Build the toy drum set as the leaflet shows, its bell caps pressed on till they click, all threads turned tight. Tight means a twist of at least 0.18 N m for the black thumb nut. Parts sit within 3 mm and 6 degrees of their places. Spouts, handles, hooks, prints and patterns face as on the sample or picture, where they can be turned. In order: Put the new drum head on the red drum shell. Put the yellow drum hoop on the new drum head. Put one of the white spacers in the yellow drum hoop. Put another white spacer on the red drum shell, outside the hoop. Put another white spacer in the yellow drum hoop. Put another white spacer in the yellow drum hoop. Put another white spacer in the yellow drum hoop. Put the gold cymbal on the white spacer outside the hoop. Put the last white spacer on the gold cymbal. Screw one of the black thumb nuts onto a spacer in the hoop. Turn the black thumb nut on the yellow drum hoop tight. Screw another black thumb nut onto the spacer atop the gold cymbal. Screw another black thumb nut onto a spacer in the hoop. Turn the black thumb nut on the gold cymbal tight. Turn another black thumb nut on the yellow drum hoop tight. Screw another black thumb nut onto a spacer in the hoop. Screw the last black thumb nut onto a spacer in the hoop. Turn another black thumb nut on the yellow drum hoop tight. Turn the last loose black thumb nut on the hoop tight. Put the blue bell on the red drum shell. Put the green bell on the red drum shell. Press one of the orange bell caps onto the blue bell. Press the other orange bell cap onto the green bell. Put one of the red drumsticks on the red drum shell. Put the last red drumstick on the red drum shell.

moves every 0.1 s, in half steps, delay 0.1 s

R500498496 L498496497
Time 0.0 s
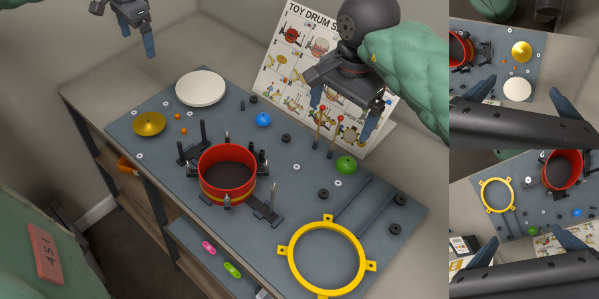C551 R554633371500600500436500577110e603593256 L443641447500600500436500577110e319609434

B500498505
B499492517
B498483532
B498476545
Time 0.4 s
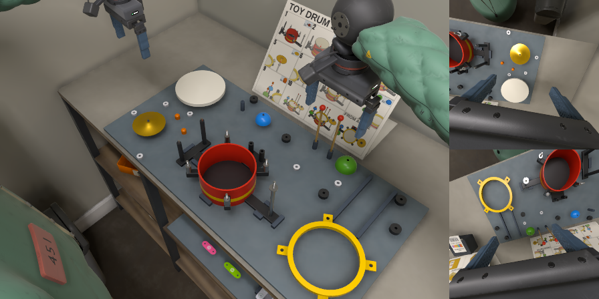C551 R551633374500600499433500574110e604593259 L438641446500600499433500574110e316609431

B498471557
B498467566
B498466567
B498466568
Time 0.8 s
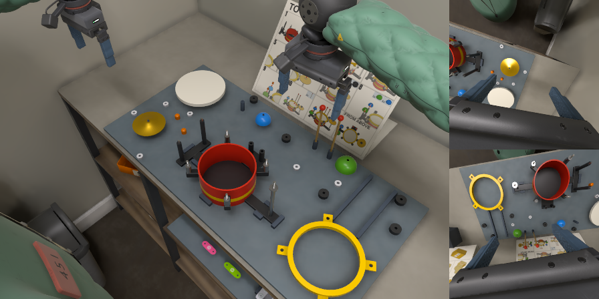C551 R539633385500600500421500561110e610593279 L414640436500600500421500561110e299609403

B498469562
B498473553
B499480540
B499488525
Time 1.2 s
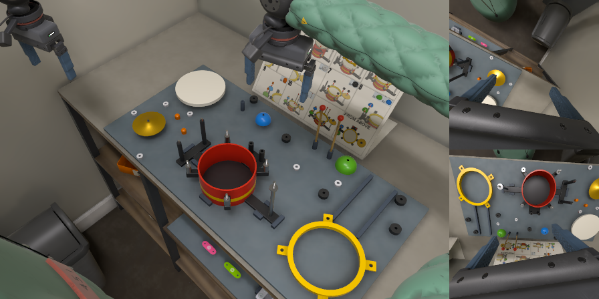C551 R526633394500600500412500548110e613593305 L395640424500600500412500548110e284609367

hold
hold
R499496498
hold
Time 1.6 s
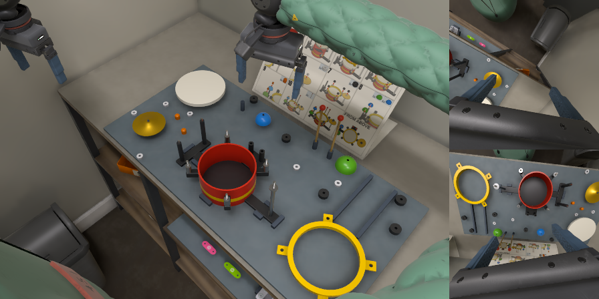C551 R521633397500600500410500544110e613593311 L389641421500600500410500544110e282608359

hold
R494510506500496500460 L517504509500514500460e521518525
R482526520500492500460 L533518525500528500460e537532541
R467546540500488500460 L549532545500544500460e563568553
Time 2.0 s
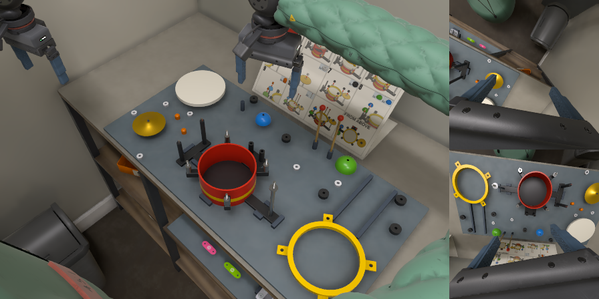C551 R520634398500600500409500542093e612594311 L392642422500600500414500551106e283609360

R458558552500486500462 L565540560500558500460
R454564557500484500500 L574544564502564499471
R453564555503484501500 L576544563502564499500
R453562550503484501500 L574542559503564501500
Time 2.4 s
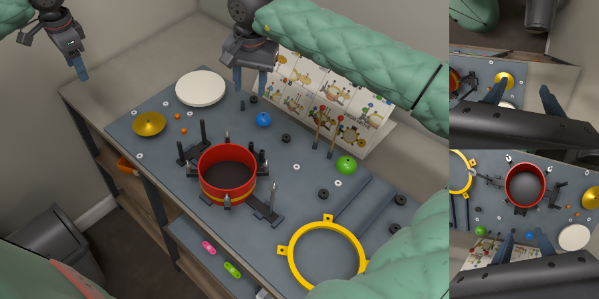C551 R511648410500600499405501532045e603599322 L406651436500600499443501582055e298624372

R455560549503482501500 L574540559503564501500
R454562552503482501500 L573542562502564499500e581524557
R451566556503482501500 L575546565502566499500e578506559
R454564557502484499500 L572544565502564499500e580508555
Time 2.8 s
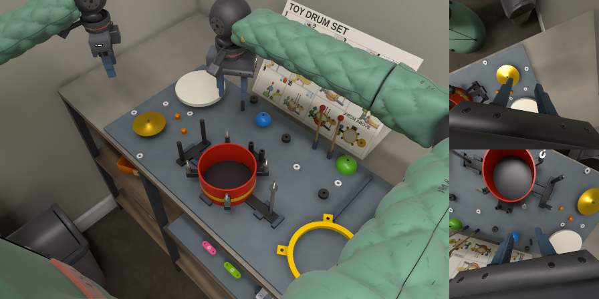C551 R501663422500600500402500519045e592605331 L422661450499600499488500599045e315632384

R452564558500484500500 L572544565502566499500
R451564556501482502500 L572546565502566499500
R451564556503482501500 L575544565502566499500
R453564555503482501500 L576544563502564499500
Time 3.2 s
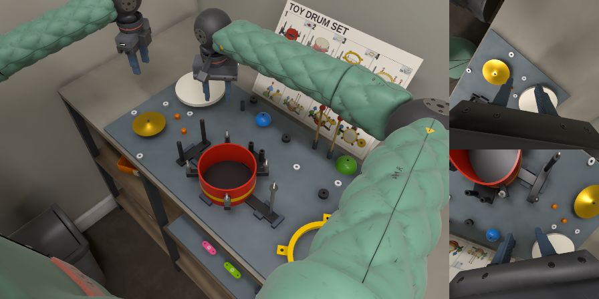C551 R491678435500600499400500506045e578611341 L438672465499600499537501593045e331634394

R455562554503484501500 L574544564502564499500
R462554545502486499500 L571544563502564499500
R466542538502488499500 L572544565502564499500
R477530527503492501500 L574546564502564499500
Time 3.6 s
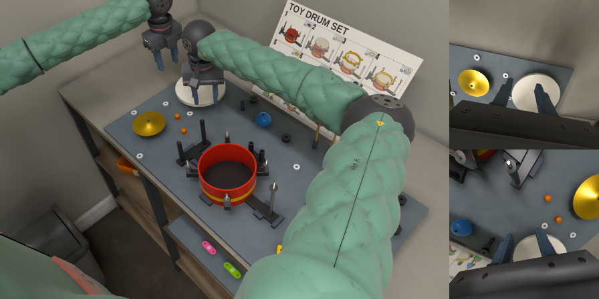C551 R481691447500600499400500495045e563616349 L454682480499600500577501564045e350635403

R487518517503494501500 L570544561502564499500
R495506507 L563538553502558499500
L556534549502550499500
R500496496500500500500 L539524535502536499500
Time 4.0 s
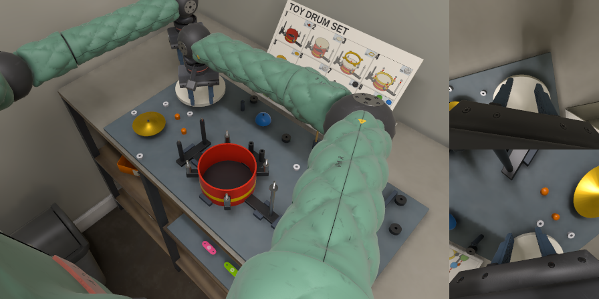C551 R478695451500600500400500491045e556618352 L469692493499600500597501524045e370633409

L525516523502524499500
L509508508
hold
hold
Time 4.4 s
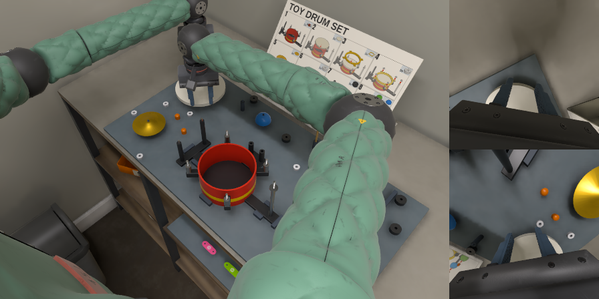C551 R478695450500600500400500491045e556618352 L474695498499600500600501509045e380632411

L501496497500500500500
hold
hold
hold
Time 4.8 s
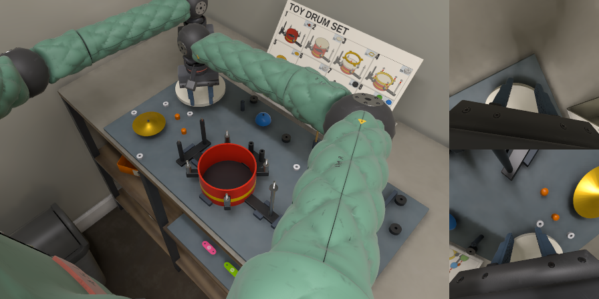C551 R478695450500600500400500491045e556618352 L474695498500600500600500509045e380632411

hold
R498494497 L498494497
R498492497 L497492495
R500494496
hold
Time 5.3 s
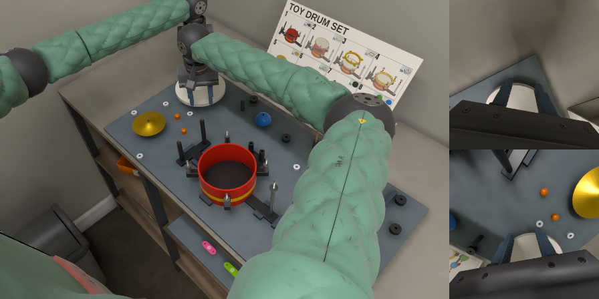C551 R478695450500600500400500491045e556618352 L473695497500600500600500509045e380632411

hold
R501496497
hold
L500496496
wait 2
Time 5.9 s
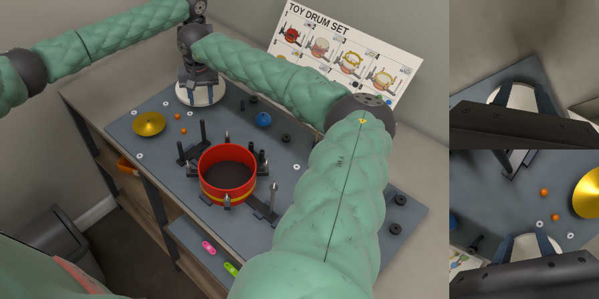C551 R478695450500600500400500491045e556618352 L473695497500600500600500509045e379632411

hold
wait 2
L503496498
hold
hold
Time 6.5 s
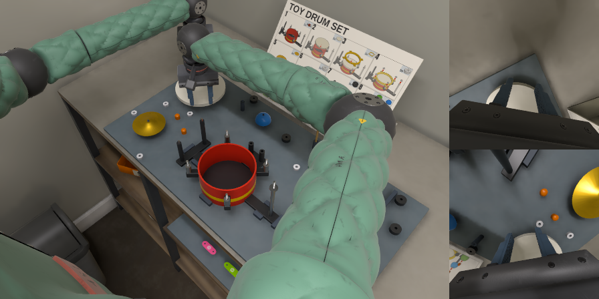C551 R478695450500600500400500491045e556618352 L474695497500600500600500509045e379632411

hold
R501510497 L499508498
R499524498 L500522500
R499528498 L502528499
R502524499 L501524497
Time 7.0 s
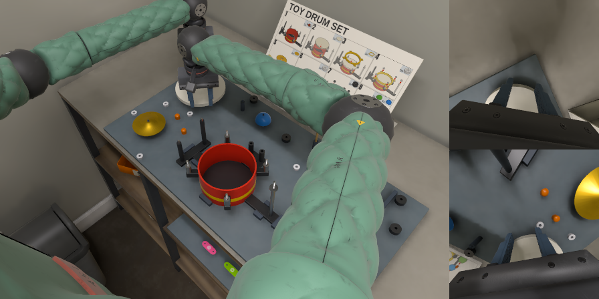C551 R478698450500600500400500491045e556619352 L474698497500600500600500509045e380633410

R502518499 L501518495
R501514502 L502512492
R500506504 L501504490
R501500506 L500498488
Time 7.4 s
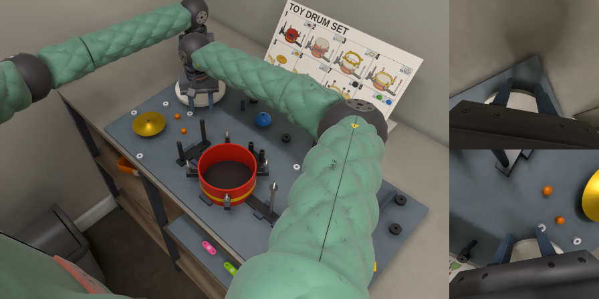C551 R478703451500600500400500491045e554621352 L474703497500600500600500509045e381635410

R500496507 L502496487
R499494505 L503496489
R500494504 L501496490
hold
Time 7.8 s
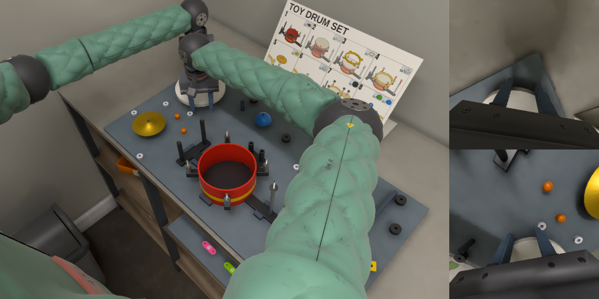C551 R478703452500600500400500491045e552621352 L474703496500600500600500509045e380636409

hold
R499494503
R499492503 L501494490
R499474503 L501478490
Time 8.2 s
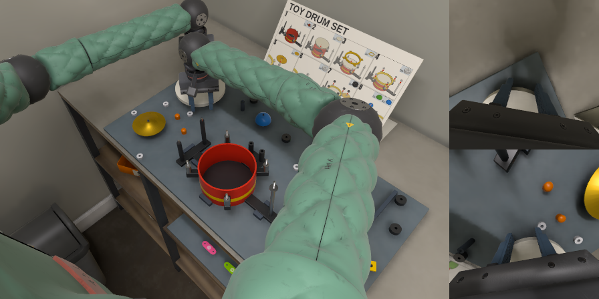C551 R478703452500600499400500490045e552621352 L474703496500600501600500509045e380636409

R502454499 L505458488
R503436482503506501500e512490497 L512440470497504499500
R504432459503512501500 L521434449497510499500
R506436443503516501500 L528436433497512499500
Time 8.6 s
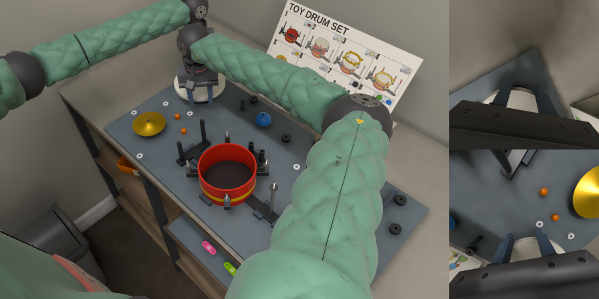C551 R478694449500600500400500492045e556618352 L475694493500600501600500506045e378634410

R509440435501520502500 L533442425497514499500
R508444433501520502500 L534448423497516499500
R506446434500518500500 L533448421498516501500
R506450434500518500500 L533452421498516501500e507494505
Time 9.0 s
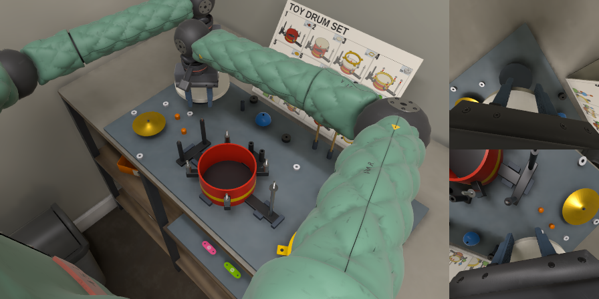C551 R479684437500600500400500503045e568615347 L481683480500600501600500496045e374632410

R508458433500520500500 L534460418497516499500
R509472428502522499500 L535474413497518499500
R510486425502522499500 L535490408497518502500
R509496423501522502500 L537498405497518502500
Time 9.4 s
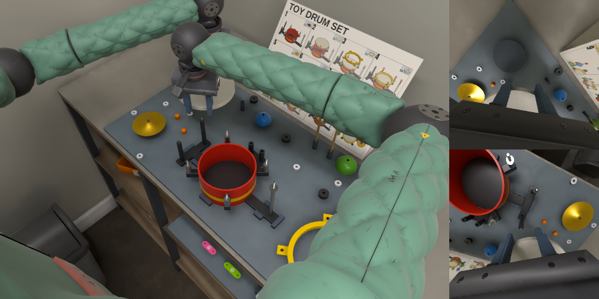C551 R480676419500600500402500518045e577614341 L488675462500600502598500481045e372632410

R510498425501522502500 L538498406497518499500
R512496426500522500500 L535498406497518499500
R511496427502522499500 L534498407498518501500
R509496428502522499500e526524464 L534500407497520502500
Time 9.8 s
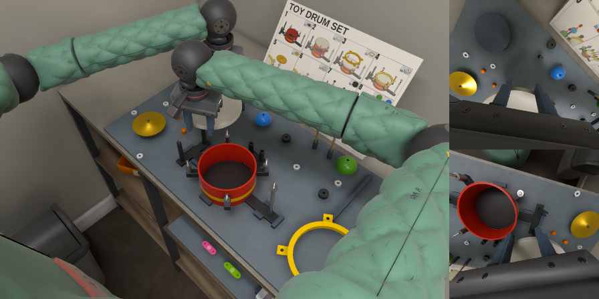C551 R482676403500600499405500532045e585617333 L496675444501600501594500467045e374634409

R511496427500522500500 L535500406497520502500
R512496428500520500500 L534498407498518501500
R513500430502520499500 L532500408498518501500
R511508431502522499500 L530508409497518499500
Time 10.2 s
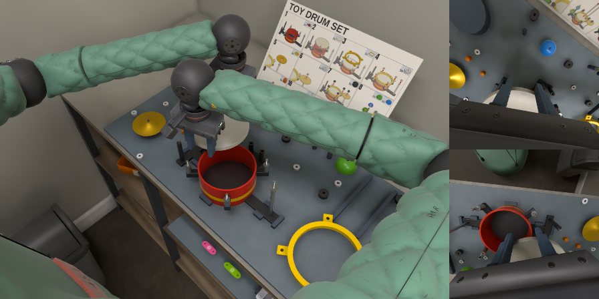C551 R483676387499600500411500545045e592621325 L503675425500600501588500453045e378637408

R511518436500520500500 L529520414498516501500
R512530440500518500500 L526532418498516501500
R510538450502516499500 L523538429498514501500
R507534468501512497500 L513536451497508502500
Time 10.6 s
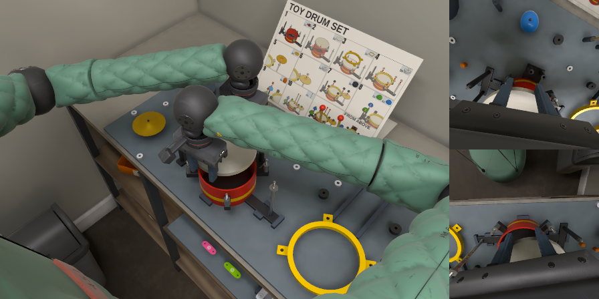C551 R485681373499600500417499556045e597626317 L510681409501600501582500443045e384641406

R506528483 L506530471
R504514495502504499500 L501516486
R503504501
L496498493500500500500
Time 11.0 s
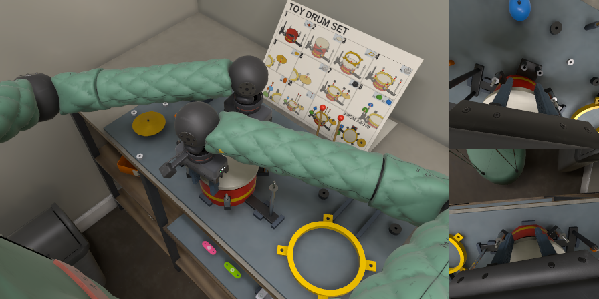C551 R485686369499600500419500559045e597630313 L511686404500600500580500440045e386645404

hold
hold
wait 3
R504504502 L499506494
R504512502 L499514494
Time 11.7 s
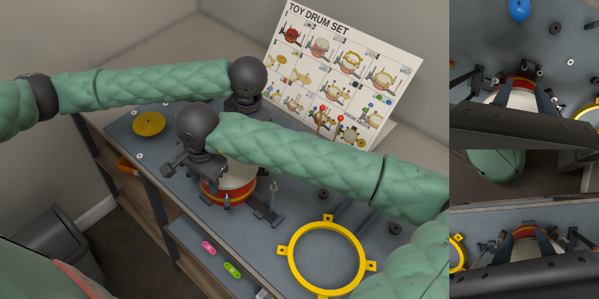C551 R485686369499600500419500559045e597630313 L511686404501600501580500440045e385645404

R504516502 L496518493
R504514502 L496516493
R504514502 L496516493
R504512502 L496514493
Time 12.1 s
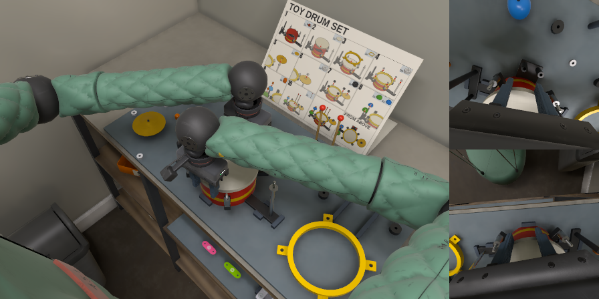C551 R485690369499600499419500559045e597631313 L511690404501600501580500440045e385646404

hold
L499502494
hold
hold
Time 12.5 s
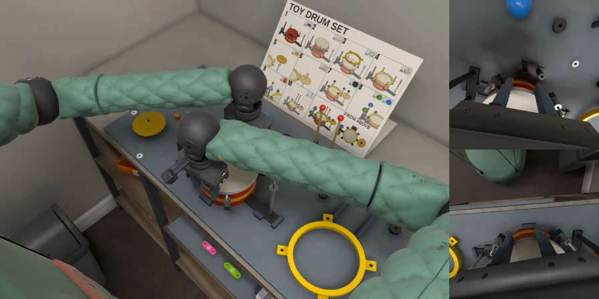C551 R485692369499600500419500559045e597632312 L511692404501600501580500440045e385647403

R501498497 L499498498
R497496495 L503498501
R495496491 L505498504
R494492490 L506492506
R498478492 L503476505
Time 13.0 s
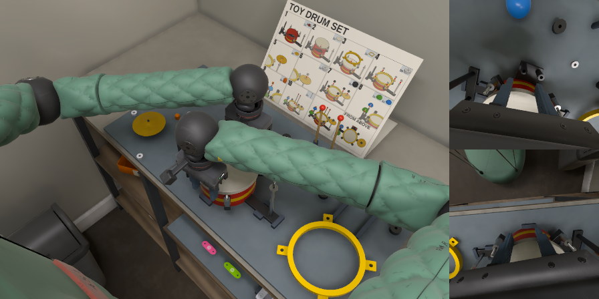C551 R485692369500600500420500560045e597632312 L512692405500600500580500440045e386647403

R503460494 L496458505
R522444487500504500500 L477444516500494500500
R543442475502508499500 L457440534500488500500
R563462457502512499500 L440456551500484500500
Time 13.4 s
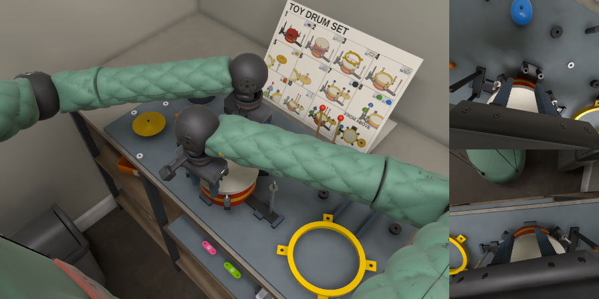C551 R487684367500600500420500561045e599629312 L510684407500600500581500442045e385643405

R574486441502516499500 L425480562500482500500
R580500431503516498500 L417496569500480500500
R579506429503516498500 L419506568500480500500
R580512435501516497500 L422520566500482500500
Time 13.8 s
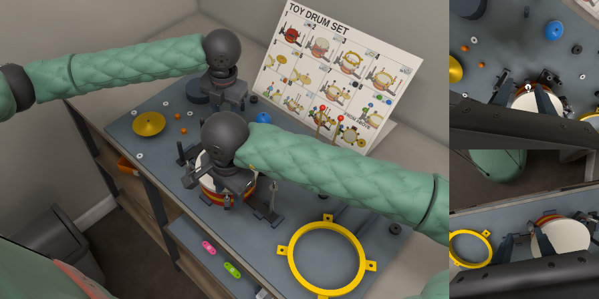C551 R502680356501600503427499569045e612624295 L495679421501600500588500453045e370639406

R583518443501516497500 L424532565500482500500
R589522458503514498500 L424540565500480500500
R596524474503516498500 L421540564501480502500
R594526499501514497500 L423538563501482502500
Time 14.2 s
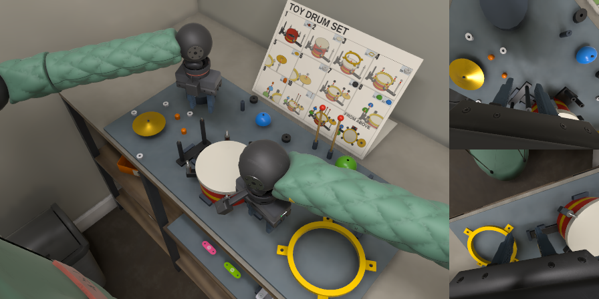C551 R520684344503600504436498577045e623621272 L478686435501600500594499466045e356637403

R586530517501512497500 L425538562500482500500
R568540525502510499500 L424538565500482500500
R547548526502506499500 L424538565500482500500
R529540518501504497500 L433532555500484500500
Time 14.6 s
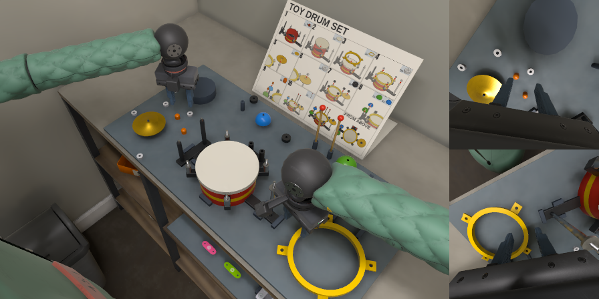C551 R539691346504600505444498582045e628617258 L462694450500600500598500480045e345636400

R518524511 L444524546502486499500
R507510505 L457518534503490501500
L474510520501494502500
L488504507500496500500
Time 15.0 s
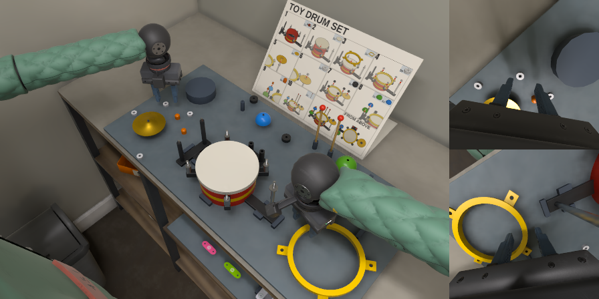C551 R544698349505600505445499584045e627619258 L450701460500600500600500490045e339635397

hold
L499498498
hold
hold
L501496497
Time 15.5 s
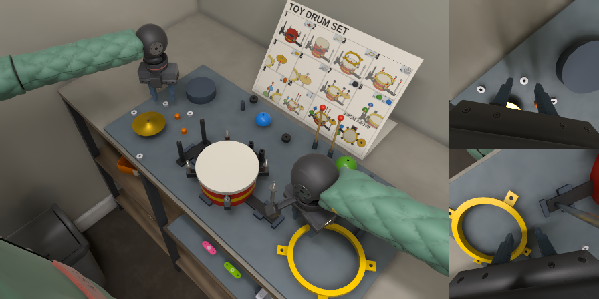C551 R543698349505600505445499583045e627619258 L448702462500600500600500492045e339635397

hold
R502498499
hold
hold
R499498498
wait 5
R499498498501500502485
hold
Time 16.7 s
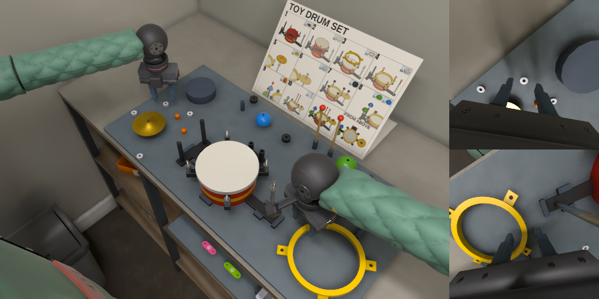C551 R544698349505600505445499583045e627619258 L448702462500600500600500492045e339635397

R501498497500500500500
hold
R499502498
R497514499
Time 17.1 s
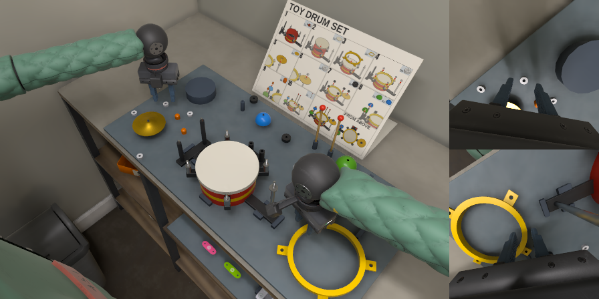C551 R544698349505600505445498583030e627619257 L448702462500600500600500492045e339635397

R496522498
R498522497
R501520497
R501518497
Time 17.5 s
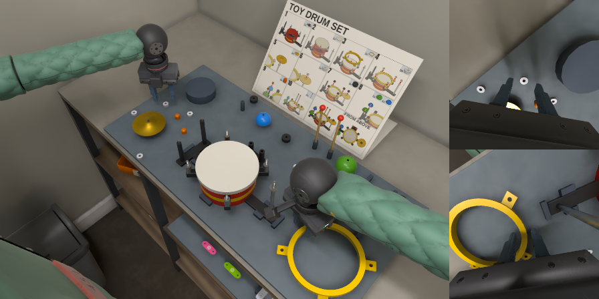C551 R543702349505600505445498583030e626621258 L448702462500600500600500492045e339635397

R501512497
hold
hold
hold
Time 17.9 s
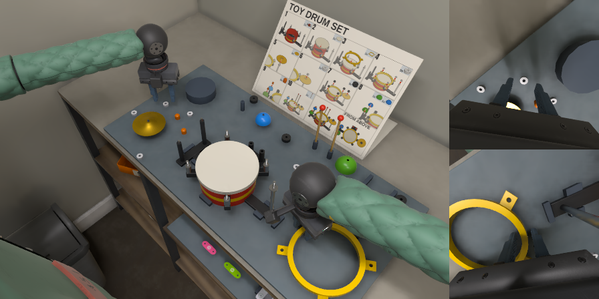C551 R543705349505600505445498583030e626622258 L448702462500600500600500492045e339635397

R499496498500500500470
hold
hold
hold
hold
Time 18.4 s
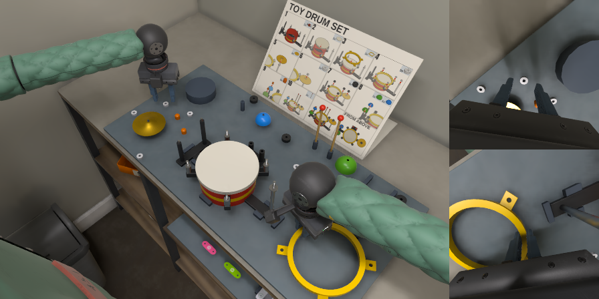C551 R543705349505600505445498583012e626622258 L448702462500600500600500492045e339635397

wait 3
R499488498
R501470497
R501452497
R501442497
R499428498
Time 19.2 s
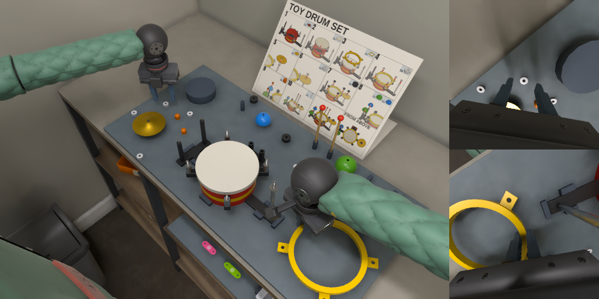C551 R543700349505600505445498584012e627620257 L448702462500600500600500492045e339635397

R497414499
R498400501
R500396500
R490400506e505462529
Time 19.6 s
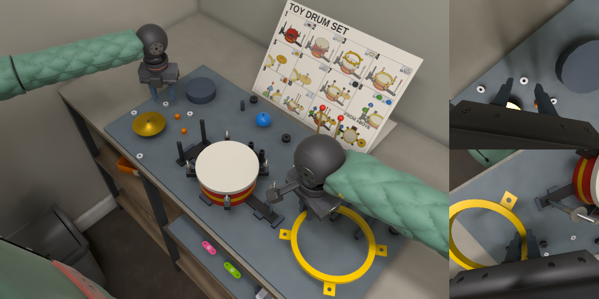C551 R543682350505600506445498583012e629613258 L448702462500600500600500492045e339635397

R471408522500498500500e496470558
R450434541498496501500e483490586
R432468558497492502500
R422492568497492502500
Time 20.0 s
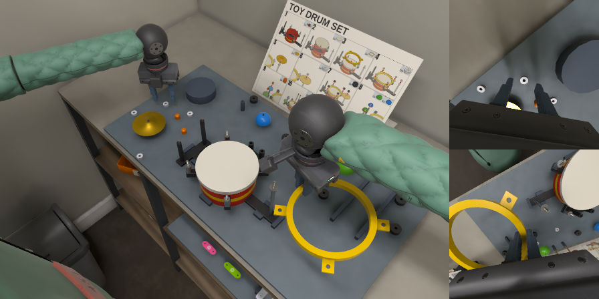C551 R537663354504600505444498583012e629607268 L448702461500600500600500492045e339636397

R421500567498492501500
R420500565499492503500
R417500564499492503500
R420500565498492501500
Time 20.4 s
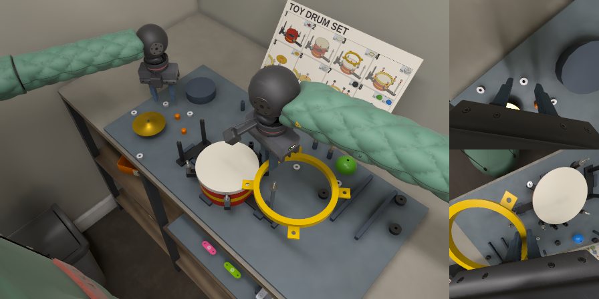C551 R520663370502600503439499579012e619612292 L448702462500600500600500492045e339635397

R419500568498490501500
R419500568499492503500
R419500568499492503500
R422504566498492501500
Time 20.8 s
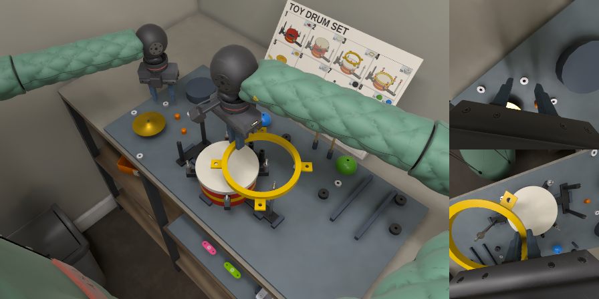C551 R502664385501600501434500575012e605615313 L448702462500600500600500492045e339635397

R426512564498492501500
R438528552501494502500
R461550529501496502500
R484554509
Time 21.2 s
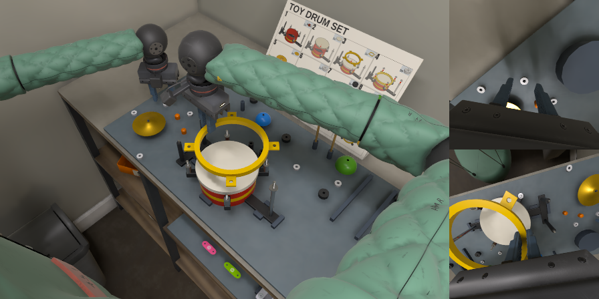C551 R486667399500600500430500571012e591617328 L448702462500600500600500492045e339635397

R498542501
R501522497
R501510497
hold
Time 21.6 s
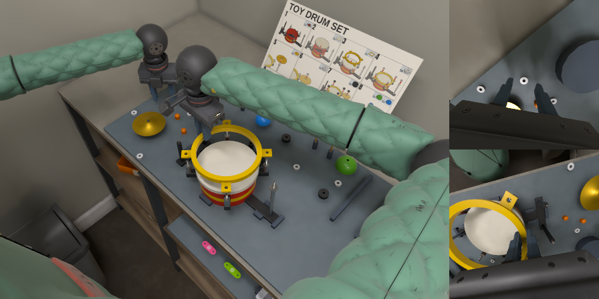C551 R484677401499600500429499571012e588621329 L448702462500600500600500492045e339635397

hold
hold
hold
hold
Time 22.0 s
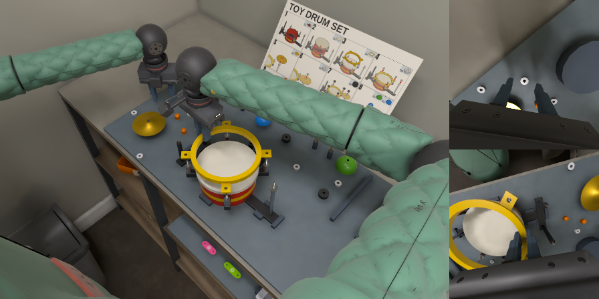C551 R484677401499600500429499571012e588622329 L448702462500600500600500492045e338635397

R503496494
hold
hold
hold
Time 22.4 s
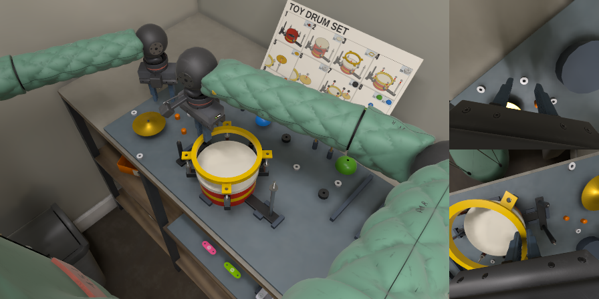C551 R484677401499600500429499571012e588622328 L448702462500600500600500492045e339635397

hold
hold
R501496497
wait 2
R499508498 L501508497501500502487
R500520500 L502520499
R500524500 L502524499
R502520499 L499518498
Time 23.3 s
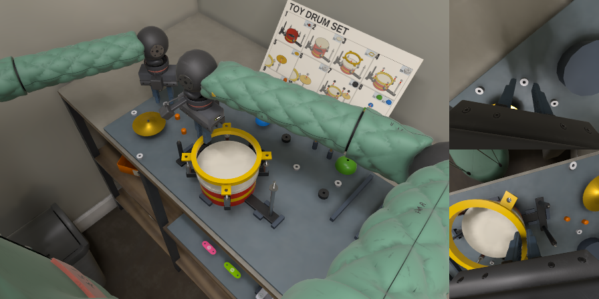C551 R484680401500600500429500571012e588623328 L448705462500600500600500492032e339636397

R501518497 L501508497
R500518496 L501498497
R500518496
R501516497
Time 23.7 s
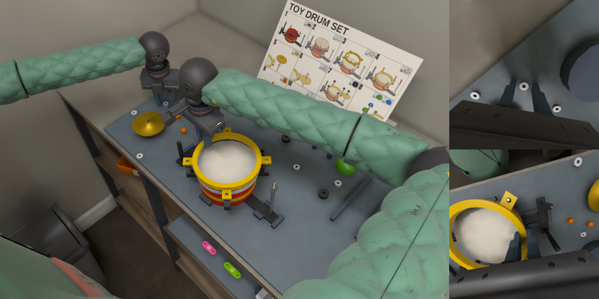C551 R484685401499600500429499571012e587625328 L448708462500600500600500492032e340637397

R501510497
hold
hold
hold
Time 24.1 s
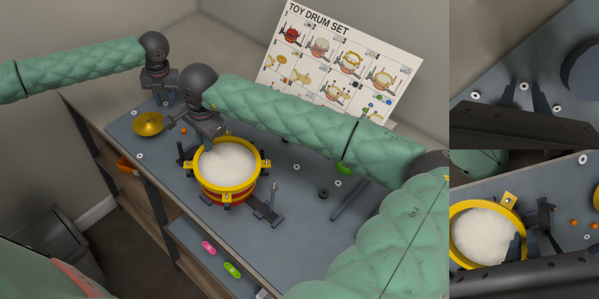C551 R484688401500600500429500571012e587626327 L448707462500600500600500492032e340637397

R501496497498500501520 L501496497500500500481
hold
R501496497500500500500
hold
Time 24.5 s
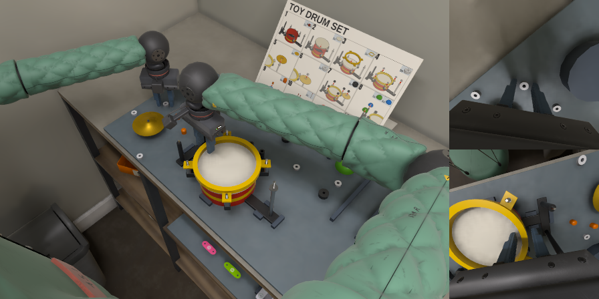C551 R484688401499600499429500571030e587626327 L448707462500600500600500492031e340637397

hold
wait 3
R502494499
R503476498
R510456497 L501494497
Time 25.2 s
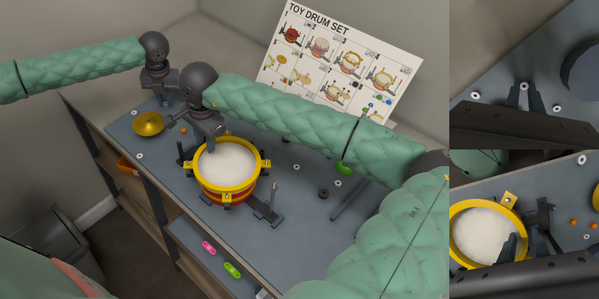C551 R484687401499600500429500571032e587626327 L448707462500600500600500492017e340637397

R539444496500496500500 L502476496
R572450493500494500500 L508458491
R599474491500492500500 L527444471
R608504491500492500500 L547442450500498500500
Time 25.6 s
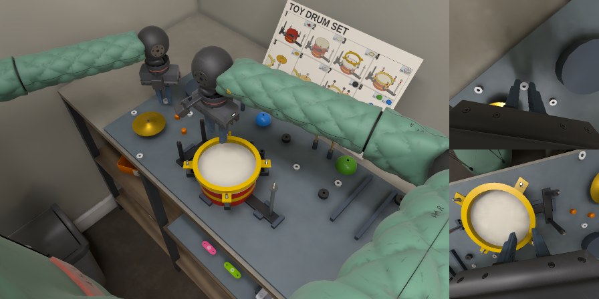C551 R492677401499600500428500569032e593619324 L449703461500600500600500492017e339636397

R611516491500492500500 L559446438500496500500
R611518491500490500500 L564450435
R609518492502490499500 L566452434500498500500
R604524493502492499500 L563452433500496500500
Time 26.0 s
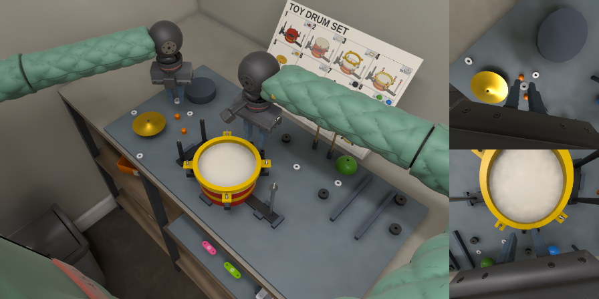C551 R519681399499600500422500563032e606616311 L462691448500600501600500494017e344636399

R594546494500492500500 L565452432
R579568493499494498500 L567454431500498500500
R561572494499496498500 L563456433498496501500
R549564497502496499500 L565456432
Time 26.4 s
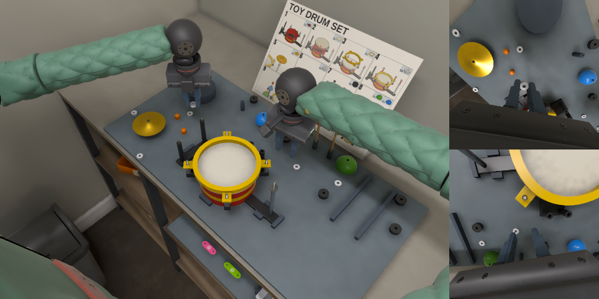C551 R538692398500600499419500559032e613617299 L476681433500600501600500497017e352638402

R537548497502496499500 L568466430499496498500
R522530494 L568484430
R510512497 L560494435500498500500
L550498446500498500500
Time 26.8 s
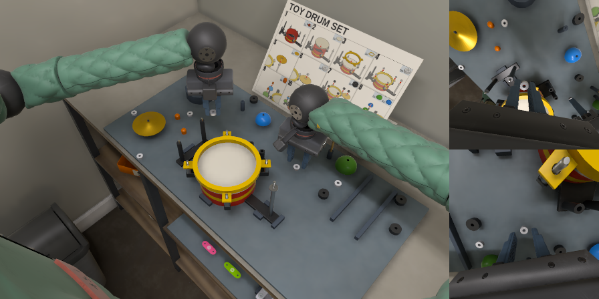C551 R545702398500600500418500557032e614620295 L491676419500600500600500499017e365641403

L537500460e543502507
L524500474500498500500e527484514
L511496487e515480514
R499496498
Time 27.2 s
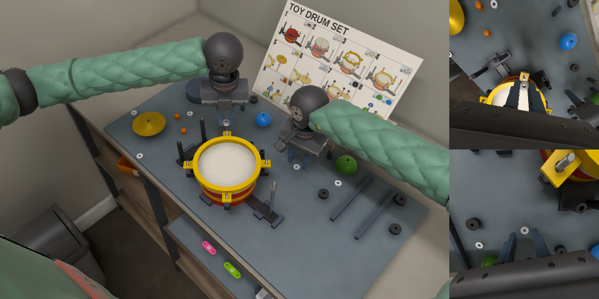C551 R545702398500600500418500557032e614620295 L498676411500600500600500500017e373641405

hold
hold
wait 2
R497498502 L498498501
hold
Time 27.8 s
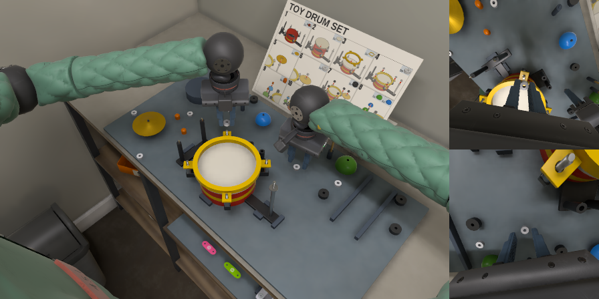C551 R546702398500600500418500557032e614620295 L498676411500600500600500500017e373640406

R496496500 L497498499
hold
hold
hold
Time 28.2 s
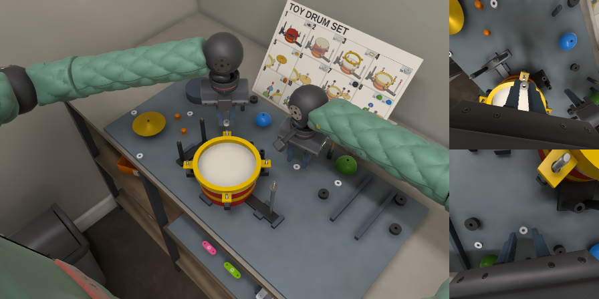C551 R545702398500600500418500557032e614620295 L498676411500600500600500500017e373640406

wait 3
R499510498 L499510498
R500522496 L499522498
R500524496 L499526498
R499518498 L499524498
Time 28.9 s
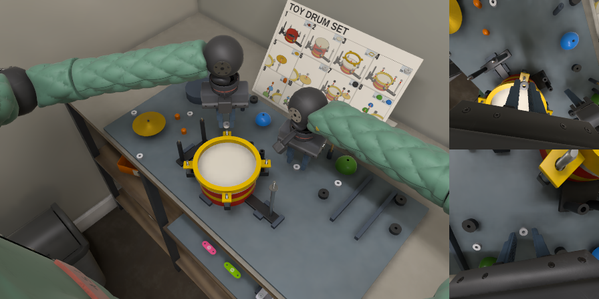C551 R545705398500600500418500557032e614621295 L498679411500600500600500500017e373641405

R499510498 L499522498
R499502498 L499518498
L499516498
L498516497
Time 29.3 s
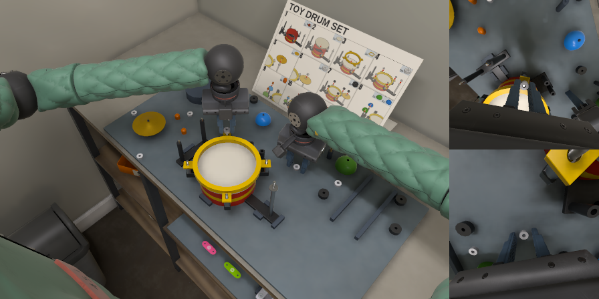C551 R545708398500600500418500557032e613622295 L498684412500600500600500500017e373643404

L499508498
L497502499
hold
hold
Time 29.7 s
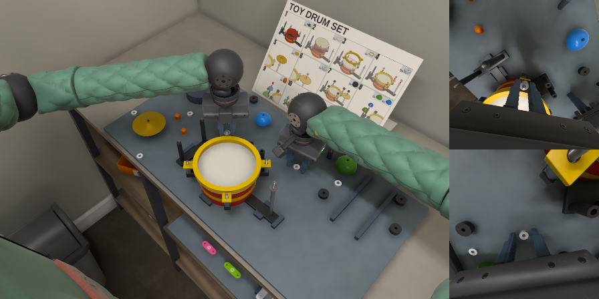C551 R545708398500600500418500557032e613622295 L498687411500600500600500500017e372644403

R499496498500500500481 L499498498500500500510
hold
hold
hold
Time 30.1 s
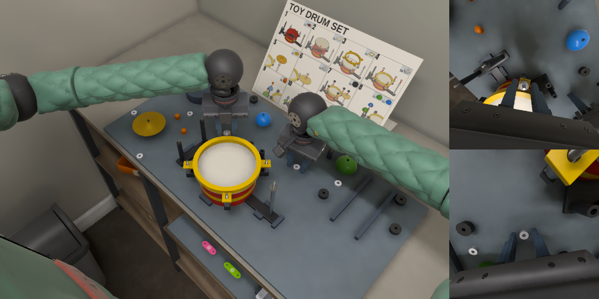C551 R545708398500600500418500557019e613622295 L498687411500600500600500500027e372644403

hold
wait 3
L499494498
L497478499500498500500
R499494498 L494462506500492500500
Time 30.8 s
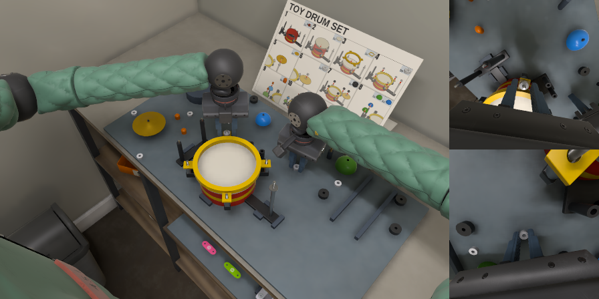C551 R545708398500600500418500557017e613622295 L498686411500600500600500501027e372644404

R497476495500498500500 L477450525500474500500
R493454488500496500500 L462448545500456500500
R483430471500492500500 L451466559500442500500
R472418452500488500500 L447488563500434500500
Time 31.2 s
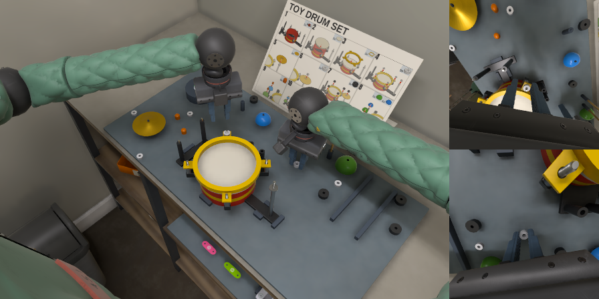C551 R544701396500600500417500555017e614620295 L492676419500600500597500525027e369641405

R469410442500486500500 L444506567500432500500
R468412440498484501500 L445522569500434500500
R468410440498484501500 L449544564502438499500
R468412440500484500500 L454560557502444499500
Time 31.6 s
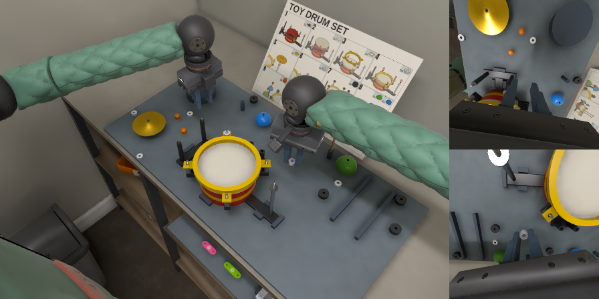C551 R538682384500600501411499546017e620613290 L481680434500600500573500569027e360642402

R466416437499482498500 L458568552501448502500
R464422433497482499500 L463566547501452502500
R462440430498482501500 L467560542502458499500
R465464432498484501500 L472550532502466499500
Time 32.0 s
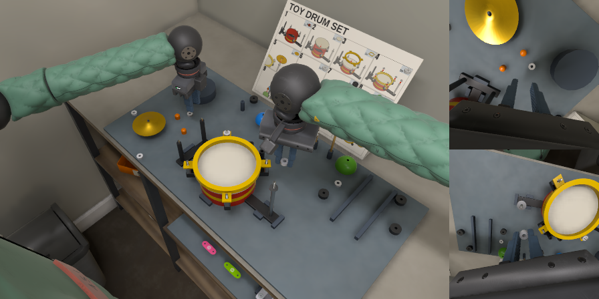C551 R531667372500600500406500535017e623605286 L473693444500600500545500589027e355647397

R472480444498486501500 L479536524500474500500
R482488464500490500500 L487522514500484500500
R490494483 L494508506
R496496493 L498500501503498501500
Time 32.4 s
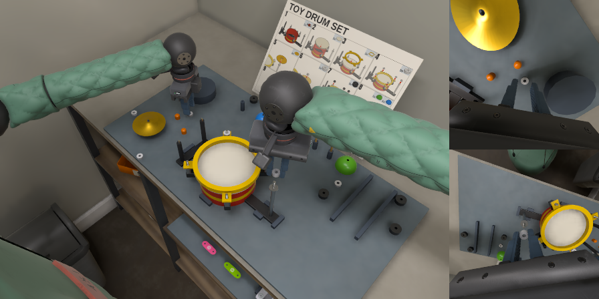C551 R525661361500600501403500525017e625604284 L468702450500600500526500597027e354650394

hold
L499496498500500500500
hold
hold
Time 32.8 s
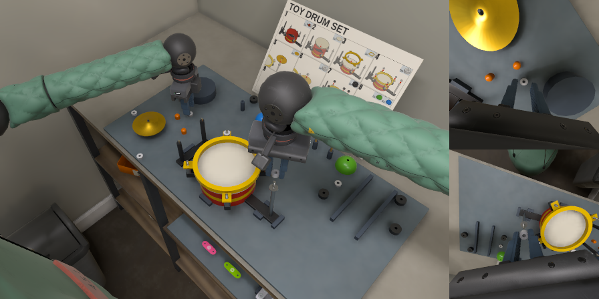C551 R525661361500600500403500525017e625604284 L468702450500600500525500597027e354650394

hold
R501498497 L501498497
L502496496
hold
hold
L499498498
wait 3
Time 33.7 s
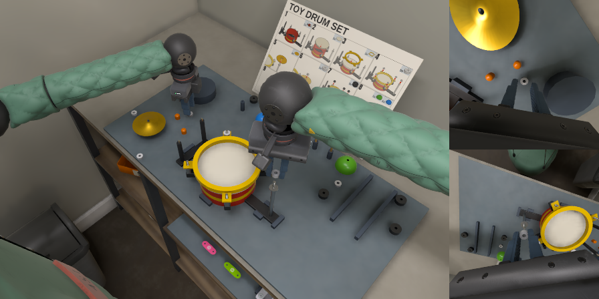C551 R525661361500600500403500525017e625604284 L468702450500600500525500597027e354650394

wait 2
R499510498 L499508498500500500505
R499522498 L499520498
R499526498 L501524497
R500524500 L502518499
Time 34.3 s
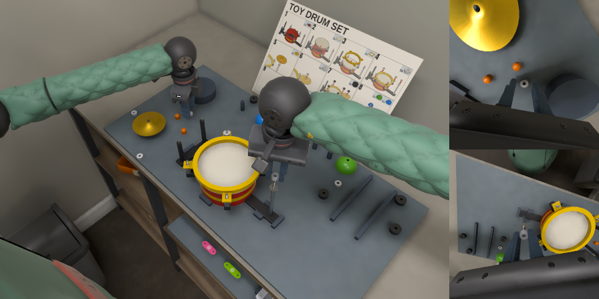C551 R525664361500600500403500525017e624605284 L468705450500600500525500597032e354651394

R499522498 L499510498
R499518498
R501518497 L499496498
R501518497
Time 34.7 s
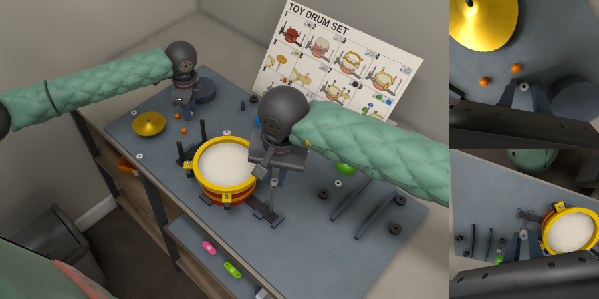C551 R525670361500600500403500525017e624607283 L468708450500600500525500597032e354652393

R498518497
R499516498
R499508498
hold
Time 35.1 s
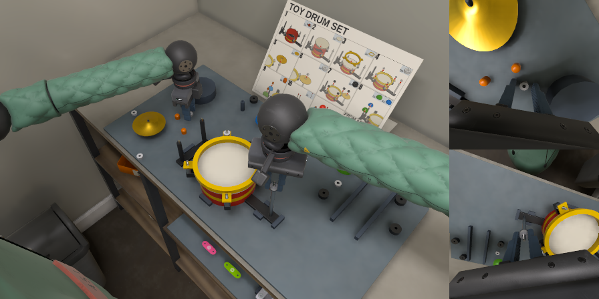C551 R525674361500600500403500525017e623610283 L468708450500600500525500597032e355652393

hold
R499498498500500500515 L499496498500500500481
hold
hold
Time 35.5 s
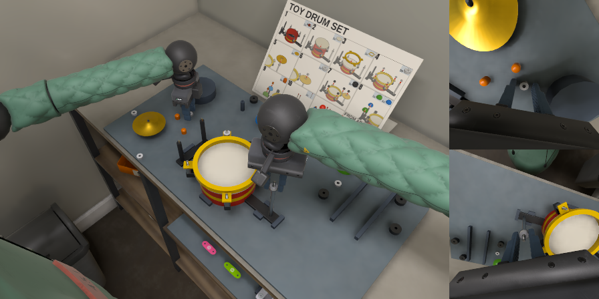C551 R525674361500600500403500525030e623610283 L468708450500600500525500597022e355652393

hold
hold
hold
R501486497
R501466497
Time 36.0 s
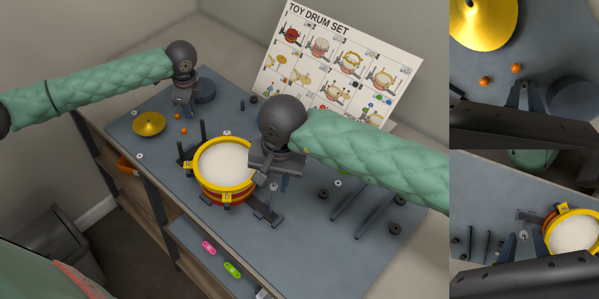C551 R525674361500600500403500525032e623610283 L468708450500600500525500597016e355652393

R516448507 L500486496
R541440518 L500466493
R563462528 L503450473500496500500
R577506537 L505442441500492500500
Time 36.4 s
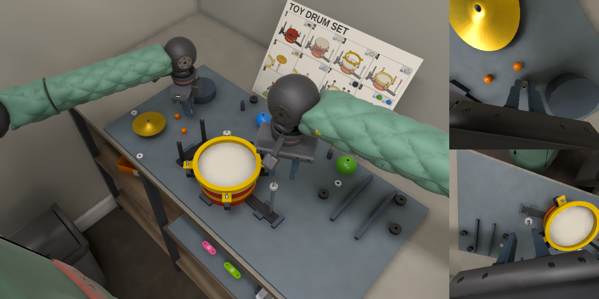C551 R531663364500600500403500525032e625605282 L468703449500600500525500597016e354651394

R577548537 L506442418500492500500
R574570536 L507444408500490500500
R567576533 L508448405498488501500
R568578534 L508448403498488501500
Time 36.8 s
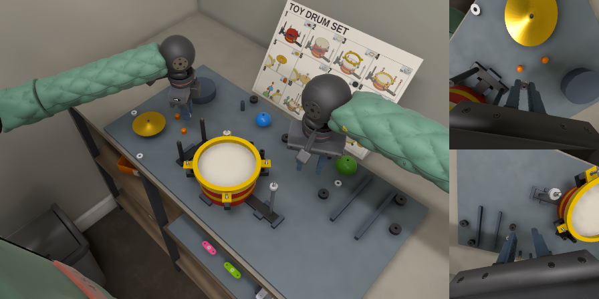C551 R545672371500600500403500525032e627605276 L469693435500600501519499598016e350651392

R566576534e495520503 L508452405500490500500e502496503
R566576534 L507456404500490500500e498476517
R559570530 L507462401498488501500e499464526
R553562527 L507470397497488499500e506478518
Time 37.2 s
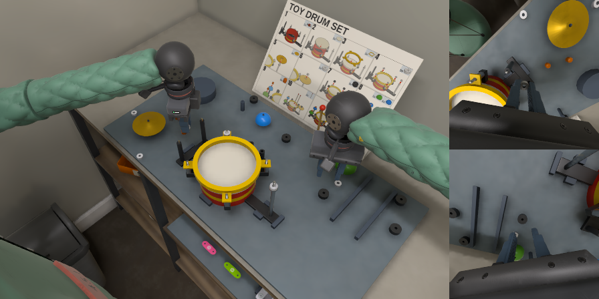C551 R562692380500600500403500525032e627609274 L471681411500600501509499600016e348650392

R542548520 L507478404497488499500e508480518
R529534513 L505482414498490501500e513486515
R516518507 L504484431500492500500e516490512
R504504502 L504490451e512482516
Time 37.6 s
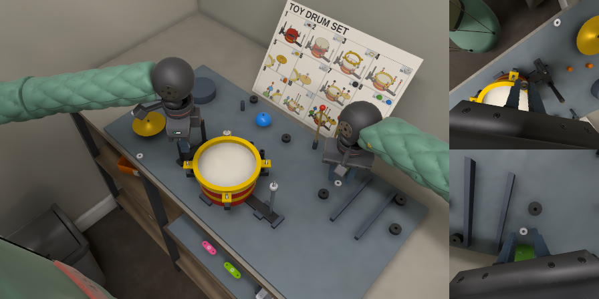C551 R571702384500600500403500525032e625613275 L473677391500600501501499600016e349645396

R500498500 L501494474497498499500e508478518
L498496489497498499500
hold
hold
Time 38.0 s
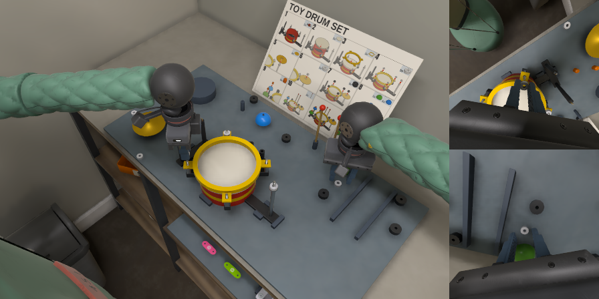C551 R571703384500600500403500525032e625613275 L473676386500600500499500600016e350642398

hold
hold
hold
R497496499
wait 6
R496510498 L499508498
R496522498 L497520499
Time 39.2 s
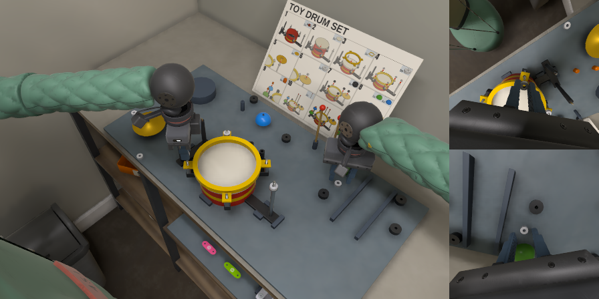C551 R571703384500600500403500525032e625613275 L473676386500600500499500600016e349642398

R497522499 L497526499
R499516498 L497526499
R499510498 L499522498
L499518498
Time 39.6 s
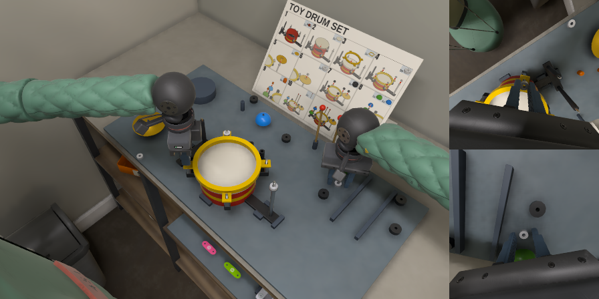C551 R571708384500600500403500525032e624615275 L473683387500600500499500600016e349643397

L499518498
L497516499
L497508499
L499502498
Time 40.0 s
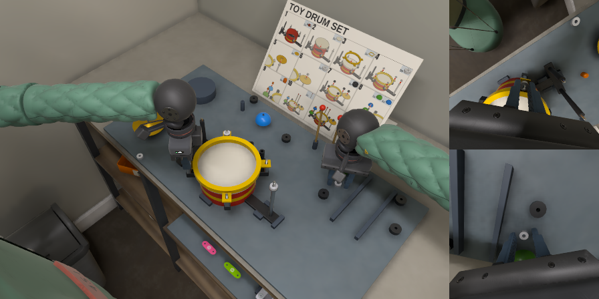C551 R571708384500600500403500525032e624616275 L473687387500600500499500600016e348645396

hold
hold
R499496498500500500481 L499498498500500500516
hold
hold
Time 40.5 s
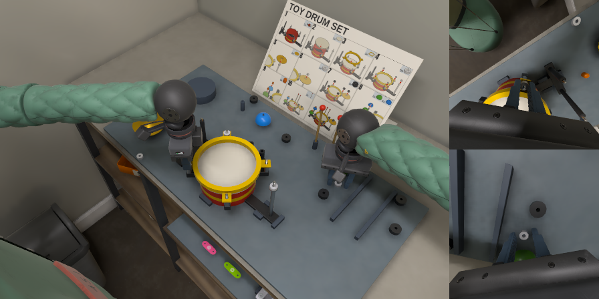C551 R571708384500600500403500525026e624615275 L473687386500600500499500600016e348645396

L497496499
hold
hold
L499494498
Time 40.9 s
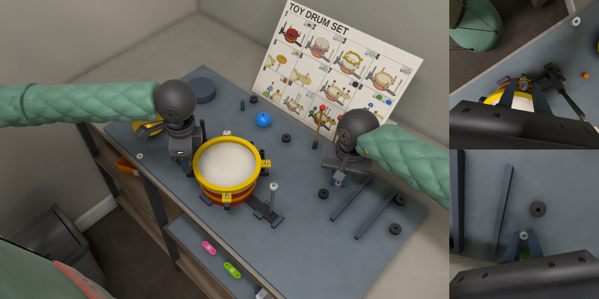C551 R571708384500600500403500525017e624615275 L473687387500600500499500600032e348645396

L497478499500498500500
R497494499 L490460503500492500500
R495478499500502500500 L466452517502474499500
R487460498500508500500 L442458531500454500500
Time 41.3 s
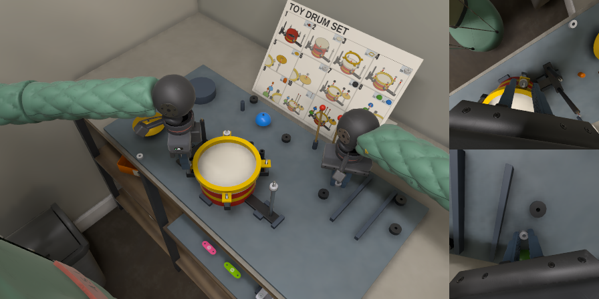C551 R571708384500600500403500525017e624615275 L473682387500600500497500600032e348644396

R463444500500528500500 L427490538500442500500
R435438503500548500500 L423528542500438500500
R417444504499562498500 L425552541500438500500
R411450505498568501500 L429558541500440500500
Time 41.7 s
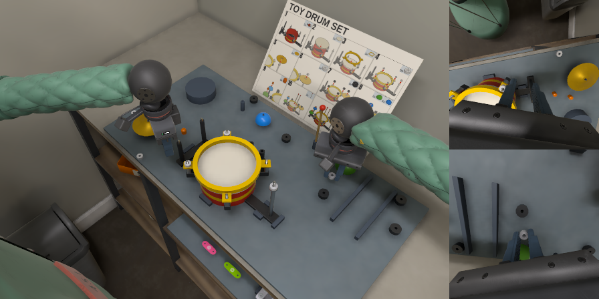C551 R563697385500600500411500545017e624614277 L459681395500600500458500591032e333640391

R411452505498570501500 L432560537500442500500
R411454503500570500500 L433558536501444502500
R411454503500572500500 L440552532501450502500e459494473
R411454503500570500500 L451542526502458499500
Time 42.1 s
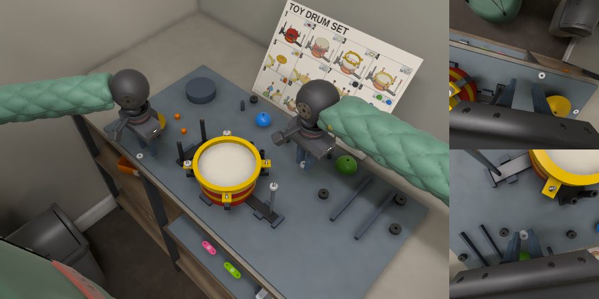C551 R544687386500600500445500583017e620617286 L444694404500600500423500564032e319640382

R422458501500560500500 L464528518502470499500
R436466500501552502500 L476518511500480500500
R456474500501540502500 L491508505500490500500
R469482499500524500500
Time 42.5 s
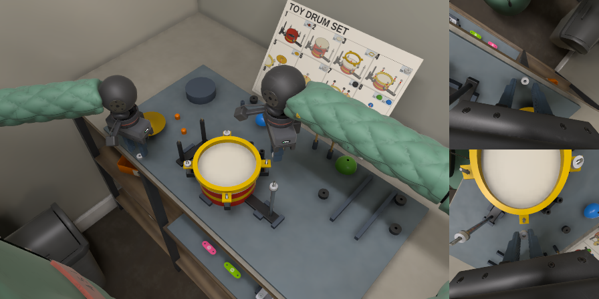C551 R527678387500600500488500599017e614621295 L435702409500600500410500543032e313638378

R487490498500512500500 L502496496
R496494498
hold
hold
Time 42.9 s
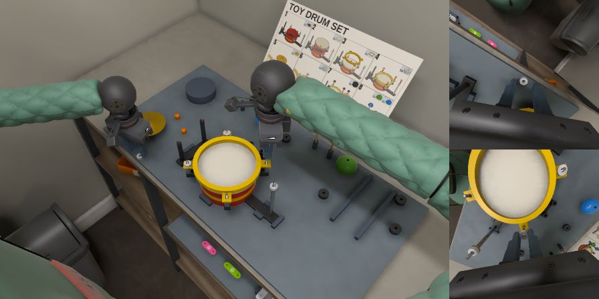C551 R523676387500600500500500600017e612622298 L435702409500600500409500542032e312638378

hold
hold
hold
R502498496
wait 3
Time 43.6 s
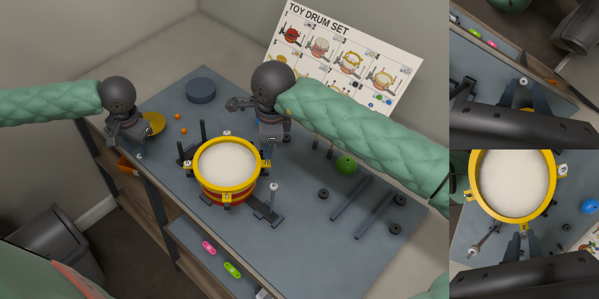C551 R523676387500600500500500600017e612622298 L435702409500600500409500542032e312638378

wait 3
R501508497 L503510498
R501520497 L503520498501500502500
R501528497 L502522499
R502526499 L502518499
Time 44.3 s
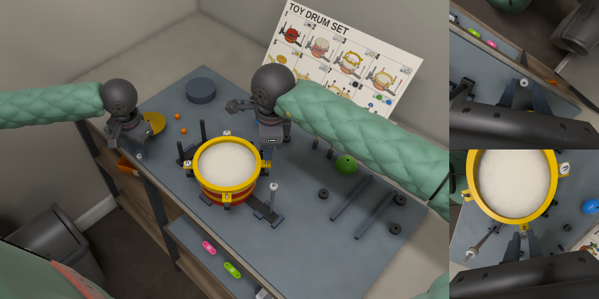C551 R523679387500600500500500600017e612623297 L435705409500600500409500542032e313639377

R501524497 L499510498
R500520496
R501518497
R502516499
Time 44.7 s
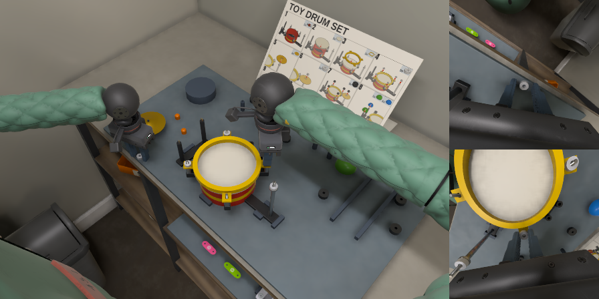C551 R523684387500600500500500600017e611626297 L435708409500600500409500542032e313640377

hold
R501500497
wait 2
R501498497500500500510 L501496497500500500481
hold
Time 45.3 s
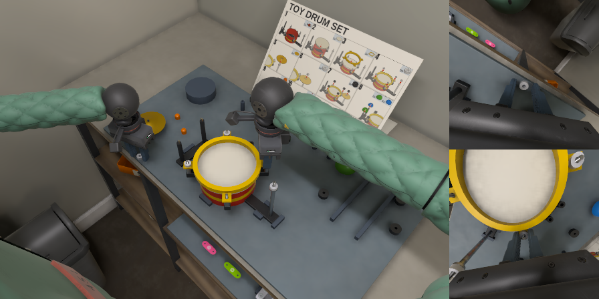C551 R523687387500600500500500600017e611627296 L435708409500600500409500542032e313640377

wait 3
R501496497
hold
hold
R499486498
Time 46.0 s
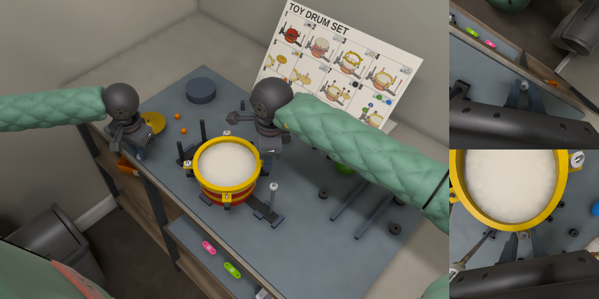C551 R523687387500600500500500600027e611627296 L435707409500600500409500542017e313640377

R498466501500498500500
R493452520500488500500 L502486496
R482448549500472500500 L506464494500498500500
R471466574500458500500 L522446483500496500500
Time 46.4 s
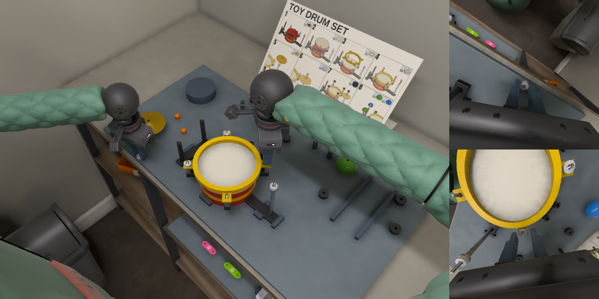C551 R522681389500600500496500600027e610624299 L435707409500600500409500542017e313640377

R467498586500452500500 L546438464500490500500
R466516593500448500500 L567434448500488500500
R468522592503448501500 L575438442500486500500
R466522593503448501500 L579438440500484500500
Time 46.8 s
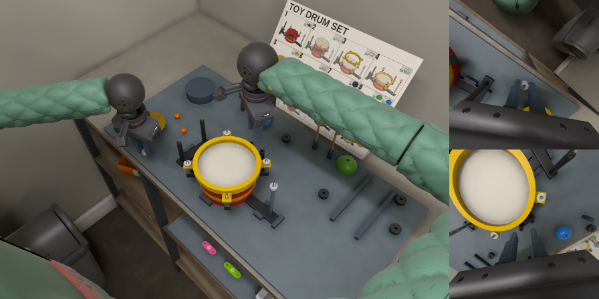C551 R516679405500600499467501594027e601620315 L442696404500600500407500537017e320643380

R466522593502448499500 L578440439500484500500e586538529
R467520586502450499500 L580446438500486500500e590518540
R471518574503458501500 L581460437500486500500e590490556
R479512559503468501500 L586472434500484500500e594472566
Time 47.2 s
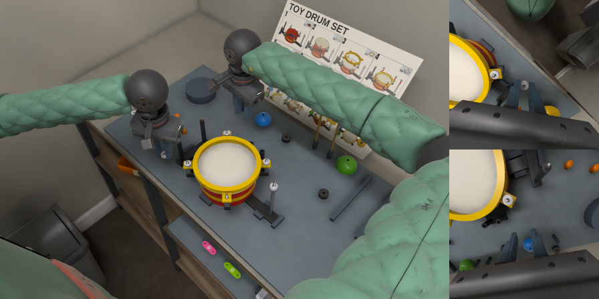C551 R508685428500600499430501571027e588618331 L461682390500600500403500525017e337650387

R485508539502476499500 L590482432500482500500e601478559
R493504520500486500500 L592486431499482498500e605482550
R497500506 L589488430499482498500e607482545
L583488436499484498500e604482537
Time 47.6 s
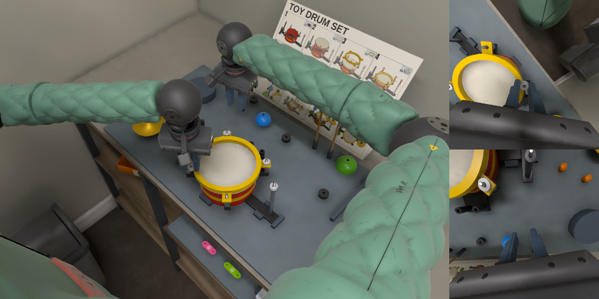C551 R504687438500600499418501557027e580617337 L479678376500600501401500512017e359645399

R501496497 L573490442498486501500e594478531
L558490453500488500500e576478523
L540494470500492500500e550492510
L521496481499496498500e526504501
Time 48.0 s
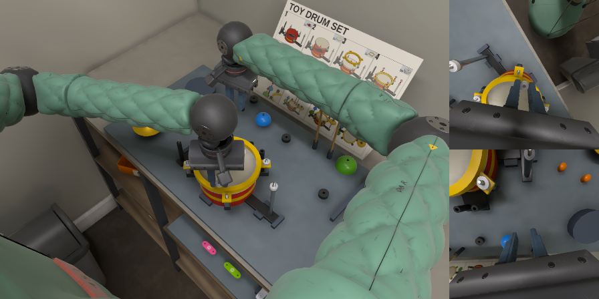C551 R504687438500600499418500557027e580617338 L496676364500600501400500501017e380641406

hold
L501496497500500500500
hold
hold
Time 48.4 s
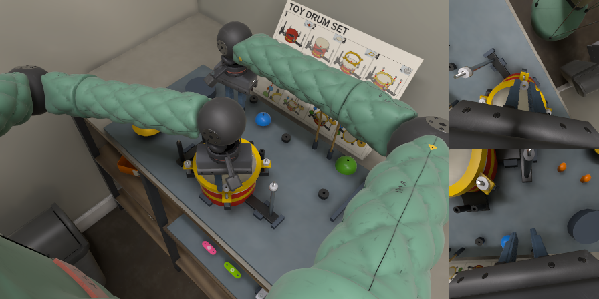C551 R504687438500600499418500557027e580617338 L498676362500600500400500499017e383641406

hold
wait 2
L501510497
L501522497
L501526497
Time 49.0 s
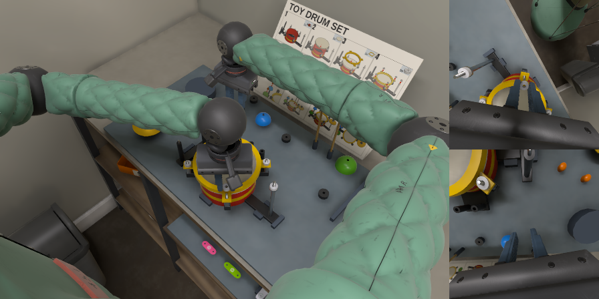C551 R504687438500600499418500557027e580617338 L498677362500600500400500500017e383641406

L501524497
L501524497
L501520497
L501518497
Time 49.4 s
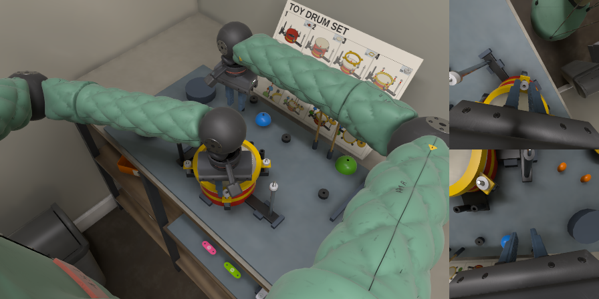C551 R504687438500600499418500557027e580617338 L498683362500600500400500500017e382644405

L501516497
L501508497
hold
hold
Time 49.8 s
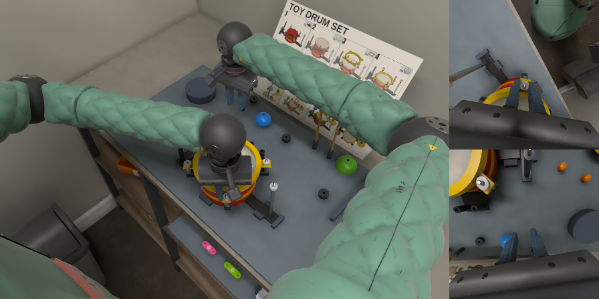C551 R504687438500600499418500557027e580617338 L498687362500600500400500500017e381645404

R477494497502500499540 L501498497500500500510
R451488496502500499540
R421482495500500500540
R403480496500500500540 L501496497
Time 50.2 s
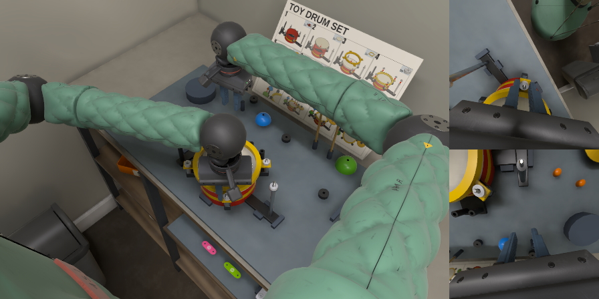C551 R499687438500600500418500557041e577617340 L498687362500600500400500500027e381645404

R390480494500498500540 L498480497
R390480494501500502540 L492462498
R390482494501500502520 L471450498500498500500
R395490494 L446454499500496500500e450472510
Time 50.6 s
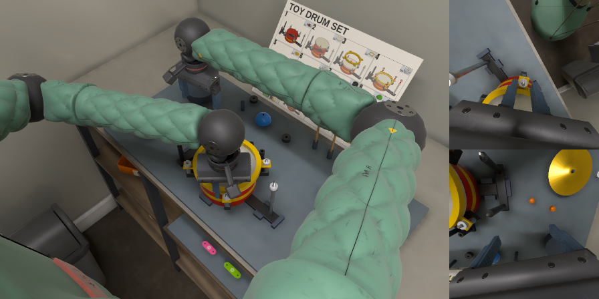C551 R476683438500600500418500557108e565617348 L497683362500600500400500500027e381644404

R393504495 L427480501500494500500
R395516494 L418512501500492500500
R404518493e416524523 L418536501500494500500
R421514495 L425542502501494502500
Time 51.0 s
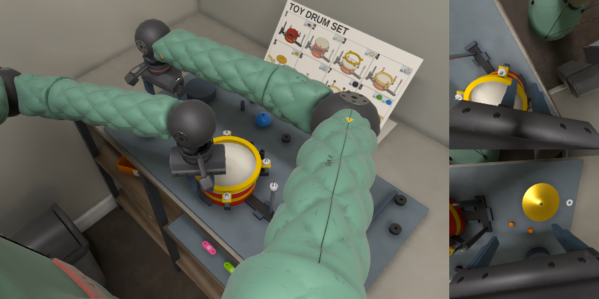C551 R456684437500600500418500557110e548619355 L485678363500600500400500496027e365640404

R442510496 L438542501
R466504497 L449536500501496502500
R485500497 L465526499
R496498498 L477516497500498500500
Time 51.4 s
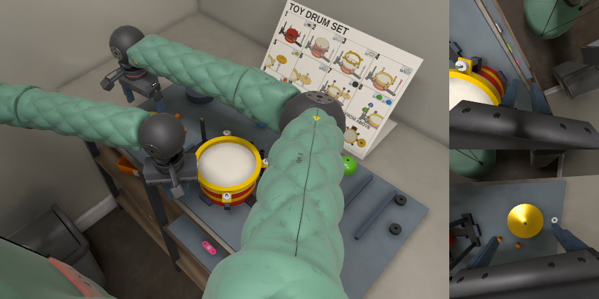C551 R439687437500600500418500557110e538621357 L468688364500600500400500492027e349640399

L490506499
hold
L501498497
hold
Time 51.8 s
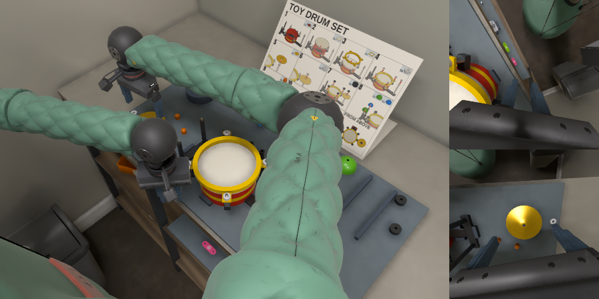C551 R438687437500600500418500557110e537621358 L465691364500600500400500491027e345640397

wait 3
R501494495
hold
R501496497
hold
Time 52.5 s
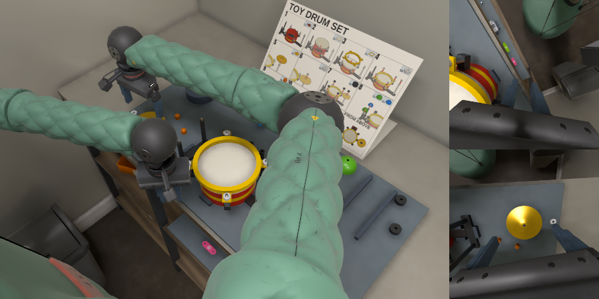C551 R438687437500600500418500557110e537621358 L465691364500600500400500491027e345640397

hold
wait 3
R501514497
R502534499
R502542499
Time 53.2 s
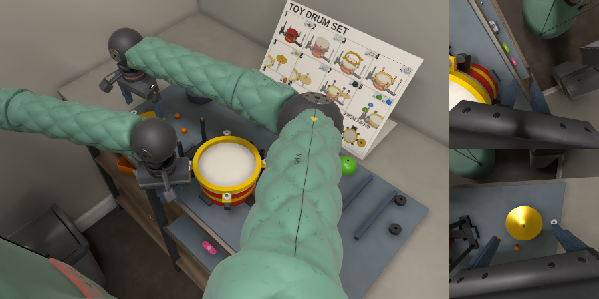C551 R438690437500600500418500557110e537622358 L465691364500600500400500491027e345640397

R501542497
R501540497
R501536497
R502530496
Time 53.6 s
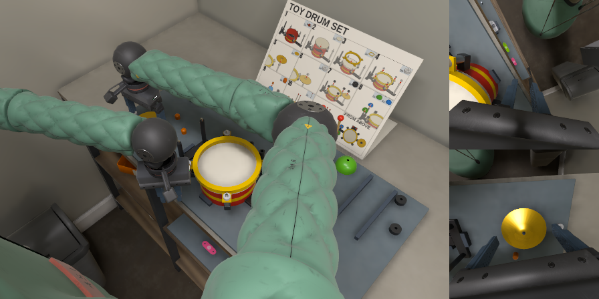C551 R439699437500600500418500557110e535626356 L465691364500600500400500491027e345640397

R501522497
R501510497
hold
hold
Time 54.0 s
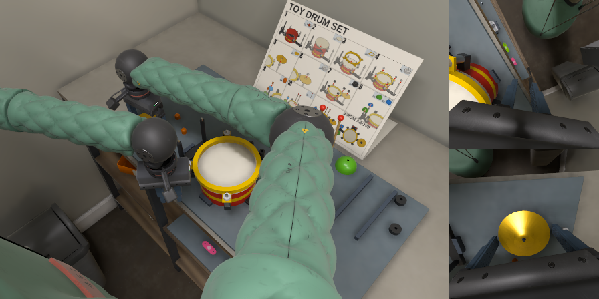C551 R439704437500600500418500557110e534628356 L465691364500600500400500491027e345640397

hold
R501496497500500500485 L501498497500500500505
hold
hold
hold
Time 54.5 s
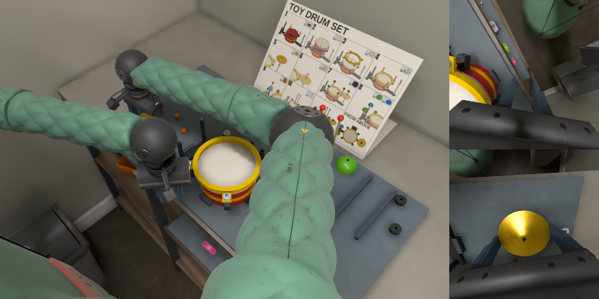C551 R439704437500600500418500557099e534628356 L465691364500600500400500491032e345640397

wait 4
R501484497e489504502
R501466497e493496504
R513446495e509486504
R536430491
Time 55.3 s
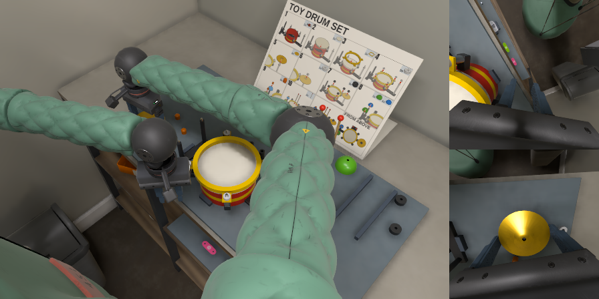C551 R439701437500600500418500557099e535628356 L465691364500600500400500491032e345640397

R557426483 L492498502
R578428478500498500500 L478500513500502500500e467476498
R586430473 L456504528500506500500e441462495
R584432470 L433506544500508500500e419450484
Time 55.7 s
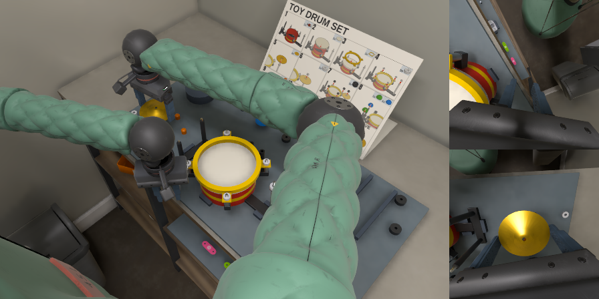C551 R450686434500600501417500556099e548621354 L463691365500600500400500491032e342638397

R586444464499498498500 L423506554500508500500
R593462458 L419508563500508500500
R598478450498498501500 L424510569501510502500
R597484444498498501500 L433508571501510502500
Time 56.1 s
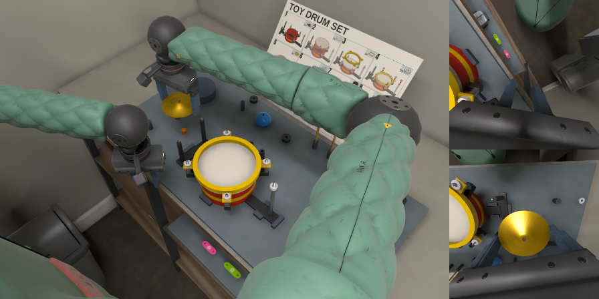C551 R469675427500600501417500555099e568615347 L447693377500600500400500497032e323627392

R594484439500498500500 L442506575500510500500
R589484434500498500500e574500441 L445506580500510500500e456454484
R585484428497498499500e571502436 L448508586502510499500e466460490
R579486422497498499500 L454508589502510499500e478470494
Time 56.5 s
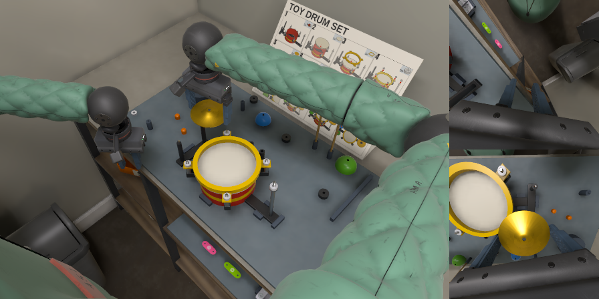C551 R490672414500600501416499554099e587614333 L433695394500600500400500505032e310616387

R574484420500498500500 L463508591501510502500
R571484415500498500500 L470506596501510502500
R566484411 L479508595500510500500
R561484407500496500500 L484508597500510500500
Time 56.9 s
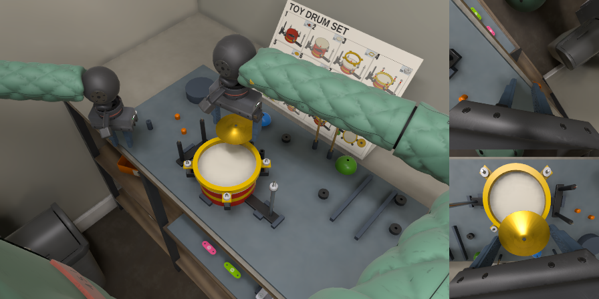C551 R506669397500600501415500552099e604612316 L424698415500600500401500513032e305611386

R556486405 L492508597503510501500
R550488402497498499500 L499506598503510501500
R544490405497498499500 L503506593500508500500e540508530
R536492414 L506506578500506500500
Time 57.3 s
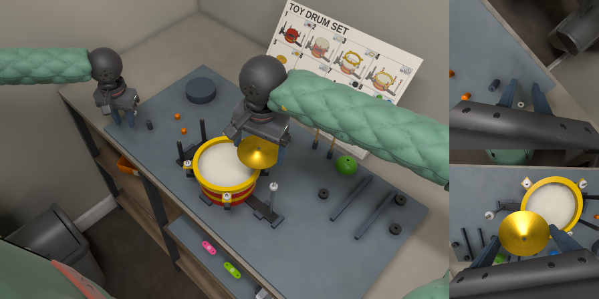C551 R518666376500600500414500551099e617609297 L422700437500600500402500521032e309612389

R527496431 L507504560503506501500
R516498452 L507502540503504501500
R509498472 L504498523
R504498486500498500500 L501498509
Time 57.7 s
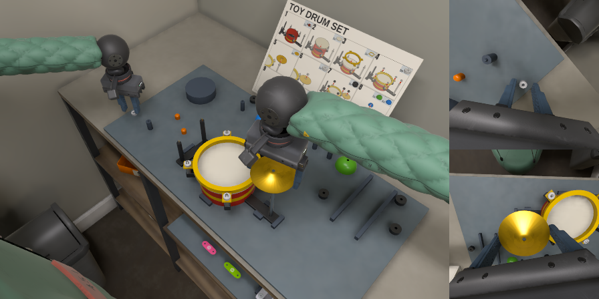C551 R524666362500600500413500550099e623608284 L423702451500600500403500525032e315613393

hold
R501498497500500500500
hold
hold
hold
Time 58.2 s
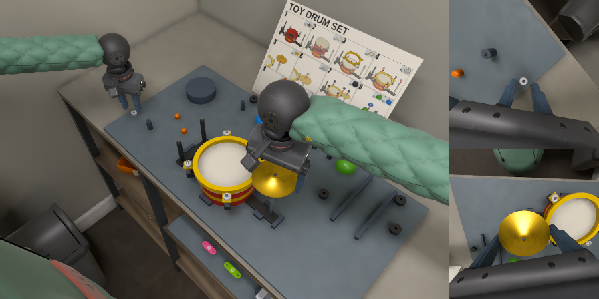C551 R525666360500600500413500550099e624608283 L424702452500600500403500525032e316613394

L501494497
hold
hold
R502498499
hold
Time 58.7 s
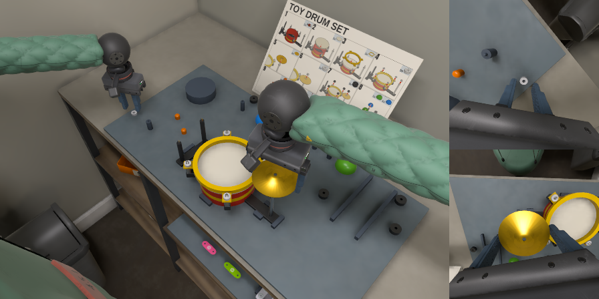C551 R525666360500600500413500550099e624608283 L424702452500600500403500525032e316613394

R501498497
hold
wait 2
R500508496 L501510497
R500520496 L501522497
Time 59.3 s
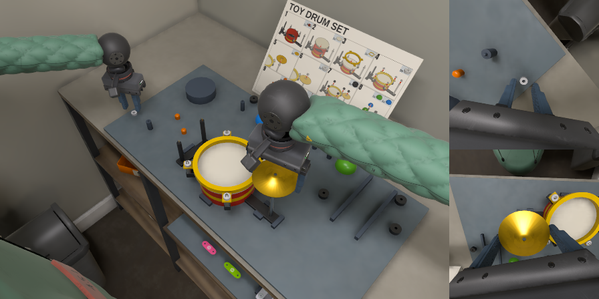C551 R525666361500600500413500550099e624608283 L424702452500600500403500525032e316613394

R500526496 L502524499
R501524497 L502518499
R501522497 L501510497
R501518497
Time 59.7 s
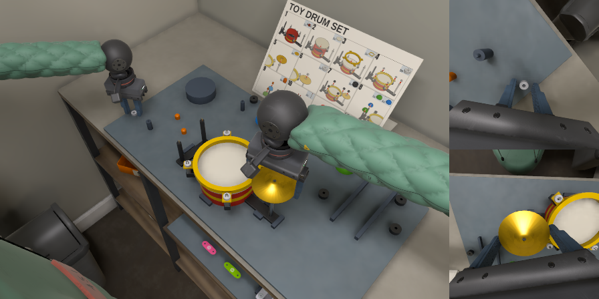C551 R525672360500600500413500550099e623610282 L424708452500600500403500525032e317615394

R501516497
R501514497
R501510497
hold
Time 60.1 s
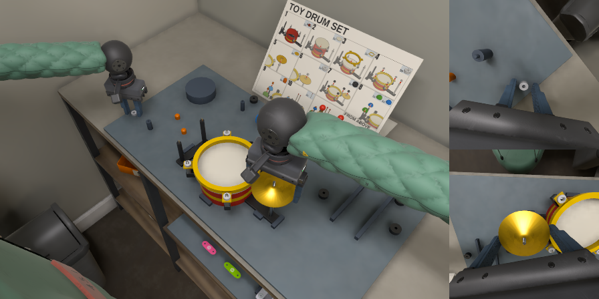C551 R525676360500600500413500550099e623612282 L424708452500600500403500525032e317615394

hold
R501498497500500500511 L501496497500500500481
hold
hold
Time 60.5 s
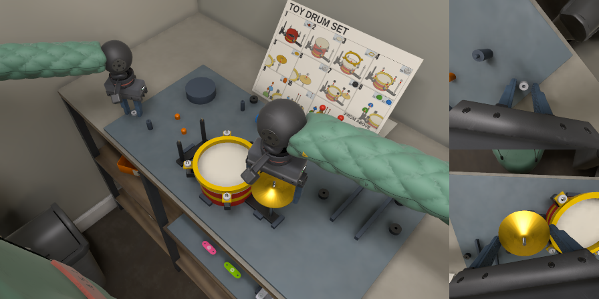C551 R525677360500600500413500550099e623613282 L424708452500600500403500525032e317615394

hold
hold
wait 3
R501494497
R501478497
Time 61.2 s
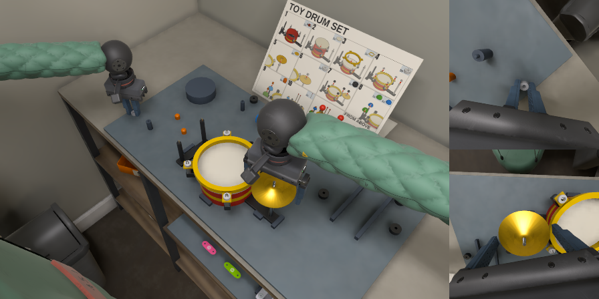C551 R525677360500600500413500549110e623613282 L424708452500600500403500525017e317615394

R505458497500504500500 L501492497
R525442499500518500500 L504474495
R550440503500534500500 L510456490
R576470504500552500500 L531442470
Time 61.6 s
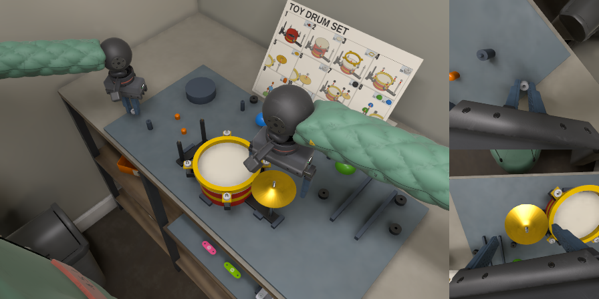C551 R527669361500600500416500555110e624609281 L424706452500600500403500525017e317615394

R595504508501566502500 L553438448
R602528508501570502500e517500442 L570450434e534504522
R604536509500570500500 L579462429e543510526
R600538509501568497500 L576470428
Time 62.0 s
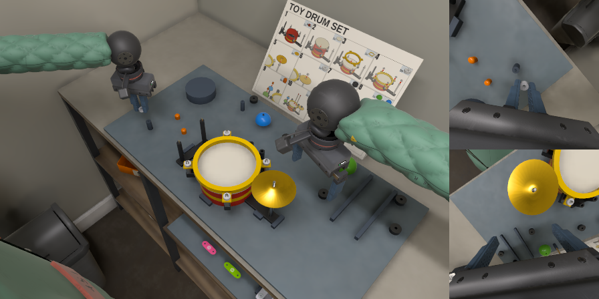C551 R546668362499600500449500586110e629606267 L434694443500600501403500525017e319613396

R598538510501570497500 L578470427
R598538510500570500500 L578468427
R597536508500570500500 L576468428
R597538508502570499500 L576468428e567518528
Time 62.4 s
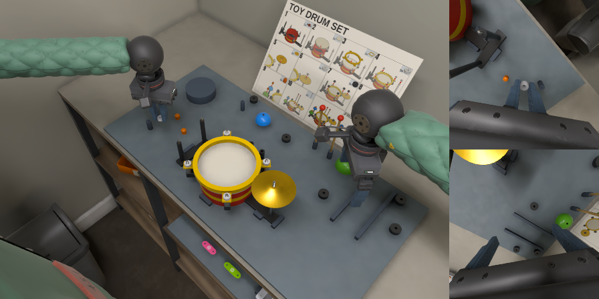C551 R568677365500600500500500600110e631608257 L451688427500600500403500525017e328617400

R597536508502568499500 L576470428e570516529
R597536508502568499500 L577470425
R596536509500568500500 L575470426
R586532508500560500500 L576468428
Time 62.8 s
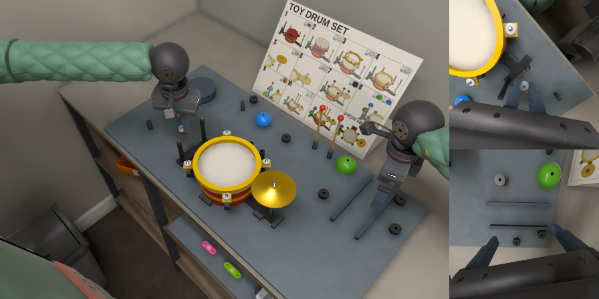C551 R592687367500600500556500583110e632609249 L470681410500600500403499525017e342621406

R571526507501550497500 L574470429
R550518506501536497500 L574470429e593518520
R530508504502524499500 L574470429e594514519
R514502501502512499500 L575470426e601516515
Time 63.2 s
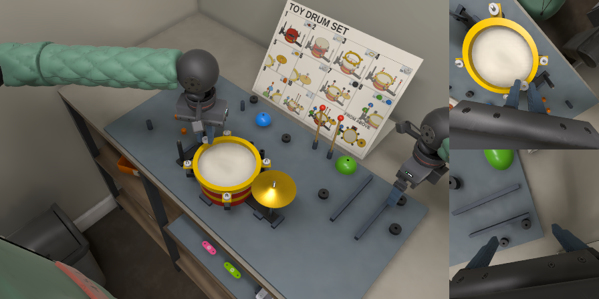C551 R607693369500600500581500559110e631611247 L487675394500600500403500525017e360625410

R502498499 L573472427e601516511
L573470427
R496494500500500500500 L574470429
L574470429
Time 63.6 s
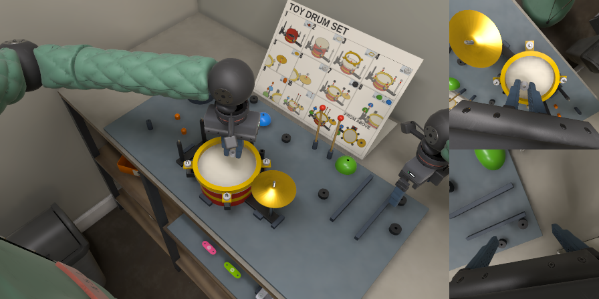C551 R608693369500600500583500557110e631611247 L504669379500600500403499525017e381628413

R497496499 L574470429e609502497
L565474437e595470508
L554476446e582460510
L539482459e559480503
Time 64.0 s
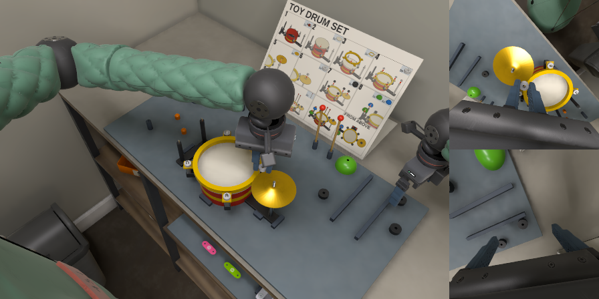C551 R608693369500600500583500556110e631611247 L520663364499600501403499525017e403627413

L524486474
L509492488
hold
hold
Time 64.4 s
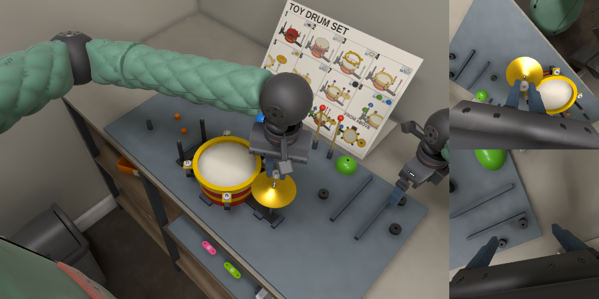C551 R608693369500600500583500556110e631611247 L525661360500600500403500525017e413624413

hold
hold
hold
R496496500 L498498501
R494494501 L497498502
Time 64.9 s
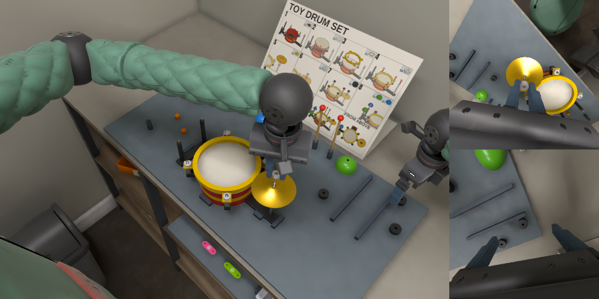C551 R608693369500600500583500556110e631611247 L525661360500600500403500525017e413624413

hold
hold
hold
hold
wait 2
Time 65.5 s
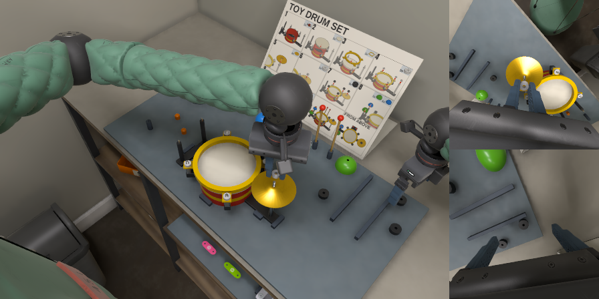C551 R608693370500600500583500556110e631611247 L525661360500600500403500525017e412624413

R497496499500500500460 L496510500
R497496499500500500460 L494520501
R497496499499500498460 L496526500
R497500499499500498460 L497524499
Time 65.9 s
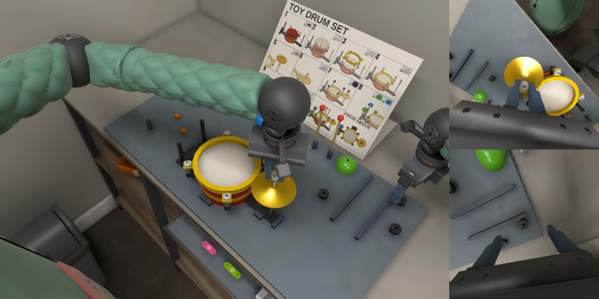C551 R608693370500600500583500556080e631611247 L525665360500600500403500525017e412625413

R497512499500500500463 L496522498
R497526499 L497518499
R497532499 L499518498
R497534499 L497516499
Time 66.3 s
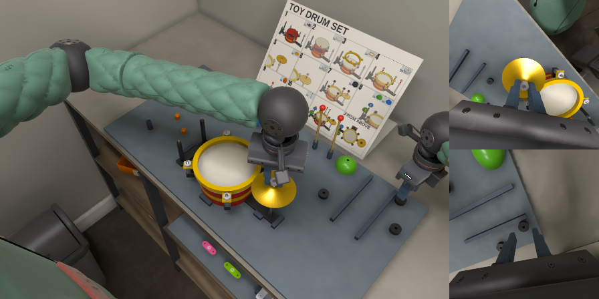C551 R607697370500600500583500556033e631613248 L525670360500600500403500525017e411628412

R499534498 L497508499
R496534498e494514517 L497500499
R496526498
R497518499
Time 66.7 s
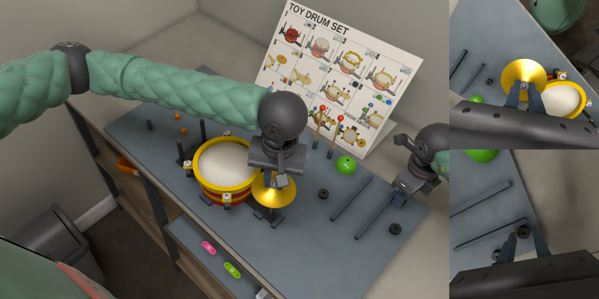C551 R607705369500600500583500556033e630615249 L525672360500600500403500525017e410629412

hold
hold
hold
hold
R497496499500502500486 L497498499500500500510
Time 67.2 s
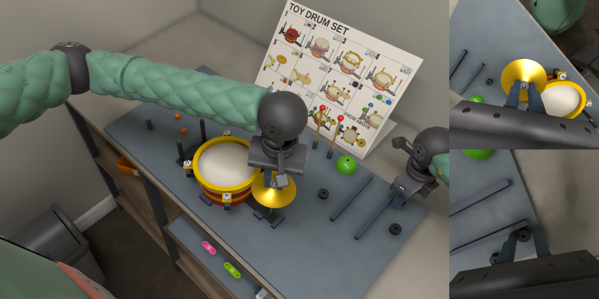C551 R607707370500600500583500556033e629616250 L525672360500600500403500525017e410629412

hold
hold
hold
hold
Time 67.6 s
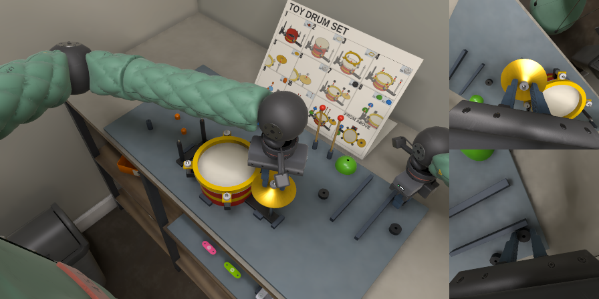C551 R607707370500600500583500556025e629616250 L525672360500600500403500525027e410629412

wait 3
L497494499
L497476502
R497494499 L497456511
R495476499500496500500 L494450541500502500500e489462518
R487456501500490500500 L488458572499504498500
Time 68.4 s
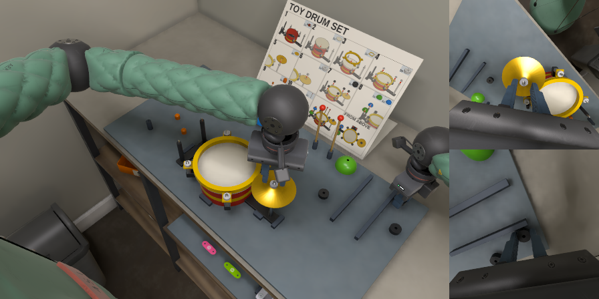C551 R607707370500600500583500556025e629616250 L525667362500600500403500525027e410627412

R457444509500468500500 L484486592499504498500
R426446515500446500500 L483518598500504500500
R410456520499434498500 L485532601500504500500
R403464519500426500500 L486536600500506500500
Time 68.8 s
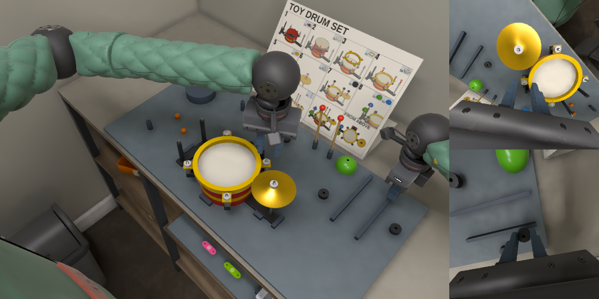C551 R599697371500600500568500573025e630613252 L522665380500600500404500528027e401621416

R402468518500424500500 L486536600
R402466518500424500500 L486534600502504499500e479494503
R403468519500426500500 L485532599502504499500e483492503
R401468520500426500500 L485534599502504499500e489496502
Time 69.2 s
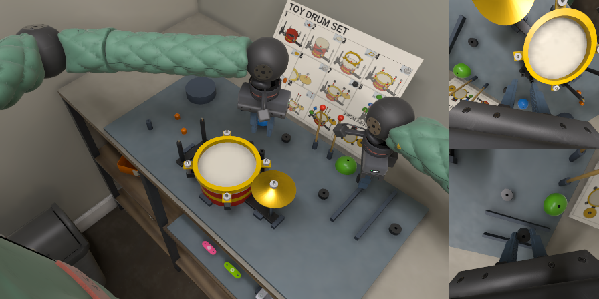C551 R578690376500600500518500598025e629613262 L520673402500600499405500531027e394621416

R403468519500426500500 L484536600502504499500
R401468520500424500500 L485534601502504499500
R401468520498424501500e478492578 L486532600502504499500
R403468519498426501500 L488532595500504500500
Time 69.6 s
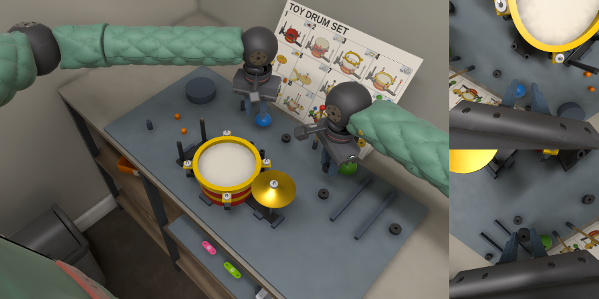C551 R557684381500600500462500592025e625612275 L517681425500600500406500534027e390620417

R404468518500426500500 L488528583500504500500
R404468518500428500500 L490524571502504499500
R412470516500434500500 L491516552
R423474515500442500500 L494508534502502499500e519498501
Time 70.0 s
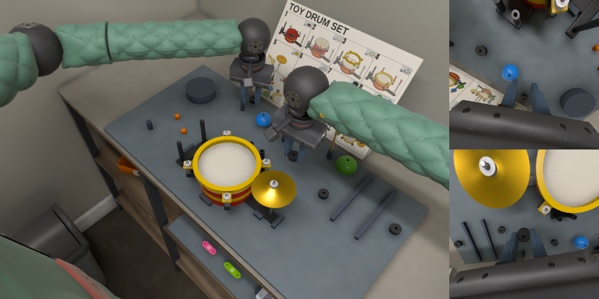C551 R536677385500600500418500558025e620610291 L515688444500600499407500537027e391620417

R443480510500458500500 L497502515
R464486505501474502500
R482492501501486502500
R496496498500496500500
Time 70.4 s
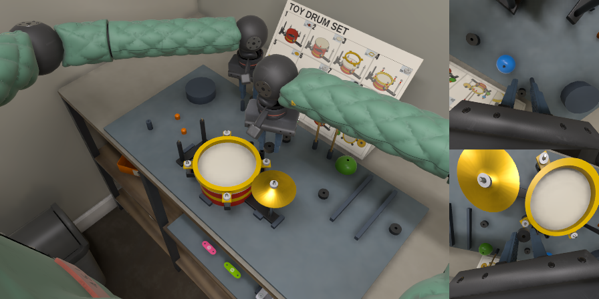C551 R523673388500600500404500527025e615608302 L514690449500600500408500538027e392620417

hold
hold
hold
hold
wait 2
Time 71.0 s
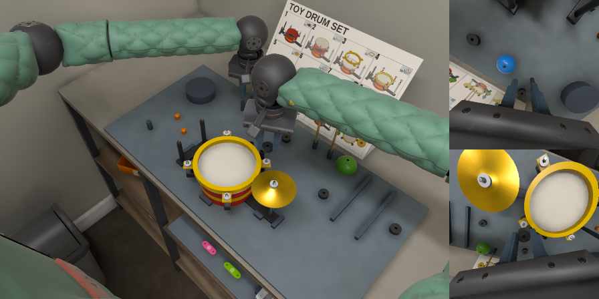C551 R523673388500600500403500525025e615608302 L514690449500600500407500538027e392620417

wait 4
R498508497
R500520496
R500526496
R499526498
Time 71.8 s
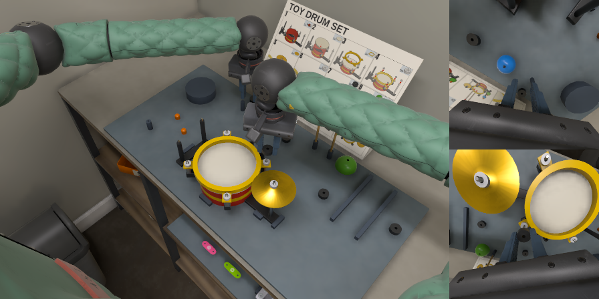C551 R523676388500600500403500525025e615609302 L514690449500600500407500538027e392620417

R499524498
R499522498
R496518498
R496514498
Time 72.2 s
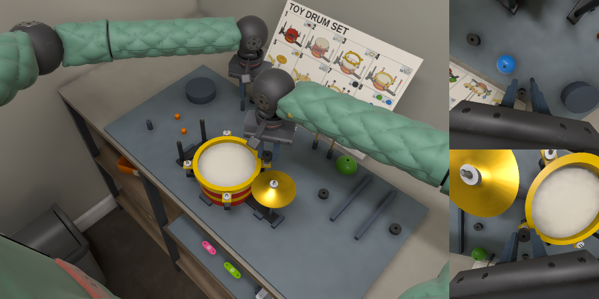C551 R523682388500600500403500525025e614612301 L514690449500600500407500538027e392620417

R499508498
hold
hold
R501500497500546500500
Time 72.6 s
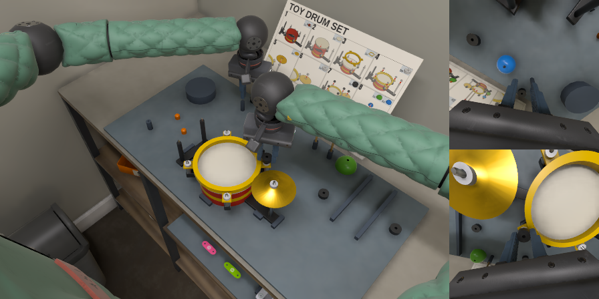C551 R523684388500600500403500525025e614613301 L514690449500600500407500538027e392619417

R501500497500594500500
R501500497500612500500
R501500497500612500500
R500500496500616500500
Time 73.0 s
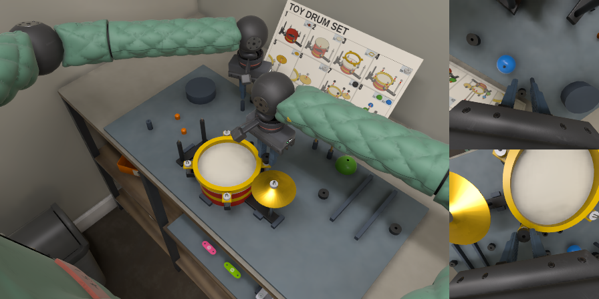C551 R523684387500600500439500579024e613617299 L514690449500600500407500538027e392620417

R500500496500614500500
R500500496500614500500
R498500497500612500500
R498500497500614500500
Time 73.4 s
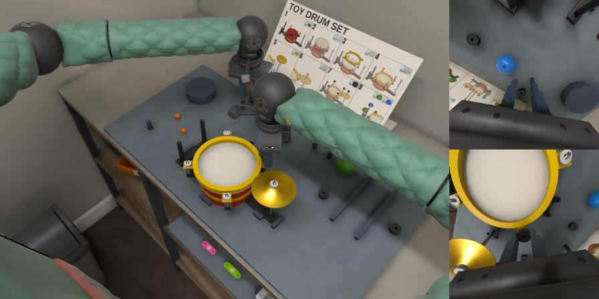C551 R523684387500600500519500598024e611625296 L514690449500600500407500538027e392620417

R498500497500614500500
R498500497500614500500
R496500498500612500500
R496500498500614500500
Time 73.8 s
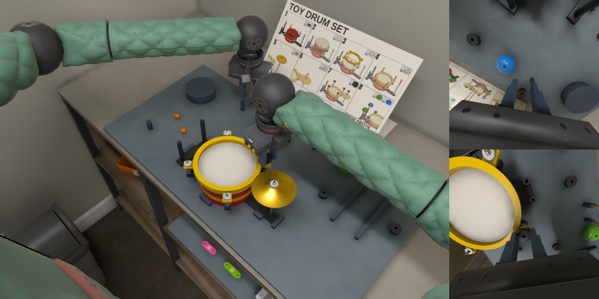C551 R523684387500600500586500551024e608634294 L514690449500600500407500538027e392620417

R496500498500614500500
R496500498500612500500
R497500499500616500500
R496500500500618500500
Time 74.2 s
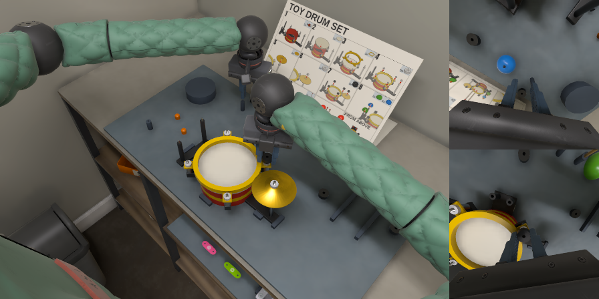C551 R523684386500600500595500468024e604644291 L514690449500600500407500538027e392620417

R496500500500618500500
R497500499500620500500
R497500499500620500500
R498500501500620500500
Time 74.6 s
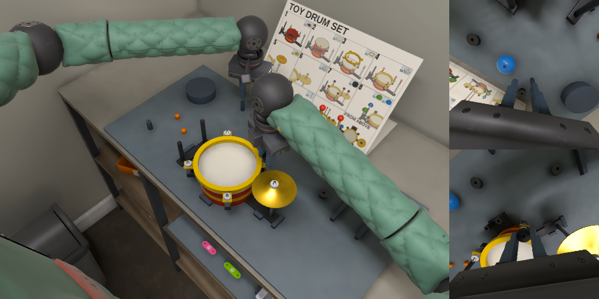C551 R522684387500600500535500406024e596655288 L514690449500600500407500538027e392620417

R498500501500620500500
R498500501501602502500
R499500498501554502500
hold
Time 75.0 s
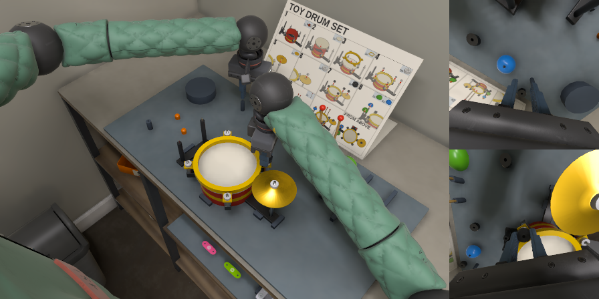C551 R522684387500600500460500408024e587667286 L514690449500600500408500538027e392620417

hold
R499498498
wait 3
R499498498500500500500
hold
hold
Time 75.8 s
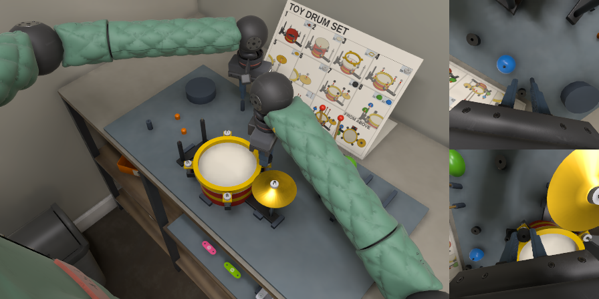C551 R522684387500600499457500410024e585668286 L514690449500600500407500538027e392620417

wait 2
R499498498500500500510
R497500499e508488507
Re512484509
R499498498502500499500
R499496498502484499500e518478511
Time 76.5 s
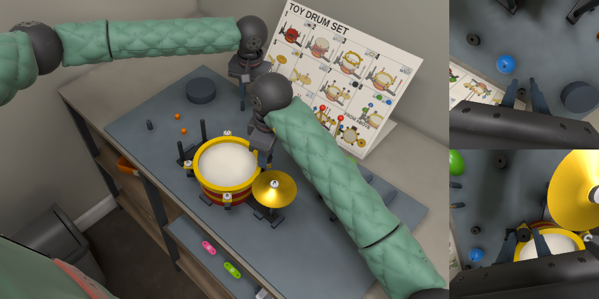C551 R522684387500600499457499410034e587666286 L514690449500600500407500538027e392619417

R499496498500452500500
R501496497500428500500
R501498497500412500500
R501496497500396500500
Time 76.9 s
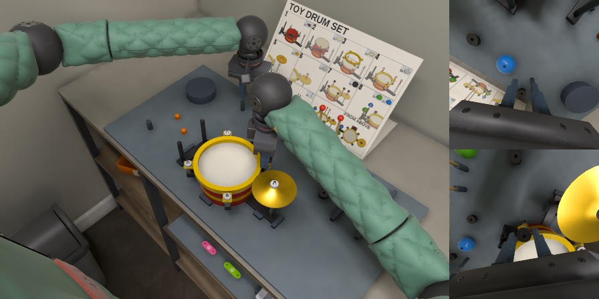C551 R522684387500600500487500401034e592660288 L514690449500600500407500538027e392619417

R501496497500386500500
R499496498501380502500
R499496498498382501500
R498496497500388500500
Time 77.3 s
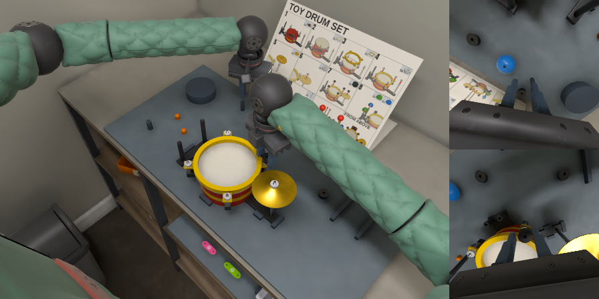C551 R522684387500600500565500424034e601648290 L514690449500600500407500538027e392619417

R501496497500388500500
R501496497500390500500
R499496498500388500500
R499496498500386500500
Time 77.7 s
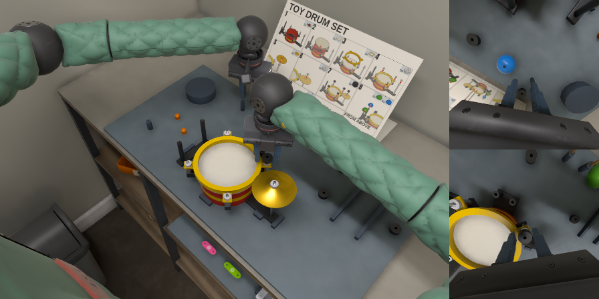C551 R523684387501600500600499498034e606637293 L514690449500600500407500538027e392619417

R499496498500388500500
R499496498498390501500
R499496498498386501500
R499498498500388500500
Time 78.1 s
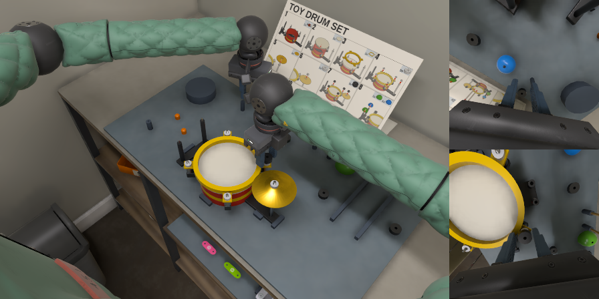C551 R523684387501600500567500575034e610628296 L514690449500600500407500538027e392619417

R499498498500390500500
R499496498500390500500
R499496498500386500500
R496498498500388500500
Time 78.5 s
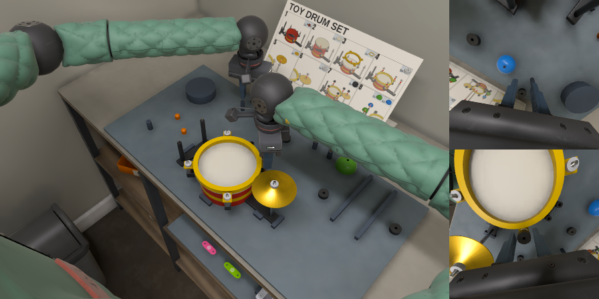C551 R523684387501600500489500599034e612620299 L514690449500600500407500538027e392619417

R497496499500386500500
R499496498498386501500
R499498498498388501500
R499498498500390500500
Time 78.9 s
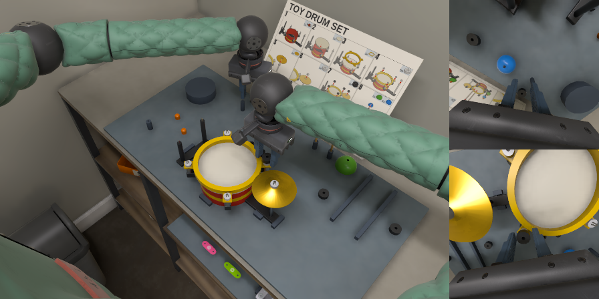C551 R523684387500600500418500557034e614612301 L514690449500600500407500538027e392619417

R499496498500388500500
R499496498500418500500
R499496498500464500500
hold
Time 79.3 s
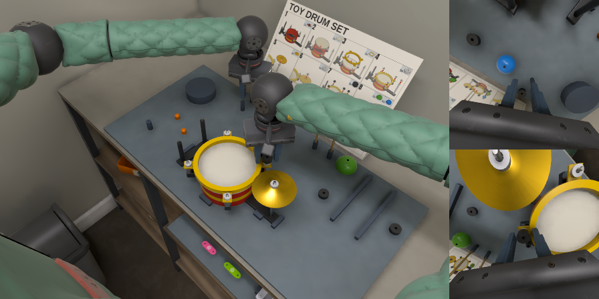C551 R523684387500600500401500484034e614606303 L514690449500600500407500538027e392619417

hold
R498498497500500500500
hold
R499498498500500500485
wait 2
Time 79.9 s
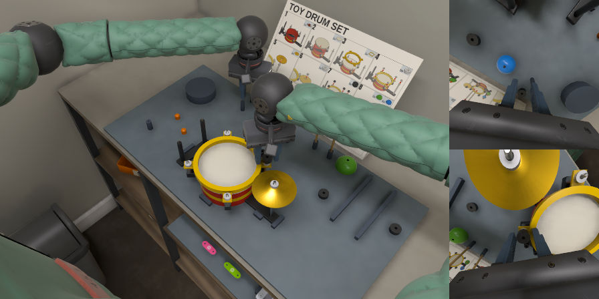C551 R523684387500600500402500481034e614606303 L514690449500600500407500538027e392619417

hold
hold
hold
R496498498500510500500
R496498498500552500500
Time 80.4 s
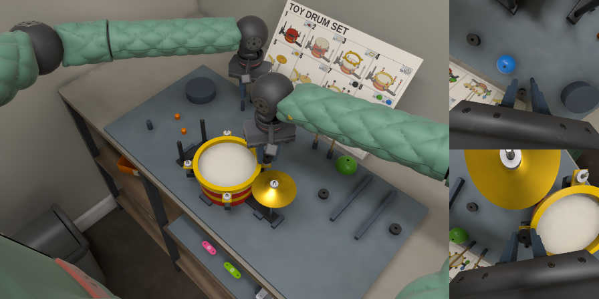C551 R523684387500600500402500481025e614606303 L514690449500600500407500538027e392619417

R496498498500592500500
R496498498500608500500
R497498499500612500500
R497498499500614500500
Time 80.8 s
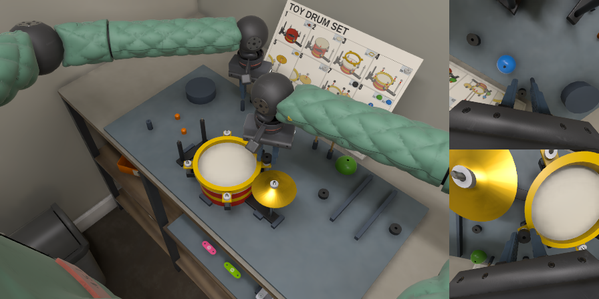C551 R523684387500600500407500536025e614611302 L514690449500600500408500538027e392619417

R496498498500612500500
R496498498500614500500e489532497
R496498498500616500500
R497498499500614500500
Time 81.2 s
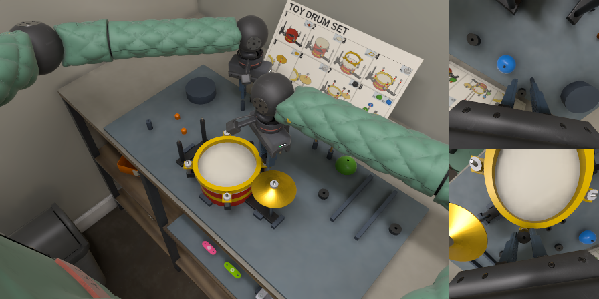C551 R523684387500600500465500594025e613618299 L514690449500600500407500538027e392619417

R497498499500614500500
R496498498500612500500
R496498498500614500500
R497498499500614500500
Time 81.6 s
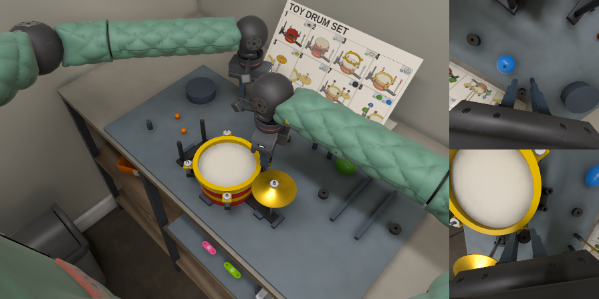C551 R523684387500600500547500588025e611625297 L514690449500600500407500538027e392619417

R497498499500612500500
R497498499502612499500
R497498499502612499500
R498498497500614500500
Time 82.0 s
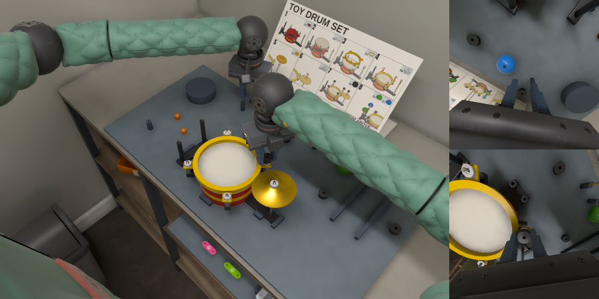C551 R523684387500600500597500523025e608634294 L514690449500600500407500538027e392619417

R498498497501614502500
R497498499501614502500
R497498499500618500500
R497498499500618500500
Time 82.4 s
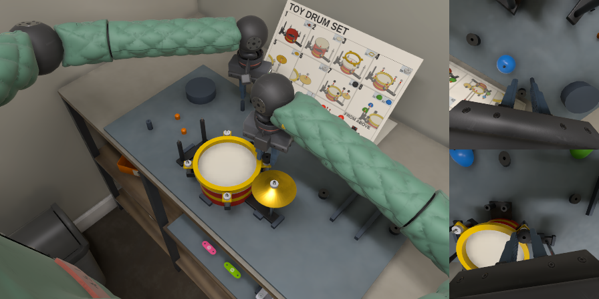C551 R523684387500600500581500442025e603644291 L514690449500600500407500538027e392619417

R499498498500616500500
R498498497500618500500
R498498497500620500500
R499498498500604500500
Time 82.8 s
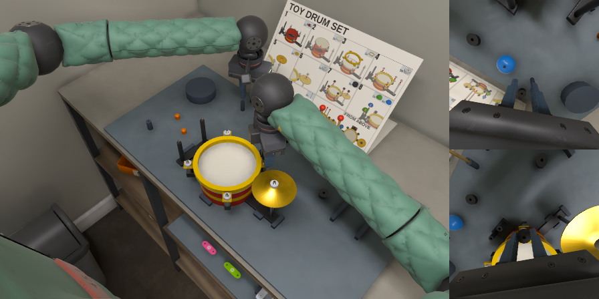C551 R523684387500600500507500400025e596655288 L514690449500600500407500538027e392619417

R499498498500562500500
hold
R499498498500504500500
hold
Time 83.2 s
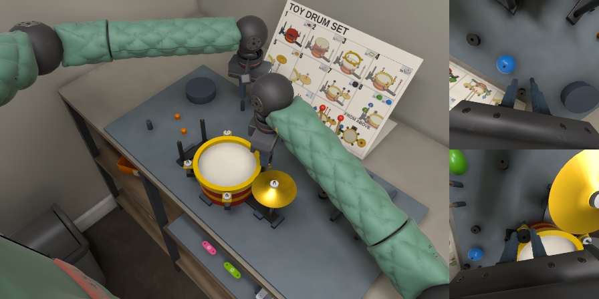C551 R523684387500600500460500408024e591662286 L514690449500600500407500538027e392619417

hold
R499498498500500500510
hold
hold
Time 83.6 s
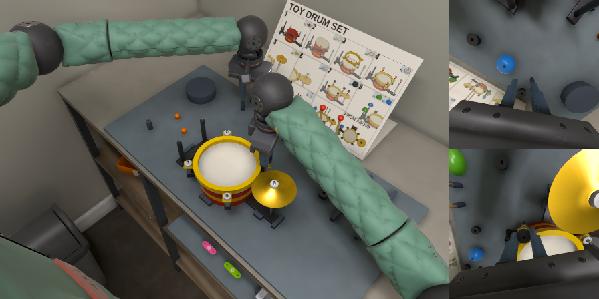C551 R523684387500600500459500409028e590662286 L514690449500600500407500538027e392619417

hold
R499496498500484500500
R499496498500440500500
R499498498500402500500
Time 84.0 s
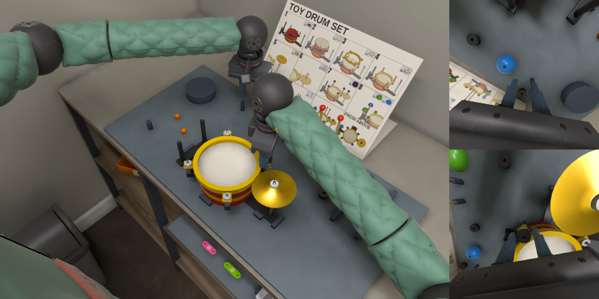C551 R523684387500600500470500405034e591662287 L514690449500600500407500538027e392620417

R501498497500386500500
R501496497501382502500
R499496498501380502500
R499496498500384500500
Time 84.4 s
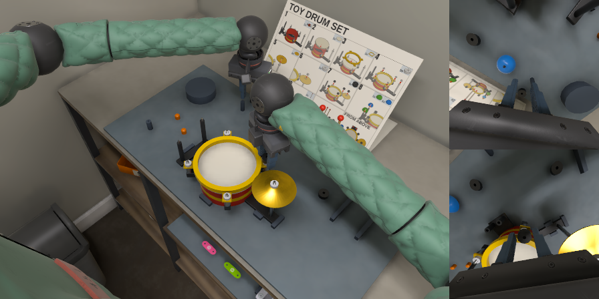C551 R523684387500600500552500415034e600650289 L514690449500600500407500538027e392619417

R498496497500386500500
R499496498500388500500
R499498498500388500500
R497496499500386500500
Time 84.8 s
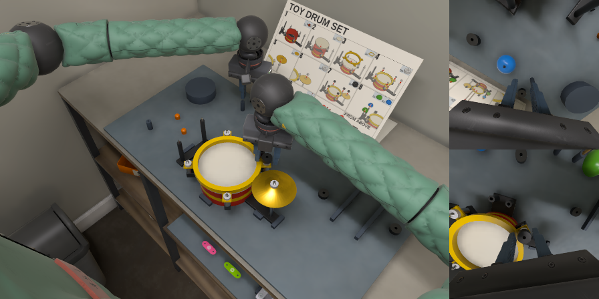C551 R523684387500600500597500474034e606639293 L514690449500600500407500538027e392619417

R499496498500386500500
R499496498500390500500
R499498498500386500500
R499496498500388500500
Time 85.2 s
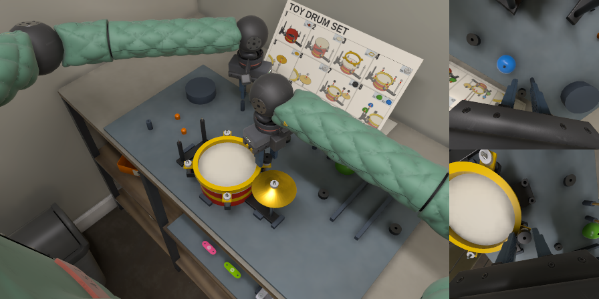C551 R523684387500600500576500564034e609630296 L514690449500600500407500538027e392619417

R499496498500388500500
R499496498500390500500
R498498497498388501500
R497496499498388501500
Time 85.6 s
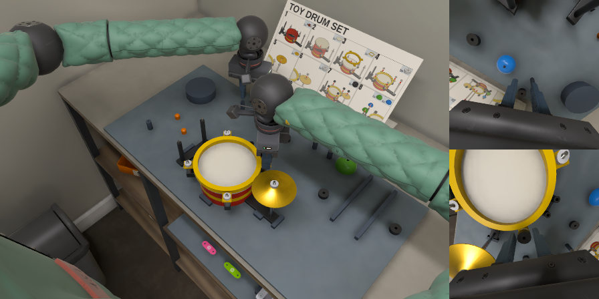C551 R523684387500600500502500600034e612621298 L514690449500600500407500538027e392619417

R497496499500388500500
R499498498500384500500
R499498498500388500500
R499496498500390500500
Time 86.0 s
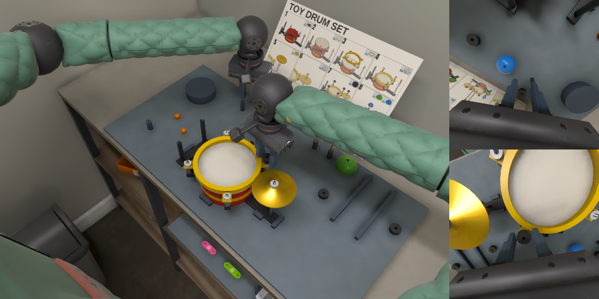C551 R523684387500600500427500568034e613614301 L514690449500600500407500538027e392619417

R499496498500386500500
R498498497500388500500
R499496498500404500500
R499496498500448500500
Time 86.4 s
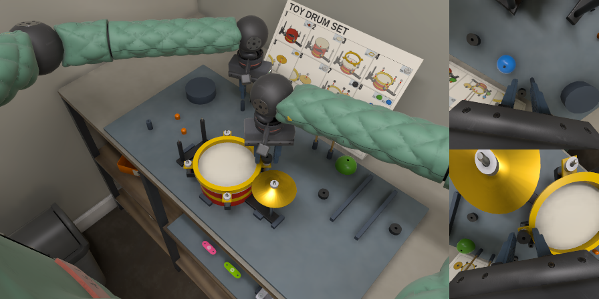C551 R523684387500600500400500491034e614607303 L514690449500600500407500538027e392619417

hold
hold
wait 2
R497498499500500500485
hold
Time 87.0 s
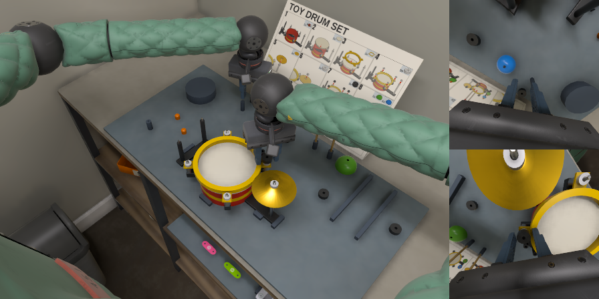C551 R523684387500600500403500477034e615606304 L514690449500600500407500538027e392619417

hold
hold
R499496498500504500500
R499496498500538500500
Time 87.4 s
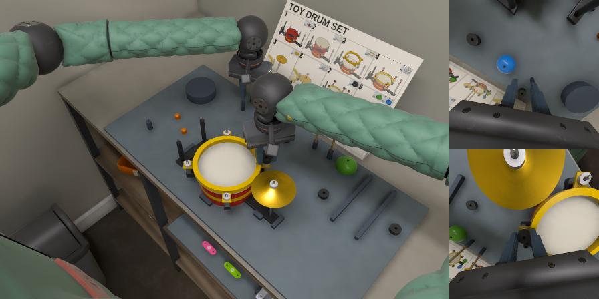C551 R523684387500600500403500477025e614606304 L514690449500600500407500538027e392619417

R499496498500582500500
R499498498500606500500
R499498498500612500500
R498498497500612500500
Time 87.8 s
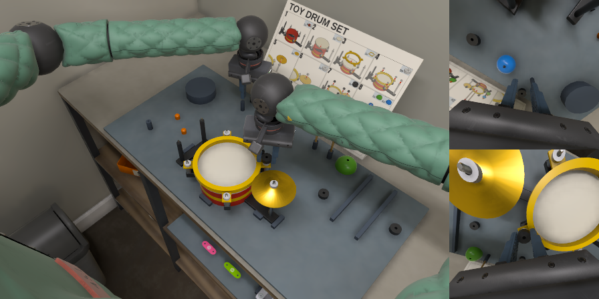C551 R523684387500600500404500528025e614610302 L514690449500600500407500538027e392619417

R498498497500612500500
R497498499500612500500
R497498499500610500500e489532497
R497498499500614500500
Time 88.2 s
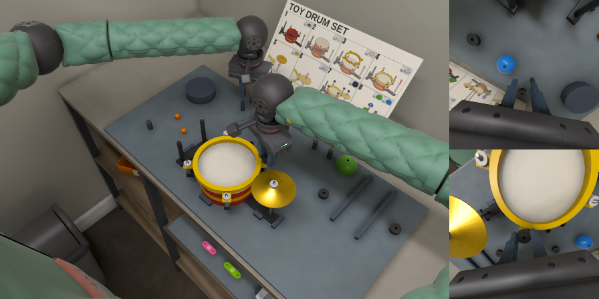C551 R523684387500600500457500590025e613617299 L514690449500600500407500538027e392619417

R497498499500614500500
R497498499500612500500
R496498498500612500500
R496498498500614500500
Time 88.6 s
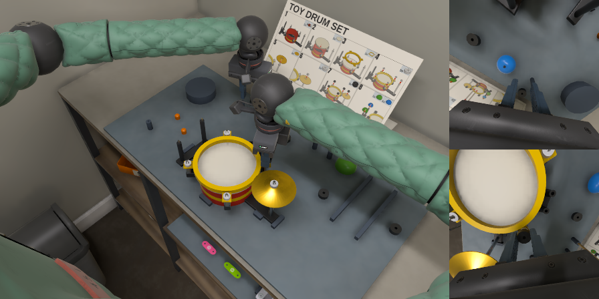C551 R523684387500600500530500595025e611624297 L514690449500600500407500538027e392619417

R496498498500614500500
R497498499500614500500
R497498499500614500500
R497498499502612499500
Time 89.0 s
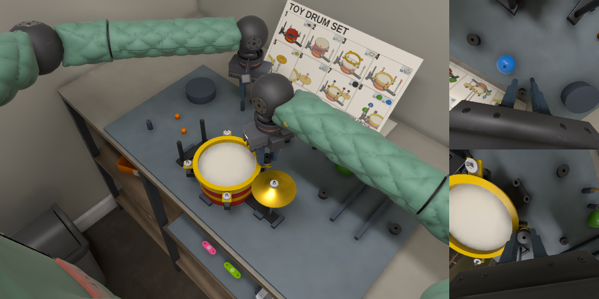C551 R523684387500600499595500530025e608633295 L514690449500600500407500538027e392619417

R499498498502614499500
R499498498500614500500
R497498499500616500500
R497498499500616500500
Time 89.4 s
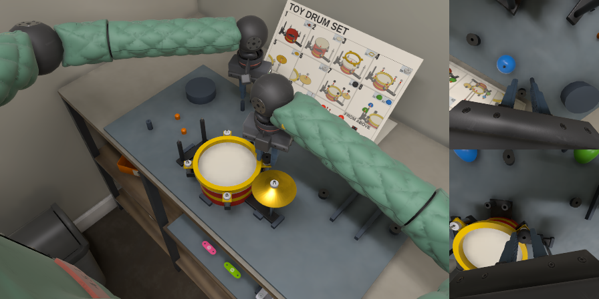C551 R523684387500600500590500457025e604643292 L514690449500600500407500538027e392619417

R497498499501620502500
R499498498501620502500
R499498498500620500500
R499498498500614500500
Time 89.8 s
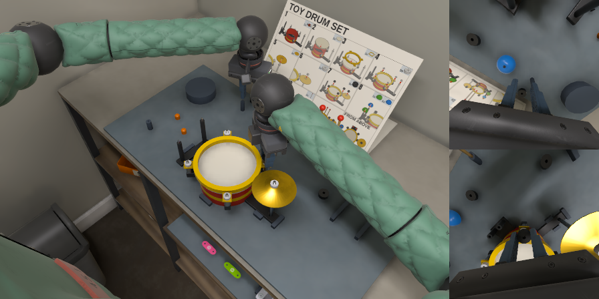C551 R523684387500600500514500401025e597654288 L514690449500600500407500538027e392619417

R497498499500572500500
R497498499500526500500
hold
hold
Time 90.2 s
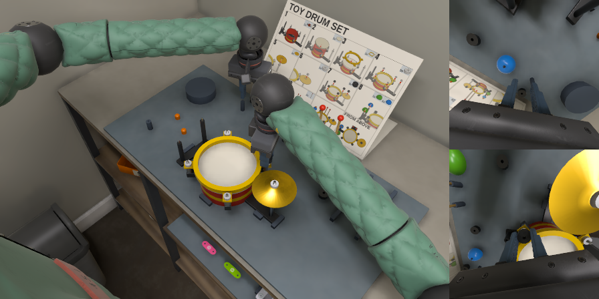C551 R523684387500600500459500409025e591662286 L514690449500600500407500538027e392619417

R498498497500500500510
R498498497500500500509
hold
R499496498
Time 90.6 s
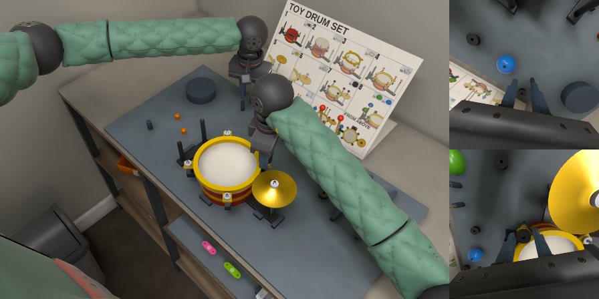C551 R523685387500600500459500409035e591662286 L514690449500600500407500538027e392619417

R499496498500494500500
R499496498500454500500
R499498498500408500500
R500496500500386500500
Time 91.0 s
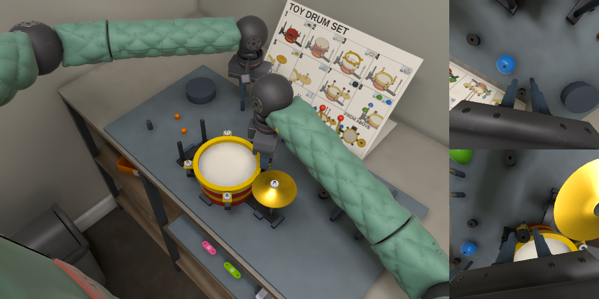C551 R522684387500600500483500401034e592660287 L514690449500600500407500538027e392619417

R499498498501384502500
R499496498501384502500
R501496497500382500500
R499496498500384500500
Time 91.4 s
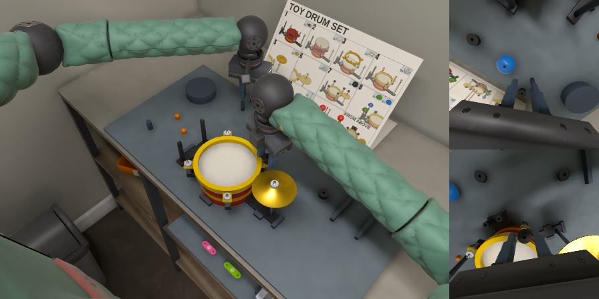C551 R523684387500600500564500424034e601648290 L514690449500600500407500538027e392619417

R499498498500384500500
R499496498500390500500
R499496498501390502500
R499496498501388502500
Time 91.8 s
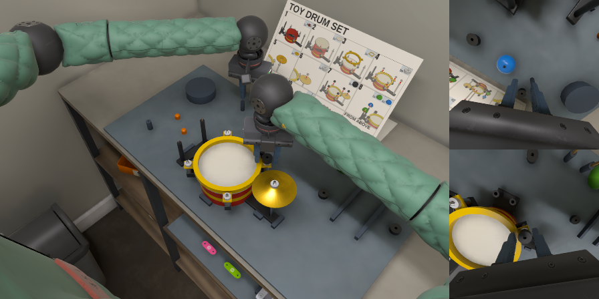C551 R523684387500600500600500500034e606637293 L514690449500600500407500538027e392619417

R499496498500388500500
R499496498500388500500
R499498498500388500500
R499498498500386500500
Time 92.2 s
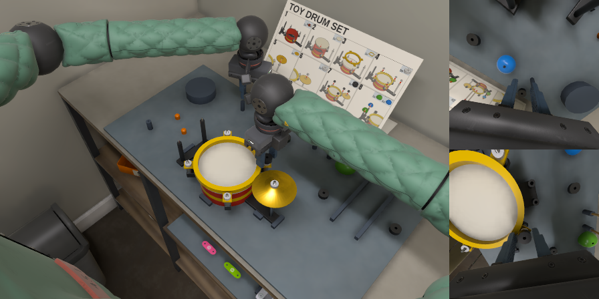C551 R523685387500600500566500575034e610628296 L514690449500600500407500538027e392619417

R499496498500390500500
R499496498500390500500
R496496498500386500500
R496498498500388500500
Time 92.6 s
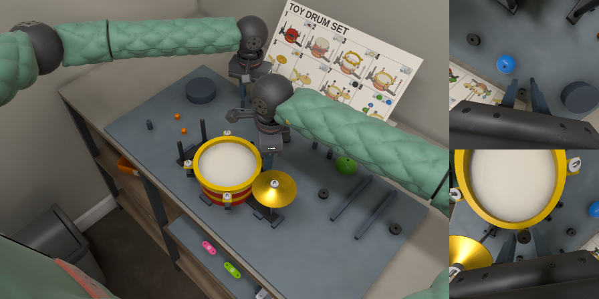C551 R523685387500600500488500599034e612620299 L514690449500600500407500538027e392619417

R499496498500386500500
R499496498500388500500
R499496498500388500500
R499498498500388500500
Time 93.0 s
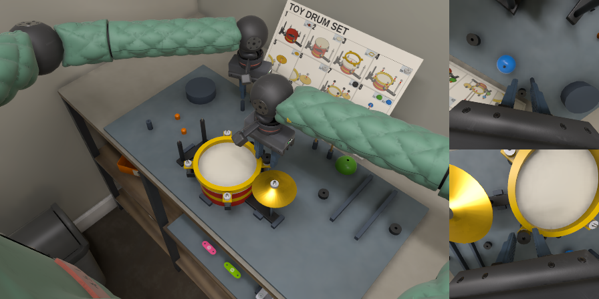C551 R523685387500600500417500556034e614613301 L514690449500600500407500538027e392619417

R499498498500388500500
R497496499500396500500
R499496498500436500500
R499496498500476500500
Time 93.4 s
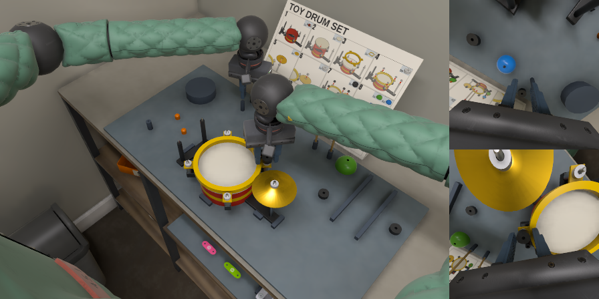C551 R523684387500600500402500481034e614606303 L514690449500600500407500538027e392619417

hold
hold
R499498498500502500485
hold
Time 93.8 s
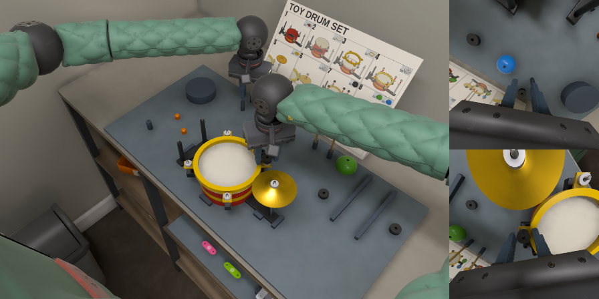C551 R523684387500600500403500477034e615605303 L514690449500600500407500538027e392619417

hold
hold
R496498498500508500500
R496498498500546500500
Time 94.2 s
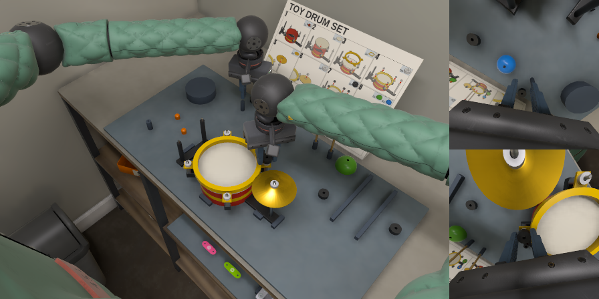C551 R523684387500600500402500478026e615606303 L514690449500600500407500538027e392619417

R496498498500588500500
R498498497499610498500e492532498
R496498498500616500500
R496498498500616500500
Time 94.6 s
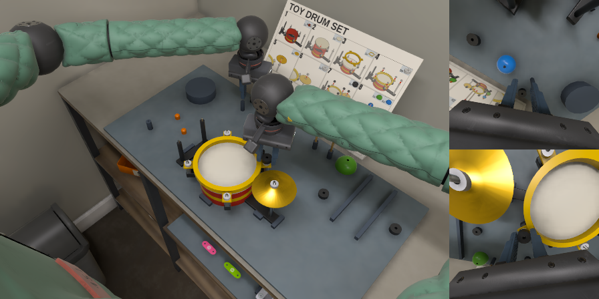C551 R523684387500600500409500541026e614610302 L514690449500600500407500538027e392619417

R497498499500614500500
R497498499500614500500
R497498499500614500500
R497498499500616500500
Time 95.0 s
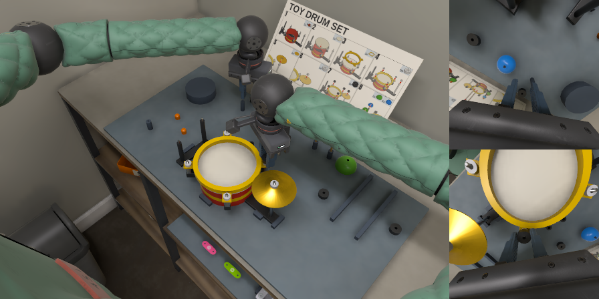C551 R523685387500600500471500596026e613617300 L514690449500600500407500538027e392619417

R497498499500614500500
R497498499500612500500e486536496
R496498498500614500500
R497498499500614500500
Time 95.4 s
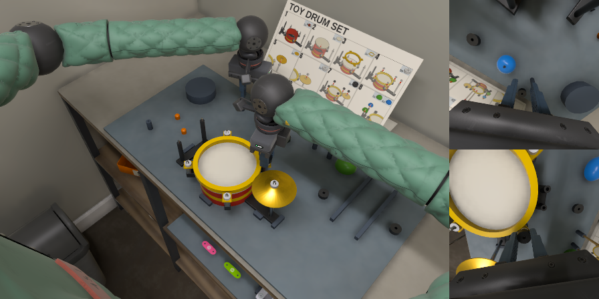C551 R523685387500600500553500585026e611625297 L514690449500600500407500538027e392620417

R497498499500614500500
R497498499501612502500
R497498499501614502500
R497498499500612500500
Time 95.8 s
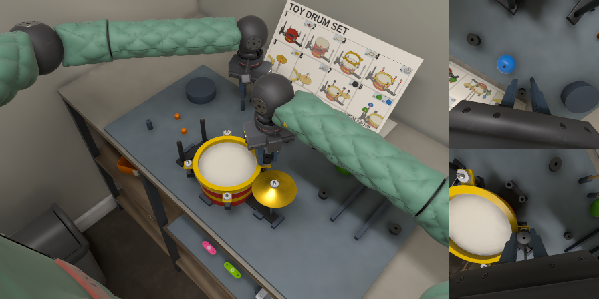C551 R523685387500600500599500515026e608633294 L514690449500600500407500538027e392620417

R497498499500612500500
R497498499500614500500
R497498499500614500500
R497498499500614500500
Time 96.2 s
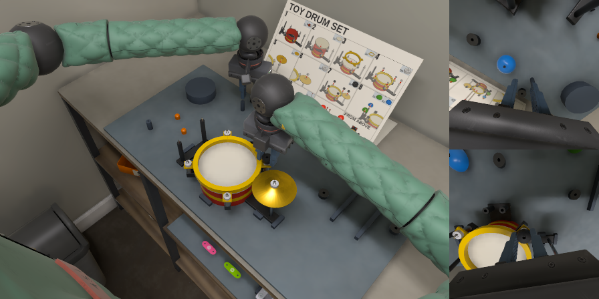C551 R523685387500600500577500436026e604643292 L514690449500600500407500538027e392620417

R497498499500618500500
R497498499500618500500
R497498499500620500500
R499498498500612500500
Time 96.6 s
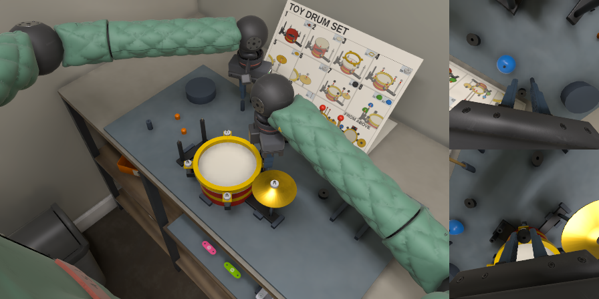C551 R523685387500600500501500400026e597654288 L514690449500600500407500538027e392620417

R499498498500570500500
R498498497500528500500
hold
hold
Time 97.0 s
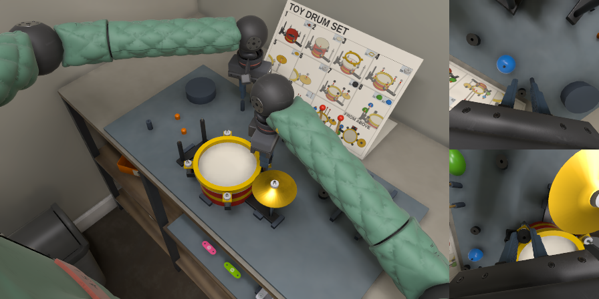C551 R523685387500600500459500409026e592661286 L514690449500600500407500538027e392620417

R497498499500500500510
R497498499500500500508
hold
R499498498
R499498498500490500500
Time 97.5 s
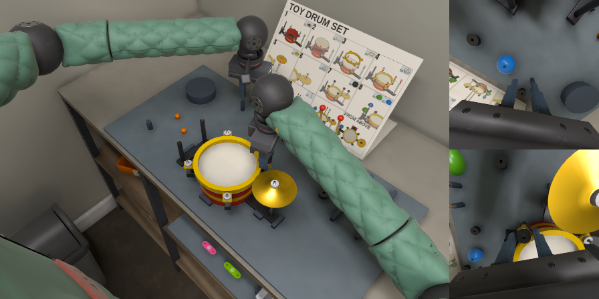C551 R523685387500600500459500409036e591662287 L514690449500600500408500538027e392620417

R499496498500450500500
R501496497500408500500
R501496497500386500500
R499498498500382500500
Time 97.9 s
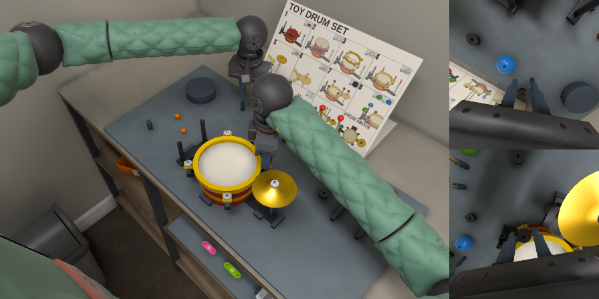C551 R522685387500600500484500401034e595656288 L514690449500600500407500538027e392620417

R499496498501384502500
R499496498501382502500
R499496498500386500500
R499496498500386500500
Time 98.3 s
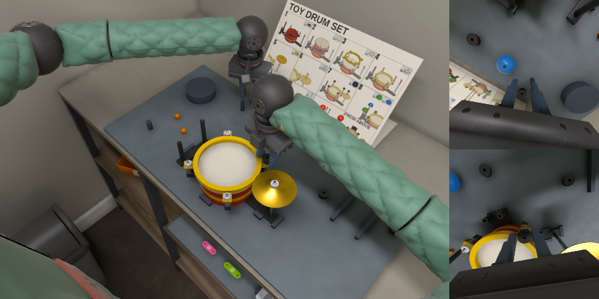C551 R523685387500600500574500433034e603645291 L514690449500600500407500538027e392620417

R499496498500388500500
R499496498500388500500
R499496498500388500500
R499498498500388500500
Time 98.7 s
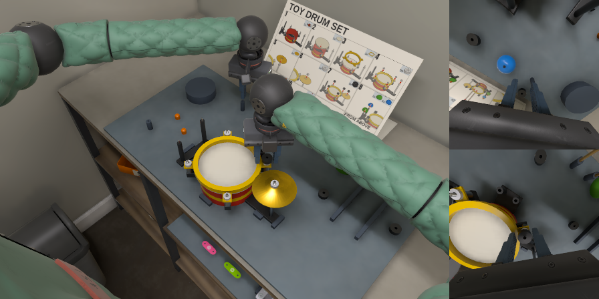C551 R523685387500600500600500501034e608634294 L514690449500600500407500538027e392620417

R499498498501386502500
R499496498500386500500
R499496498500388500500
R497496499500388500500
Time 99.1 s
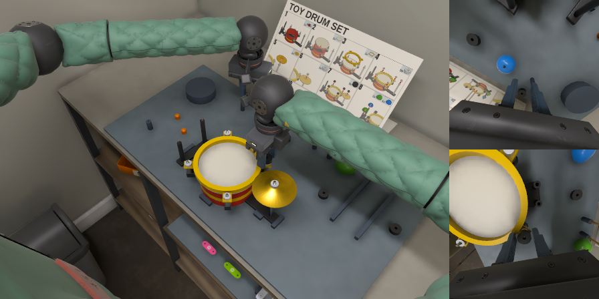C551 R523685387500600500557500582034e611626297 L514690449500600500407500538027e392620417

R498498497500388500500
R498496497500388500500
R499496498500390500500
R497496499500388500500
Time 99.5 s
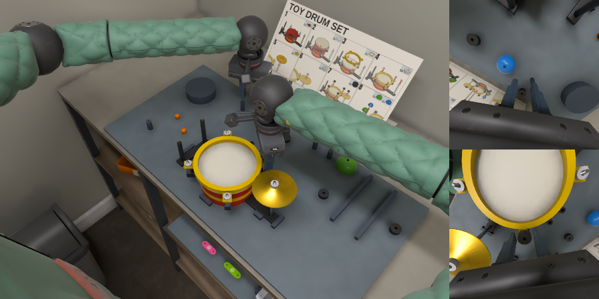C551 R523685387500600500475500597034e613618299 L514690449500600500407500538027e392620417

R499498498500386500500
R499498498500388500500
R499496498499388498500
R499496498499388498500
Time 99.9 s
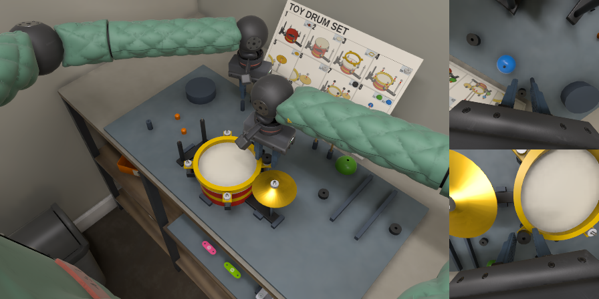C551 R523685387500600500411500545034e614611302 L514690449500600500407500538027e392620417

R499496498500398500500
R497496499500442500500
R498498497500482500500
R499498498
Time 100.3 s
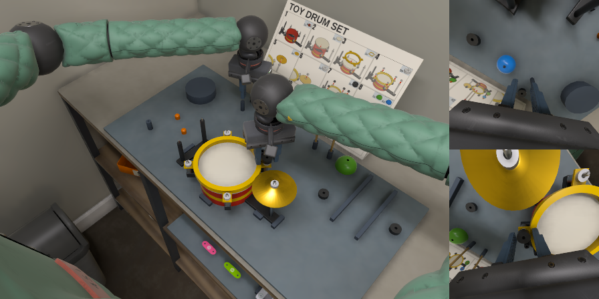C551 R523685387500600500402500479034e614605304 L514690449500600500407500538027e392620417

R499498498500500500500
hold
R499496498500500500466
hold
hold
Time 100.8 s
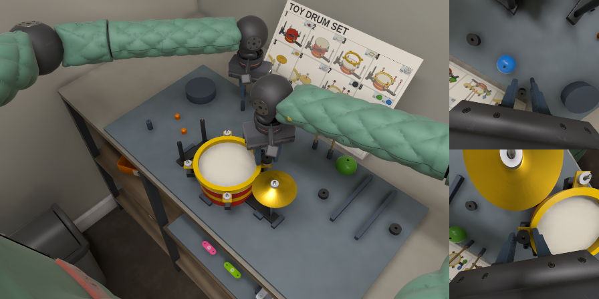C551 R523685387500600500402500478034e614605304 L514690449500600500407500538027e392620417

hold
R497498499500512500500
R497498499500552500500
R497498499500592500500e493524500
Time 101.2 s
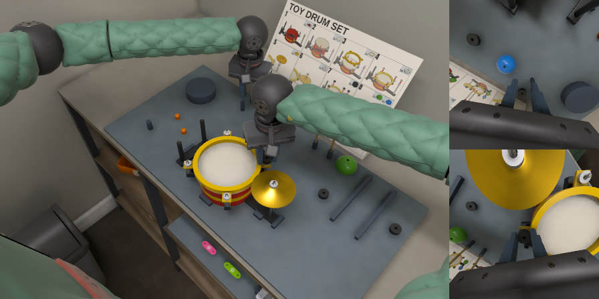C551 R523685387500600500402500481026e614606304 L514690449500600500407500538027e392620417

R498498497500612500500
R498498497500614500500
R496498498500614500500
R497498499500614500500
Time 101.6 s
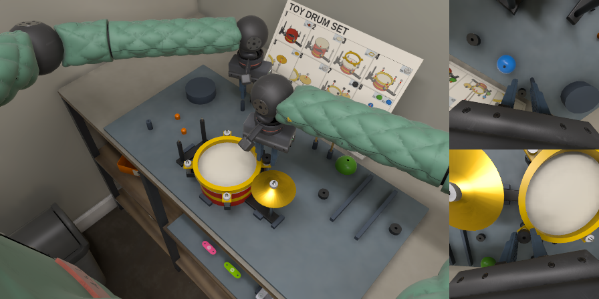C551 R523685387500600500416500554026e614611302 L514690449500600500407500538027e392619417

R497498499500612500500
R497498499500614500500
R496498498500614500500
R496498498500616500500
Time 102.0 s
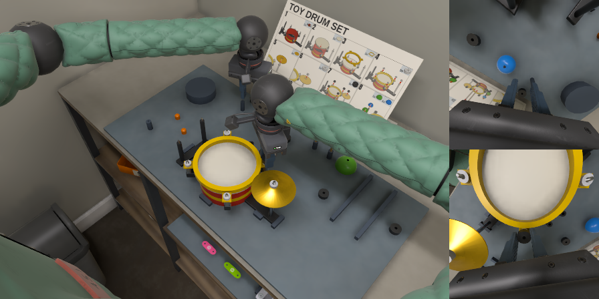C551 R523685387500600500485500599026e613619299 L514690449500600500407500538027e392619417

R497498499500612500500
R497498499500614500500
R496498498500614500500
R496498498500614500500
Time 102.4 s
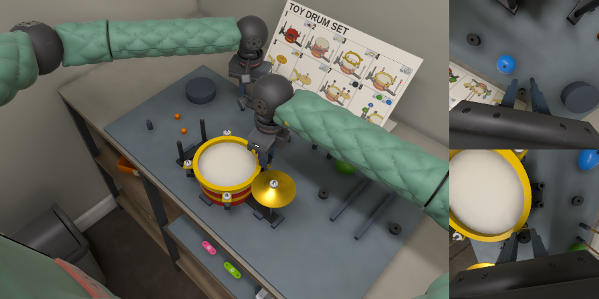C551 R523685387500600500565500576026e610627296 L514690449500600500407500538027e392619417

R497498499500612500500
R497498499500616500500
R499498498500614500500
R499498498500608500500e480540493
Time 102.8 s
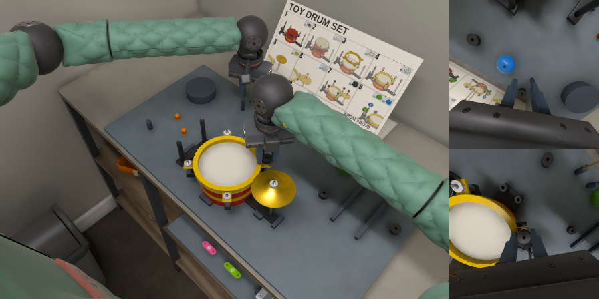C551 R523685387500600500600500501026e607636294 L514690449500600500407500538027e392619417

R496498498500578500500
R496498498500552500500
R497498499500538500500
R499498498500536500500
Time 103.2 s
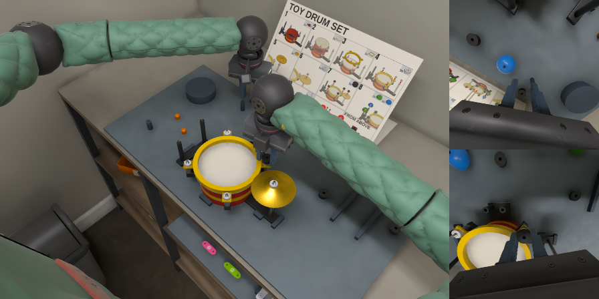C551 R523685387500600500584500446026e604643292 L514690449500600500407500538027e392620417

R499498498500536500500
R499498498500536500500
R499498498500526500500
R499498498500518500500
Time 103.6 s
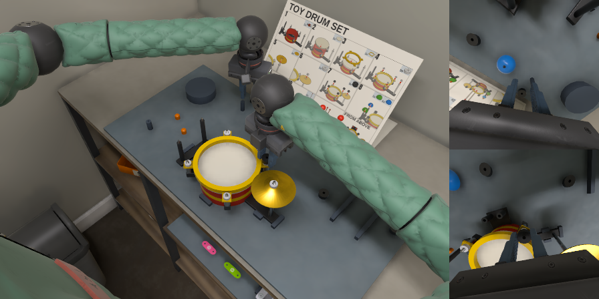C551 R523685387500600500567500426026e602646291 L514690449500600500407500538027e392620417

R499498498502514499500
R499498498502514499500
R499498498500514500500
R499498498500512500500
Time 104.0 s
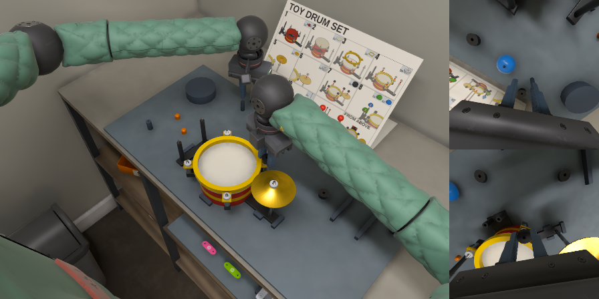C551 R523685387500600500557500418026e602647290 L514690449500600500407500538027e392620417

R499498498500512500500
R499498498500514500500
R499498498500514500500
R499498498500512500500
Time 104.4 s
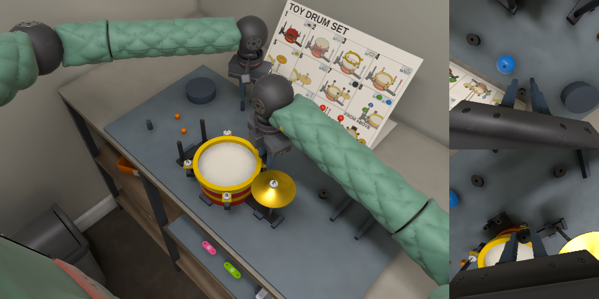C551 R523685387500600500548500412025e601648290 L514690449500600500407500538027e392620417

R497498499500512500500
R496498498500514500500
R496498498500524500500
R499498498500532500500e490510503
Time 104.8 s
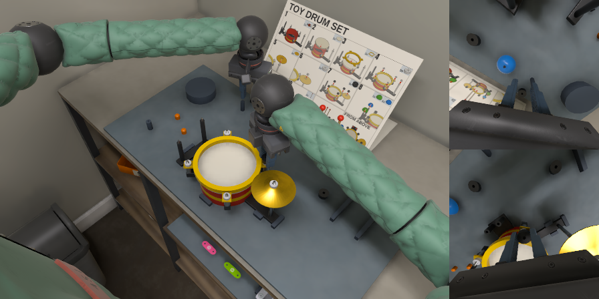C551 R523685387500600500541500409025e600650290 L514690449500600500408500538027e392620417

R499498498500534500500e501494506
R499498498500536500500e508484509
R499498498500528500500
R499498498500486500500e490510503
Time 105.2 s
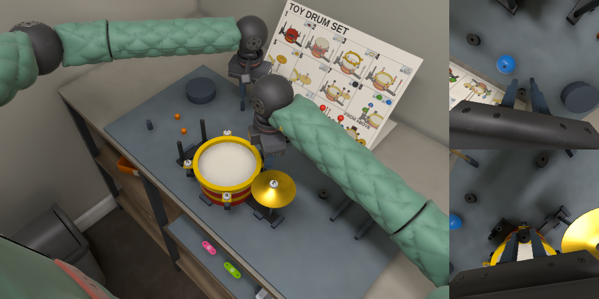C551 R523685387500600500517500401024e601649290 L514690449500600500407500538027e392620417

hold
hold
hold
hold
R499498498500508500500
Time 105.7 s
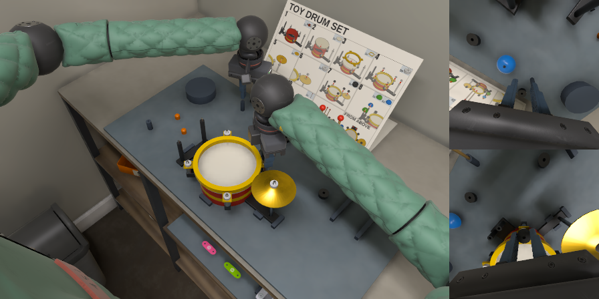C551 R523685387500600500521500402024e600650290 L514690449500600500407500538027e392620417

R499498498500516500500
R499498498500514500500
hold
hold
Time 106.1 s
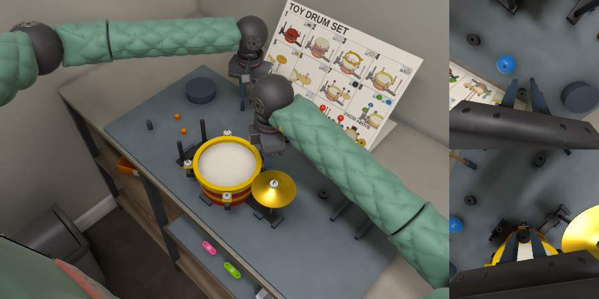C551 R523685387500600500516500401024e599651289 L514690449500600500407500538027e392620417

R499498498500504500518 L499496498500500500515
hold
hold
hold
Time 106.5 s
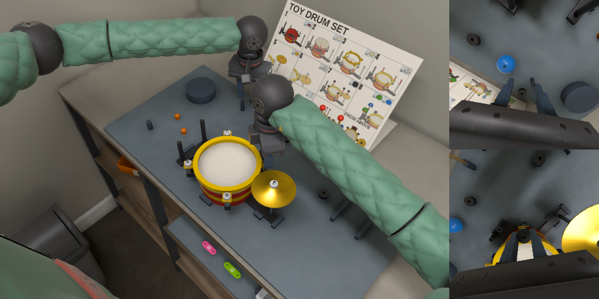C551 R523685387500600500515500401034e599651289 L514690449500600500407500538042e392620417

R499496498
hold
R499494498
R499478498e511476515
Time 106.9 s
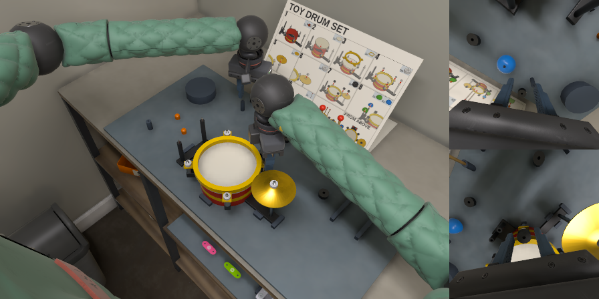C551 R523685387500600500514500401042e599651289 L514690449500600500407500538042e392620417

R502458496500498500500e525450523 L501498495
R518440492500486500500e533444513 L513500483
R539438484500474500500 L528506468
R565468476500460500500 L547510450
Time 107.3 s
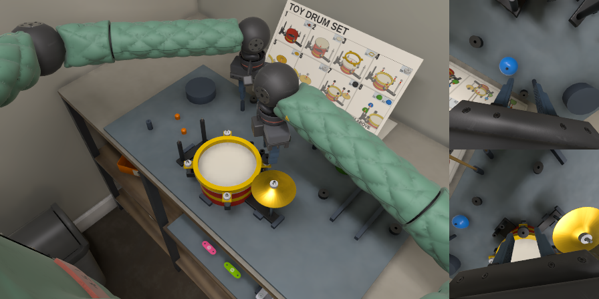C551 R526675386500600500521500402042e604643291 L516690446500600500408500538042e393620417

R581508472500450500500 L562512436
R579544473500450500500 L571516427e575522486
R571566475500454500500 L569518428e574520485
R566574478500458500500 L556522442e566522482
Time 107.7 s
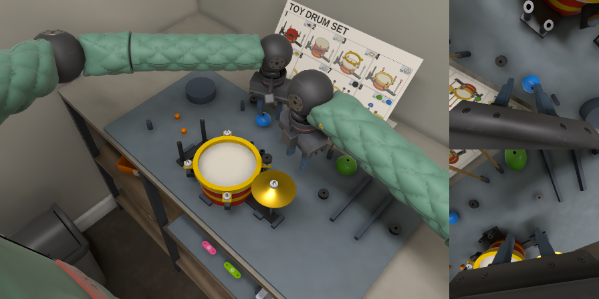C551 R542680381500600500553500415042e614635280 L530694433500600500408500538042e403624415

R564574479500458500500 L544526452e556524481
R553566481500462500500 L531522466
R544552484502470499500 L519512477
R532536488502478499500 L507504489
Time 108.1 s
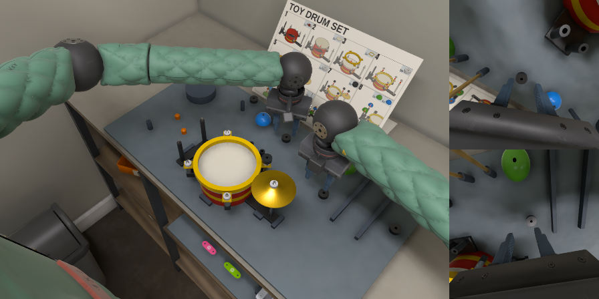C551 R556696377500600500576500435042e618634269 L540700423500600500407500538042e413628412

R521522492500486500500
R509510495500492500500
hold
hold
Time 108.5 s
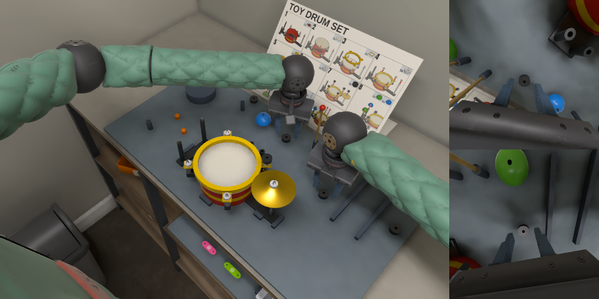C551 R560700375500600500582500443042e620633264 L540700423500600500407500538042e414628411

hold
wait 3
R496512500499502498500 L497512499500498500500
R496528500 L497528499
R496530500 L496530498500498500500
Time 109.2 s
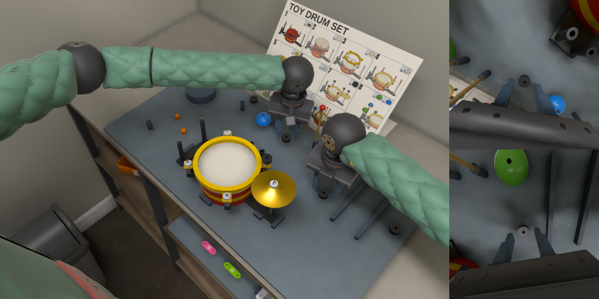C551 R560703375500600500581500442042e619634265 L540702423500600500407500537042e415629411

R498522501 L497520499
L497510499
R497500499
hold
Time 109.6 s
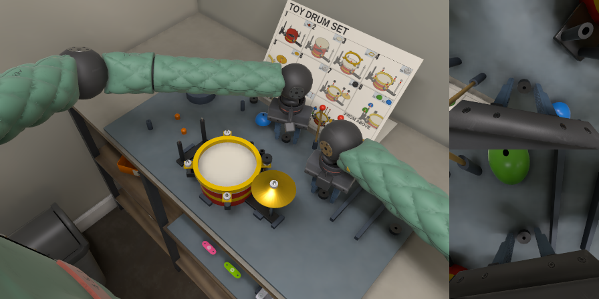C551 R560707375500600500581500442042e618636265 L540707423500600500407500537042e415632410

hold
R497496499500500500477 L497498499500500500477
hold
hold
hold
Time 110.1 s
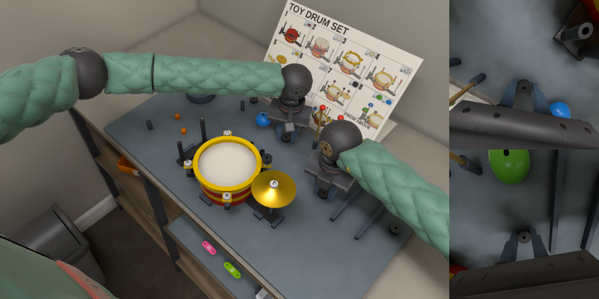C551 R560707375500600500581500442025e618636265 L540707423500600500407500537025e415632410

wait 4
R497494499 L496492498
R497480499 L494474497
R496460498 L487454494500498500500e498484508
R493442495500492500500 L466438481500492500500e471480514
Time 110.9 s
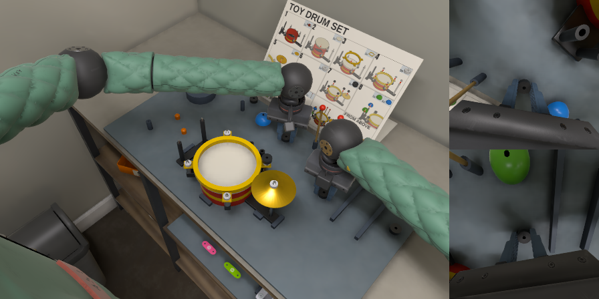C551 R560706375500600500581500442025e619635265 L540705422500600500407500537025e414631410

R485430495500482500500 L440430468500486500500e449482516
R476414491500468500500 L424426461500484500500e434484513
R470404488500456500500 L420430458500484500500e433486511
R465410483500446500500 L419440457498484501500e435490508
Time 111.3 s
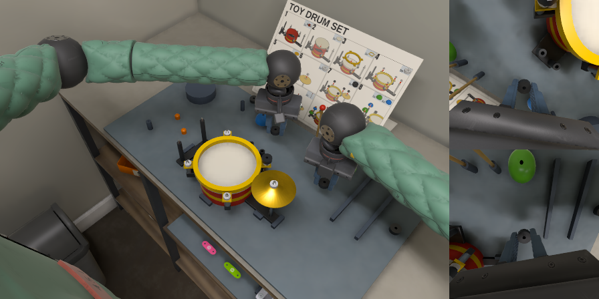C551 R558694375500600500587500450025e621629266 L531693418500600501405500530025e402626414

R460418484500438500500 L417446456498482501500e430492503
R458436483499436498500 L412462452498480501500e427498498
R454450480497432499500 L405476448498480501500e420504493
R452460481498430501500 L404482447498480501500e418506490
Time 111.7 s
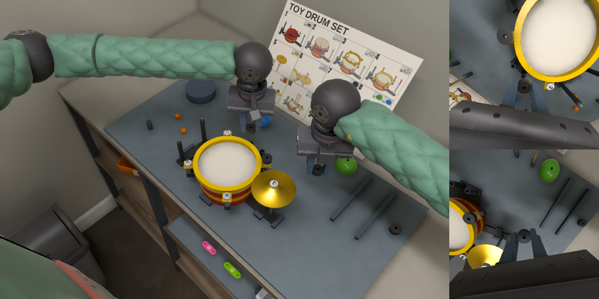C551 R550675371500600501600500490025e624621269 L514680408501600501402500517025e384624415

R452464481500430500500 L405480448500480500500e421502488
R454468480500430500500 L402482446500478500500e418500485
R454468480500430500500 L405482448498480501500
R454470480500430500500 L416484454498482501500
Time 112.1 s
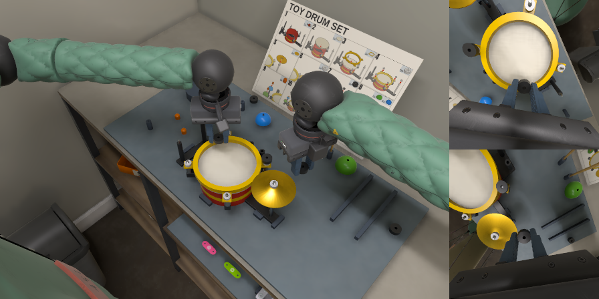C551 R539666367501600500588499548025e624617274 L491676396501600501400501500025e365624412

R456474479498430501500 L429486460498484501500
R457476481498432501500 L446490471498488501500
R459478482500436500500e495484528 L466492481500492500500
R468484484500452500500e495486524 L484496488
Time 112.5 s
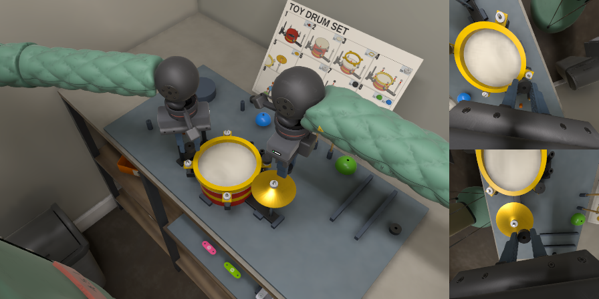C551 R531661363500600500556500583025e623614280 L476673388501600500401501489025e351623409

R478488490500466500500
R489494493500482500500
hold
hold
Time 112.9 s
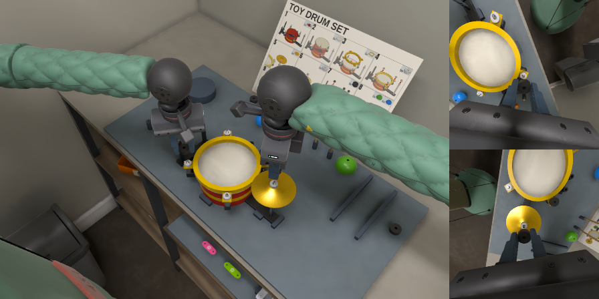C551 R524658361500600500526500597025e623612283 L473673387501600500401501487025e349623408

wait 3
L501498497
hold
R501498497
L501496497
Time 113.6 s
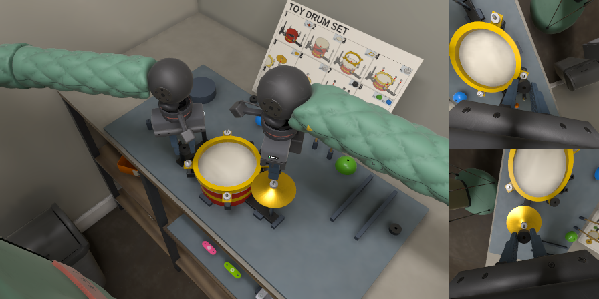C551 R524658361500600500526500597025e623612283 L473673386501600500401501487025e349623408

hold
hold
L499498498
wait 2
R499506498 L500508500
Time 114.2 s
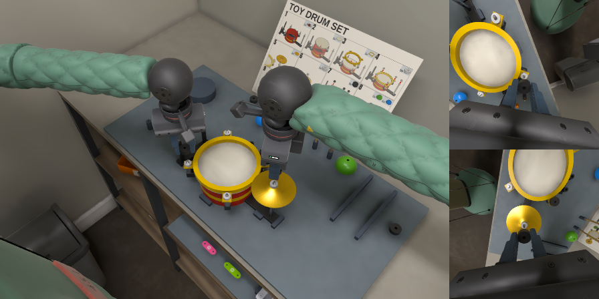C551 R525658361500600500526500597025e623612283 L473673386501600500401501487025e349623408

R500518500 L500518500
R500526500 L500526500
R499526498 L500526500
R499524498 L499526498
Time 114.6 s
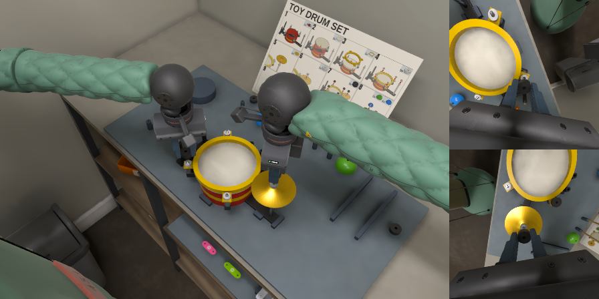C551 R525663361500600500526500597025e622613282 L474678387501600500401501487025e349624407

R499522498 L498524497
R501518497 L498520497
R501514497 L499514498
R499506498
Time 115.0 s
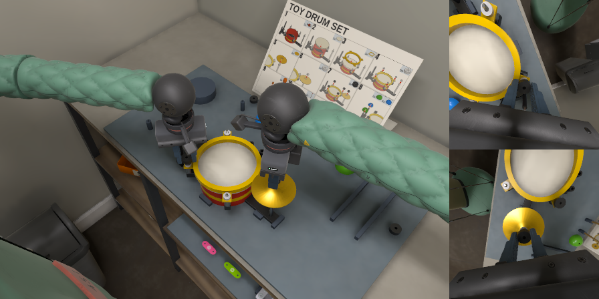C551 R525668361500600500526500597025e622616281 L473683387501600500401501487025e349627406

R499500498500500500500
hold
hold
R499498498500542500500 L499500498500546500500e509482511
R499498498500586500500 L499500498500594500500
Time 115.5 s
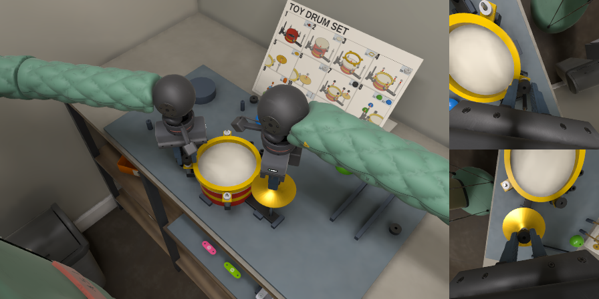C551 R525669361500600500526500597024e622616281 L473683387501600500401501487025e349627406

R499498498500604500500 L499500498501612502500
R499498498500604500500 L499500498501614502500e513466518
R499498498500602500500 L499500498500612500500
R499498498500602500500 L499500498500610500500
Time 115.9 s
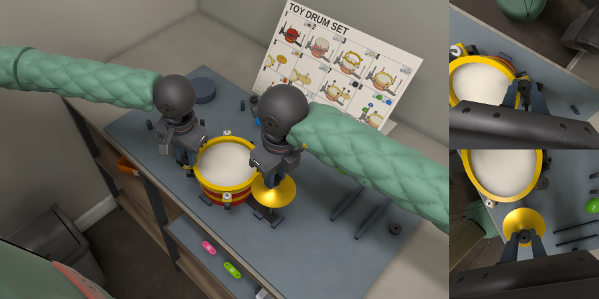C551 R525669361500600500582500557024e620623280 L473683387500600500419500559025e350620409

R499500498500602500500e490528494 L499500498500612500500e513468515
R499500498500602500500 L499500498500612500500
R499500498500604500500 L499500498502612499500
R499500498500604500500 L499500498502614499500e512468514
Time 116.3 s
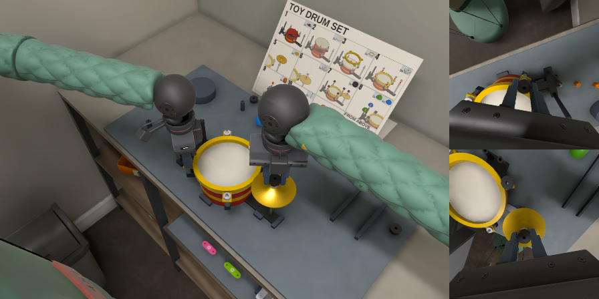C551 R525669361500600500599500484024e618629278 L473684387500600500489501599025e351613412

R499500498500602500500 L499500498501612502500
R501500497500602500500 L500498500501610502500
R501500497500602500500 L500498500500612500500
R499500498500604500500 L500498500500612500500e514468513
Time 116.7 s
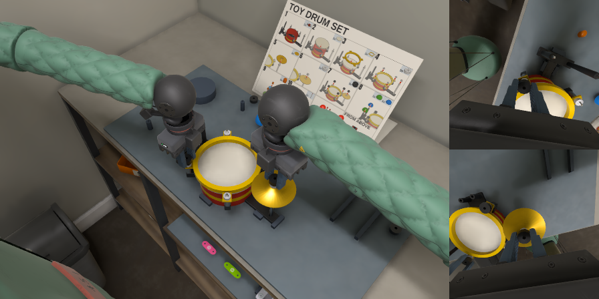C551 R525669361500600500559500419024e615637276 L473684387500600500567500574024e353606415

R499500498500602500500 L500498500502610499500
R499500498500602500500 L500500500502610499500
R499500498500590500500 L500500500502612499500
R499500498500550500500 L500498500502610499500e519470510
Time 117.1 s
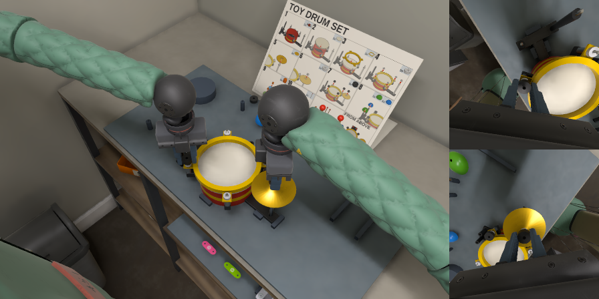C551 R525669361500600500495500400024e610646274 L473684387500600500600500510024e355599417

R499500498500518500500 L500500500502614499500
L502500499502614499500
L502500499502614499500
L502500499500612500500e519470510
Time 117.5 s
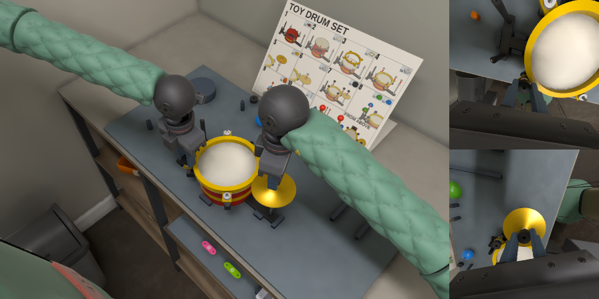C551 R525669361500600500463500407024e608649273 L473684387500600500566500425024e357593419

L502500499502606499500
L502500499502568499500
hold
hold
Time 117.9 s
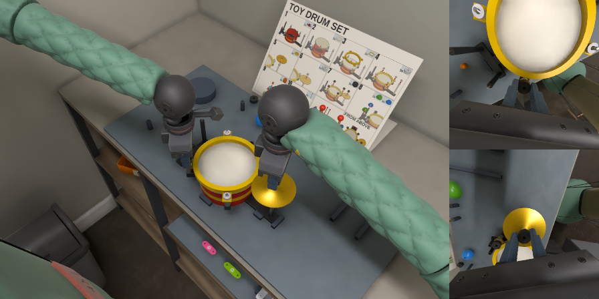C551 R525669361500600500463500407024e608649273 L473684387500600500501500400024e359587420

hold
R499498498500500500500 L499498498500500500500
hold
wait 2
L499496498500500500500
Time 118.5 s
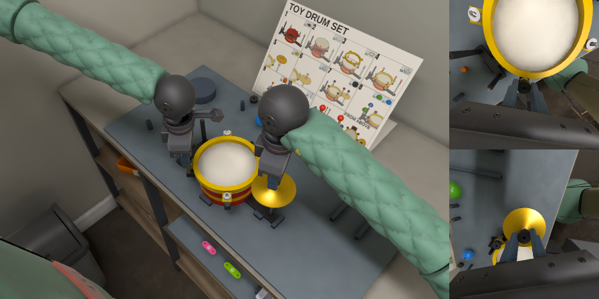C551 R525669361500600500463500407024e608649273 L473684387500600500499500400024e359587420

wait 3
R499498498500500500510 L499498498500500500510
hold
R499498498500498500500 L501498497500498500500
hold
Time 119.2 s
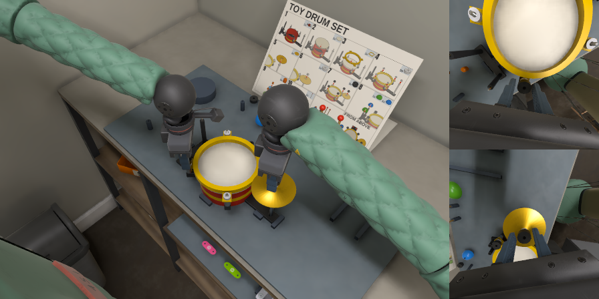C551 R525669361500600499463500407034e608649273 L473684387500600500499500400034e359587420

R501498497502492499500 L501498497502492499500
R501498497502452499500 L499498498502454499500
R499498498500408500500 L499498498500414500500
R497498499500388500500 L499498498498396501500
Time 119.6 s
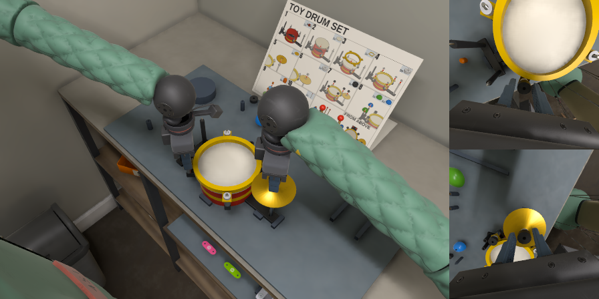C551 R525669361501600500488500401034e609647274 L473684387500600500523500403034e358589420

R499496498500384500500 L499498498500390500500e497528495
R501496497500386500500 L499498498500392500500
R499498498500390500500 L501498497500396500500
R498498497500392500500 L500498496500398500500
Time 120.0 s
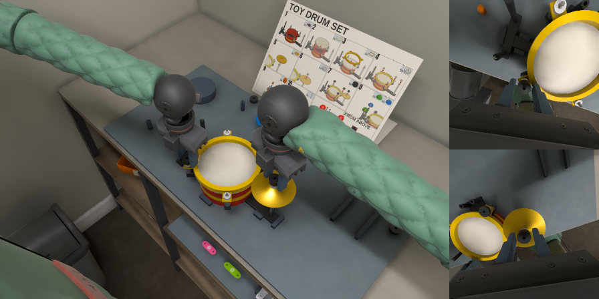C551 R525669361500600500568500427034e614637276 L473684387500600500587500450034e356595418

R499496498498390501500 L499496498500396500500e499526494
R499496498500388500500 L499498498500394500500
R499496498500390500500 L499498498501396502500
R498498497500390500500 L498498497500396500500
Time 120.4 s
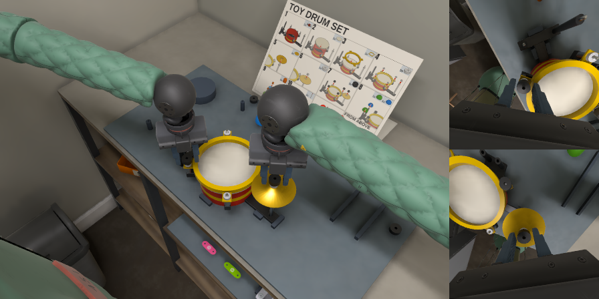C551 R525669361501600500600499501034e618629278 L473684387500600500597500526034e354601416

R499496498500388500500 L499496498500396500500e498528492
R499496498500390500500 L499498498500398500500
R501496497500390500500 L501498497500394500500
R499498498500390500500 L499498498500394500500e499530491
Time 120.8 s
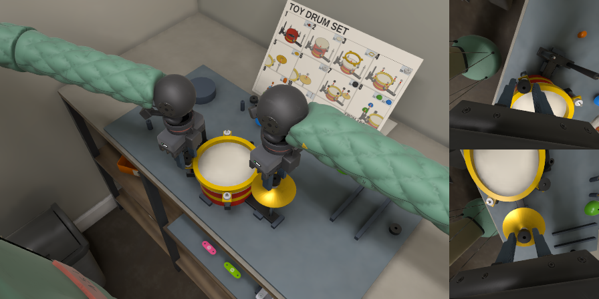C551 R525668361501600500567499575034e620622280 L473684387500600500550500587034e352607414

R499498498500388500500 L499498498500396500500
R499498498498388501500e508464514 L499498498500396500500
R499496498498388501500 L499498498500394500500
R499496498500392500500 L499498498500396500500
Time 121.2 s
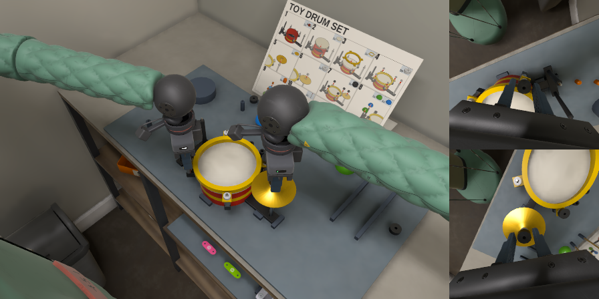C551 R525669361500600500489500599034e622614282 L473683387500600500473500596034e351614412

R499498498500390500500 L499498498500396500500e503530489
R499498498500390500500 L501496497500398500500
R499498498500390500500 L501498497500396500500
R499496498500390500500 L499498498500396500500e502532487
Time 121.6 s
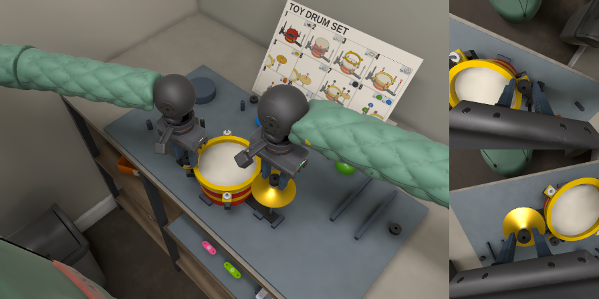C551 R525669361500600500419500559034e624608283 L474683387500600500413500549034e350620409

R499498498500388500500 L499498498500394500500
R499496498500390500500 L499498498500396500500
R500498496500388500500 L499498498500396500500e503534485
R499496498500396500500 L501498497500402500500
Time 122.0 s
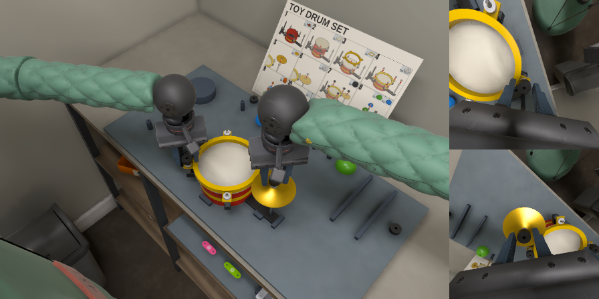C551 R525669361500600500402500479034e624603285 L473684387500600499404500472034e349628406

R499498498500432500500 L501498497501436502500
R499498498500476500500 L499498498503478501500
L499496498502496499500
R499498498
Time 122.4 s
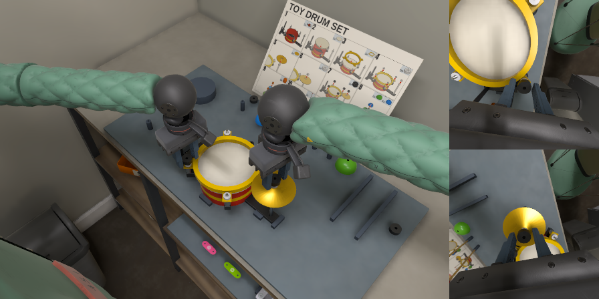C551 R525669361500600500419500441034e625600286 L473684387500600500421500438034e349632403

R499496498500500500485 L499498498500502500485
hold
L501498497500500500500
hold
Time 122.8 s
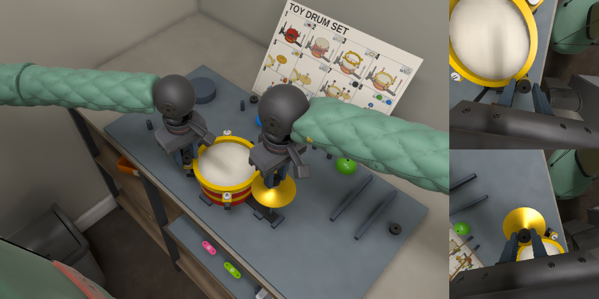C551 R525668361500600500419500441025e625600286 L473684387500600500421500438026e348632403

hold
hold
R499498498500506500500 L501498497500506500500
R499498498500542500500e498506504 L501498497500542500500
R499498498500584500500 L501498497500586500500e508468518
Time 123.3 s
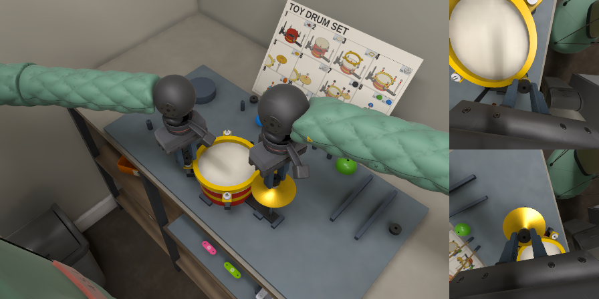C551 R525668361500600500416500446025e625600286 L473684387500600500418500442025e349632403

R499498498500606500500 L501498497500610500500
R499498498500612500500 L501498497500616500500
R499498498500608500500 L501498497500612500500e508466518
R499498498500608500500 L499498498500610500500
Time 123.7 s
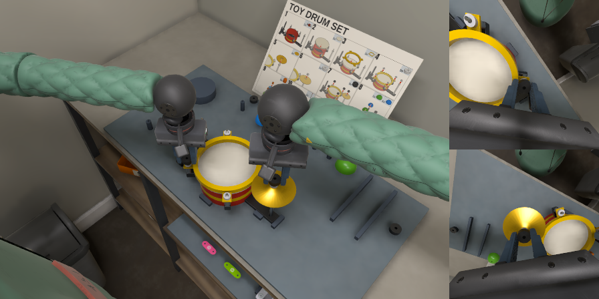C551 R525668361500600500402500522025e624604285 L473684387500600500402500520025e349625407

R499498498502610499500 L499498498500612500500
R499498498502608499500 L499498498500612500500e510466517
R499498498500608500500 L499498498500612500500
R499498498500608500500 L499498498500610500500
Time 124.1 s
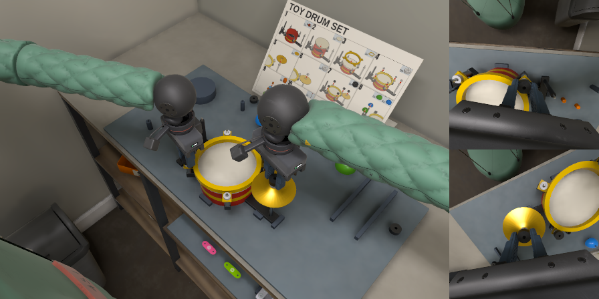C551 R525668361500600500449500586025e623610283 L474684387500600500450500586025e350617410

R499498498500612500500e493528495 L499498498500614500500e513468515
R499498498500610500500 L499498498500612500500
R499500498500610500500 L499498498500612500500
R499500498500608500500 L499498498502612499500e514470513
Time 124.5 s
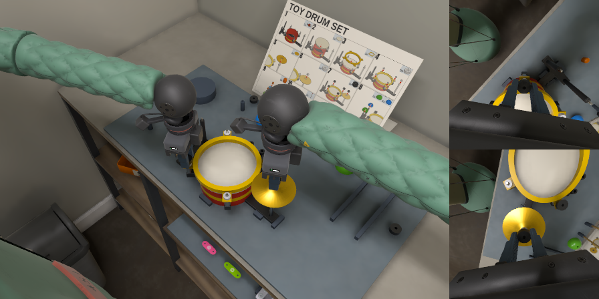C551 R525669361500600500530500595025e622616281 L474684387500600499532500595025e352610413

R499500498500610500500 L499498498502614499500
R499500498500612500500 L499498498500614500500
R499500498500610500500e490530494 L499498498500614500500
R499500498500610500500 L500498500502614499500
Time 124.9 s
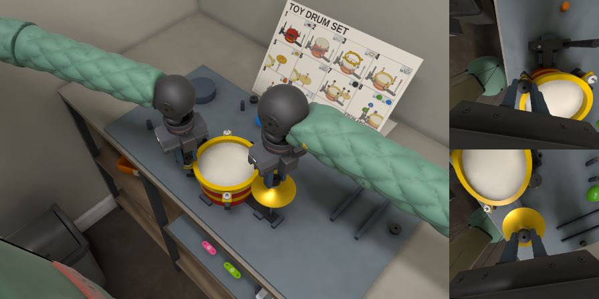C551 R525669361500600500590500543025e620624279 L473684387500600499592500539025e353604416

R499500498502612499500 L500498500502614499500e516466512
R499500498502612499500 L500498500502614499500
R499500498500610500500 L500498500502612499500
R499500498500610500500 L500498500502614499500
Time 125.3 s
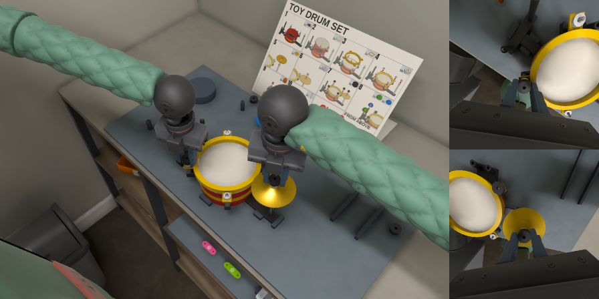C551 R525669361500600500593500462025e617630277 L473684387500600500590500456025e355597418

R499500498500610500500 L500498500500614500500e519470510
R499500498500610500500 L500498500500614500500
R499500498501610502500 L502498499502612499500
R499500498500610500500 L502498499502578499500
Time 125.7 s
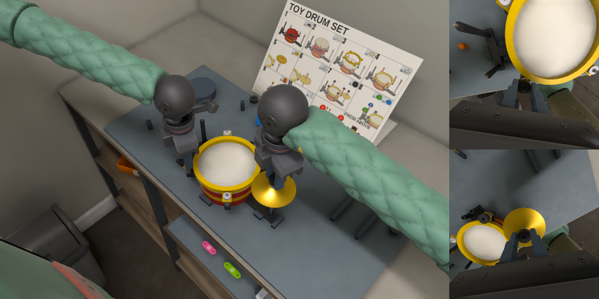C551 R525669361500600500535500406025e613639276 L473684387500600500526500403025e358590419

R499500498500614500500e474542494 L502498499502534499500
R499500498500582500500 L502498499500508500500
R499500498502532499500
hold
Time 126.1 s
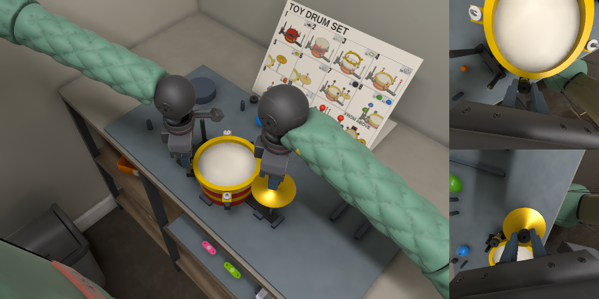C551 R525669361500600500469500405024e609647274 L473684387500600500500500400025e359588420

R499500498500500500500
hold
R501498497500500500500 L499498498500500500500
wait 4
R499498498500498500510 L501498497500500500510
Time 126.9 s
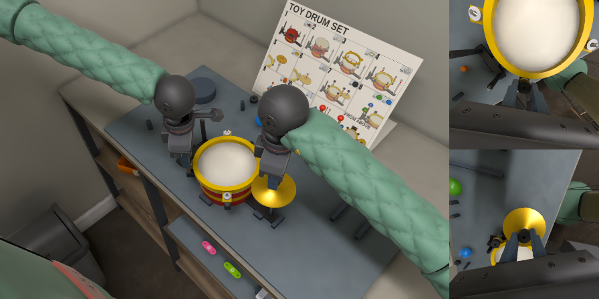C551 R525669361500600500467500406024e608648273 L473684387500600500500500400025e359588420

Re508486507 L501498497500498500509
hold
hold
R499498498 L499496498
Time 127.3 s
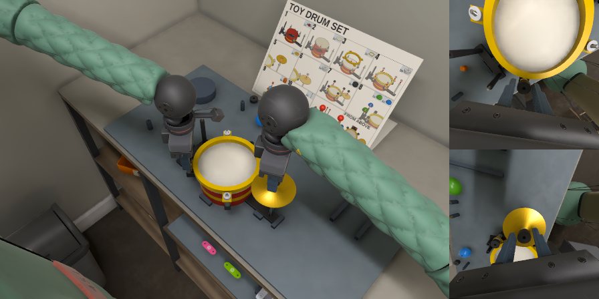C551 R525669361500600500468500405034e610646274 L473684387500600500501500400034e359588420

hold
R499498498502484499500e514474508 L499498498502484499500
R499496498502454499500 L501498497502454499500
R501496497500434500500 L499498498500434500500
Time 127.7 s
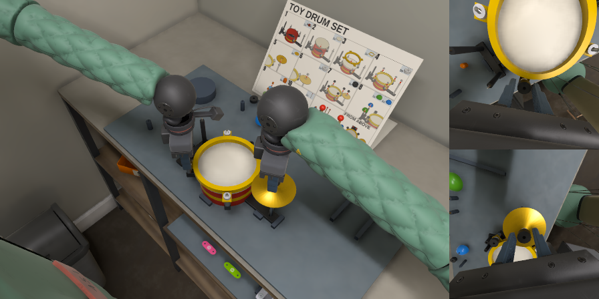C551 R525669361500600500477501403034e611644274 L473684387500600500510500401034e359588420

R500498496498424501500 L499498498500420500500
R499498498500408500500e519462512 L499498498500404500500e497526495
R499498498500396500500 L498498497500394500500
R499496498500390500500 L499498498500388500500
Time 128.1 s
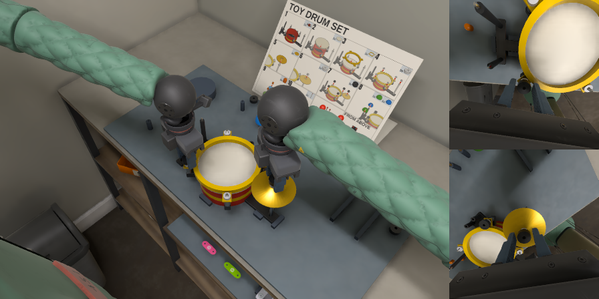C551 R525669361500600500540500408034e615636276 L473684387500600500569500428034e357593419

R499496498500392500500 L501498497500388500500
R499498498500392500500 L501498497500388500500e499528494
R499498498500390500500 L499498498500386500500
R499498498500390500500 L499498498500386500500
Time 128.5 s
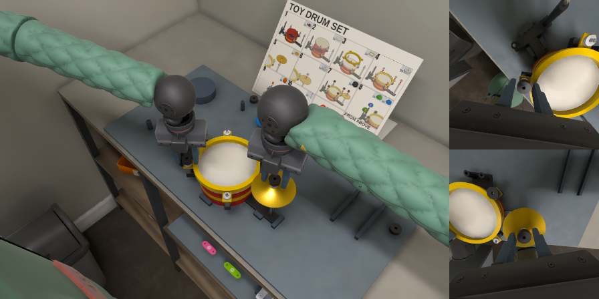C551 R525669361500600500594500467034e618628278 L474684387500600500600500504034e355600417

R498498497500390500500 L499498498500386500500
R499496498500392500500 L499498498500388500500e498530492
R501496497500390500500e510464510 L499498498500386500500
R501498497500390500500 L499498498500388500500
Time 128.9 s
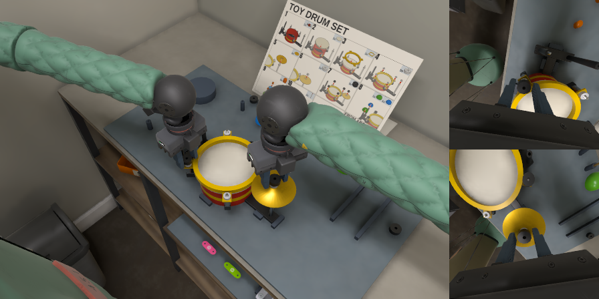C551 R525669361501600500588499547034e620621280 L473684387500600500562500578034e352607415

R499496498500388500500 L498498497500386500500
R499498498498390501500 L501498497500386500500
R499496498498390501500 L501498497500386500500e501532490
R499498498500390500500 L499498498500388500500
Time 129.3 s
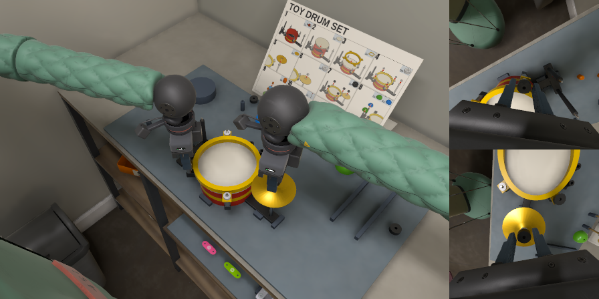C551 R525669361500600500524500597034e622614282 L474684387500600500481500598034e351614412

R499498498500392500500 L499498498500388500500
R499498498500388500500e505470513 L499498498500384500500e501536486
R499496498500390500500 L499498498500388500500
R499496498500390500500 L499498498500386500500
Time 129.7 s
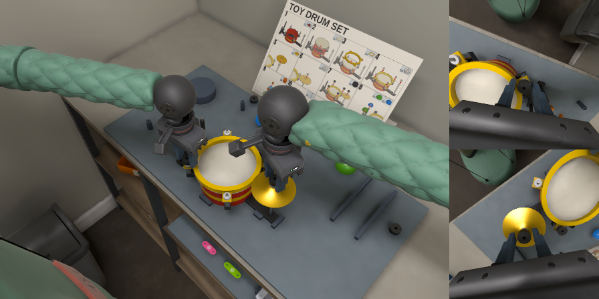C551 R525669361500600500445500584034e624608283 L473684387500600500414500551034e350621409

R498498497500390500500 L499498498500386500500e503536485
R499498498500390500500 L501498497500386500500
R499496498500390500500 L501498497500388500500
R499498498500392500500 L499498498500404500500e504532486
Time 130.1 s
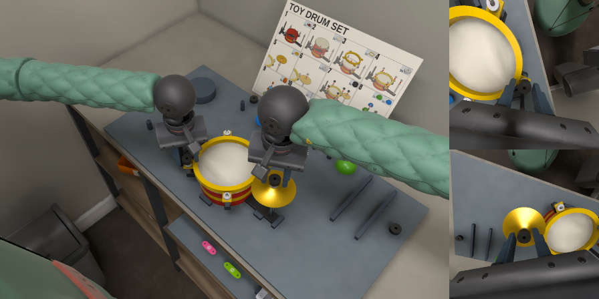C551 R525669361500600500403500525034e625602285 L473684387500600500403500478034e349629405

R499498498500392500500e501472513 L499498498500444500500
R499498498500400500500
R499496498500442500500
R499498498500480500500
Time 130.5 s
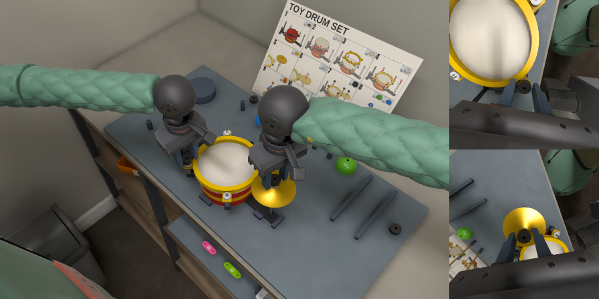C551 R525669361500600500417500445034e625596287 L473684387500600499422500437034e348633403

hold
hold
R499496498500502500485 L499496498502500499486
hold
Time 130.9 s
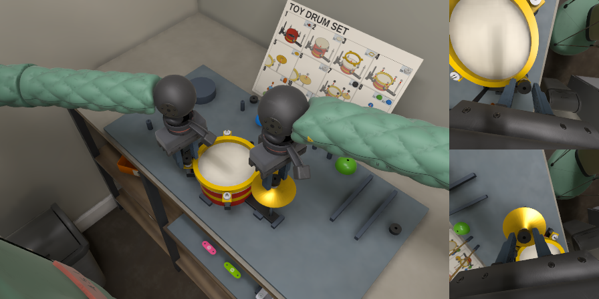C551 R525669361500600500419500441034e625596287 L474684387500600500422500437034e348633403

hold
hold
R499498498500510500500 L501498497500510500500
R499498498500550500500 L501498497500552500500
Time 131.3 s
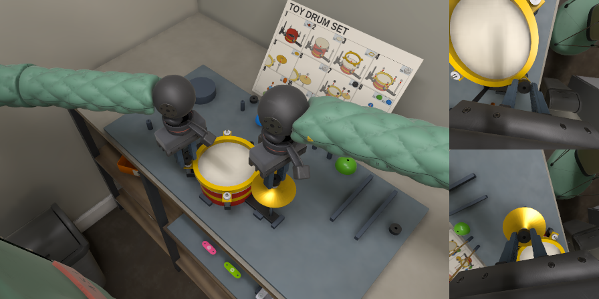C551 R525669361500600500418500443025e625596287 L473684387501600500422501438025e348633403

R499498498500590500500 L501498497500594500500
R499498498500606500500 L501498497501610502500e510462522
R499498498500608500500 L501498497501610502500
R499498498500610500500 L501498497500612500500
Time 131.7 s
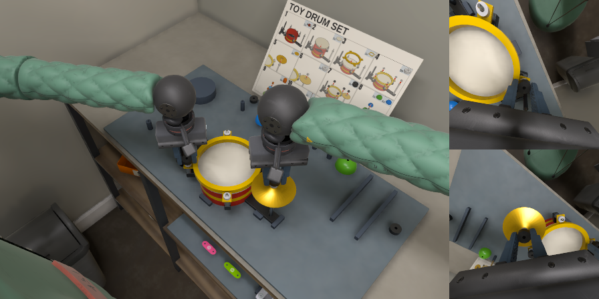C551 R525669361500600500400500505025e625600286 L473684387500600500400500501025e349627406

R499498498500608500500 L499498498500612500500e510466517
R499498498500612500500 L499498498500614500500
R499498498502610499500e497526495 L499498498500612500500
R499498498502608499500 L499498498500612500500
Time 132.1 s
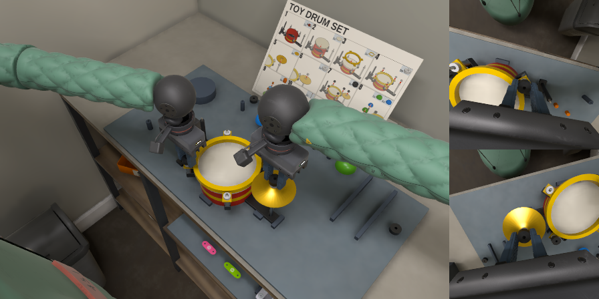C551 R525669361500600500436500577025e624606284 L473684387500600500435500576025e350620409

R499498498500608500500 L499498498500612500500e513466515
R499498498500612500500 L499498498500614500500
R499498498500610500500 L499498498500612500500
R499498498500612500500e493528495 L499498498500614500500e515470514
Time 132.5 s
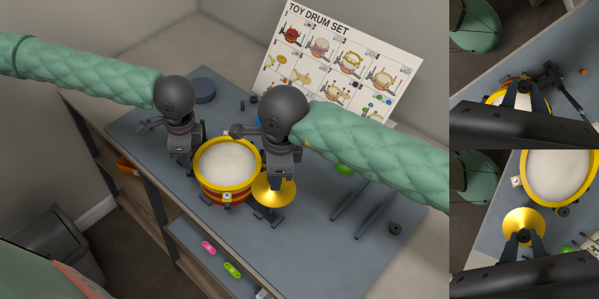C551 R525669361500600500513500599025e623612282 L473684387500600500514500599025e351612412

R499498498500610500500 L499498498500614500500
R499498498500608500500 L499498498502612499500
R499498498500608500500 L499498498502612499500e514468513
R499498498502608499500 L499498498500612500500
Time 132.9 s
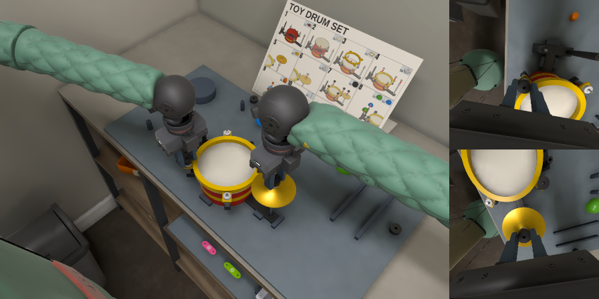C551 R525669361500600500582500557025e621618280 L473684387500600500584500554025e353606415

R499498498502610499500 L500498500500614500500
R499498498500608500500e488532495 L500498500502612499500
R499498498500610500500 L500498500502612499500
R499500498500612500500 L500498500502614499500e518468511
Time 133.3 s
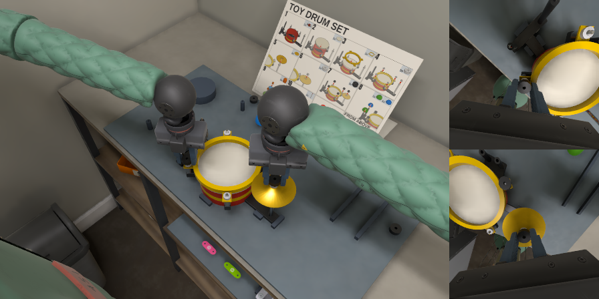C551 R525669361500600500599500490024e619625279 L473684387500600500599500483025e355599417

R499500498500610500500 L500498500502614499500
R499500498500610500500 L502498499502614499500
R499500498500608500500e485534495 L502498499500610500500
R499500498500612500500 L502498499500610500500
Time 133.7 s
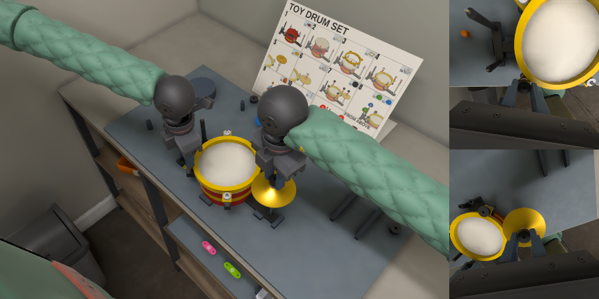C551 R525669361500600500559500419024e616633277 L473684387500600500552500415025e357592419

R499500498500612500500 L502498499502572499500
R499500498500606500500 L502498499502524499500
R499500498500572500500
hold
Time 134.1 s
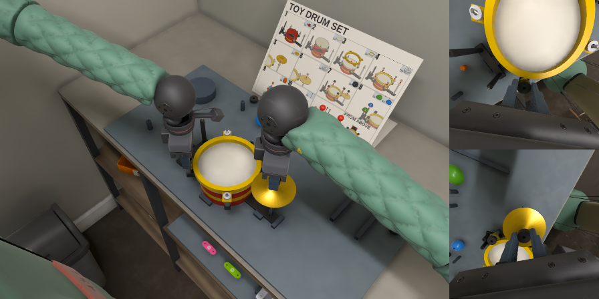C551 R525669361500600500481500402024e612641275 L473684387500600500502500400025e359588420

R501500497500504500500
hold
L499498498500500500500
hold
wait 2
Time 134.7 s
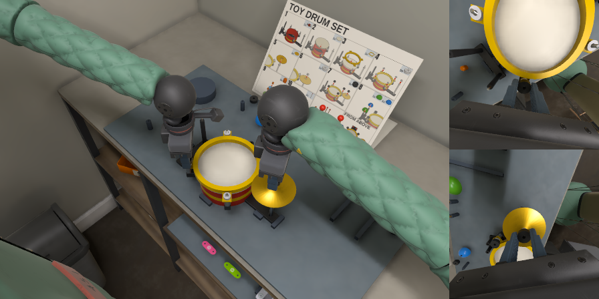C551 R525669361500600500468500405024e611643275 L473684387500600500501500400025e359588420

L499498498500500500500
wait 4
R501500497502498499510 L499498498500500500510
L501498497500500500509
hold
R499498498
R499496498500500500500
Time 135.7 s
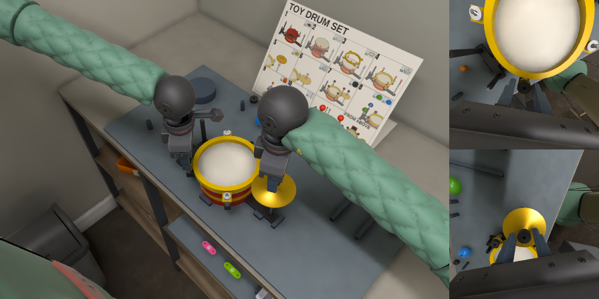C551 R525669361500600500468500405034e611643274 L473684387500600500501500400034e359588420

hold
R499498498500474500500 L499498498500474500500
R498498497500430500500 L499498498500428500500
R499496498500402500500 L499498498500398500500
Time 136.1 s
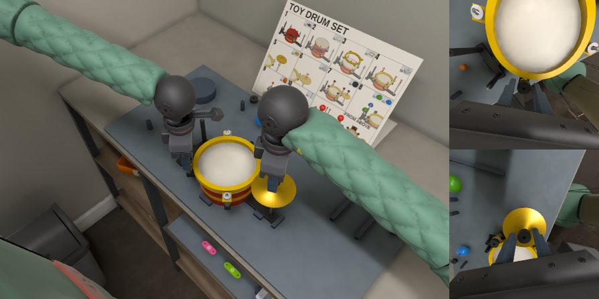C551 R525669361500600500476500403034e612642275 L474684387500600500509500400034e358589420

R499496498500390500500 L499496498500386500500e494530494
R499498498500392500500 L499498498500388500500
R499498498501390502500 L501498497500386500500
R501498497501388502500 L501498497500386500500
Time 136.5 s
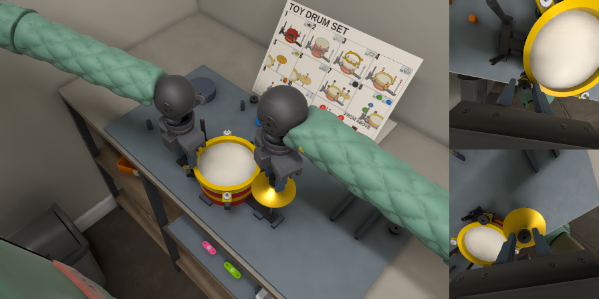C551 R525669361500600500550499414034e616634277 L473684387500600500578500437034e356595418

R501496497500388500500e514460513 L499498498501386502500e499530494
R499496498500392500500 L499498498501388502500
R499498498500388500500 L499498498500386500500
R499498498500390500500 L499498498500388500500
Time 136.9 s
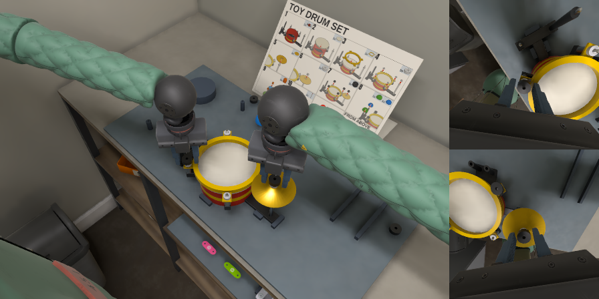C551 R525669361500600500598500480034e619626279 L473684387500600500598500518034e354602416

R499496498500390500500 L499498498500386500500e498528492
R499496498500388500500 L499498498500384500500
R498498497500392500500e509468511 L499498498500388500500
R499498498500390500500 L501498497500388500500
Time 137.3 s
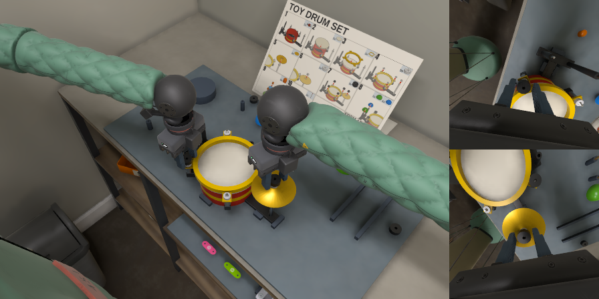C551 R525669361500600500581500559034e621619280 L473684387500600500551500586034e352609414

R499498498500390500500 L501498497501388502500
R499498498500390500500 L499498498501386502500e498534489
R499496498500390500500 L499498498502386499500
R499496498500390500500 L499498498502388499500
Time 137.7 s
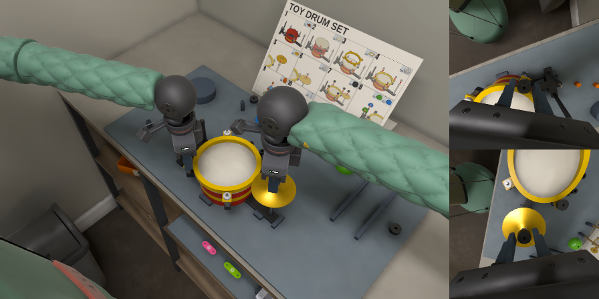C551 R525669361501600500510500599034e623612282 L473684387500600500468500595034e351616411

R499496498500388500500 L498498497500386500500e499534487
R498498497498392501500 L499498498500388500500
R499498498498390501500e504472511 L501498497500386500500
R499498498500392500500 L501498497500390500500
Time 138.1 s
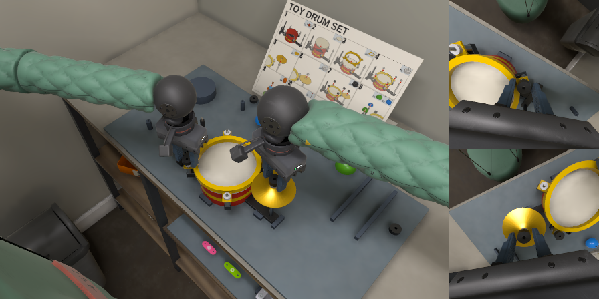C551 R525669361500600500433500575034e624606284 L473684387500600500407500538034e349624408

R499496498500390500500 L499498498500388500500e503534485
R499496498500390500500 L499498498502388499500
R501498497500390500500 L499496498502406499500
R499498498500390500500e501472513 L500498496500448500500
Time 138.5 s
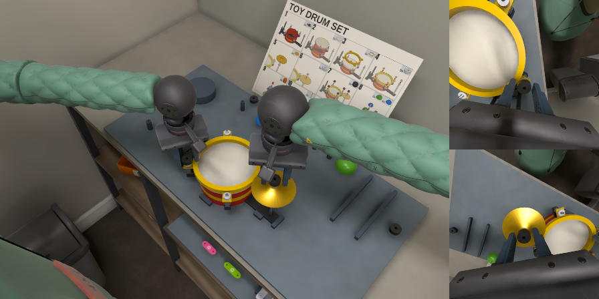C551 R525669361500600500400500502034e625600286 L473684387500600500410500456034e349631404

R499498498500402500500 L501498497500484500500
R499496498500446500500
R499498498500482500500
hold
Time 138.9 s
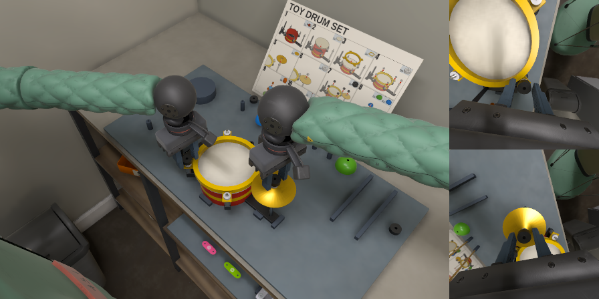C551 R525669361500600500420500441034e625596287 L474684387500600500423500437034e349634402

hold
R498496497500502500485 L499498498500500500485
hold
R499498498
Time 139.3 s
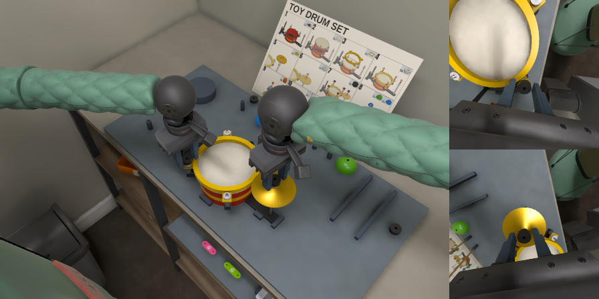C551 R525669361500600500420500440034e625596287 L474684387500600500423500437034e349634402

hold
R499498498502514499500 L499496498500514500500
R499498498500554500500 L499496498500556500500e506478515
R499498498500592500500 L499496498500596500500
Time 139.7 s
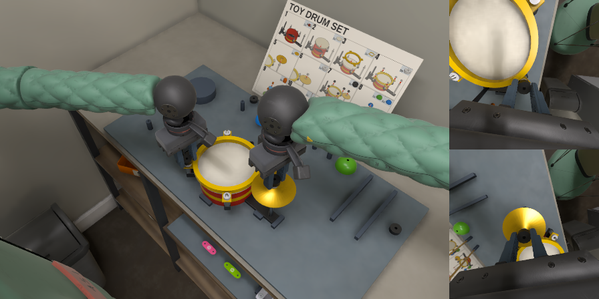C551 R525669361500600500418500443025e625596287 L473684387500600500420500440026e349634402

R499498498500610500500 L499496498500612500500
R499498498500612500500 L499496498500614500500e509462520
R499498498500610500500 L499498498500612500500
R499498498500612500500 L499498498500616500500
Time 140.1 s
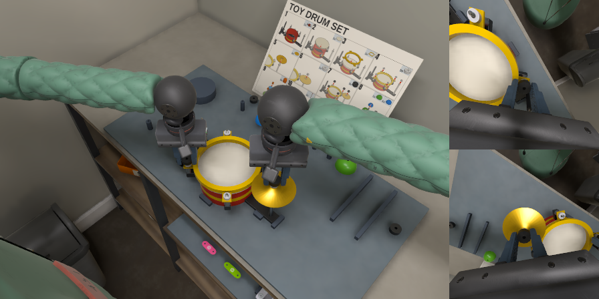C551 R525669361500600500401500514025e625601285 L473684387500600500401500512026e349626406

R499498498502612499500e495526496 L499498498500616500500e511464519
R499498498502610499500 L499498498500614500500
R499498498500608500500 L499498498500610500500
R499498498500612500500 L499498498500614500500e509466516
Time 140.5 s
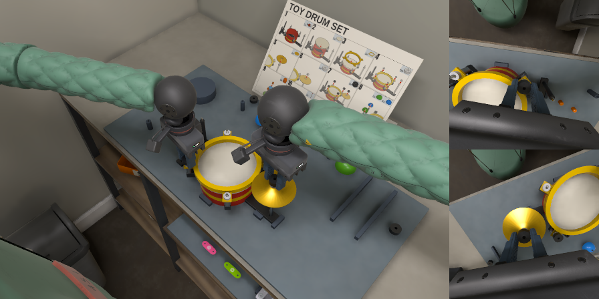C551 R525669361500600500444500583025e624607284 L473684387500600500444500583026e350618410

R499498498500612500500 L499498498500614500500
R499498498500610500500 L499498498500614500500
R499498498500610500500 L499498498500614500500
R499498498500612500500e491528496 L499498498500614500500e513468515
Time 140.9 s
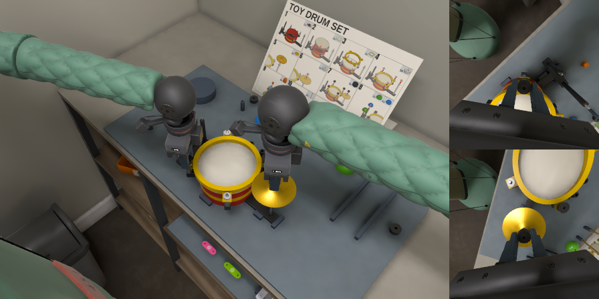C551 R525669361500600500524500597025e623614282 L473684387500600500526500597026e352611413

R499498498500612500500 L499498498500614500500
R499498498500610500500 L499498498500614500500
R499498498500610500500 L499498498500614500500e516470512
R499500498500610500500 L499498498500612500500
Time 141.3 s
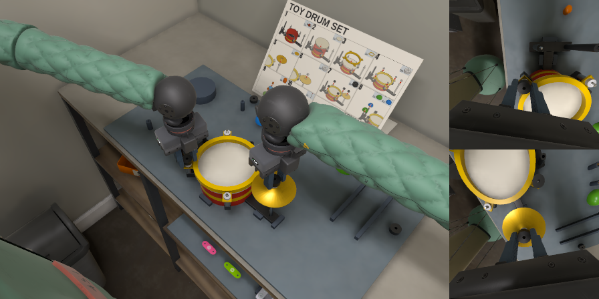C551 R525669361500600500583500556025e621620280 L473684387500600500585500552026e353605415

R499500498500612500500 L499498498500612500500
R499500498500610500500e488532495 L499498498500614500500e518470511
R499500498500608500500 L499498498500612500500
R499500498500610500500 L499498498500612500500
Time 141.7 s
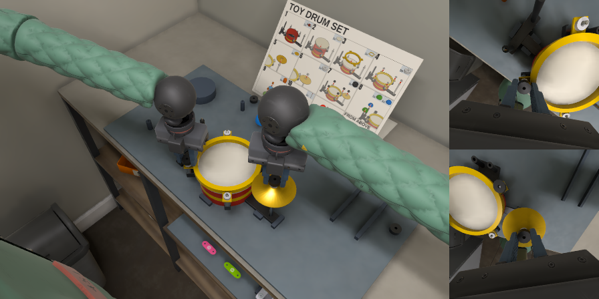C551 R525669361500600500597500476025e619627278 L473684387500600500596500471026e355597417

R499500498500610500500 L499498498500614500500
R499500498500612500500 L499498498500614500500e519468510
R499500498500612500500 L499498498500606500500
R499500498500612500500 L499498498500566500500
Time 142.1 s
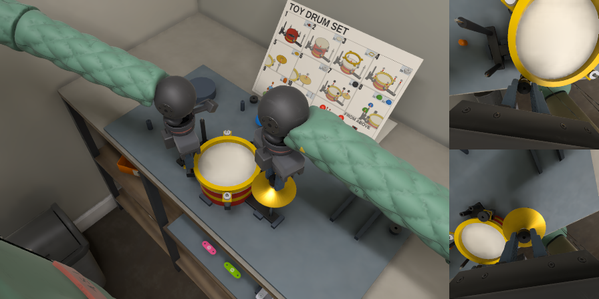C551 R525669361500600500539500408025e615635276 L473684387500600500531500405026e358591419

R499500498500608500500 L499498498500526500500
R499500498500570500500
R497500499500524500500
hold
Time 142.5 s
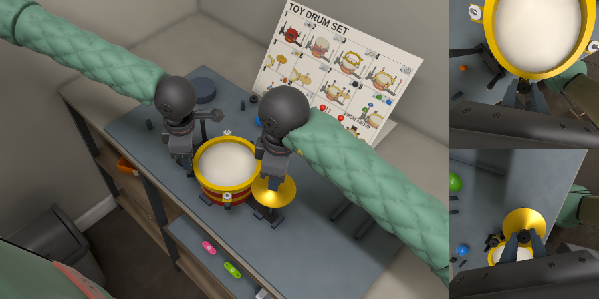C551 R525669361500600500470500405025e611644274 L473684387500600500502500400026e359588420

hold
R499498498500500500500
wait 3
R499498498500500500500
hold
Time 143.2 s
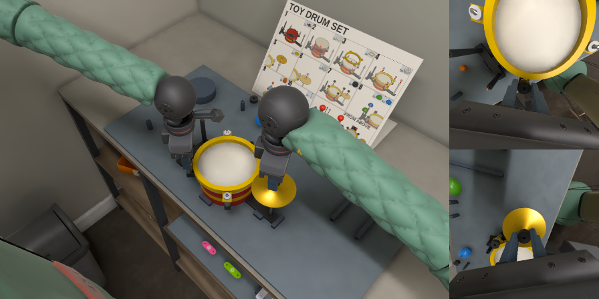C551 R525669361500600500467500405025e611644274 L473684387500600500502500400026e359589420

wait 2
R499498498500500500510 L499498498500500500510
L499498498500500500508
R499498498500498500500
hold
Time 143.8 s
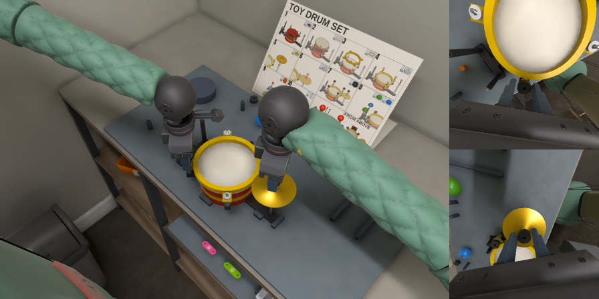C551 R525669361500600500467500405035e611644274 L473685387500600500502500400034e359589420

R499498498500488500500 L499496498500488500500
R499498498500450500500 L501496497500448500500
R499498498502410499500 L501498497500408500500
R499498498502392499500 L499498498500390500500
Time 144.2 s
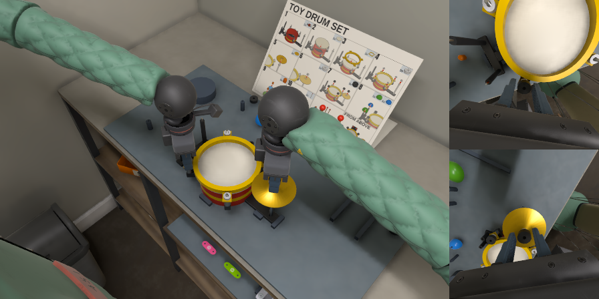C551 R525669361500600500493500400034e612642275 L474684387500600500528500404034e358590419

R498496497500390500500 L497498499500388500500e496530493
R499496498500390500500 L499498498502386499500
R499496498500388500500 L501498497502386499500
R499498498500390500500 L499498498500386500500
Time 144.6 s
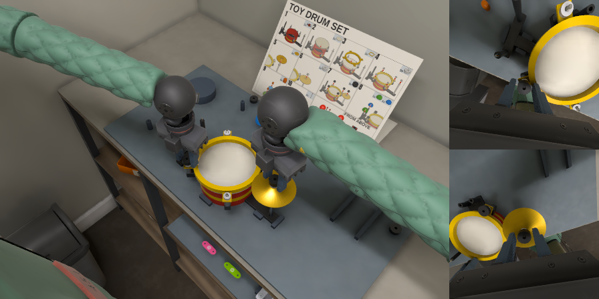C551 R525669361500600500569500428034e616634277 L473684387500600500591500458034e355597418

R499498498500392500500e514462513 L499498498498388501500e499530494
R499498498500390500500 L499498498500386500500
R501496497500390500500 L501496497500388500500
R501496497500390500500 L498498497500388500500
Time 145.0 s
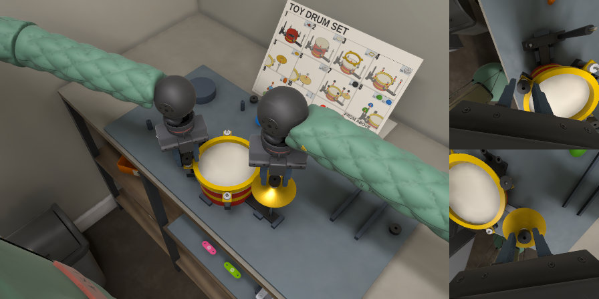C551 R525670361500600500600500503034e619625279 L473684387500600500591500541034e353603416

R499498498500392500500 L499498498500390500500e499528491
R499498498500388500500 L499498498500386500500
R499496498500390500500 L499498498500388500500
R499496498500390500500 L499498498500386500500
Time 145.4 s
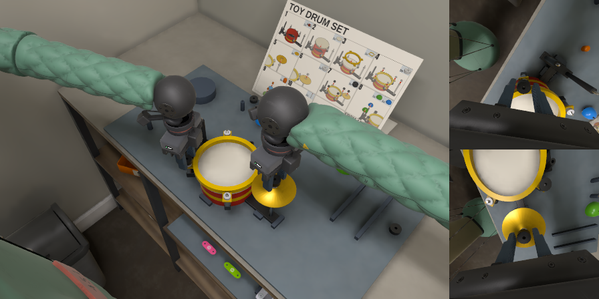C551 R525669361500600500565500576034e621618280 L473684387500600500529500596034e351610413

R499498498500392500500e505468513 L501498497500388500500e501532490
R499498498500390500500 L501498497500388500500
R499496498500390500500 L499498498500388500500
R498498497500390500500 L499498498500386500500e502534487
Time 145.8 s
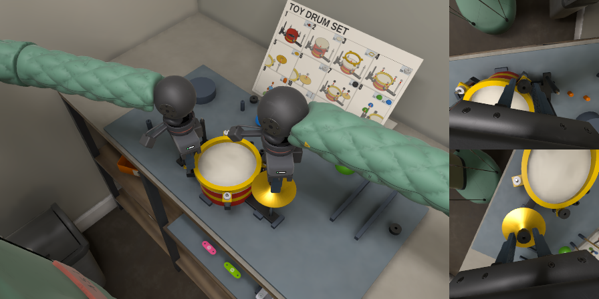C551 R525670361500600500488500599034e623612282 L474684387500600500448500585034e350618410

R498498497500390500500 L499498498500386500500
R499496498500390500500 L499498498500386500500
R499498498500390500500 L499498498500386500500e503536485
R500496500500388500500 L501498497500386500500
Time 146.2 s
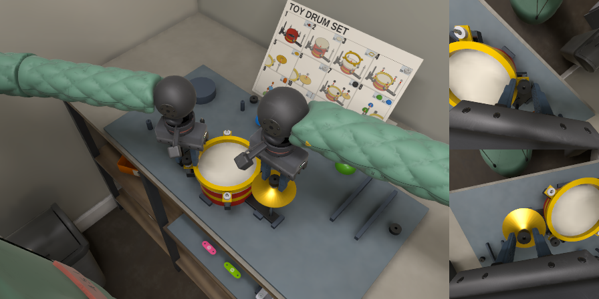C551 R525669361500600500419500558034e624606284 L473684387500600500401500515034e349625407

R499498498499390498500 L499498498500390500500
R499496498499388498500e500470516 L498498497500390500500e503536482
R498498497500390500500 L499498498500428500500
R499496498500394500500 L501498497502474499500
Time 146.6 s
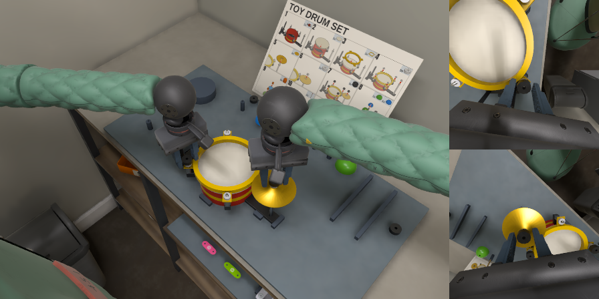C551 R525669361500600500402500479034e625600286 L473684387500600500420500440034e348633403

R501498497500426500500
R499498498500470500500
R499498498
hold
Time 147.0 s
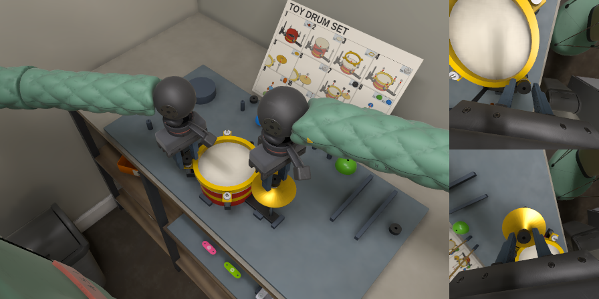C551 R525670361500600500420500440034e625597287 L473685387500600500423500436034e348634402

R499498498500500500465 L499496498500500500466
hold
hold
R499496498
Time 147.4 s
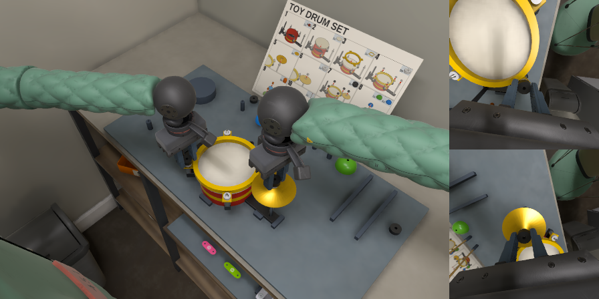C551 R525670361500600500420500440026e625597287 L473684387500600500423500436026e348634402

R499496498500504500500
R499496498500538500500
R499496498500580500500
R499496498500604500500e496524498
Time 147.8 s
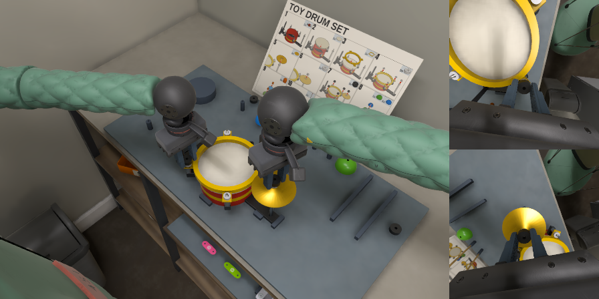C551 R525670361500600500410500457025e625597287 L473684387500600500423500436026e348634402

R499496498500610500500 L499498498500504500500
R499498498500608500500 L499498498500538500500
R499496498500608500500 L499498498500582500500
R499498498500610500500e495524496 L499498498500606500500e509464523
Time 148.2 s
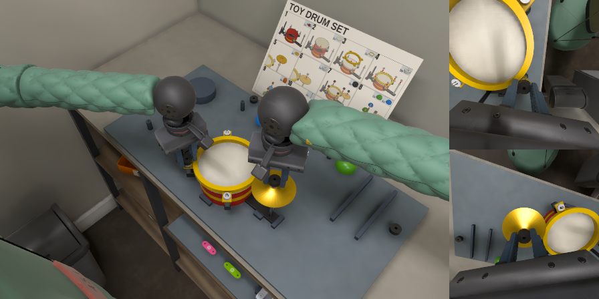C551 R525670361500600500407500536025e624603285 L473684387500600500412500453026e348633403

R499498498500608500500 L499498498500612500500
R499496498500608500500 L499498498500612500500
R499496498500610500500 L499498498500614500500e511464519
R498498497500610500500 L499498498500612500500
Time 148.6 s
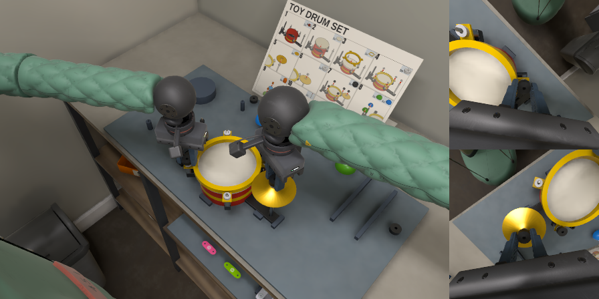C551 R525670361500600500462500593025e624608283 L473684387500600500406500534026e349626407

R499498498500610500500 L499498498500614500500
R497498499500610500500 L499498498500614500500e512466516
R497498499500608500500 L499498498502610499500
R497498499500608500500 L499498498502610499500
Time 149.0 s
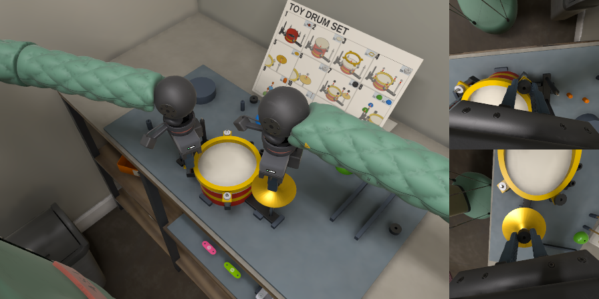C551 R525670361500600500543500590025e622615281 L473684387500600500464500593026e350618410

R497498499500608500500e492526498 L499498498500610500500
R499498498500608500500 L499498498500612500500
R499498498500610500500 L499498498500614500500e513466515
R499498498500610500500 L499498498500612500500
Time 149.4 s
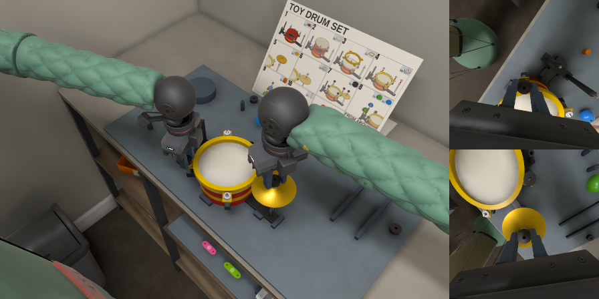C551 R525670361500600500592500540025e621621280 L473685387500600500535500594026e352611413

R499498498500608500500 L499498498502610499500
R499498498500608500500 L499498498502612499500e513472511
R499498498500606500500 L499498498500610500500
R499498498500586500500 L499498498500588500500
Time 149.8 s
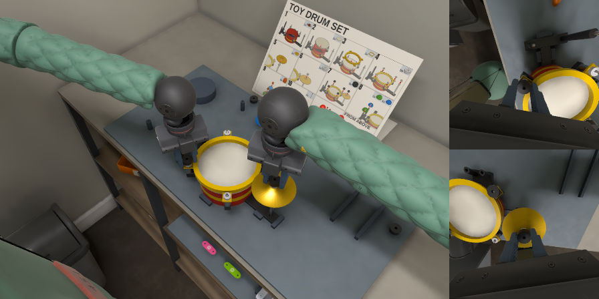C551 R525670361500600500588500452025e618629278 L473685387500600500597500526026e354604416

R499498498500558500500 L499498498500560500500
R499498498500542500500 L499498498500542500500
R499498498500538500500 L499498498500538500500e510486506
R499498498500530500500 L499498498502530499500
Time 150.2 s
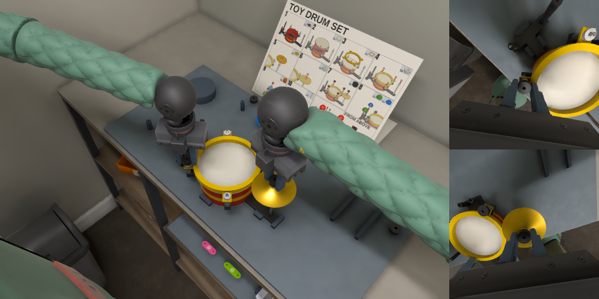C551 R525670361500600500558500419025e616634277 L473685387500600500598500482026e355600417

R499498498500518500500 L499498498502520499500
R499498498500514500500 L499498498500516500500
R499498498500512500500 L499498498500516500500
R499498498500512500500 L499498498500514500500
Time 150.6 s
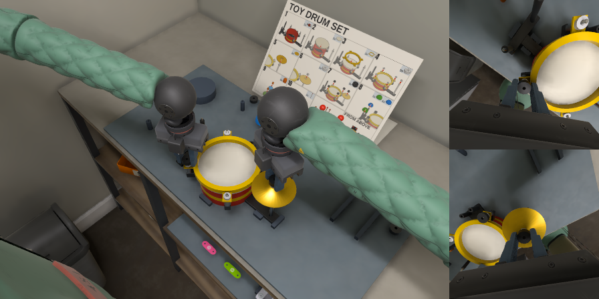C551 R525670361500600500547500412025e615636276 L473685387500600500595500469026e355598417

R499498498500512500500 L499498498500514500500
R499498498500512500500 L499498498500514500500
R499498498500514500500 L499498498500514500500
R499498498500514500500 L499498498500514500500
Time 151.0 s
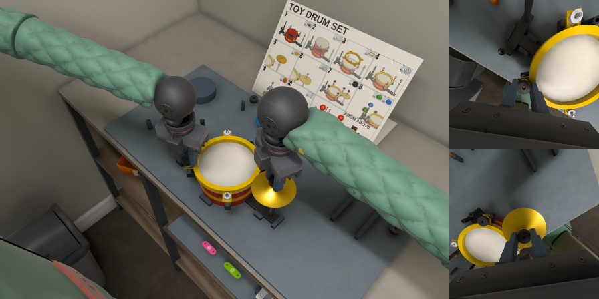C551 R525670361500600500537500407025e615637276 L473685387500600500591500459025e355598417

R499498498500512500500e500498504 L499498498500514500500
R499498498500512500500 L499498498500514500500
R499498498500514500500 L499498498500514500500
R499498498500522500500e506486506 L499498498500520500500
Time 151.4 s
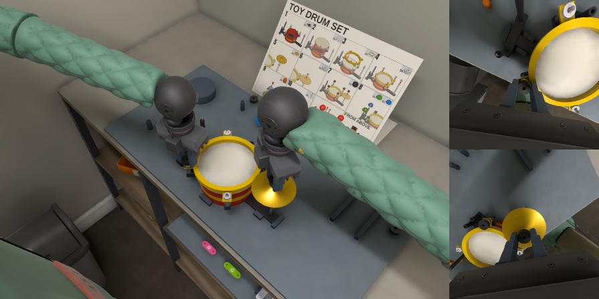C551 R525670361500600500528500404025e615637276 L474685387500600500586500450025e356597418

R499498498500532500500e509478508 L498498497500530500500
R499498498500538500500 L499498498500536500500
R499498498500538500500 L499498498500540500500
R499496498500530500500 L499498498500532500500
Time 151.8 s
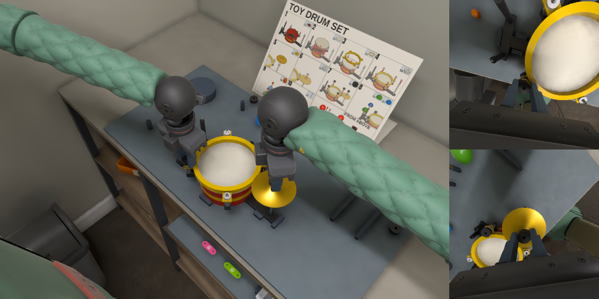C551 R525670361500600500509500400025e616634276 L473685387500600500576500435024e356596418

R499498498500490500500 L499498498500488500500
hold
hold
hold
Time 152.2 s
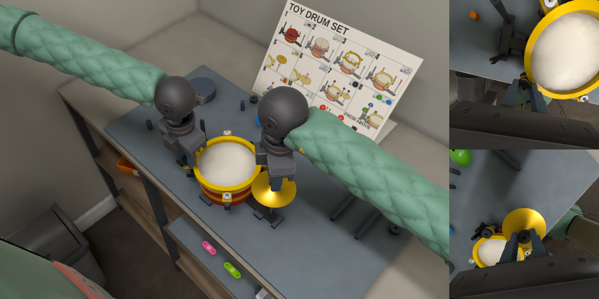C551 R525670361500600500506500400025e615635276 L473685387500600500574500433024e356596418

hold
R499498498500512500500
R499498498500526500500
R499498498500532500500
R499498498500532500500
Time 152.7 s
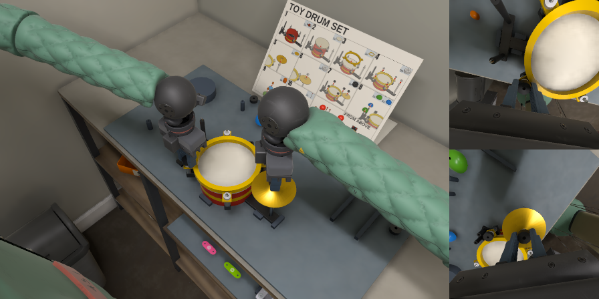C551 R525670361500600500494500400024e615636276 L473685387500600500574500433024e356596418

R499498498500534500500
R499498498500534500500
R499498498500526500500
R499498498500516500500
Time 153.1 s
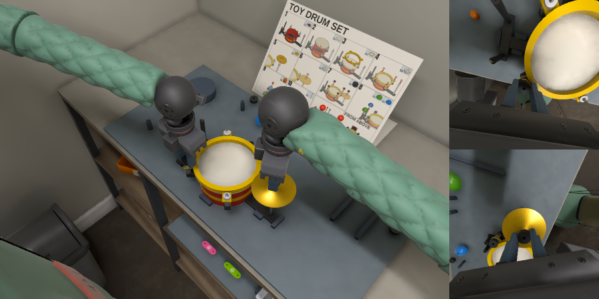C551 R525670361500600500471500404024e614639275 L473685387500600500574500433024e356596418

R499498498500512500500
R499498498500514500500
R499498498500514500500
R499498498500512500500
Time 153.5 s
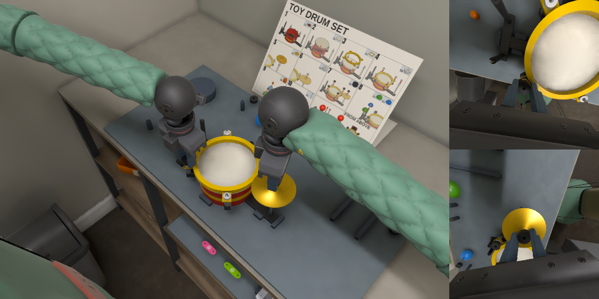C551 R525670361500600500462500407024e613640275 L473685387500600500574500433024e356596418

R499498498500508500500
hold
hold
R499498498500512500500 L499498498500510500500
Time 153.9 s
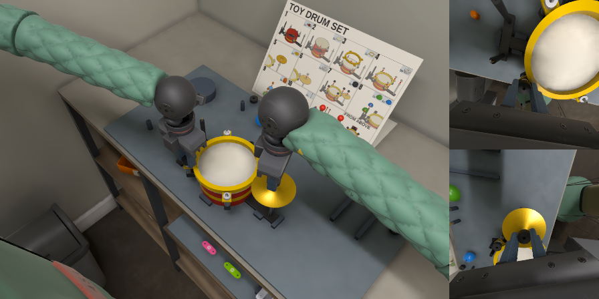C551 R525670361500600500459500409024e613640275 L473685387500600499574500433024e356596418

R499498498500520500500 L499498498500518500500
R499498498500516500500e498502504
L501498497500508500500
hold
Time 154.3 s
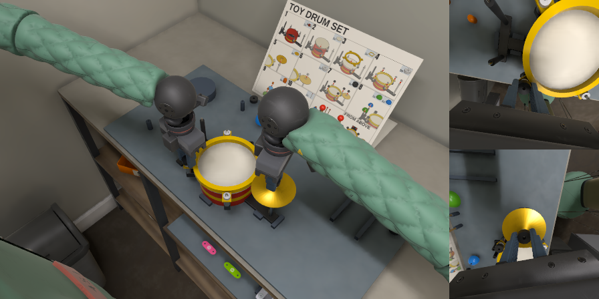C551 R525670361500600500452500412024e613641275 L473685387500600499570500428024e356595418

hold
R499498498500504500518 L501498497502502499518
hold
L501498497500502500500
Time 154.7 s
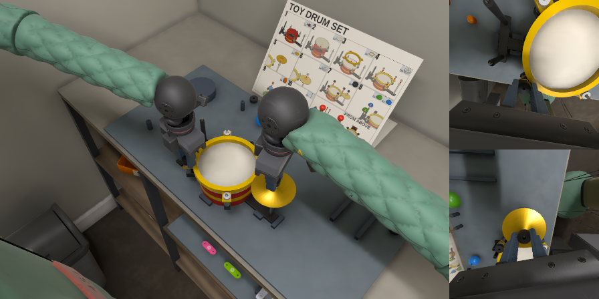C551 R525670361500600500451500413024e613641275 L473685387500600500569500428034e356595418

L499496498
hold
R499496498
R499494498 L499494498
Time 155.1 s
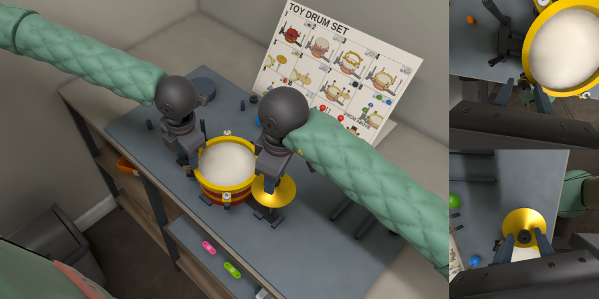C551 R525670361500600500450500413042e613641275 L473685387500600499569500427042e356595418

R501478497 L499478498
R505458497500496500500 L504458502500496500500
R525442495500478500500 L516444523500476500500
R550444490500460500500 L527444547500452500500e516478507
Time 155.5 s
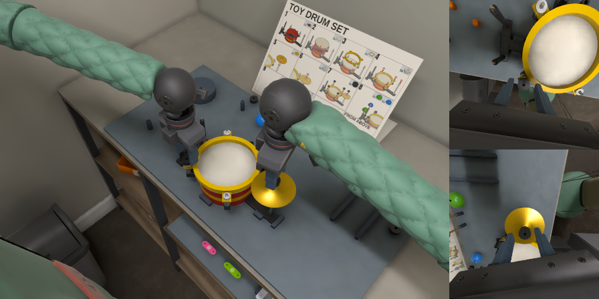C551 R526664360500600500453499411042e613639276 L474679388500600499571500430042e356593418

R574476487500444500500 L540466565500436500500e526492508
R587512487500432500500 L546492575500428500500e535508508
R589540486500432500500 L547506577500426500500e539516507
R589552486502432499500 L546508580502422499500
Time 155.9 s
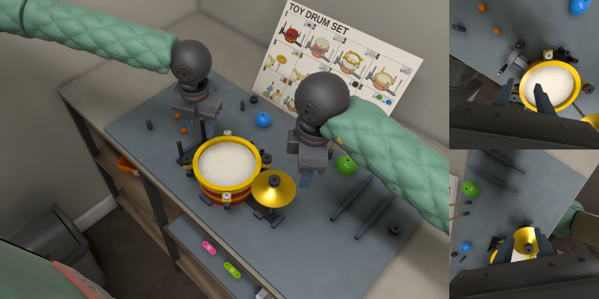C551 R542662358500600499496499400042e622629266 L483673403500600499596500472042e360591420

R584556486502432499500 L545508578503424501500
R584558486500430500500 L544510581500424500500
R584558486500430500500 L546518580502424499500
R584556489502432499500 L543530579502424499500e560528504
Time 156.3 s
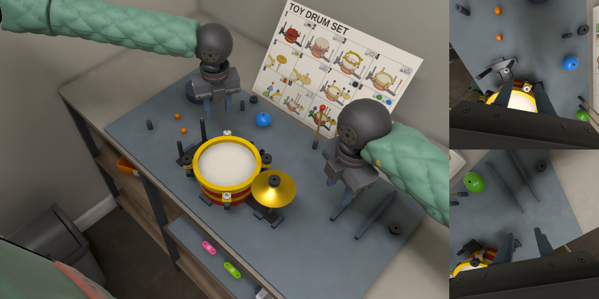C551 R561675356500600499546500411042e627622250 L493676421500600499596500529042e368595421

R585556488502430499500 L546534580502422499500e565526504
R585556488502430499500 L547536581502422499500
R583556487500432500500 L543536579502424499500
R581554488500432500500e505486481 L542538580502424499500
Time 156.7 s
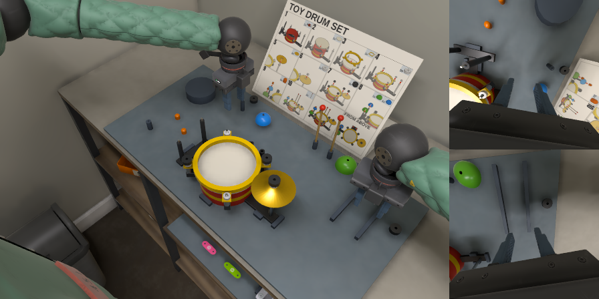C551 R578686353500600500580500440042e630617238 L503683436500600500569500573042e380600422

R572548488502440499500 L544536581502424499500
R559538491502450499500 L542536577500426500500e584530493
R543528491501462497500 L539536572502432499500
R528516496501476497500 L533536557502446499500
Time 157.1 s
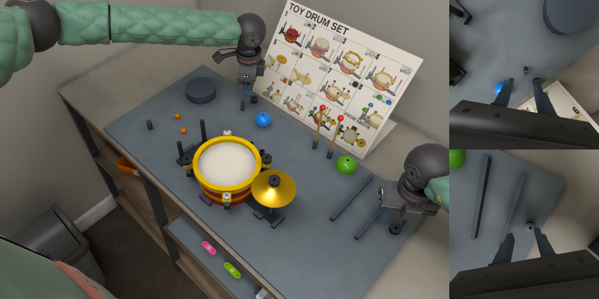C551 R596699351500600500599500485042e631614233 L514693456500600499511501599042e394607421

R512506497500488500500 L519534537502464499500
L508526518502482499500
L501514506502492499500
hold
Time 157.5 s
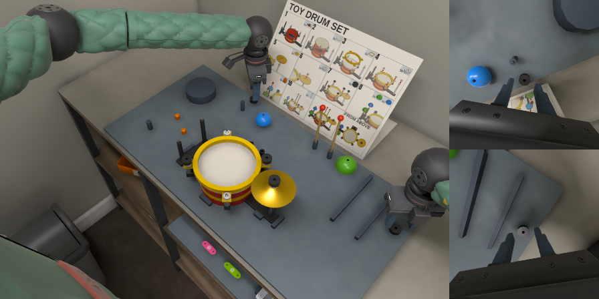C551 R599701351500600500600500493042e631614232 L519700463500600500488500599042e403612419

hold
hold
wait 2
R496496500
L496496500
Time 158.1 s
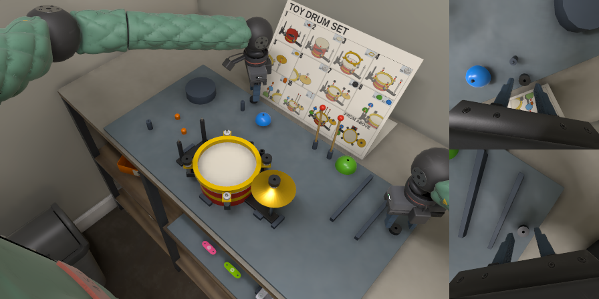C551 R599701351500600500600500493042e631614232 L519700463500600500487500599042e403612419

hold
hold
hold
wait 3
R496512498 L496514498500498500500
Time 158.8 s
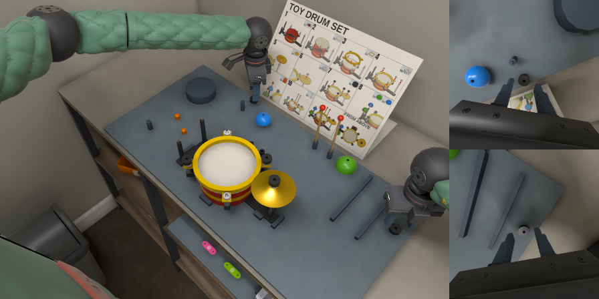C551 R599700351500600500600500493042e631614232 L519700464500600500487500599042e403612419

R496526498500498500500 L496528498500496500500
R496530498 L496532498
R499522498 L498522501
R499510498 L499510498
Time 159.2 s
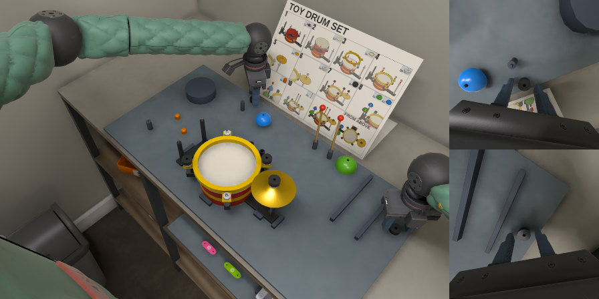C551 R598705350500600500600500494042e630616232 L518705464500600500485500599042e404615418

hold
R496496498 L496496498
hold
hold
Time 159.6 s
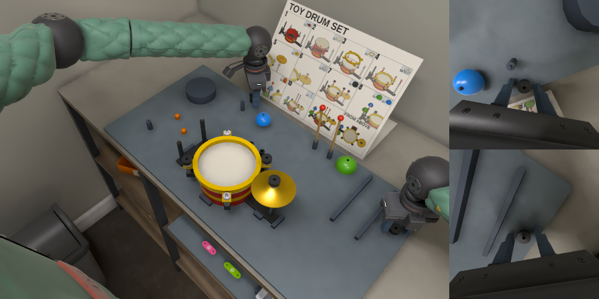C551 R598707350500600500600500494042e630616232 L518707463500600500486500599042e404616418

hold
R497498499500500500477 L499498498500500500477
hold
R497496499 L497496499
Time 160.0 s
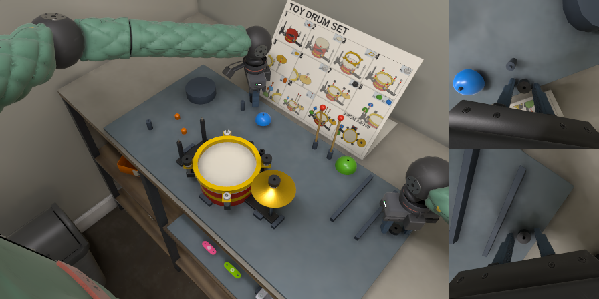C551 R598707350500600500600500494034e630616232 L518707463500600500486500599026e404616418

hold
hold
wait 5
R497486499501498497500
R493464500501496497500
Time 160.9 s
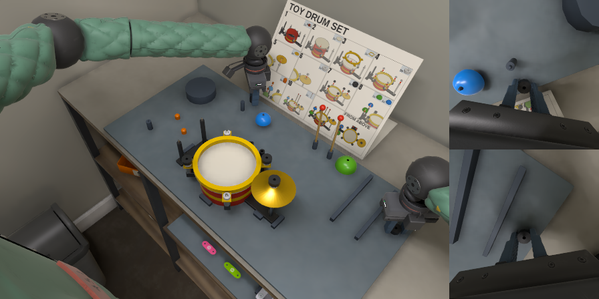C551 R598707350500600500600500494025e630616233 L518707464500600500486500599025e404616418

R473446502500482500500
R443436505500458500500
R419436508500440500500 L497486499
R408438509498432501500 L497470499e515488503
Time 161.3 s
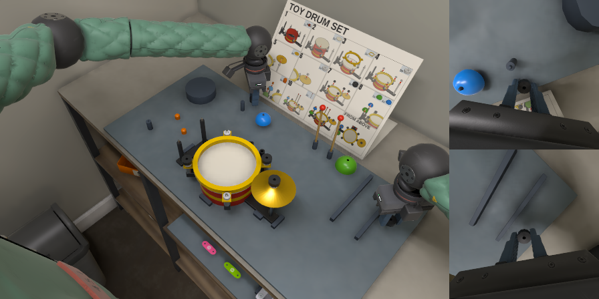C551 R590696351501600501599499516025e631614233 L518707463500600500486500599025e404616418

R408442509498432501500e500498556 L495450491500494500500
R405442511500430500500 L491434480500482500500
R407442510500430500500 L482438462500464500500
R406442508500430500500 L476450442500444500500
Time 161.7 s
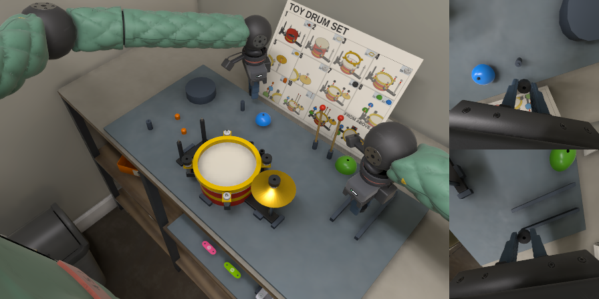C551 R570684354500600500577500564025e631613242 L517696461500600500476500597025e401611419

R408442509500432500500 L473462433500432500500e468500500
R405442511500430500500 L471464426500426500500e467504498
R407442510497428499500 L469466426497426499500e467504498
R408444509497430499500 L470470427497428499500
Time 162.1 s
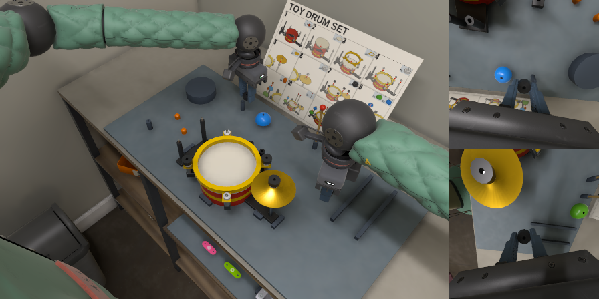C551 R550671356500600501534499594025e630612256 L512688446500600501431499572025e390609420

R407452510500432500500 L472468428500428500500
R405466511500430500500 L471468426500428500500
R402478511500426500500 L470466425498426501500e474510494
R404490509498426501500 L469468430497428499500e476508495
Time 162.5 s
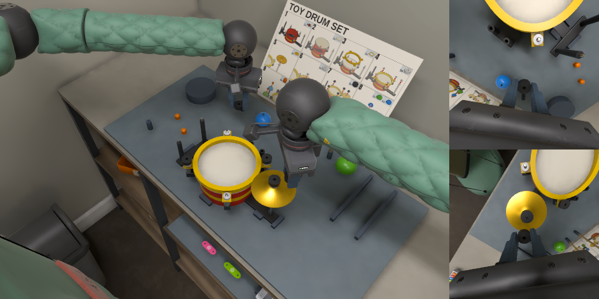C551 R533663358501600500487500599025e626612275 L506682432500600501405500532025e381610419

R399504510498426501500 L472468428500428500500
R404522509500428500500e456514588 L473472433500434500500
R413532509501434502500 L479474443500446500500
R428538507501446502500 L484482461498462501500
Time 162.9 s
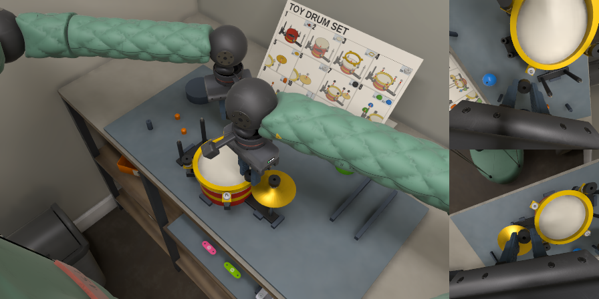C551 R509665361501600500432501573025e617614294 L500675416500600501403500476025e374612418

R445538504500458500500 L490488475498476501500
R466528501500472500500 L497492490500490500500
R481514499501484502500
R492504498
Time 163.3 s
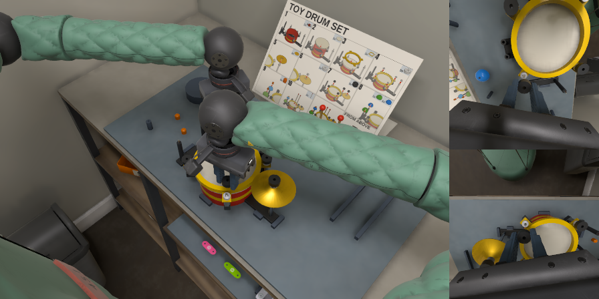C551 R499673362501600500415501552025e610618304 L498673412500600500408500461025e372613417

hold
hold
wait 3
R501498497 L502498496
R502498496
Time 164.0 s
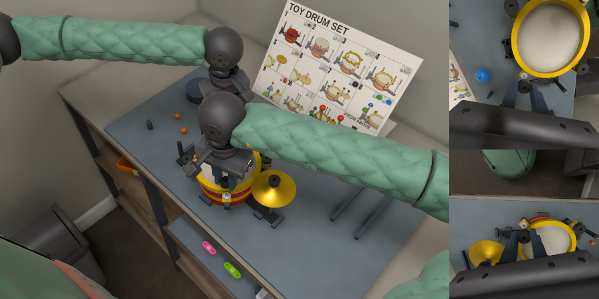C551 R498673362500600500413500550025e609618305 L498673412500600500408500461025e372613417

hold
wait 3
R499496498
hold
hold
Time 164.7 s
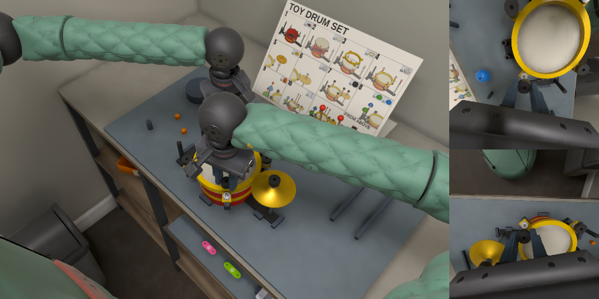C551 R498673362500600500413500550025e610618304 L498673411500600500408500461025e372613417

hold
R498508497 L497508499
R496520498499500498500 L496518500
R497526499 L497524499
R499526498 L500526500e508510498
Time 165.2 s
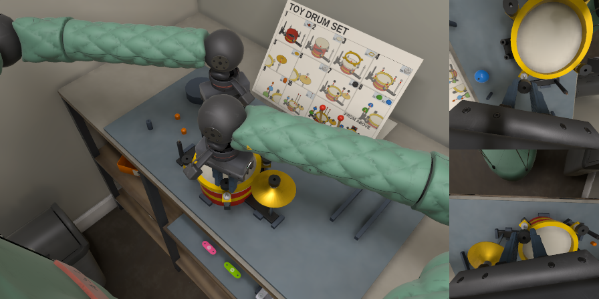C551 R498676362500600500413500550025e609619305 L498675412500600500408500461025e372614417

R501526497 L502526499
R501524497 L501524497
R501520497 L500520496
R499512498 L499512498
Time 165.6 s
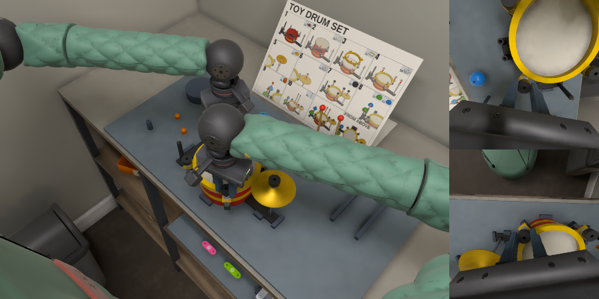C551 R498682362501600500413501550025e608622304 L498682412500600500408500461025e372616416

R499506498 L499506498
hold
hold
R499500498503548501500 L501500497500546500500
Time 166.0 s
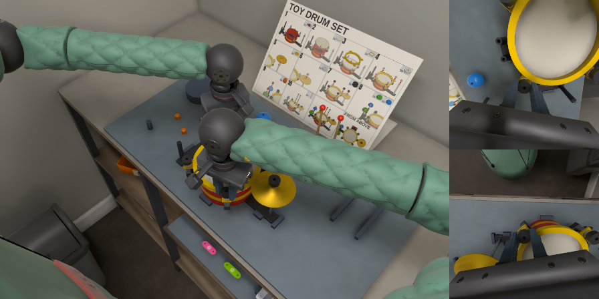C551 R498684362501600500413501550025e608623303 L498683412500600500408500461025e372617416

R499500498503596501500 L501500497500592500500e509480508
R499500498500614500500 L501500497500608500500
R497500499501616502500 L501500497500610500500e512476509
R497500499501618502500 L501500497500614500500
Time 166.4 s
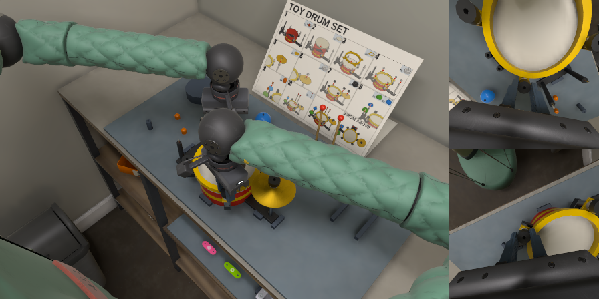C551 R498684362501600500453500588024e607630300 L498684412500600500401500513025e373613417

R497500499501616502500 L501500497500612500500e512474509
R497500499501618502500 L499500498500612500500
R498500501501618502500 L499500498500612500500
R498500501503616501500 L498500497500610500500e511478507
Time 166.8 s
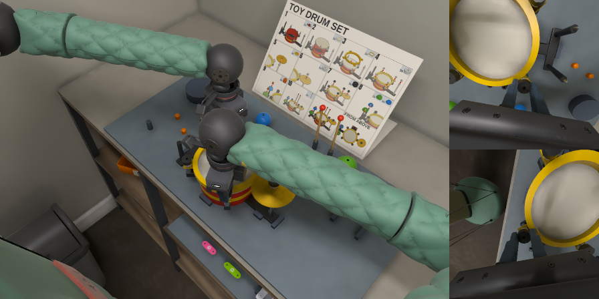C551 R498684362501600500539500592024e603642295 L498684412500600500445500583025e374607419

R498500501502616499500 L498500497501610502500
R500500500503618501500 L499500498501612502500
R500500500503616501500 L499500498500610500500e513478506
R500500500502618499500 L499500498500612500500
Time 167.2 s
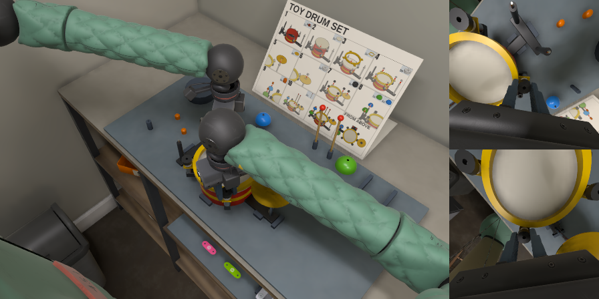C551 R498684362500600500595500531024e597654289 L498684412500600500524500597025e375602421

R500500500502616499500 L499500498501610502500
R500500500502618499500e444570470 L499500498502612499500e515480505
R500500500500618500500 L499500498500612500500
R500500500500616500500e443560473 L499500498500610500500
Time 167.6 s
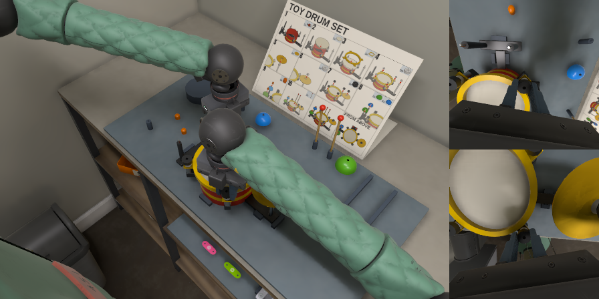C551 R498684362500600500585500447024e587668283 L498684412500600500588500547024e376596422

R502500499502612499500e466532485 L499500498500608500500
R502500499502612499500e491510496 L499500498501606502500
R502500499500608500500e501500502 L499500498502604499500
R502500499500572500500e501498502 L499500498502606499500
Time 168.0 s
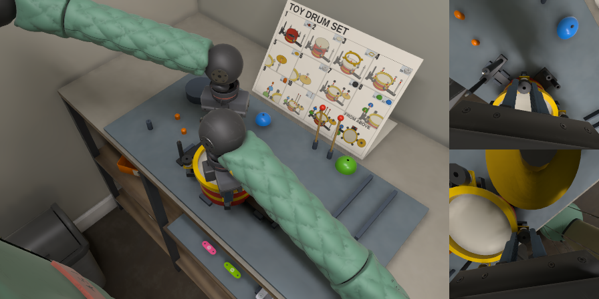C551 R498684362500600500515500401024e579676279 L498684412500600500595500468024e378592423

R502500499502528499500 L499500498501608502500
L499500498501610502500
L499500498500608500500e515488503
L499500498500574500500
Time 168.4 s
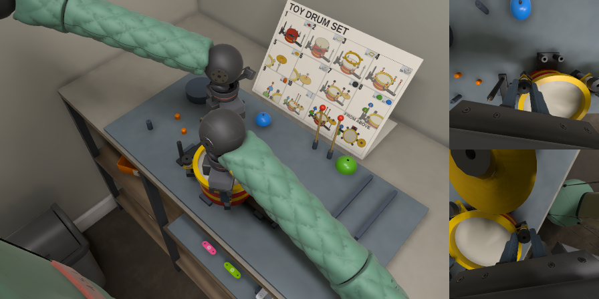C551 R498684362500600500482500402024e579676279 L498684412500600500542500409024e379588423

L499500498502530499500
hold
hold
R501498497500500500500 L501498497500500500500
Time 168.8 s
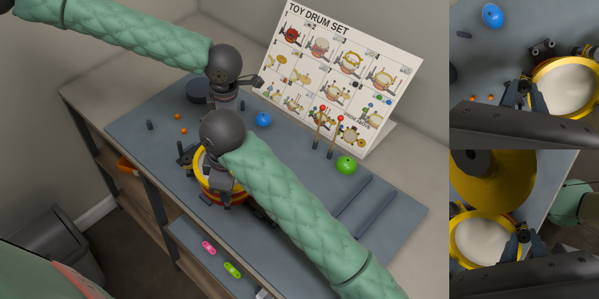C551 R498684362500600500482500402024e579676279 L498684412500600500510499401024e379586424

hold
hold
hold
L501496497
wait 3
R501498497500500500510 L501496497500500500510
Re508490507 L501498497
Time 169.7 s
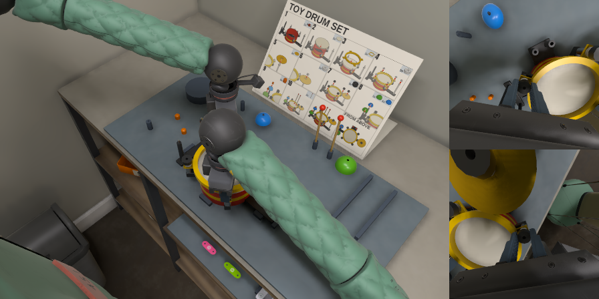C551 R498684362500600500482500402024e579676279 L498684412500600499510499400024e379586424

Re517484509
R502498499 L499498498503500501500
R502500499500498500500
hold
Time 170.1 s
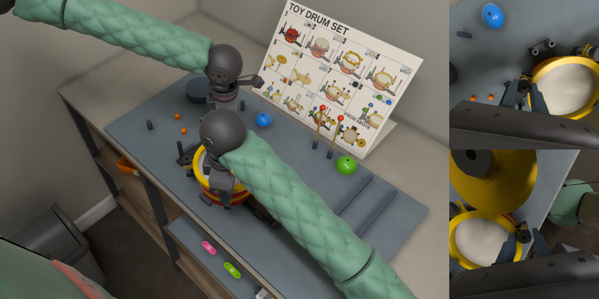C551 R498684362500600500482500402034e581674280 L498684412500600500510500400024e379586424

hold
L501498497
R498496497500498500500e508492507
R500496496500474500500e531466517
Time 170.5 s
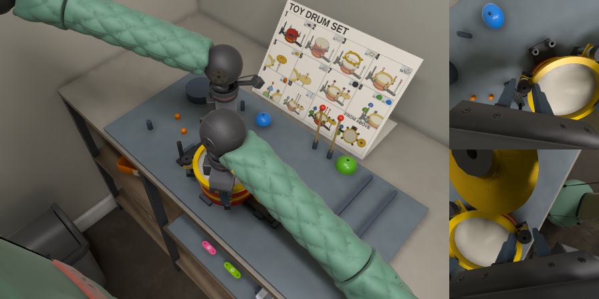C551 R498684362500600500483500401034e581674280 L498684412500600500510500400034e379586424

R501498497500446500500
R500498500500434500500 L501498497500498500500
R499498498500422500500 L499498498500466500500
R501496497500408500500 L499496498500424500500
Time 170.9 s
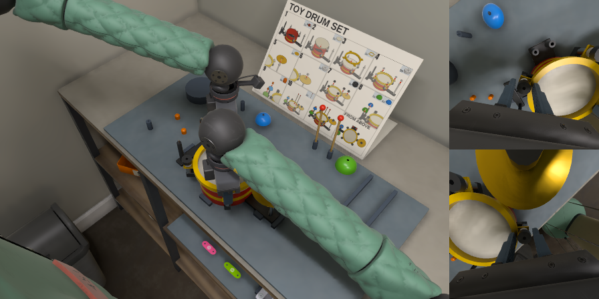C551 R498684362501600500524499403034e588667284 L498684412500600500514500401034e379586424

R499496498501402502500 L501496497500400500500e503522498
R499496498501400502500 L501496497500392500500
R499496498500398500500 L501496497500390500500e503522498
R498496497498398501500 L501498497500392500500
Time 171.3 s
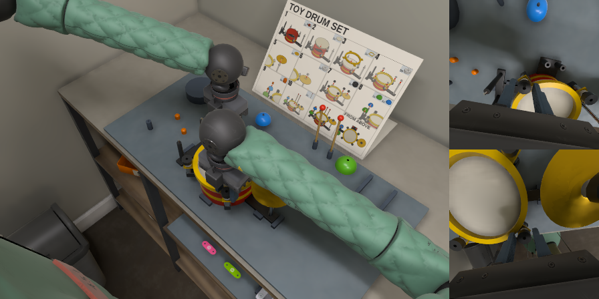C551 R498684363501600500577500436034e596655288 L498684412500600500570500428034e378590423

R501498497498398501500 L501496497500392500500
R501498497500398500500 L499496498500392500500e502524496
R498496497500400500500 L499496498500394500500
R499496498500402500500 L501498497502394499500
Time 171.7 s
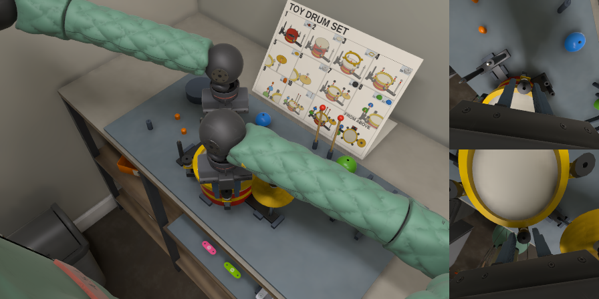C551 R498684362501600500600499509034e602644294 L498684412500600500600500503034e377594422

R499498498500400500500 L501498497502394499500e507526496
R499496498500400500500 L498498497500394500500
R499496498500400500500 L501494497500394500500
R501496497498398501500 L501498497500390500500e504526495
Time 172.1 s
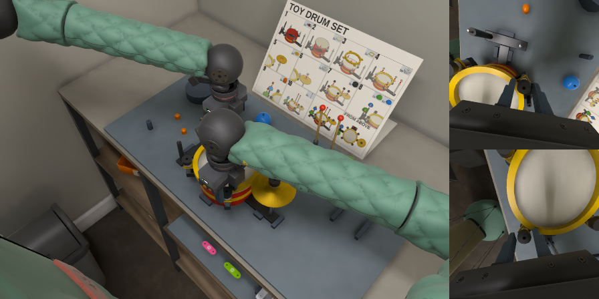C551 R498684363501600501560499580034e606633299 L498684412500600500560500580034e375599421

R501498497498398501500 L499498498500390500500
R499498498500396500500 L499496498500390500500
R499498498500396500500 L501498497500390500500e501528495
R499496498500394500500 L499498498500388500500
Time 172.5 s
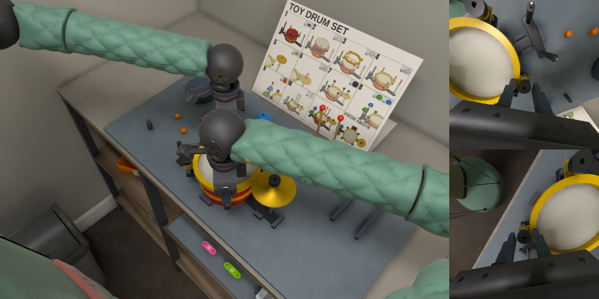C551 R498684362500600500486500599034e608624303 L498684412500600500482500598034e374604420

R501496497500394500500 L499498498500388500500
R499496498500392500500 L498498497500386500500e502530492
R499498498500394500500 L501496497500386500500
R499498498499394498500 L501496497500386500500
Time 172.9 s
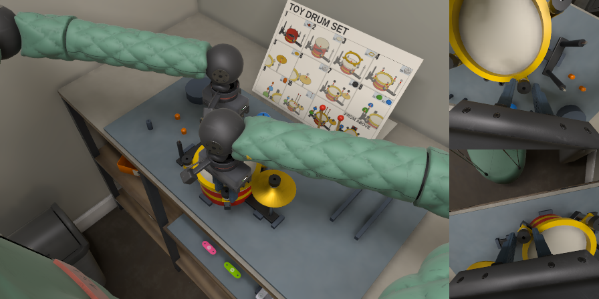C551 R498684363500600501419500559034e610614307 L498684412500600500414500551034e373609419

R501498497499396498500 L499500498500388500500e504532491
R499496498498394501500 L499498498502388499500
R498496497498394501500 L501496497502388499500e504532491
R499496498500396500500e499458519 L500498496500388500500
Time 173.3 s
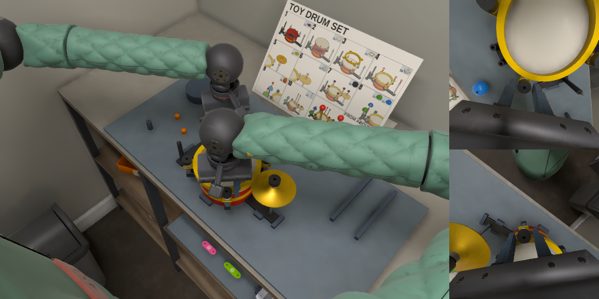C551 R498684363500600500401500484034e610605311 L498684412500600500405500469034e372616416

R501498497500430500500 L501496497500424500500
hold
R501498497500496500500 L501498497500496500500
hold
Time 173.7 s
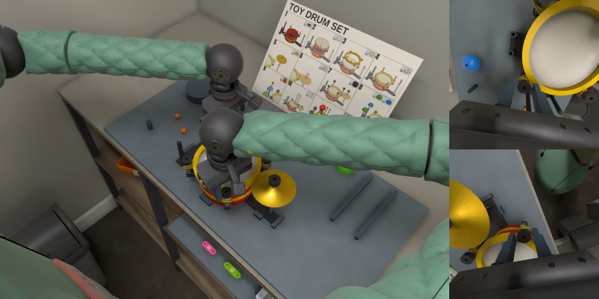C551 R498684363500600500416500445034e610599314 L498683412500600500427500431034e372620415

R501498497500500500485 L501498497500500500485
hold
hold
R499498498
R499498498500504500500 L499496498500504500500
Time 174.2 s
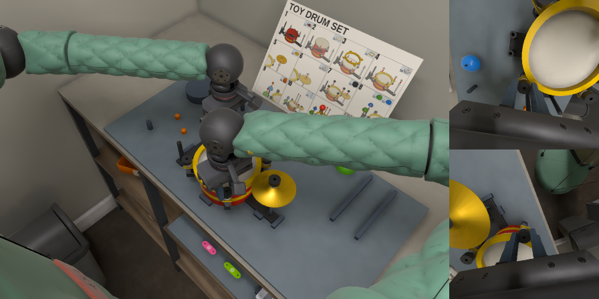C551 R498684362500600500416500445024e610599314 L498684412500600500427500431025e372620415

R499498498500538500500 L499498498500538500500
R499498498500584500500 L499498498500582500500e510478510
R499498498500608500500 L499498498500608500500
R499498498502612499500 L499498498502612499500
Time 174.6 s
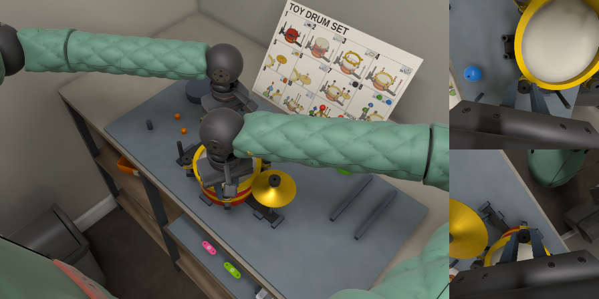C551 R498684362500600500404500474024e610602312 L498684412500600500410500457025e372618416

R499498498502614499500 L499498498502614499500e515472510
R499498498500612500500 L499498498500612500500
R499498498500612500500 L499498498500610500500
R499498498502614499500 L499498498501614502500e515476510
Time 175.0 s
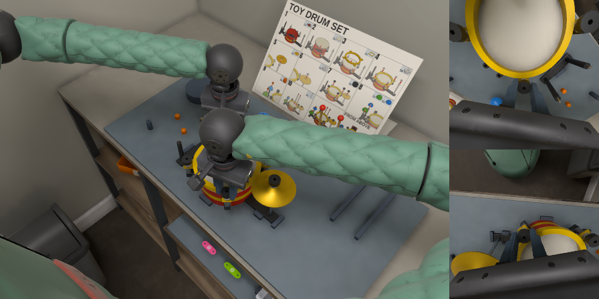C551 R498684362500600500416501554024e610612308 L498684412500600500408500538025e373611418

R499498498502614499500e494544482 L499498498500614500500
R499498498500612500500 L501498497500612500500
R499498498501612502500 L499498498502612499500e516478507
R499498498503614501500 L501498497502614499500
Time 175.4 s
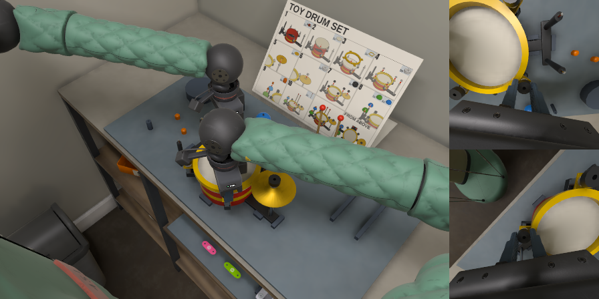C551 R498684362501600499486501599024e608622304 L498684412500600500468500595025e374605420

R499498498502612499500 L501498497500610500500
R497498499500610500500 L501498497500610500500e515482505
R497498499502610499500 L499498498502610499500
R499498498502610499500 L501498497502610499500e517478506
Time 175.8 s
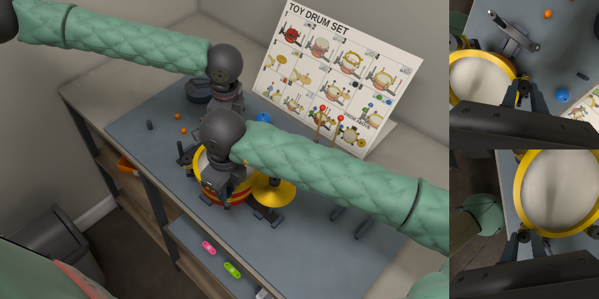C551 R498684362500600499564500577024e606633299 L498684412500600500549500587025e375600421

R500498500503606501500 L501498497500606500500
R500498500502606499500 L501498497500606500500
R500498500502606499500 L501498497502606499500e514486504
R498498501502608499500 L499498498502606499500
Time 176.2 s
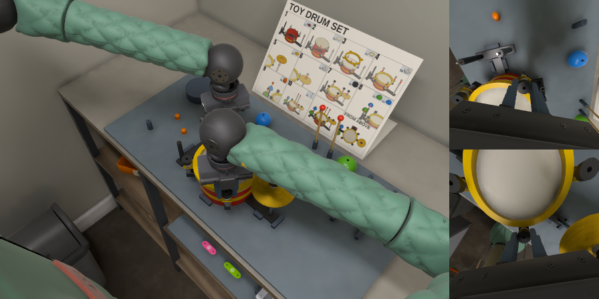C551 R498684362500600500600500505024e602644294 L498684412500600500597500524025e376595422

R500498500502610499500 L499498498500608500500
R500498500503608501500 L501498497501608502500e516484504
R500498500502608499500 L501498497500608500500
R500498500502606499500 L501498497500606500500e514484504
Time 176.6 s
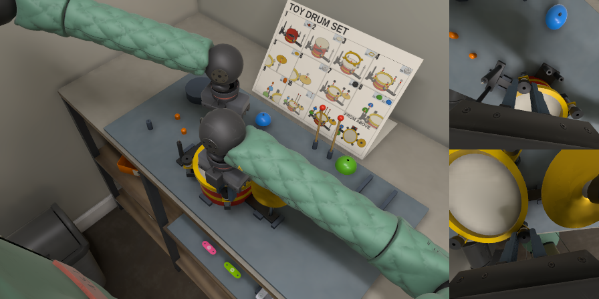C551 R498684362500600500578500438024e595656288 L498684412500600500589500454025e378591423

R500498500503608501500e459554477 L499498498500608500500
R500498500500600500500 L499498498500600500500
R500498500500564500500 L501498497502564499500
hold
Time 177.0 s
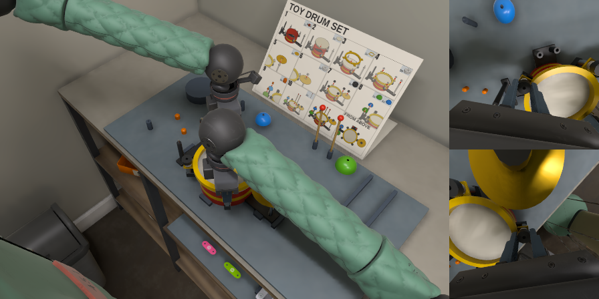C551 R498684362500600499501499400024e586669283 L498684412500600500521500402025e379587424

R499498498502504499500
L501498497500500500500
hold
hold
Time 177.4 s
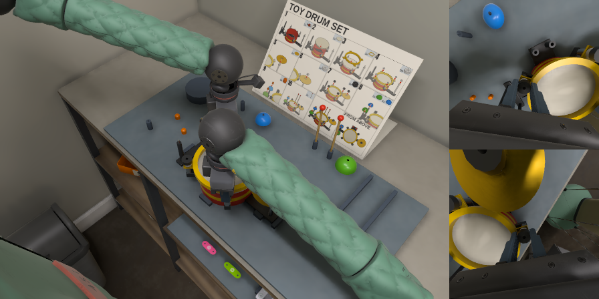C551 R498684362501600500491500400024e585670282 L498684412500600500511500401025e379586424

R499498498501498502510 L501496497500500500510
Re509488504 L501496497500500500509
R499498498502500499500e515480510
Re511486507
R501498497500496500500e511486507 L499498498
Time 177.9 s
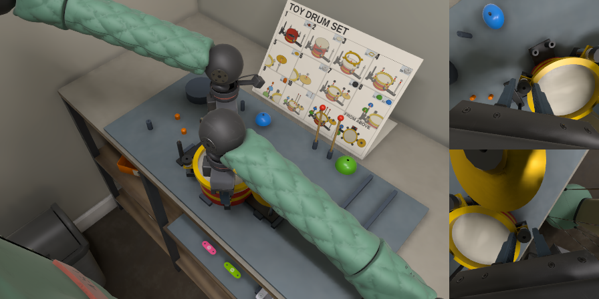C551 R498684363500600500491500400034e586668283 L498684412500600500511500401034e379586424

R501498497500472500500e528466516
R501496497500446500500
R501496497500434500500 L501498497500498500500
R499498498500422500500 L501498497500466500500
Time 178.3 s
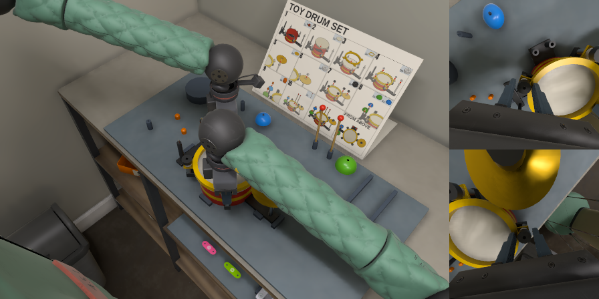C551 R498684362501600500511500401034e591662286 L498684412500600500511500401034e379586424

R499498498500408500500 L499496498500424500500e506516499
R499496498498400501500 L499496498500400500500
R501496497498400501500 L501496497500394500500
R501498497500400500500 L498498497500392500500e505524497
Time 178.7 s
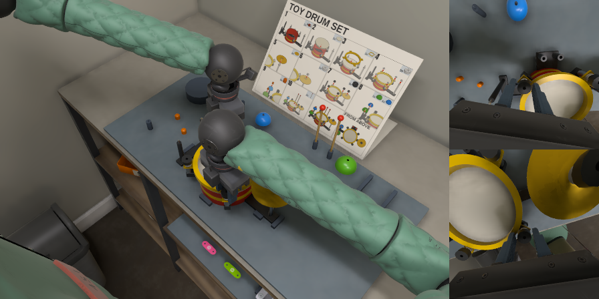C551 R498684362501600500570500429034e598652291 L498684412500600500555500416034e378588423

R499498498500400500500 L499498498500394500500
R499496498500400500500 L501496497500394500500
R499496498500398500500 L501498497500392500500e505524497
R499496498498400501500 L501498497501394502500
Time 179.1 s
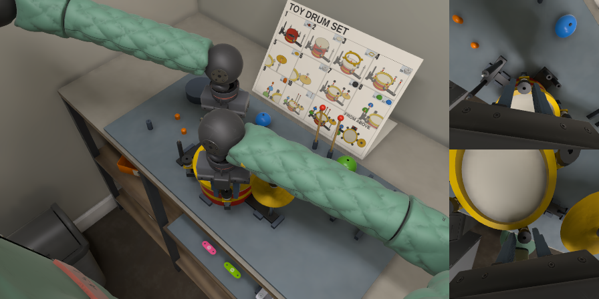C551 R498684362501600500600499498034e603641295 L498684412500600500599500483034e377593423

R501498497498398501500 L501496497501392502500
R501498497500398500500 L501496497500390500500e500528496
R499496498500400500500 L498498497500394500500
R499496498500398500500 L499498498502392499500e504526495
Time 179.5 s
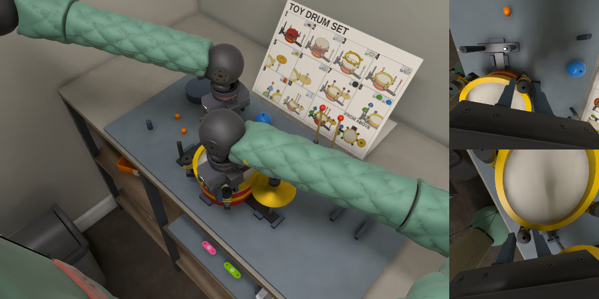C551 R498684362501600500574499567034e606631300 L498684412500600500581500559034e376597422

R501498497498400501500 L499498498502394499500
R501498497498398501500 L499496498500392500500
R499496498500396500500e508452521 L499498498500390500500e504526495
R499496498500396500500 L501498497500390500500
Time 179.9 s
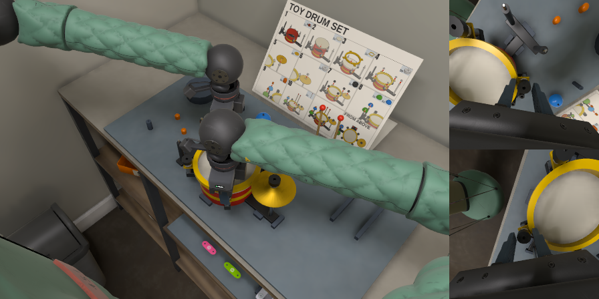C551 R498684362500600500506500600034e609621304 L498684412500600500512500599034e374603420

R499498498500396500500 L501496497500388500500
R498498497500394500500 L499498498500388500500e500530493
R501496497500394500500 L499498498500388500500
R501496497500394500500 L500498496500388500500
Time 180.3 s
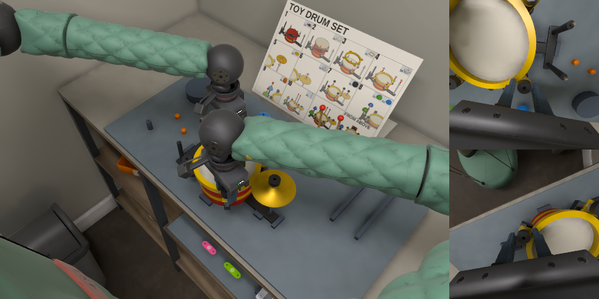C551 R498684362500600500433500574034e610611308 L498684412500600500434500575034e374608419

R499498498500394500500 L500498496500388500500e504534491
R499498498499392498500 L499498498502386499500
R499498498499396498500 L500496500502388499500e502528492
R499496498500394500500 L499498498500386500500
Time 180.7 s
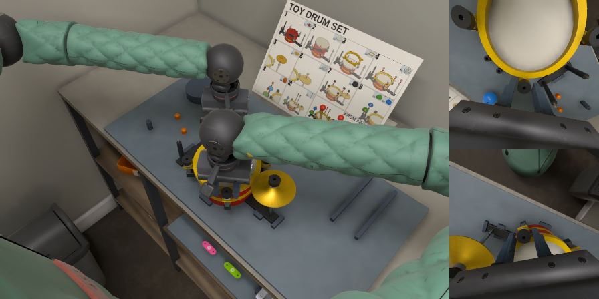C551 R498684362500600500400500504034e610602312 L498684412500600500400500500034e372614417

R501496497498398501500 L501496497500392500500
R501498497498432501500 L500498496500426500500e508522493
R499498498500470500500
hold
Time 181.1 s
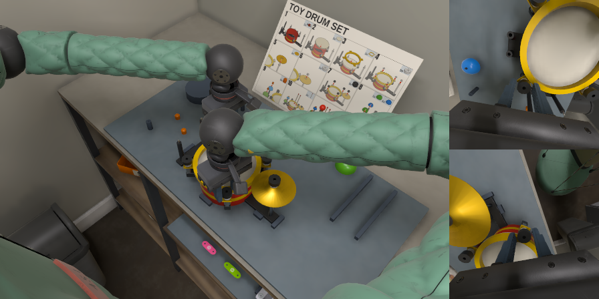C551 R498684363500600500421500439034e609595315 L498684412500600500426500433034e372620415

L501498497500500500500
hold
R501498497500502500485 L501496497500500500486
hold
hold
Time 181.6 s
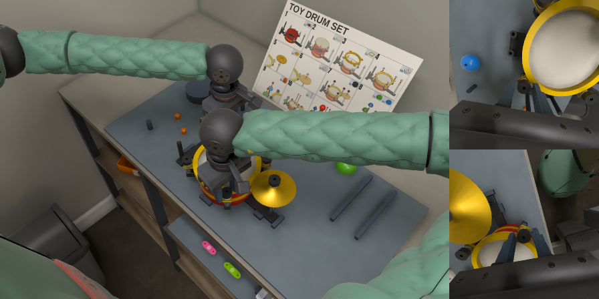C551 R498684363500600500422500437034e609595316 L498684412500600500428500431034e372620415

hold
R499496498500502500500 L501498497500504500500
R499496498500536500500 L501498497500538500500
R499496498502578499500e503528489 L501498497500582500500
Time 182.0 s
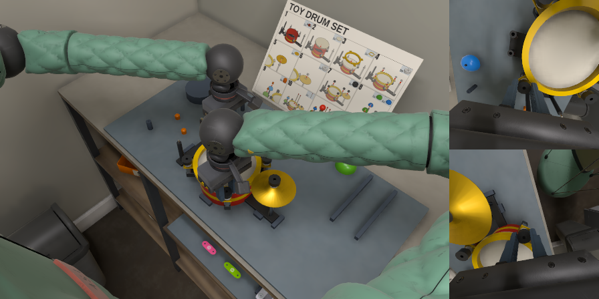C551 R498684362500600500422500438024e609595315 L498684412500600500428500431025e372620415

R499496498502602499500 L501498497500608500500
R501496497500606500500 L501498497500612500500e511470512
R499498498500608500500 L499498498500614500500
R499498498500608500500 L499498498500614500500
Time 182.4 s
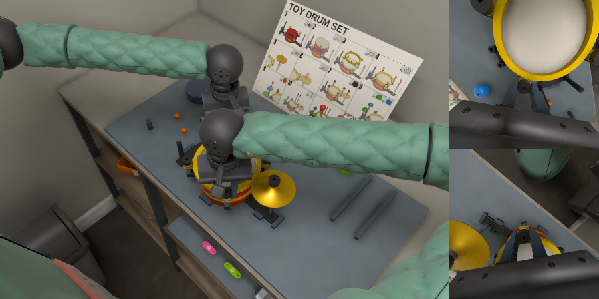C551 R498684362500600500400500500024e610602312 L498684412500600500400500496025e373614417

R499498498500606500500e498538485 L499498498500612500500e512476509
R499498498500606500500 L499498498500612500500
R499498498500606500500 L499498498500614500500e512474509
R499498498500604500500 L499498498500612500500
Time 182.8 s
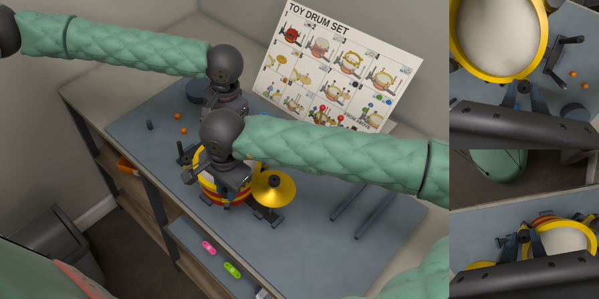C551 R498684362500600500432500573024e610611309 L498684412500600500432500573025e374608419

R499498498502606499500 L499498498500612500500
R499498498502608499500 L501498497500614500500e516478507
R499498498500606500500 L499498498500614500500
R500498500501604502500 L499498498500612500500
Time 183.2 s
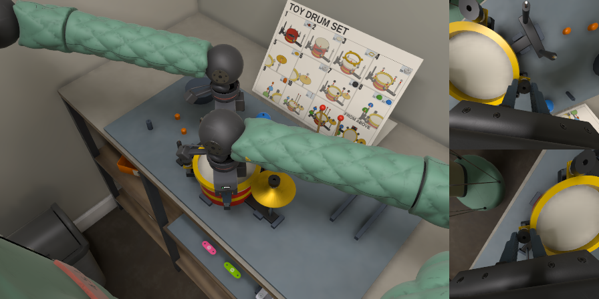C551 R498684362501600500504500600024e609621304 L498684412500600500509500600025e375602421

R500498500503602501500 L499498498500608500500e515480505
R500498500502602499500 L499498498500608500500
R500498500502604499500 L499498498500608500500
R500498500502602499500 L499498498500606500500e516486504
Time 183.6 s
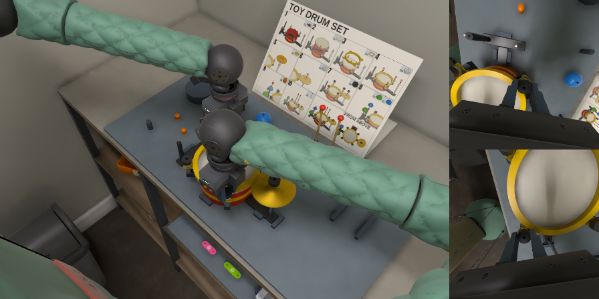C551 R498684362500600500573500569024e607630300 L498684412500600500580500560025e376597422

R500498500500600500500 L501498497500606500500
R500498500500600500500 L501498497500608500500e516484504
R500498500502600499500 L501498497500608500500
R500498500502602499500e479544484 L499498498500608500500e514484504
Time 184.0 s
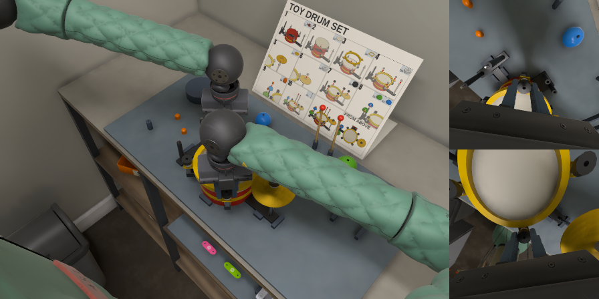C551 R498684362500600500600500499024e603641295 L498684412500600500599500484025e377593423

R500498500502600499500 L499498498500606500500
R500498500502602499500 L499498498500608500500
R500498500502602499500 L501498497500608500500e515488503
R500498500502602499500 L501498497500602500500
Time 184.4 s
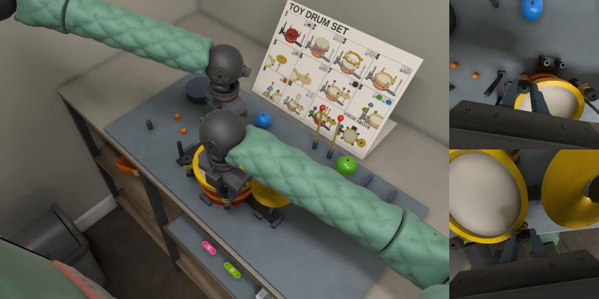C551 R498684362500600500571499430024e598652291 L498684412500600500556500417025e379589423

R500498500502604499500 L501498497500562500500
R500498500501600502500
R500498500501564502500
R499498498502524499500
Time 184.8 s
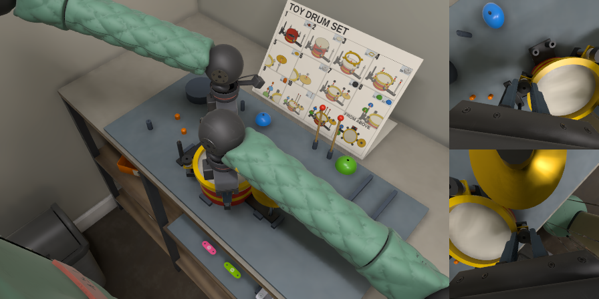C551 R498684362500600500502500400024e590663285 L498684412500600500511500401025e380586424

hold
hold
R500498500500500500510 L501498497500500500510
Re509488508 L501498497500500500508
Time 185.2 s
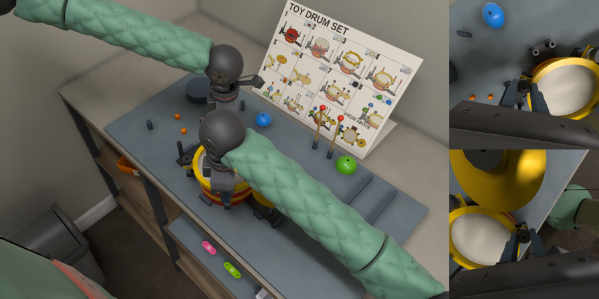C551 R498684362500600500491500400024e589665284 L498684412500600500511500401025e380586424

Re516480512
hold
hold
hold
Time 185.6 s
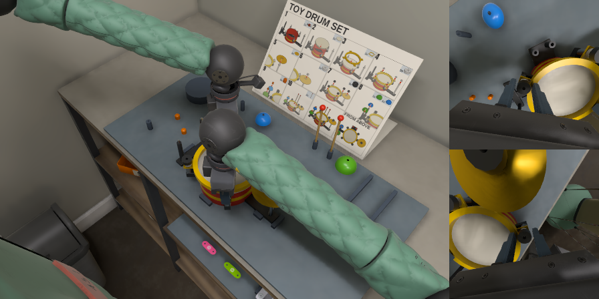C551 R498684363500600500491500400034e591663285 L498684412500600500511500401033e380587424

R500496496502494499500e510488506
R500496496500472500500e526464517
R500498496500448500500
R502498499500436500500
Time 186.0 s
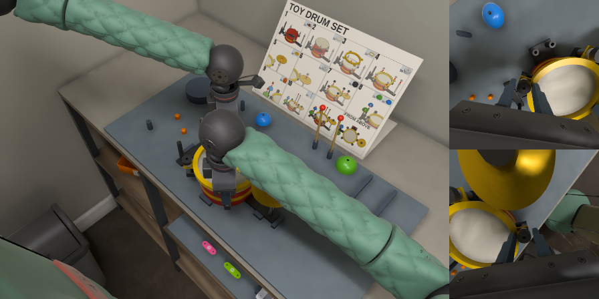C551 R498684362501600500506500400034e593659287 L498684412500600500511500401033e380587424

R499496498500424500500 L499498498500472500500e507504500
R499496498500412500500 L499496498500428500500
R499498498500402500500 L499496498502402499500
R499498498498398501500 L499498498502394499500e501524497
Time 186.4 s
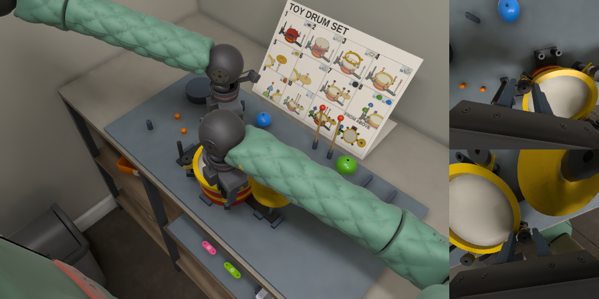C551 R498684362501600500562500422034e599650291 L498684412500600500545500411033e379587424

R499496498498398501500 L501498497500392500500
R501496497500398500500 L501498497500392500500
R501498497500400500500 L501498497500394500500e501524497
R498496497500400500500 L501496497500394500500
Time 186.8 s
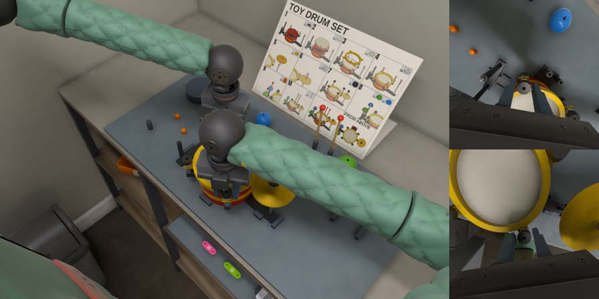C551 R498684363501600500599499487034e604639296 L498684412500600500596500471033e378592423

R499496498500398500500 L501496497500392500500
R499498498498398501500e515450521 L498498497500392500500e502524496
R501498497498398501500 L499496498500392500500
R501496497500400500500 L499498498500392500500
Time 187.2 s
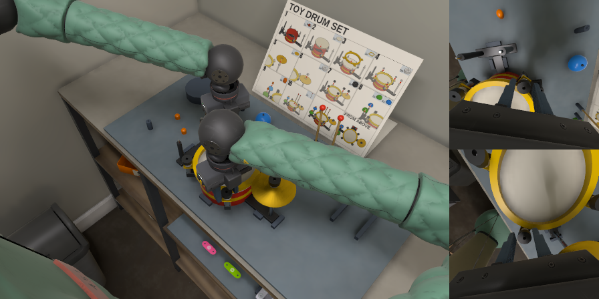C551 R498684363501600500580500560034e607629301 L498684412500600500587500549033e376596422

R499498498500400500500 L500498496500392500500e504528495
R499496498500400500500 L501496497500394500500
R501496497500398500500 L499498498500392500500
R499498498498398501500 L499498498500394500500e504524495
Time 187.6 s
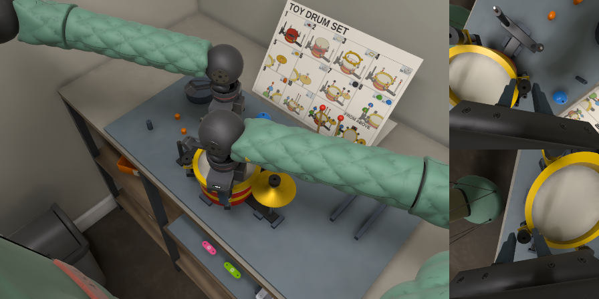C551 R498684363501600500525499597034e609619305 L498684412500600500533500594033e375601421

R499498498498396501500 L501498497500390500500
R501496497500394500500e502456520 L499496498500386500500
R499498498500394500500 L499498498500388500500
R499498498500394500500 L499498498500388500500e505530493
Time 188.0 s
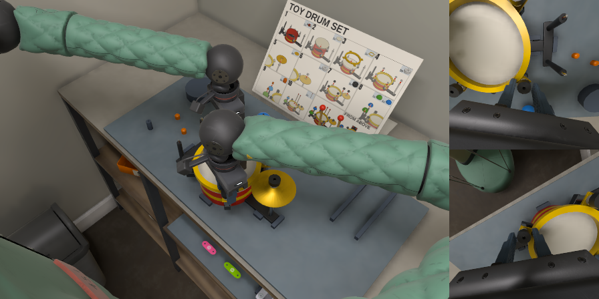C551 R498684362500600500441500581034e610610309 L498684412500600500443500582033e374606420

R498498497500396500500 L501498497500390500500
R499496498500392500500 L501498497500386500500
R501496497499392498500e496454521 L501496497500386500500e502532492
R501496497500392500500 L499496498500386500500
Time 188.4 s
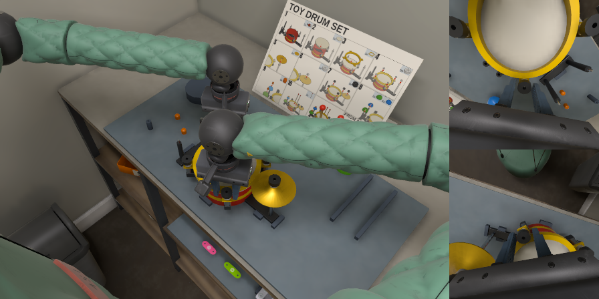C551 R498684363500600500401500514034e610601313 L498684412500600500401500512033e373613418

R499498498500396500500 L499498498500388500500
R499498498500394500500 L500500496500388500500e506534490
R499498498499424498500 L501498497500420500500
R501496497499470498500 L499496498501468502500
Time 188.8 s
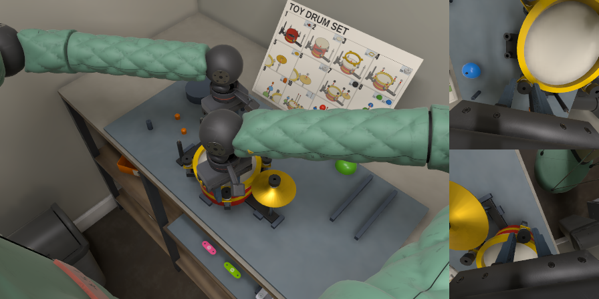C551 R498684363500600500416500446034e609592317 L498684412500600500419500442033e372619415

hold
L501496497502500499500
hold
R499498498500500500485 L501498497500500500486
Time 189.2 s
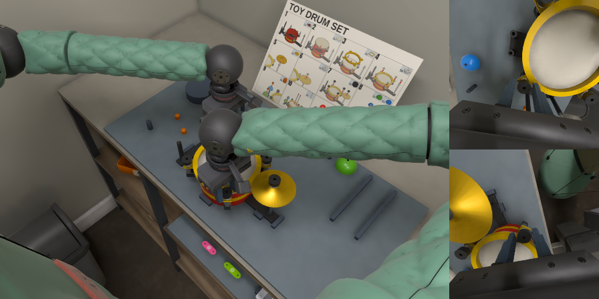C551 R498684363501600500424501436034e608590318 L498684412500600500428500431033e372620415

hold
hold
hold
R501498497501502502500 L501496497500502500500
R501498497501532502500 L501496497500534500500
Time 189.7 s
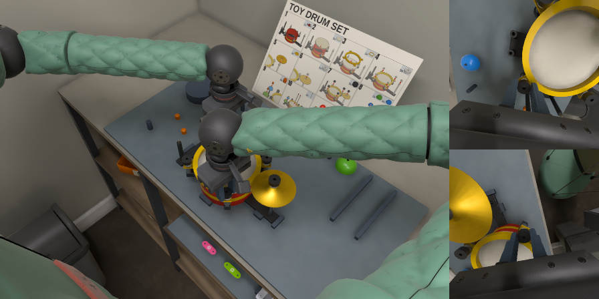C551 R498684363501600500424501435024e608590318 L498684412500600500428500431026e372620415

R501498497500574500500e503528489 L501498497500580500500e509480508
R501498497500600500500 L501498497500606500500
R498498497500606500500 L501498497500612500500
R498498497500608500500 L501498497500614500500e513472511
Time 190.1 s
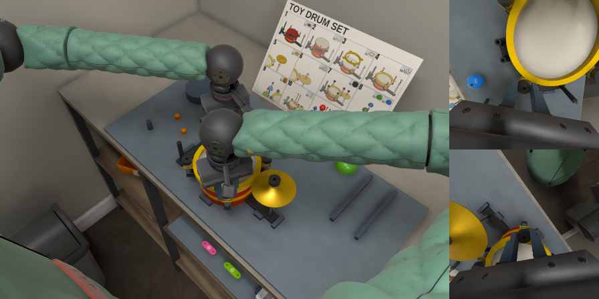C551 R498684363500600500403500476024e609595315 L498684412500600500404500473026e372616416

R499498498500608500500 L499498498500614500500
R501498497500608500500 L499498498500614500500
R499498498500608500500 L499498498500614500500e515472510
R499498498500604500500 L499498498500612500500
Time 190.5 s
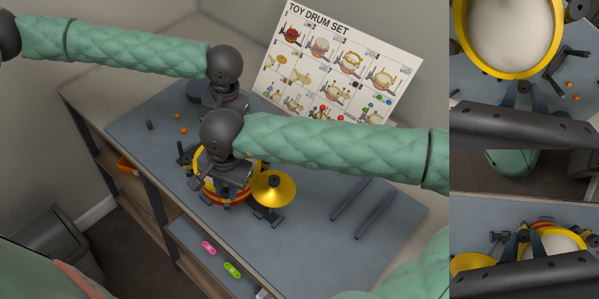C551 R498684362500600500416500554024e610605311 L498684412500600500416500555026e373610418

R499498498502604499500e498538485 L499498498500612500500
R499498498502606499500 L499498498500614500500
R499498498502604499500 L499498498500610500500e516478507
R499498498502602499500 L499498498500608500500
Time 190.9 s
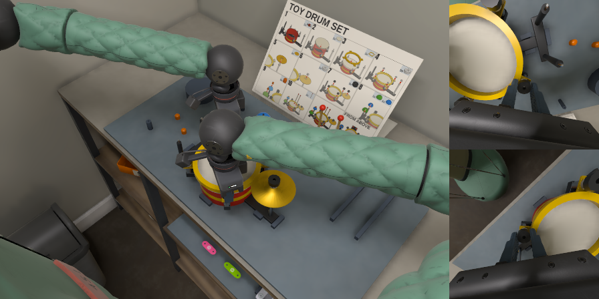C551 R498684362501600500480500598024e609614307 L498684412500600500487500599026e374604420

R499498498503600501500 L499498498500608500500
R497498499503602501500 L499498498500608500500e515482505
R498498501500600500500 L499498498500606500500
R498498501500602500500 L499498498500610500500
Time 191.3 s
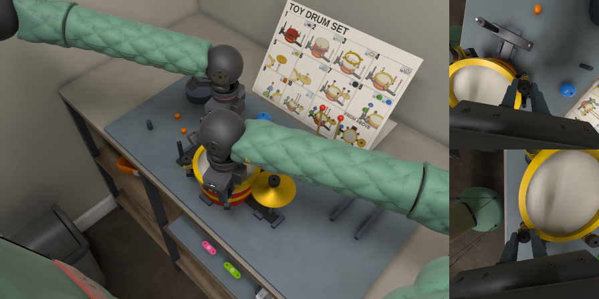C551 R498684362501600500553500585024e608623303 L498684412500600500562500578026e376599421

R498498501502602499500e490540483 L499498498500608500500e516482507
R498498501502600499500 L499498498500606500500
R500498500502602499500 L499498498502608499500
R500498500502602499500 L499498498502608499500e518486503
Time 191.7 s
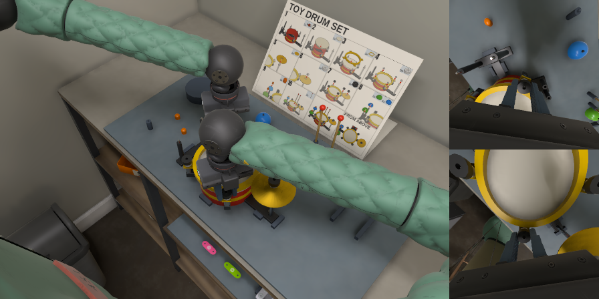C551 R498684362500600499597500524024e606633299 L498684412500600500600500508026e377594422

R498498501502600499500 L501498497500606500500
R500498500502602499500 L501498497500608500500
R500498500502602499500 L501498497500610500500e518486503
R500498500502602499500 L499498498500610500500
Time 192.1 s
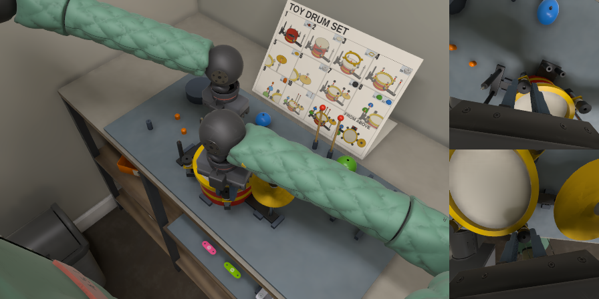C551 R498684362500600499591499459024e602644294 L498684412500600500581500441026e378590423

R500498500502600499500e475546480 L499498498500604500500e516486504
R500498500502604499500 L501498497500570500500
R500498500502606499500 L501498497500528500500
R502498499502574499500 L501498497500506500500
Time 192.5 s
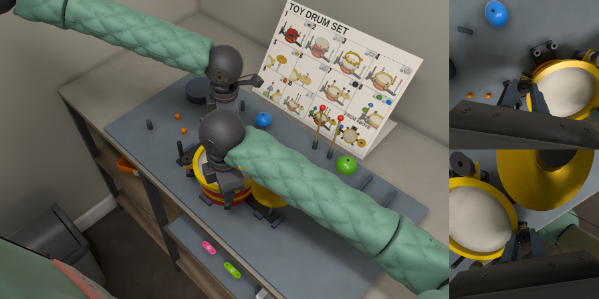C551 R498684362500600500527499404024e596655289 L498684412500600500513500401026e380586424

hold
hold
R502498499501500502500
hold
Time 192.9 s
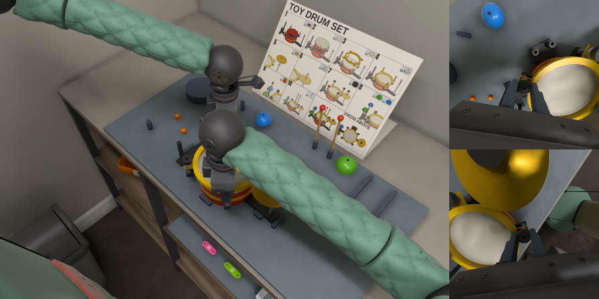C551 R498685362501600500494500400024e593660287 L498684412500600500510500401026e380586424

R501498497500500500500
hold
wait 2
R501498497500498500510 L501498497500500500510
L501498497500500500508
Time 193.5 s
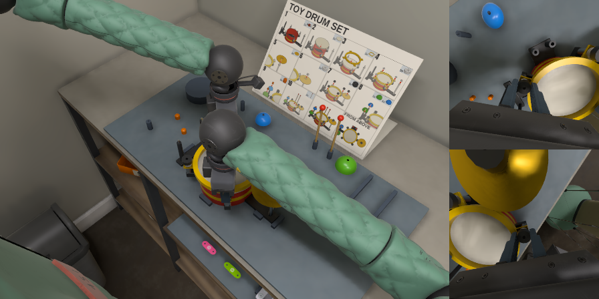C551 R498685362500600500493500400024e593660286 L498684412500600500510500401026e380586424

hold
R502498499502500499500
hold
hold
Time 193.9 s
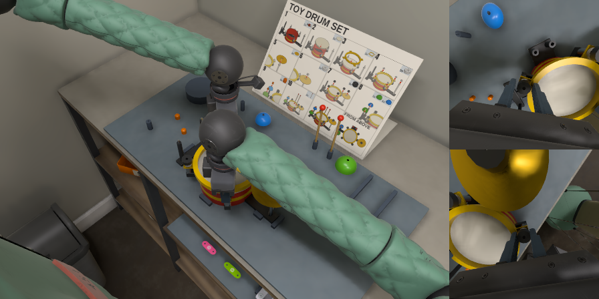C551 R498685362500600500494500400024e593660286 L498685412500600500510500401034e380586424

hold
hold
hold
R498498497500470500500 L499496498
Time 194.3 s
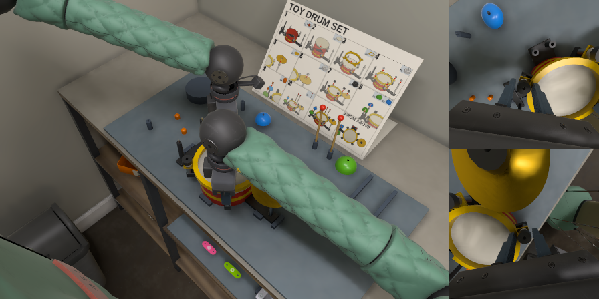C551 R498685363500600500494500400034e593660286 L498685412500600500510500401034e380586424

R498498497500424500500
R499498498500400500500 L499496498500472500500
R499496498500394500500 L501498497500428500500
R501496497500398500500 L501498497500400500500e503522498
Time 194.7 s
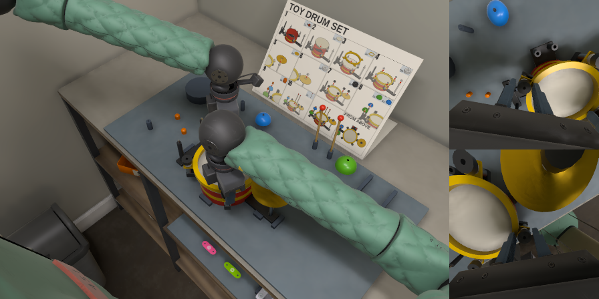C551 R498685362500600500540500408034e597653290 L498684412500600500519500402034e379586424

R501498497500400500500 L499498498500394500500
R499498498500398500500 L499496498500392500500
R499496498498398501500 L498498497500392500500e505524497
R499496498500398500500 L501496497501394502500
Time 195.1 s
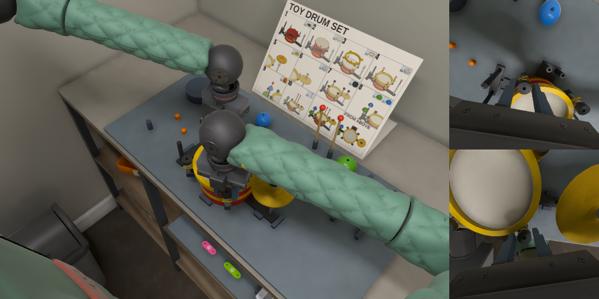C551 R498685362501600500596500471034e603642295 L498685412500600500587500452034e378591423

R499498498500396500500 L501496497501392502500
R501498497500398500500 L501498497500394500500e502526496
R501496497500398500500 L499498498502392499500
R499496498500398500500e511450524 L499496498502392499500
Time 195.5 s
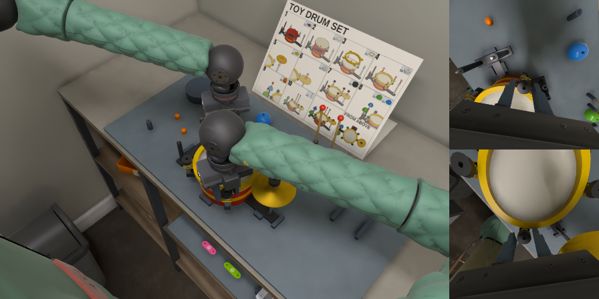C551 R498685363500600500589499546034e606632299 L498684412500600500595500530034e377594422

R499498498500398500500 L500498496500394500500
R499498498500398500500 L501498497500394500500e504528495
R501496497497398499500 L501498497500392500500
R501496497500396500500 L499498498500388500500e501526495
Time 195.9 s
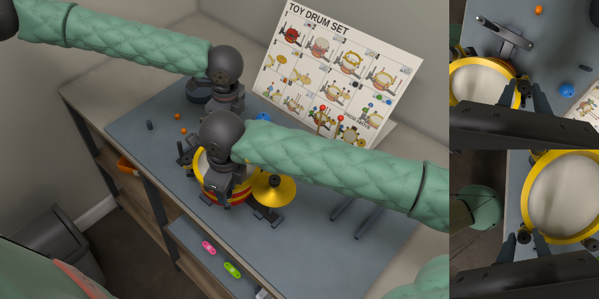C551 R498685362500600500530500595034e609621304 L498684412500600500543500590034e375600421

R499498498500396500500 L499498498500388500500
R498498497500394500500 L501496497500388500500
R499496498500392500500 L499498498500388500500e503528494
R499496498500394500500 L499498498500388500500
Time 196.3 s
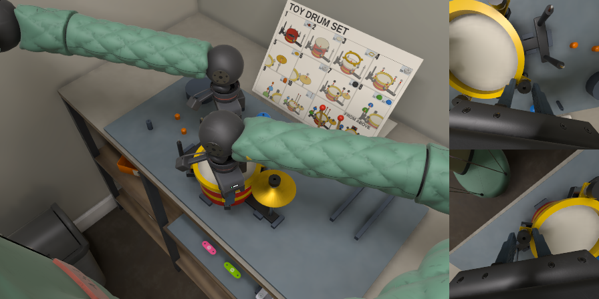C551 R498685362500600500462500593034e610612308 L498684412500600500471500596034e374605420

R499498498499394498500 L499496498500388500500
R501498497499392498500 L500498496500386500500e502532492
R499496498498392501500 L501498497502386499500
R499496498498394501500e496456521 L499498498500390500500
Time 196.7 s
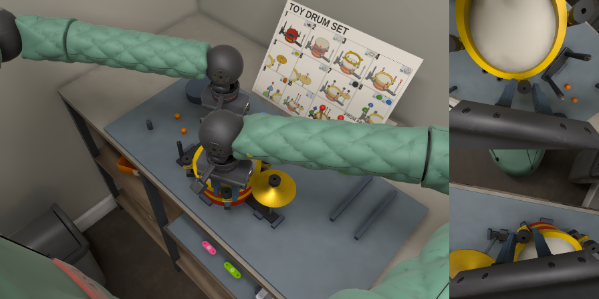C551 R498685363501600500404500527034e610602312 L498684412500600500405500531034e373611418

R501498497500394500500 L499498498500390500500e504532491
R501498497500394500500 L499498498500388500500
R499498498500396500500 L501496497500390500500e506532490
R499496498500428500500 L501498497500424500500
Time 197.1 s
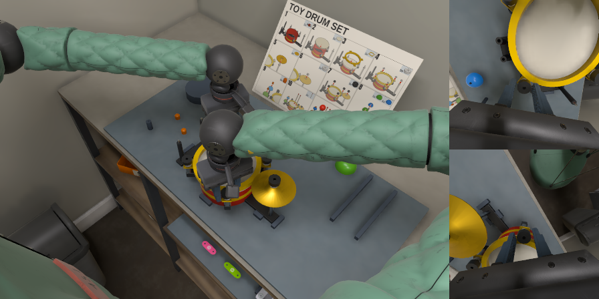C551 R498685363500600500414500450034e609593316 L498684412500600500413500450034e372617416

L501496497
L501496497502494499500
R501498497500500500500
hold
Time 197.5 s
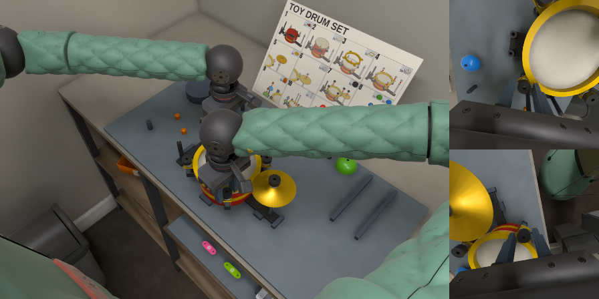C551 R498685363500600500427500432034e608589318 L498684412501600500428500431034e372620415

R501498497500500500466 L498498497501502502466
hold
L501498497500500500500
hold
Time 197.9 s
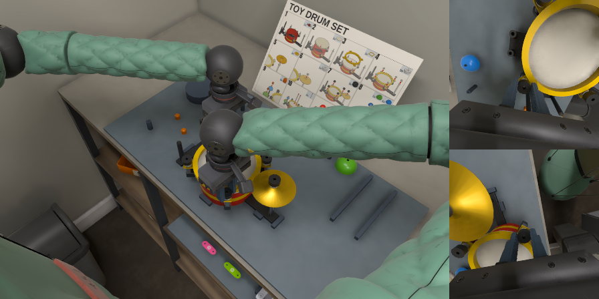C551 R498685363500600500427500432024e608589318 L498684412500600500427500432025e372620415

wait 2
R501498497502504499500 L501498497500504500500
R501498497502538499500 L501498497500536500500
R501498497502580499500 L501498497500580500500e509480508
R499498498500602500500 L501498497500602500500
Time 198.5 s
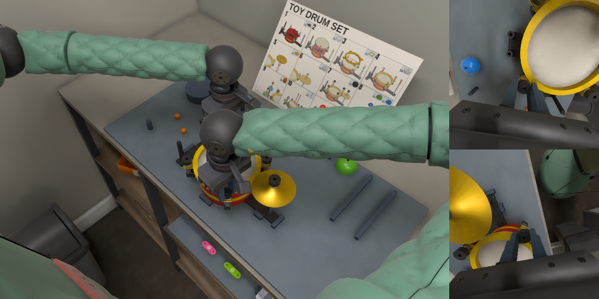C551 R498685363500600500419500441024e609591317 L498684412500600500420500440025e372619415

R499498498500608500500 L501498497500608500500
R498498497500608500500e501540486 L501498497500610500500e513472511
R499498498500610500500 L501498497500612500500
R499498498500608500500 L501498497500610500500
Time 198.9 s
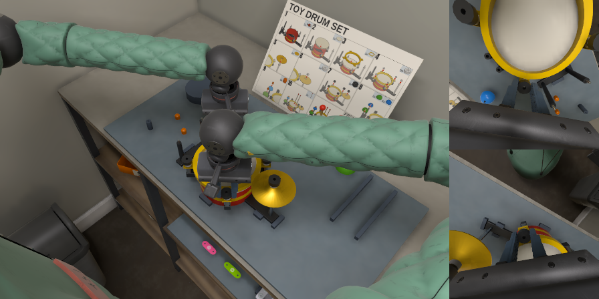C551 R498685363500600500401500515024e610599313 L498684412500600500401500515025e372613417

R499498498502608499500 L499498498501606502500e517478509
R499498498502608499500 L499498498501608502500
R499498498500608500500 L499498498501610502500e517476509
R499498498500608500500 L499498498501608502500
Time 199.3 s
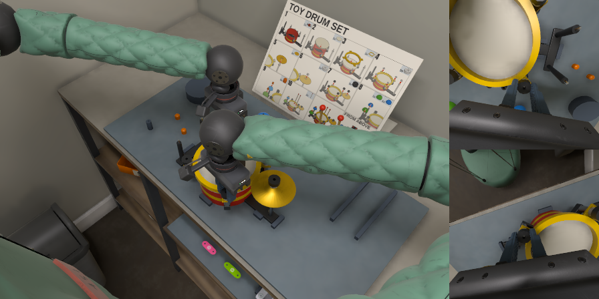C551 R498685362500600500444500583024e610609309 L498684412500600500444500583025e374607419

R499498498500610500500 L499498498501610502500
R499498498500608500500e493542483 L499498498501608502500e516478507
R497498499500608500500 L499498498500610500500
R497498499500608500500 L499498498502608499500e517478506
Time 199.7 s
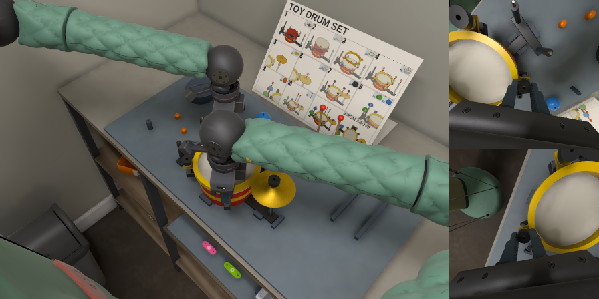C551 R498685362500600500522500598024e609619305 L498685412500600500522500597025e375601421

R497498499500610500500 L499498498502610499500
R498498501500608500500 L499498498502608499500
R498498501500608500500 L499498498502608499500e516484504
R498498501502608499500 L499498498502584499500
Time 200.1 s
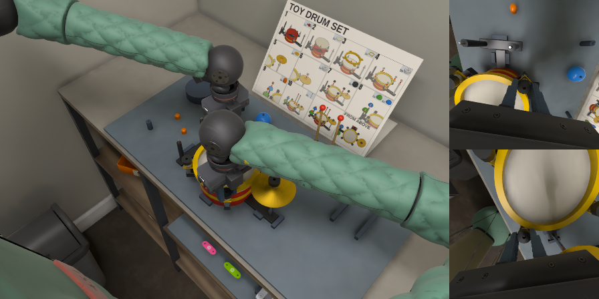C551 R498685362501600500586500551024e607629300 L498685412500600500586500550025e376596422

R498498501502608499500 L499498498502558499500
R498498501502586499500 L499498498500542500500
R500498500502558499500 L499498498500538500500
R500498500502542499500e494514494 L499498498500536500500
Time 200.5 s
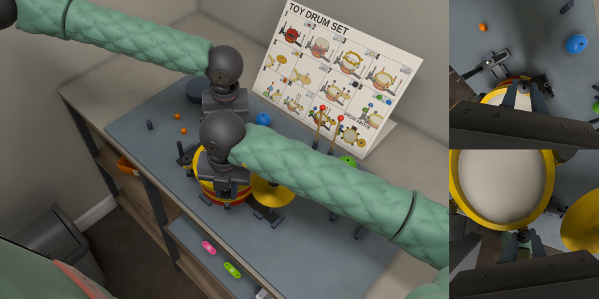C551 R498685362500600499599500485024e604640296 L498685412500600500600500507025e377594422

R500498500502538499500 L499498498500536500500
R500498500502528499500 L499498498500530500500
R500498500502518499500 L499498498502520499500
R500498500502514499500 L501498497502514499500
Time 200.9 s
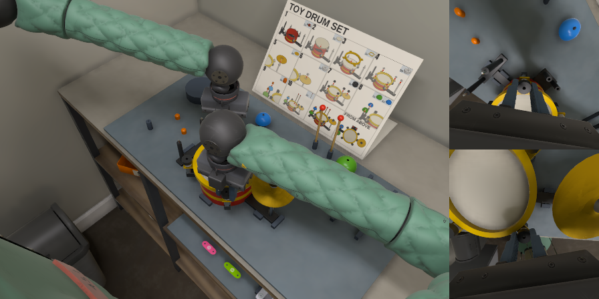C551 R498685362500600500588500453024e602643294 L498685412500600500598500478024e377593423

R500498500502512499500 L501498497500512500500
R500498500502512499500 L501498497500512500500e513496502
R500498500502514499500 L501498497500512500500
R500498500502514499500 L499498498500514500500
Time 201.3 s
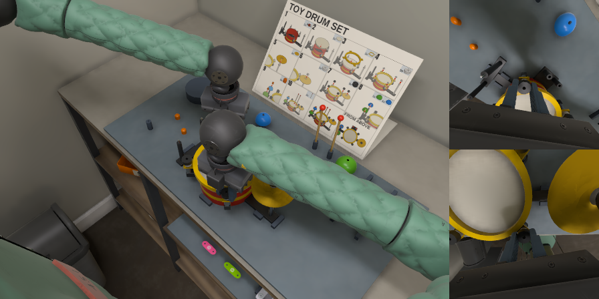C551 R498685362500600500583500445024e602644293 L498685412500600500595500470024e378592423

R500498500502512499500 L499498498500514500500
R500498500500512500500 L499498498500514500500
R500498500500514500500 L501498497500514500500
R500498500502514499500 L501498497500514500500
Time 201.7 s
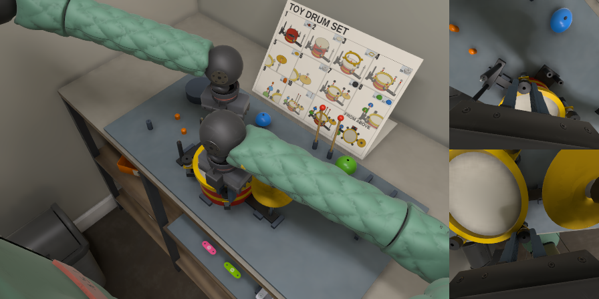C551 R498685362500600500578500437024e601646293 L498685412500600500592500461024e378591423

R501498497500498500500 L499498498500498500500
L499498498500494500500
hold
hold
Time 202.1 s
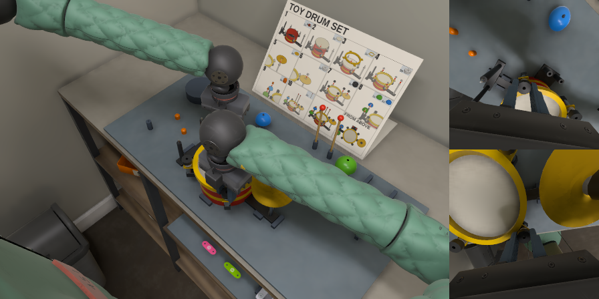C551 R498685362500600500576500435024e601646292 L498685412500600500591500459024e378591423

hold
R499498498500514500500
R499498498500530500500
R499498498500538500500
R499498498500538500500
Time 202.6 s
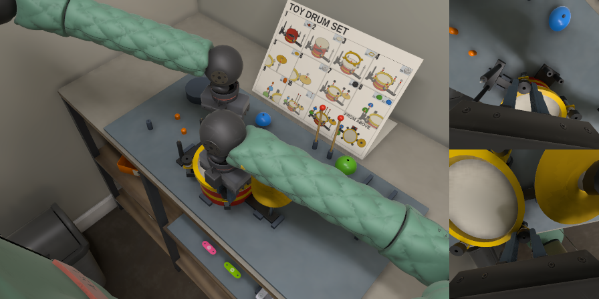C551 R498685362500600500569500427024e600648292 L498685412500600500591500459024e378591423

R499498498500530500500
R499498498500500500500 L499496498500500500500
hold
hold
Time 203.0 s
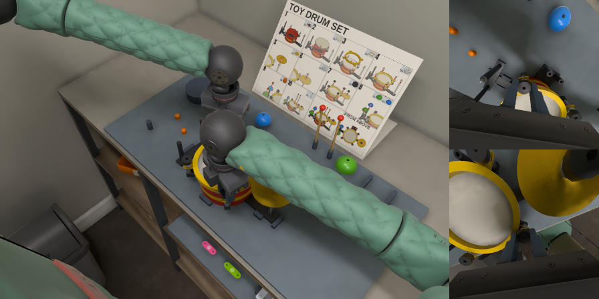C551 R498685362500600500556500417024e599650291 L498685412500600500591500459024e378591423

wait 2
R499498498500498500500 L499496498500502500500
R499498498500508500500 L499496498500510500500
R499498498500516500500 L499496498500518500500
R501498497500514500500
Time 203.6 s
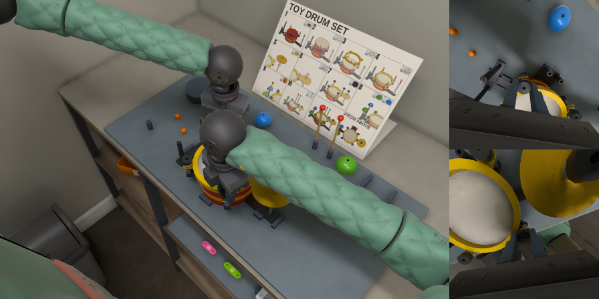C551 R498685362500600500557500418024e599650291 L498685412500600500590500457024e378591423

L499496498500508500500
hold
hold
R499498498500504500540 L499496498500502500538
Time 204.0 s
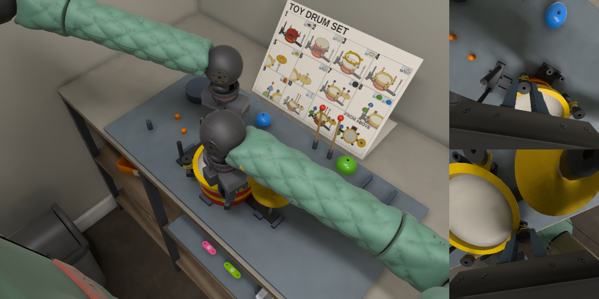C551 R498685362500600500552500415024e598651290 L498685412500600500588500452024e378591423

R499498498500504500540
R499498498500504500540
R501498497500502500540
R501498497500502500540
R501498497500502500540
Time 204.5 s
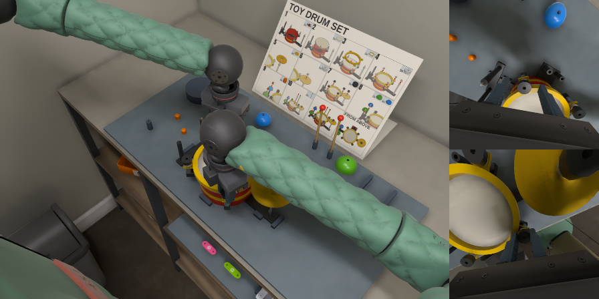C551 R498685362500600500552500415024e598651290 L498684412500600500587500452062e378591423

R499496498500502500538
R499496498
hold
hold
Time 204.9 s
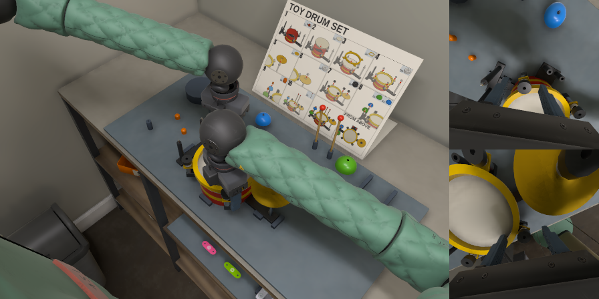C551 R498685362500600499551500414072e598651290 L498684412500600499587500451062e378591423

R499494498 L499494498
R501478497e512472516 L501480497
R503460498e523448528 L503464501
R515440503500504500500e532434528 L514448513
R532428507499508503500e543420519 L528442528500498500500
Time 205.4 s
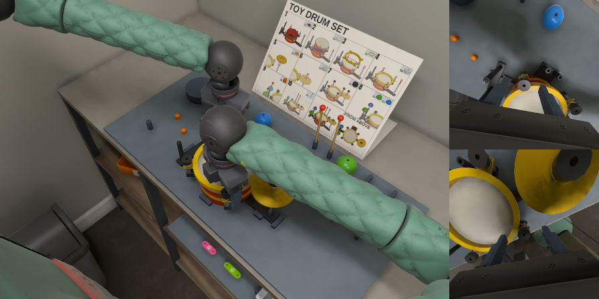C551 R498681362500600500551500414072e601646293 L498681412500600499587500451062e377589423

R555426507496510505500e548426495 L545468546500496500500
R574430504494514506500e548446467 L556504557501494502500
R589454495495516507500e548464440 L557536555
R601478487495518507500e549472421 L553552552502496499500
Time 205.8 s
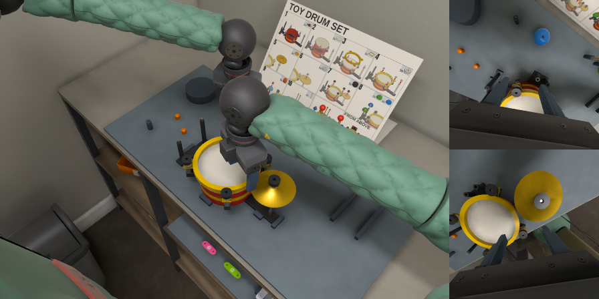C551 R509666364497600497544499410072e611631292 L507675422500600499589500454062e385586424

R605494481494518506500e547476410 L548558551502496499500
R601502479495518507500e542478409 L545556550502496499500
R598516478497518506500e535484408 L539550544502496499500
R597526481497516506500e527486415 L533542537
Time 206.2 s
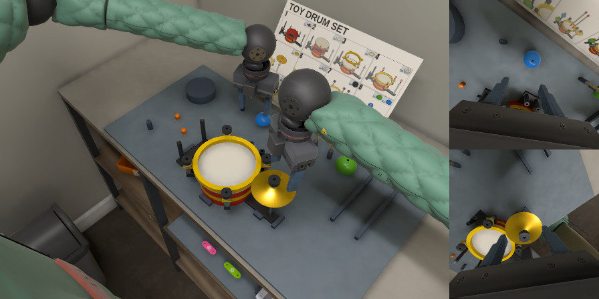C551 R532664361491599494532498405072e622624272 L518687433500600499590500456062e398593423

R594530487497516506500e519486429 L521528525502498499500
R595530496497518506500e514488441 L512518516
R592530511495520507500 L503508510
R588530528495520507500
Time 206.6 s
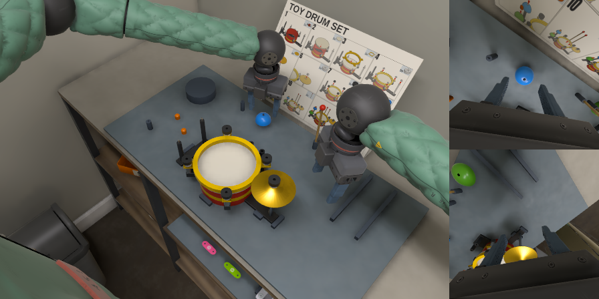C551 R554670358484599493519497402072e627620254 L524694439500600500591500458062e405598422

R577530550497518506500
R563530570500518507500
R546532584500516507500
R533530592499514505500
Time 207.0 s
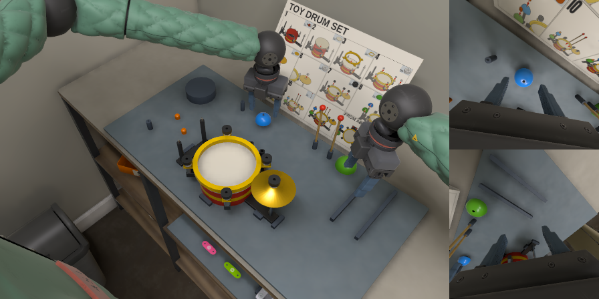C551 R572678368477597493505494400072e627622253 L524695440500600500591500458062e405598422

R518528598500512504500
R509530599499510503500
R502534584501508502500
R498536564501506502500
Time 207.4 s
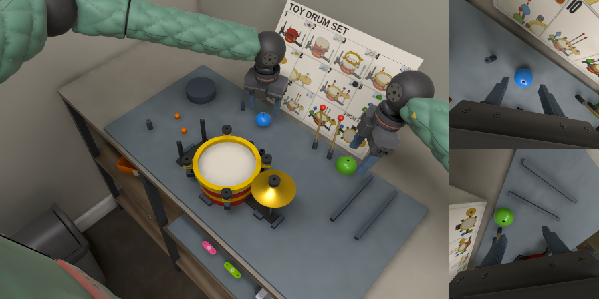C551 R578685389472596494496493400072e621628269 L525695440500600500591500458062e405598422

R497534539
R496526516502502499500
R496514505
R496504500
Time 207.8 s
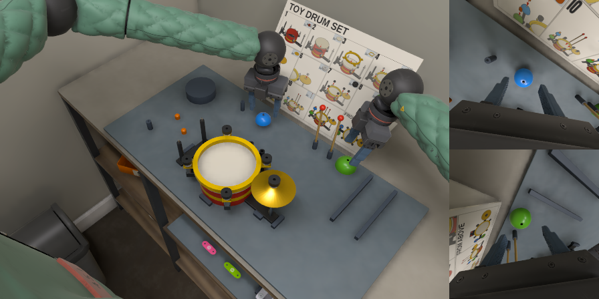C551 R578693399471595495493493400072e617631276 L525695440500600500591500458062e405598422

hold
hold
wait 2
R496496500 L497496499
R495494499
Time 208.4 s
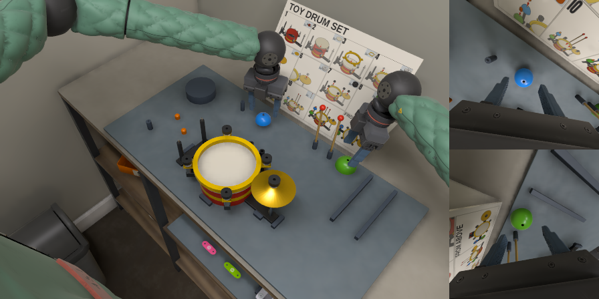C551 R578694399471596496493493400072e617632276 L524695440500600500591500458062e405598422

L496496500
R497496499
hold
hold
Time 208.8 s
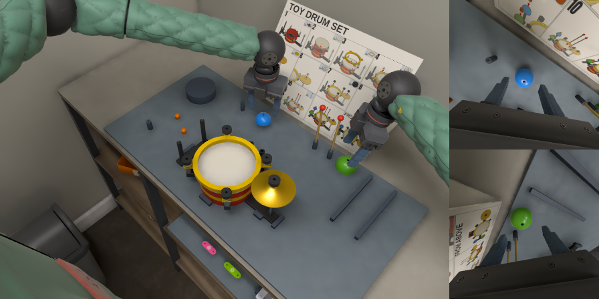C551 R578694399471596496493494400072e617632276 L524695440500600500591500458062e405598422

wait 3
L499514498
L499530498500498500500
L498536497
L497530499
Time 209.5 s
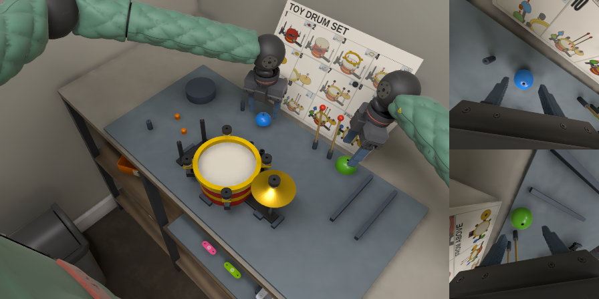C551 R578694399471596496493494400072e617632277 L524699440500600500591500458062e406600422

L497526499
L498522497
L498510497
L497500499
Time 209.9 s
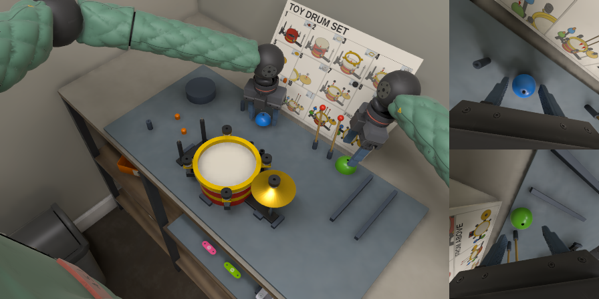C551 R578694399471596496493493400072e617632277 L524705440500600500591500459062e407604421

hold
hold
L497496499500500500479
hold
hold
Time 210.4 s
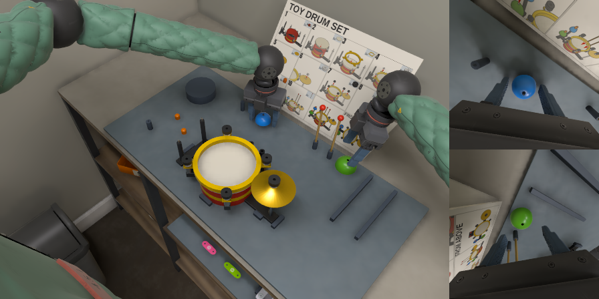C551 R578694399471596496493493400072e617632277 L524706440500600500591500459062e407604421

hold
hold
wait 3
L497494499e517502497
L497478499
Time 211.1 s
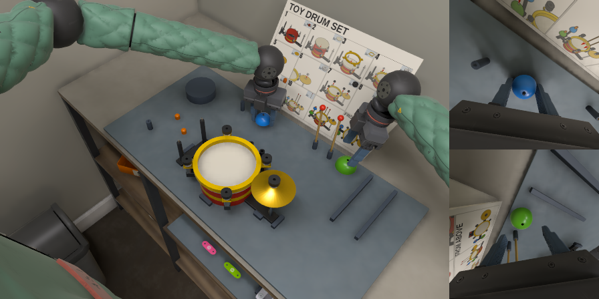C551 R578694399471596496493493400072e617632277 L524706440500600500591500459046e407604421

L496456498
L490440494500494500500
L480430486500482500500
L453432471500460500500e458472508
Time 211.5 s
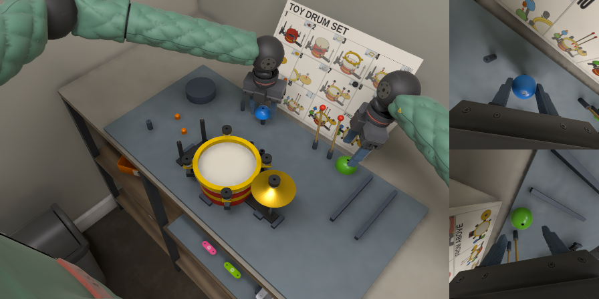C551 R578694399471596496493493400072e617632277 L523696439500600500593500462046e405600422

L428444459499440498500e435474508
L416448454499430498500
L414448451498424501500
L415450450498424501500
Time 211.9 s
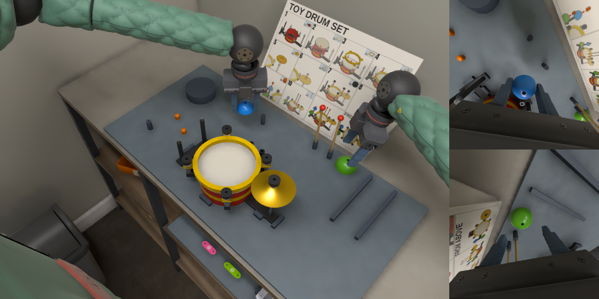C551 R577694399471596496493494400072e617632277 L508684430501600501600499507046e388592423

L418454450498426501500
L420464454498430501500e430492492
L430478459498440501500e444498491
L448488470498456501500e461502493
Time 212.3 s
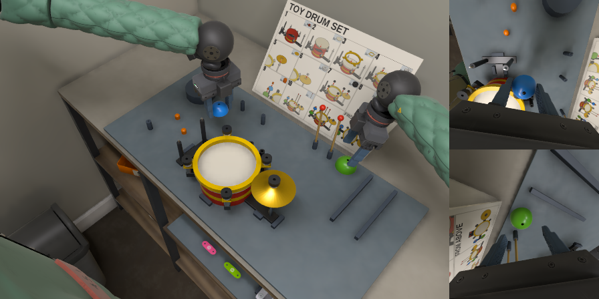C551 R577694399471596496493494400072e617632276 L491675420501600501582499557046e370589422

L466494481498472501500
L484494488500486500500
hold
hold
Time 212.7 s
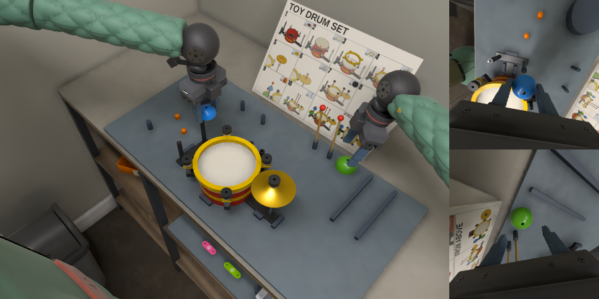C551 R577694399471596496493493400072e617632277 L485674417500600500570500571046e362589421

hold
L497498499500500500500
hold
hold
L499496498
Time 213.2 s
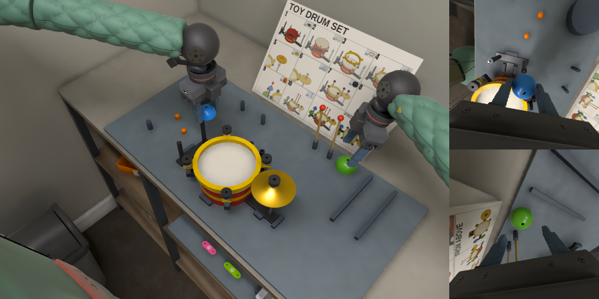C551 R577694399471596496493493400072e617632277 L485674417500600500570500571046e362589420

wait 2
R501512497506500494500 L485500506
R502526496511502487500 L475502512
R501534495510502490500 L478512510
R499532498 L487520505
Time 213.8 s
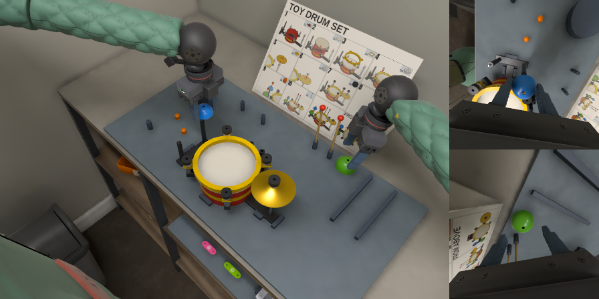C551 R578697399475597500492498400072e617633275 L483675419500600500570500571046e359589420

R502532499 L494528501
R500528500 L497530499
R497522499 L499530498
R497516499 L499526498
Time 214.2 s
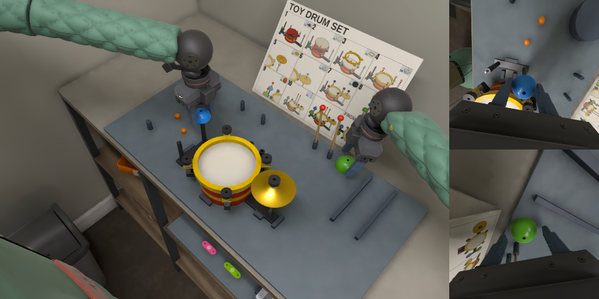C551 R578705399477597502492500400072e616635274 L481681419500600500570500571046e359592419

L499522498
R498500497 L498518497
L498514497e515506503
L499514498
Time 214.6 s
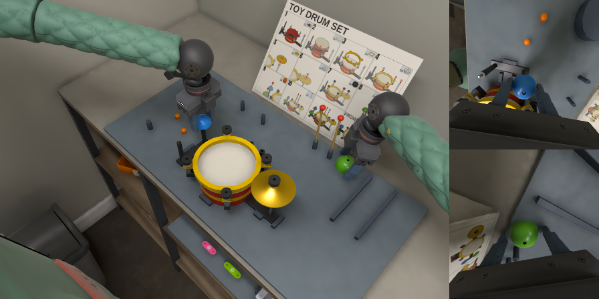C551 R578707399477597502492500400072e615636274 L481686419500600500570500571046e359595419

hold
L497502499
hold
R499496498
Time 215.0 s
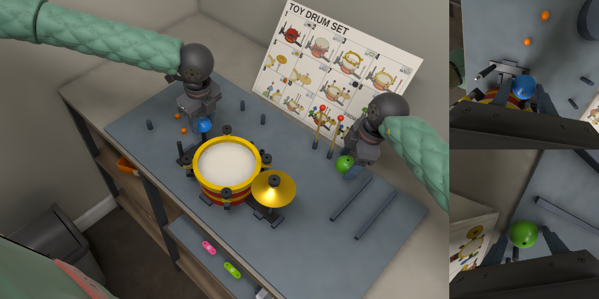C551 R578707399477597502492500400072e615636274 L481688419500600500570500571046e360595419

L499498498
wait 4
R499496498500500500478 L501498497500500500513
hold
L499498498
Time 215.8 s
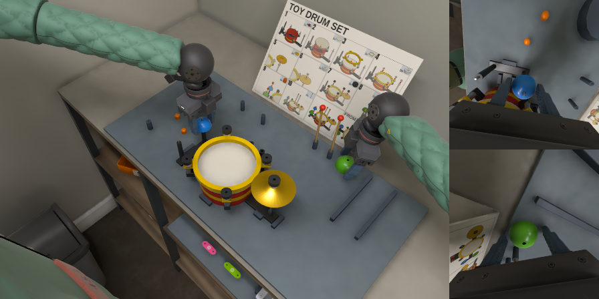C551 R578707399477597502492500400072e615636274 L482688419500600500570500571059e360595419

hold
hold
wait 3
L499488498
L497470499
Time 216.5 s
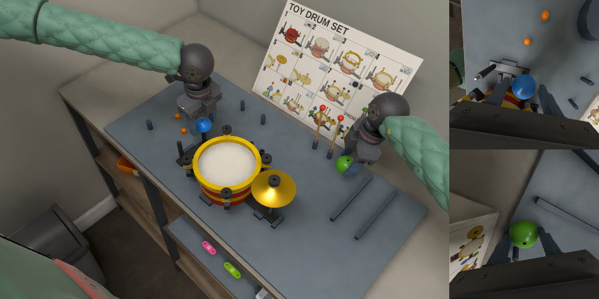C551 R578707399477597502492500400056e615636274 L481688419500600500570500571059e360595419

R499486498 L493450511
R499468498 L484436532
R497450499 L476450558
R497440499 L467486579
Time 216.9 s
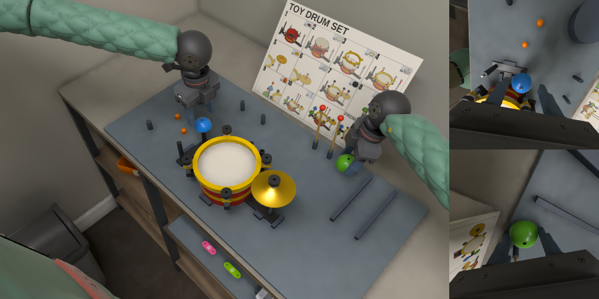C551 R578705399477597502492500400056e616635274 L480679423500600500570500571059e357591419

R498428501e508472518 L462518589e495504499
R500416500 L461530592e499510498
R500400500 L462534594e504514500
R498396497 L462536589
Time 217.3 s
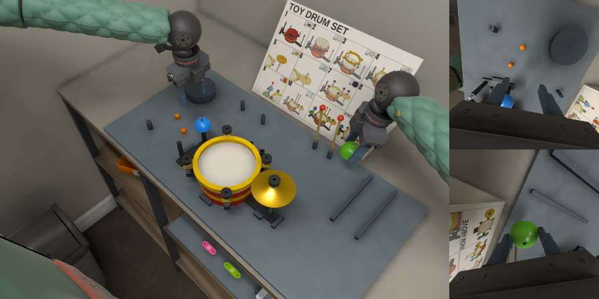C551 R578692399477597502492500400056e619629274 L474680439500600500571500571059e353590418

R492392498500498500500 L465532583
R483392498 L470526573
R458414499500496500500 L477520555
R425444502498494501500 L483514538
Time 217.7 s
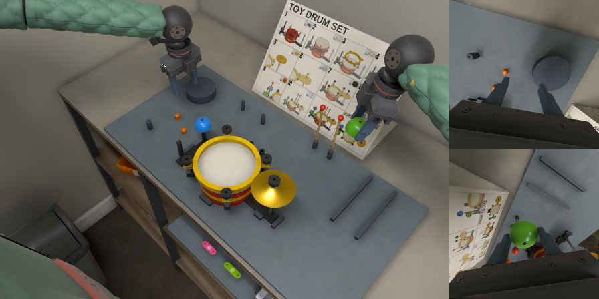C551 R576667399477597502492500400056e622621275 L465688460500600499570500571059e352593417

R403474503498492501500 L490508522
R395496503500490500500
R393510502500490500500
R394514501500492500500
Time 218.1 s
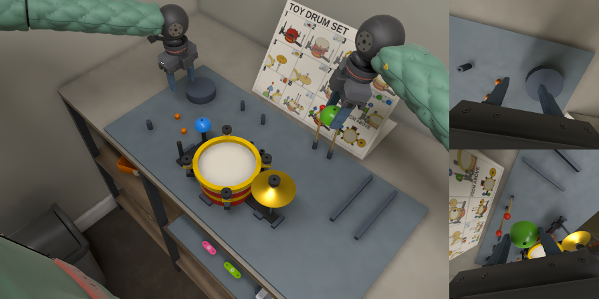C551 R557660400477597500498500400056e619622284 L463691466500600499571500571059e353594417

R394516501501492502500
R395518503501490502500
R398516504501490502500
R394516501500492500500
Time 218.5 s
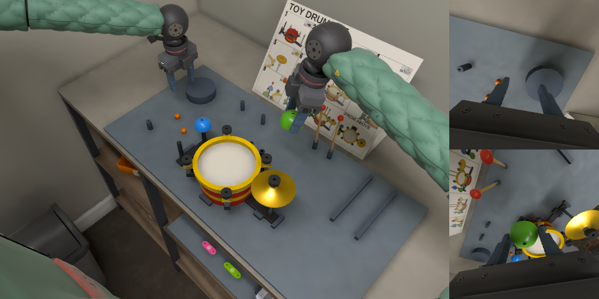C551 R535664401477597499505500400056e612627294 L463691466500600500570500571059e353594417

R397516502500492500500
R397514502501492502500
R394516501501492502500
R396516500501490502500
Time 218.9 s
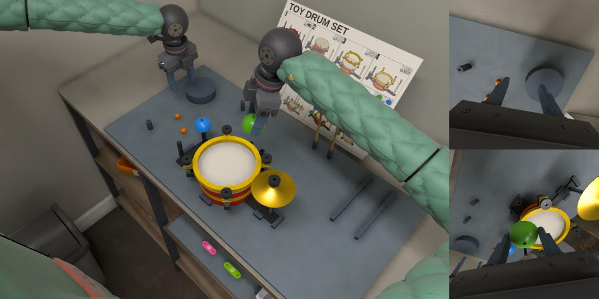C551 R511668402477597497511500401056e602633305 L463691466500600500570500571059e353594417

R396516500500490500500
R397516502500492500500
R395514503501492502500
R397514502501492502500
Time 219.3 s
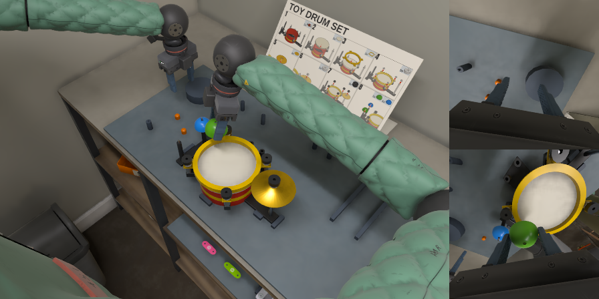C551 R488673403477597495518499402056e589638317 L463691466500600500570500571059e353594417

R406514501500492500500
R418512499500492500500
R435508499501494502500
R456504500501496502500
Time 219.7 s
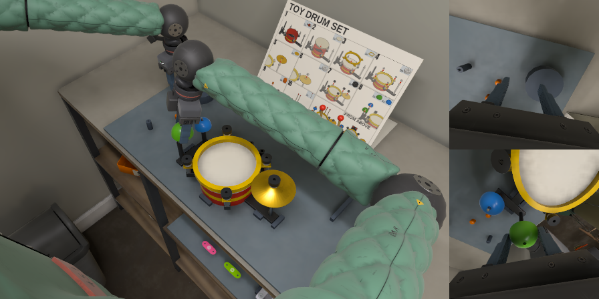C551 R467677404477597493524499403056e576641327 L463691466500600500570500571059e353594417

R476502498
hold
hold
R501496497
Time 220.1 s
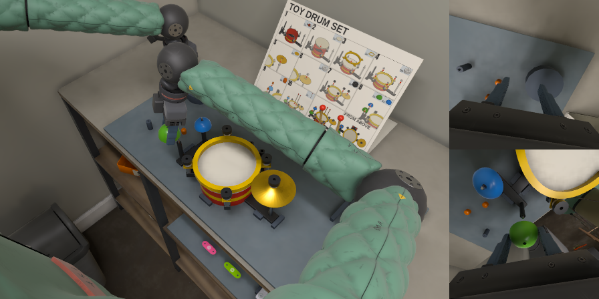C551 R461678404476597493526500403056e571642330 L463691466500600500570500571059e353594417

hold
hold
L501496497
R504498495 L502494496
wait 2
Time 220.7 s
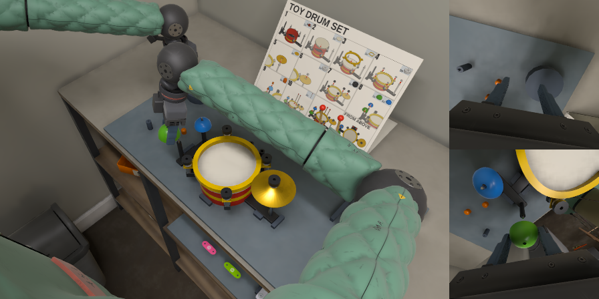C551 R461678404476597493526500403056e571642330 L463691466500600500570500571059e353594417

hold
R501496497
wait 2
R516498500502500499500
R530502499
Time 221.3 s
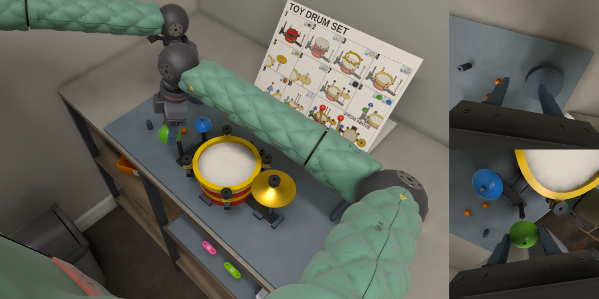C551 R461678404477597493526500403056e571642329 L463691466500600500570500571059e353594417

R525512499
R512522497
R503528498
R502530499
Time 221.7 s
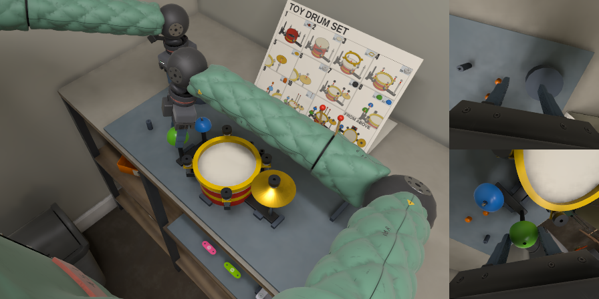C551 R466682404477597494526500403056e574643327 L463691466500600500570500571059e353594417

R502528499
R501528497
R501524497
R501518497
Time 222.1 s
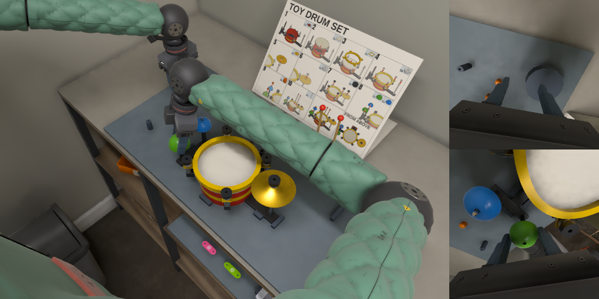C551 R466689404477597494526500403056e574646325 L463691466500600500570500571059e353594417

R501516497
R501516497
R501508497
hold
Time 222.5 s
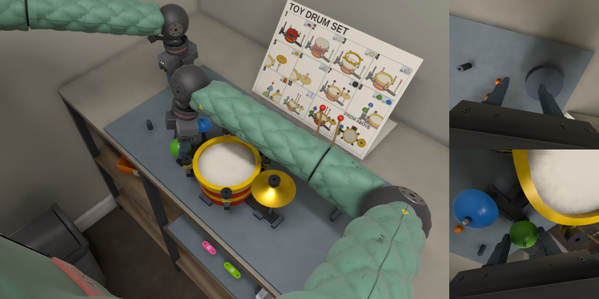C551 R466693404477597494526500403056e573647324 L463691466500600500570500571059e353594417

hold
R501496497500500500514 L497502483500500500469
L493510467e502506499
L488520447
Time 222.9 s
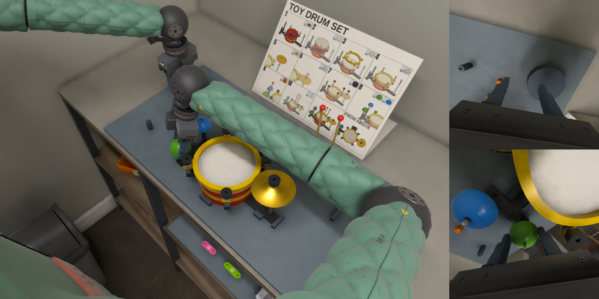C551 R466693404477597494526500403062e573648324 L463692464500600500570500571049e352594417

R501494497 L485524435
R501480497 L486526436
R503460498 L488520447
R515442498 L492514458
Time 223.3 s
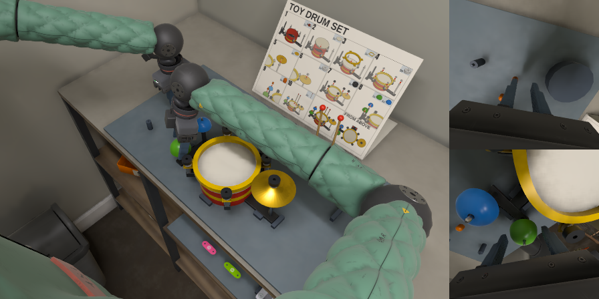C551 R466690404477597494526500403070e573647324 L460697452500600500570500571028e347595415

R531432498501500497500 L496508472
R555432498 L499502487
R576442500501500495500 L499498494
R594460499501500495500
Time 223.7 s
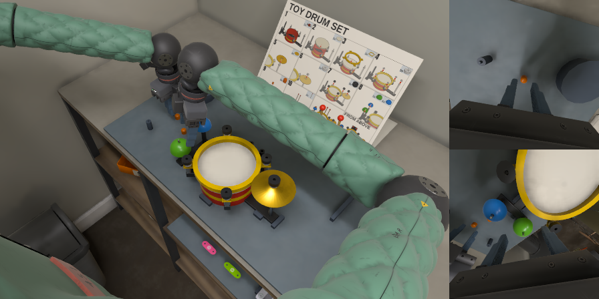C551 R475677405479598494526500403070e579640325 L459700447500600500570500571028e345597414

R599474500501500495500
R604480500500500493500
R604480500502498492500
R604480500502498492500
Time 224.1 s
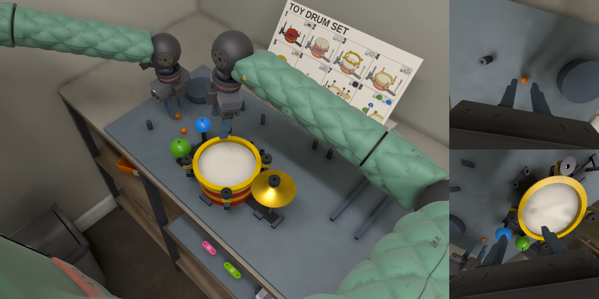C551 R496671405484599495526500403070e591633318 L458699447500600500570500571028e345597414

R604482500500500493500 L501496497
R605480502501500495500
R602480501503500494500
R601480499502500492500
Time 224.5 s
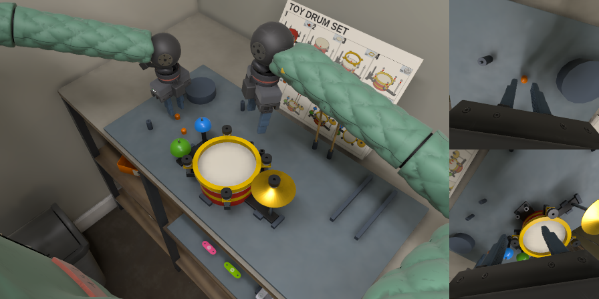C551 R519668406488599497527500404070e602627309 L459699447500600500570500571028e345597414

R603480498502500492500
R604480500502500492500
R603480503501500495500e529470474
R603482503501500495500e527470475
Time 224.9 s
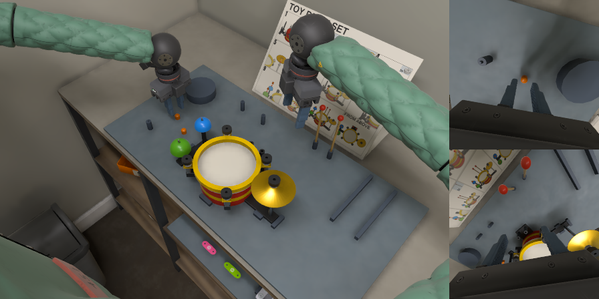C551 R542664406494600498527500404070e611621301 L459699447500600500570500571028e345597414

R601484499502500492500 Le517502506
R590484499502500492500
R573486499501500495500
R555490498
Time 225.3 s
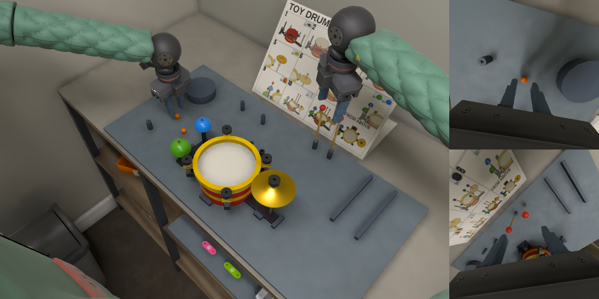C551 R562661407499600499527500404070e617614294 L459699447500600500570500571028e345596414

R534492499501500497500
R517494497
hold
hold
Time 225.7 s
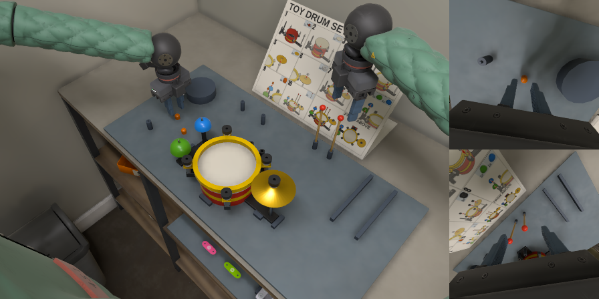C551 R569660407500600500527500404070e619612291 L459699447500600500570500571028e345596414

hold
hold
R501498497
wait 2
L501508497
L501518497
L499524498
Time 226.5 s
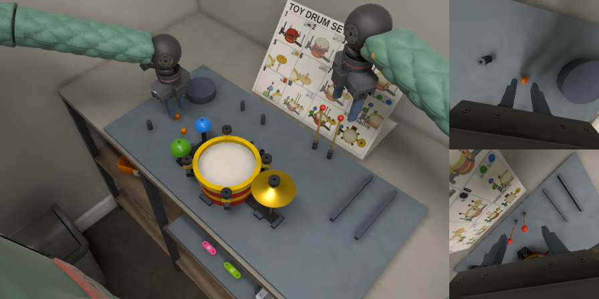C551 R569660407500600500527500404070e619612291 L459701447500600500570500571028e345597414

L499524498
L501522497
L501514497
L501504497
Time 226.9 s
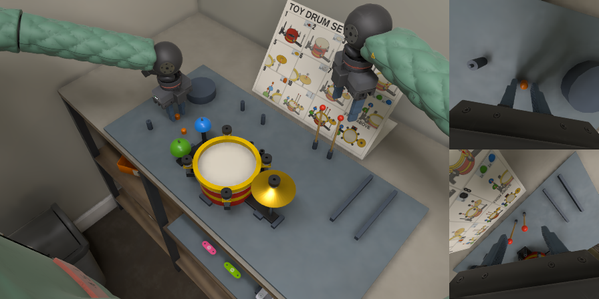C551 R569660407500600500527500404070e619612291 L459707447500600500570500571028e346600414

hold
hold
L501496497501500502471
hold
hold
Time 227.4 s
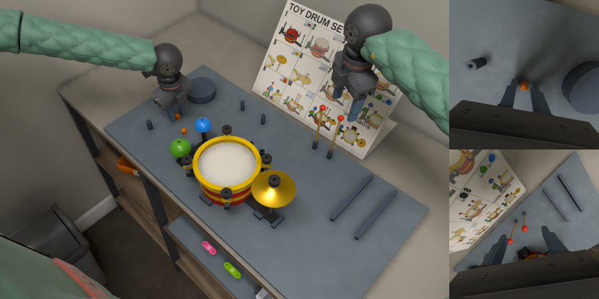C551 R569660407500600500527500404070e619612291 L459707447500600500570500571028e347600414

hold
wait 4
L499494498
L502476496
L507456489e508484507
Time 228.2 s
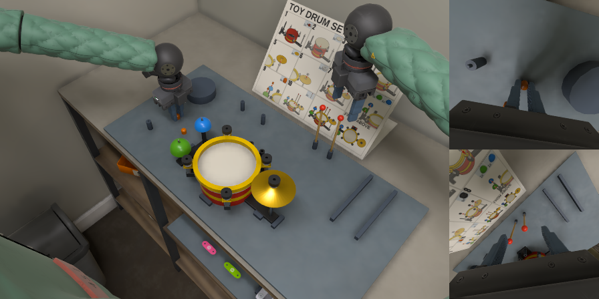C551 R569660407500600500527500404070e619612291 L459707447500600500570500571015e347600414

L522436471e512478509
L536424451e520478511
L546418443500500500500e526478513
L547422441e531480514
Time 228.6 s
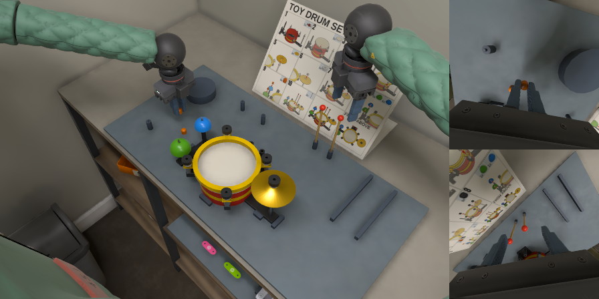C551 R569660407500600500527500404070e619612291 L463694441500600500570500571015e347595415

L550426439e537480516
L551432436
L548444440
L541458446
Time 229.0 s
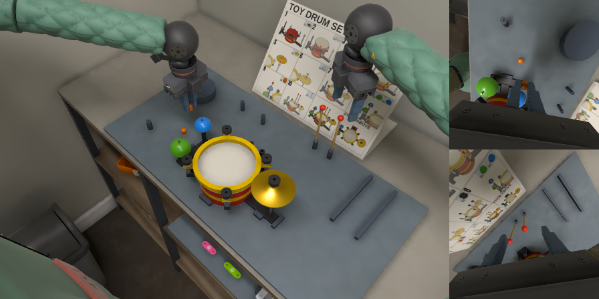C551 R569660407500600500527500404070e619612291 L474679428500600501570500571015e352589418

L530468460
L518478476
L509488488
L501494495
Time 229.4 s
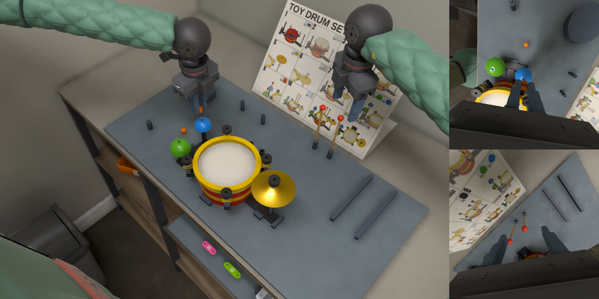C551 R569660407500600500527500404070e619612291 L480672420500600500570500571015e357588419

hold
hold
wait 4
L497498499
hold
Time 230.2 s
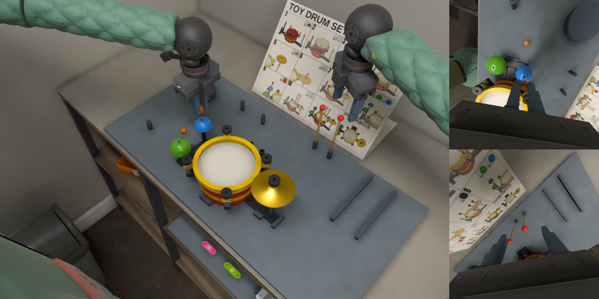C551 R569660407500600500527500404070e619612291 L481672419500600500570500571015e358588420

L499498498
hold
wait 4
L501508497
L501520497
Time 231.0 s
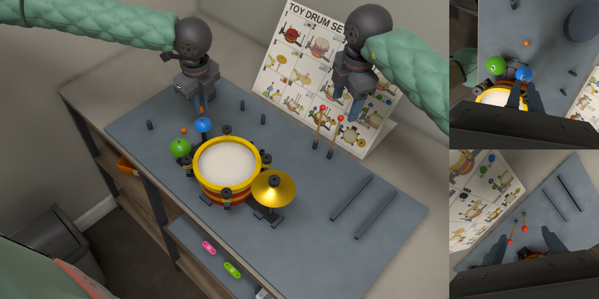C551 R569660407500600500527500404070e619612291 L481672419500600500570500571015e358588419

L499528498
L499526498e513514502
L499522498e515510503
L499516498
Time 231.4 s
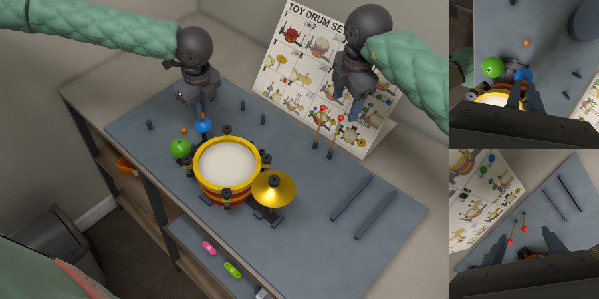C551 R569660407500600500527500404070e619612291 L481678419500600500570500571015e359590419

L499514498
L499512498
L499514498
L499520498
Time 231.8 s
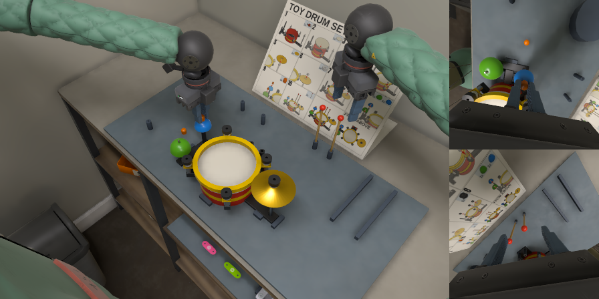C551 R569660407500600500527500404070e619612291 L481680419500600500570500571015e359591419

hold
hold
hold
hold
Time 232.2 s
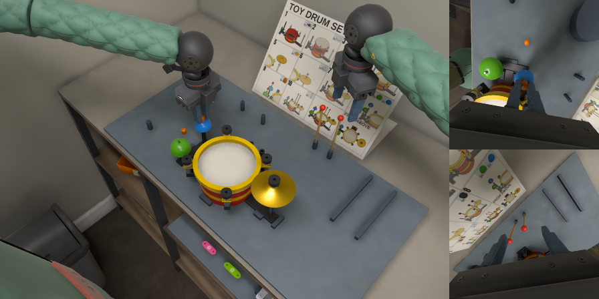C551 R569660407500600500527500404070e619612291 L481680419500600500570500571015e359592419

L499520498
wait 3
L499512498
L499506498
L499500498
L499496498
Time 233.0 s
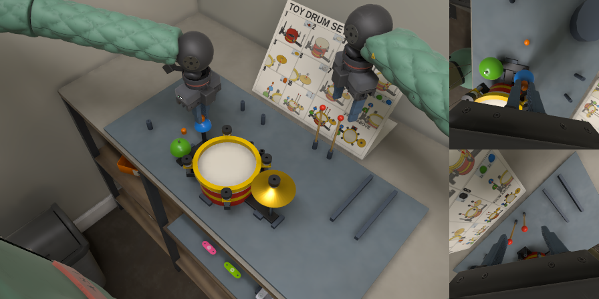C551 R569660407500600500527500404070e619612291 L481681419500600500570500571014e359592419

L499494498
hold
hold
hold
L498496497
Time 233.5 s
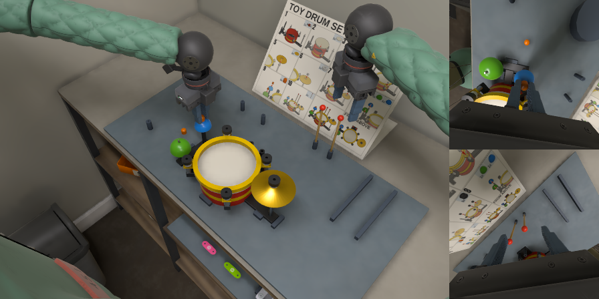C551 R569660407500600500527500404070e619612291 L481681419500600500570500571014e359592419

hold
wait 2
L499496498500500500514
hold
L500494500
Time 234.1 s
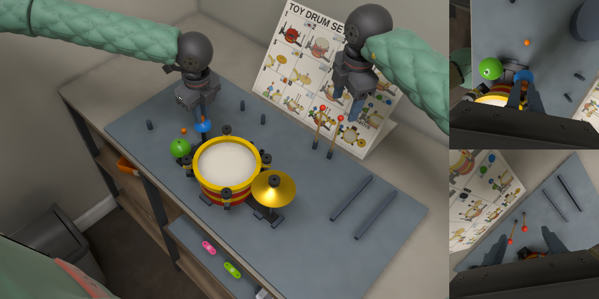C551 R569660407500600500527500404070e619612291 L481681419500600500570500571014e359592419

hold
hold
hold
hold
L499480498
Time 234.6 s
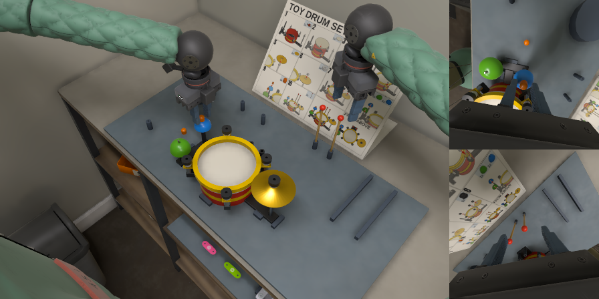C551 R569660407500600500527500404070e619612291 L481680420500600500570500571028e359592419

L496458500500498500500
L474444515500492500500
L448446535500486500500
L437484543500482500500
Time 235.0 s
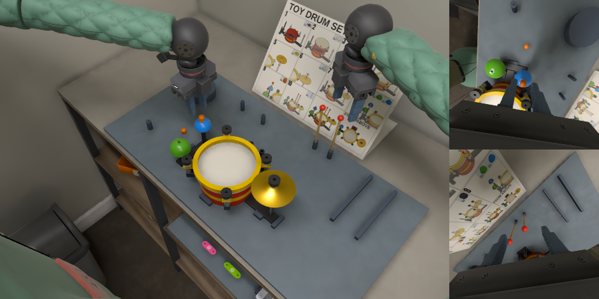C551 R569660407500600500527500404070e619612291 L478672422500600500567500574028e356589419

L437536543500482500500e464516486
L454580532500486500500e486528492
L476596518500492500500
L489596509500496500500
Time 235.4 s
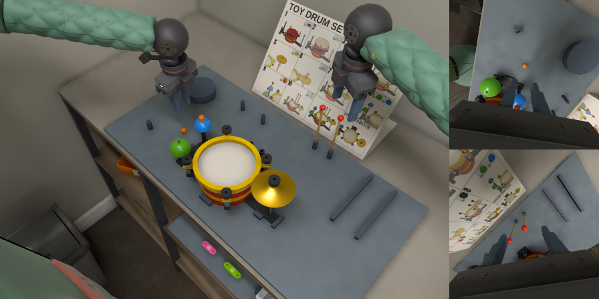C551 R569660407500600500527500404070e619612291 L467682431500600500559500581028e346589416

L491584505500496500500
L494560501
L495540499
L498518497
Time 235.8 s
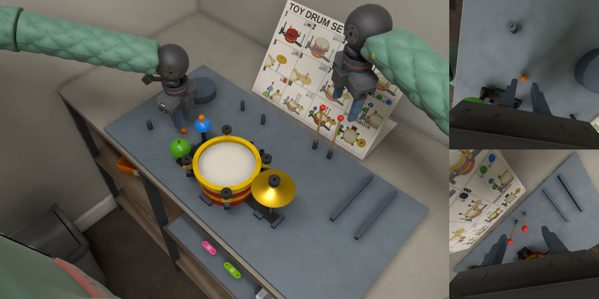C551 R569660407500600500527500404070e619612291 L465699432500600499557501582028e347598414

L501506497
L502498499
hold
hold
hold
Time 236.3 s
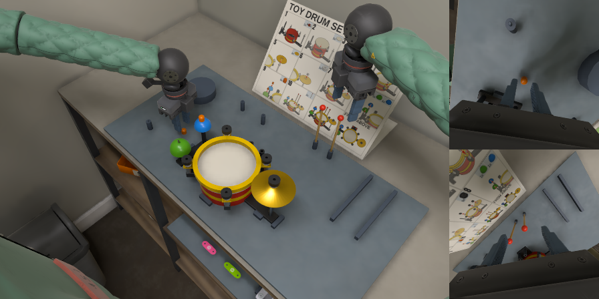C551 R569660407500600500527500404070e619612291 L465700432500600500557500582028e347600414

hold
L501496497
hold
L501496497
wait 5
L501512497
L501528497e524514505
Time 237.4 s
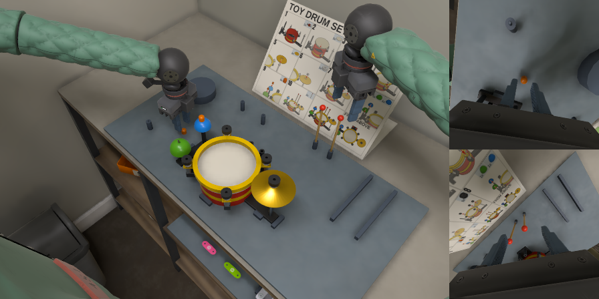C551 R569660407500600500527500404070e619612291 L465700432500600500557500582028e347600414

L501530497
L499522498
L499512498
hold
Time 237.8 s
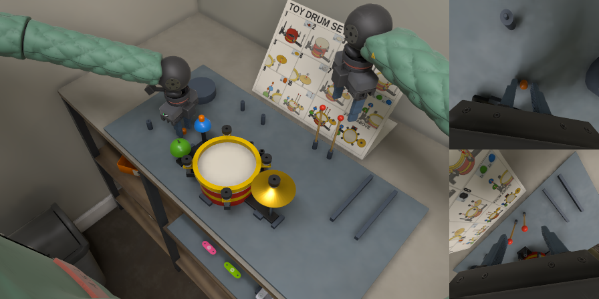C551 R569660407500600500527500404070e619612291 L465707432500600500557500582028e349602415

hold
hold
L499498498502500499471
hold
hold
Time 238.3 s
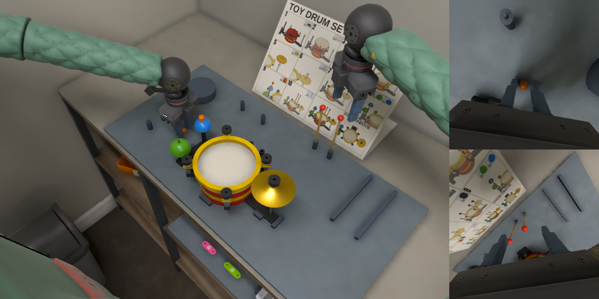C551 R569660407500600500527500404070e619612291 L465707432500600500557500582028e349602414

L501496497
hold
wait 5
L498488497
L499470494
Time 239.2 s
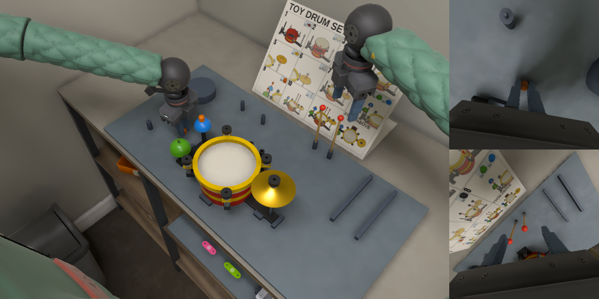C551 R569660407500600500527500404070e619612291 L465707432501600500557500582015e349602414

L500446488
L501426478499498503500
L502414467499496503500e497466506
L503414454500496500500e496468505
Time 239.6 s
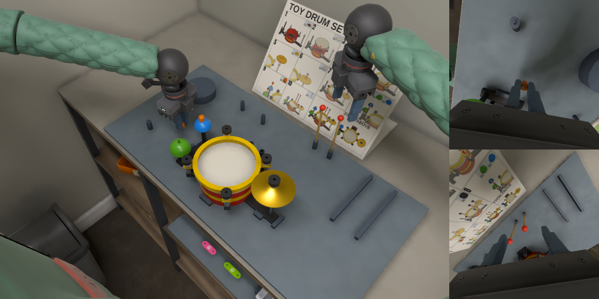C551 R569660407500600500527500404070e619612291 L465697430500600500556500583015e346598414

L503426441500496500500e497480502
L504444426500494500500e506488503
L504460424498494501500
L505470428498494501500
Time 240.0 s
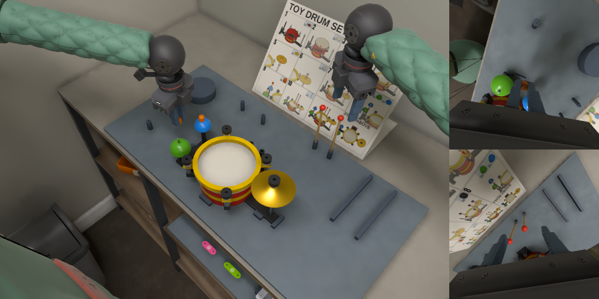C551 R569660407500600500527500404070e619612291 L466681418500600501553499585015e344592414

L503480445500494500500
L502486460
L500492477
L501496490
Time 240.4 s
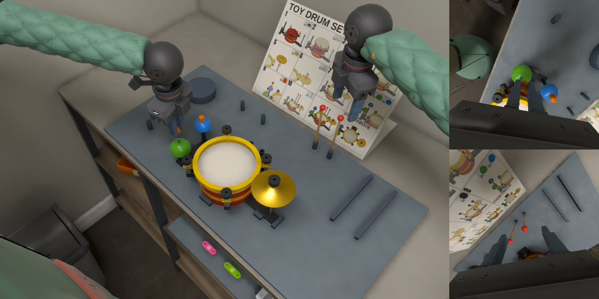C551 R569660407500600500527500404070e619612291 L466677405500600501550499587015e344591414

L500498496
hold
hold
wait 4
R499496498500500500460 L499508498
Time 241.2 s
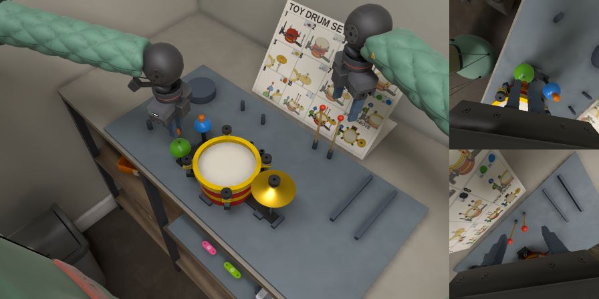C551 R569660407500600500527500404070e619612291 L466677404500600500550500587015e344592415

R499500498 L499520498
R498514497 L499528498
R497528495 L499526498
R498534497 L499520498
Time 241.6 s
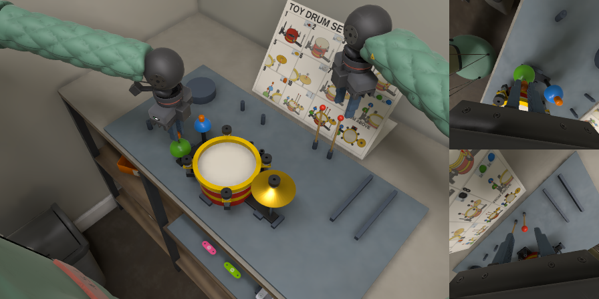C551 R569661407500600500527500404032e619613291 L466681404500600500550500587015e344594414

R501536497 L499516498
R501530497 L501514497e514508504
R499520498 L501512497e512504505
R498510497 L499512498
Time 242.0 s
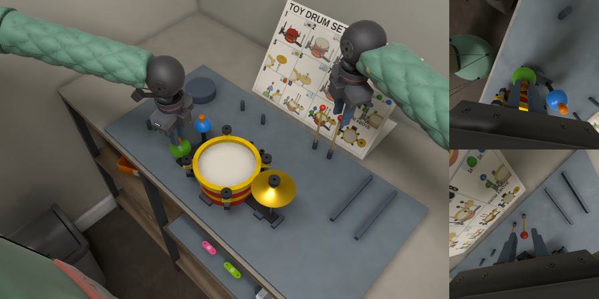C551 R569669407500600499527499404030e618616290 L466685404500600500550500587015e345596414

L499518498
hold
R500500500 L499518498
hold
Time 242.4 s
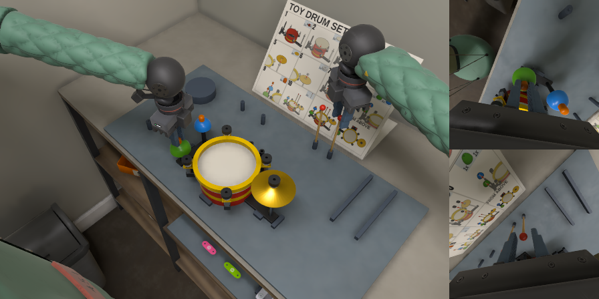C551 R569671406500600500527500404030e618617290 L466686404500600501550499587015e345595414

hold
hold
hold
L499520498
L499518498
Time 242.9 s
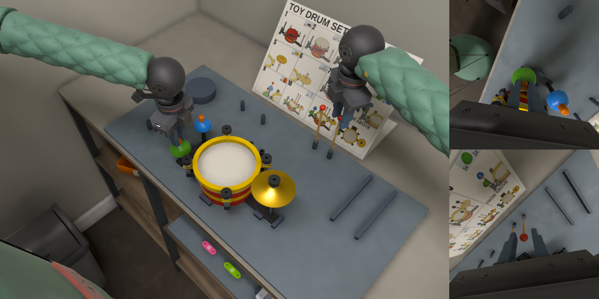C551 R569671407500600500527500404030e618617290 L466686404500600501550500586015e345595414

L499512498
L499506498
L499500498
L499494498
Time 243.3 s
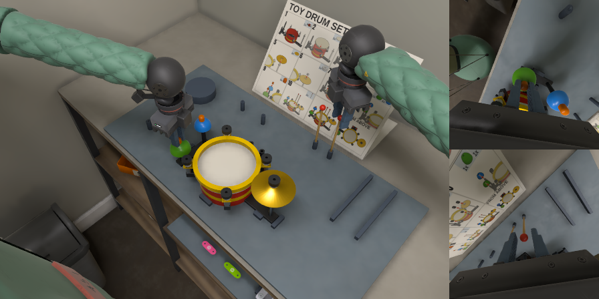C551 R569671407500600500527500404030e618617290 L466686404500600500550500586015e345596414

L499494498500498500500
hold
hold
hold
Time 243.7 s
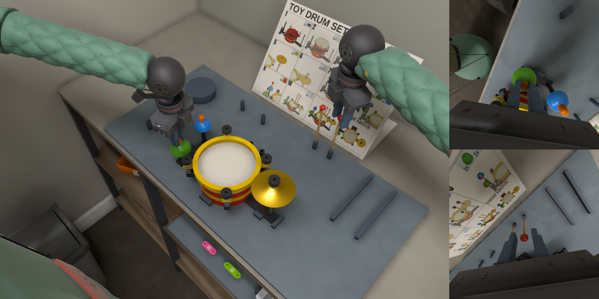C551 R569671407500600500527500404030e618617290 L466686404500600500550500587015e345596414

L499496498
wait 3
R499498498502500499470 L499496498500500500511
hold
L499494498
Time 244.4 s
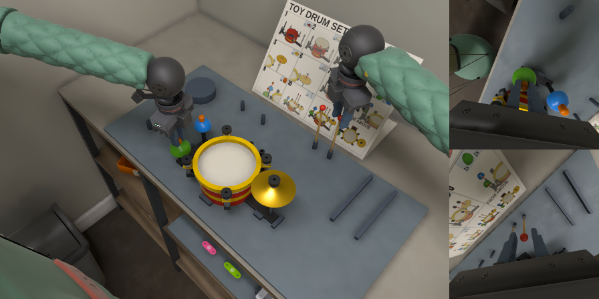C551 R569671407501600500527500404024e618617290 L466686404500600500550500587020e345596414

hold
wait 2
L501496497
L499480498
R501496497 L497462499500498500500
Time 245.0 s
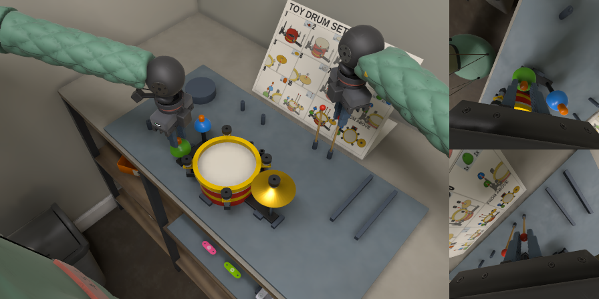C551 R569671407501600500527500404014e618617290 L466685404500600500549500587026e345595414

R501480497 L479446508500482500500
R499460498 L453440518500462500500
R496442498 L429462529500444500500
R491434496500502500500 L418496534500434500500e433496467
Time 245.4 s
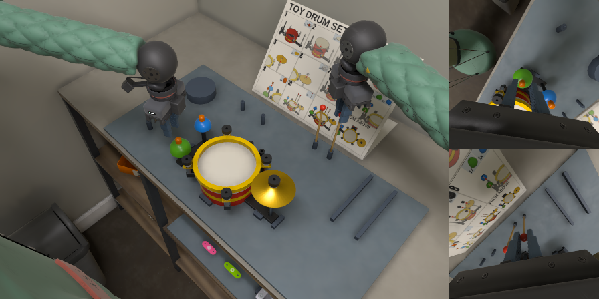C551 R569667407500600500527500404014e618615290 L461675407500600500536500593026e338591412

R464434498498508501500 L419514535500434500500e437498467
R432444495498516501500 L431516533500442500500
R408464493500522500500 L447512524500456500500
R393486490500526500500 L464508514500470500500
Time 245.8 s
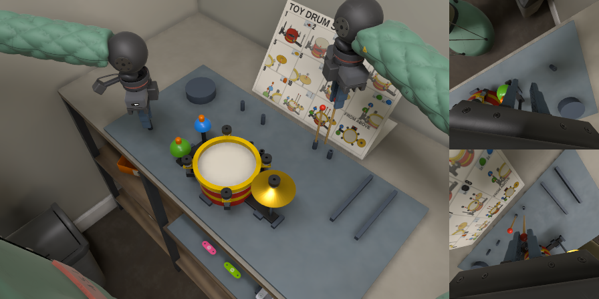C551 R561654406500600500521500402014e618612294 L445676414500600500490500599026e322590404

R389496488500528500500 L482502506501484502500
R392496489501526502500
R400496491501524502500
R413498490500520500500
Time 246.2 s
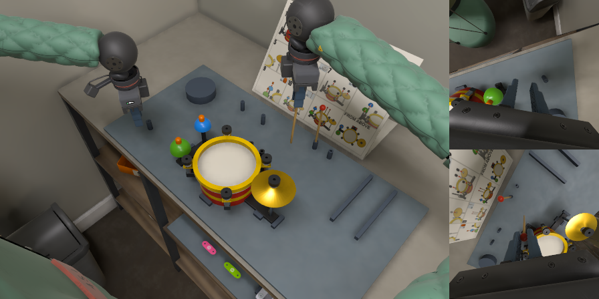C551 R537652405500600500501500400014e611616304 L439678417500600500475500597026e318590401

R432498491500516500500
R455498494499510503500
R478496494499506503500
hold
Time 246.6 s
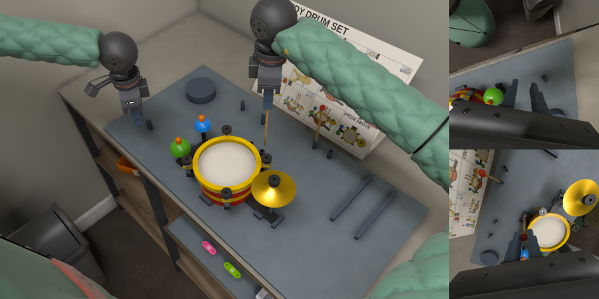C551 R522652404500600500489500401014e605620311 L439678417500600500476500597026e318590401

R501498497
hold
hold
R501496497
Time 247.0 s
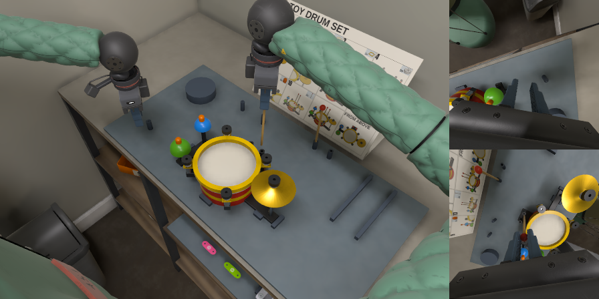C551 R521652404500600500487500401014e604620311 L440678417500600500476500597026e318590402

hold
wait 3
R501508497501500497500
R501518497
R501524497
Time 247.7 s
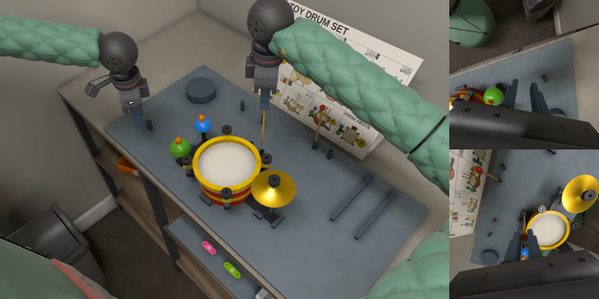C551 R521653404500600500487500401014e604620311 L440678417500600500476500597026e318590402

R502524496
R502522496
R501518497
R501520497
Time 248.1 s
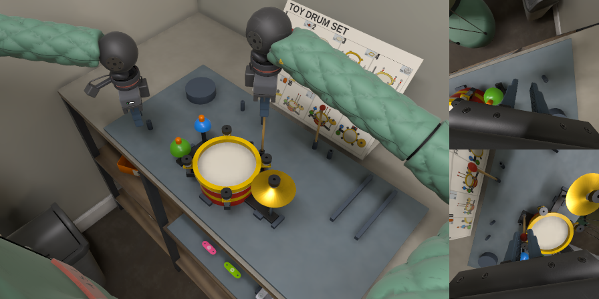C551 R521659404501600500488500401014e604623310 L440678417500600500476500597026e318590402

R501522497
R501524497
R501526497
R501522497
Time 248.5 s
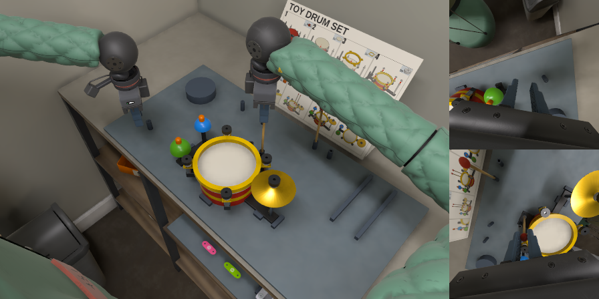C551 R521664404501600500487500401014e603625309 L440678417500600500476500597026e318590402

R501518497
R501510497
hold
hold
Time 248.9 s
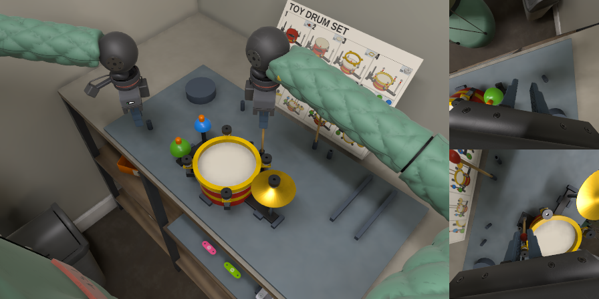C551 R521668404501600500487500401014e603627308 L440678417500600500476500597026e318590402

R501498497500500500516
hold
hold
hold
hold
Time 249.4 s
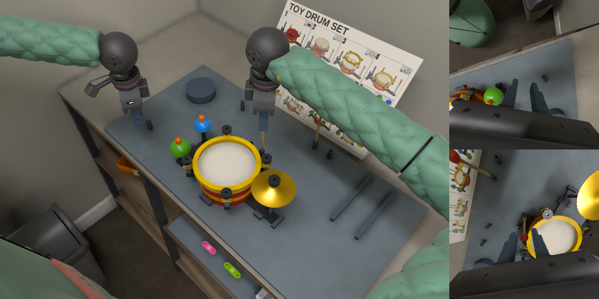C551 R521669404501600500487500401030e603627308 L440678417500600500476500597026e318590402

hold
R501486497
R501468497e500484512
R513450502
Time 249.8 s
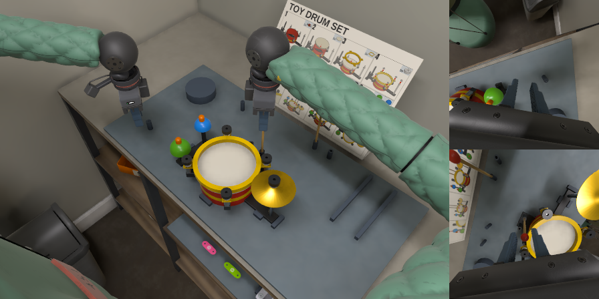C551 R521668404501600500487500401030e603627308 L440678417500600500476500597026e318590402

R535438508500504500500
R561448518500506500500
R583482524500508500500
R595506528501510502500
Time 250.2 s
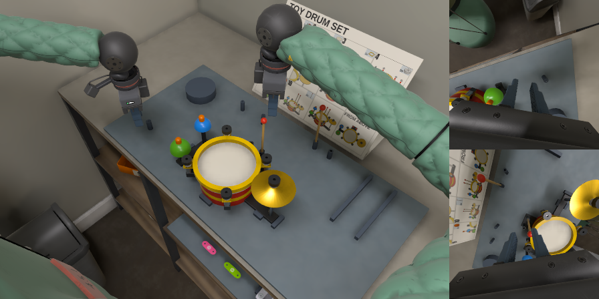C551 R528657406501600500485500401030e606620308 L439678417500600500476500597026e318590402

R599516531501510502500
R590518528500508500500
R580516523502508499500
R560510516502506499500
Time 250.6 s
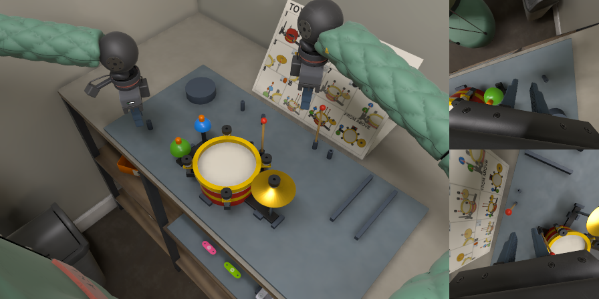C551 R549660413500600500478500402030e610619303 L440678417500600500476500597026e318590401

R541506511500504500500
R526502506
hold
hold
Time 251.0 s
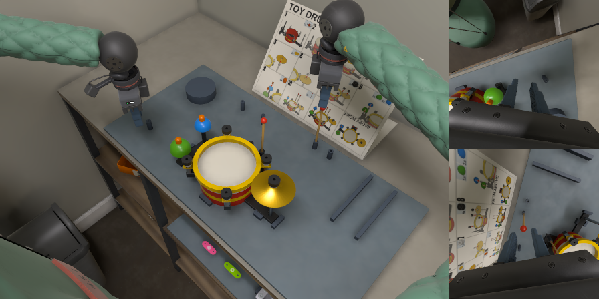C551 R559662416500600500475500403030e611618301 L439678417500600500476500597026e318590401

hold
hold
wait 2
R501510497
R501522497
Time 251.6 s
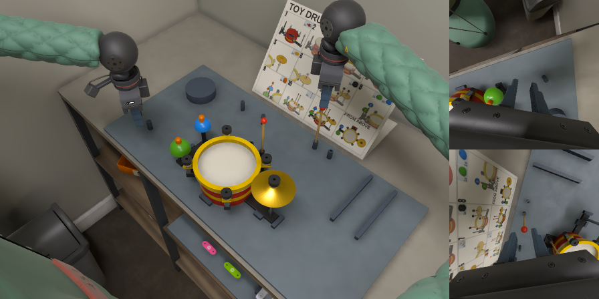C551 R559662416500600500475500403030e612618301 L440678417500600500476500597026e318590401

R501528497
R501526497
R501524497
R501518497
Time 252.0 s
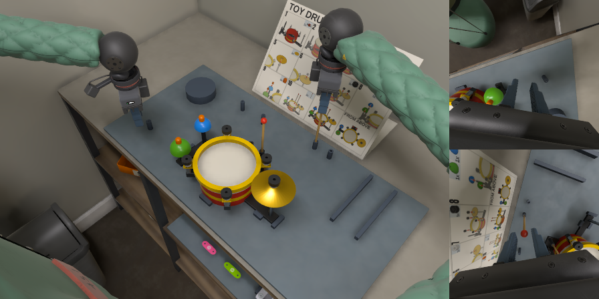C551 R559668416500600500475500403030e611621301 L440678417500600500476500597026e318590401

hold
R501500497
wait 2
R501496497500500500470
hold
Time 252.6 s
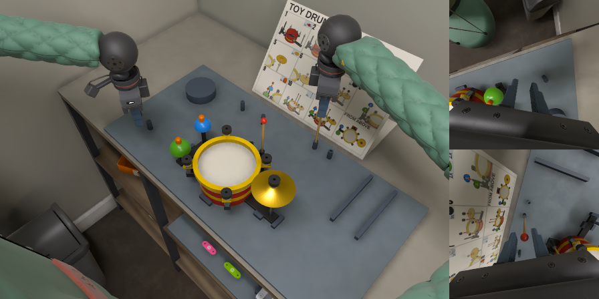C551 R559671416500600500475500403030e611622300 L440678417500600500476500597026e318590401

hold
hold
hold
hold
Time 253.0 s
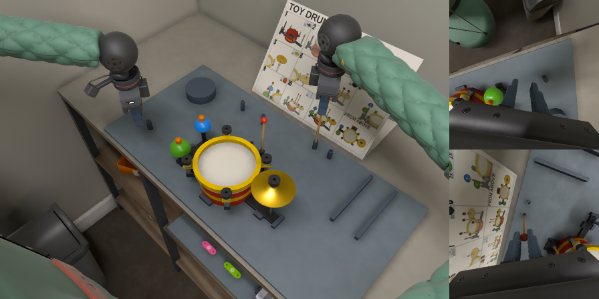C551 R559671416500600500475500403014e611622300 L440678417500600500476500597026e318590401

hold
hold
hold
hold
R501494497
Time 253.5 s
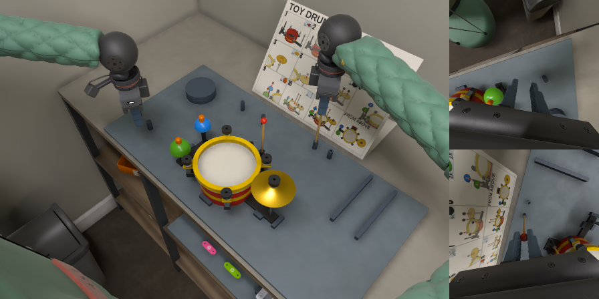C551 R559671416500600500475500403014e611622300 L440678417500600500476500597026e318590401

R500478496
R500458496
R501442497
R494436497
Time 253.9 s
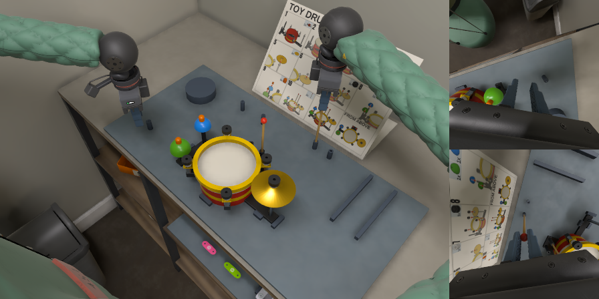C551 R559667416500600500475500403014e611620301 L440678417500600500476500597026e318590401

R463436492
R431444489
R409468486
R399488485
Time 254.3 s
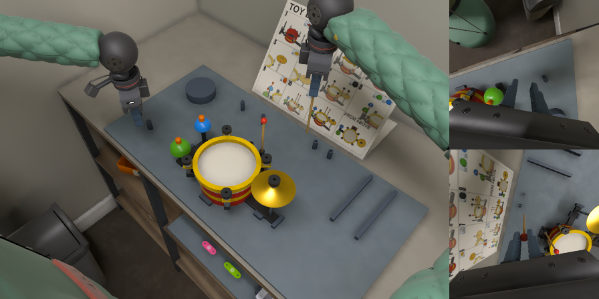C551 R549653415500600500475500403014e610616305 L440678417500600500476500597026e318590401

R393496483e463514544
R398496483501502502500e462512545
R406496485
R420498486
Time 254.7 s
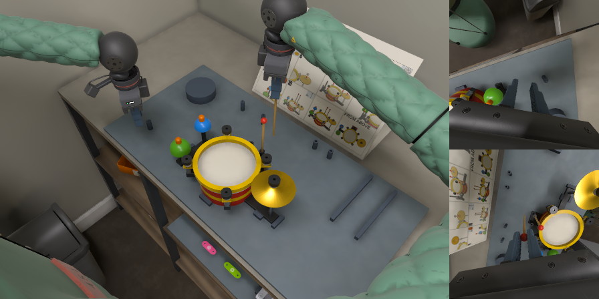C551 R526652412500600500474500403014e604618313 L440678417500600500476500597026e318590401

R443498489
R461496493
R483496494
hold
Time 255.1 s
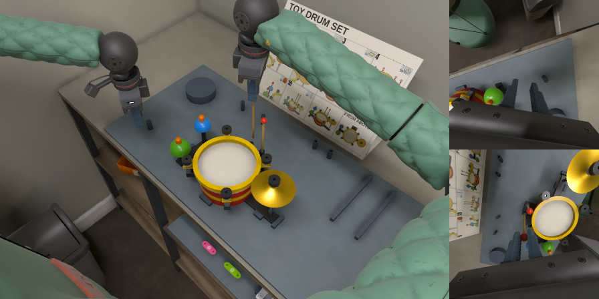C551 R514652411500600500474500403014e598620318 L440678417500600500476500597026e318590402

hold
hold
hold
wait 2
R499506498503500501500
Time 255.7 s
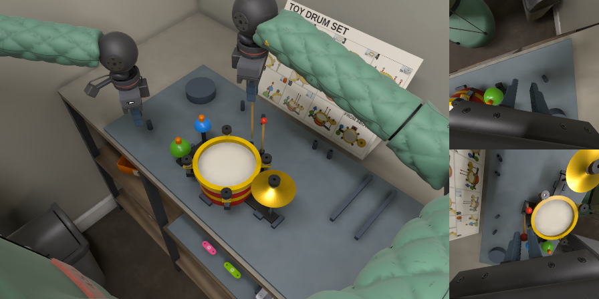C551 R514652410500600500474500403014e598621319 L440678417500600500476500597026e318590401

R502516499504500502500
R501522497
R501520497501500502500
R501518497
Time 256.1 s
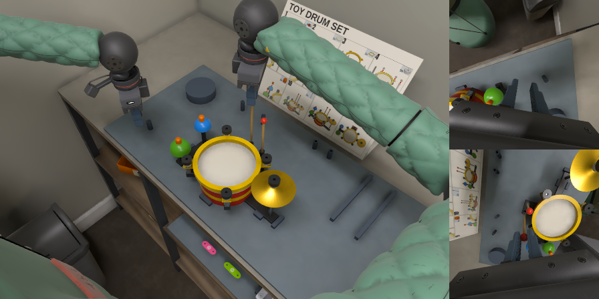C551 R514656411499600502474501403014e598623317 L440678417500600500476500597026e318590402

R501516497
R501520497
R501524497
R501526497
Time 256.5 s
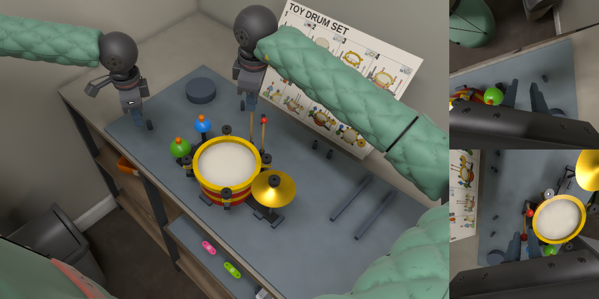C551 R514661411499600502474501403014e598625316 L440678417500600500476500597026e318590402

R501526497
R502524496
R502522496
R501512497
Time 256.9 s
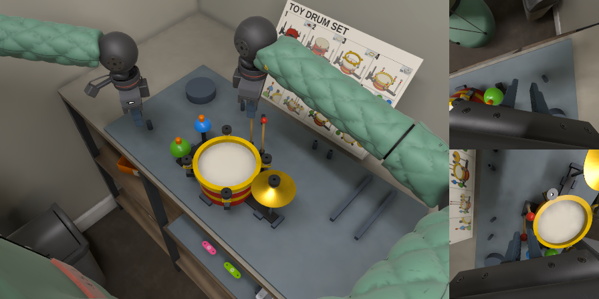C551 R514666411499600502474501403014e597627315 L440678417500600500476500597026e318590402

hold
hold
hold
hold
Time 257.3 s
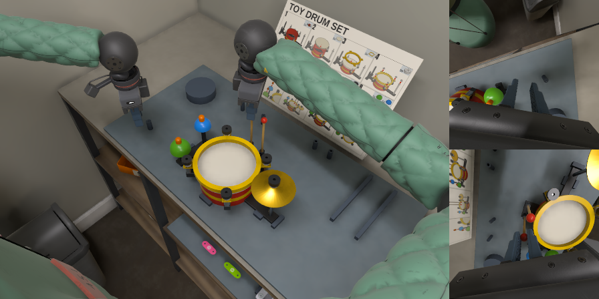C551 R514668411499600502474501403014e597628315 L440678417500600500476500597026e318590402

R501498497500500500516
hold
hold
hold
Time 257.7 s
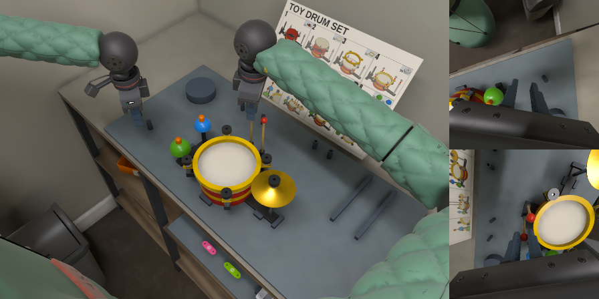C551 R514668411499600502474501403026e597628315 L440678417500600500476500597026e318590402

R501496497
hold
hold
hold
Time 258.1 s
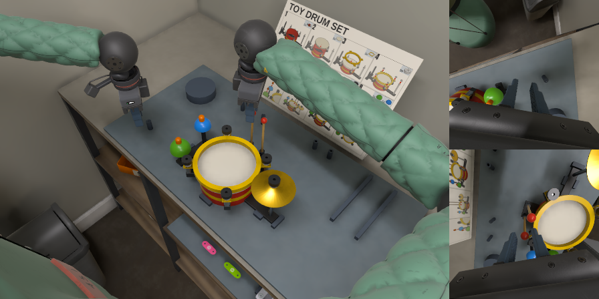C551 R514668411499600501474501403030e597628315 L440678417500600500476500597026e318590402

R501486497
R501468497
R509454492500486500500
R520444484500464500500
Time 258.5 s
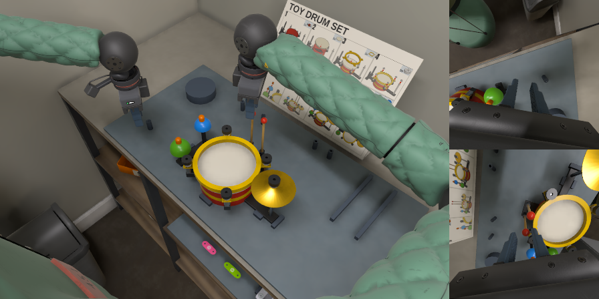C551 R514664411499600502476501403030e597627315 L440678417500600500476500597026e318590402

R530450476500444500500
R536468470500432500500
R540486470500428500500
R540496470500428500500
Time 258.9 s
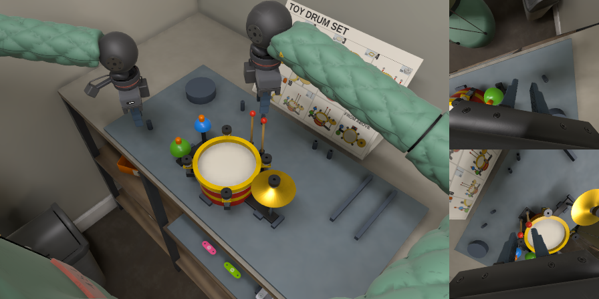C551 R521656406498600501519501402030e604619312 L440678417500600500476500597026e318590402

R540500470500426500500
R540500470500426500500
R540502470499426498500
R540502470499426498500
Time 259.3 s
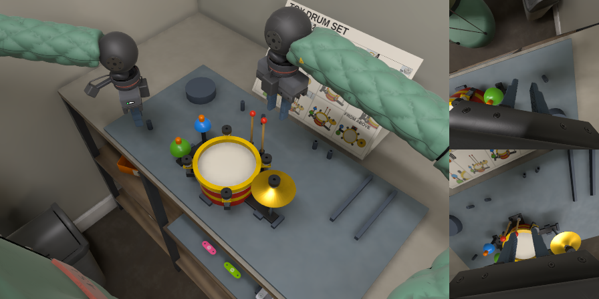C551 R530656400498600500568501427030e611615305 L440678417500600500476500597026e318590401

R539502471500428500500
R540502470500428500500
R541502471500428500500
R541500471502426499500
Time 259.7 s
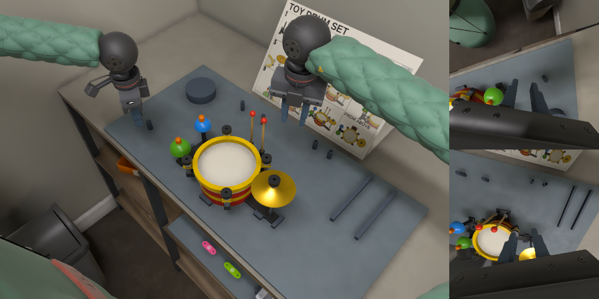C551 R538658394499600499596500473030e617610297 L440678417500600500476500597026e318590401

R540500470502426499500e521478469
R539502468500428500500
R539502471500428500500
R540502472500426500500
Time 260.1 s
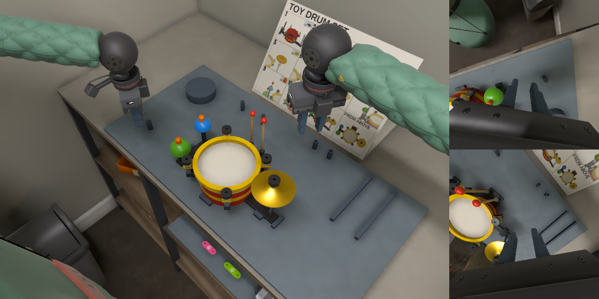C551 R547658388500600499596500528030e622606288 L440678417500600500476500597026e318590401

R541500471500426500500
R540502470500428500500
R540502470500428500500
R539502471500426500500
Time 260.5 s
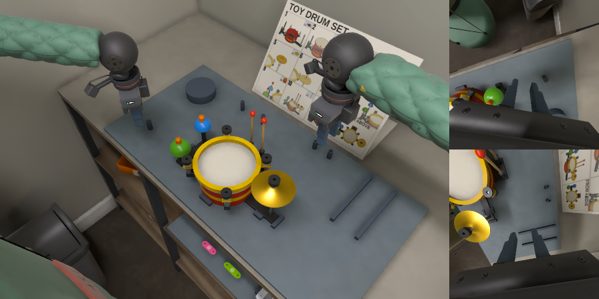C551 R556659382501600500567500574030e627602279 L440678417500600500476500597026e318590401

R540502470500426500500
R540502470500428500500e513482467
R537502472501428502500
R538500473500428500500
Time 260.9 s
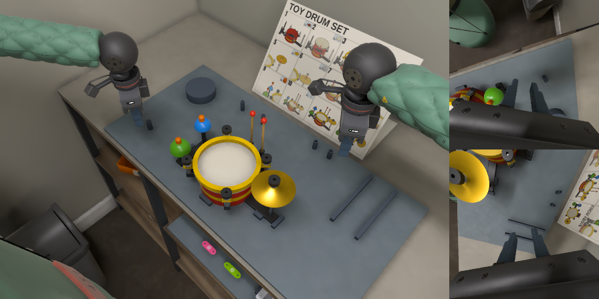C551 R564660376501600500518500598030e630599270 L440678417500600500476500597026e318590401

R534500475500440500500
R524500482500456500500
R514500488500472500500
R504498495
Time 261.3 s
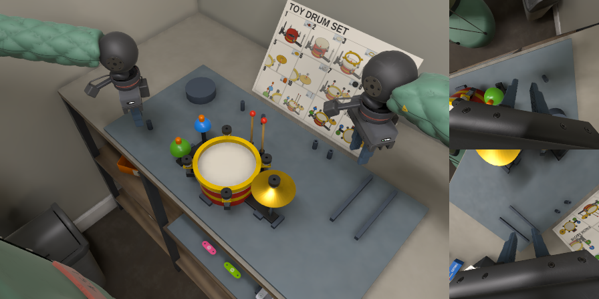C551 R571661372500600500478500598030e633596262 L440678417500600500476500597026e318590401

hold
R499498498
R498498497500500500500
hold
hold
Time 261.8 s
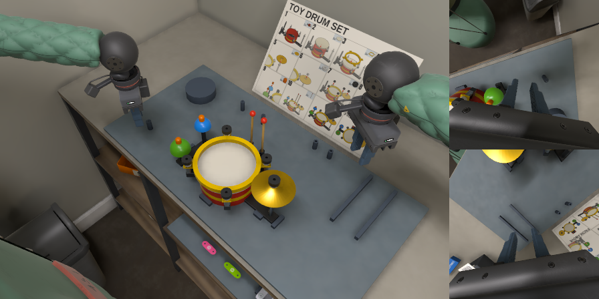C551 R571661372500600500476500597030e633596261 L440678417500600500476500597026e318590401

hold
hold
hold
hold
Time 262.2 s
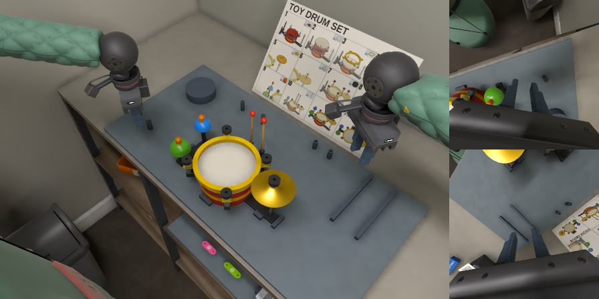C551 R571661371500600500476500597030e633596261 L440678417500600500476500597026e318590401

hold
hold
hold
hold
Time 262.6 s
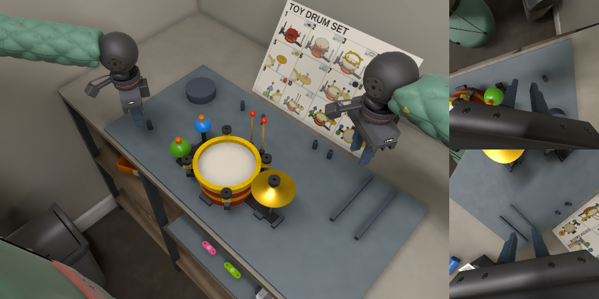C551 R571661371500600500476500597030e633596261 L440678417500600500476500597026e318590401

done
